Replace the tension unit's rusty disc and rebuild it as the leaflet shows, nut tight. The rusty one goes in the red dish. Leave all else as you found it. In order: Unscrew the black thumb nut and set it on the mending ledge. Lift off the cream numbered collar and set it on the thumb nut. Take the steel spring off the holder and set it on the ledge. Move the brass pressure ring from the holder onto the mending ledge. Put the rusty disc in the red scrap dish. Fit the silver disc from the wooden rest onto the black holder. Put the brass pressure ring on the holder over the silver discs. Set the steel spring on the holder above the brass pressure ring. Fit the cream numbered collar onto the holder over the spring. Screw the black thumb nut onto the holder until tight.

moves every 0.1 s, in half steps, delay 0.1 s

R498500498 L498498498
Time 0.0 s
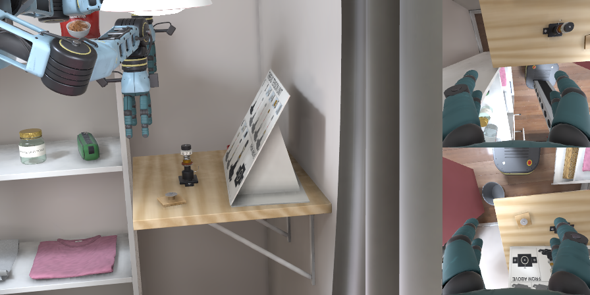C515 R447599674500600500495500600112t519434631i519566631m481566631r481434631e425551601 L443580766500600500505500400112t519566631i519434631m481434631r481566631e373534797

B501498496
B502493484
B503485468
B505478454
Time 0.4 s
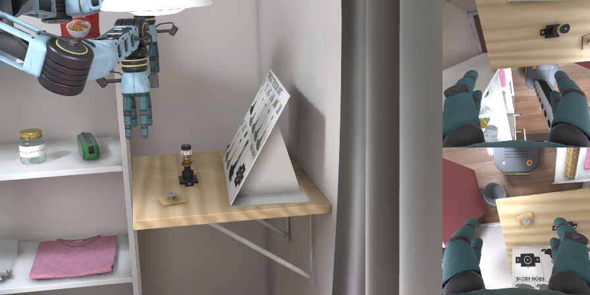C515 R448599665500600499502501600112t519434631i519566631m481566631r481434631e423552595 L450581757500600499498499400112t519566631i519434631m481434631r481566631e380534793

B506472442
B507468433
R496498498 B507465428
L494498501 B508465428
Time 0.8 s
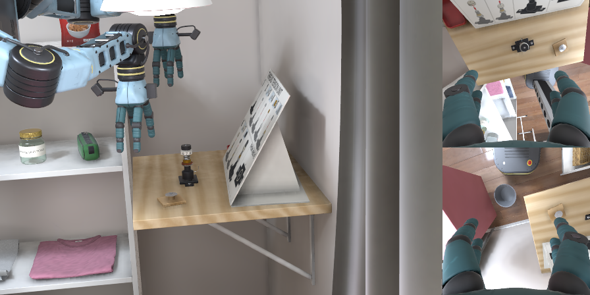C515 R448599629500600500522500598112t519434631i519566631m481566631r481434631e410552568 L468580719500600500478500402112t519566631i519434631m481434631r481566631e405534771

B507467431
B506470438
B505475448
B504482461
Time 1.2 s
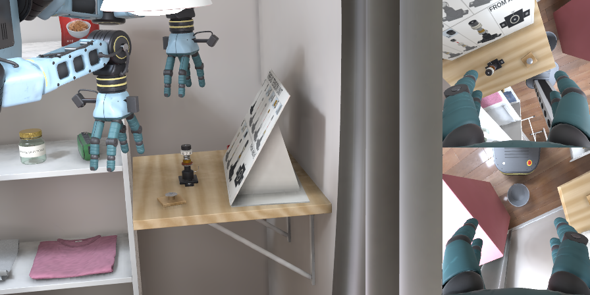C515 R443599603500600500537500593112t519434631i519566631m481566631r481434631e393552545 L476580688500600500463500407112t519566631i519434631m481434631r481566631e425533745

B503489476
hold
hold
hold
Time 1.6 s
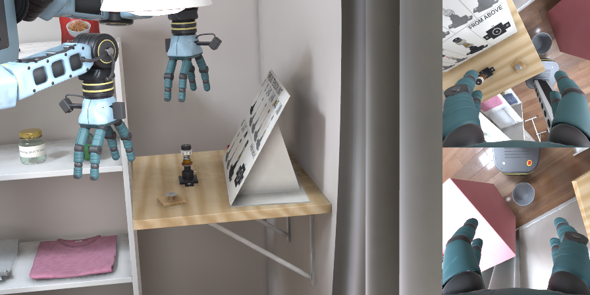C515 R441599596500600500541500591112t519434631i519566631m481566631r481434631e388552541 L477580680500600500459500409112t519566631i519434631m481434631r481566631e429534739

hold
hold
hold
L496500496
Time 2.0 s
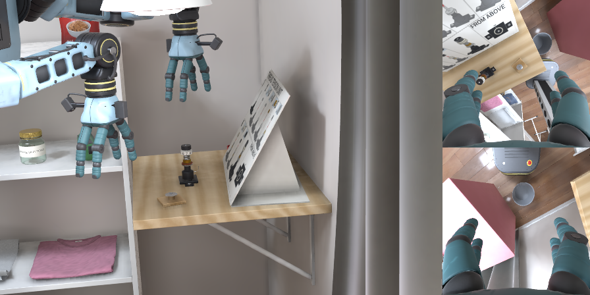C515 R441599596500600500540500591112t519434631i519566631m481566631r481434631e388551541 L478580680500600500460500409112t519566631i519434631m481434631r481566631e429534739

R498508502e502508502 L496508502e500510498
R498520504e502520502 L498520504e502522498
R498536502e502538502 L498534502e502540498
R496550498e500550500 L498548498e502552498
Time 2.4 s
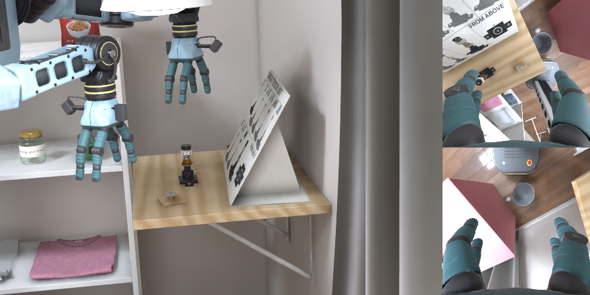C515 R441602597500600500540500591112t519434631i519566631m481566631r481434631e388554541 L478583681500600500459500409112t519566631i519434631m481434631r481566631e429536739

R496564496e498558502 L496562498e502560498
R496566498e498558502 L496564498e500560498
R498558500e500554502 L496558500e500556498
R498552500e502552502 L496552500e502554498
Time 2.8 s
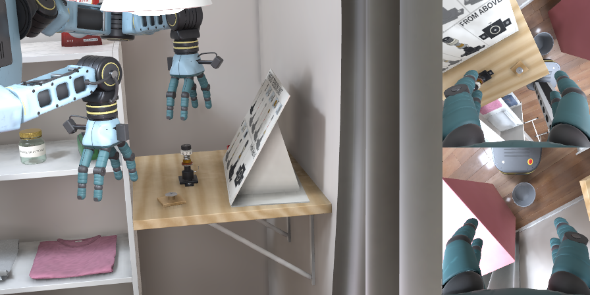C515 R441612596500600500540500591112t519434631i519566631m481566631r481434631e388564541 L478594680500600500459500409112t519566631i519434631m481434631r481566631e429545739

R498550500e502552500 L496552500e502554498
R498552498e502554500 L496552500e502558498
R498554498e502556500 L498554500e502560498
R496556498e500558502 L498556500e502562498
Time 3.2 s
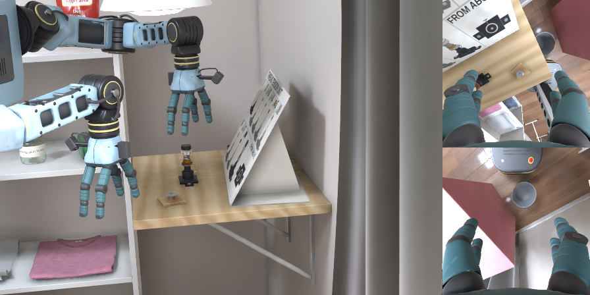C515 R441621596500600500540500591112t519434631i519566631m481566631r481434631e388572541 L478602680500600500460500409112t519566631i519434631m481434631r481566631e429554739

R496556500e500556502 L498554500e502558498
R496552500e500554502 L496552500e502556498
R498550500e502552502 L496550500e502554498
R498550500e502552500 L496550498e502556498
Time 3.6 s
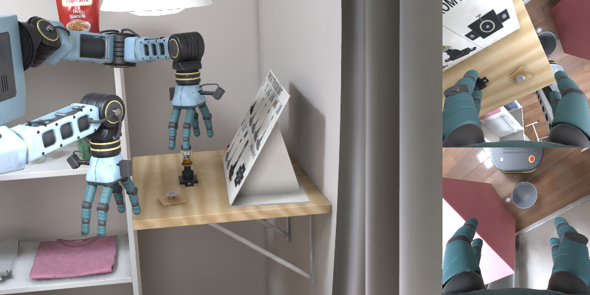C515 R441630596500600500540500591112t519434631i519566631m481566631r481434631e388582541 L478612681500600500460500409112t519566631i519434631m481434631r481566631e429563739

R498550500e502554500 L498550498e502558498
R498546500e502552500 L498544500e502558498
R498534500e502544500 L498534500e502548498
R496520500 Le502532498
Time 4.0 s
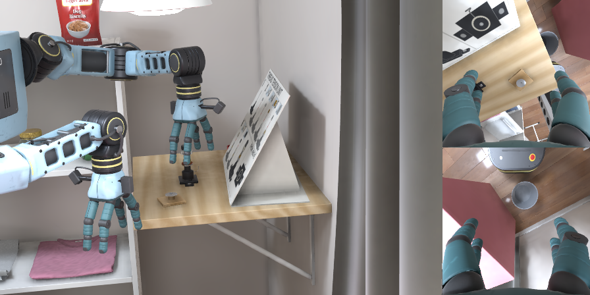C515 R441638596500600500540500591112t519434631i519566631m481566631r481434631e388590541 L478619681500600500459500409112t519566631i519434631m481434631r481566631e429572739

hold
hold
hold
hold
L497492510500518500500t500489500i500511500m500511500r500489500
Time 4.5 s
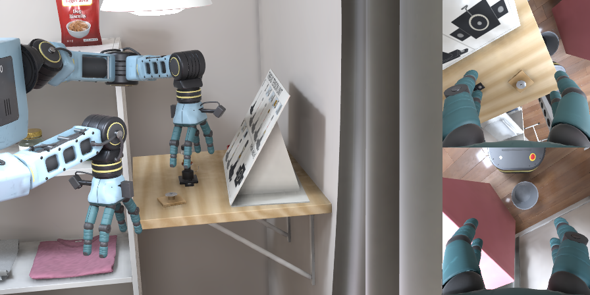C515 R441639596500600500540500591112t519434631i519566631m481566631r481434631e388592541 L478620680500600500460500409112t519566631i519434631m481434631r481566631e429574739

L496480522500536500500t500488500i500512500m500512500r500488500
L497468536500560500500t500489500i500511500m500511500r500489500
L497460548500578500500t500489499i500511499m500511499r500489499
L497458556500594500500t500489500i500511500m500511500r500489500
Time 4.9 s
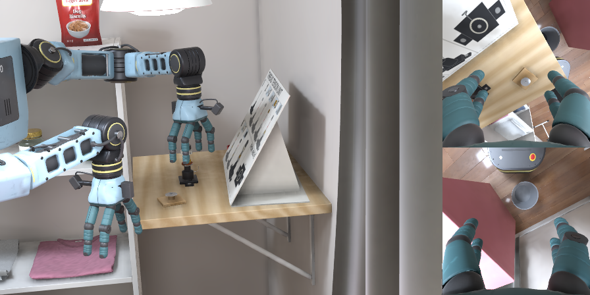C515 R441639596500600500540500591112t519434631i519566631m481566631r481434631e388592541 L478617684500600500441500419092t519554631i519446631m481446631r481554631e426569742

R498500498 L498458562500602500500t500489500i500511500m500511500r500489500
L498462564500606500500t500488500i500512500m500512500r500488500
L498466564500608500500t500488500i500511500m500511500r500489500
L498468564500608500500t500488500i500511500m500511500r500489500
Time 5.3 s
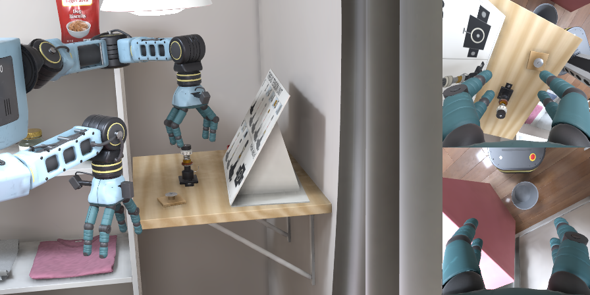C515 R441639596500600500540500591112t519434631i519566631m481566631r481434631e388592541 L478611694500600500407500464064t519539631i519459631m481459631r481541631e420558746

L498472564500608500500t500488500i500512500m500512500r500488500
L498476566502608500500t500495500i500511500m500511500r500489500
L498480564500608500500t500495500i500505500m500505500r500495500
L498482566500608500500t500499500
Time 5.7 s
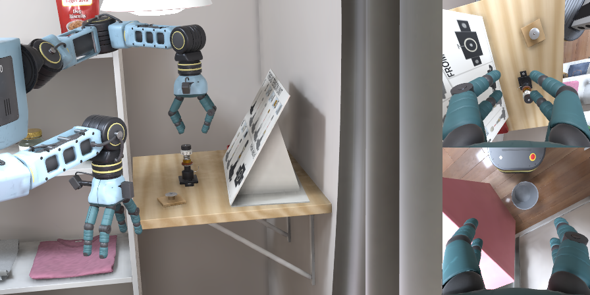C515 R441639596500600500540500591112t519434631i519566631m481566631r481434631e388592541 L478606705500600500403500525040t519527631i519472631m481472631r481529631e413548748

L496484564500608500500t500493499i500508498m500508498r500492498
L496486564500608500500t500499500i500502500m500502500r500498500
L496488564502606500500t500494499i500510498m500510498r500491498
L498490560502600498500t500502500i500499500m500499500r500501500
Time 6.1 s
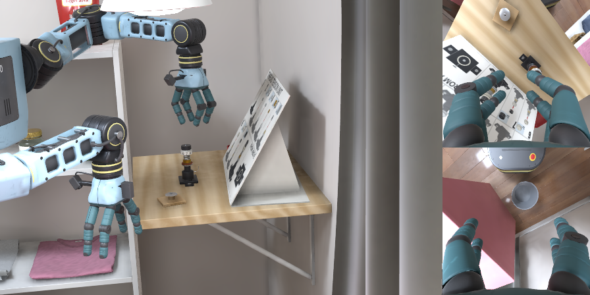C515 R441639596500600500540500591112t519434631i519566631m481566631r481434631e388592541 L478604716500600499435500576031t519523631i519476631m481476631r481524631e408543749

L497490554502590498500
L498492542500572500500r500503501
L497492530500552500500
L496496518502532500500
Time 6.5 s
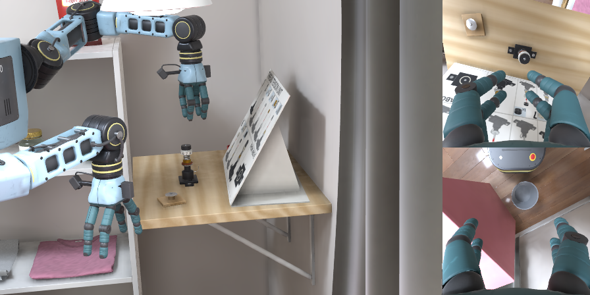C515 R441639596500600500540500591112t519434631i519566631m481566631r481434631e388592541 L478603724500600499478501597033t519525631i519476631m481476631r481525631e405542750

hold
hold
hold
L498498498
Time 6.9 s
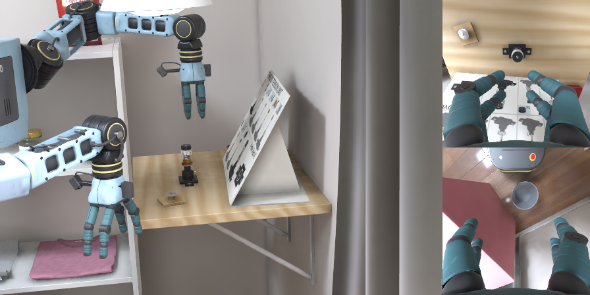C515 R441639596500600500540500591112t519434631i519566631m481566631r481434631e388592541 L478602726500600500488500599033t519525631i519475631m481475631r481525631e405542750

hold
L496500498500508500500
L494506497500524500500
L490512495500546500500
L487516493500566500500
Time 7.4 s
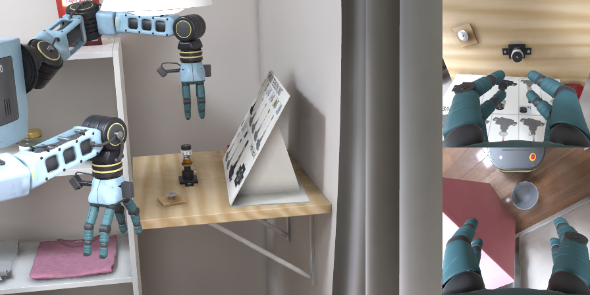C515 R441639596500600500540500591112t519434631i519566631m481566631r481434631e388592541 L477603726500600500499500600033t519525631i519475631m481475631r481525631e405542750

L485522491500582500500
L483524490500594500500
L483526490500600500500
L481526490500602500500
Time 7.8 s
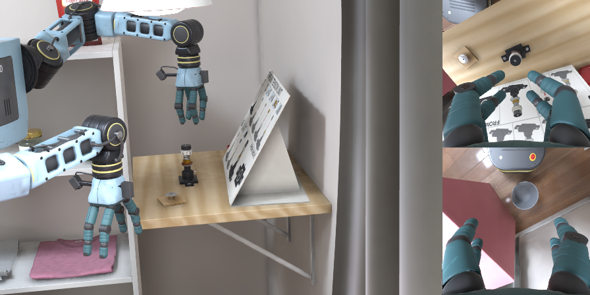C515 R441639596500600500540500591112t519434631i519566631m481566631r481434631e388592541 L476607725500600500540500592033t519525631i519475631m481475631r481525631e404542750

L481526490500604500500
L481526490500604500500
L483528490500604500500
L483532490500604500500
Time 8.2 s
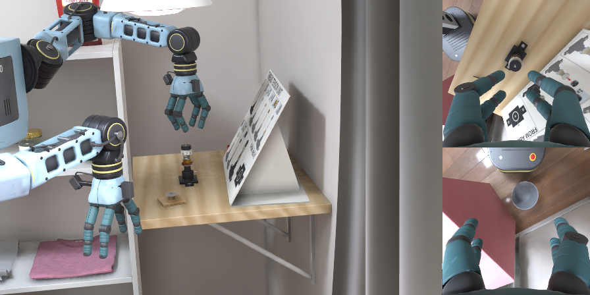C515 R441639596500600500540500591112t519434631i519566631m481566631r481434631e388592541 L473612723500600500584500554033t519525631i519475631m481475631r481525631e402542751

L483540490500596500500
L485550491500584500500
L487554493500562500500
L492550495500538500500
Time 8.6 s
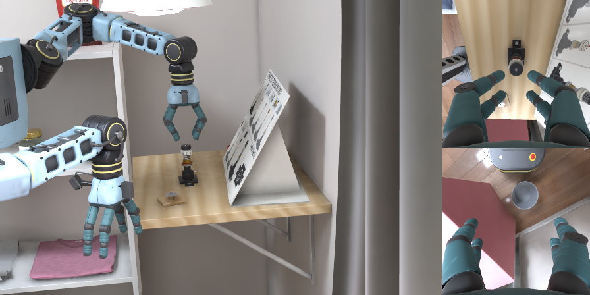C515 R441639596500600500540500591112t519434631i519566631m481566631r481434631e388592541 L471619722500600500600500504034t519525631i519475631m481475631r481525631e403543751

L496538498
hold
hold
hold
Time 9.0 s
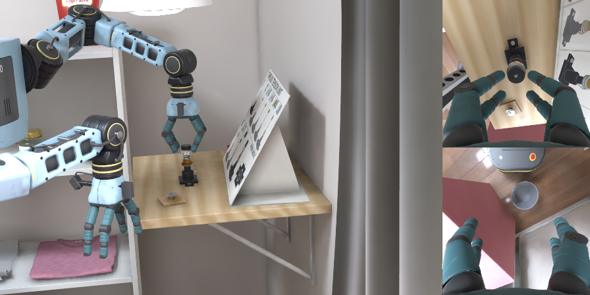C515 R441639596500600500540500591112t519434631i519566631m481566631r481434631e388592541 L470625721500600500600500492034t519525631i519475631m481475631r481525631e404544751

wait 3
L496498500
L494498499
hold
hold
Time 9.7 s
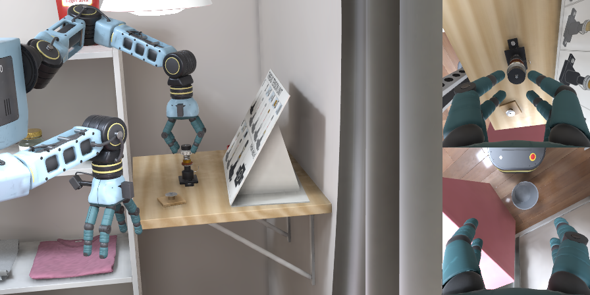C515 R441639596500600500540500591112t519434631i519566631m481566631r481434631e388592541 L470625721500600500600500492034t519525631i519475631m481475631r481525631e404544751

hold
hold
Lt500489500i500511500m500511500r500489500
Lt500493498i500511497m500511497r500487496
Lt500497500i500503500m500503500r500496500
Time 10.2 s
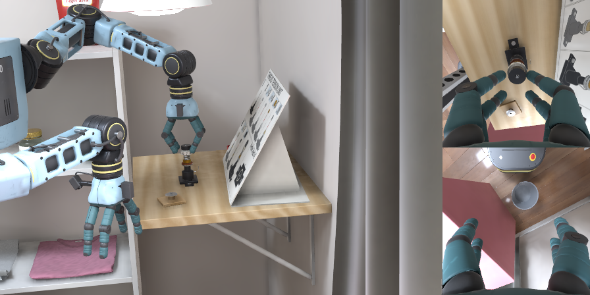C515 R441639596500600500540500591112t519434631i519566631m481566631r481434631e388592541 L470625721500600500600500492022t519520631i519481630m481482630r481518631e404544751

Lt500501500m500503501r500496500
Lt500501501i500498501
hold
Lt500491497i500513496m500512495r500488495
L498498500t500478491i500531485m500529484r500472484
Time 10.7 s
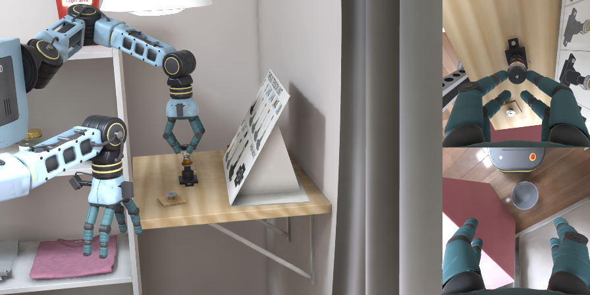C515 R441639596500600500540500591112t519434631i519566631m481566631r481434631e388592541 L470625721500600500600500492025t519521631i519480631m481485631r481514631e404544751

Lt500468482i500543470m500540469r500461470
Lm500532474r500469474
L498496500500494500500t500471485i500540473m500529478r500471478
L500496498500482500500t500471485i500542471m500530477r500470477
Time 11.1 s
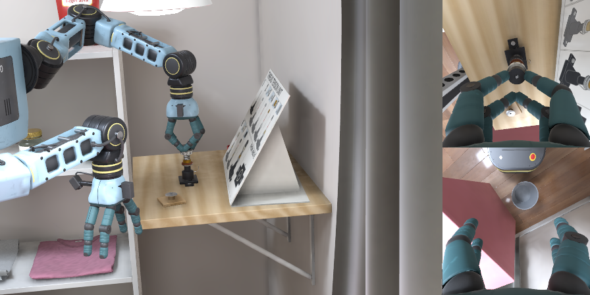C515 R441639596500600500540500591112t519434631i519566631m481566631r481434631e388592541 L470625721500600500600500492018t518518630i519483630m481495627r481504626e404544751

L504496498500464500500t500470484i500542470m500531476
L508496499500442498500
L512496503500414498500
L516496506500386498500
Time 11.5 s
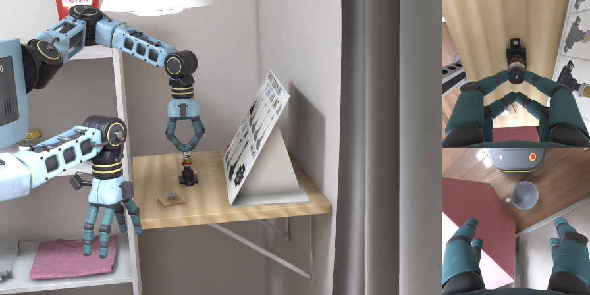C515 R441639596500600500540500591112t519434631i519566631m481566631r481434631e388592541 L471625722500600500599501514018t518517630i519483630m481495627r481504626e405545750

L517496510500364500500
L517496516500352500500
L512496519502346500500t501472485i500542471m500530477
L508496521502346500500e504506500
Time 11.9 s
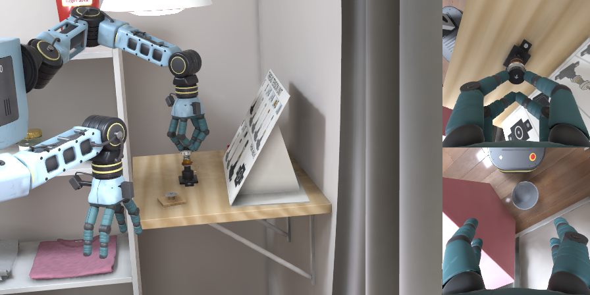C515 R441639596500600500540500591112t519434631i519566631m481566631r481434631e388592541 L474625723500600499562501578018t518517630i519483630m481495627r481504626e407545750

L504496524502346500500
L498496524502346500500
L492496523502344500500
L486496523502344500500r500471478
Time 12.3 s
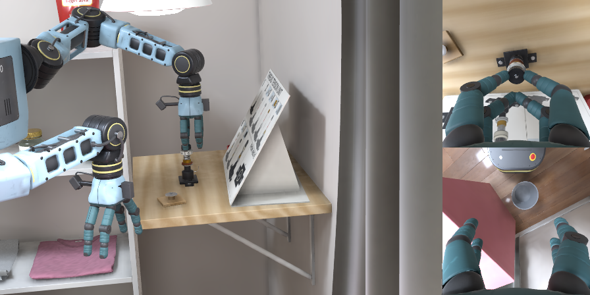C515 R441639596500600500540500591112t519434631i519566631m481566631r481434631e388592541 L475625727500600500480500598018t519517630i519483630m481495627r481504626e406545750

L482496520500346500500
L478496516500346500500
L475498512500346500500
L473498505502346500500
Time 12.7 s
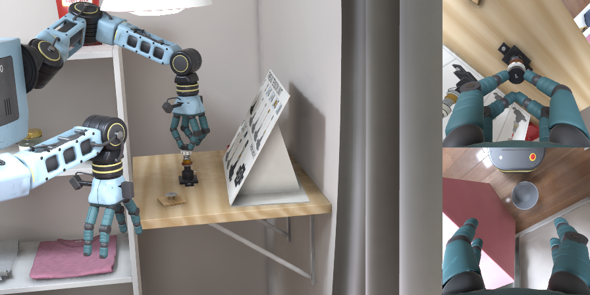C515 R441639596500600500540500591112t519434631i519566631m481566631r481434631e388592541 L473625730500600499412500547018t519517630i519483630m481495627r481504626e403541750

L472498501500346500500
L472498495500346500500
L475498490500346500500
L477498486500344502500
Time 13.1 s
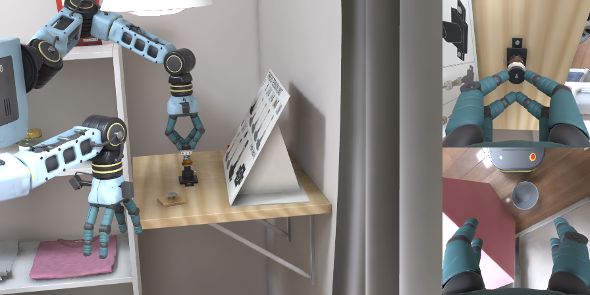C515 R441639596500600500540500591112t519434631i519566631m481566631r481434631e388592541 L469625730501600500407501463018t519517630i519483630m481495627r481504626e401537749

L480498482500344502500
L484498478500344500500e500490496
L490498477500346500500
L494498475500346500500
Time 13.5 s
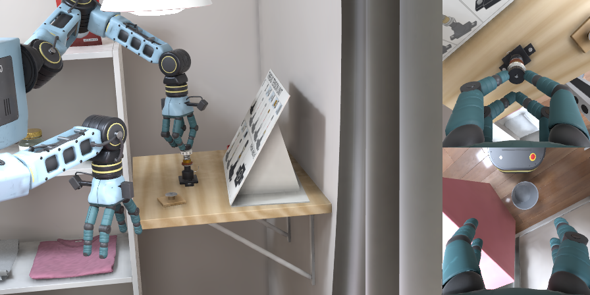C515 R441639596500600500540500591112t519434631i519566631m481566631r481434631e388592541 L466625728500600501469500405018t519517630i519483630m481495627r481504626e401535748

L500498476498346500500
L506498476500344500500
L508498481500370500500
L505498488500418500500
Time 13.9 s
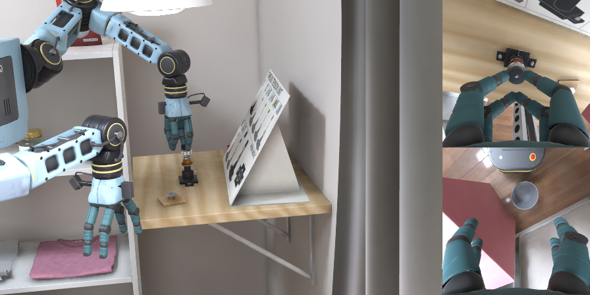C515 R441639596500600500540500591112t519434631i519566631m481566631r481434631e388592541 L467625724499600500553501415018t519517630i519483630m481495627r481504626e404534747

hold
Lt499472486i501542470
L498498500500496498500
hold
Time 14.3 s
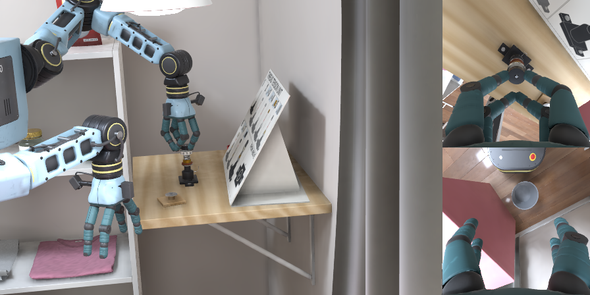C515 R441639596500600500540500591112t519434631i519566631m481566631r481434631e388592541 L467625723499600500572501431018t519517630i519483630m481495627r481504626e404534747

hold
hold
L496498500500504500500t500479491i501533481m500523485r500477485
L496498500500514500500t500492498i500513496m500508496r500492496
L491498505500554500500t500501500i500499500m500499500r500501500
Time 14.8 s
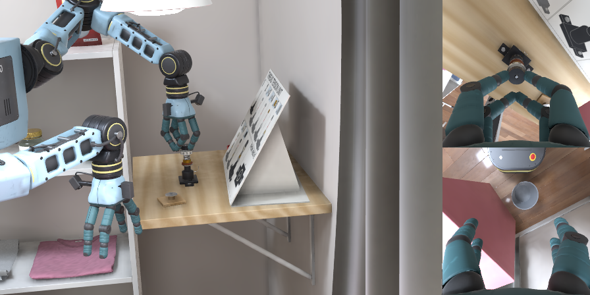C515 R441639596500600500540500591112t519434631i519566631m481566631r481434631e388592541 L467625723500600500572500431019t518518630i519483630m481494627r481504626e404533747

L489498513500600500500t500503500i500497500m500497500r500503500
L488498519500634500500t500504500i500496500m500496500r500504500
L492498523498650500500
L496498524500654500500
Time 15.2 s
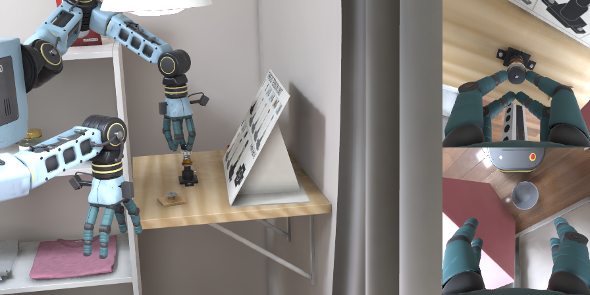C515 R441639596500600500540500591112t519434631i519566631m481566631r481434631e388592541 L466625725500600500526500404026t518522630i519479631m481491627r481508627e402534748

L502498524500656500500t500499500m500492502r500509502
L508498521500656500500t500500501i500499500m500490503r500511503
L512498517500656500500i500499500m500490503r500511503
L515500513500656500500t500501500i500499500m500493502r500508502
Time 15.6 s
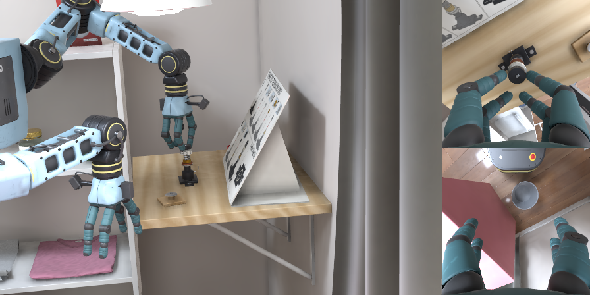C515 R441639596500600500540500591112t519434631i519566631m481566631r481434631e388592541 L467625729500600500442500418028t518522631i519478631m481483629r481516629e401536749

L519500510500658500500t500501500i500499500m500495501
L522498506500658500500r500503501
L522498502500656500500r500502501
L520498496500656500500
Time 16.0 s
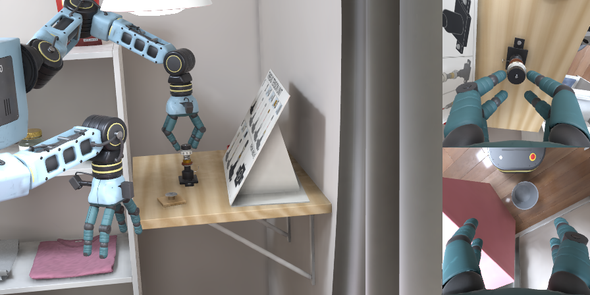C515 R441639596500600500540500591112t519434631i519566631m481566631r481434631e388592541 L470625731500600500400500493030t518523631i519477631m481477631r481522631e403540750

L519498490500656500500
L517498486500656500500
L514498481500656500500
L510498479500656498500
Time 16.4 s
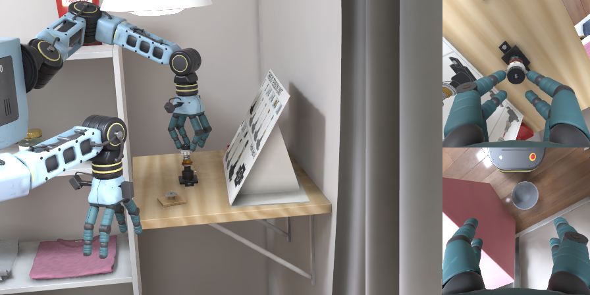C515 R441639596500600500540500591112t519434631i519566631m481566631r481434631e388592541 L474625729500600500431500573030t518523631i519477631m481477631r481523631e405544750

L504498476500656500500
L501498474500656500500
L495498473500656500500
L488498475500656500500
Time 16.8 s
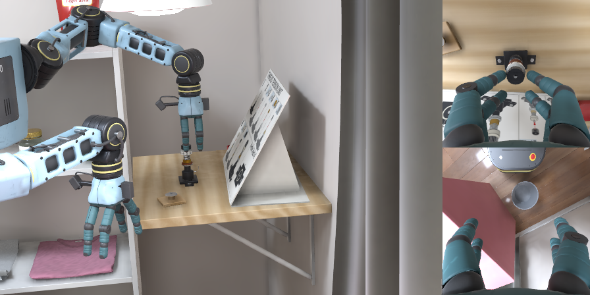C515 R441639596500600500540500591112t519434631i519566631m481566631r481434631e388592541 L475625726500600500513500599030t518523631i519477631m481477631r481523631e407546750

L484498478500656500500
L479498484500656500500
L477498486498656500500
L475498492498656500500
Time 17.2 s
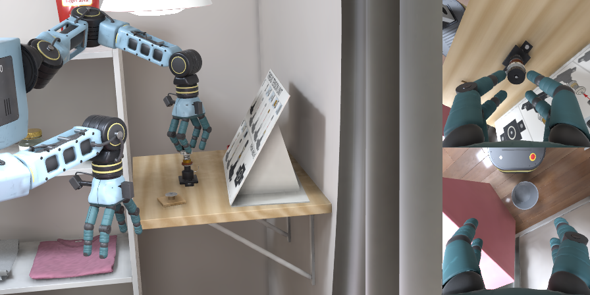C515 R441639596500600500540500591112t519434631i519566631m481566631r481434631e388592541 L473625722500600500585500553030t518523631i519477631m481477631r481523631e406545750

L474498496500648500500e483498504
L480498498500608500500
hold
hold
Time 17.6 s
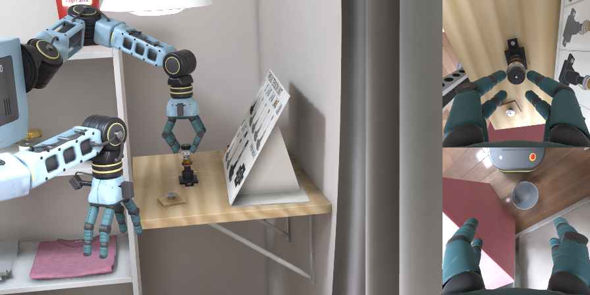C515 R441639596500600500540500591112t519434631i519566631m481566631r481434631e388592541 L470625722500600500598500481030t518523631i519477631m481477631r481523631e403544751

L496500500500506500500
hold
hold
hold
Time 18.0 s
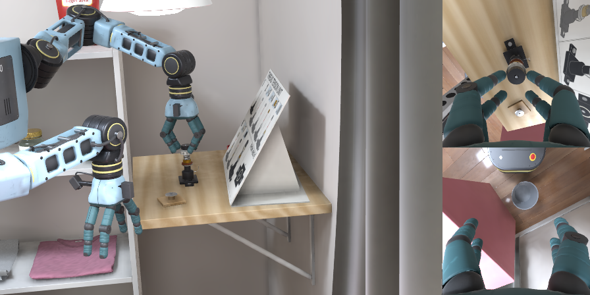C515 R441639596500600500540500591112t519434631i519566631m481566631r481434631e388592541 L469625722500600500597500475030t518523631i519477631m481477631r481523631e403544751

L498498498500496500500t500495500i500504500m500504500r500495500
L498498498500494500500
L500498498500490500500t500495500i500504500m500504500r500495500
L500498498500482500500t501500500i500504500m500504500r500495500
L502498498500466500500t500499500i500500501m500502500r500499500
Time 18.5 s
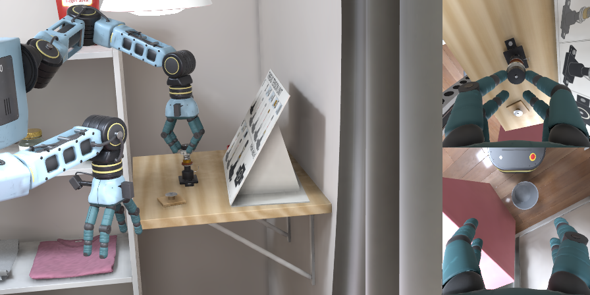C515 R441639596500600500540500591112t519434631i519566631m481566631r481434631e388592541 L470625721500600500598500481024t519520631i519480631m481481631r481518631e404545751

L506498499500444500500t500488495i500516494m500515494r500484493
L512498501500410498500t500477490i500531484m500529485r500470484
L516498504500382498500t500472485i500538476m500534478r500465477
L517496508500362500500t500475488i500535479m500523486r500478485
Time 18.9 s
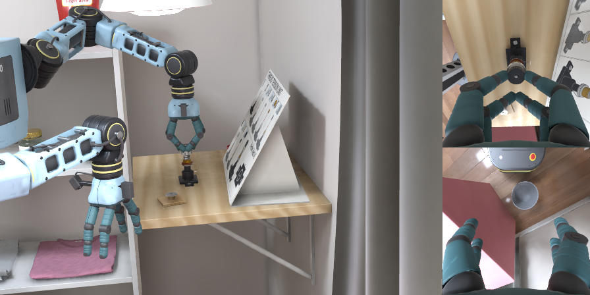C515 R441639596500600500540500591112t519434631i519566631m481566631r481434631e388592541 L472625721500600500597500523019t518517630i519482630m481494626r481504626e405545751

L517496512500354500500t500476489i500534480m500521487r500480487
L513496515502352500500t500477490i500533482m500519489r500481489
L510496519502352500500t500478490i500532482r500482489
L506496521502350500500t500479491i500531484m500518490r500483490
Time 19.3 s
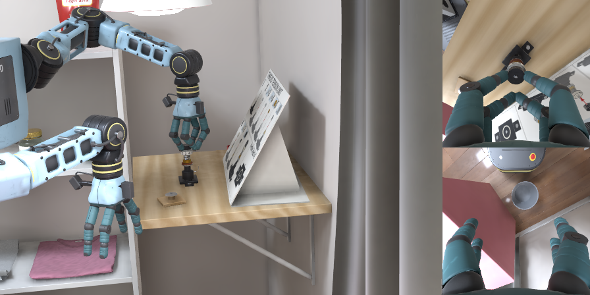C515 R441639596500600500540500591112t519434631i519566631m481566631r481434631e388592541 L475625724500600500539500592019t518517630i519482630m481494626r481504626e407546750

L502496522500350500500t501480491i500530484m500517490r500484490
L496496524500350500500t501480492i500530485m500516491r500484491
L492496521500350500500t501481492i500529485r500485491
L486496521502352500500i500528486m500515492r500485492
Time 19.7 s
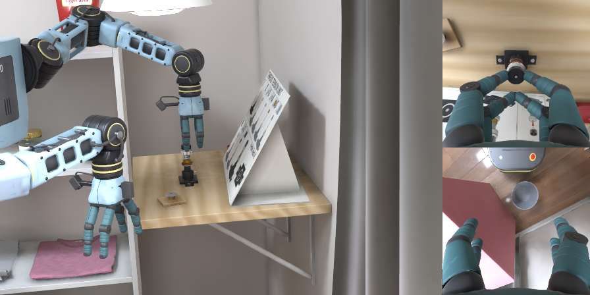C515 R441639596500600500540500591112t519434631i519566631m481566631r481434631e388592541 L475625728500600499467500594019t519517630i519482631m481494626r481504626e406544750

L482496518502352500500r500486492e488490501
L479496514502350500500t500482493m500514493
L475496510500350500500i500527487
L473496505500350500500m500513493r500487493
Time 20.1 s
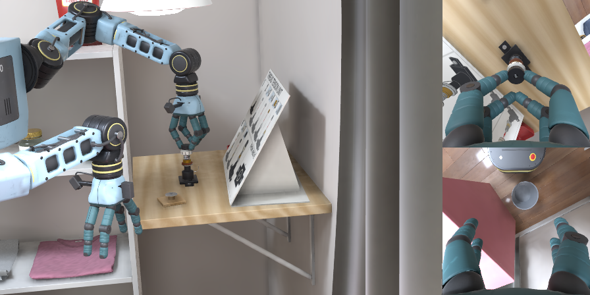C515 R441639596500600500540500591112t519434631i519566631m481566631r481434631e388592541 L472625731500600500407500537019t519517630i519482631m481494627r481504626e403542750

L474496499500352500500t500483493
L474496496500352500500i500525488m500512493r500488493
L475496490500350500500
L477496486500350500500t500484494i500525489m500511494r500489494
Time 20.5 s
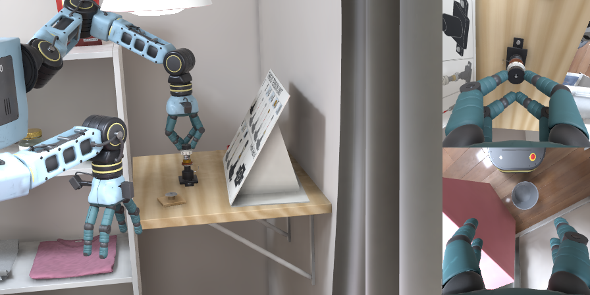C515 R441639596500600500540500591112t519434631i519566631m481566631r481434631e388592541 L468625730500600500410500456019t519517630i519482631m481494627r481505627e401538749

L482496482500350500500i500524489
L486496481500350500500
L490498477500350500500
L494498477500350500500t500485494i500523490m500510495r500490495
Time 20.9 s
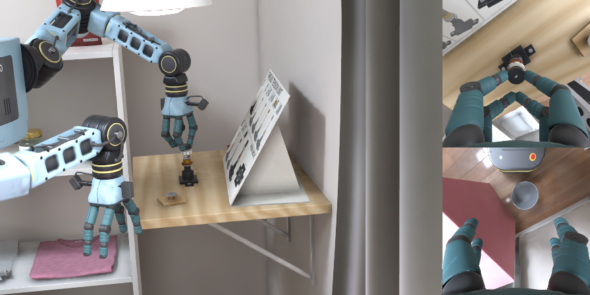C515 R441639596500600500540500591112t519434631i519566631m481566631r481434631e388591541 L466625727499600500484500401019t519517631i519482631m481494627r481505627e401535748

L498498476500350498500
L504496478500350498500
L506496480500358498500
L505496486500398500500
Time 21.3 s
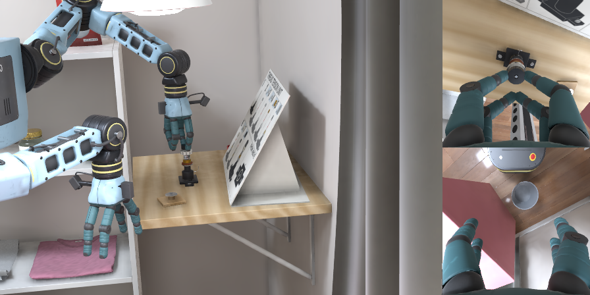C515 R441639596500600500540500591112t519434631i519566631m481566631r481434631e388592541 L467625723500600500554500416019t518518631i519482631m481494627r481505627e403533747

L503498492500444500500
L498498498500478500500
hold
hold
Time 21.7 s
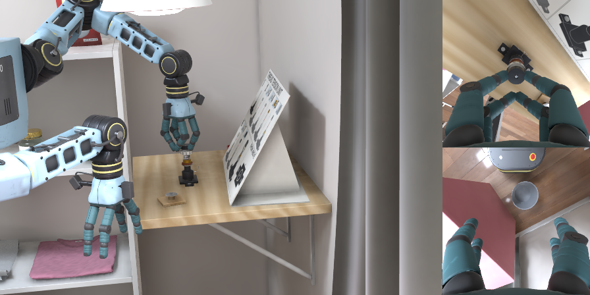C515 R441639596500600500540500591112t519434631i519566631m481566631r481434631e388591541 L467625723500600500573500432019t518518631i519482631m481494627r481505627e404533747

hold
L496496500500504500500t500492498i500512496m500505498r500495498
L496496502500514500500t500501500i500500501m500501500r500501500
L491498507500554500500t500502500i500498500m500498500r500502500
L489498513500598500500t500504500i500496500m500496500r500504500
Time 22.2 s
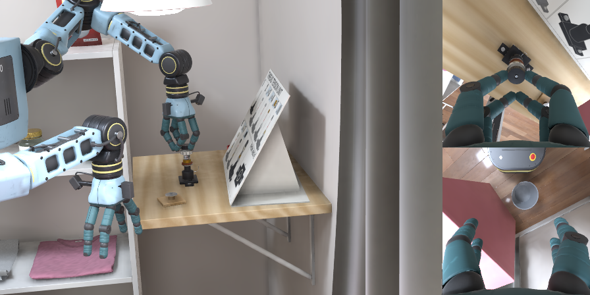C515 R441639596500600500540500591112t519434631i519566631m481566631r481434631e388592541 L467625723500600500567500425023t518520631i519481631m481493627r481507627e404533747

L488498519500634500500t500505499i500495499m500491501r500510501
L492498521500650500500t500505500m500489503r500512503
L496498524500654500500t500501500i500498500m500489503r500512503
L502498524500656500500m500492502r500509502
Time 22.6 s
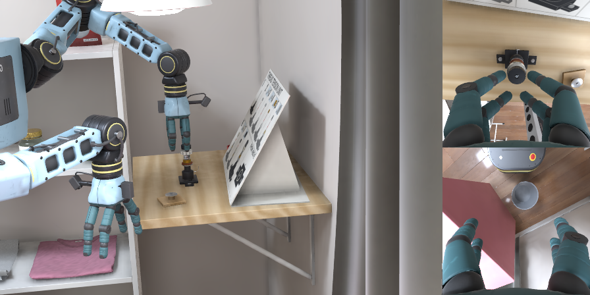C515 R441639596500600500540500591112t519434631i519566631m481566631r481434631e388592541 L466625726499600500494500400033t518525631i519476631m481482630r481517630e401534748

L508498521500656500500m500495501
L512498519500656500500m500497501r500503501
L515498515500656500500m500498501r500502501
L517498512498656500500
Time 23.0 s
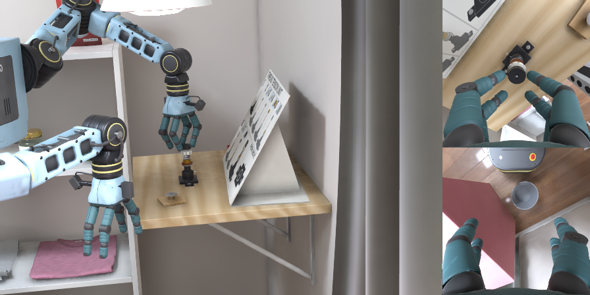C515 R441639596500600500540500591112t519434631i519566631m481566631r481434631e388592541 L468625730500600500419500441031t518523631i519476631m481477631r481523631e401537749

L520498506500658500500
L522498500500658500500
L523498494500656498500
L521498490500656500500
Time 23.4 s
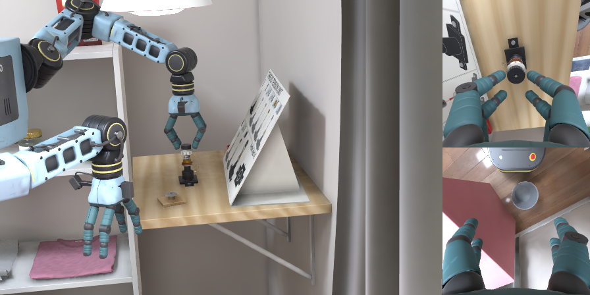C515 R441639596500600500540500591112t519434631i519566631m481566631r481434631e388592541 L472624731500600500403500525031t518523631i519476631m481477631r481524631e403541750

L517498486500656500500
L514498481500656500500
L510498479500656500500
L504500474500656500500
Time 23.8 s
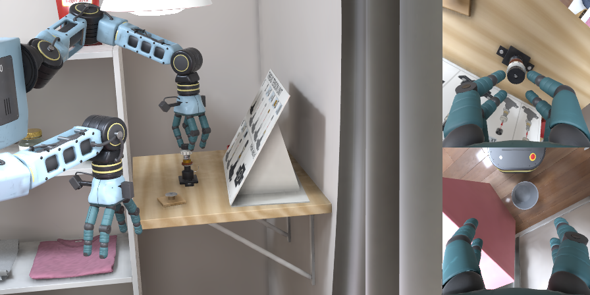C515 R441639596500600500540500591112t519434631i519566631m481566631r481434631e388592541 L475624728500600500458500591031t518523631i519476631m481477631r481524631e406544750

L501498474500656500500
L495498473500656498500
L488498477500656500500
L484498478500656500500e494506503
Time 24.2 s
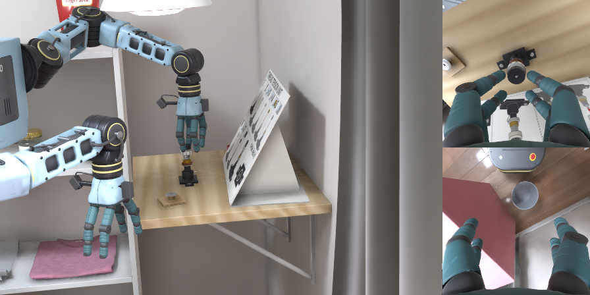C515 R441639596500600500540500591112t519434631i519566631m481566631r481434631e388591541 L475625724500600500544500590031t518523631i519476631m481477631r481524631e407545750

L480498482500656500500e492506503
L477498486500656500500
L475498492500656500500
L474498496500648500500
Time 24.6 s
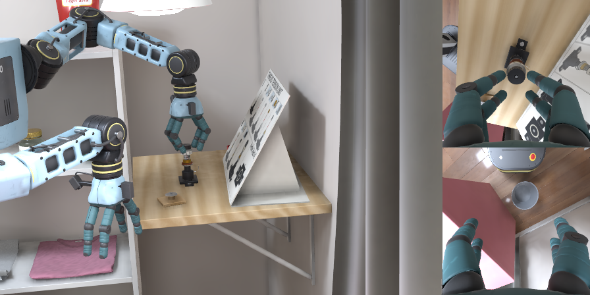C515 R441639596500600500540500591112t519434631i519566631m481566631r481434631e388592541 L472625722500600500597500523031t518523631i519476631m481477631r481524631e405545751

L480498498500608500500
hold
hold
hold
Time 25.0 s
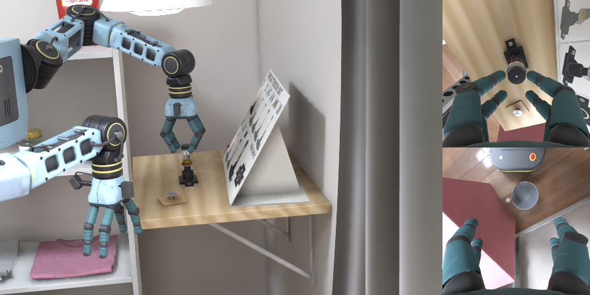C515 R441639596500600500540500591112t519434631i519566631m481566631r481434631e388592541 L469625721500600500597500477031t518523631i519476631m481477631r481524631e403544751

L498498500500502500500
hold
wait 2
L496498498500496500500t500496500i500505500m500505500r500495500
L498498498500494500500
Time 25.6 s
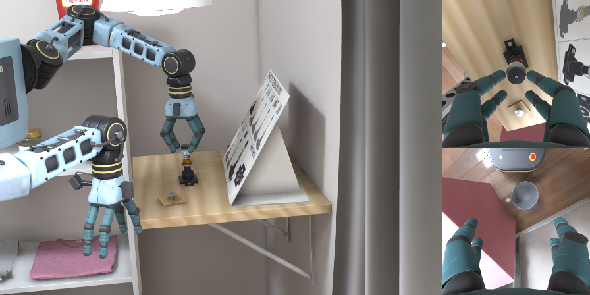C515 R441639596500600500540500591112t519434631i519566631m481566631r481434631e388592541 L470624722500600500597500476030t518523631i519477631m481478631r481523631e403544751

L498498498500488500500t500496500m500506500r500495500
L500498500500482500500t500496500i500505500m500505500r500495500
L502500498500466500500t500495498i500508497m500508497r500492497
L506500499500444500500t500483493i500526488m500526487r500474487
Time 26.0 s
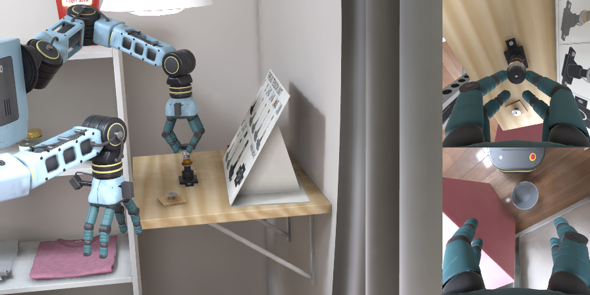C515 R441639596500600500540500591112t519434631i519566631m481566631r481434631e388592541 L470624721500600500599500486022t518519631i519481631m481485631r481516631e404544751

L512498501500410500500t500473486i500539475m500537475r500463475
L516498504500382500500m500530479r500470479
L517498508500362500500i500537478m500524484r500475484
L517496512500354498500t501476489i500536479m500523485r500477486
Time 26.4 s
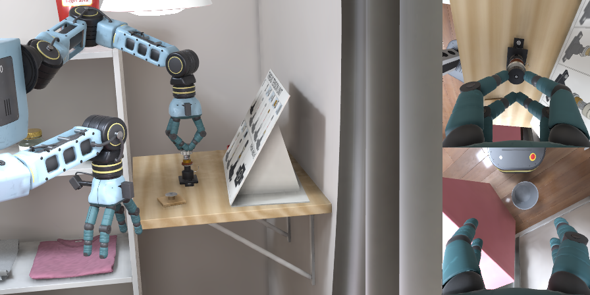C515 R441639596500600500540500591112t519434631i519566631m481566631r481434631e388592541 L473625722499600500590501543018t518517630i519483630m481495626r481505626e406545750

L515496515502352498500t501477489r500478486
L510496519502352500500t500478490i500535480m500522486r500479486
L506498523500352500500i500534481m500521487r500480487
L502498524500352500500t500479491i500533482m500520488r500480488
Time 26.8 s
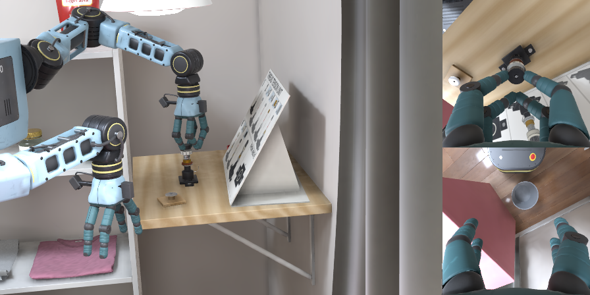C515 R441639596500600500540500591112t519434631i519566631m481566631r481434631e388592541 L475625725500600500529500596018t518517630i519483630m481495626r481505626e407545750

L496496524500350500500i500532483r500481488
L492496523502350500500t501480491m500519488r500481489e492494501
L486498521502350500500t500480492i500531484m500519489r500482490e490492501
L482498518502352500500t500481492m500518489e488490501
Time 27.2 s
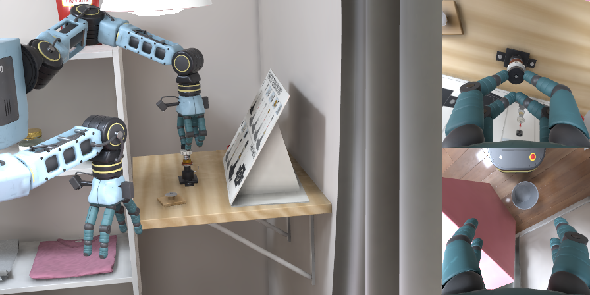C515 R441639596500600500540500591112t519434631i519566631m481566631r481434631e388592541 L475625729500600500447500585019t519517630i519482630m481495627r481505627e405544750

L479498514500352500500
L475498510500352500500i500530485m500517490r500483490
L473498505500350500500
L474498501500350500500t500482493i500529486m500516491r500484491
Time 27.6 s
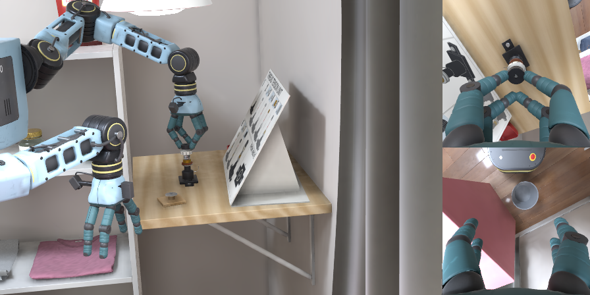C515 R441639596500600500540500591112t519434631i519566631m481566631r481434631e388592541 L471625731500600500401500517019t518517630i519482630m481495627r481505627e403541750

L474496496500350500500
L475498492500352500500
L477498486500352500500t500483493i500528486r500485491
L480498482500352500500m500515491
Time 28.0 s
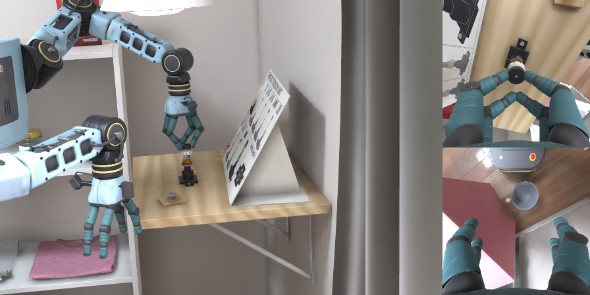C515 R441639596500600500540500591112t519434631i519566631m481566631r481434631e388592541 L468625730500600500422500438019t518517630i519482630m481495627r481505627e401537749

L484498480500350500500
L488498477500350500500
L494498477500350500500
L498498476500350500500
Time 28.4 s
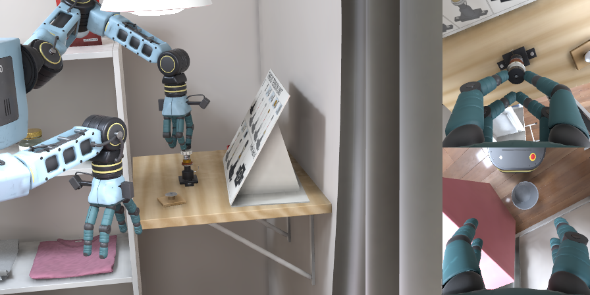C515 R441639596500600500540500591112t519434631i519566631m481566631r481434631e388592541 L466624726500600500505500400019t518518630i519483630m481495627r481505627e401534748

L504498476498350500500
L506498478500358500500
L505498486500398500500
L503498492500444500500
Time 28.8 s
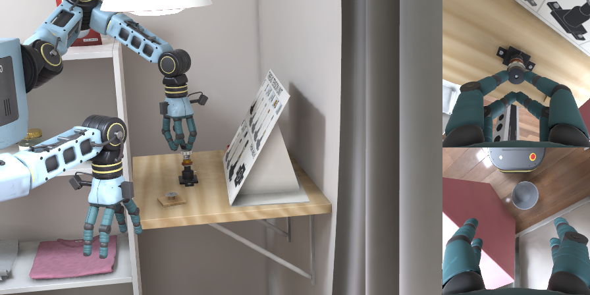C515 R441639596500600500540500591112t519434631i519566631m481566631r481434631e388592541 L467624723500600500566500425019t518518630i519483630m481495627r481505627e404533747

hold
hold
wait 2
L496498500500502500500t500491497i500515494m500508496r500492496
L496498502500512500500t500501500i500501500m500499500r500499500
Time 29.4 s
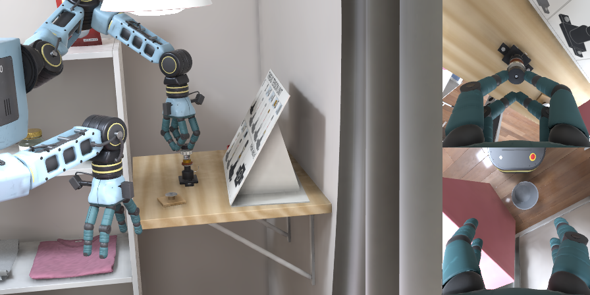C515 R441639596500600500540500591112t519434631i519566631m481566631r481434631e388592541 L467624723500600500573500432019t518518630i519482630m481495627r481505627e404533746

L491498507500554500500t500502500i500498500m500498500r500502500
L489498513500600498500t500504500i500496500m500496500r500504500
L488498519500634498500t500503500i500496500m500497500r500504500
L490498521500648500500
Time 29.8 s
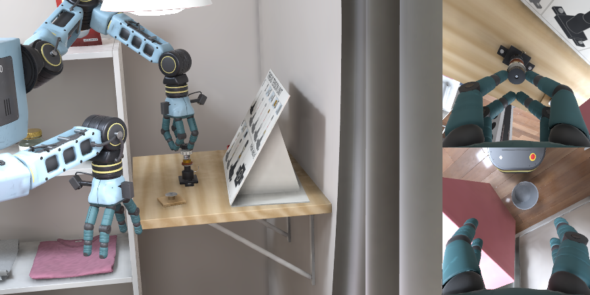C515 R441639596500600500540500591112t519434631i519566631m481566631r481434631e388592541 L467624724500600500546500411026t518521630i519479631m481491627r481508627e402533747

L496498524500654500500i500499500m500492502r500508502
L502498522500656500500i500499500m500490502r500510502
L508498521500656500500m500489503r500511503
L512500519500656500500m500492502r500508502
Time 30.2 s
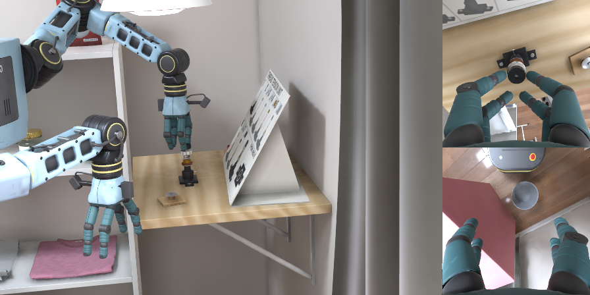C515 R441639596500600500540500591112t519434631i519566631m481566631r481434631e388592541 L466624728500600500462500407029t518523630i519477631m481484629r481516629e401535748

L515498515500656500500t500501501
L519498512500656500500m500497501r500503501
L520498506500656500500
L522498502500656500500
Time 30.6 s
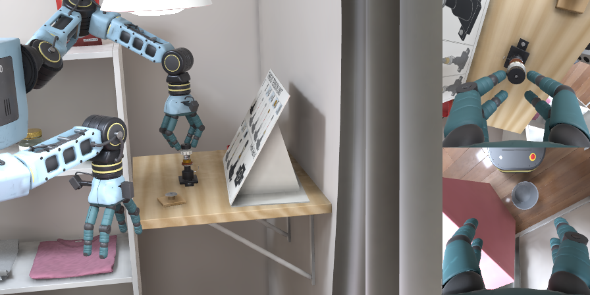C515 R441639596500600500540500591112t519434631i519566631m481566631r481434631e388592541 L469624731500600500405500470030t518524631i519477631m481478631r481522631e402539749

L522498496500656500500
L521498490500658498500
L517498486500656498500
L514498481500656498500
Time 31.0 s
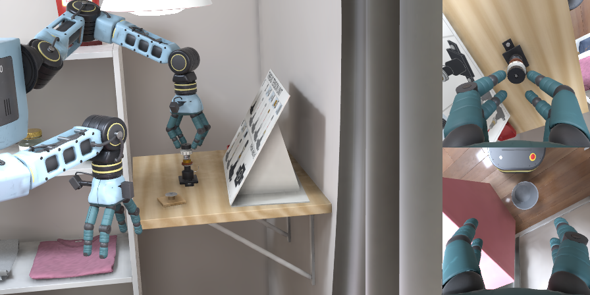C515 R441639596500600500540500591112t519434631i519566631m481566631r481434631e388592541 L473624730500600500417500555031t518524631i519477631m481477631r481523631e404543750

L510498479500656500500
L504500474500656500500
L499498474500656500500
L495498473500656498500
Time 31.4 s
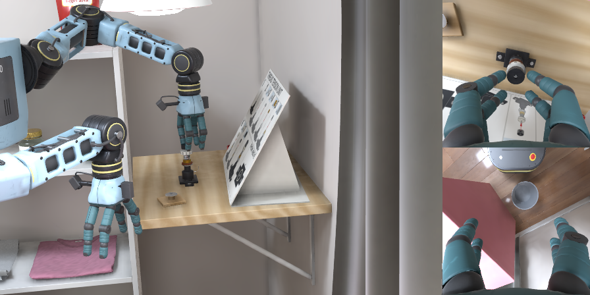C515 R441639596500600500540500591112t519434631i519566631m481566631r481434631e388592541 L475624727500600500490500599031t518524631i519477631m481477631r481523631e406545750

L488498477500656498500
L484498478500656500500
L480498482500656500500
L477498486500656500500
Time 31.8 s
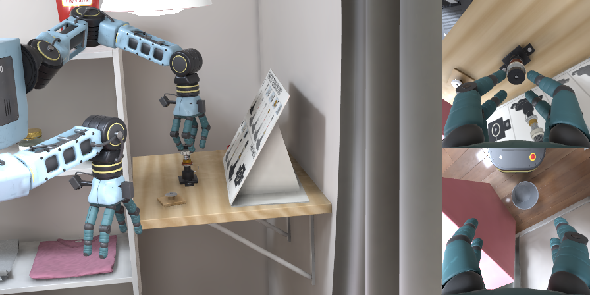C515 R441639596500600500540500591112t519434631i519566631m481566631r481434631e388592541 L474624723500600500570500571031t518524631i519477631m481477631r481523631e406545750

L475498492500656500500
L474498496500648500500e483498504
L480498498500606500500
L488498499500560500500
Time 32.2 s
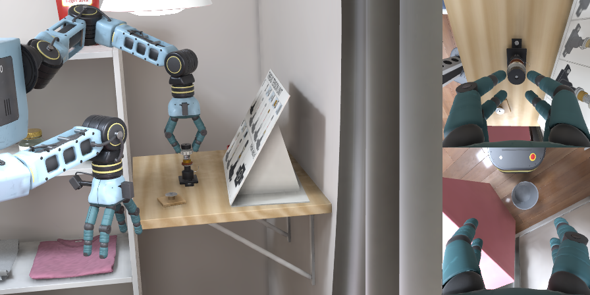C515 R441639596500600500540500591112t519434631i519566631m481566631r481434631e388592541 L470624722500600500600500493031t518524631i519477631m481477631r481523631e403544751

hold
hold
hold
hold
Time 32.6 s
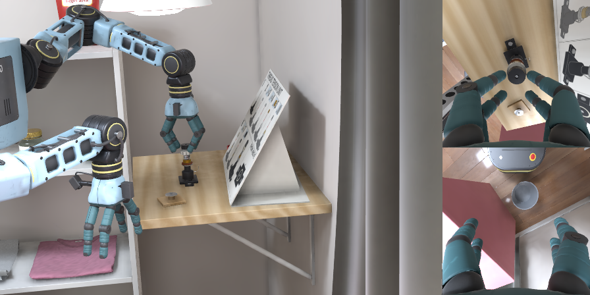C515 R441639596500600500540500591112t519434631i519566631m481566631r481434631e388592541 L469624722500600500597500476031t518524631i519477631m481477631r481523631e403544751

L498498498500496500500t500494500i500504500m500505500r500495500
L498498498500494500500
L500498498500488500500t500494500i500504500m500505500r500495500
L500500500500482500500t500499500i500504500m500505500r500496500
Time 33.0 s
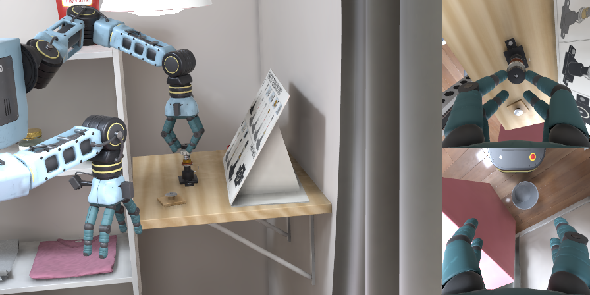C515 R441639596500600500540500591112t519434631i519566631m481566631r481434631e388592541 L470624721500600500598500479023t518519632i519480631m481481631r481519631e403545751

L502500500500464498500t500498499i500501500m500502500r500499500
L506498499500444498500t500488495i500517494m500516494r500484494
L512498501500412500500t500478490i500529486m500528485r500471485
L516498504500382500500t501475488i500533481m500530481r500469481
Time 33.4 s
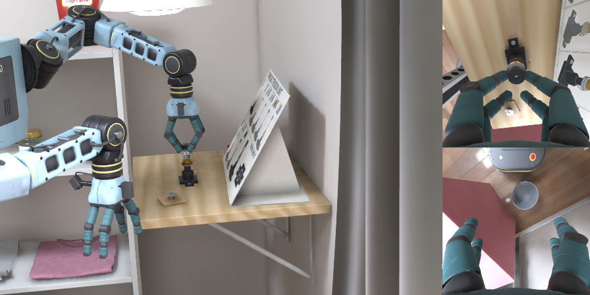C515 R441639596500600500540500591112t519434631i519566631m481566631r481434631e388592541 L471624721500600500600500507019t518518631i519482631m481494627r481506627e404545751

L517498508500362500500t501478490i500530484m500518489r500482489
L515496511500354500500t500480492i500529486m500516491r500484491
L513496515500352500500t500481492i500527487m500514492r500486492
L510498519502352500500t500482493i500526488m500513493r500487493
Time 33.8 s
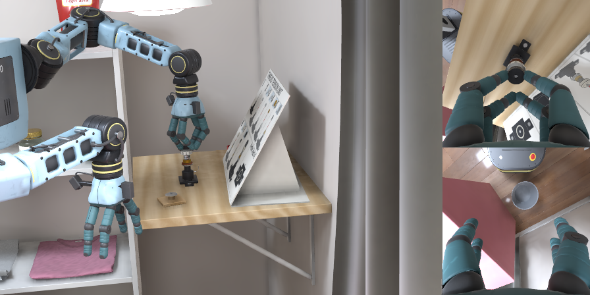C515 R441639596500600500540500591112t519434631i519566631m481566631r481434631e388592541 L474624723500600499565501576019t518517630i519482631m481495627r481505627e406546750

L506498521502352500500i500525489m500512494r500488494
L500496522502350500500t500483494i500524489
L496496522500350500500t500484494m500511494r500489494
L492498521500350500500i500523490m500510495r500490495
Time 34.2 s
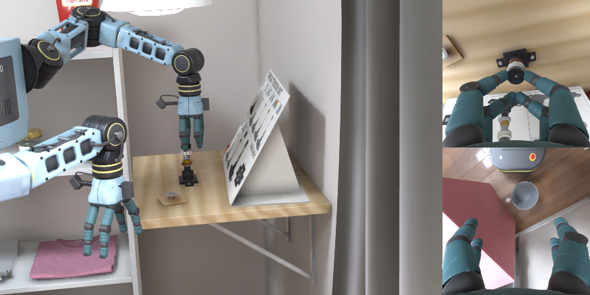C515 R441639596500600500540500591112t519434631i519566631m481566631r481434631e388592541 L475624727500600500486500599019t518517631i519482631m481494627r481506627e406545750

L486498521500352500500t500485495i500521491m500509496r500491496e488490501
L482498518502352500500t500486495m500508496r500492496e488490501
L479498514502352500500t500487495i500520492m500507496r500493496
L477498510502350500500t500488496i500519493m500506497r500494497
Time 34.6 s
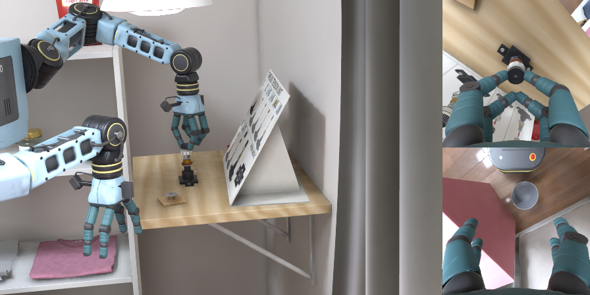C515 R441639596500600500540500591112t519434631i519566631m481566631r481434631e388592541 L473624730500600500417500556019t518517631i519482631m481494627r481506627e404543750

L475498506500350500500i500518493
L474498501500350500500m500505498r500495498
L474498496500352500500t501489496i500517493
L475498492500352500500i500516494m500504498r500496498
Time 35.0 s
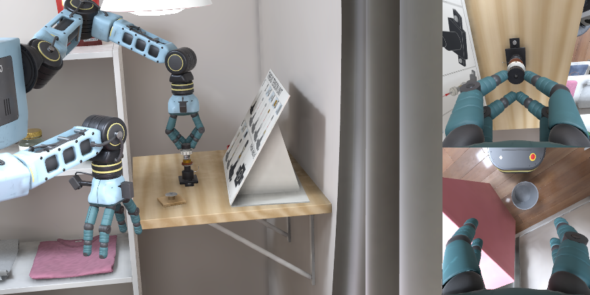C515 R441639596500600500540500591112t519434631i519566631m481566631r481434631e388592541 L469624731500600500403500475020t518517631i519481631m481494627r481506627e402539750

L477498486500352500500
L482498482500350500500
L486498481500350500500
L490498477500350500500
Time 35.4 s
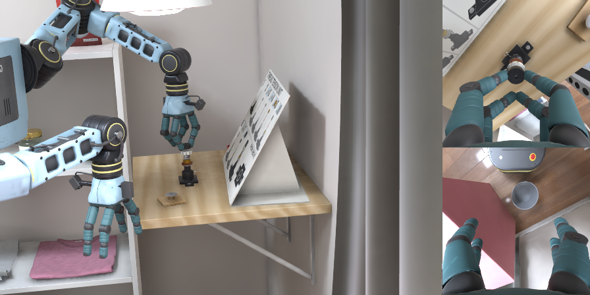C515 R441639596500600500540500591112t519434631i519566631m481566631r481434631e388592541 L466624728500600500454500411020t519517631i519482631m481494627r481506627e401535748

L494498477500350500500
L498498476500352500500
L504498478500352500500
L506498480500358500500
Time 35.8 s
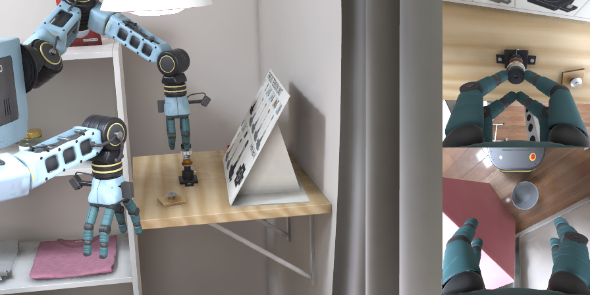C515 R441639596500600500540500591112t519434631i519566631m481566631r481434631e388592541 L466624724500600500536500407020t519517631i519482631m481494627r481506627e402533747

L505498486500396500500
Le508506501
hold
hold
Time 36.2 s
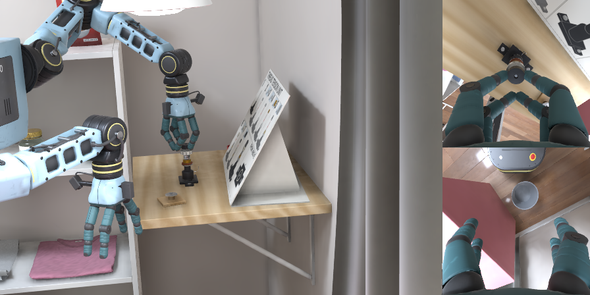C515 R441639596500600500540500591112t519434631i519566631m481566631r481434631e388592541 L467624723500600500573500431020t519517631i519482631m481494627r481506627e404533747

hold
hold
L496498500500502500500t500494498i500508497m500502499r500498499
L496498502500512500500t500501500i500501500m500499500r500499500
L491498507500552500500t500502500i500498500m500498500r500502500
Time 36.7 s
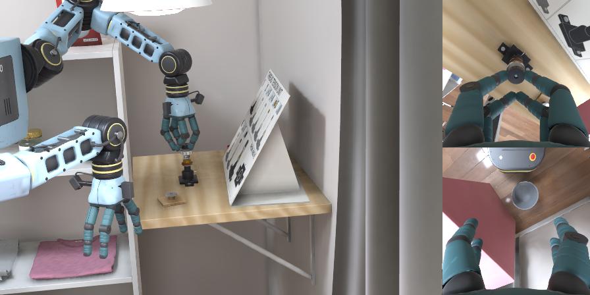C515 R441639596500600500540500591112t519434631i519566631m481566631r481434631e388592541 L467624723500600500572500431021t519519631i519481631m481493627r481507627e404533747

L489498513500594500500t500504500i500496500m500496500r500504500
L488498517500626500500t500505500i500493500m500490502r500511502
L490498521500640500500t500505500i500495500m500488503r500512503
L496498522500644498500t500502500i500499500m500489503r500511503
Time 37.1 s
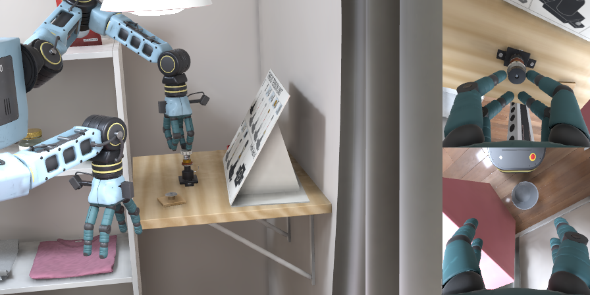C515 R441639596500600500540500591112t519434631i519566631m481566631r481434631e388592541 L466624725500600500520500402032t519524631i519476631m481485629r481515629e402534748

L500498522500646498500m500492502r500508502
L506498521500648498500t500499500
L510498519500648500500
L513500515500648500500r500502500
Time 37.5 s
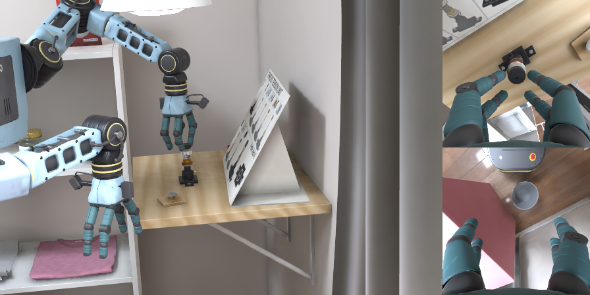C515 R441639596500600500540500591112t519434631i519566631m481566631r481434631e388592541 L467624729500600500441500419032t519524631i519476631m481478631r481522631e400536749

L515500513500646500500m500499500
L517498508500646500500
L520498504500646500500
L520498498500648500500
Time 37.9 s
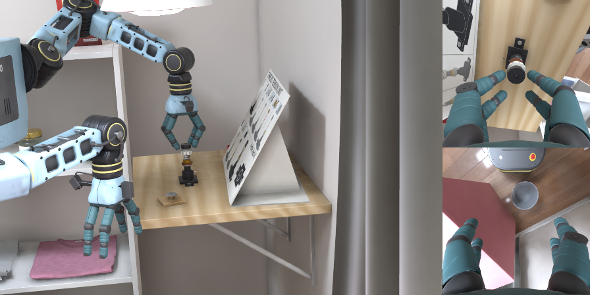C515 R441639596500600500540500591112t519434631i519566631m481566631r481434631e388592541 L470624731500600500401500488031t519524631i519477631m481477631r481523631e402539750

L520498496500648498500
L519498490500648498500
L517498486500646498500
L512498481500646500500
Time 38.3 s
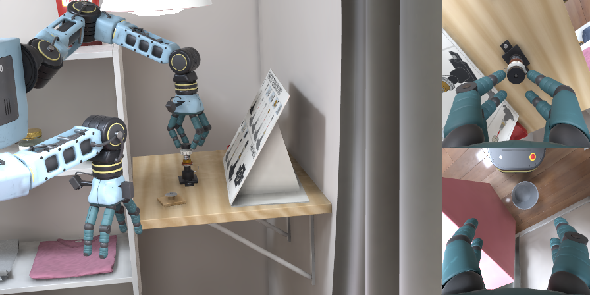C515 R441639596500600500540500591112t519434631i519566631m481566631r481434631e388592541 L474624730500600500425500566031t519524631i519477631m481477631r481523631e404543750

L510498479500646500500
L504498476500646500500
L500498476500646498500
L494498475500646498500
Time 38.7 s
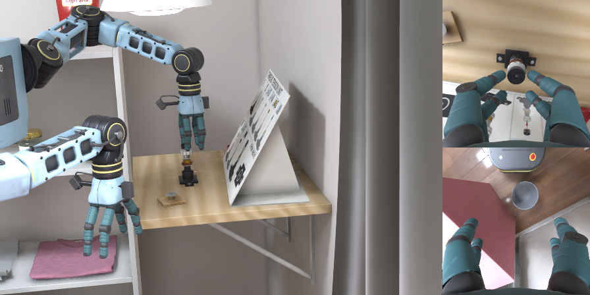C515 R441639596500600500540500591112t519434631i519566631m481566631r481434631e388592541 L475624726500600500498500600031t519524631i519477631m481477631r481523631e406545750

L490498477500646498500
L486498479500646500500
L484498482500646500500
L479498486500648500500
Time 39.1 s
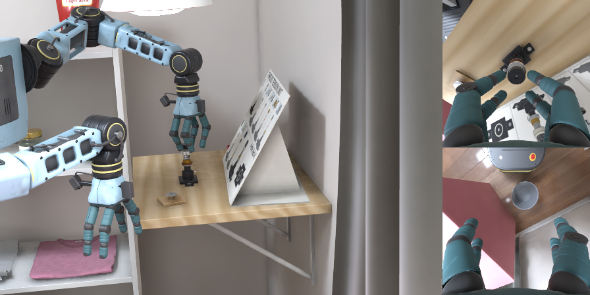C515 R441639596500600500540500591112t519434631i519566631m481566631r481434631e388592541 L474624723500600500572500569031t519524631i519477631m481477631r481523631e406545750

L477498490500640500500e490502503
L483498492500602500500
L488498497
hold
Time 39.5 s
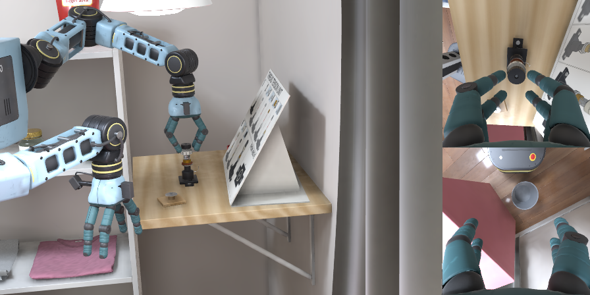C515 R441639596500600500540500591112t519434631i519566631m481566631r481434631e388592541 L471624721500600500599500513031t519524631i519477631m481477631r481523631e404545751

hold
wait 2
L498498498500498500500t500495500i500505500m500505500r500496500
L498498498500494500500
L500498500500488500500t500495500r500496500
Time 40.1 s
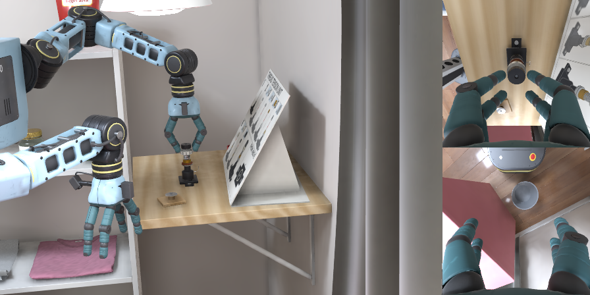C515 R441639596500600500540500591112t519434631i519566631m481566631r481434631e388592541 L471624721500600500599500511027t519522631i519479631m481479631r481522631e404545751

L500500500500482500500t500495500i500505500m500505500r500496500
L502500500500466498500t499500500i500500501r500496500
L506498503500444498500t500493497i500510497m500509497r500491497
L510498505500412500500t500482492i500527487m500524488r500476489
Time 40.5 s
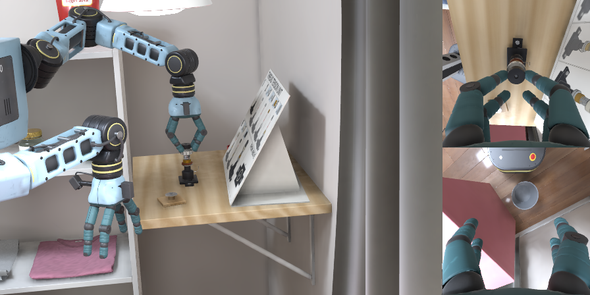C515 R441639596500600500540500591112t519434631i519566631m481566631r481434631e388592541 L472624721500600500597500524023t518519632i519480632m481484631r481517631e405545751

L513498509500386500500t500473486i500538476m500534478r500466479
L513498513500368500500t500477489i500534480m500524485r500476485
L510496517502362500500t500478490i500533482m500518489r500482489
L508496519502358500500t500479492i500531484m500516491r500483491
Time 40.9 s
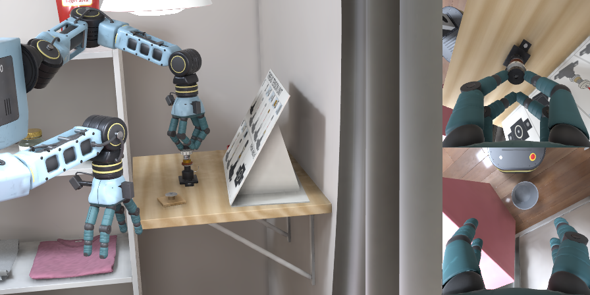C515 R441639596500600500540500591112t519434631i519566631m481566631r481434631e388592541 L474624723500600500564500577018t518517630i519482631m481495626r481506626e406546750

L504496520500358500500t500480491i500530484r500484491
L500496522500356500500t500480492i500529485m500515492r500485492
L494496522500358500500t500482493i500528487m500514493r500487493
L490498521502358500500i500527487m500512493r500488493
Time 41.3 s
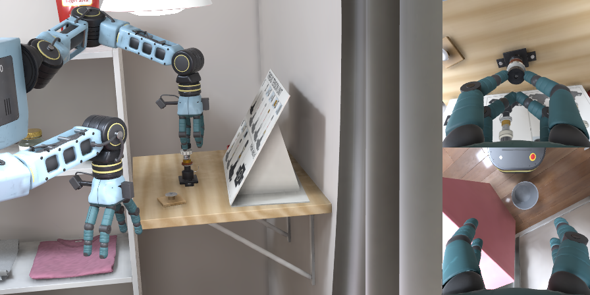C515 R441639596500600500540500591112t519434631i519566631m481566631r481434631e388592541 L475624727500600500489500599019t518517630i519482631m481495626r481506626e406545750

L486498519502358500500t501484493i499526488m500511494r500489494
L482496516500358500500t501485494i499524489m500510495r500490495
L479496514500356500500i499524490m500509496r500491496e486490501
L477498510500356500500t500485495i499523490e484486500
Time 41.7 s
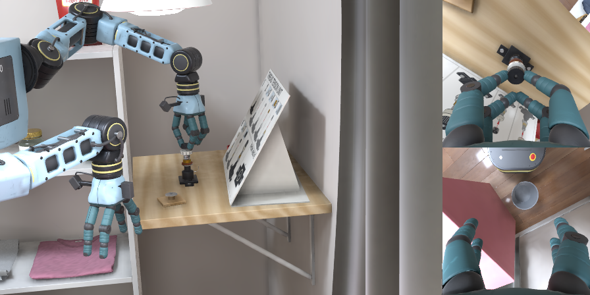C515 R441639596500600500540500591112t519434631i519566631m481566631r481434631e388592541 L473624730500600500421500561019t519517630i519482631m481495627r481506627e404542750

L476498504500358500500t500486495i499523490r500491496
L476498500500358500500i499522490m500508496r500492496
L474498496500358500500t500487496i499521491m500507497r500493497
L477498492500358500500i499520492m500506497r500494497
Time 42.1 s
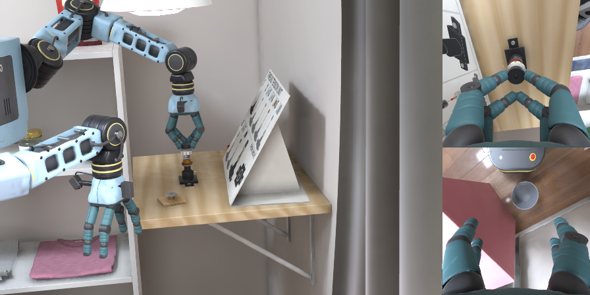C515 R441639596500600500540500591112t519434631i519566631m481566631r481434631e388591541 L470624731500600500401500485019t519517631i519482631m481495627r481507627e401539750

L477496488500356500500t500488496i499520492m500505497
L481496484500356500500i499518493m500504498r500495498
L484494480500356500500t500489496i499517493m500503498r500497498
L488490479500358500500t500490497i499516494m500503499r500497499
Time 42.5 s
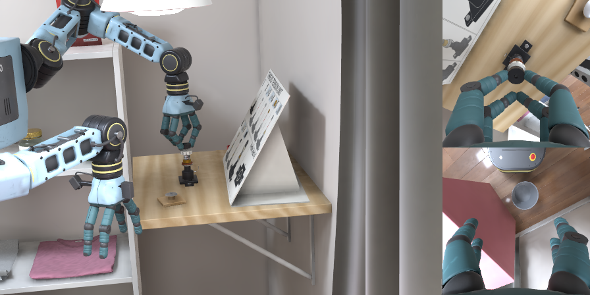C515 R441639596500600500540500591112t519434631i519566631m481566631r481434631e388591541 L467624729500600500443500418020t519517631i519482631m481494627r481507627e400535749

L492488479500366500500i499516494r500498499
L496490483500402500500i499516494m500503499
hold
Lt500490497i499515494m500502499
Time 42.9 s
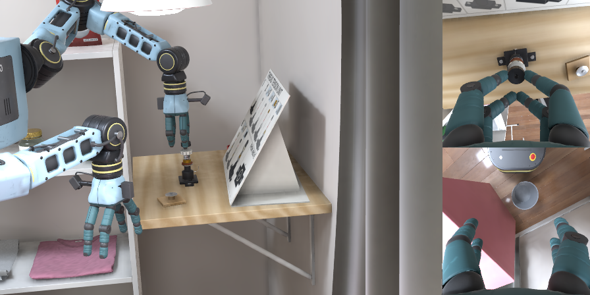C515 R441639596500600500540500591112t519434631i519566631m481566631r481434631e388591541 L466623726500600500508500400020t519518631i519482631m481494627r481507627e401533748

L496498498500494500500t500491497i499515494r500498499
Li499515494m500501499
Li499514495r500499499
L498498500
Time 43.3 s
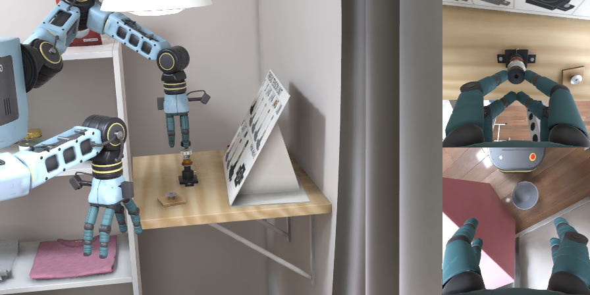C515 R441639596500600500540500591112t519434631i519566631m481566631r481434631e388591541 L466623725500600500513500401020t519518631i519482631m481494627r481507627e401533748

L498486500t500490497i499515494m500502499r500498499
L498466500i499516494m500503499r500497499
L483456508t500489496i499517493m500504498r500496498
L459460524i499517493
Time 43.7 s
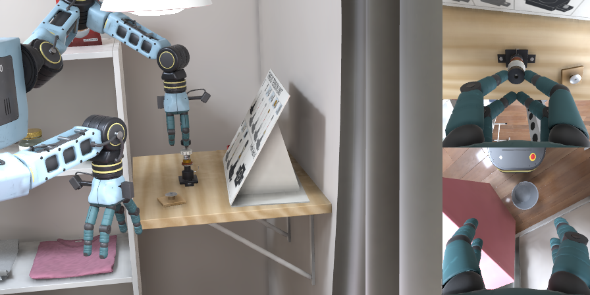C515 R441639596500600500540500591112t519434631i519566631m481566631r481434631e388591541 L466620726500600500513500401020t519518631i519482631m481494627r481507627e399532747

L431476544i499517494
L408496559i499517494
L402522563i499518493
L406550559
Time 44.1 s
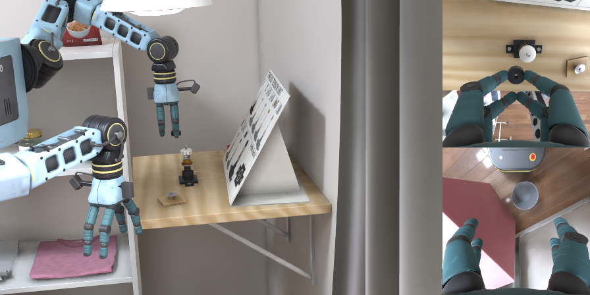C515 R441639596500600500540500591112t519434631i519566631m481566631r481434631e388591541 L453617734500600500513500401020t519517631i519482631m481494627r481507627e386525745

L427580545
L455606528
L477616514e548538521
L489614505
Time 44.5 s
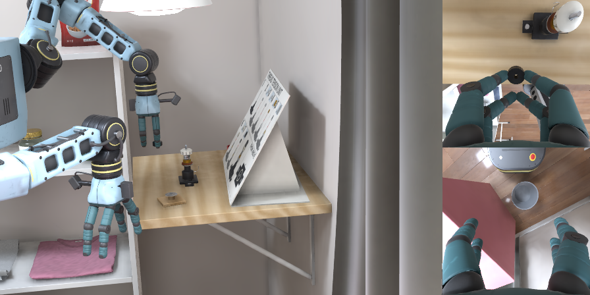C515 R441639596500600500540500591112t519434631i519566631m481566631r481434631e388592541 L444630740500600500513500401020t519517631i519482631m481494627r481507627e387527746

L494596499
L496574498
L496548498
L496526498
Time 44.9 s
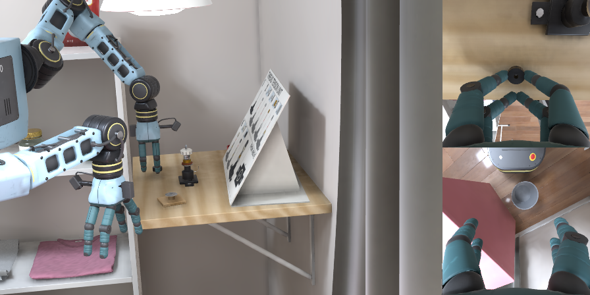C515 R441639596500600500540500591112t519434631i519566631m481566631r481434631e388592541 L444646740500600500513500401020t519517631i519482631m481494627r481507627e394533749

hold
Lt500488496i500519493m500505498r500494498
Lm500506498
Lt500488496
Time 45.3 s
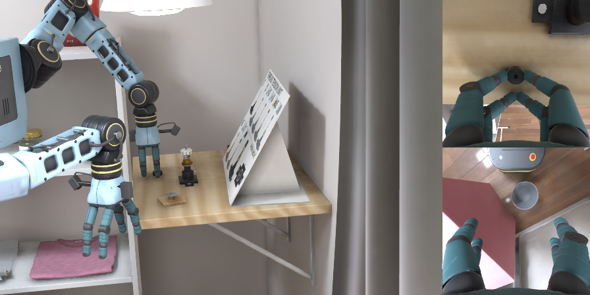C515 R441639596500600500540500591112t519434631i519566631m481566631r481434631e388592541 L444647740501600501513501401020t519517630i519481631m481494627r481507627e395533749

Lt500491497i500515495m500504498r500496498
Lt500497499i500505499m500501499r500499499
Lt500501500i500499500m500499500r500501500
Lt500504500i500497500m500497500r500503500
Lt500505500i500495500m500496500r500504500
Lm500496500
hold
Lt500505502i500494502
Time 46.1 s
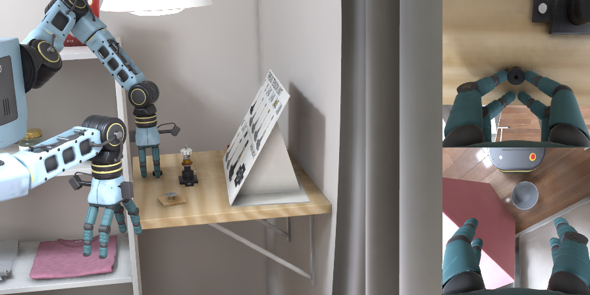C515 R441639596500600500540500591112t519434631i519566631m481566631r481434631e388592541 L444647740501600501513500401022t519519629i519480629m481490627r481511627e395534749

L498504500t500506502i500493502
L498486500t500506503i500493503
L498462500t500507503i500492503
L498430498
L498402498t500499500i500502500m500494502r500506502
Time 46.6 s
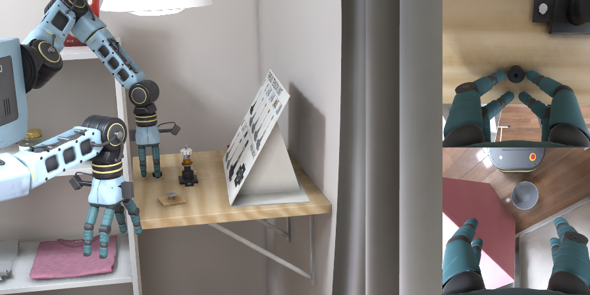C515 R441639597500600500540500591112t519434631i519566631m481566631r481434631e388592541 L444644741500600500513500401035t519525632i519474632m481489627r481512627e392531748

L500384496t500497499i500504499m500491503r500508503
L509378491m500491503r500509503
L532388479m500493502
L559406468r500504501
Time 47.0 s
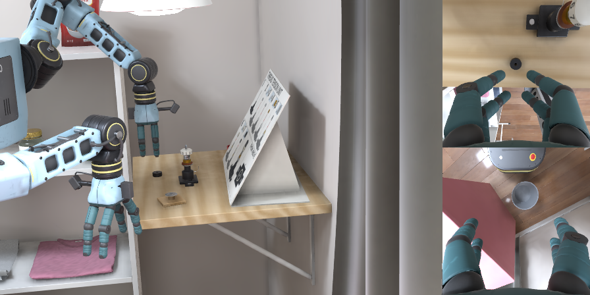C515 R441639596500600500540500591112t519434631i519566631m481566631r481434631e388592541 L445626740500600501513501401030t519523631i519476631m481481630r481519630e383525744

L585434454
L600460443
L606484440m500499500
L600504441r500501500
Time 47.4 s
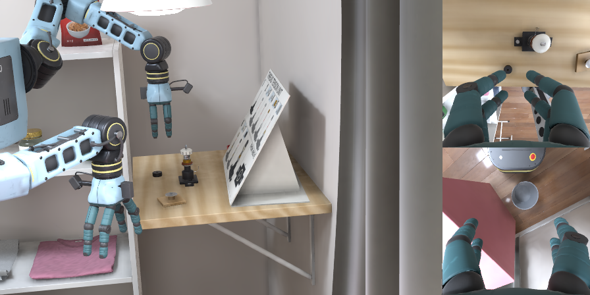C515 R441639596500600500540500591112t519434631i519566631m481566631r481434631e388592541 L459616733499600501513501401030t519522631i519477631m481478631r481522631e393528746

L572536457
L541560476
L513566489
L500556496
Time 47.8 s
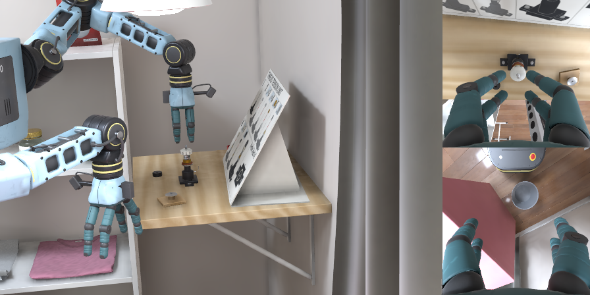C515 R441639596500600500540500591112t519434631i519566631m481566631r481434631e388592541 L470622726499600500513500401030t519522631i519477631m481478631r481522631e405536748

L496536498
hold
hold
hold
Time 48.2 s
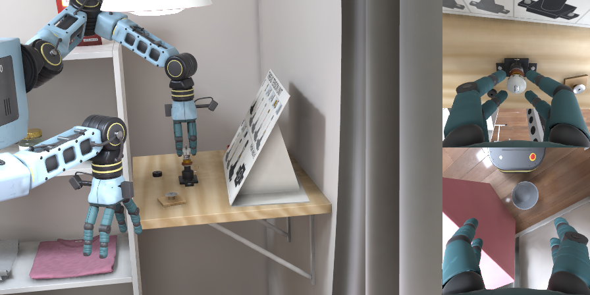C515 R441639596500600500540500591112t519434631i519566631m481566631r481434631e388592541 L470628726500600500513500401030t519522631i519477631m481478631r481522631e406537748

hold
Lt500495500i500505500m500504500r500496500
hold
Lt500495500i500505500m500504500r500496500
Lt500495500i500505500m500504500r500496500
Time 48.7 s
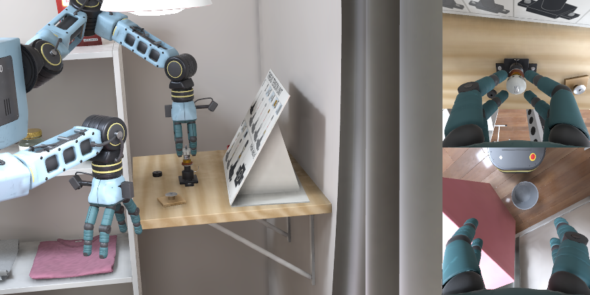C515 R441639596500600500540500591112t519434631i519566631m481566631r481434631e388592541 L470628726500600500513500401022t519518631i519481631m481481631r481519631e406537748

Lt500495500i500505500m500504500r500496500
Lt500495500i500505500m500504500r500496500
Lt500495500i500505500m500504500r500496500
Lt500497500i500505500m500504500r500496500
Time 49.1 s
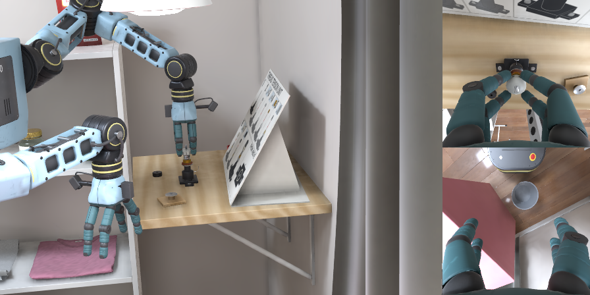C515 R441639596500600500540500591112t519434631i519566631m481566631r481434631e388592541 L471628726500600500513500401011t519513631i519486631m481485631r481515631e406537748

Lt500501500i500501500m500504500r500496500
Lt500499499i500501499m500499500r500499500
Lt500495498i500506497m500504498r500496498
Lt500492497i500511496m500508496r500492496
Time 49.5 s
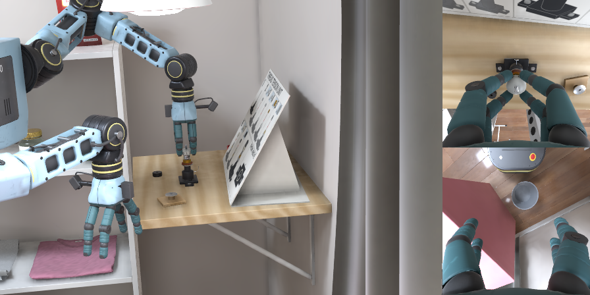C515 R441639596500600500540500591112t519434631i519566631m481566631r481434631e388592541 L471628726500600500513500401009t519512631i519487631m481487631r481514631e406537748

L498496500
L496482500i500508497
L496464500m500506498r500494498
L496442500
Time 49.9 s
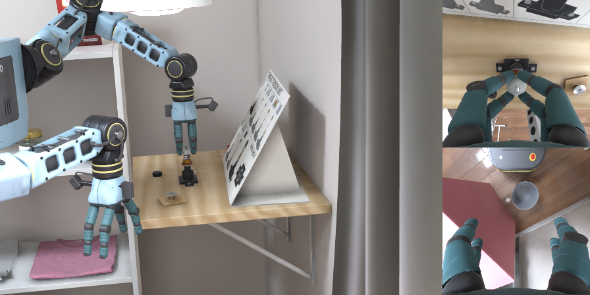C515 R441639596500600500540500591112t519434631i519566631m481566631r481434631e388592541 L471627726500600500513500401003t519509630i519490630m481489630r481511630e405536748

L494430501
L474436516e458476500
L449454533
L421476551t499494498i500509496m500508497r500492497
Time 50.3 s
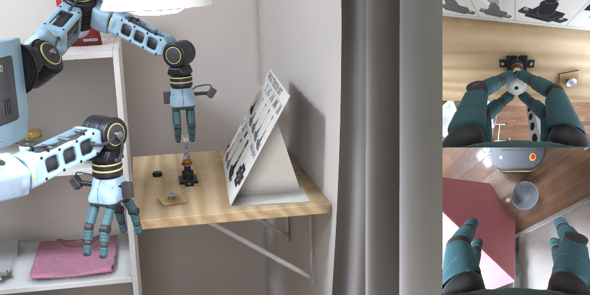C515 R441639596500600500540500591112t519434631i519566631m481566631r481434631e388592541 L469617727500600500513500401003t519509630i519490630m481489630r481511630e399532747

L404496561i500510496m500509497r500491497
L402526561t499493497i500511495m500510496r500490496
L410554556
L438586540m500509496
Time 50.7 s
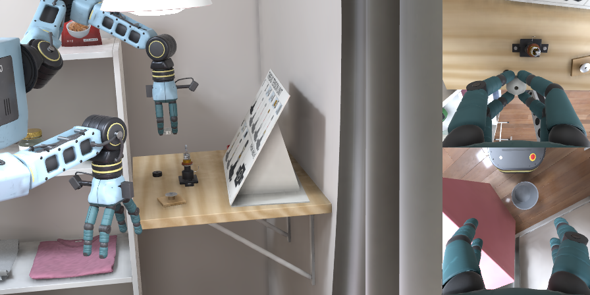C515 R441639596500600500540500591112t519434631i519566631m481566631r481434631e388592541 L454617737501600500513500401003t519509630i519490630m481490630r481511630e386526746

L464606523i500510496
L483612508
L492604501
L494582499
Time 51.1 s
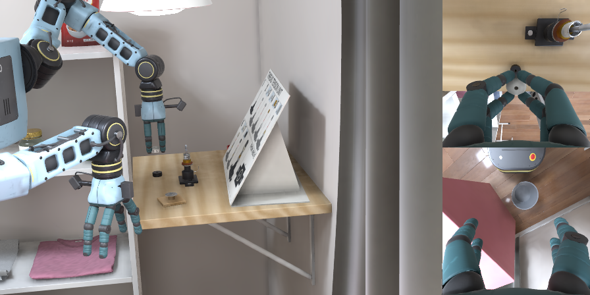C515 R441639596500600500540500591112t519434631i519566631m481566631r481434631e388592541 L448634741500600500513500401002t519509630i519490630m481490630r481511630e391530748

L494560497
L496534498
hold
L498504500t499496499i500507498m500506498r500495498
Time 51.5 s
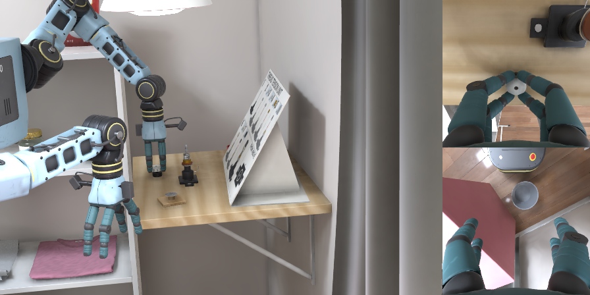C515 R441639596500600500540500591112t519434631i519566631m481566631r481434631e388592541 L448644741500600500513500401002t519509630i519490630m481490630r481511630e396534749

hold
Li500507497
hold
Lt500498499i500503499m500503499r500497499
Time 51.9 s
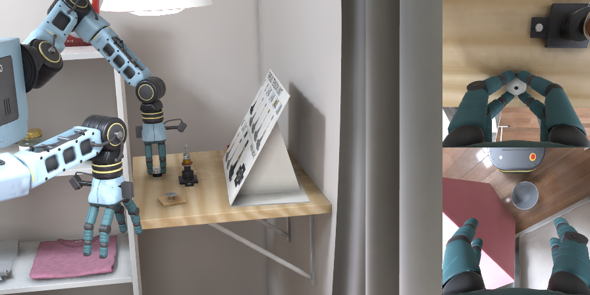C515 R441639596500600500540500591112t519434631i519566631m481566631r481434631e388592541 L448644741500600500513500401003t519509631i519490631m481489630r481511630e396534749

Lt500500499i500500501m500501500r500499500
Lt500502500i500498500m500498500r500502500
Lt500504500i500496500m500496500r500504500
Lt500512500i500489499m500489500r500511500
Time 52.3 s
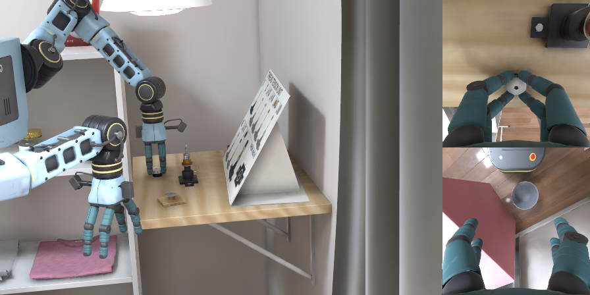C515 R441639596500600500540500591112t519434631i519566631m481566631r481434631e388592541 L448644741500600500513500401006t519511631i519488631m481488630r481513630e396534749

Lt499514500i500487499m500486500r500514500
Lt499510500i500490500m500490500r500510500
Lt500503500i500496500m500496500r500503500
L498486498m500500501
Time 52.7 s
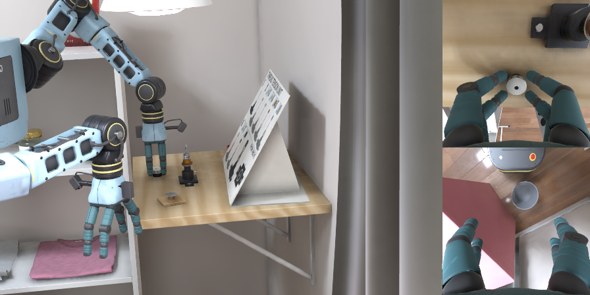C515 R441639596500600500540500591112t519434631i519566631m481566631r481434631e388592541 L448645741500600500513500401032t518524631i519477631m481476631r481525630e396534749

L498464498r500498501
L498434498
L498406500m500501500
L503386494
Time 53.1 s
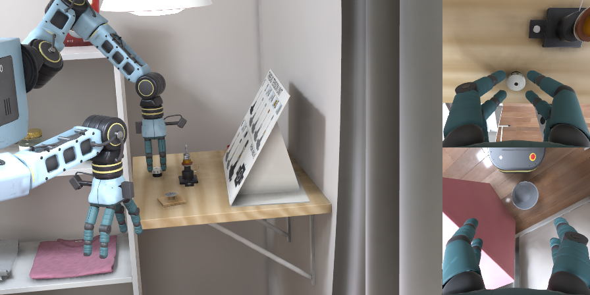C515 R441639596500600500540500591112t519434631i519566631m481566631r481434631e388592541 L448638741500600500513500401031t519524631i519476631m481476631r481523631e391530747

L511376485
L533388467
L560414445
L579454429
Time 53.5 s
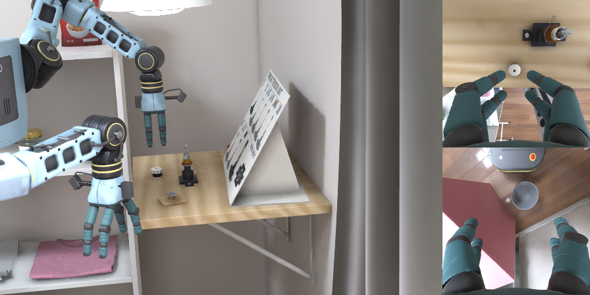C515 R441639596500600500540500591112t519434631i519566631m481566631r481434631e388592541 L451619738500600501513501401031t519524631i519476631m481477631r481523631e386525745

L586494422
L571534434
L542568458
L516580479
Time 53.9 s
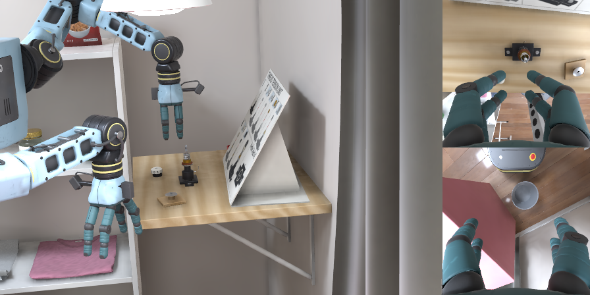C515 R441639596500600500540500591112t519434631i519566631m481566631r481434631e388592541 L464619727499600501513501401031t519524631i519476631m481477631r481523631e400531747

L501574492
L496552496
L498528498
hold
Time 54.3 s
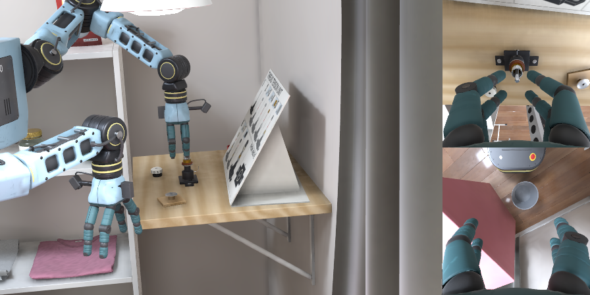C515 R441639596500600500540500591112t519434631i519566631m481566631r481434631e388592541 L466630725499600500513500401031t519524631i519476631m481477631r481523631e404535748

hold
hold
hold
Lt500489501i500511501m500511500r500489500
hold
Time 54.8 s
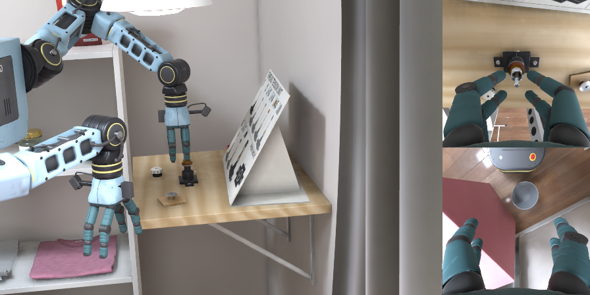C515 R441639596500600500540500591112t519434631i519566631m481566631r481434631e388592541 L466631726500600500513500401030t519523631i519477631m481477631r481523631e404536748

Lt500493500i500510500m500506500r500494500
Li500503499m500502499r500498499
Lt500496498i500505498m500504498r500495498
Lt500492497i500510496m500510496r500490496
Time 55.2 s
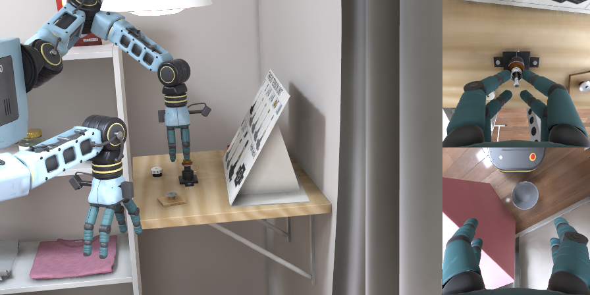C515 R441639596500600500540500591112t519434631i519566631m481566631r481434631e388592541 L466631725500600500513500401015t519516632i519485632m481486631r481514631e404536748

Lt500490496i500513494m500512495r500488495
hold
L496492500i500513495
L496482500m500505498r500495498
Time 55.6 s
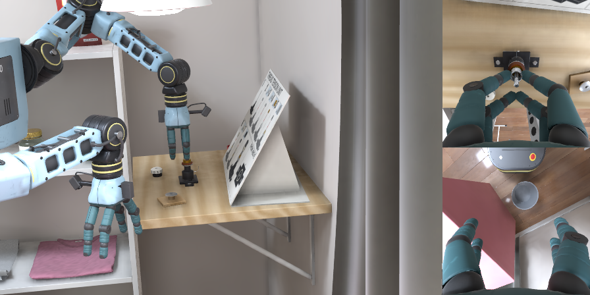C515 R441639596500600500540500591112t519434631i519566631m481566631r481434631e388592541 L466631725500600500513500401012t519514631i519485631m481493628r481506628e404535748

L498466500
L498450500
L498436500
L498428500
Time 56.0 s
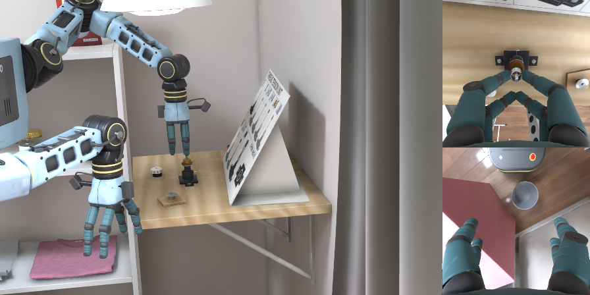C515 R441639596500600500540500591112t519434631i519566631m481566631r481434631e388592541 L466626725500600500513500401012t519514631i519485631m481493628r481506628e402533747

L487432487
L471446467e472484497
L453470441
L437492422
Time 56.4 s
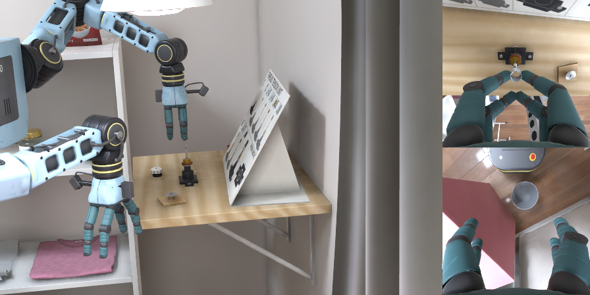C515 R441639596500600500540500591112t519434631i519566631m481566631r481434631e388592541 L464615723500600500513500401012t519514631i519485631m481493628r481506628e397529747

L437524420
L444560432
L462592454
L478612474
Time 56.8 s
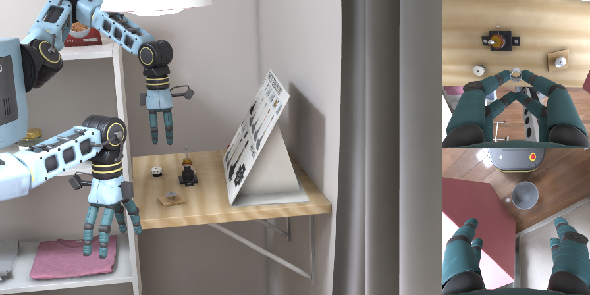C515 R441639596500600500540500591112t519434631i519566631m481566631r481434631e388592541 L455620711500600501513501401012t519514631i519485631m481493628r481506628e398529746

L489614489
L492606495
L494588497
L496566498
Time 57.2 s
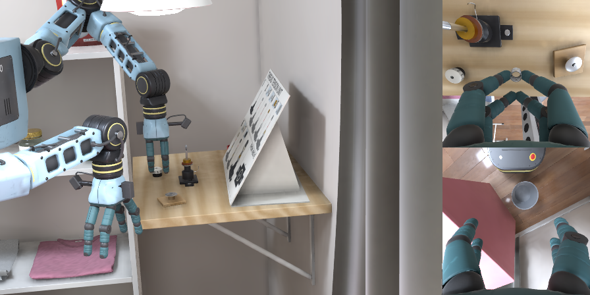C515 R441639596500600500540500591112t519434631i519566631m481566631r481434631e388592541 L453639709499600500513500401012t519514631i519485631m481493628r481506628e408537747

L496544500
hold
hold
hold
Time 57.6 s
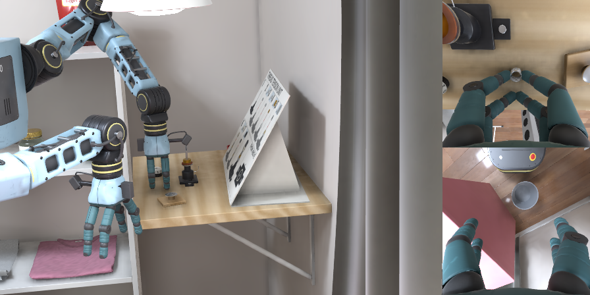C515 R441639596500600500540500591112t519434631i519566631m481566631r481434631e388592541 L453646709500600500513500401012t519514631i519485631m481493628r481506628e410541748

hold
Lt500494498i500510496m500504498r500496498
Lt500498500i500504499m500501500r500499500
Lt500501500i500499500m500499500r500501500
Lt500503500i500497500m500497500r500503500
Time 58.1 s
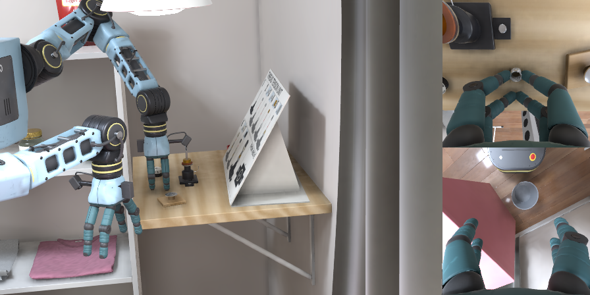C515 R441639596500600500540500591112t519434631i519566631m481566631r481434631e388592541 L453646709500600500513500401014t519515631i519485631m481493628r481506628e410541748

Lt500505500i500495500m500495500r500505500
Lt500507500i500493500m500490502r500511502
Lt500504500i500496500m500490502r500511502
Lm500491502r500509502
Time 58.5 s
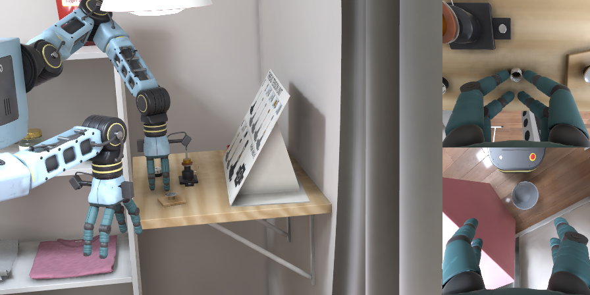C515 R441639596500600500540500591112t519434631i519566631m481566631r481434631e388592541 L453646709500600500513500401025t519521631i519479631m481486629r481513629e410541748

L498496500r500506501
L498476500
L498450498m500498501
L498416498
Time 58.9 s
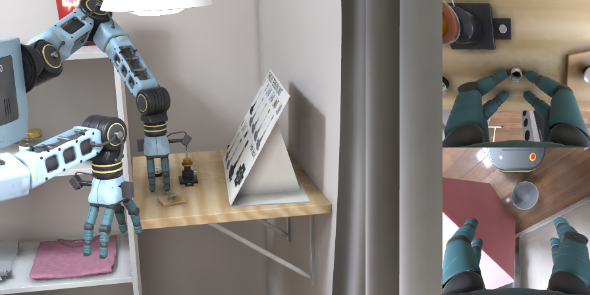C515 R441639596500600500540500591112t519434631i519566631m481566631r481434631e388592541 L453643709500600500513500401027t519521631i519478631m481480631r481521631e409539747

L498392500
L502374504
L509372515
L528392541
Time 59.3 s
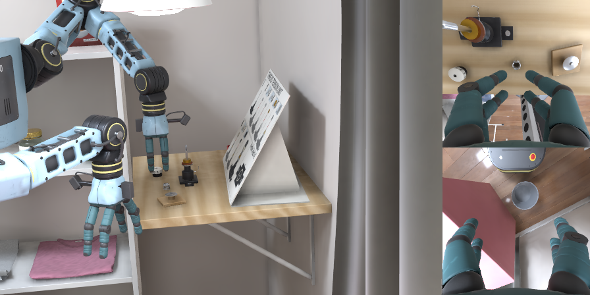C515 R441639596500600500540500591112t519434631i519566631m481566631r481434631e388592541 L453627709500600501513500401027t519521631i519478631m481479631r481521631e399529746

L550422567
L564470585
L564514583
L545556559
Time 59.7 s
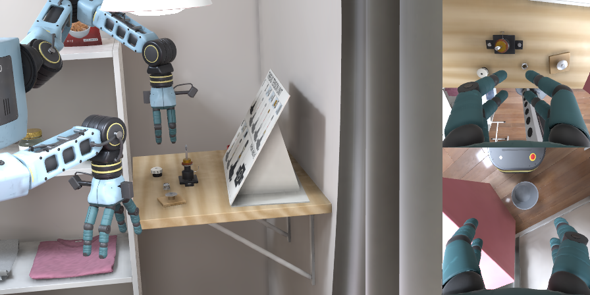C515 R441639596500600500540500591112t519434631i519566631m481566631r481434631e388592541 L461616720500600500513500401027t519521631i519478631m481479631r481521631e398530746

L523582532
L505582511
L498568502
L496542500
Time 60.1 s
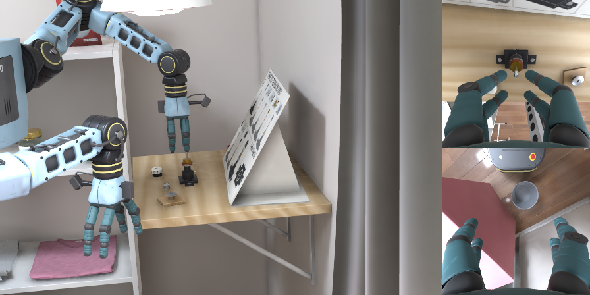C515 R441639596500600500540500591112t519434631i519566631m481566631r481434631e388592541 L466628726499600500513500401027t519521631i519478631m481479631r481521631e404535748

hold
hold
hold
hold
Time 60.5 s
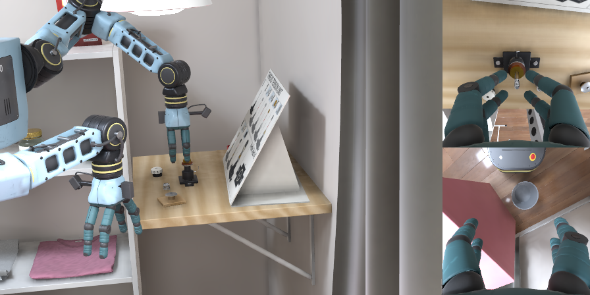C515 R441639596500600500540500591112t519434631i519566631m481566631r481434631e388592541 L466632726500600500513500401027t519521631i519478631m481479631r481521631e405536748

Lt500495500i500505500m500505500r500496501
hold
Lt500495500i500505500m500505500r500496500
Lt500495500i500505500m500505500r500494500
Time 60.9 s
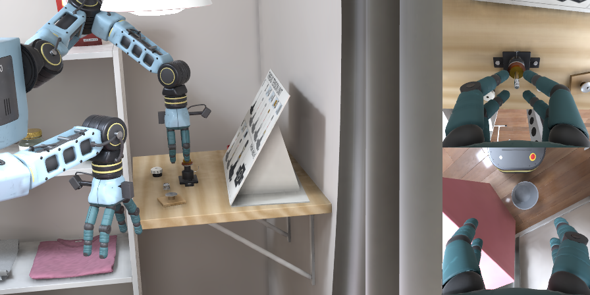C515 R441639596500600500540500591112t519434631i519566631m481566631r481434631e388592541 L466632726500600500513500401018t519517631i519483631m481483631r481518631e405536748

Lt500495500i500505500m500505500r500494500
Lt500495500i500505500m500505500
Lt500495500i500505500m500505500r500495500
Lt500495500i500506500m500505500r500494500
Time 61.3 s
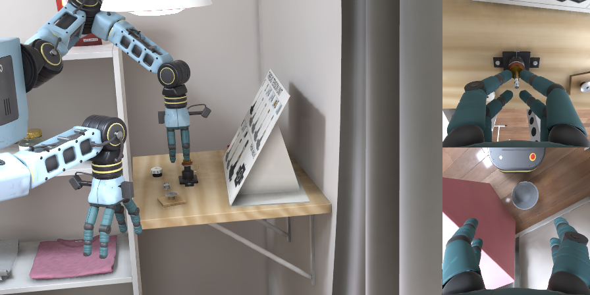C515 R441639596500600500540500591112t519434631i519566631m481566631r481434631e388592541 L466632725500600500513500401007t519511631i519487631m481488631r481512631e405536748

Lt500495500i500506500m500505500r500494500
Lt499500500i500506500m500505500r500494500
Lt500496498i500505498m500503498r500497498
Lt500491496i500512494m500510495r500490495
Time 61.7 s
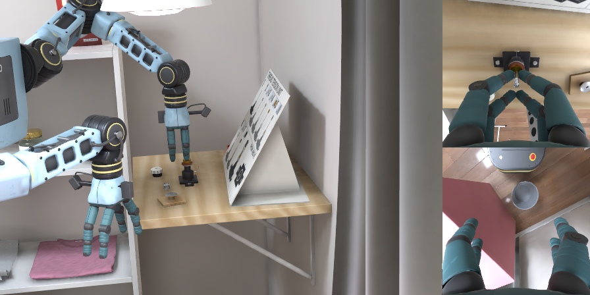C515 R441639596500600500540500591112t519434631i519566631m481566631r481434631e388592541 L466631726500600500513500401004t519511632i519490632m481493631r481507631e405536748

Lt500486493i500519489m500517490r500483490
Lt500484492i500522488m500519489r500481489
Lm500518490
L498498500
L498494500
L498486500
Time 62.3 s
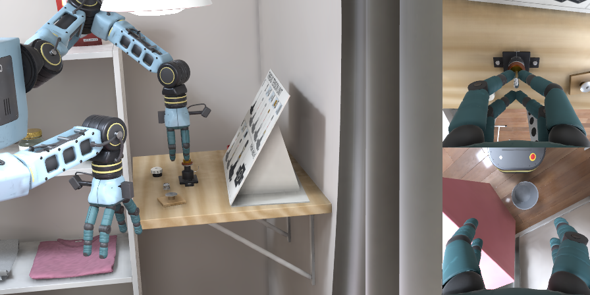C515 R441639596500600500540500591112t519434631i519566631m481566631r481434631e388592541 L466632725500600500513500401004t519510631i519490632m481494630r481505630e405536748

L496472500
L496452500
L496436500
L498424500
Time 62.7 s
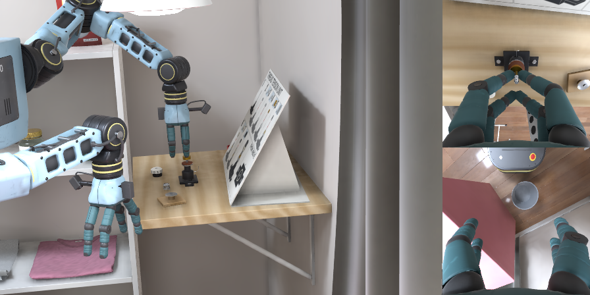C515 R441639596500600500540500591112t519434631i519566631m481566631r481434631e388592541 L466627725500600500513500401004t519510631i519490632m481494630r481505630e402533747

L495422506
L489438531
L480462564
L468490597
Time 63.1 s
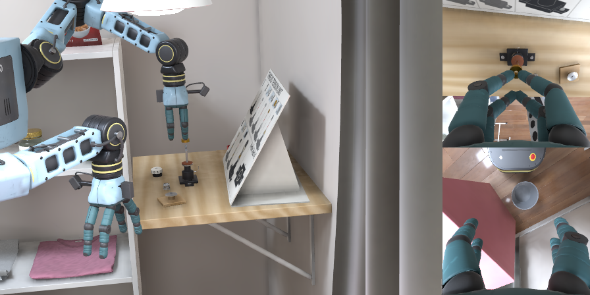C515 R441639596500600500540500591112t519434631i519566631m481566631r481434631e388592541 L465615728500600500513500401004t519510631i519490632m481494630r481505630e396529747

L463508617
L460528623
L462546619
L471576592
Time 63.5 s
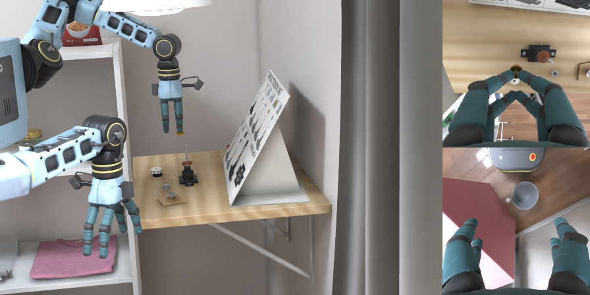C515 R441639596500600500540500591112t519434631i519566631m481566631r481434631e388592541 L460617747500600499513499401004t519510631i519490632m481494630r481505630e390529747

L480602562
L489616531
L493614513
L496594502
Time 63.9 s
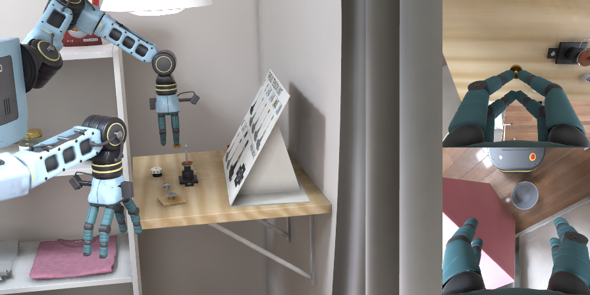C515 R441639596500600500540500591112t519434631i519566631m481566631r481434631e388592541 L457633757500600499513499401004t519510631i519490632m481494630r481505630e395535749

L496570498
L496540498
hold
hold
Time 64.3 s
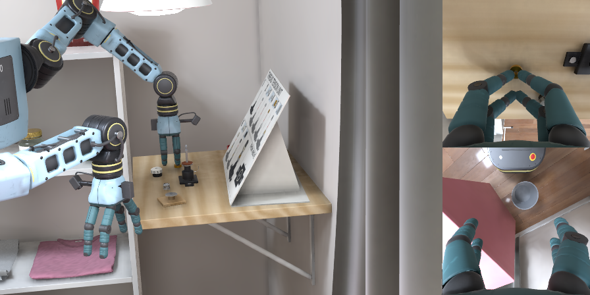C515 R441639596500600500540500591112t519434631i519566631m481566631r481434631e388592541 L457645757500600500513500401004t519510631i519490632m481494630r481505630e399539750

hold
hold
Lt500487494i500519490m500515492r500486492
Lt500498497i500507495m500502497r500498497
Lt500510500i500492499m500487501r500513501
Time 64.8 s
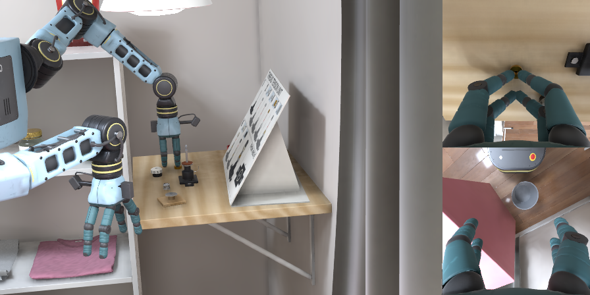C515 R441639596500600500540500591112t519434631i519566631m481566631r481434631e388592541 L457645757500600500513500401004t519510631i519490631m481494630r481506630e399539750

Lt500514500i500486499m500482501r500518501
Lt500515501i500484501m500484502
Lt500508500i500490501r500510501
Lt500502500i500496500
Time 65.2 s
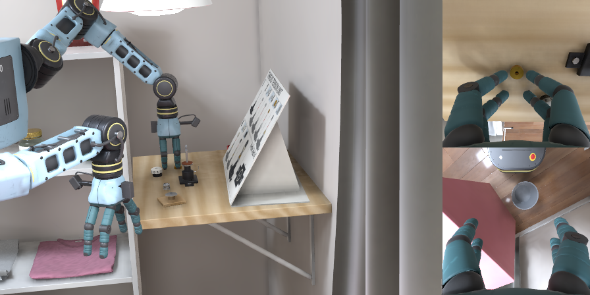C515 R441639596500600500540500591112t519434631i519566631m481566631r481434631e388592541 L457645757500600500513500401032t519525631i519476631m481478631r481522631e399539750

hold
L498486500
L498466500
L498436498
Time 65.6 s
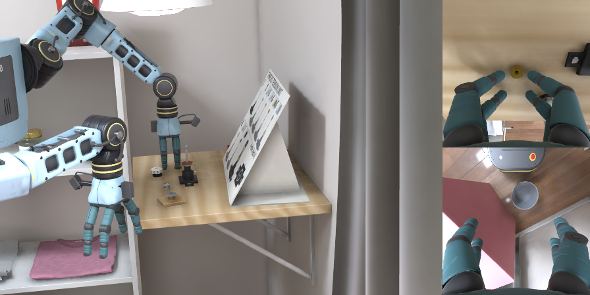C515 R441639596500600500540500591112t519434631i519566631m481566631r481434631e388592541 L457643757500600500513500401033t519524631i519475631m481476631r481523631e399538750

L498408498
L501388488e455464490
L507382469
L514396441
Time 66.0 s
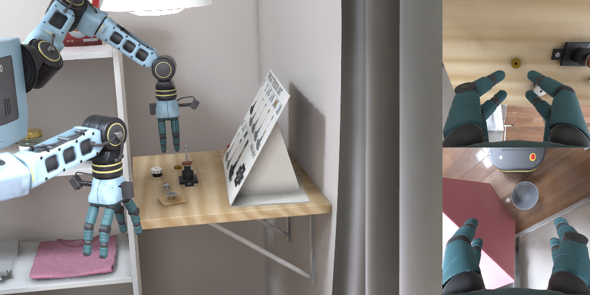C515 R441639596500600500540500591112t519434631i519566631m481566631r481434631e388592541 L457625755500600501513500401033t519524631i519475631m481476631r481523631e392532748

L523422412
L529448388
L532464375
L532492380
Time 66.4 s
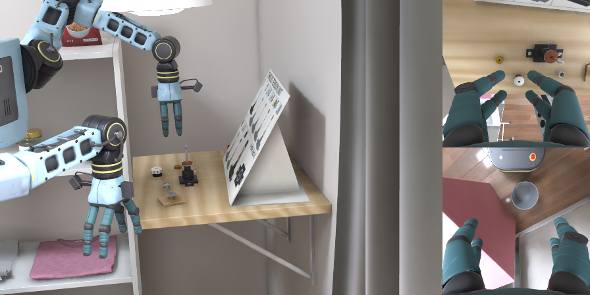C515 R441639596500600500540500591112t519434631i519566631m481566631r481434631e388592541 L462617740500600501513501401033t519524631i519475631m481476631r481523631e393529747

L526526398
L517560429
L508584461
L502588482
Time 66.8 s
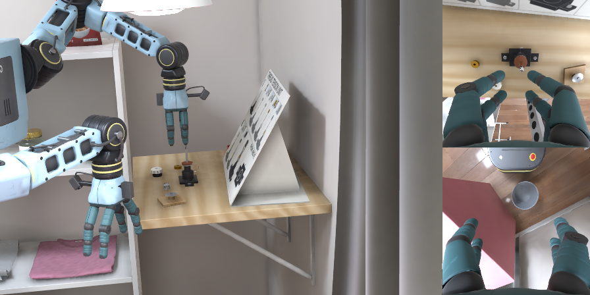C515 R441639596500600500540500591112t519434631i519566631m481566631r481434631e388592541 L466624726499600501513501401033t519524631i519475631m481476631r481523631e401533747

L497574494
L496550498
L496526498
hold
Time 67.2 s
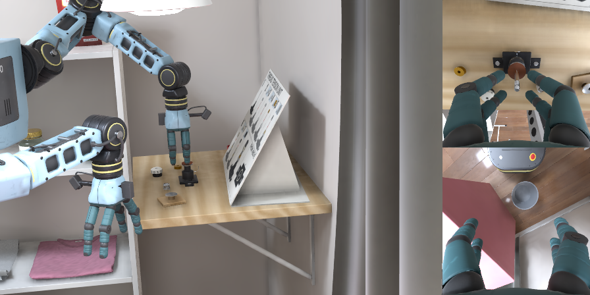C515 R441639596500600500540500591112t519434631i519566631m481566631r481434631e388592541 L466634726500600500513500401033t519524631i519475631m481476631r481523631e405537748

hold
hold
Lt500495500i500504500m500505500r500495500
hold
Lt500495500i500504500m500505500r500494500
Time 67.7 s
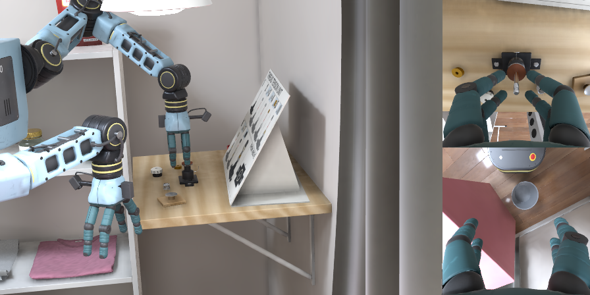C515 R441639596500600500540500591112t519434631i519566631m481566631r481434631e388592541 L466634725500600500513500401026t519520631i519478631m481480631r481520631e406537748

Lt500495500i500504500m500505500r500494500
Lt499500500i500504500m500505500r500495500
Lt500501500i500499500m500505500r500494500
Lm500505500r500494500
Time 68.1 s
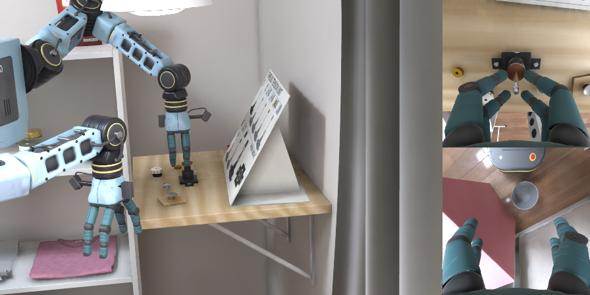C515 R441639596500600500540500591112t519434631i519566631m481566631r481434631e388592541 L466634725500600500513500401024t518520631i519480631m481485631r481514631e406537748

Lm500505500
Lt500495499i500507499m500505498r500495498
Lt500493498i500510498m500506497r500494497
Lt500493498i500510498m500506497r500494497
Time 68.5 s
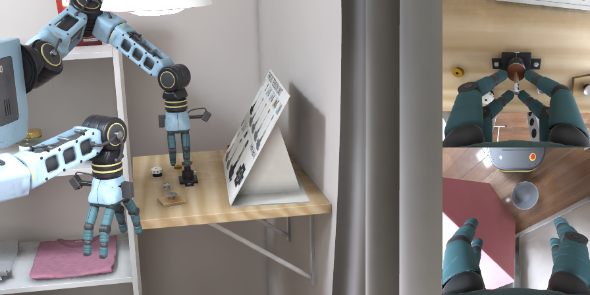C515 R441639596500600500540500591112t519434631i519566631m481566631r481434631e388592541 L466634725500600500513500401020t519518631i519481631m481490630r481508630e406537748

L496496500i500508498
L498494500t500496499i500507498m500505498r500496498
L498484500t500496499i500507498m500505498r500495498
L498472500t500495499m500506498r500494498
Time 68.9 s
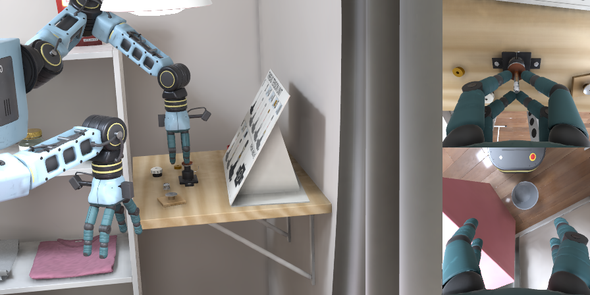C515 R441639596500600500540500591112t519434631i519566631m481566631r481434631e388592541 L466633726500600500513500401012t519515630i519486630m481493629r481506629e405537748

L498450500t500498500i500503499m500501500r500498500
L498432500
L498420500t500498499r500498499
L498418504500496500500t500497498i500505498m500504498r500496498
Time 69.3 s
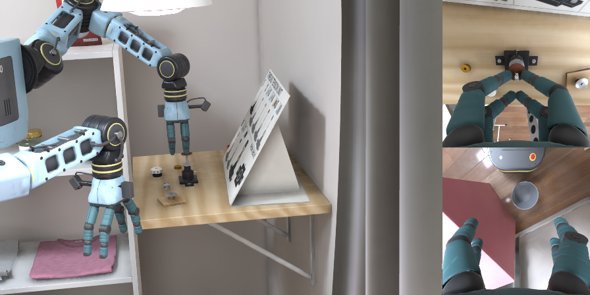C515 R441639596500600500540500591112t519434631i519566631m481566631r481434631e388592541 L466624726500600500513500401012t519515630i519486630m481493629r481506630e401533747

L497436532498480500500t500495498i500507497m500505497r500495497
L496462566496460498500i500508497m500507497r500493497
L496490600494440497500t500493498i500510496m500508496r500492496
L496510622492428497500t500497499i500505498m500503499r500497499
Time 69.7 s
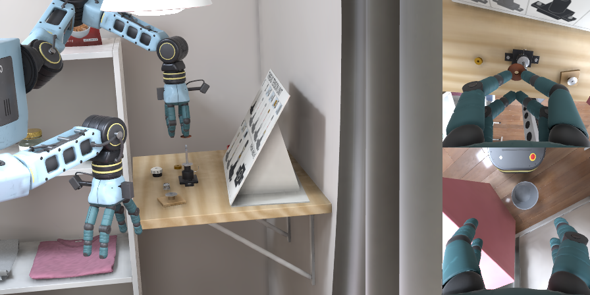C515 R441639596500600500540500591112t519434631i519566631m481566631r481434631e388592541 L466616734501600498530498405012t519514630i519486630m481493629r481505629e396530747

L497522634492420497500i500504498m500502499r500498499
L497526638492416499500t500496499i500506498m500504499r500496499
L497528640492416499500t500495498i500508497m500506497r500494497
L497528640492416499500t500494498i500509497m500507497r500493497
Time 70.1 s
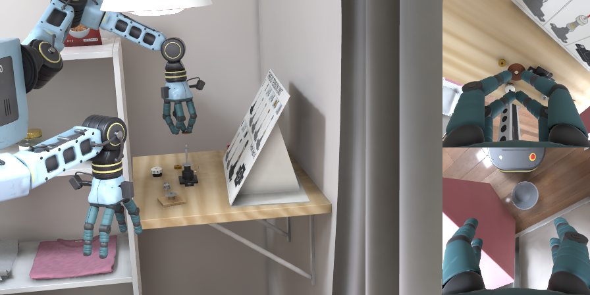C515 R441639596500600500540500591112t519434631i519566631m481566631r481434631e388592541 L466620756503600493569493428012t519514630i519486630m481493629r481506629e396532748

L495528640490416499500t500493498i500511496m500509496r500491496
L495530638490418501500t500492497i500513495m500510495r500490495
L496540624492426503500
L496550604494436503500
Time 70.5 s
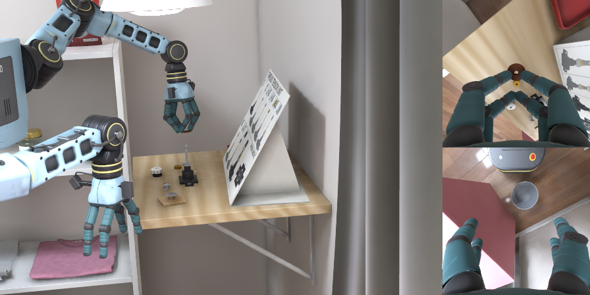C515 R441639596500600500540500591112t519434631i519566631m481566631r481434631e388592541 L466625779507599489594490468012t519514630i519486630m481494629r481505629e400540750

L497552570496456502500
L496548540500474500500
L496534516
L497518506502496500500
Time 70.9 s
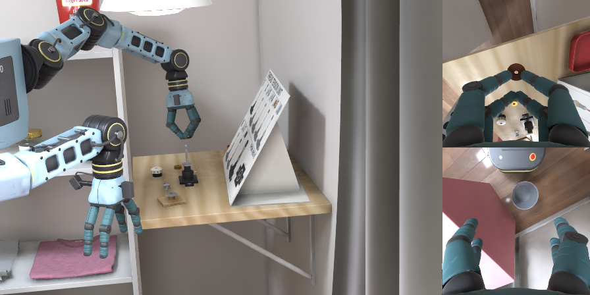C515 R441639596500600500540500591112t519434631i519566631m481566631r481434631e388592541 L465634788508599488599490487012t519514630i519486630m481494629r481505629e405547751

L498506500t500495498i500508497m500505498r500495497
Lt500498500i500504499m500501500r500499500
hold
Lt500498499
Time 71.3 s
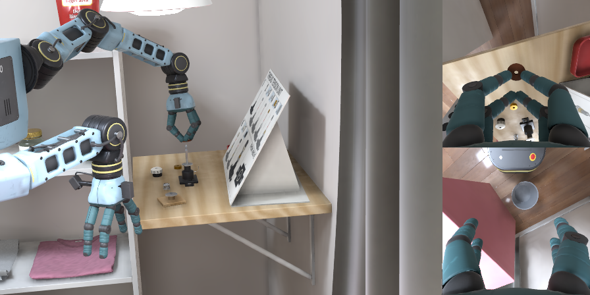C515 R441639596500600500540500591112t519434631i519566631m481566631r481434631e388592541 L466635788508599488599491487012t519514631i519486630m481493629r481506630e406548751

Lr500498499
B500501500
B501502499
B501503498
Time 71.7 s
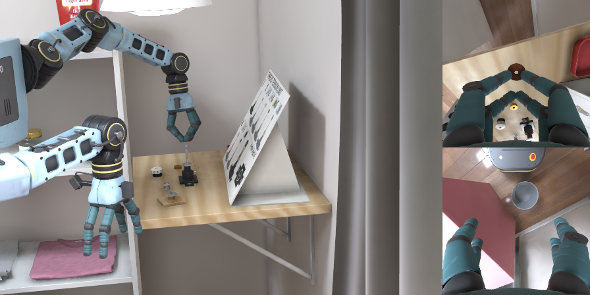C515 R441639596500600500541500591112t519434631i519566631m481566631r481434631e388592541 L466634788508599489599491487012t519514630i519486630m481493629r481506629e406548751

B501504498
B502505498
B502505497
B502506497
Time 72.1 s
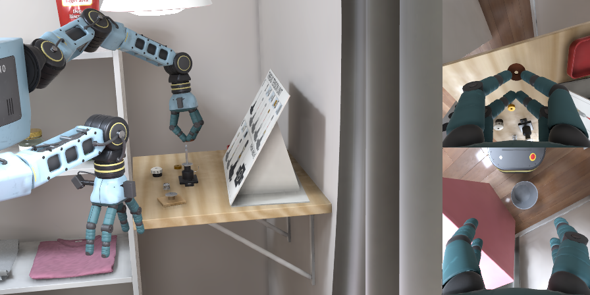C515 R442639597500600500541500591112t519434631i519566631m481566631r481434631e389592542 L468635789508599489599491487012t519514630i519486630m481493629r481506629e409548752

B503507496
B503508496
B503508496
B503508495
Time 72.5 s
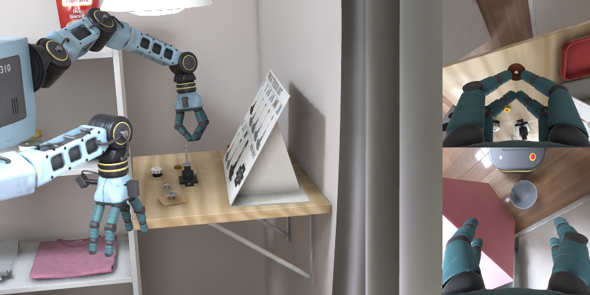C515 R444639599500600500542500591112t519434631i519566631m481566631r481434631e390592544 L473635790508599488598491485012t519514630i519486630m481493629r481506629e412548754

B504509495
B504510495
B504510495
B504510494
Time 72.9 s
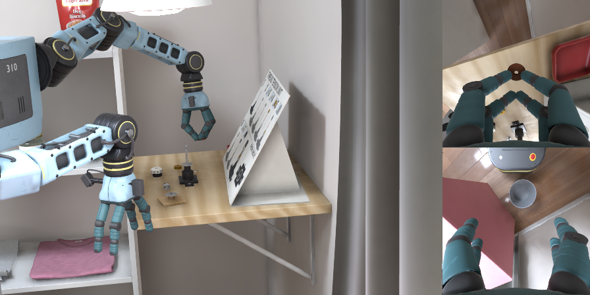C515 R446639600500600500544500590112t519434631i519566631m481566631r481434631e392592547 L478635791508599488598491484012t519514630i519486630m481493629r481506629e417548756

B504510494
L496496498 B504510494
B504510495
B504510495
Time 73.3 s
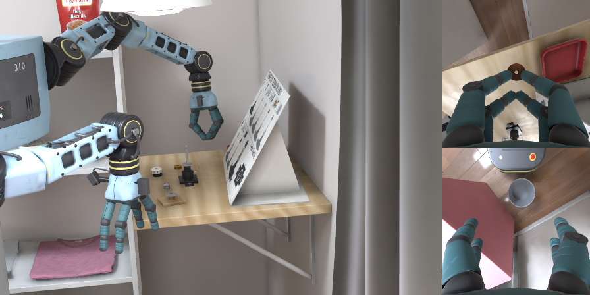C515 R449639602500600500545500589112t519434631i519566631m481566631r481434631e394592549 L484634792507599488598491482012t519514630i519486630m481493629r481506629e422548758

B504510495
B504510494
B503509495
B503509495
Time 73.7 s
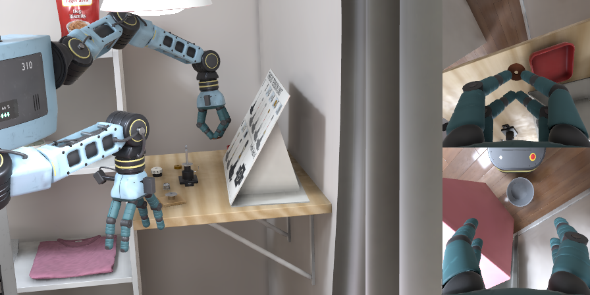C515 R452639603500600500547500589112t519434631i519566631m481566631r481434631e395592551 L489635793507599488598491481012t519514630i519486630m481493629r481506629e427548760

B503508495
B503508496
B503507496
B503506497
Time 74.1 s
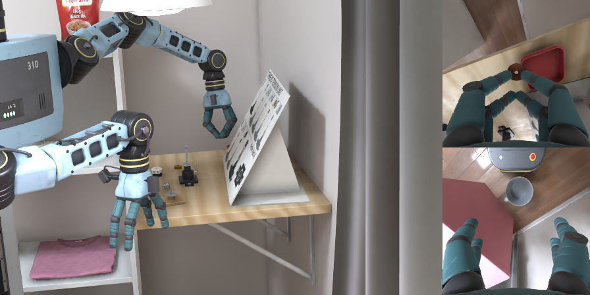C515 R454639604500600500548500588112t519434631i519566631m481566631r481434631e397592553 L494634794507599488597491480012t519514630i519486630m481493629r481506629e431548761

B502505497
B502505498
B501504497
B501503498
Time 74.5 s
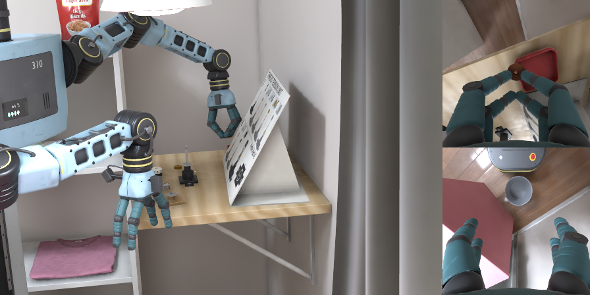C515 R455639605500600500548500588112t519434631i519566631m481566631r481434631e398592554 L496634794507599488597491479012t519514630i519486630m481493629r481506629e434548762

B501502499
hold
hold
hold
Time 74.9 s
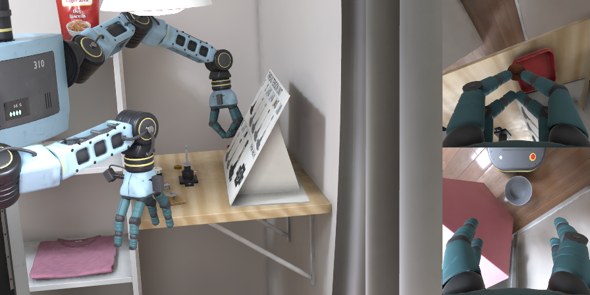C515 R455639605500600500548500587112t519434631i519566631m481566631r481434631e398592555 L497634794507599488597491479012t519514630i519486630m481493629r481506629e435548762

hold
hold
hold
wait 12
L517502492500502500500
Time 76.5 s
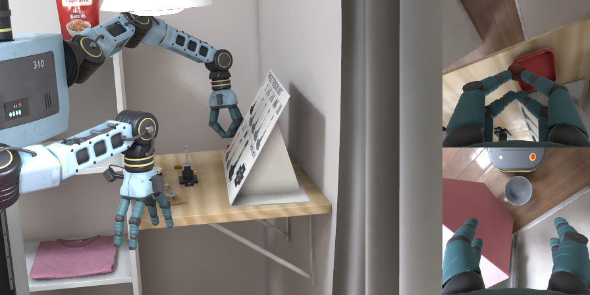C515 R455639605500600500549500587112t519434631i519566631m481566631r481434631e398592555 L497634794507599488597491479012t519514630i519486630m481493629r481506629e435548762

L538508486
L554526479500504500500
L556542477500504500500
L540550484m500503498r500497498
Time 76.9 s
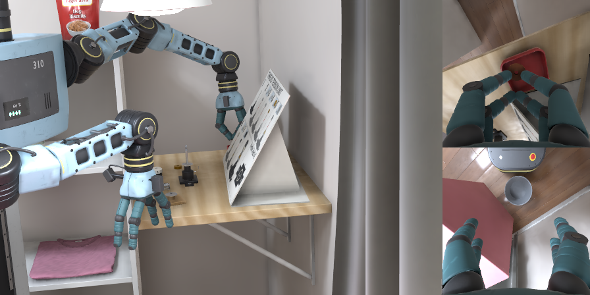C515 R455639605500600500549500587112t519434631i519566631m481566631r481434631e398592555 L505638791506599487597491477012t519514630i519486630m481493629r481506629e441555761

L521546490t500496499i500506498m500504498r500495498
L504530496t500495498i500508497m500506497r500494497
L498514498t500498499i500504498m500502499r500498499
hold
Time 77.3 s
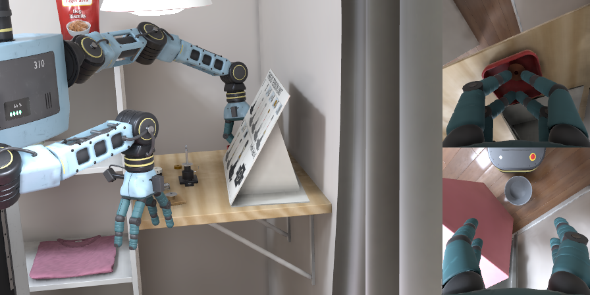C515 R455639605500600500549500587112t519434631i519566631m481566631r481434631e398592555 L508644790506599487597491476012t519514630i519486630m481493629r481506629e444560759

hold
hold
hold
hold
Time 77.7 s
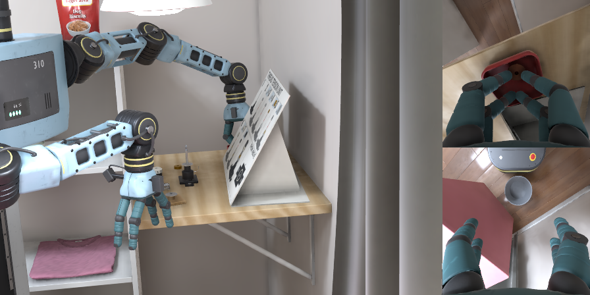C515 R455639605500600500549500587112t519434631i519566631m481566631r481434631e398592555 L508644790506599488597491476012t519515630i519486630m481493629r481506629e444560759

L496498498
hold
hold
Li500503499
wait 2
Lt500498500m500501500r500500499
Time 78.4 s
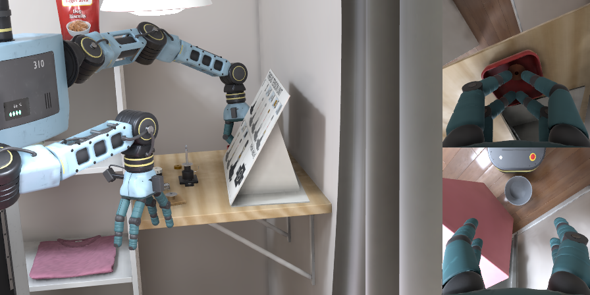C515 R455639605500600500549500587112t519434631i519566631m481566631r481434631e398592555 L508644790506599488597491476012t519515630i519486630m481493629r481506629e444560759

Lt500502500i500499500m500495501r500506501
Lt500505501i500494501m500489502r500512502
Lt500506501i500493502m500487502r500513502
Li500493501
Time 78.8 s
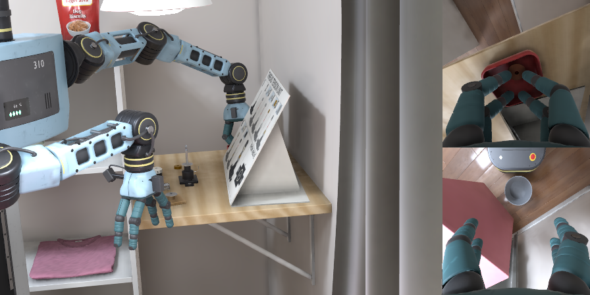C515 R455639605500600500549500587112t519434631i519566631m481566631r481434631e398592555 L508644790506599488597491476020t519519631i519483630m481485631r481515631e444560759

Li500496501
hold
hold
L496488498
L496470498
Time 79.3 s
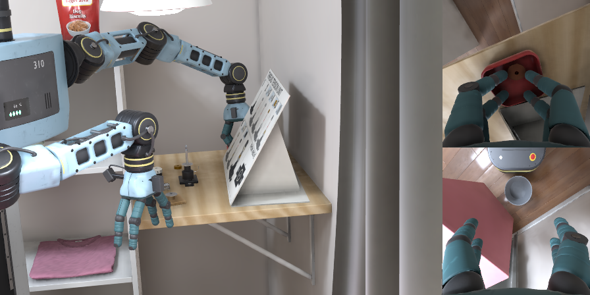C515 R455639605500600500549500587112t519434631i519566631m481566631r481434631e398592555 L508644790506599488597491476026t519521631i519479631m481479631r481520631e444559759

L488452503
L469442509
L452446515
L438464518
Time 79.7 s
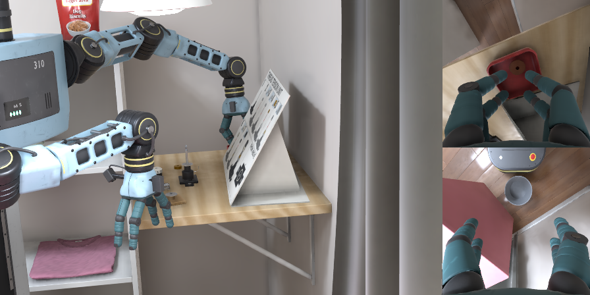C515 R455639605500600500548500587112t519434631i519566631m481566631r481434631e398592555 L505637791506599488597491476026t519521631i519479631m481479631r481521631e439553761

L442482517
L461494510
hold
hold
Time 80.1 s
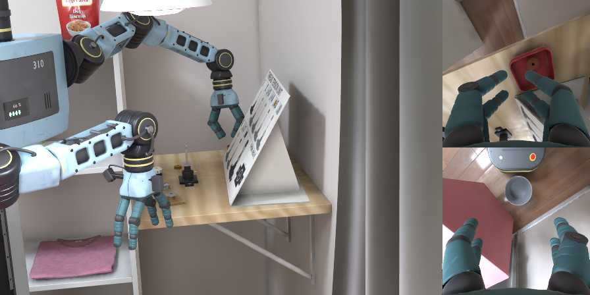C515 R455639605500600500549500587112t519434631i519566631m481566631r481434631e398592555 L497634794507599488597491476026t519521631i519479631m481479631r481521631e435548762

hold
hold
B500499501
B497491505
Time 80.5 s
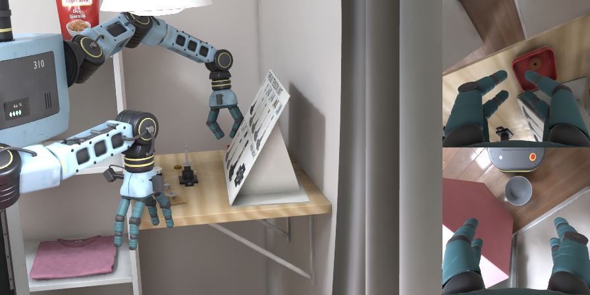C515 R455639605500600500548500587112t519434631i519566631m481566631r481434631e398592555 L497634794506599488597491476026t519521631i519479631m481479631r481521631e435548762

B492477512
B487462520
B484454524
B484454524
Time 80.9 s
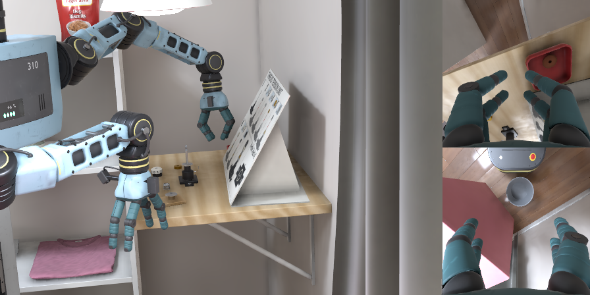C515 R449639602500600500545501589112t519434631i519566631m481566631r481434631e392592546 L483635792507599488598491480026t519521631i519479631m481479631r481521631e418547756

B487462520
B492477512
hold
hold
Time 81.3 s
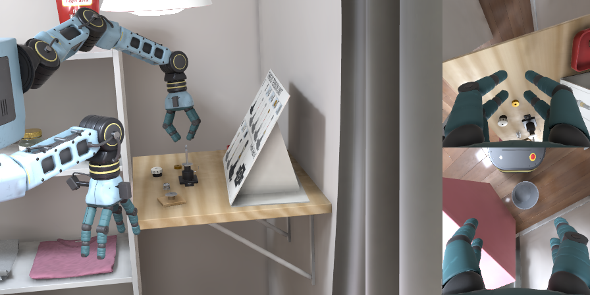C515 R440639595500600500540500592112t519434631i519566631m481566631r481434631e388592540 L464633786508599489598490485026t519521631i519479631m481479631r481521631e406548750

hold
hold
hold
hold
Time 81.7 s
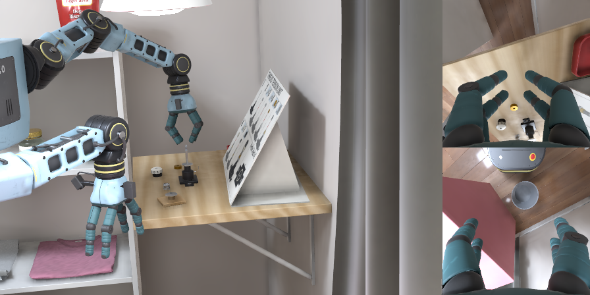C515 R441639596500600500540500591112t519434631i519566631m481566631r481434631e388592540 L466635788507599488598491485026t519521631i519479631m481479631r481521631e406548750

hold
hold
hold
hold
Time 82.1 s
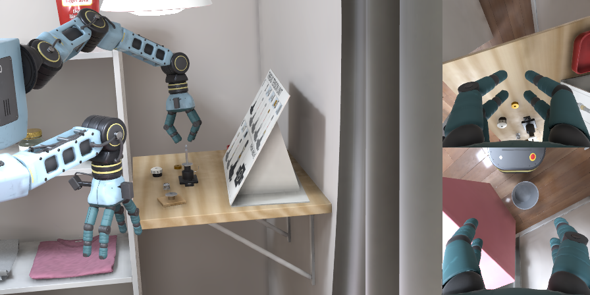C515 R441639596500600500540500591112t519434631i519566631m481566631r481434631e388592540 L466635787507599488598491485026t519521631i519479631m481479631r481521631e406548750

hold
L496474498
L498448498
L499416490500504500500
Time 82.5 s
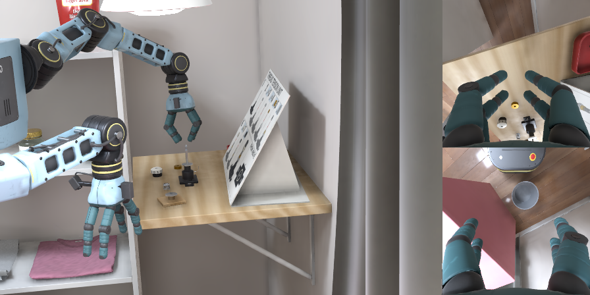C515 R441639596500600500540500591112t519434631i519566631m481566631r481434631e388592540 L465633787507599488598491485026t519521631i519479631m481479631r481521631e405547750

L496396476500508500500
L495404443502520498500
L493426407504532498500
L494456377506542499500
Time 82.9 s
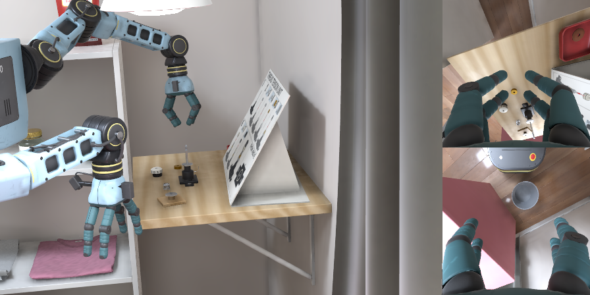C515 R441639596500600500540500591112t519434631i519566631m481566631r481434631e388592540 L465618782507599489597491479026t519521631i519479631m481479631r481521631e399537749

L493478361506548499500
L494492355506550499500
L492498353506552499500
L492500353504552498500
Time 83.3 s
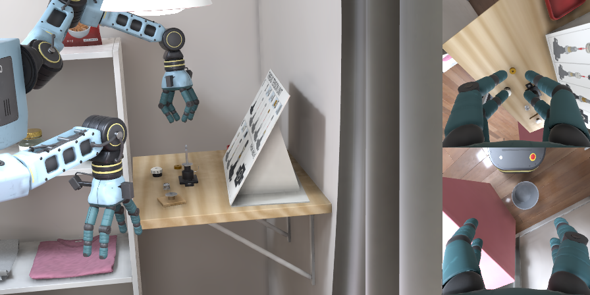C515 R441639596500600500540500591112t519434631i519566631m481566631r481434631e388592540 L465614760505600492588492454026t519521631i519479631m481479631r481521631e393529746

L490500352504552498500
L492500353504552498500
L492500353504552500500
L492498353504552500500
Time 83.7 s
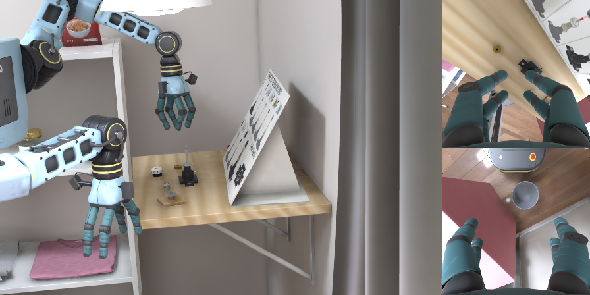C515 R441639596500600500540500591112t519434631i519566631m481566631r481434631e388592540 L464614737504600495571494430026t519521631i519479631m481479631r481521631e393526744

L492500353504552500500
L492500351504552500500
L492500353504552502500
L492500353504552502500
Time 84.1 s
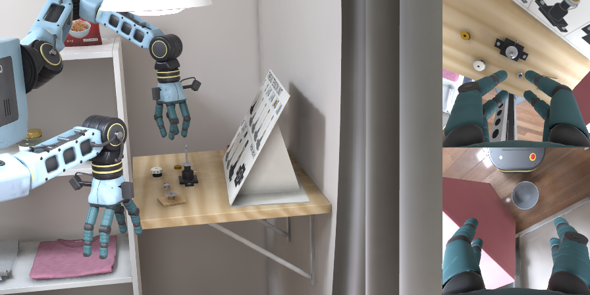C515 R441639596500600500540500591112t519434631i519566631m481566631r481434631e389592540 L463614713502600498548497412026t519521631i519479631m481479631r481521631e401527744

L492506355502552502500
L493532367502546502500e598588501
L493560387500540502500e599624499
L495588425498526500500e572630503
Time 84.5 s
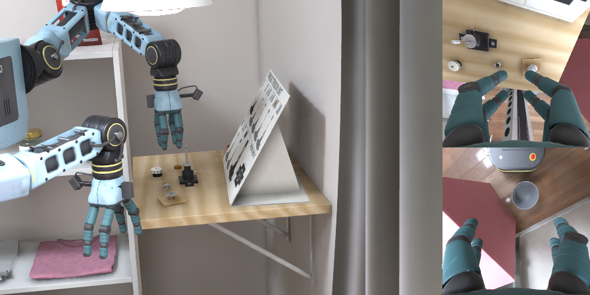C515 R441639596500600500540500591112t519434631i519566631m481566631r481434631e389592540 L463618688500600501519501402026t519521631i519479631m481479631r481521631e416540744

L496600459e542628506
L496590483e518612504
L495570493
L494544495
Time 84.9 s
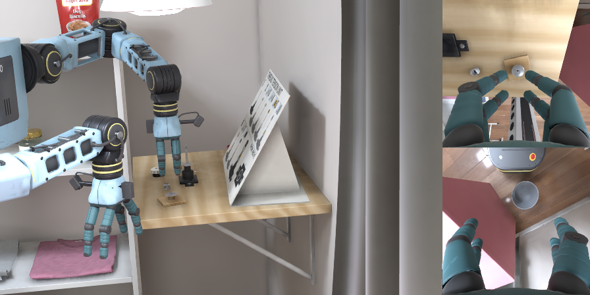C515 R441639596500600500540500591112t519434631i519566631m481566631r481434631e388592540 L463631684500600500513500401026t519521631i519479631m481479631r481521631e421559745

L496522498500500500500
hold
hold
L498498500
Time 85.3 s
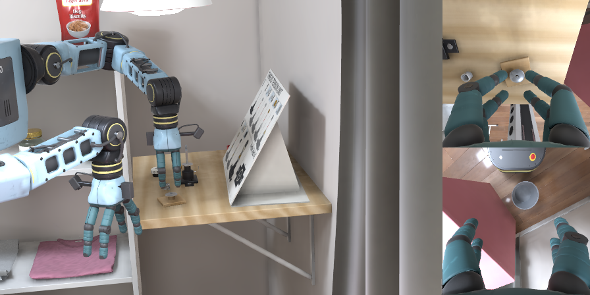C515 R441639596500600500540500591112t519434631i519566631m481566631r481434631e388592540 L462636683500600500513500401026t519521631i519479631m481479631r481521631e421562745

hold
hold
L500516498e494544501
L500534496
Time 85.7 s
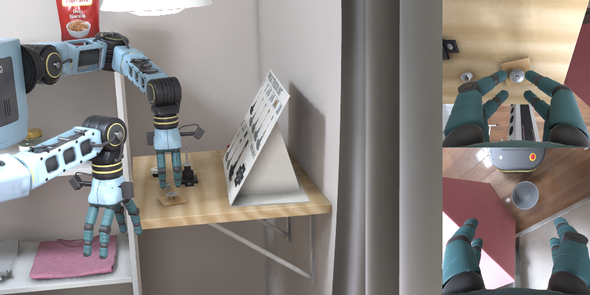C515 R441639596500600500540500591112t519434631i519566631m481566631r481434631e389592540 L463636683500600500513500401026t519521631i519479631m481479631r481521631e421564745

L498546498
L498542500
L496528500
hold
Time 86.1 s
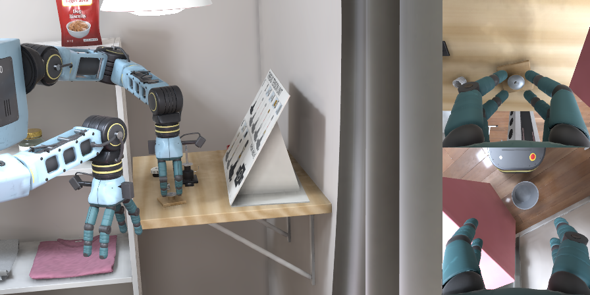C515 R441639596500600500540500591112t519434631i519566631m481566631r481434631e389592540 L463643683499600500513500401026t519521631i519479631m481479631r481521631e420574745

hold
hold
hold
Lt500495500i500505500m500505500r500495500
hold
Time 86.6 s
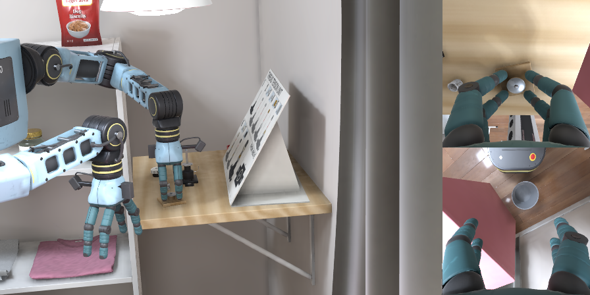C515 R441639596500600500540500591112t519434631i519566631m481566631r481434631e389592540 L463644683500600500513500401024t519520631i519479631m481480631r481520631e420574744

Lt500495500i500505500m500505500r500495500
Lt500495500i500506500m500505500r500495500
Lt500495500i500505500m500505500r500495500
Lt500495500i500505500m500505500r500495500
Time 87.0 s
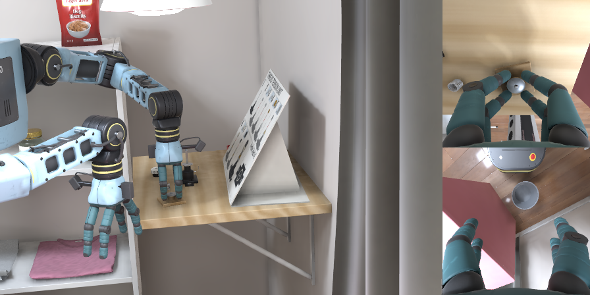C515 R441639596500600500540500591112t519434631i519566631m481566631r481434631e389592540 L463644683500600500513500401011t519513631i519486631m481486631r481514631e420574744

Lt500495500i500506500m500505500r500495500
Lt500495500i500505500m500505500r500495500
Lt500495500i500501500m500506500r500499500
Lt500495499m500506499
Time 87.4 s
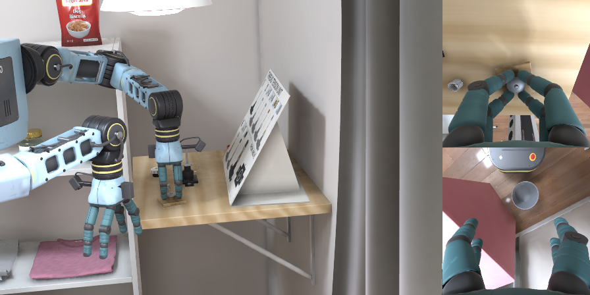C515 R441639596500600500540500591112t519434631i519566631m481566631r481434631e389592540 L463644683500600500513500401003t519509632i519489632m481490632r481510632e420574745

Lt500497499i500506498m500505498r500495498
L498500500t500495497i500511496m500509496r500489496
Lt499492495i500516493m500513493r500485493
Lm500513493
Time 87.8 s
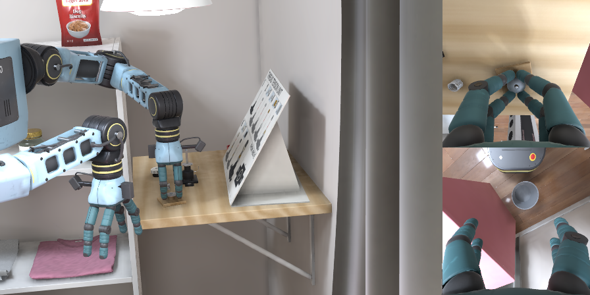C515 R441639596500600500540500591112t519434631i519566631m481566631r481434631e389592540 L463644683500600500513500401000t519507631i519492631m481492631r481508631e420575744

L496490500
L496472500
L498448502
L500424504
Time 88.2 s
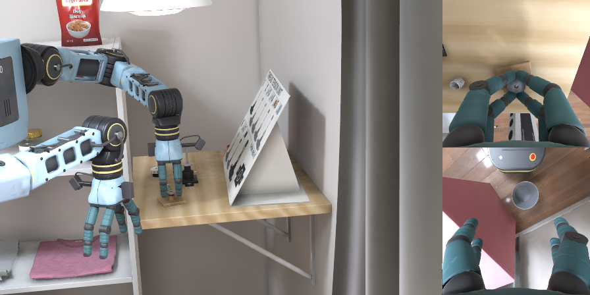C515 R441639596500600500540500591112t519434631i519566631m481566631r481434631e389592540 L463639683500600500513500401000t519506630i519492631m481493631r481508630e420571745

L500410516e509336495
L502404538
L509412569
L515428598
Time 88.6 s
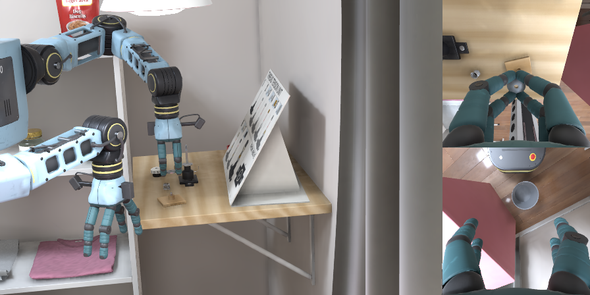C515 R441639596500600500540500591112t519434631i519566631m481566631r481434631e388592540 L464626687500600500512500401000t519506630i519492631m481493630r481508630e419544744

L517448616
L520460625
L520466625
L520468623
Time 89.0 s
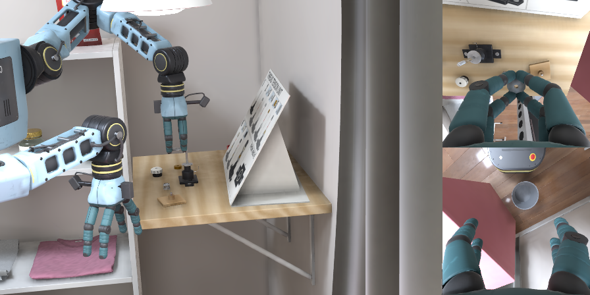C515 R441639596500600500540500591112t519434631i519566631m481566631r481434631e389592540 L467619707500600499513499401000t519506630i519492631m481493630r481508630e408531744

L517480614
L513498598
L509518571
L504532541
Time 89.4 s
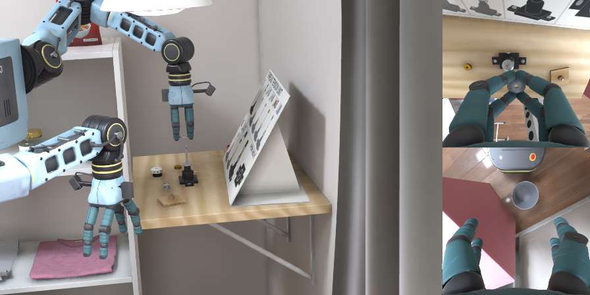C515 R441639596500600500540500591112t519434631i519566631m481566631r481434631e388592540 L470617724500600499513499401000t519506630i519492631m481493630r481508630e404529744

L500530516
L498520504
hold
hold
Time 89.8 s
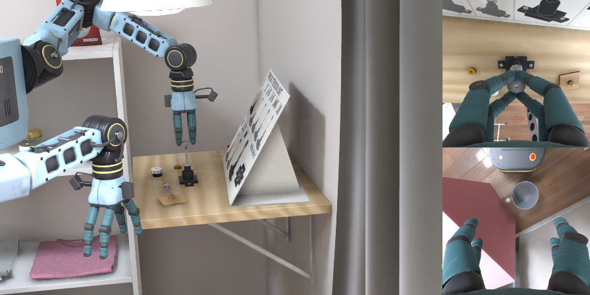C515 R441639596500600500540500591112t519434631i519566631m481566631r481434631e388592540 L471621726500600500513500401000t519506630i519492631m481493630r481508630e405531745

hold
hold
L498502498
L498508500
L498508500
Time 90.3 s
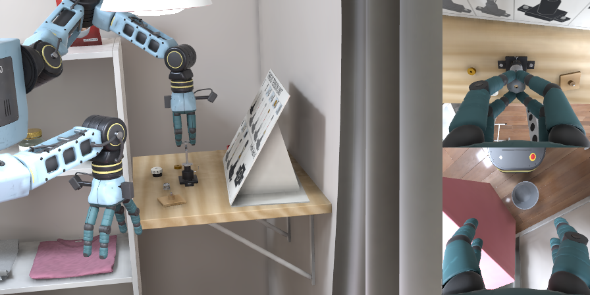C515 R441639596500600500540500591112t519434631i519566631m481566631r481434631e388592540 L471622726500600500513500401000t519506630i519492631m481493630r481508630e405531745

L496508502
L496504500
L494502497
L496500496
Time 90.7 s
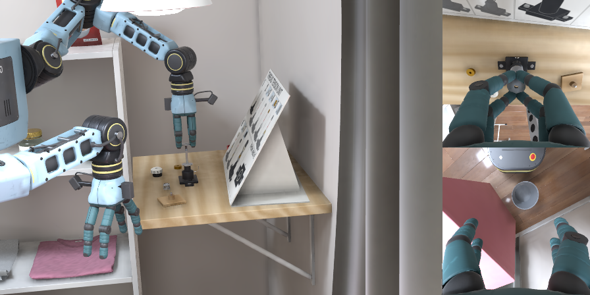C515 R441639596500600500540500591112t519434631i519566631m481566631r481434631e388592540 L470623726500600500513500401000t519506630i519492631m481493630r481507630e405532745

hold
L498500496
L498502498
L500502500
hold
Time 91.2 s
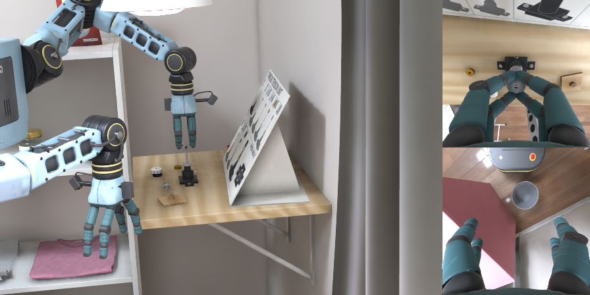C515 R441639596500600500540500591112t519434631i519566631m481566631r481434631e388592540 L470624726500600500513500401000t519506630i519492631m481493630r481507630e406532745

L498500500
L496502500
hold
L496500500
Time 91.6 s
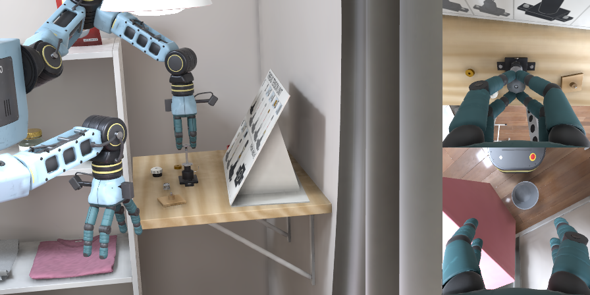C515 R441639596500600500540500591112t519434631i519566631m481566631r481434631e388592540 L471624726500600500513500401000t519506630i519492631m481493630r481507630e406532745

hold
hold
L498504504484500496500
L497512506468500495500
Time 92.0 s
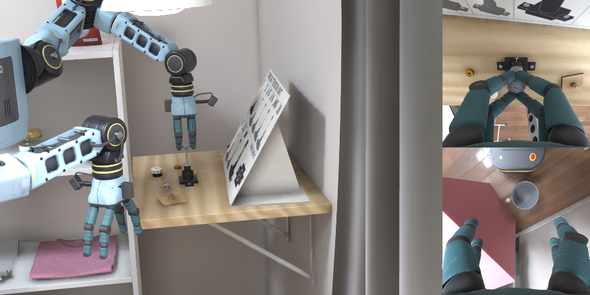C515 R441639596500600500540500591112t519434631i519566631m481566631r481434631e388592540 L471625726500600498513498401000t519506630i519492631m481493630r481507630e406532745

L497520508468500495500
L497524506
hold
L496510502
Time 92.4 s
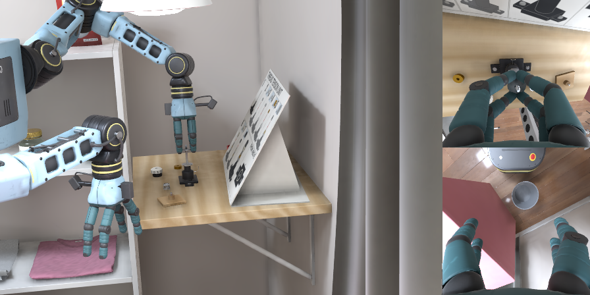C515 R441639596500600500540500591112t519434631i519566631m481566631r481434631e388592540 L471628727502599484513484402000t519507630i519493630m481493630r481508630e404535747

hold
hold
hold
L498518498512500501500
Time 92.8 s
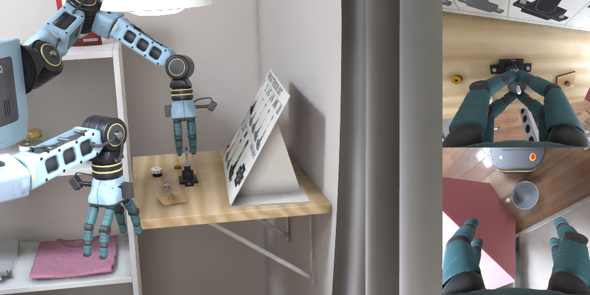C515 R441639596500600500540500591112t519434631i519566631m481566631r481434631e389592540 L471628727502599484513484402000t519507630i519493630m481494630r481508630e404535747

L498534496522500502500
L499544494526500504500
L499538494524500502500
L496524496516500502500
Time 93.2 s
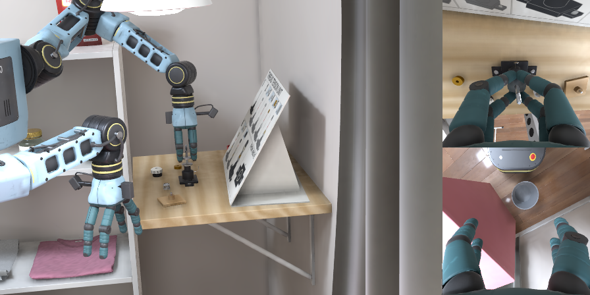C515 R441639596500600500540500591112t519434631i519566631m481566631r481434631e389592540 L471634726500600496513496401000t519507630i519493630m481494630r481508630e409537746

hold
L496502498
hold
hold
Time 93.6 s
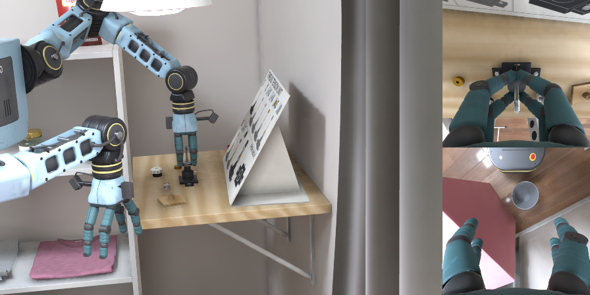C515 R441639596500600500540500591112t519434631i519566631m481566631r481434631e388592540 L471636726500600500513500401000t519507630i519493630m481494630r481508630e410538746

Lt499494498i500509496m500508496r500490496
Lt500498499i500503499m500503499r500497499
Lt500501500i500499500m500499500r500501500
Lt500503500i500497500m500497500r500503500
Lt500505500i500495500m500495500r500505500
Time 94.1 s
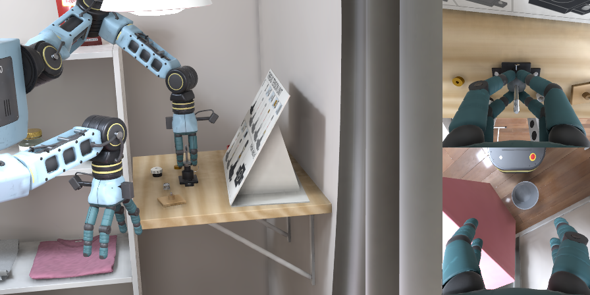C515 R441639596500600500540500591112t519434631i519566631m481566631r481434631e388592540 L471636726500600500513500401002t520509630i519491631m481492630r481510631e410538746

Lt499514500i500487500m500486500r500513500
Lt499515500i500485500m500485500r500514500
Lt499509501i500489500r500509500
Lt500502501i500496500m500496501r500503500
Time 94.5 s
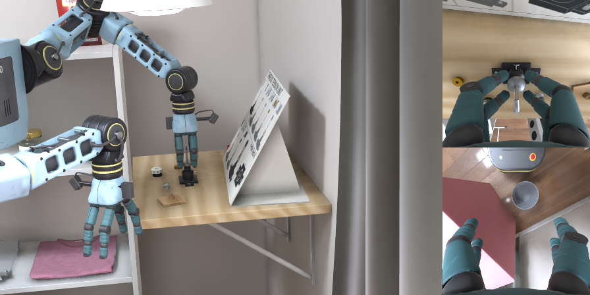C515 R441639596500600500540500591112t519434631i519566631m481566631r481434631e388592540 L471636726500600500513500401029t519523631i519478631m481478630r481522631e410538746

Li500501500m500500501r500499500
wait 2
L498496500m500501500
L498482500
L498464500
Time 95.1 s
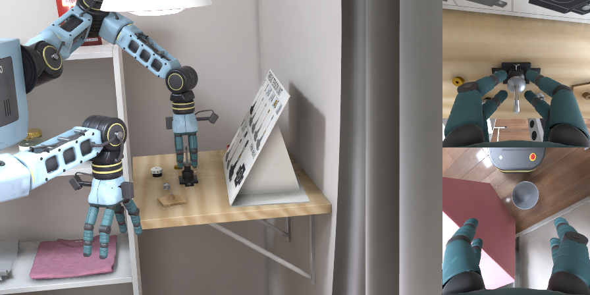C515 R441639596500600500540500591112t519434631i519566631m481566631r481434631e388592540 L471636726500600500513500401027t519522631i519478631m481478631r481522631e410537746

L498440498
L496422498
L498410498
L494412503
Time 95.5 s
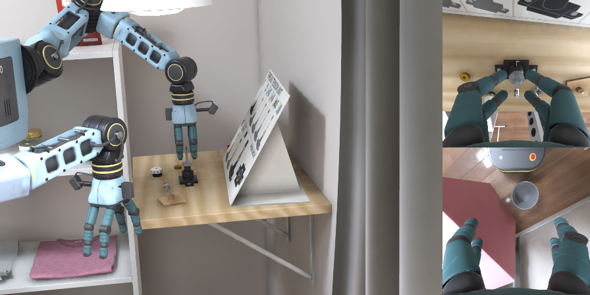C515 R441639596500600500540500591112t519434631i519566631m481566631r481434631e388592540 L471626726500600500513500401027t519522631i519479631m481478631r481522631e406532745

L485432529
L472458558
L459486589
L449504608
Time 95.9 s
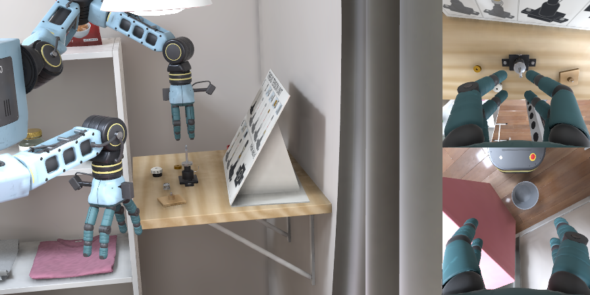C515 R441639596500600500540500591112t519434631i519566631m481566631r481434631e388592540 L468616731500600499513499401027t519522631i519479631m481478631r481522631e399528745

L446520617
L447532615
L455562596
L465588571
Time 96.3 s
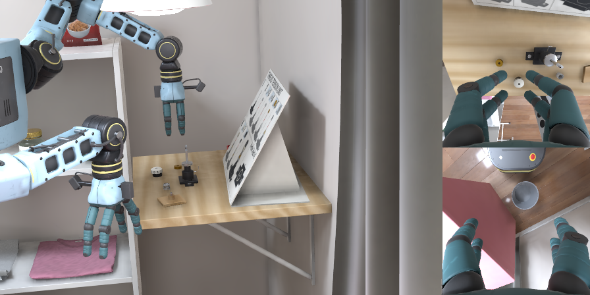C515 R441639596500600500540500591112t519434631i519566631m481566631r481434631e388592540 L460620750500600499513499401027t519522631i519479631m481478631r481522631e393528746

L478604540
L488604519
L493588505
L496566500
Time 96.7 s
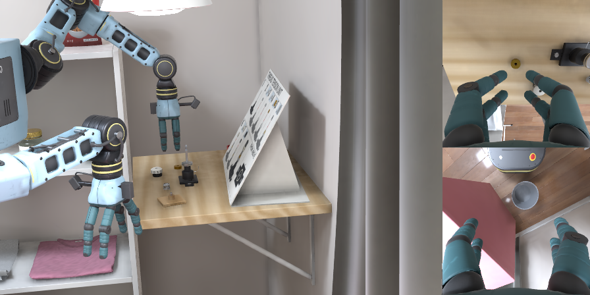C515 R441639596500600500540500591112t519434631i519566631m481566631r481434631e388592540 L457636757500600499513499401027t519522631i519479631m481478631r481522631e398535748

L496538498
hold
hold
hold
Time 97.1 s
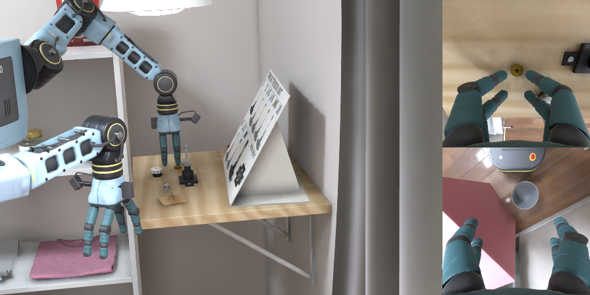C515 R441639596500600500540500591112t519434631i519566631m481566631r481434631e388592540 L457643757500600499513499401027t519522631i519479631m481478631r481522631e400537749

hold
L498508498
L498514498
L498514498
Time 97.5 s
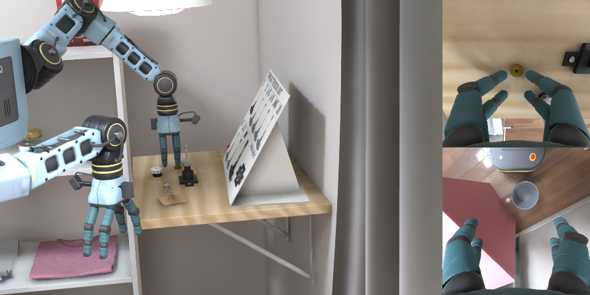C515 R441639596500600500540500591112t519434631i519566631m481566631r481434631e388592540 L457644757500600500513500401027t519522631i519479631m481478631r481522631e400537749

L498508498
hold
hold
hold
Lt500494500i500505500m500506500r500496500
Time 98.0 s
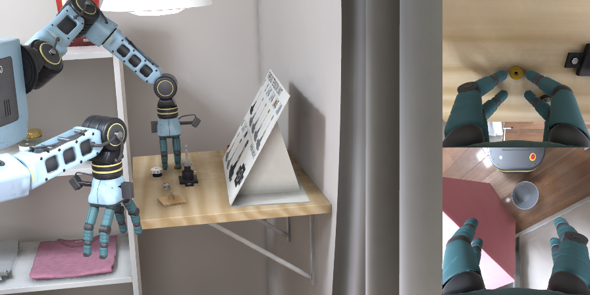C515 R441639596500600500540500591112t519434631i519566631m481566631r481434631e388592540 L457645757500600500513500401027t519522631i519479631m481478631r481522631e401538749

hold
Lt500494500r500496500
Lt500494500i500505500m500506500r500496500
Lt500494500i500505500m500506500r500496500
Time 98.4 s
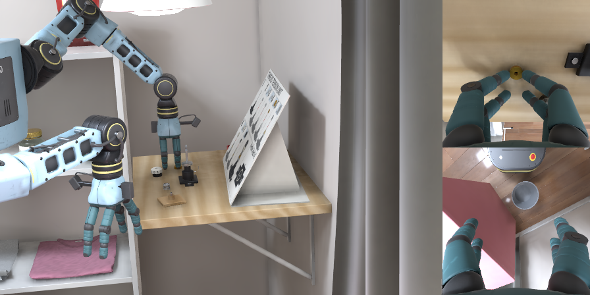C515 R441639596500600500540500591112t519434631i519566631m481566631r481434631e388592540 L457645757500600500513500401015t519515631i519484631m481484631r481517631e401538749

Lt500494500m500506500r500496500
Lt500500499i500505500m500506500r500496500
Li500505500m500506500r500496500
Li500505500m500506500r500496500
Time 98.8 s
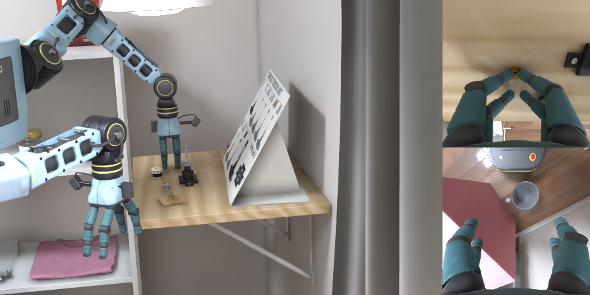C515 R441639596500600500540500591112t519434631i519566631m481566631r481434631e388592540 L457645757500600500513500401007t519512631i519489631m481491631r481513631e401538749

Li500505500r500496500
Li500505500r500496500
Lt500501500i500505500r500496500
Li500501500r500499500
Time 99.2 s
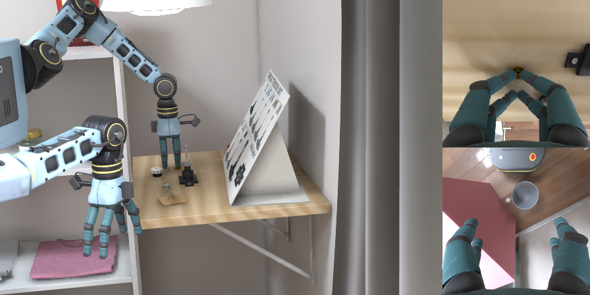C515 R441639596500600500540500591112t519434631i519566631m481566631r481434631e388592540 L457645757500600500513500401005t519514631i519493631m481494632r481509631e401538749

Lt500495499i500507497m500509496r500493497
Lt500489496i500514492m500517491r500485492
Lt500486494i500520488m500521487r500480489
L498500500m500520488
L498496500
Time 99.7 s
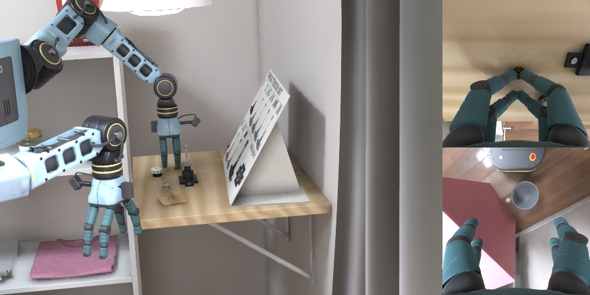C515 R441639596500600500540500591112t519434631i519566631m481566631r481434631e388592540 L457645757500600500513500401004t519513631i519493631m481497631r481508630e401538749

L498488500
L498472500
L498448498
L496420498
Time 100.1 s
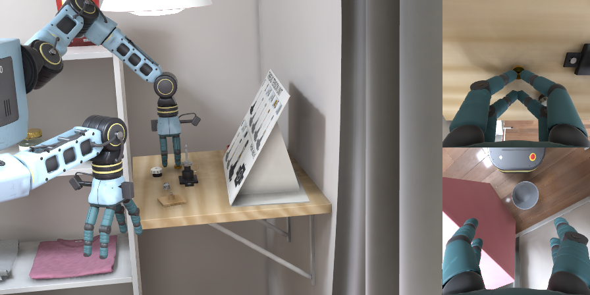C515 R441639596500600500540500591112t519434631i519566631m481566631r481434631e388592540 L457643757500600500513500401004t519513631i519493631m481497631r481508630e399536748

L499398494
L502382484
L508388461
L517406429
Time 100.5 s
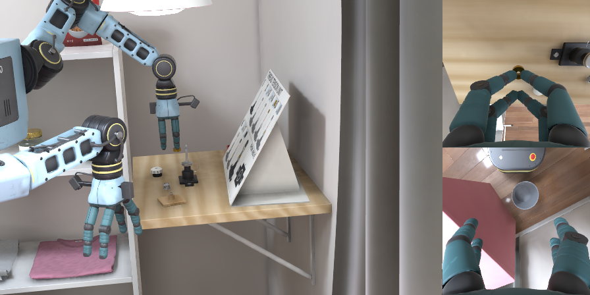C515 R441639596500600500540500591112t519434631i519566631m481566631r481434631e388592540 L457626756500600500513500401004t519513631i519493631m481497631r481508630e393529746

L526432400
L529456382
L530474380
L527486386
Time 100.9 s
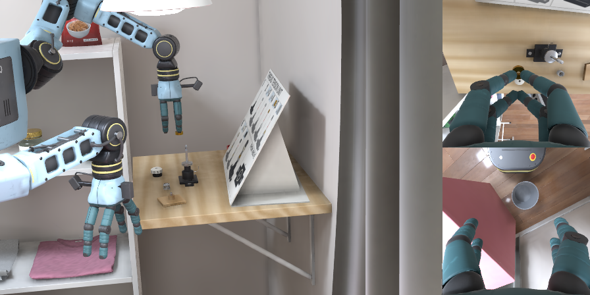C515 R441639596500600500540500591112t519434631i519566631m481566631r481434631e389592540 L462615740500600500513500401004t519513631i519493631m481497631r481508630e394525744

L521500410
L514518439
L507524469
L501518486
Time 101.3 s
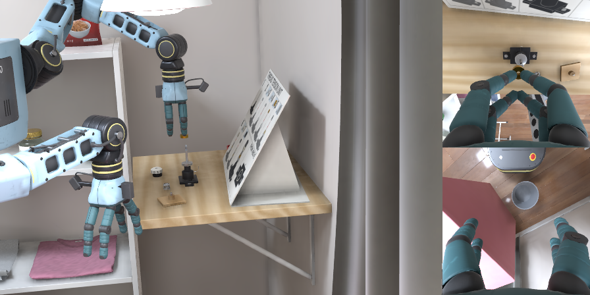C515 R441639596500600500540500591112t519434631i519566631m481566631r481434631e389592540 L465616726500600500513500401004t519513631i519493631m481497631r481508630e400527744

hold
hold
hold
hold
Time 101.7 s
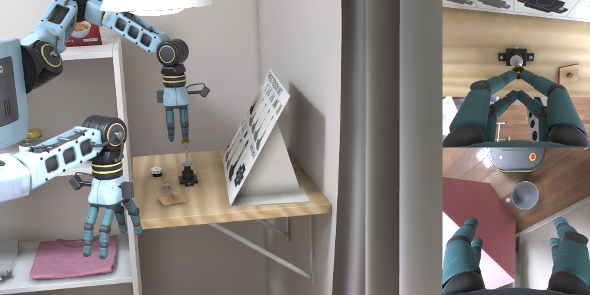C515 R441639596500600500540500591112t519434631i519566631m481566631r481434631e388592540 L466618725500600500513500401004t519513631i519493631m481497631r481508630e400527744

L498504502
L497508506
L497510506
L497508506
L496504502
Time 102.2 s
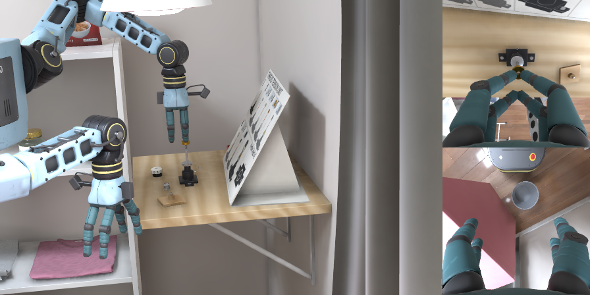C515 R441639596500600500540500591112t519434631i519566631m481566631r481434631e388592540 L466619726500600499513499401004t519513631i519493631m481497631r481508630e401528744

hold
L496500496
hold
L498500496
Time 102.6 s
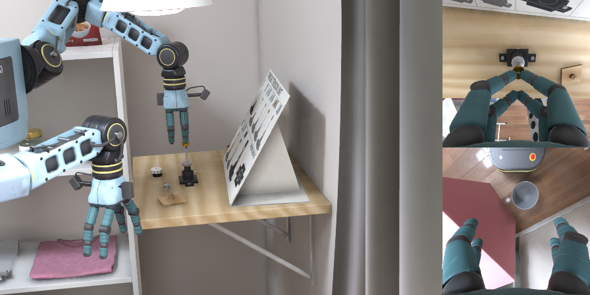C515 R441639596500600500540500591112t519434631i519566631m481566631r481434631e388592540 L466620726500600500513500401004t519513631i519493631m481497631r481508630e401528744

L498500498
L498500500
L498500500
L498502500
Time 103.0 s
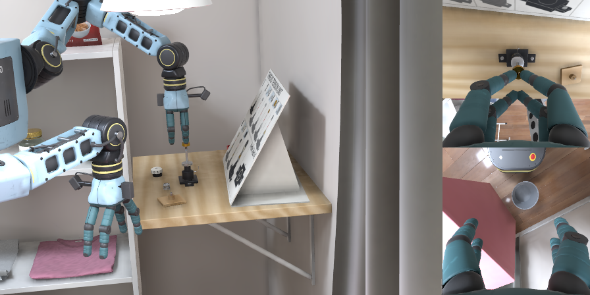C515 R441639596500600500540500591112t519434631i519566631m481566631r481434631e388592540 L466620726500600500513500401004t519513631i519493631m481497631r481508630e401528744

L496502500
L496502500
hold
hold
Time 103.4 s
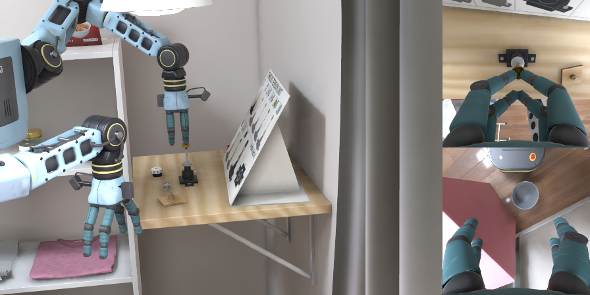C515 R441639596500600500540500591112t519434631i519566631m481566631r481434631e388592540 L466621726500600500513500401004t519513631i519493631m481497631r481508630e401528744

L498504504492500499500
L497512506484500496500
L497520508484500496500
L496524504
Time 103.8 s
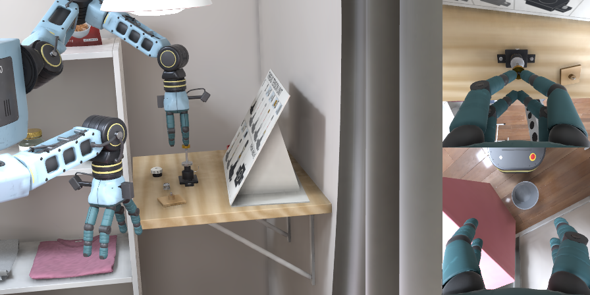C515 R441639596500600500540500591112t519434631i519566631m481566631r481434631e388592540 L466623727501600493513493401004t519514631i519493631m481497631r481508630e400530745

L496518502496500500500
hold
hold
hold
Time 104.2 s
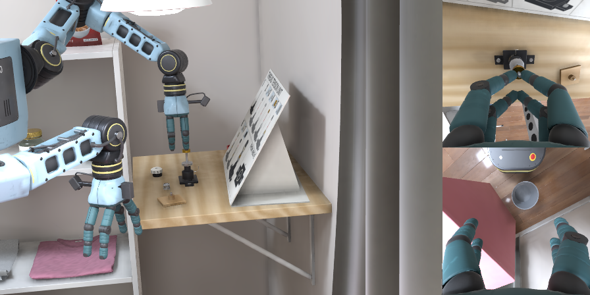C515 R441639596500600500540500591112t519434631i519566631m481566631r481434631e388592540 L466625727501600491513491401004t519514631i519493631m481497631r481508630e401531746

hold
L498514500506500501500
L498530496512500501500
L498538496514500501500
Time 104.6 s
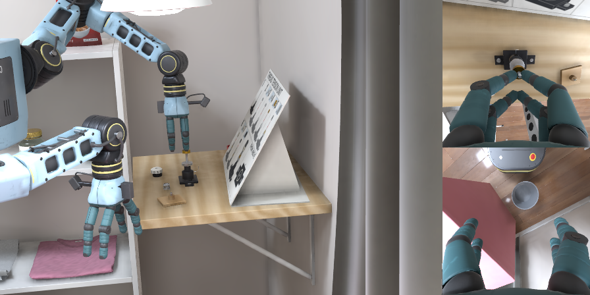C515 R441639596500600500540500591112t519434631i519566631m481566631r481434631e389592540 L466627727501600494512494401004t519514631i519494631m481497631r481508630e402531746

L499534494514500501500
L498520496
hold
L496502498
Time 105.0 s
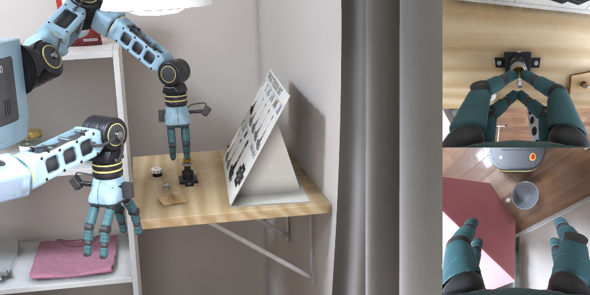C515 R441639596500600500540500591112t519434631i519566631m481566631r481434631e389592540 L466631726500600500513500401004t519514631i519493631m481497631r481508630e405533745

hold
hold
Lt499488495i500517491m500516491r500484492
Lt499496497i500504496m500502496r500496496
Lt500506500i500489500m500486500r500510500
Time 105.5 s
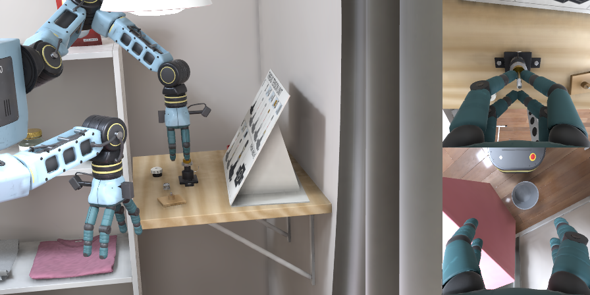C515 R441639596500600500540500591112t519434631i519566631m481566631r481434631e388592540 L466631726500600500513500401004t519514631i519493631m481497631r481508630e406533745

Lt500510501i500484501m500481501r500515501
Lt500510501i500483501
Li500490501r500509501
Li500496500
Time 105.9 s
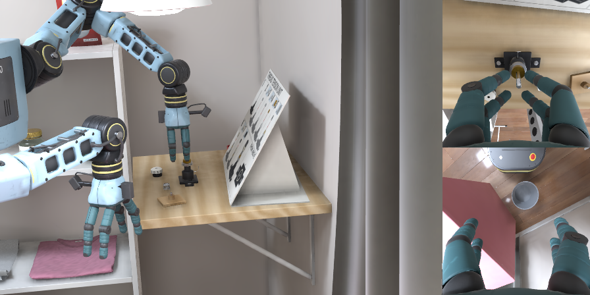C515 R441639596500600500540500591112t519434631i519566631m481566631r481434631e388592540 L466631726500600500512500401028t519523631i519479631m481480631r481520631e406533745

hold
L498486500
L496464500
L496438500
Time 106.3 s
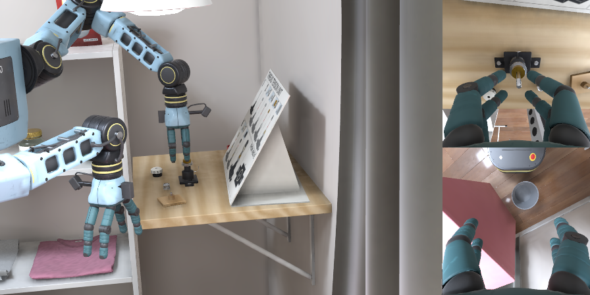C515 R441639596500600500540500591112t519434631i519566631m481566631r481434631e388592540 L466631726500600500512500401031t519524631i519477631m481478631r481523631e405532745

L496414500e471464489
L487414485
L470432461
L450464433
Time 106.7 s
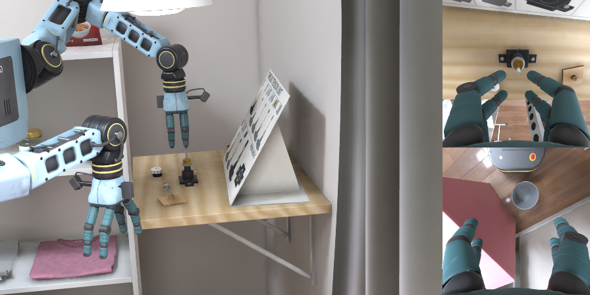C515 R441639596500600500540500591112t519434631i519566631m481566631r481434631e388592540 L465618725501600500512500401031t519524631i519477631m481478631r481523631e399525743

L434494413
L434534415
L448576433
L466602459
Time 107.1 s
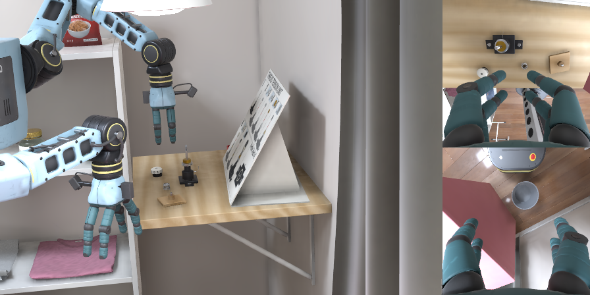C515 R441639596500600500540500591112t519434631i519566631m481566631r481434631e388592540 L456618713501600501512500401031t519524631i519477631m481477631r481523631e399523742

L482612478
L491600491
L494580495
L494552497
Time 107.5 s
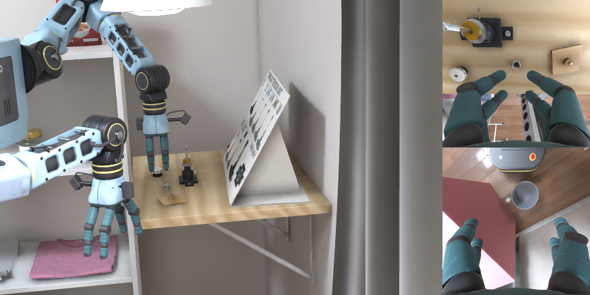C515 R441639596500600500540500591112t519434631i519566631m481566631r481434631e389592540 L453636709500600500513500401031t519524631i519477631m481477631r481523631e409530743

L496526498
hold
hold
hold
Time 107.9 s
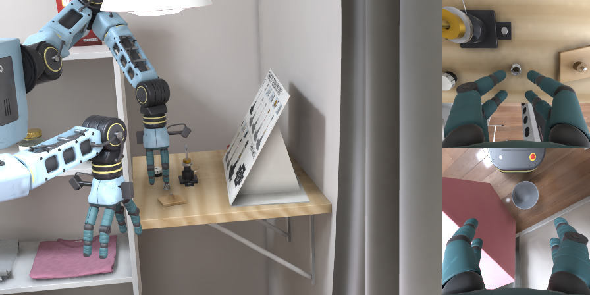C515 R441639596500600500540500591112t519434631i519566631m481566631r481434631e388592540 L453641709500600500512500401031t519524631i519477631m481477631r481523631e410532744

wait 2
L498512500
L498524502
L496530502
L496528500
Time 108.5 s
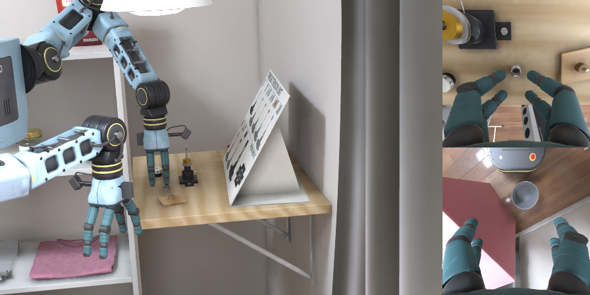C515 R441639596500600500540500591112t519434631i519566631m481566631r481434631e388592540 L453643709500600500512500401031t519524631i519477631m481477631r481523631e412534744

L496518500
hold
hold
hold
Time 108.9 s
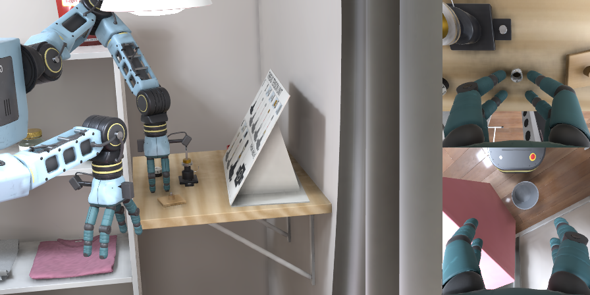C515 R441639596500600500540500591112t519434631i519566631m481566631r481434631e388592540 L453646709500600500512500401031t519524631i519477631m481477631r481523631e413536744

Lt500495501i500506500m500506500r500494500
Lt500489501i500511500r500489500
Lt500489500i500508500m500506500r500493500
Lt500494500i500506500m500506500r500495500
Lt500498499i500503499m500503499r500498499
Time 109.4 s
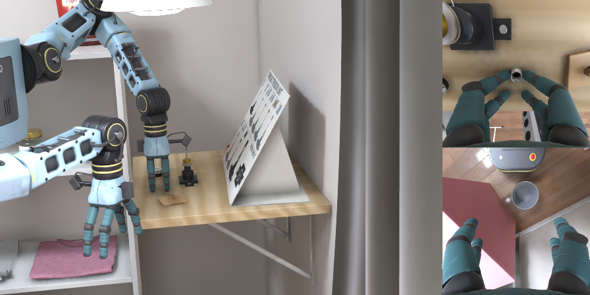C515 R441639596500600500540500591112t519434631i519566631m481566631r481434631e388592540 L453646709500600500512500401015t519515632i519484632m481483631r481515631e413536744

Lt500496498i500508497m500507498r500494498
Lt500492497i500513495m500510496r500490496
Lt500491496i500514494m500511495r500489495
L498496498t500490496i500515494m500509496r500491496
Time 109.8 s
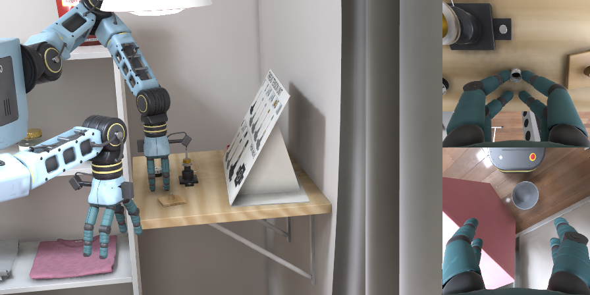C515 R441639596500600500540500591112t519434631i519566631m481566631r481434631e388592540 L453646709500600500512500401013t519514631i519485631m481491629r481508629e413536744

L498478498m500505498
L498456498t500491497
L498424500
L498398500
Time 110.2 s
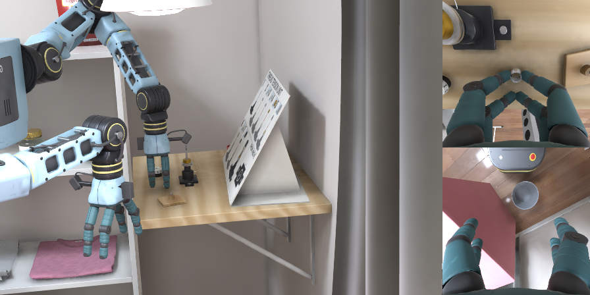C515 R441639596500600500540500591112t519434631i519566631m481566631r481434631e388592540 L453642709500600500512500401012t519514631i519485631m481493628r481506628e410532744

L500378504
L505370511
L525384535
L546410561
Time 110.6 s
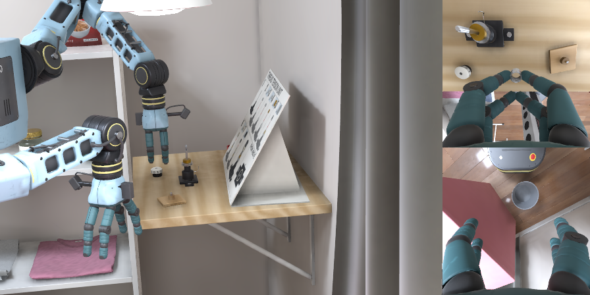C515 R441639596500600500540500591112t519434631i519566631m481566631r481434631e388592540 L454623710501600500513500401012t519514631i519485631m481493628r481506628e399522741

L561450578500500502500
L562484582
L546514563
L527530537
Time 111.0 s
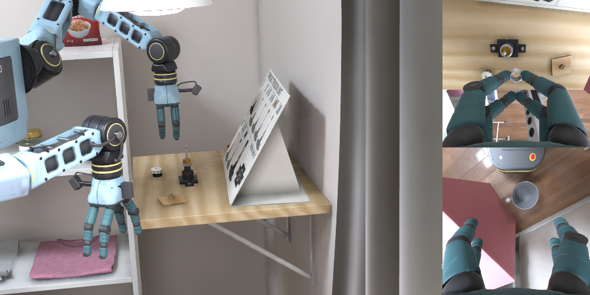C515 R441639596500600500540500591112t519434631i519566631m481566631r481434631e388592540 L463615722500600499513499401012t519514631i519485631m481493628r481506628e399525743

L509526515
L502516504
hold
L498500500
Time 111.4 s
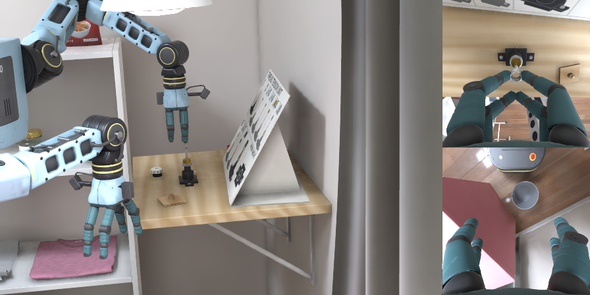C515 R441639596500600500540500591112t519434631i519566631m481566631r481434631e388592540 L466619725500600500513500401012t519514631i519485631m481493628r481506628e401527744

hold
hold
L498502498
L498508498
L498510500
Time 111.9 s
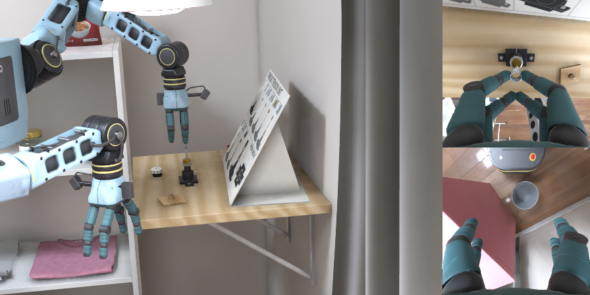C515 R441639596500600500540500591112t519434631i519566631m481566631r481434631e388592540 L466620725500600500513500401012t519514631i519485631m481493628r481506628e402527744

L498508502
L496504500
hold
L496500496
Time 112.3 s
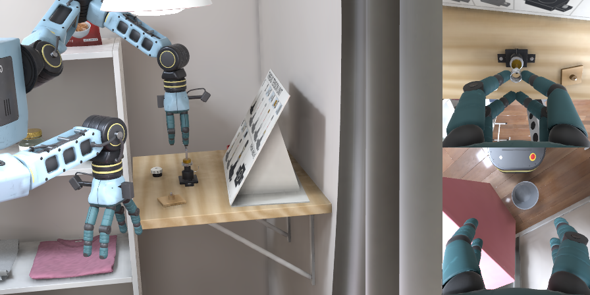C515 R441639596500600500540500591112t519434631i519566631m481566631r481434631e388592540 L466621726500600500513500401012t519514631i519485631m481493628r481506628e402527744

hold
L498500496
L500500498
L500502500
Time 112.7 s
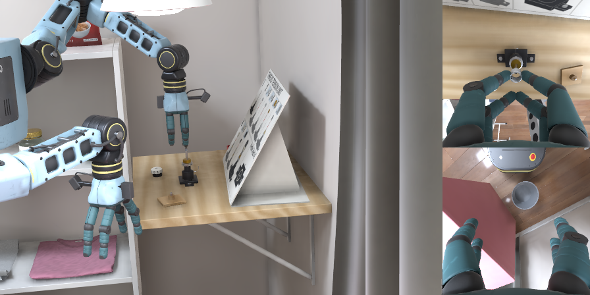C515 R441639596500600500540500591112t519434631i519566631m481566631r481434631e388592540 L466621725500600500513500401012t519514631i519485631m481493628r481506628e402528744

hold
L498502500
L496502500
hold
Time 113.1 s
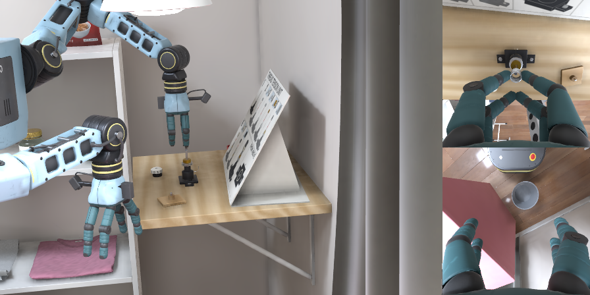C515 R441639596500600500540500591112t519434631i519566631m481566631r481434631e388592540 L466622725500600500513500401012t519514631i519485631m481493628r481506628e403528744

hold
hold
L498506496506500501500t500490496i500518492m500507496r500493497
L499512494510500501500t500487495i500522490m500511495r500489495
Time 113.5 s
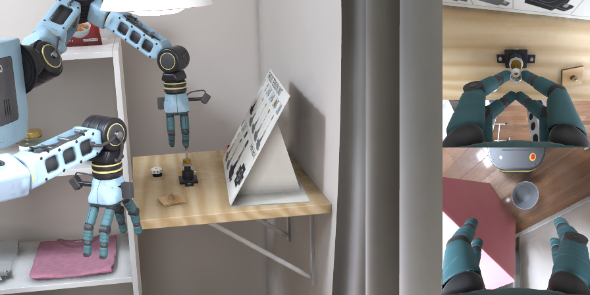C515 R441639596500600500540500591112t519434631i519566631m481566631r481434631e388592540 L466623725500600501513501401012t519514631i519485631m481493628r481506628e403528744

L499520494510500501500i500523489m500512494r500488494
L496522496
L496518496i500522490r500489495
Lm500510495r500490495
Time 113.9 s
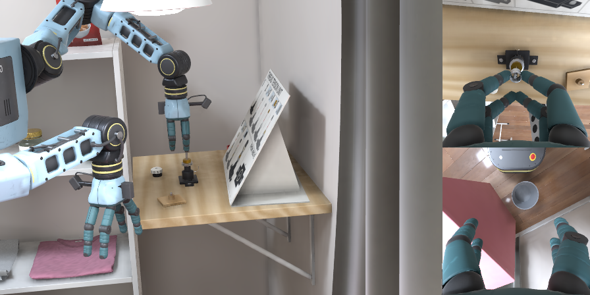C515 R441639596500600500540500591112t519434631i519566631m481566631r481434631e388592540 L466626725499600505513505401012t519513631i519485631m481494628r481505627e406529744

Lt500488495i500521490
hold
Lt500489496i500521491m500509496r500491496
hold
L496504498498500500500
L496514500496500500500t500490496i500520491r500492496
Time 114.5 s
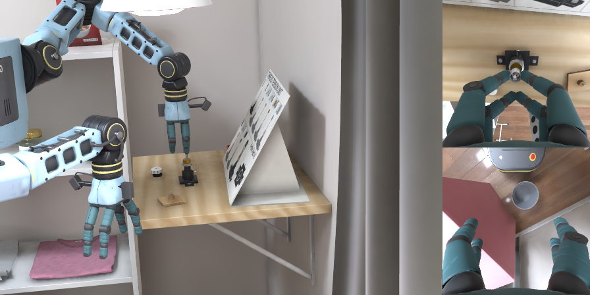C515 R441639596500600500540500591112t519434631i519566631m481566631r481434631e388592540 L466627725499600505513505401012t519513631i519485631m481493628r481505628e406529744

L496522502492500499500
L496524502492500499500t500491497i500519492m500507497r500493497
L498518502
L498510502496500498500i500518492r500494497
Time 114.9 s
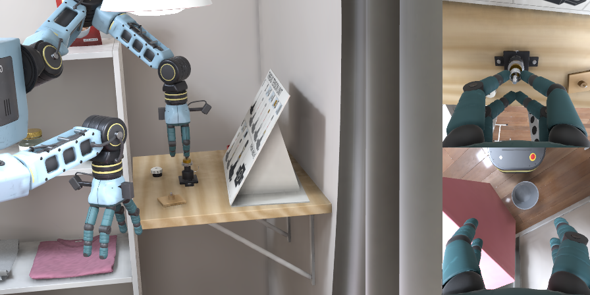C515 R441639596500600500540500591112t519434631i519566631m481566631r481434631e388592540 L466630725499600501513501401012t519513631i519485631m481493628r481505628e407531744

Lt500491496m500506497
Lt500492497i500516494m500505498r500495498
Li500515494m500504498r500496498
Lm500505498
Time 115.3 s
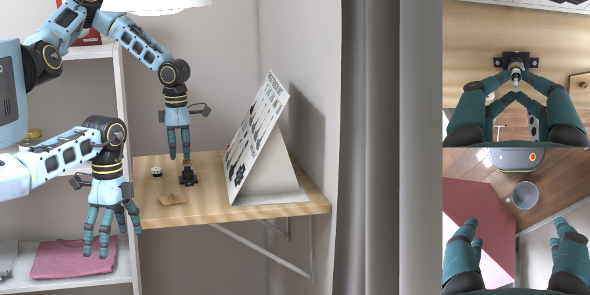C515 R441639596500600500540500591112t519434631i519566631m481566631r481434631e388592540 L466631725500600500513500401012t519514631i519485631m481493628r481505628e406531745

Lt500493497i500512495m500504498
Lt500498499i500504498m500501499r500499499
Lt500501500i500499500m500499500r500501500
Lt500503500i500497500m500497500r500503500
Lt500505500i500495500m500495500r500505500
Lt500508500i500492500m500490502r500512502
Lt500505500i500495500m500489502r500512502
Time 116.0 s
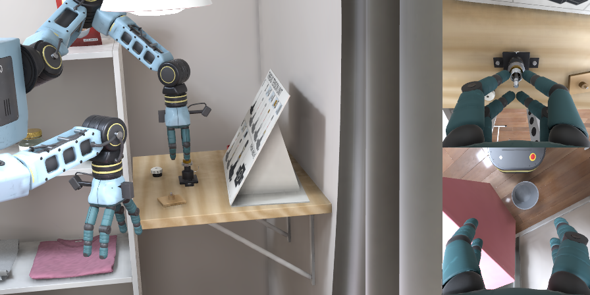C515 R441639596500600500540500591112t519434631i519566631m481566631r481434631e388592540 L466631725500600500513500401021t519518631i519481631m481489629r481509628e406531745

Li500498500r500510502
Lm500494501
Lr500503501
L496494498r500502501
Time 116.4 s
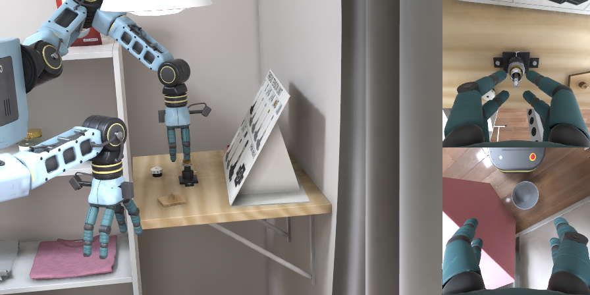C515 R441639596500600500540500591112t519434631i519566631m481566631r481434631e388592540 L466631725500600500513500401028t519522631i519478631m481479631r481520630e406531745

L496476498
L496454500
L498428500
L494414503
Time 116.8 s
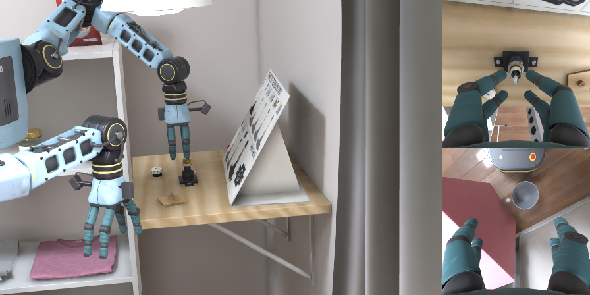C515 R441639596500600500540500591112t519434631i519566631m481566631r481434631e388592540 L466627725500600500513500401028t519522631i519478631m481478631r481522631e404529744

L474424520
L450448539
L426480563
L411508574
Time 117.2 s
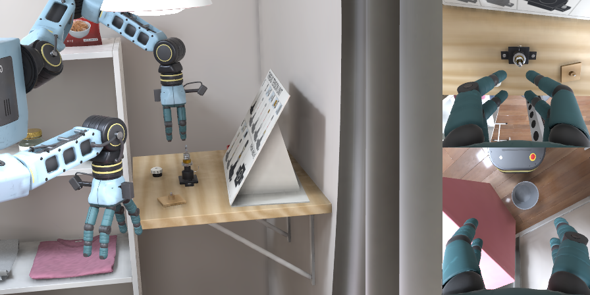C515 R441639596500600500540500591112t519434631i519566631m481566631r481434631e388592540 L462616729501600500513500401028t519522631i519478631m481478631r481522631e394523742

L417546568
L435580552500500502500
L459600532
L479604514
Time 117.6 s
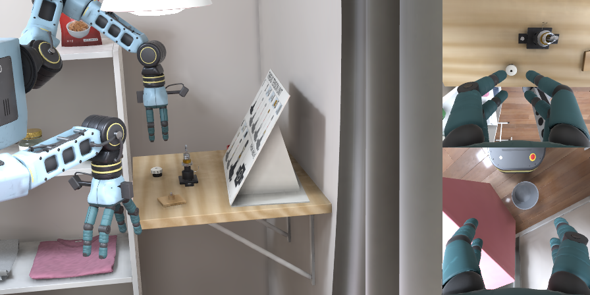C515 R441639596500600500540500591112t519434631i519566631m481566631r481434631e388592540 L449624740500600499513499401028t519522631i519478631m481478631r481522631e389523743

L489586505
L494564499
L496536500
L496516498
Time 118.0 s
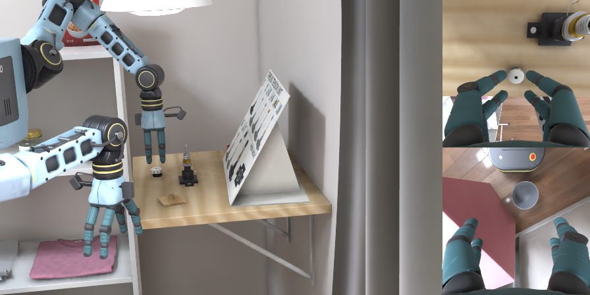C515 R441639596500600500540500591112t519434631i519566631m481566631r481434631e388592540 L448638741500600500513500401028t519522631i519478631m481478631r481522631e395528745

hold
hold
hold
L500510500
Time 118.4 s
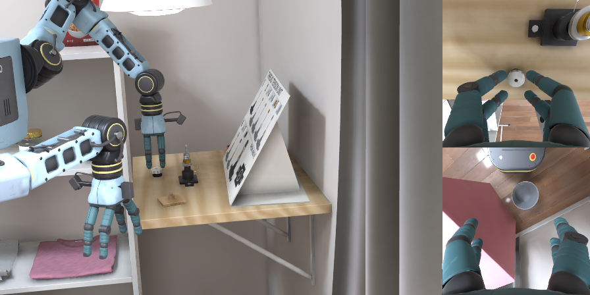C515 R441639596500600500540500591112t519434631i519566631m481566631r481434631e388592540 L448639741500600500513500401028t519522631i519478631m481478631r481522631e396528745

L500522500
L498530500
L498528500
hold
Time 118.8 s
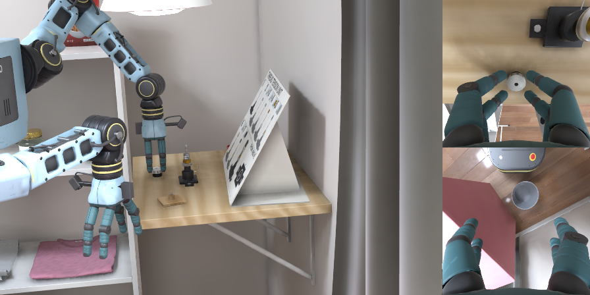C515 R441639596500600500540500591112t519434631i519566631m481566631r481434631e388592540 L448643741500600500513500401028t519522631i519478631m481478631r481522631e398530746

hold
hold
hold
Lt500494500i500505500m500504500r500495500
hold
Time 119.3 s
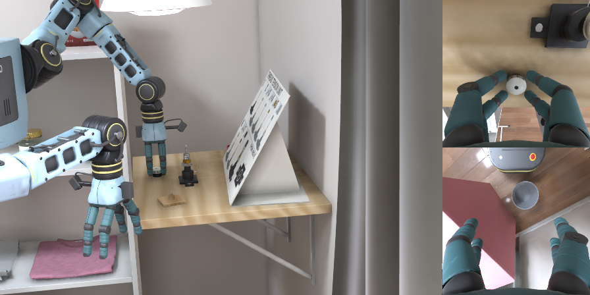C515 R441639596500600500540500591112t519434631i519566631m481566631r481434631e388592540 L448644741500600500513500401026t519521631i519479631m481479631r481521631e399531746

Lt500494500i500505500m500504500r500495500
Lt500494500i500505500m500504500r500495500
Lt500494500i500505500m500504500r500495500
Lt500494500i500505500m500504501r500495500
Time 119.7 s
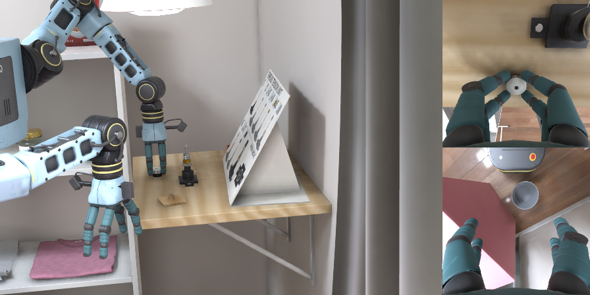C515 R441639596500600500540500591112t519434631i519566631m481566631r481434631e388592540 L448644741500600500513500401012t519513631i519485631m481484631r481515631e399531746

Lt500494500i500505500m500504501r500495500
Lt500494500i500506500m500499500r500494500
Lt500497499i500502499m500503499r500498499
Lt500496497i500506497m500508497r500494497
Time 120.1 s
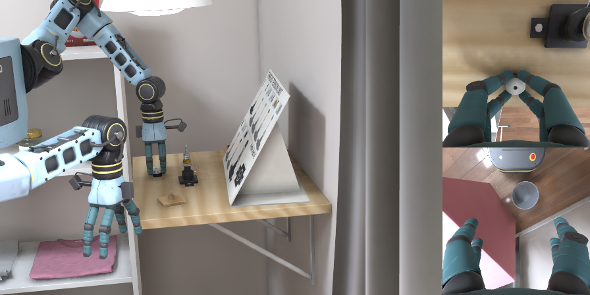C515 R441639596500600500540500591112t519434631i519566631m481566631r481434631e388592540 L448644741500600500513500401005t519508632i519488632m481484632r481511632e399531746

Lt500493496i500511495m500513495r500489495
Lt500492496i500514494m500515494r500487494
L498490498
L498474498
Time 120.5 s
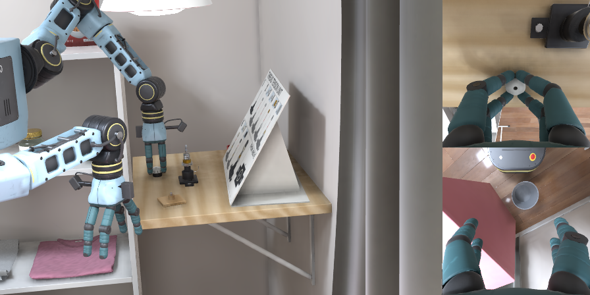C515 R441639596500600500540500591112t519434631i519566631m481566631r481434631e388592540 L448644741500600500513500401000t520506630i519490630m481490630r481509630e399531746

L498450498
L496424500
L498402498
L502386496
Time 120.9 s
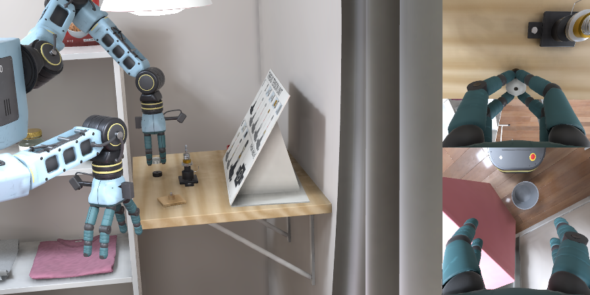C515 R441639596500600500540500591112t519434631i519566631m481566631r481434631e388592540 L448634741500600500513500401000t520506630i519491630m481490630r481510630e393525744

L520386484
L543400468
L569426450
L590454438
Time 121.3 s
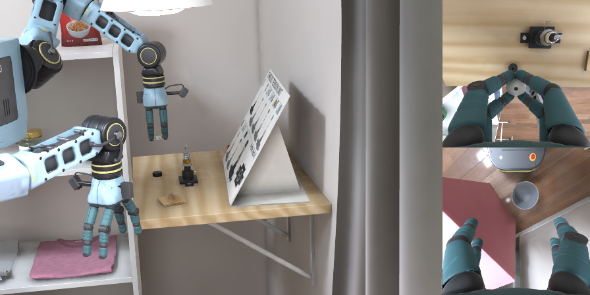C515 R441639596500600500540500591112t519434631i519566631m481566631r481434631e388592540 L454617737500600500513500401000t520506630i519491630m481490630r481510630e389522742

L593482435
L584504440
L561520454
L535532473
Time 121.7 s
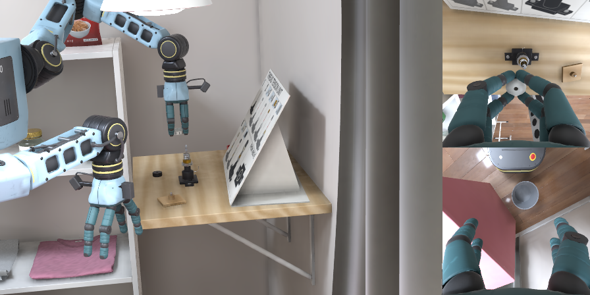C515 R441639596500600500540500591112t519434631i519566631m481566631r481434631e388592540 L468616728499600500513500401000t520506630i519491630m481490630r481510630e402527744

L513530487
L502520496
hold
hold
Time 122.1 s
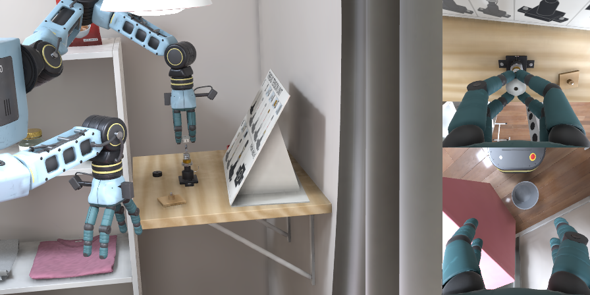C515 R441639596500600500540500591112t519434631i519566631m481566631r481434631e388592540 L471620726500600500513500401000t520506630i519491630m481490630r481510630e405530744

hold
hold
L498504498
L498510498
L498510500
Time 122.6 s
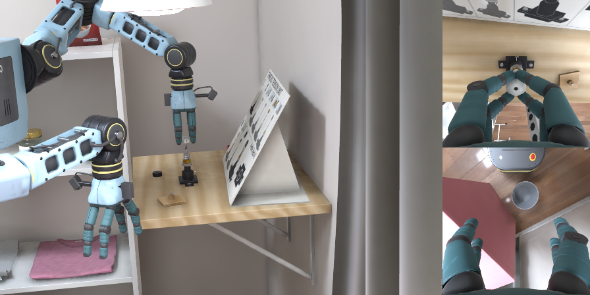C515 R441639596500600500540500591112t519434631i519566631m481566631r481434631e388592540 L471621726500600500513500401000t520506630i519491630m481490630r481510630e405530744

L496508500
L496504500
hold
L496500498
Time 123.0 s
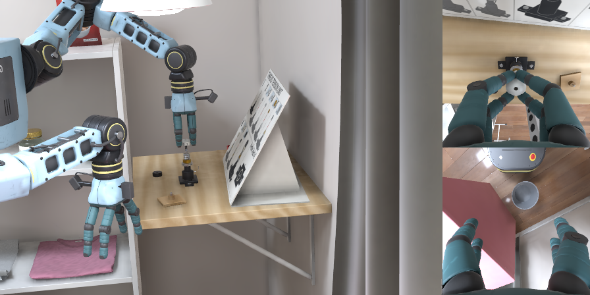C515 R441639596500600500540500591112t519434631i519566631m481566631r481434631e388592540 L471622726500600500513500401000t520506630i519491630m481490630r481510630e406530744

L498500496
hold
L500500498
L500500500
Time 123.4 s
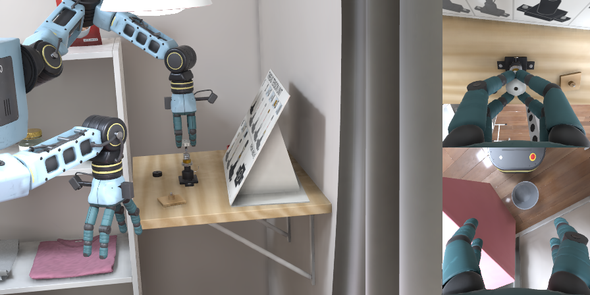C515 R441639596500600500540500591112t519434631i519566631m481566631r481434631e388592540 L471623726500600500513500401000t520506630i519491630m481490630r481510630e406531744

L498500502
L496502502
L496502500
hold
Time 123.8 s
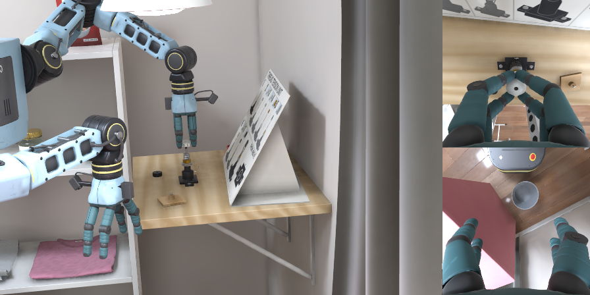C515 R441639596500600500540500591112t519434631i519566631m481566631r481434631e388592540 L471623726500600500513500401000t520506630i519491630m481490630r481510630e406531744

L496500498
hold
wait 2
L496506502494500499500
L498512504488500499500
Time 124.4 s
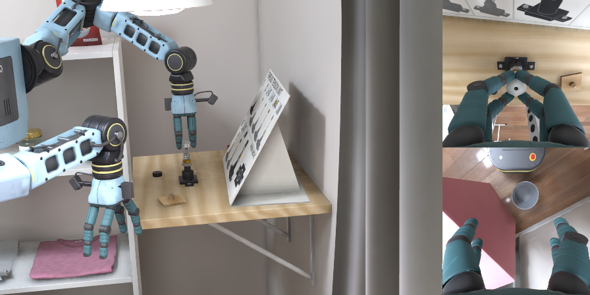C515 R441639596500600500540500591112t519434631i519566631m481566631r481434631e388592540 L471623726500600500513500401000t520506630i519491630m481490630r481510630e406531745

L498520504488500499500
L496522504
L496518502
hold
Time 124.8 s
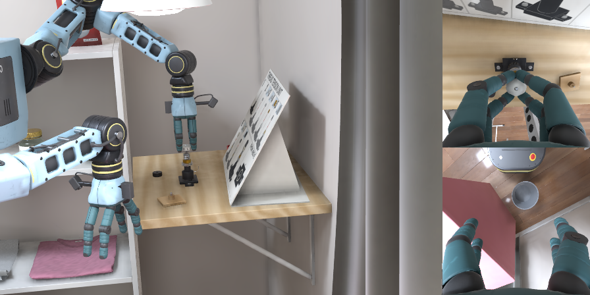C515 R441639596500600500540500591112t519434631i519566631m481566631r481434631e388592540 L471627726500600494513494401000t520506630i519491630m481490630r481510631e406533745

hold
hold
L498496498506500501500
L498488496514500501500
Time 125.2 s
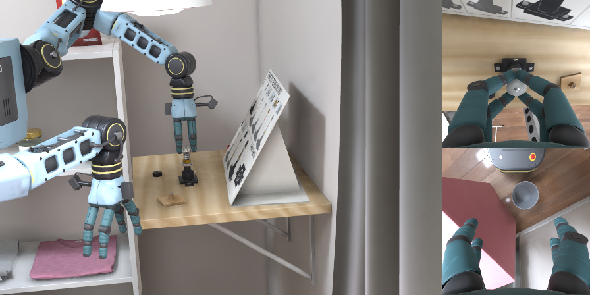C515 R441639596500600500540500591112t519434631i519566631m481566631r481434631e388592540 L471627726501600494513494401000t520506630i519491630m481490629r481510631e406533745

L499486492520500502500
L499488492520500502500
L497500492514500501500
L496512496
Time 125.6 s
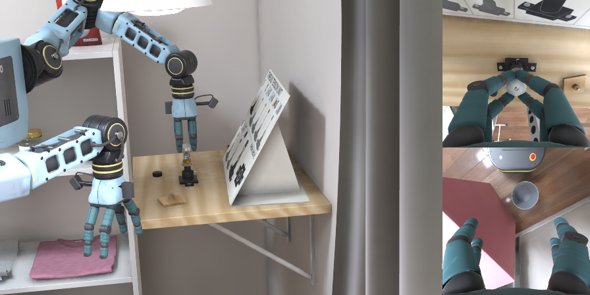C515 R441639596500600500540500591112t519434631i519566631m481566631r481434631e388592540 L471625726499600504513504401000t520506630i519491630m481490630r481510630e408532744

L496514496
hold
hold
hold
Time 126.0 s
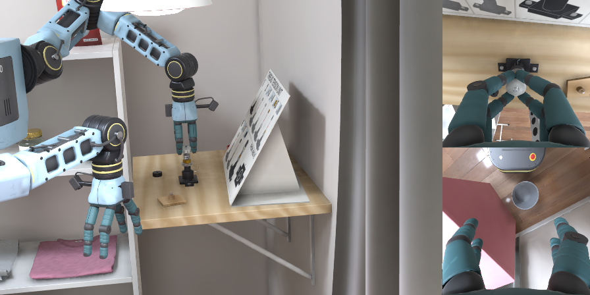C515 R441639596500600500540500591112t519434631i519566631m481566631r481434631e388592540 L471627726499600506513506401000t520506630i519491630m481490630r481510630e409533744

hold
L496502500494500499500
L496502502488500499500
L498502502488500499500
hold
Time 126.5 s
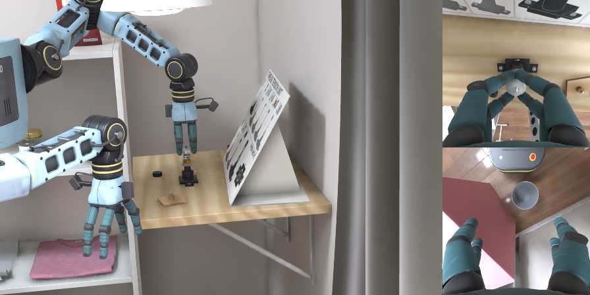C515 R441639596500600500540500591112t519434631i519566631m481566631r481434631e388592540 L471628726499600502513502401000t520506630i519490630m481489630r481510630e408533745

hold
hold
hold
L496500500t499497498i500509496m500508497r500491496
Lt499506500i500499499m500499499r500501499
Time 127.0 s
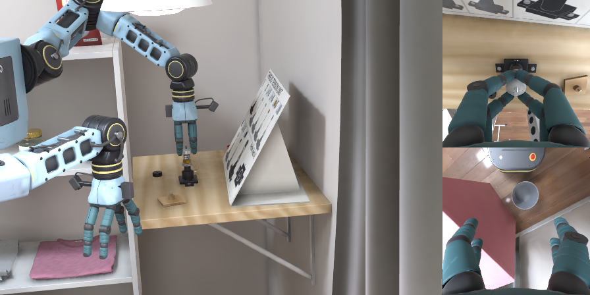C515 R441639596500600500540500591112t519434631i519566631m481566631r481434631e388592540 L471628726499600500513500401000t520506630i519490630m481489630r481510630e408533745

Lt499515501i500488500m500489500r500511500
Lt499518502i500485501m500486501r500514501
Lt499516501i500484501m500485501r500515501
Lt499507500i500492500m500492501r500508500
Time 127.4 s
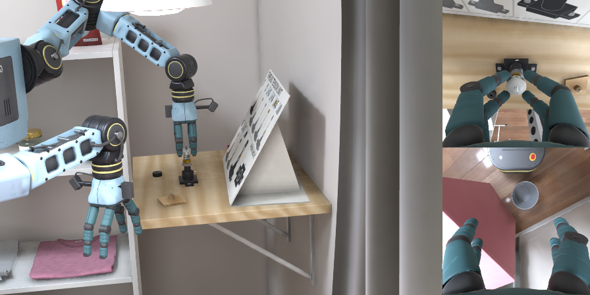C515 R441639596500600500540500591112t519434631i519566631m481566631r481434631e388592540 L471628726500600500513500401030t519524631i519478631m481478631r481522631e408533745

Li500497500m500497501r500503500
Lt500499500
L498490500
L498472500
L498450500
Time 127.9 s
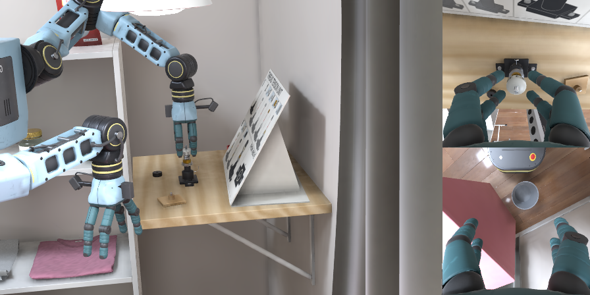C515 R441639596500600500540500591112t519434631i519566631m481566631r481434631e388592540 L471627726499600500513500401034t519525631i519475631m481474631r481525631e407532745

L498432498
L483432506
L458448518
L428470535
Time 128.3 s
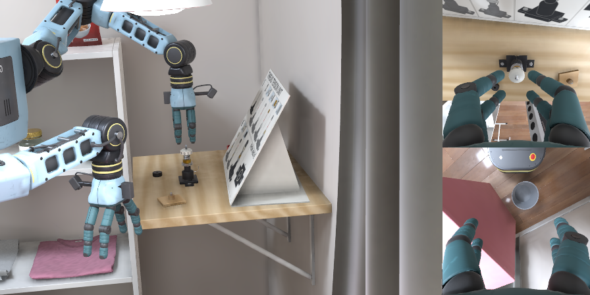C515 R441639596500600500540500591112t519434631i519566631m481566631r481434631e388592540 L469617727500600500513500401034t519525631i519475631m481475631r481525631e402527744

L405490547
L392510556
L388526558
L403552549
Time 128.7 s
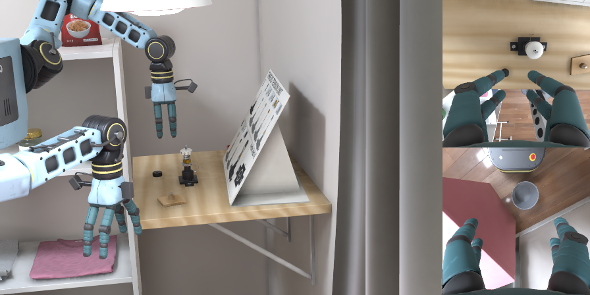C515 R441639596500600500540500591112t519434631i519566631m481566631r481434631e388592540 L453617736500600500513500401034t519525631i519475631m481475631r481525631e388521742

L428580535
L456600522
L477606510500500500500
L490592503
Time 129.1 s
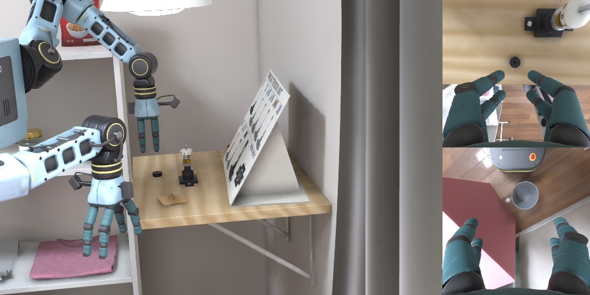C515 R441639596500600500540500591112t519434631i519566631m481566631r481434631e388592540 L444632740500600500513500401034t519525631i519475631m481475632r481525631e389524743

L494572499
L494546497
L496524498
hold
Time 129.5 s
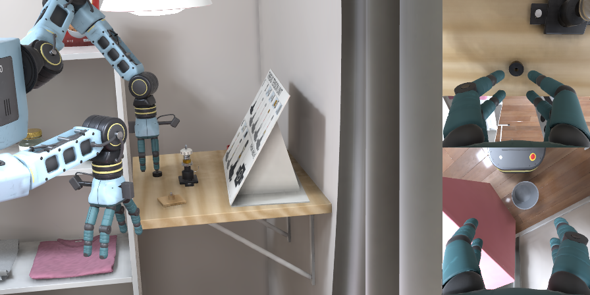C515 R441639596500600500540500591112t519434631i519566631m481566631r481434631e388592540 L443642740500600500513500401034t519525631i519475631m481475632r481525631e395527745

hold
hold
L498508500
L500518500
L500524502
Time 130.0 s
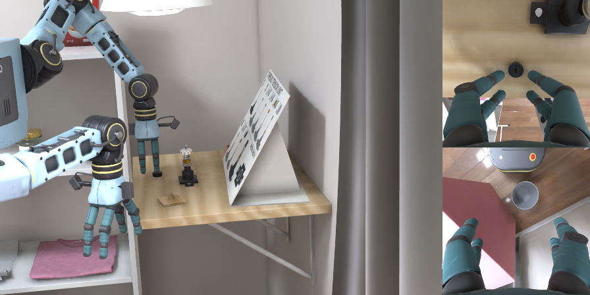C515 R441639596500600500540500591112t519434631i519566631m481566631r481434631e388592540 L443643740500600500513500401034t519525631i519475631m481475632r481525631e396528745

L500522500
L498514500
hold
hold
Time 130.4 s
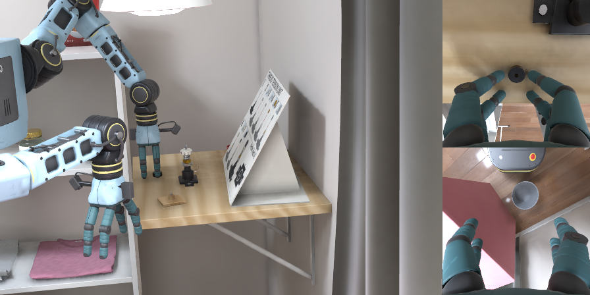C515 R441639596500600500540500591112t519434631i519566631m481566631r481434631e388592540 L444646741500600500513500401034t519525631i519475631m481475631r481525631e398530746

hold
Lt500495500i500505500m500506500r500495500
hold
Lt500495500i500505500r500495500
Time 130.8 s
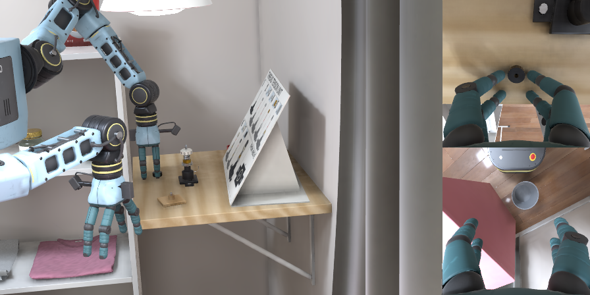C515 R441639596500600500540500591112t519434631i519566631m481566631r481434631e388592540 L444646741500600500513500401028t519521631i519478631m481478632r481522631e398530746

Lt500495500i500505500m500506499r500495500
Lt500496500i500505500r500495500
Lt500498499i500504499m500505498r500496499
Lt500494497i500511496m500510496r500491496
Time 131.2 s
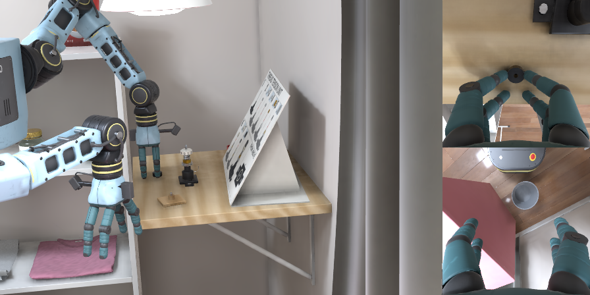C515 R441639596500600500540500591112t519434631i519566631m481566631r481434631e388592540 L444646741500600500513500401022t519519631i519480631m481483631r481517631e398530746

Lt500489496i500518493m500516494r500486494
L498490500t500489496r500487494
L498474500t500488496i500518493m500510496r500490496
L498450500r500494498
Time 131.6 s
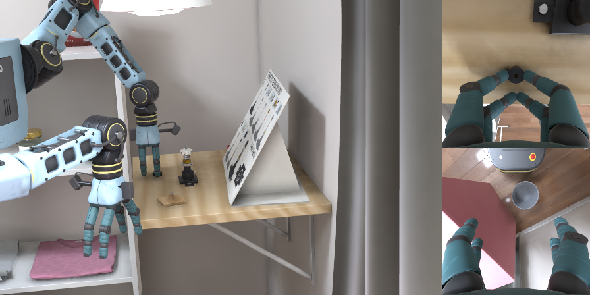C515 R441639596500600500540500591112t519434631i519566631m481566631r481434631e388592540 L444645741500600500513500401020t519517630i519482631m481494626r481507626e397529746

L498426498m500505498
L498404498
L500388496500502500500
L515386489500512500500
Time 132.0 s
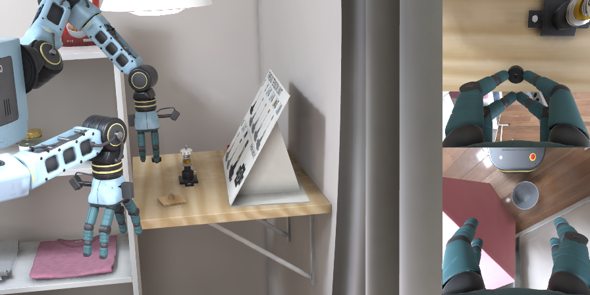C515 R441639596500600500540500591112t519434631i519566631m481566631r481434631e388592540 L444631741500600500513500401020t519517630i519481631m481494627r481507627e389523743

L539396476500526502500
L564418462500542502500
L585444448500554502500
L592470445498560500500
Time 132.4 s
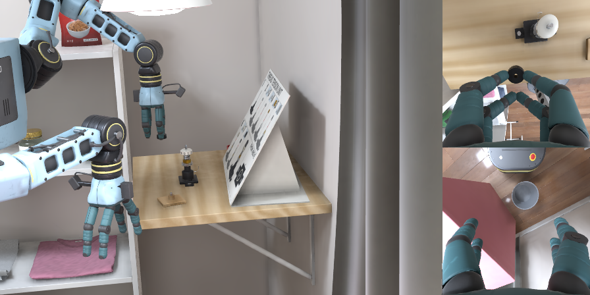C515 R441639596500600500540500591112t519434631i519566631m481566631r481434631e388592540 L455616734499600501489501401020t519517630i519481631m481494627r481507627e388522742

L588490446498556500500
L566508458498544498500
L541522472500526498500
L517524486500514498500
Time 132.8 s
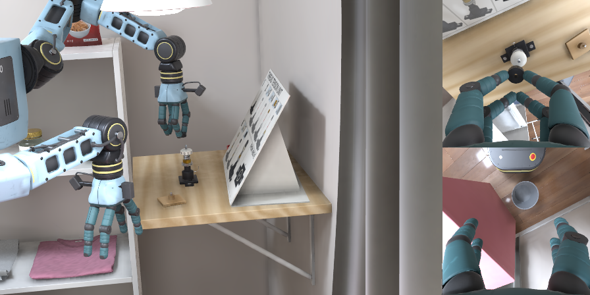C515 R441639596500600500540500591112t519434631i519566631m481566631r481434631e388592540 L465617728499600500467500406020t519517630i519481631m481494627r481507627e398529745

L505516494
hold
hold
hold
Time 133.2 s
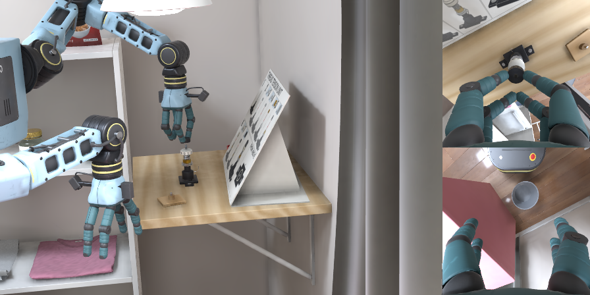C515 R441639596500600500540500591112t519434631i519566631m481566631r481434631e388592540 L466619728500600500465500406020t519517630i519481631m481494627r481507627e400530746

L498504498
L498510498
L498510498
L498508500
L496504500
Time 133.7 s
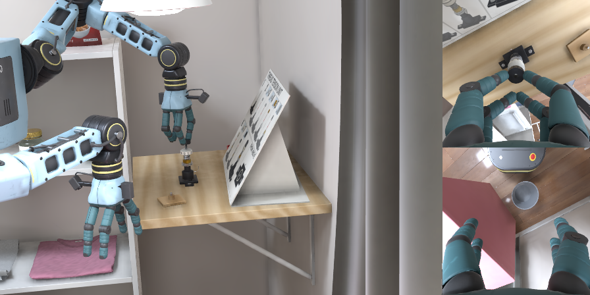C515 R441639596500600500540500591112t519434631i519566631m481566631r481434631e388592540 L466621728500600500465500406020t519517630i519481631m481494627r481507627e400531746

hold
L494500497
hold
L496500496
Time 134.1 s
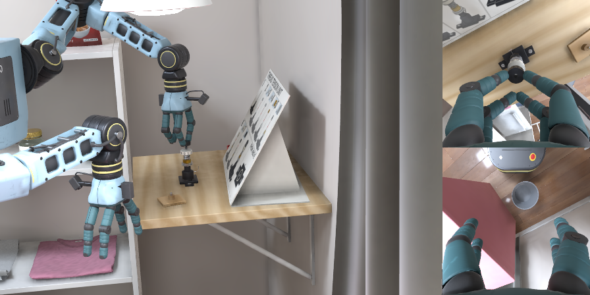C515 R441639596500600500540500591112t519434631i519566631m481566631r481434631e388592540 L466622728500600500465500406020t519517630i519481631m481494627r481507627e400531746

L498500496
L500500498
L500502500
hold
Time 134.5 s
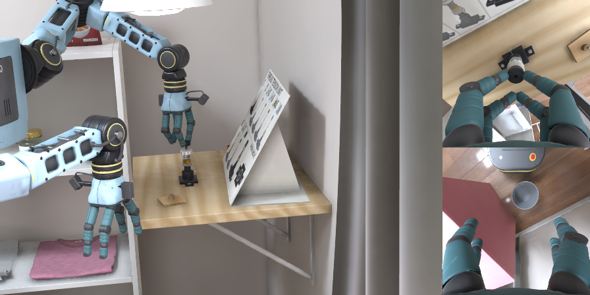C515 R441639596500600500540500591112t519434631i519566631m481566631r481434631e388592540 L466622727500600500465500406020t519517630i519481631m481494627r481507627e401531746

L496502500
hold
L496500500
hold
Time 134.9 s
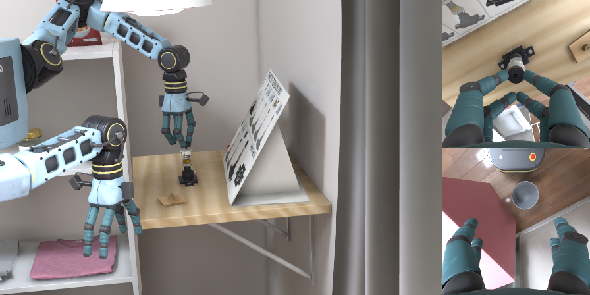C515 R441639596500600500540500591112t519434631i519566631m481566631r481434631e388592540 L466622727500600500465500406020t519517630i519481631m481494627r481507627e401531746

hold
L498502500t500486495i500525489m500511495r500489495
L498506500500502500500t500485494i500526487m500513493r500488493
L498506502500518500500
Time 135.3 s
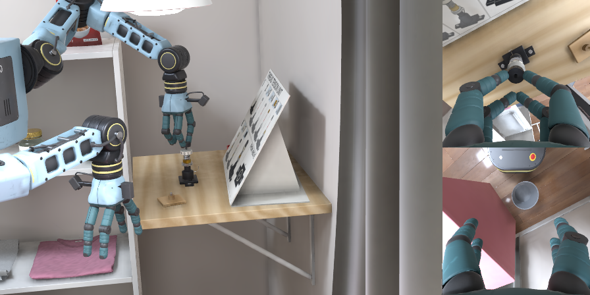C515 R441639596500600500540500591112t519434631i519566631m481566631r481434631e388592540 L466623728500600500465500406019t519517630i519482631m481495627r481506627e401531746

L500504504500542500500i500526488m500512494r500489494
L503500508500580500500
L509498513500614500500
L513498513500636500500
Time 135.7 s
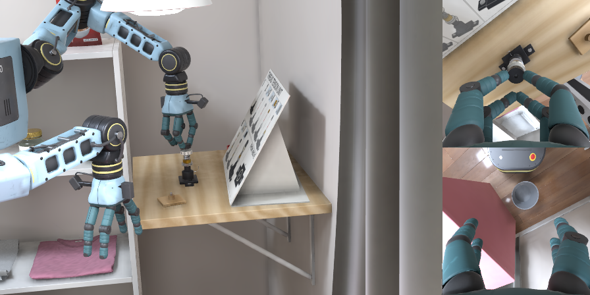C515 R441639596500600500540500591112t519434631i519566631m481566631r481434631e388592540 L467623729500600500440500420019t519517630i519482630m481495627r481506627e401533747

L517498512500648500500
L520498506500650500500
L520498502500652500500
L520498498500650500500
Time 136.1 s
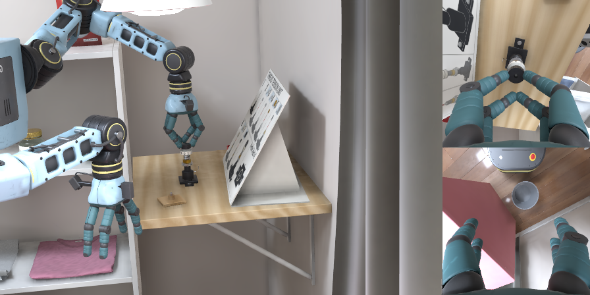C515 R441639596500600500540500591112t519434631i519566631m481566631r481434631e388592540 L470623731500600500401500489019t519517630i519482630m481495627r481506627e403537748

L519498492500650498500
L517498488500650500500
L514498483500652500500
L510498481500652500500
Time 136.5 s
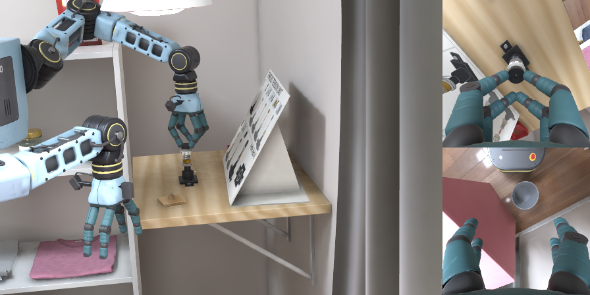C515 R441639596500600500540500591112t519434631i519566631m481566631r481434631e388592540 L474624730500600500426500567019t519517630i519482630m481495627r481506627e405541749

L506498478500650500500
L502498476500650500500
L496498476500650500500
L492498477500652500500
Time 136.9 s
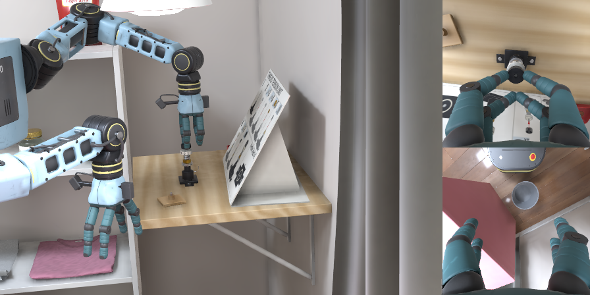C515 R441639596500600500540500591112t519434631i519566631m481566631r481434631e388592540 L475624726500600500513500599019t519517630i519482630m481495627r481506627e406544749

L488498479500652500500
L484498480500652500500
L479498484500650500500
L477498488498650500500
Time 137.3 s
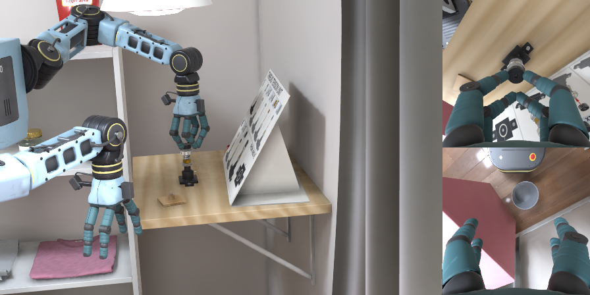C515 R441639596500600500540500591112t519434631i519566631m481566631r481434631e388592540 L474624723500600500577500564019t519517630i519482630m481495627r481506627e406544750

L476498494498642500500
L480498496500604500500
L488498499500558500500
hold
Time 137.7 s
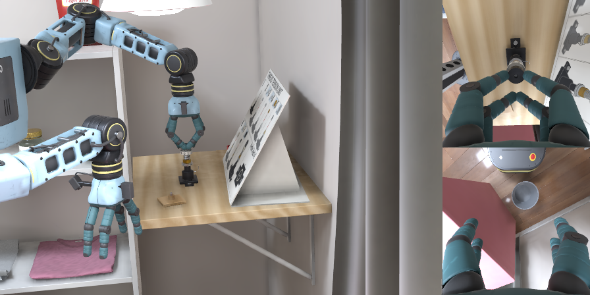C515 R441639596500600500540500591112t519434631i519566631m481566631r481434631e388592540 L471624721500600500600500497019t519517630i519482630m481495627r481506627e404543750

hold
hold
hold
L496498498500496500500t500492497i500513495m500506497r500494497
L498498498500486500500t500499500i500499500m500499500r500499500
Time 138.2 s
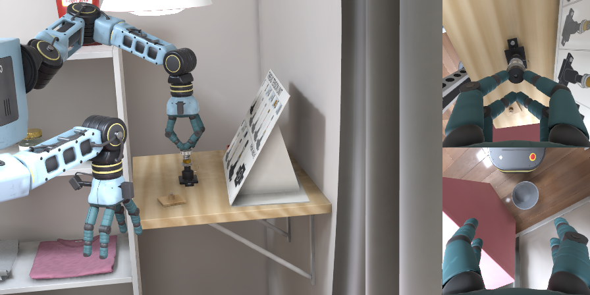C515 R441639596500600500540500591112t519434631i519566631m481566631r481434631e388592540 L470624721500600500600500493020t519518630i519482631m481495627r481506627e404543750

L504498498500448500500t500502500i500498500m500498500r500502500
L512498501500404500500t500504500i500496500m500496500r500504500
L516498506500370500500t500504500i500496500m500496500r500505500
L517498510500354498500
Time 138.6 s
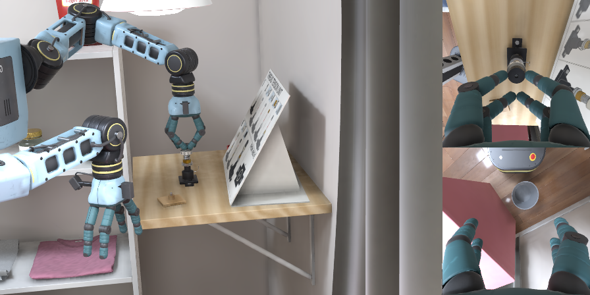C515 R441639596500600500540500591112t519434631i519566631m481566631r481434631e388592540 L472624722499600500594501534027t519522631i519478631m481491627r481510627e405543750

L517498514502348498500t500501500i500499500m500492501r500507501
L514498517502348500500m500490502r500509502
L510498519500348500500m500490503r500509503
L504500522500348500500m500492503r500507503
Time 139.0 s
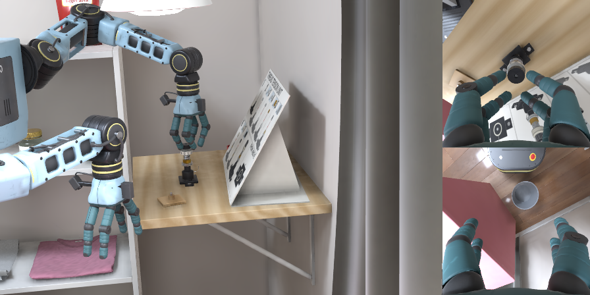C515 R441639596500600500540500591112t519434631i519566631m481566631r481434631e388592540 L475624724500600500536500593030t519523631i519477631m481482629r481518629e407544749

L498498524500348500500t500501500r500505502
L492498523500348500500m500497501
L488498521500348500500e488490501
L484498519500348500500
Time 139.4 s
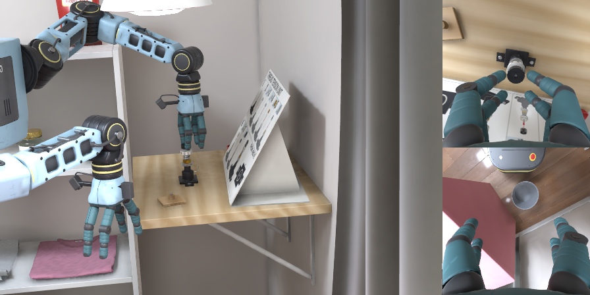C515 R441639596500600500540500591112t519434631i519566631m481566631r481434631e388592540 L475624728500600500453500588030t519523631i519477631m481477631r481522631e406542749

L481498514500348500500m500499500r500501500
L477498512502348500500
L473498505502348500500
L474498501500348500500
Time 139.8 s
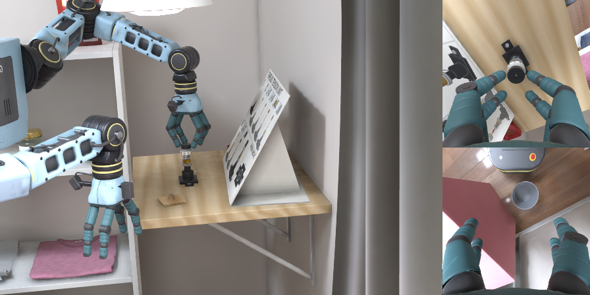C515 R441639596500600500540500591112t519434631i519566631m481566631r481434631e388592540 L471624731500600500402500521031t519524631i519477631m481477631r481523631e403538748

L474498498500348500500
L475498492500348500500
L477498488500348500500
L480498482500348500500
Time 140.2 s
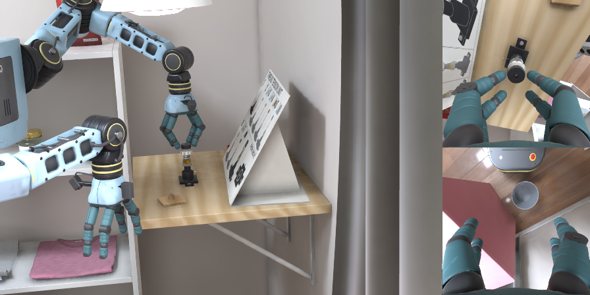C515 R441639596500600500540500591112t519434631i519566631m481566631r481434631e388592540 L468624730500600500420500440031t519524631i519477631m481477631r481523631e401534747

L484498480500348500500
L488498477500348500500
L492498475500346500500
L499498474500346500500
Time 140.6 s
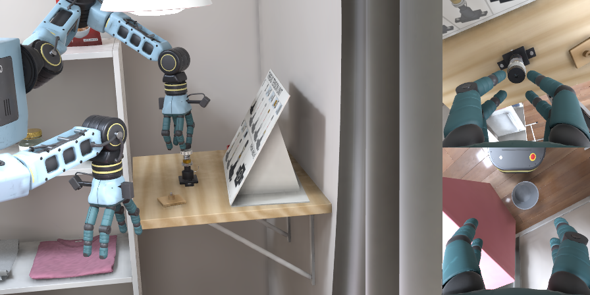C515 R441639596500600500540500591112t519434631i519566631m481566631r481434631e388592540 L466624726500600500494500400031t519524631i519477631m481477631r481523631e402530745

L502498476500348500500
L508498479500356500500
L506498484500396500500
L503498492500442500500
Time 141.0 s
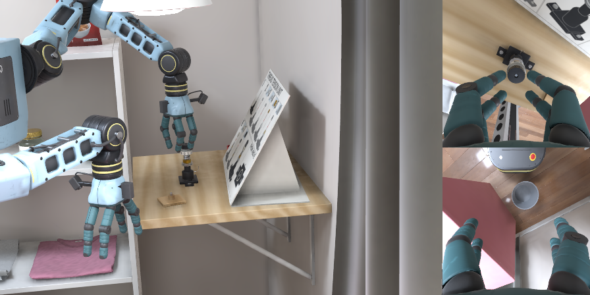C515 R441639596500600500540500591112t519434631i519566631m481566631r481434631e388592540 L467624723500600500567500426031t519524631i519477631m481477631r481523631e405528743

hold
hold
hold
hold
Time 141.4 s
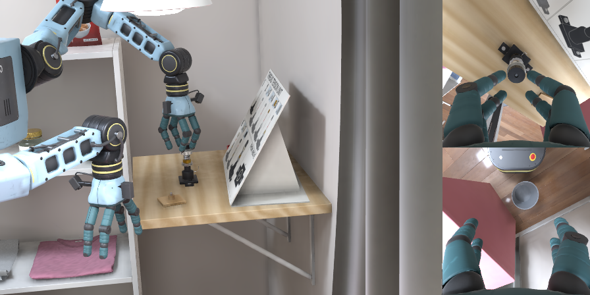C515 R441639596500600500540500591112t519434631i519566631m481566631r481434631e388592540 L467624723500600500574500433031t519524631i519477631m481477631r481523631e405528743

Lt500491500i500504500m500505500r500496500
hold
Lt500496500i500504500r500496500
Lt500502500i500504500m500505500r500496500
Li500499500m500505500r500496500
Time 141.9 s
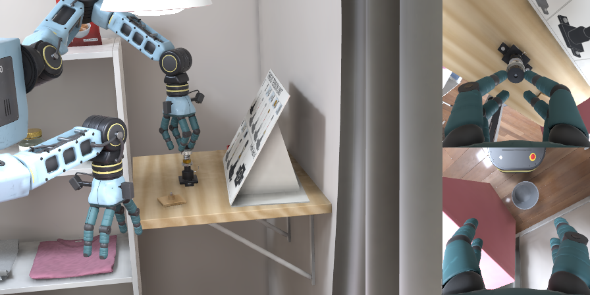C515 R441639596500600500540500591112t519434631i519566631m481566631r481434631e388592540 L468624722500600500574500432024t519519631i519480631m481482631r481519631e405528743

Lr500496500
Lt500493498i500509497m500508497r500492497
Lt500480492i500529487m500525487r500475487
Lt500470484i500542473m500538473r500462474
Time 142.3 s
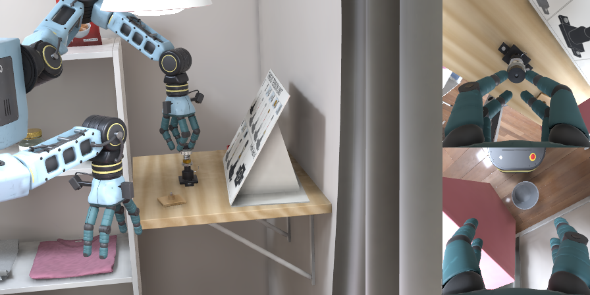C515 R441639596500600500540500591112t519434631i519566631m481566631r481434631e388592540 L467624723500600500574500432020t519518631i519482630m481492628r481509628e405528743

Lt500468482i500544468m500534472r500466473
L494498501500526498500i500544469m500531476r500469477
L489498509500572498500t500470483i500543469m500530476r500470477
L487498515500616498500t500471484i500543470m500529477r500471478
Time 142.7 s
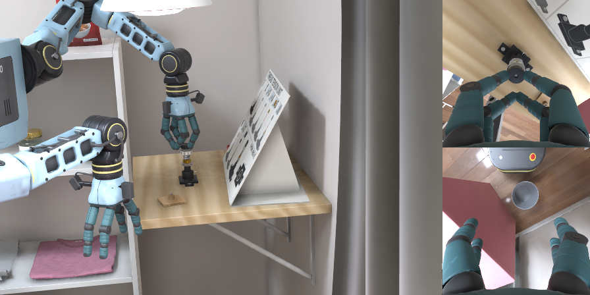C515 R441639596500600500540500591112t519434631i519566631m481566631r481434631e388592540 L467624723500600500564500423018t519517630i519483630m481496626r481505626e405528744

L488498521500642500500
L492498523500652500500i500542471m500529478
L498498524500656500500
L504498522500656500500t500471485m500528478r500472479
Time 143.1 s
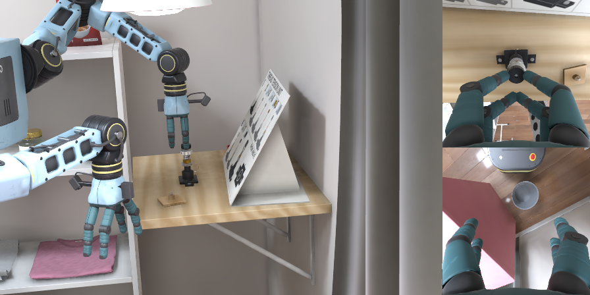C515 R441639596500600500540500591112t519434631i519566631m481566631r481434631e388592540 L466624727500600500488500401018t519517630i519483630m481496626r481505626e402531746

L508498521500656500500
L512498517500656500500t500472485i500541472m500528479
L517498514500656498500
L519498510500656498500
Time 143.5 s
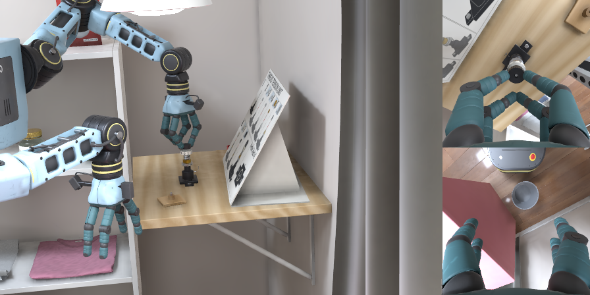C515 R441639596500600500540500591112t519434631i519566631m481566631r481434631e388592540 L468624730500600500415500447018t519517630i519483630m481496626r481505626e401535748

L522498504500656500500r500472480
L522498498500656500500
L521498494500656500500
L519498488500656500500
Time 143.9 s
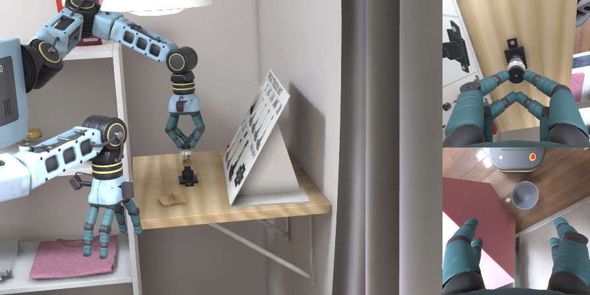C515 R441639596500600500540500591112t519434631i519566631m481566631r481434631e388592540 L472624731500600500405500531018t519517630i519483630m481496626r481505626e403540749

L516498483500656500500
L512498479500656500500
L508498477500656500500
L502498474500656498500
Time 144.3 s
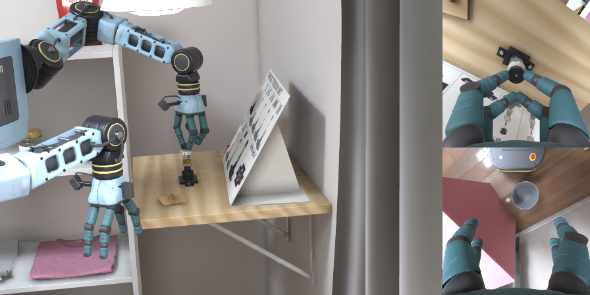C515 R441639596500600500540500591112t519434631i519566631m481566631r481434631e388592540 L475624728499600500464500593018t519517630i519483630m481496626r481505626e406543749

L497498474500656498500
L490498475500656500500
L486498477500656500500
L482498480500656500500
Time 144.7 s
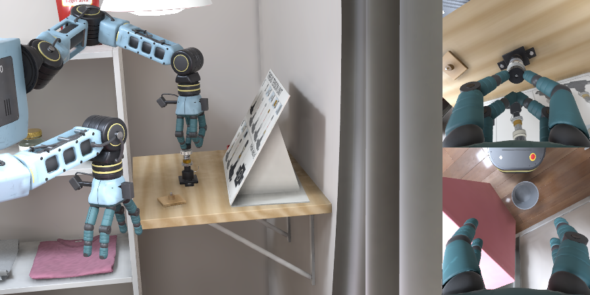C515 R441639596500600500540500591112t519434631i519566631m481566631r481434631e388592540 L475624724500600500549500587018t519517630i519483630m481496626r481505626e406545749

L477498484500656500500
L475498488500656500500
L473498493500656500500t499473486r500473480
L476498496500630500500
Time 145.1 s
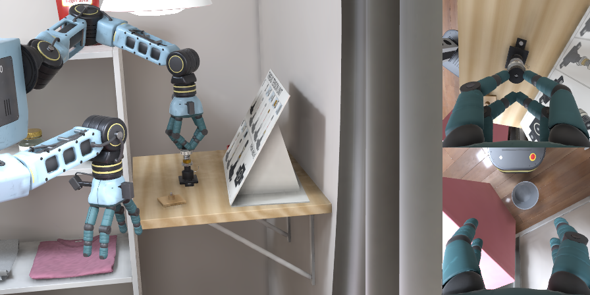C515 R441639596500600500540500591112t519434631i519566631m481566631r481434631e388592540 L471624721500600500598500517018t519517630i519483630m481496626r481505626e405544750

L482498498500584500500
hold
hold
hold
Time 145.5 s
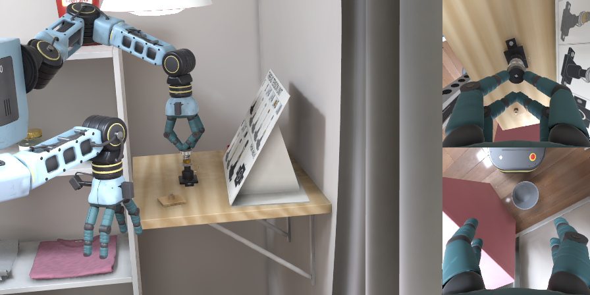C515 R441639596500600500540500591112t519434631i519566631m481566631r481434631e388592540 L470624721500600500598500481018t518517630i519483630m481496626r481505626e403543750

hold
L498498498500496500500t501479491i500533482m500522486r500478486
L498498498500486500500t500492498i500512496m500508496r500492496
L506498499500446500500t500501500i500499500m500499500r500501500
L512498501500400498500t500503500i500497500m500497500r500503500
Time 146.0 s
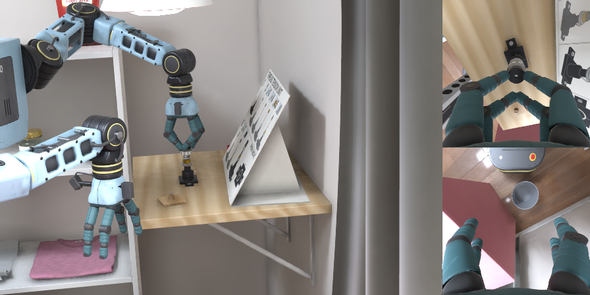C515 R441639596500600500540500591112t519434631i519566631m481566631r481434631e388592540 L470624721500600500599500485020t518518630i519482630m481495627r481506627e404543750

L518498504500366498500t500504500i500496500m500496500r500504500
L519498508500350500500
L519498512500346500500
L515498515500344500500t500499500m500491502r500508502
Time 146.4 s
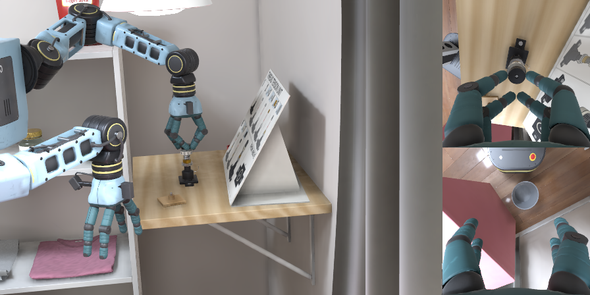C515 R441639596500600500540500591112t519434631i519566631m481566631r481434631e388592540 L473624722500600500584500554028t518522631i519478631m481491627r481510627e406544749

L510498519500346498500t501500500i500499500m500489503r500510503
L506498521500346498500t500501500m500489503r500511503
L500498524500346500500i500499500m500492502
L496498524500344500500r500505501
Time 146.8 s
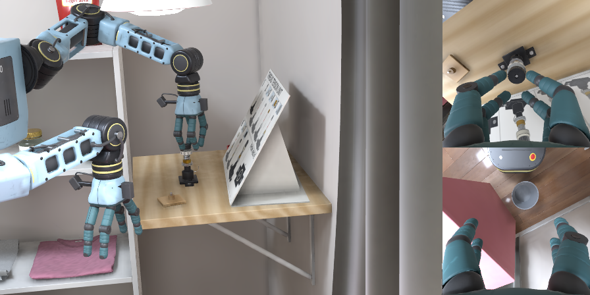C515 R441639596500600500540500591112t519434631i519566631m481566631r481434631e388592540 L475624725500600500512500599029t518523631i519478631m481481630r481519630e406543749

L490498523500344500500m500497501r500503501
L486498521500344500500e490490499
L480498516500346500500
L477498512500346500500
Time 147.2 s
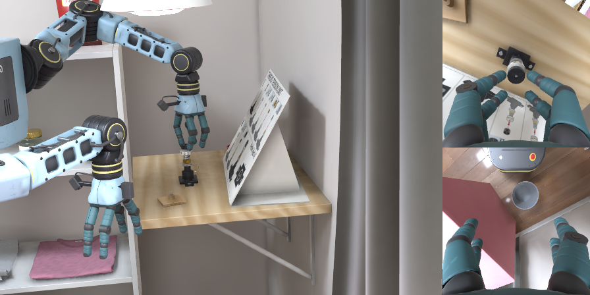C515 R441639596500600500540500591112t519434631i519566631m481566631r481434631e388592540 L474624729500600500431500573030t518523631i519477631m481477631r481523631e404541749

L475498508500346500500
L474498503500344500500
L474498498500344500500
L473498493500344500500
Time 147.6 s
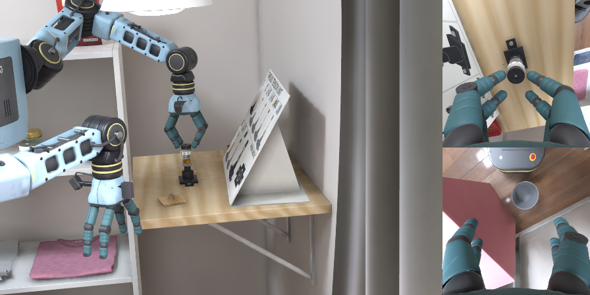C515 R441639596500600500540500591112t519434631i519566631m481566631r481434631e388592540 L470624731500600500400500494030t518523631i519477631m481477631r481523631e402537748

L475498488500346500500
L478498482500346500500
L484498480500346500500
L488498477500344500500
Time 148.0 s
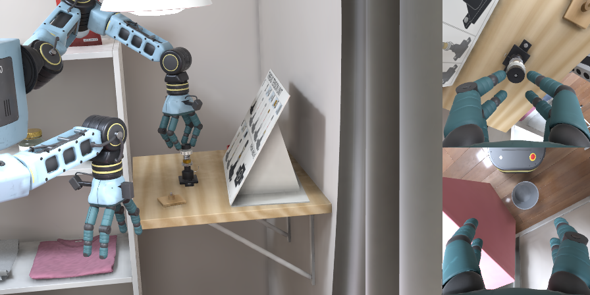C515 R441639596500600500540500591112t519434631i519566631m481566631r481434631e388592540 L467624729500600500441500419030t518523631i519477631m481477631r481523631e401532746

L494498475500344500500
L499498474500344500500
L502498476500344500500
L506498478500352500500
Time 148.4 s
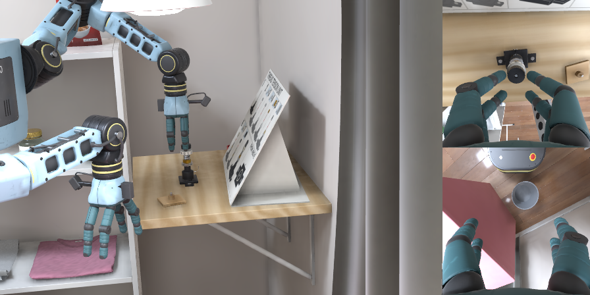C515 R441639596500600500540500591112t519434631i519566631m481566631r481434631e389592540 L466624725500600500525500403030t518523631i519477631m481477631r481523631e404529744

L506498484500394500500
L503498490500442500500
L500498496500478498500
hold
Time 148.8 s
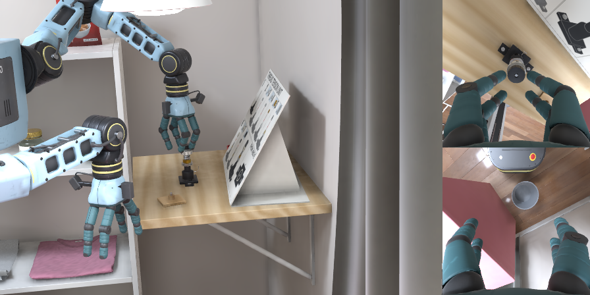C515 R441639596500600500540500591112t519434631i519566631m481566631r481434631e388592540 L467624722499600500573500432030t518523631i519477631m481477631r481523631e405528743

hold
hold
Lt500491500i500504500m500505500r500496500
hold
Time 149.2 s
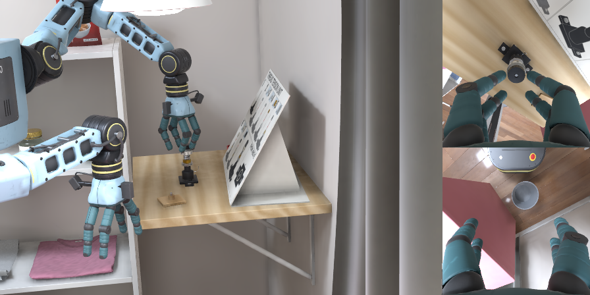C515 R441639596500600500540500591112t519434631i519566631m481566631r481434631e388592540 L467624722500600500574500433028t518522631i519478631m481478631r481523631e405528743

Lt500496500i500504500m500505500r500496500
Lt500502500i500499500m500505500r500496500
Lm500505500r500496500
Lr500496500
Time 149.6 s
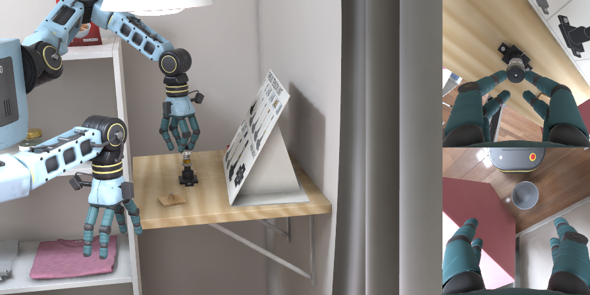C515 R441639596500600500540500591112t519434631i519566631m481566631r481434631e388592540 L467624722500600500574500432026t518520631i519479631m481484631r481518631e405528743

Lt500493498i500510497m500509497r500492497
Lt500479492i500529487m500526486r500474487
Lt500469484i500542474m500538472r500462473
Lt501469481i500544469m500533472r500466473
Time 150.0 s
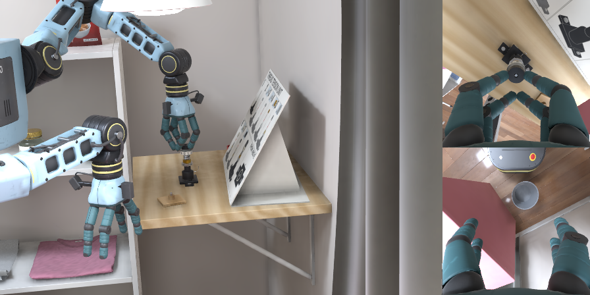C515 R441639596500600500540500591112t519434631i519566631m481566631r481434631e388592540 L467624722500600500574500432019t518517630i519482630m481496627r481506627e405528743

L495498506500526500500t501470483i500543471m500530476r500469477
L491498511500572500500t501471484i500542472m500529477r500471478
L488498519500616500500t500472485i500541473m500529478r500471479
L490498525500644500500m500528478
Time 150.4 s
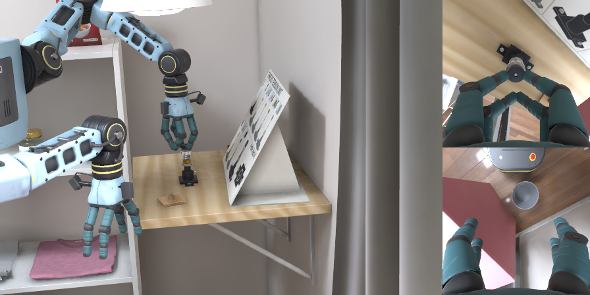C515 R441639596500600500540500591112t519434631i519566631m481566631r481434631e389592540 L466624723500600500550500413018t519516630i519482630m481496626r481506626e404529744

L495498528500654500500m500528479
L501498526500656498500r500472479
L506498525500656498500t500473486
L512498523500658498500
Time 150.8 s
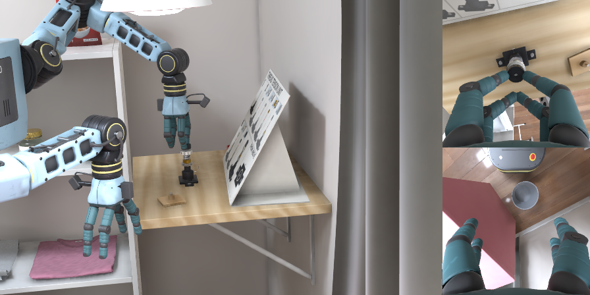C515 R441639596500600500540500591112t519434631i519566631m481566631r481434631e389592540 L466624728500600500466500406018t519516630i519482630m481496626r481506627e401532746

L516498520500658500500
L521498514500658500500
L523498508500658500500i500540474m500527480r500472480
L524498502500656500500
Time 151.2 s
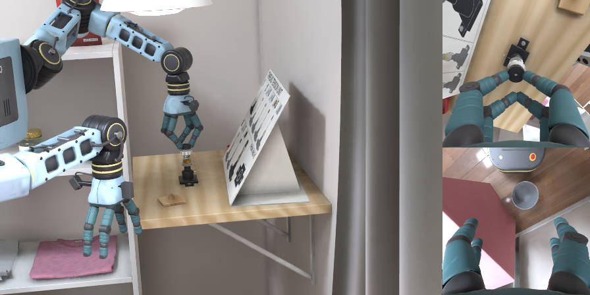C515 R441639596500600500540500591112t519434631i519566631m481566631r481434631e389592540 L469624731500600500406500467018t518516630i519482630m481496626r481506627e402536748

L524498496500656500500
L523496490500658500500
L520496484500658500500
L516498479500658500500
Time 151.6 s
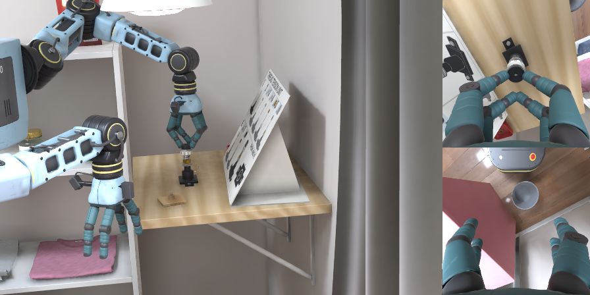C515 R441639596500600500540500591112t519434631i519566631m481566631r481434631e388592540 L473624731500600500414500551018t518516630i519482630m481496626r481506627e404541749

L510498477500658500500
L507498473498658500500
L501498472498658500500
L495498471500658500500
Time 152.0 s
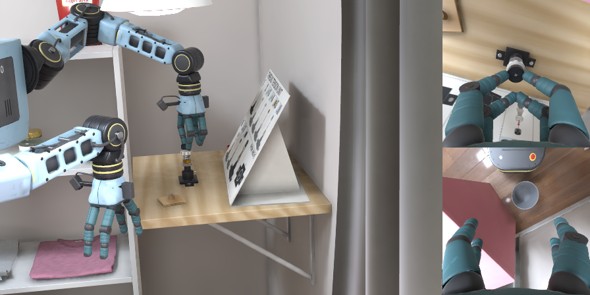C515 R441639596500600500540500591112t519434631i519566631m481566631r481434631e388592540 L476624727500600500486500599018t518516630i519482630m481496626r481506627e406544749

L489496473500658500500
L482496474500658500500
L478498480500658500500
L473498483500656500500
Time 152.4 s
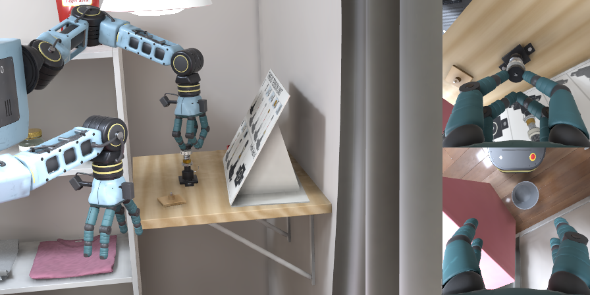C515 R441639596500600500540500591112t519434631i519566631m481566631r481434631e388592540 L474624723500600500568500574018t518517630i519482630m481496626r481506627e406545749

L471498489500656500500
L470498495500656500500
L474498499500632500500
L482498502500584500500
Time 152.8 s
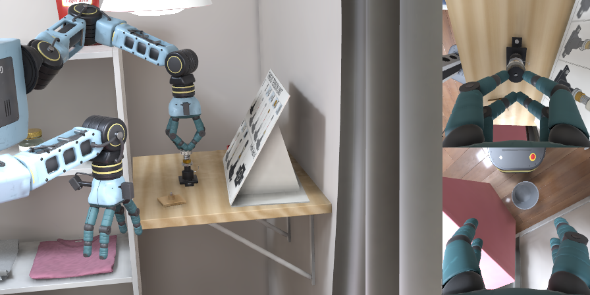C515 R441639596500600500540500591112t519434631i519566631m481566631r481434631e388592540 L471624721500600500600500497018t518517630i519482630m481496626r481506627e404543750

Lt500474487r500473481
hold
hold
hold
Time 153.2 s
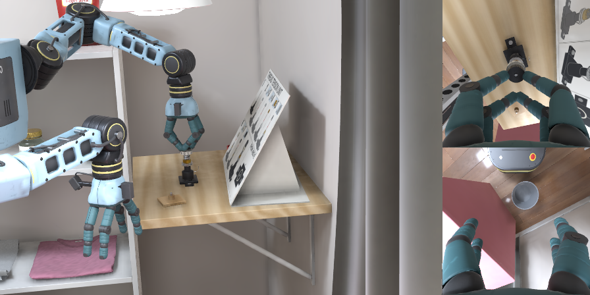C515 R441639596500600500540500591112t519434631i519566631m481566631r481434631e389592540 L470624721500600500598500480018t518517630i519482630m481496626r481506627e403543750

L496498502502498500500t500480491i500532483m500521486r500479487
L498498502500488500500t500493498i500512496m500508496r500492496
L506498503500446500500t500501500i500499500m500499500r500501500
L514498503500400500500t500503500i500497500m500497500r500503500
L518498506500366500500t500504500i500495500m500496500r500504500
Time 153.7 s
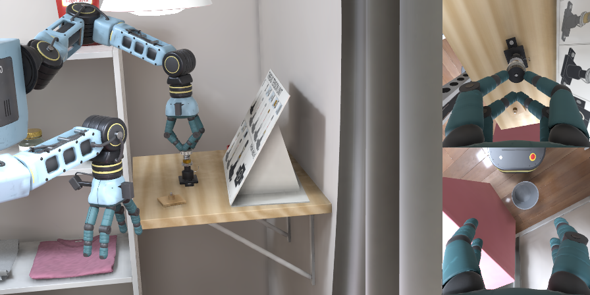C515 R441639596500600500540500591112t519434631i519566631m481566631r481434631e389592540 L470624721500600500600500495022t518519631i519481630m481494627r481507627e404543750

L519498508500350500500
L517498510502346500500i500499500
L515498513502344500500t501500500m500490502r500508502
L510498519502344500500t501500500i500500501m500488503r500510503
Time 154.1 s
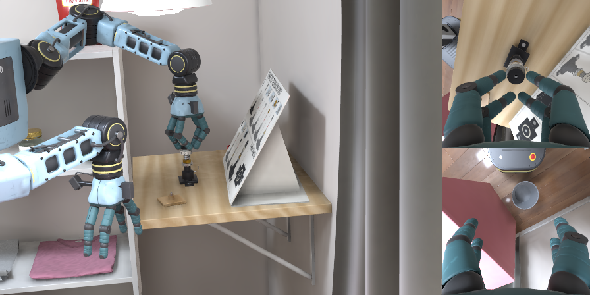C515 R441639596500600500540500591112t519434631i519566631m481566631r481434631e388592540 L474624723499600500571500571029t518522630i519477630m481491627r481511627e406544749

L506498523500346498500t501501500m500488503r500510503
L500498524500346498500r500507502
L496498524500346500500i500499500m500495501r500505501
L490498521500344500500m500497501r500503501
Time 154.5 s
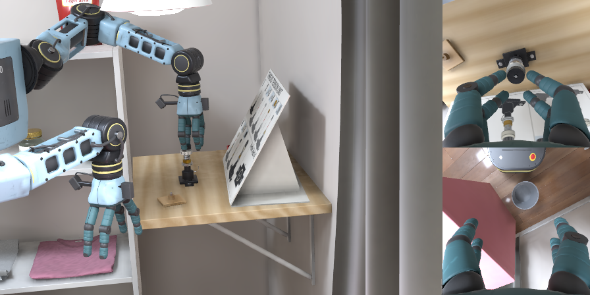C515 R441639596500600500540500591112t519434631i519566631m481566631r481434631e388592540 L475624727500600500491500600030t519523631i519477631m481479630r481521630e406543749

L486500521500344500500e490490501
L480500516500344500500
L477498514500344500500
L473498507500344500500
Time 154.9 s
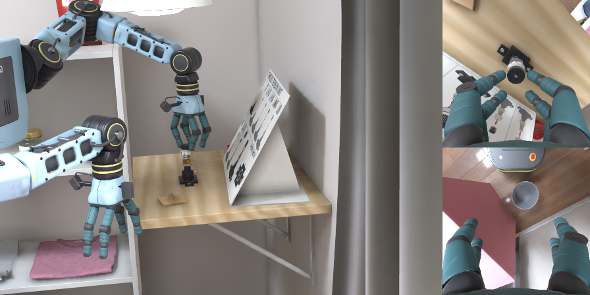C515 R441639596500600500540500591112t519434631i519566631m481566631r481434631e388592540 L473624730500600500417500556031t519523631i519477631m481477631r481523631e404540749

L474498503500346500500
L474498498500346500500
L475498492500346500500
L477498488500344500500
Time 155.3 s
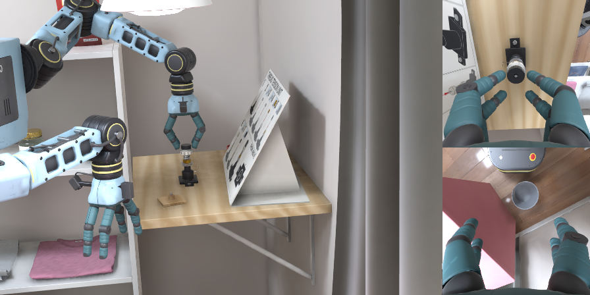C515 R441639596500600500540500591112t519434631i519566631m481566631r481434631e388592540 L469624730500600500404500472031t519523631i519476631m481477631r481523631e402536748

L479498484500344500500
L482498480500344500500
L486498477500344500500
L492498475500344500500
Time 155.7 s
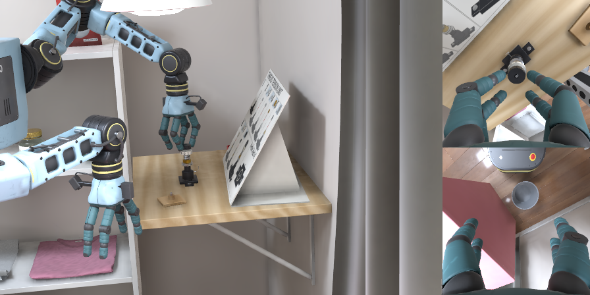C515 R441639596500600500540500591112t519434631i519566631m481566631r481434631e388592540 L466624728500600500460500408031t519523631i519476631m481477631r481523631e402532746

L499498474500346500500
L504498476500346500500
L506498476500352500500
L506498484500392500500
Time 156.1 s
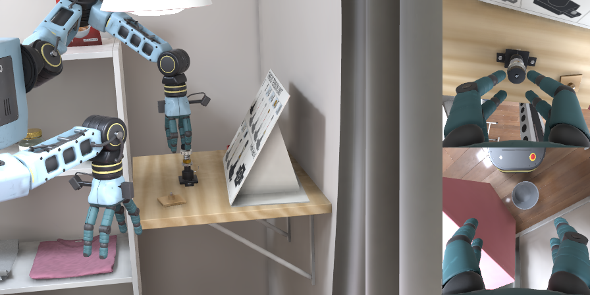C515 R441639596500600500540500591112t519434631i519566631m481566631r481434631e388592540 L467624724500600500545500411031t519523631i519476631m481477631r481523631e404530744

hold
hold
hold
hold
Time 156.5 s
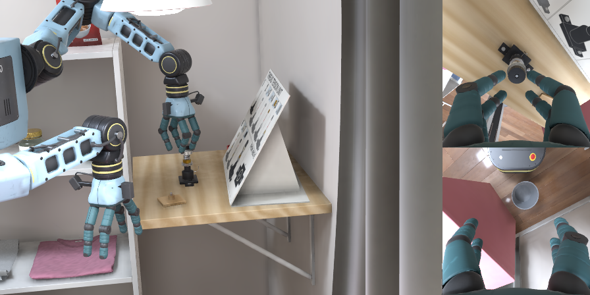C515 R441639596500600500540500591112t519434631i519566631m481566631r481434631e388592540 L467624723500600500574500432031t519523631i519476631m481477631r481523631e405529744

hold
Lt500491501i500505500m500505500r500495500
hold
Lt500496500i500505500m500505500r500495500
L496500500t500502499i500505500m500505500r500495500
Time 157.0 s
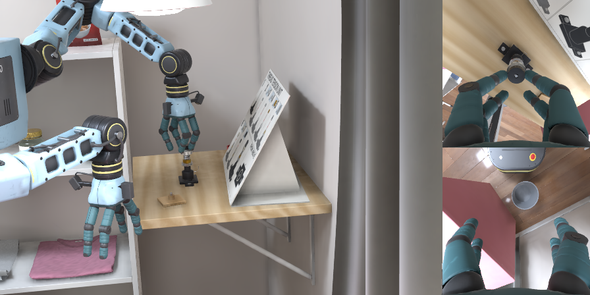C515 R441639596500600500540500591112t519434631i519566631m481566631r481434631e388592540 L468624722500600500574500432023t519519632i519480631m481481631r481519631e405529744

Li500500499m500505500r500495500
Lt500491497i500509497m500508497r500492497
Lt500477491i500526487m500525487r500475487
L498498498t500468484i500541474m500537474r500463474
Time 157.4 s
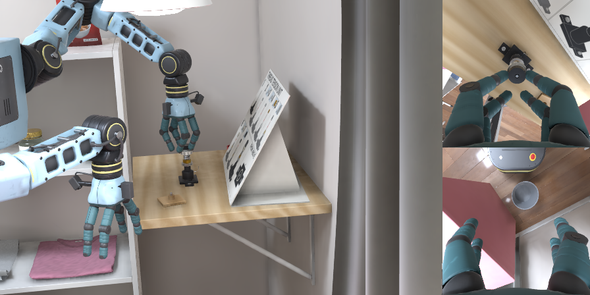C515 R441639596500600500540500591112t519434631i519566631m481566631r481434631e388592540 L467624723500600500574500432020t519518631i519482630m481491628r481508628e405529744

L494498503500526500500t500467481i500545468m500534473r500466473
L489498509500572500500t500469483i500543470m500529478r500471478
L486498517500616498500t499471484i500542472m500527480r500473479
L488498521500642498500t499471485i500541473m500526481r500473481
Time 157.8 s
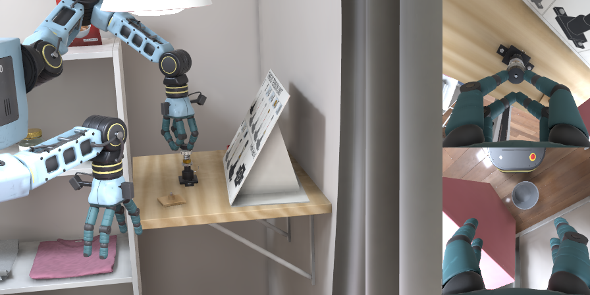C515 R441639596500600500540500591112t519434631i519566631m481566631r481434631e388592540 L467625724500600500549500413018t519517630i519482630m481495626r481505626e404530745

L494498524500652498500t500472485i500540474m500525482r500474481
L498498524500656500500t500472486i500539475r500475482
L504496524500656500500m500524483
L508498523500656500500
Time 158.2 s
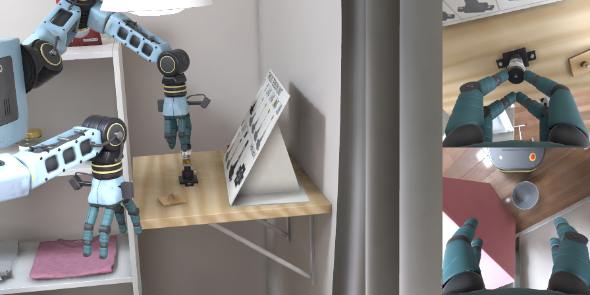C515 R441639596500600500540500591112t519434631i519566631m481566631r481434631e388592540 L466625728500600500465500406018t519517630i519482630m481495626r481505626e401533747

L514498519500656500500
L517498516500656500500t500473486r500476483
L519498510500656498500
L522498504500656498500
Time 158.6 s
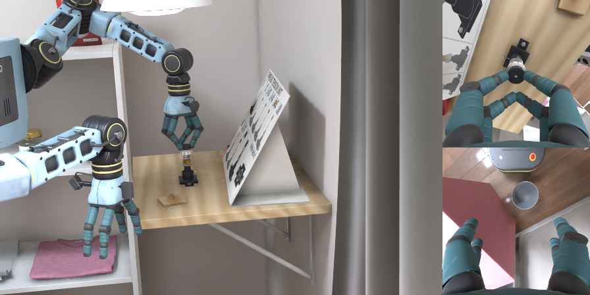C515 R441639596500600500540500591112t519434631i519566631m481566631r481434631e388592540 L469625730500600500406500467018t519517630i519482630m481495626r481505626e402537748

L522498498500656498500
L521496492500656500500
L519496488500656500500
L518496484500656500500
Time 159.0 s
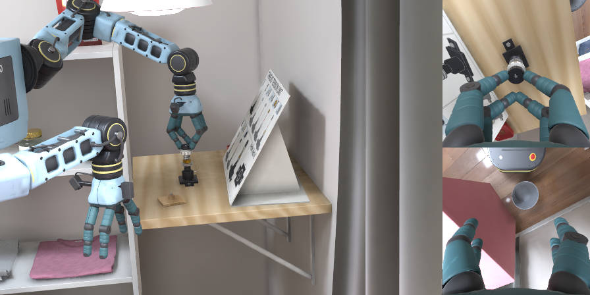C515 R441639596500600500540500591112t519434631i519566631m481566631r481434631e388592540 L473625730500600500415500552018t519517630i519482630m481495626r481505626e404541749

L512496479500658500500
L508496477500658500500
L502498474500656498500
L497498474500656500500
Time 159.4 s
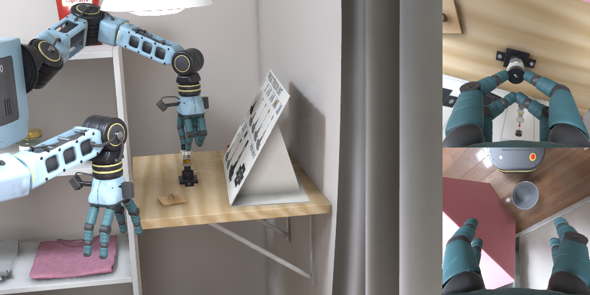C515 R441639596500600500540500591112t519434631i519566631m481566631r481434631e388592540 L475625727500600500487500599018t519517630i519482630m481495626r481505626e406544749

L490498475500656500500
L486496477500656500500
L482496478500656500500
L477496484500656500500
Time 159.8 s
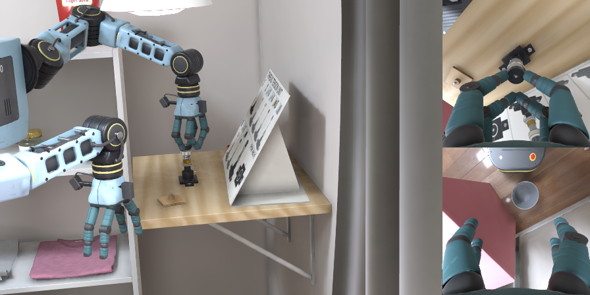C515 R441639596500600500540500591112t519434631i519566631m481566631r481434631e388592540 L474625723500600500568500573018t519517630i519482630m481495626r481505626e406545750

L473498487500656500500
L473496493500656500500
L476496498500630500500
L482496498500582500500
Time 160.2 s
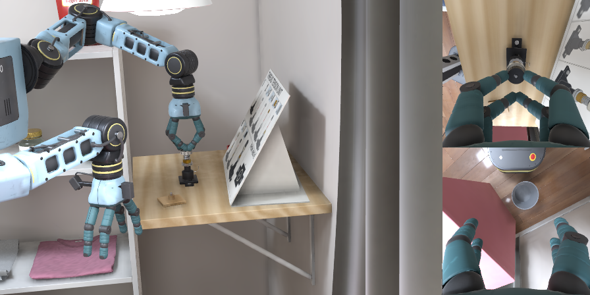C515 R441639596500600500540500591112t519434631i519566631m481566631r481434631e388592540 L471625721500600500600500496018t519517630i519482630m481495626r481505626e404543750

L490496499500538500500
hold
hold
hold
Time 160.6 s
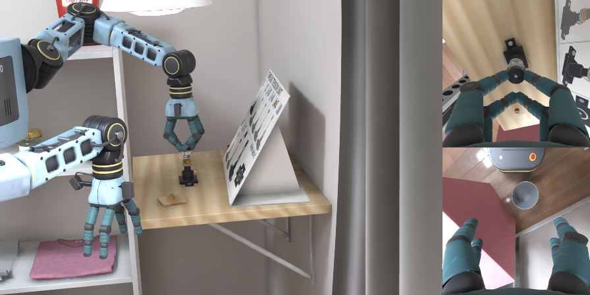C515 R441639596500600500540500591112t519434631i519566631m481566631r481434631e388592540 L470625721500600500598500480018t519517630i519482630m481495626r481505626e403543750

L496496500500498500500t500479491i500531484m500518489r500481488
L498496500500486500500t500493498i500511496m500507497r500493497
L504498500500446500500t500501500i500499500m500499500r500501500
L512498501500400500500t500503500i500497500m500497500r500503500
L518498504500366500500t500504500i500495500m500496500r500504500
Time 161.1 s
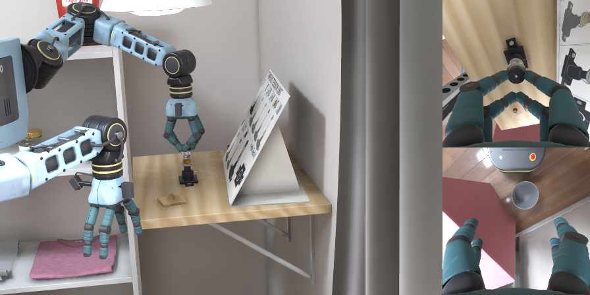C515 R441639596500600500540500591112t519434631i519566631m481566631r481434631e388592540 L470625721500600500600500495022t519519631i519481631m481493627r481507627e404543750

L519498508502352500500
L519498512502346500500i500499500
L517498516502346500500m500492502r500509502
L510498519500344498500i500500501m500490503r500511503
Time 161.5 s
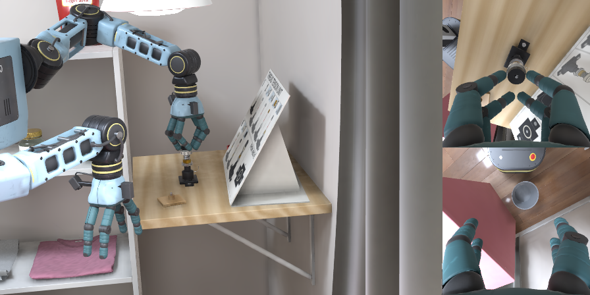C515 R441639596500600500540500591112t519434631i519566631m481566631r481434631e388592540 L474625723499600500571500570029t519523631i519477631m481490627r481510627e407544749

L506498521500344498500i500499500m500489503r500511503e500504500
L500498522500344500500t500501500i500499500
L496498524500344500500m500495502r500505502
L490498523500346500500m500497501r500503501
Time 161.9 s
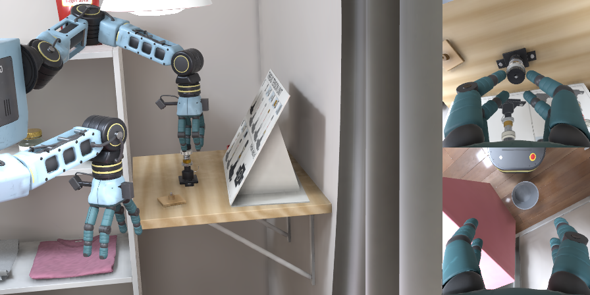C515 R441639596500600500540500591112t519434631i519566631m481566631r481434631e388592540 L475625726500600500491500600030t519523631i519477631m481479630r481521630e406544749

L486498521500346500500
L480498516500346500500
L477498512500344500500
L475498508500344500500
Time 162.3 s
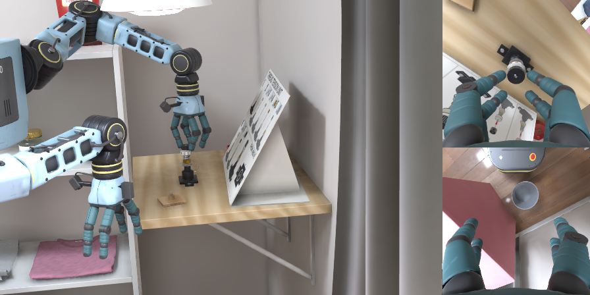C515 R441639596500600500540500591112t519434631i519566631m481566631r481434631e388592540 L473625730500600500418500557031t519524631i519477631m481477631r481523631e404540749

L474498503500344500500
L474498498500344500500
L473498493500344500500
L475498488500344500500
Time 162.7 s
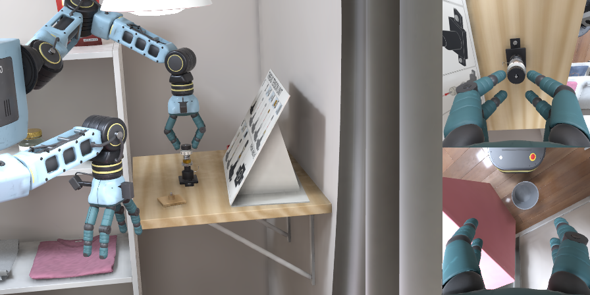C515 R441639596500600500540500591112t519434631i519566631m481566631r481434631e388592540 L469625730500600500404500473031t519524631i519477631m481477631r481523631e402536748

L477498484500346500500
L484498480500346500500
L488498477500346500500
L494498475500344500500
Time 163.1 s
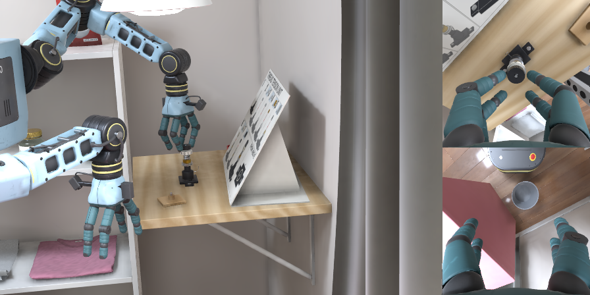C515 R441639596500600500540500591112t519434631i519566631m481566631r481434631e388592540 L466625728500600500459500409031t519524631i519477631m481477631r481523631e402532746

L497498474500344500500
L502498476500344500500
L506498478500352500500
L506498484500394500500
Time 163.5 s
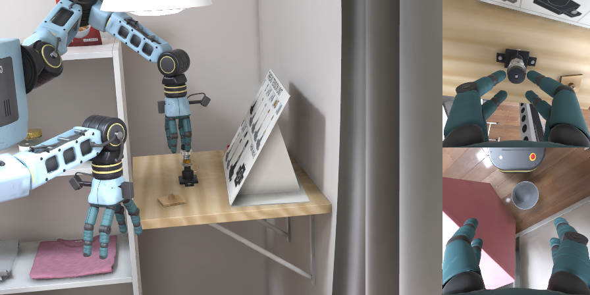C515 R441639596500600500540500591112t519434631i519566631m481566631r481434631e389592540 L466625724500600500545500411031t519524631i519477631m481477631r481523631e404529744

L503498490500440500500
hold
hold
hold
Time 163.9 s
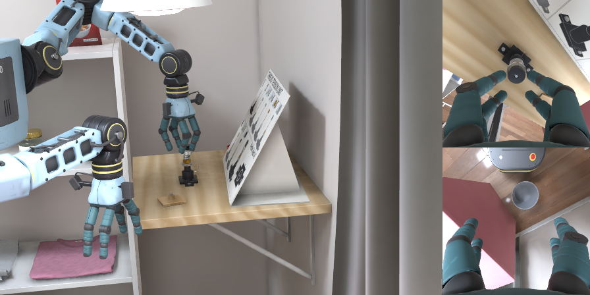C515 R441639596500600500540500591112t519434631i519566631m481566631r481434631e388592540 L467624723500600500574500432031t519524631i519477631m481477631r481523631e406529743

hold
Lt500495500i500504500m500504500r500496500
hold
Li500504500r500496500
Lt500501500i500504500m500504500r500496500
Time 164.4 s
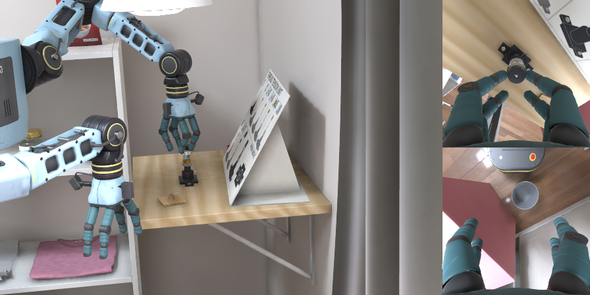C515 R441639596500600500540500591112t519434631i519566631m481566631r481434631e388592540 L467625723500600500574500432024t519520631i519480631m481481631r481519631e406529743

Lt500501500i500505500m500504500r500496500
Li500499500r500496500
Lt500494498i500509497m500507497r500492497
Lt500481493i500527487m500525488r500475488
Lt500471485i500542473m500538474r500462474
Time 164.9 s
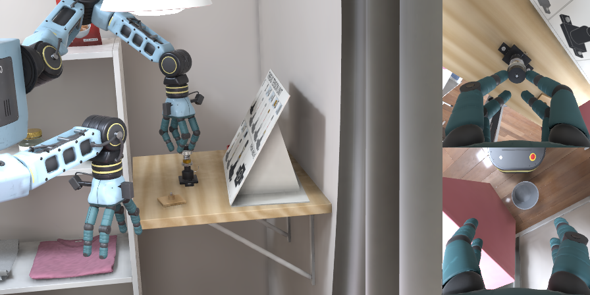C515 R441639596500600500540500591112t519434631i519566631m481566631r481434631e388592540 L467625723500600500574500432021t519519631i519482631m481487629r481513630e406529743

Lt500469482i500544467m500535473r500465472
L496498504500526498500t500469483i500544468m500531476r500469476
L491498509500574498500t500470484m500530477r500470477
L488498517500618498500t500471485i500543470m500529478
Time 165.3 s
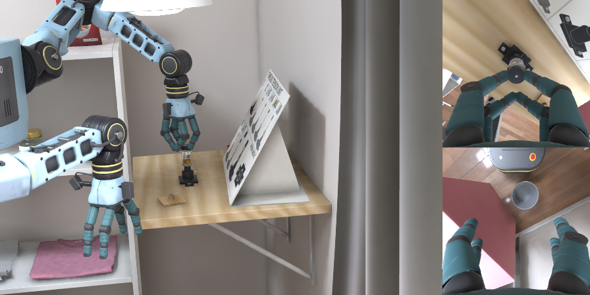C515 R441639596500600500540500591112t519434631i519566631m481566631r481434631e388592540 L467625723500600500569500427018t519517630i519483631m481495626r481505626e405529744

L490498521500644500500r500471478
L494498524500652500500
L498498524500654500500t499472485i500542471m500528479r500472479
L504498522500656500500
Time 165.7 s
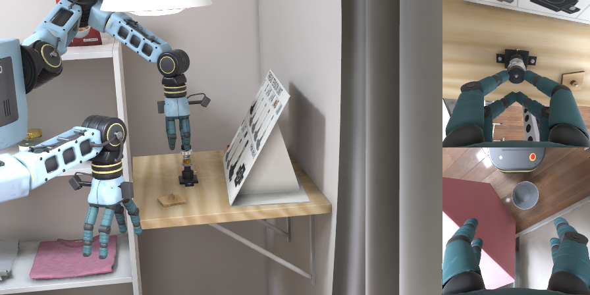C515 R441639596500600500540500591112t519434631i519566631m481566631r481434631e389592540 L466625726500600500498500400018t519517630i519483631m481495626r481505626e402532746

L508498521500656500500t500472486m500527480
L512498517500656500500
L517498514500656500500
L519498510500656500500
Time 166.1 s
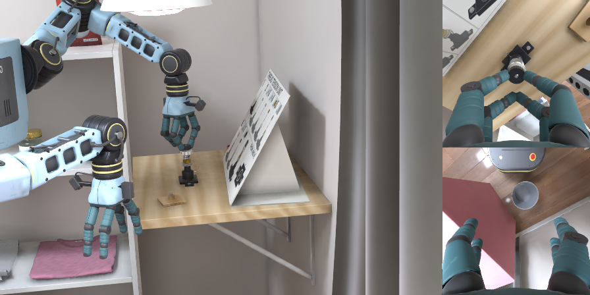C515 R441639596500600500540500591112t519434631i519566631m481566631r481434631e388592540 L468625730500600500421500438018t519517630i519483631m481495626r481505626e402536748

L522498504500656500500
L522498498500658500500
L521498492500658500500
L519496488500656500500t500473486i500541472r500473480
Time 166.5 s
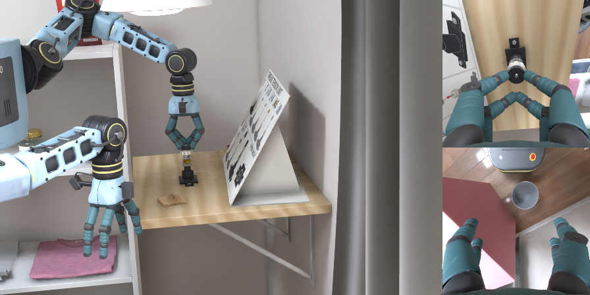C515 R441639596500600500540500591112t519434631i519566631m481566631r481434631e388592540 L472625731500600500402500522018t519517630i519483631m481495626r481505626e404540749

L516496483500656500500
L512496479500656500500
L506498476500656500500
L502498474500656500500
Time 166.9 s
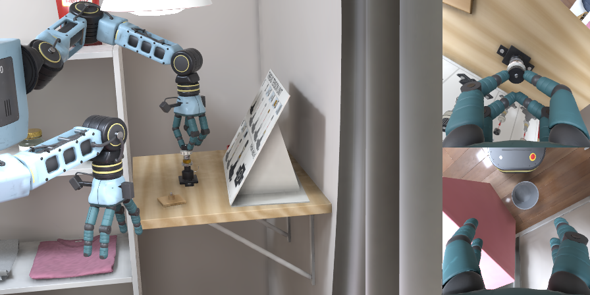C515 R441639596500600500540500591112t519434631i519566631m481566631r481434631e388592540 L475625728500600500455500589018t519517630i519483631m481495626r481505626e406544749

L497496474500656500500
L490496475500656500500
L486496477500658500500i500542471
L484496482500632500500
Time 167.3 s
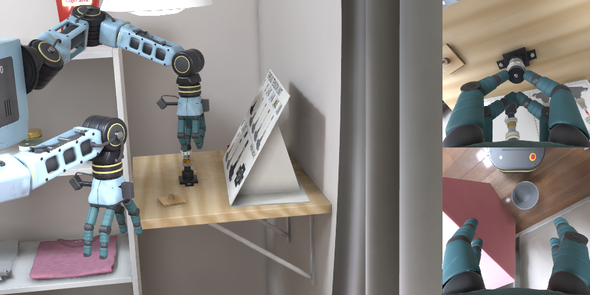C515 R441639596500600500540500591112t519434631i519566631m481566631r481434631e388592540 L475625724500600500540500592018t520517630i519483631m481495626r481505626e407545749

L487498489500584500500
hold
hold
hold
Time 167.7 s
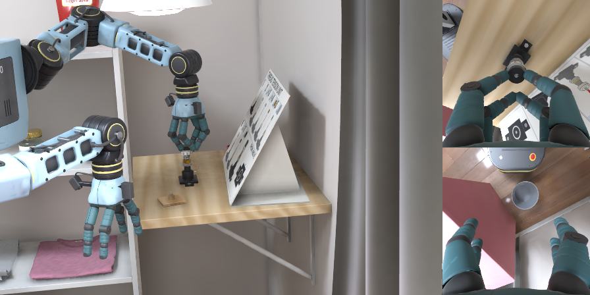C515 R441639596500600500540500591112t519434631i519566631m481566631r481434631e388592540 L474625722500600500577500564018t520517630i519483631m481495626r481505626e406545750

hold
L492496497500528500500
L490496497500548500500
L490496497500548498500
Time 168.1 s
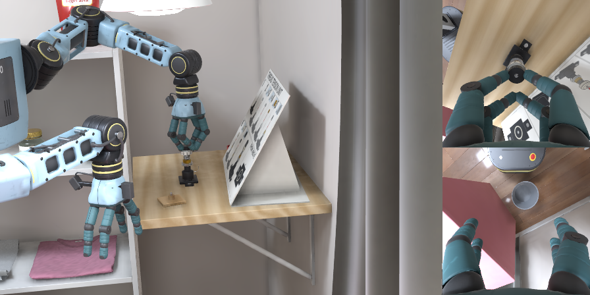C515 R441639596500600500540500591112t519434631i519566631m481566631r481434631e388592540 L473625722500600500581501559018t520517630i519483631m481495626r481505626e406545750

hold
Lt498472486i501542471m500528480r500472479
Li501542471
Lt499473486i501541471m500527480
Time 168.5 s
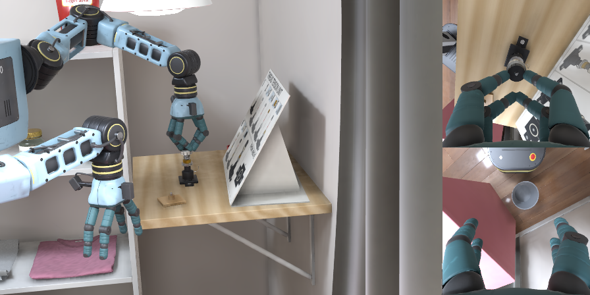C515 R441639595500600500541500591112t519434631i519566631m481566631r481434631e388592540 L473625721500600500590500544018t519517630i519483631m481495626r481505626e406544750

Lt500473487i501541472r500473480
Lt500486494i501523489m500515491r500485491
Lt499500500i500500501m500501500r500499500
Lt500502500i500498500m500498500r500502500
Lt500504500i500496500m500496500r500504500
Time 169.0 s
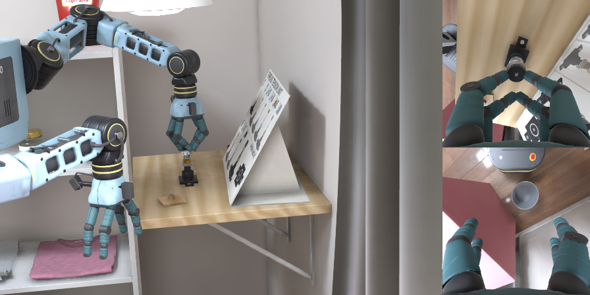C515 R441639596500600500540500591112t519434631i519566631m481566631r481434631e389592540 L473625722500600500590500544022t518519630i519481632m481493627r481507627e405544750

Lt500510500i500491499m500485502r500515502
Lt500525501i500476499m500471504r500529504
Lt500527501i500473500m500465504r500535504
Lt500518500i500480500m500472502r500528502
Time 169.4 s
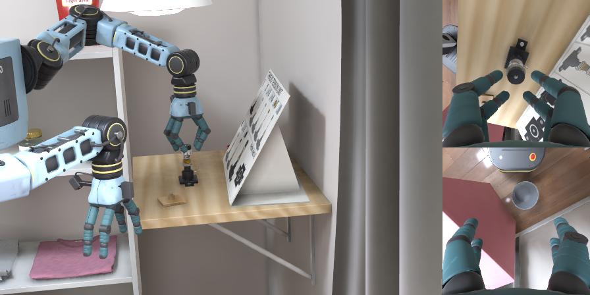C515 R441639596500600500540500591112t519434631i519566631m481566631r481434631e389592540 L473625722500600500590500544063t519541631i519462631m481470631r481530631e405544750

L496498498m500483500r500517500
hold
Lm500496500
Lr500502500
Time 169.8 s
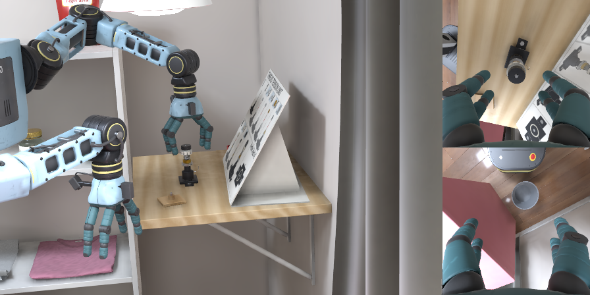C515 R441639596500600500540500591112t519434631i519566631m481566631r481434631e388592540 L473625722500600500590500544079t519548631i519452631m481452631r481547631e405544750

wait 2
L498488500
L498468500
L496440500500498500500
L492414497502496498500
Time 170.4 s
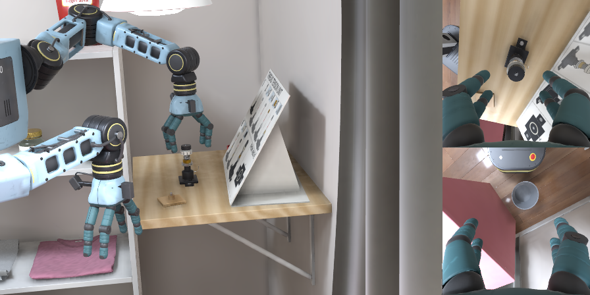C515 R441639596500600500540500591112t519434631i519566631m481566631r481434631e388592540 L473621722500600500590500544079t519548631i519452631m481452631r481548631e404543750

L475400494505482490500
L447400489508460477500
L423414485509442467500
L411430481508434461500
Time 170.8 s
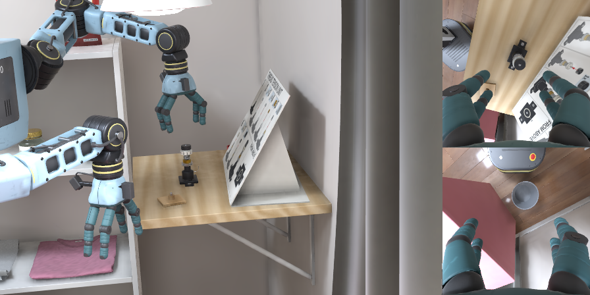C515 R441639596500600500540500591112t519434631i519566631m481566631r481434631e388592540 L467605721510599505580489559080t519548631i519452631m481452631r481548631e392535749

L417450482506438462500e379468482
L435466486501450470500e405498489
L457480490500466480500e436514498
L476490494499482490500e466512501
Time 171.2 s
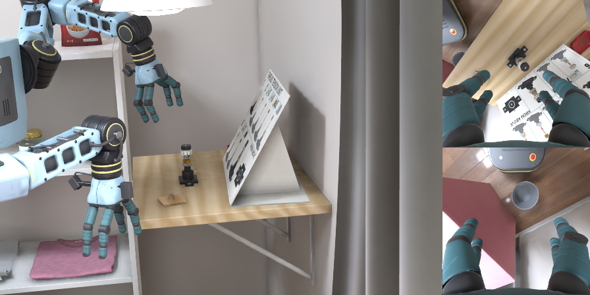C515 R441639596500600500540500591112t519434631i519566631m481566631r481434631e389592540 L456598718526596513556474579080t519548631i519452631m481452631r481548631e375532746

L488496497e488508501
hold
hold
hold
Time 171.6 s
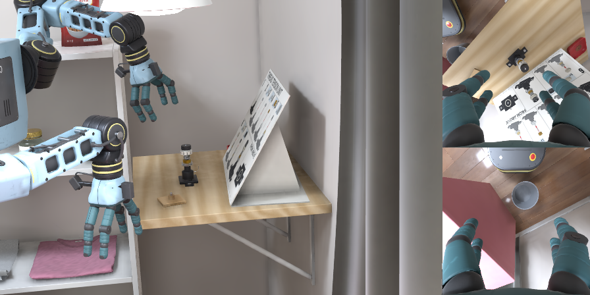C515 R441639596500600500540500591112t519434631i519566631m481566631r481434631e389592540 L455598718527595514553473581080t519548631i519452631m481452631r481548631e373533747

hold
hold
hold
hold
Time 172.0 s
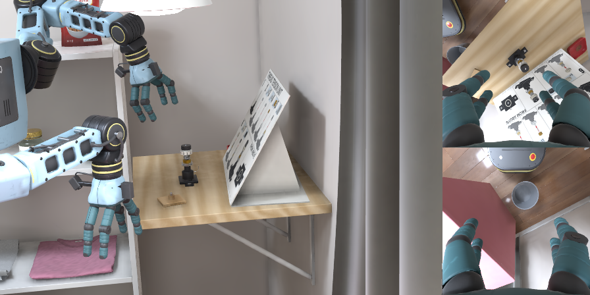C515 R441639596500600500540500591112t519434631i519566631m481566631r481434631e389592540 L455598718527595514553473581080t519548631i519452631m481452631r481548631e373533747

hold
hold
hold
hold
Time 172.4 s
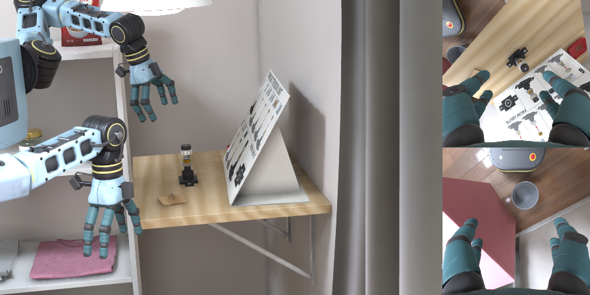C515 R441639596500600500540500591112t519434631i519566631m481566631r481434631e389592540 L455598718527595514553473581080t519548631i519452631m481452631r481548631e373533747

done
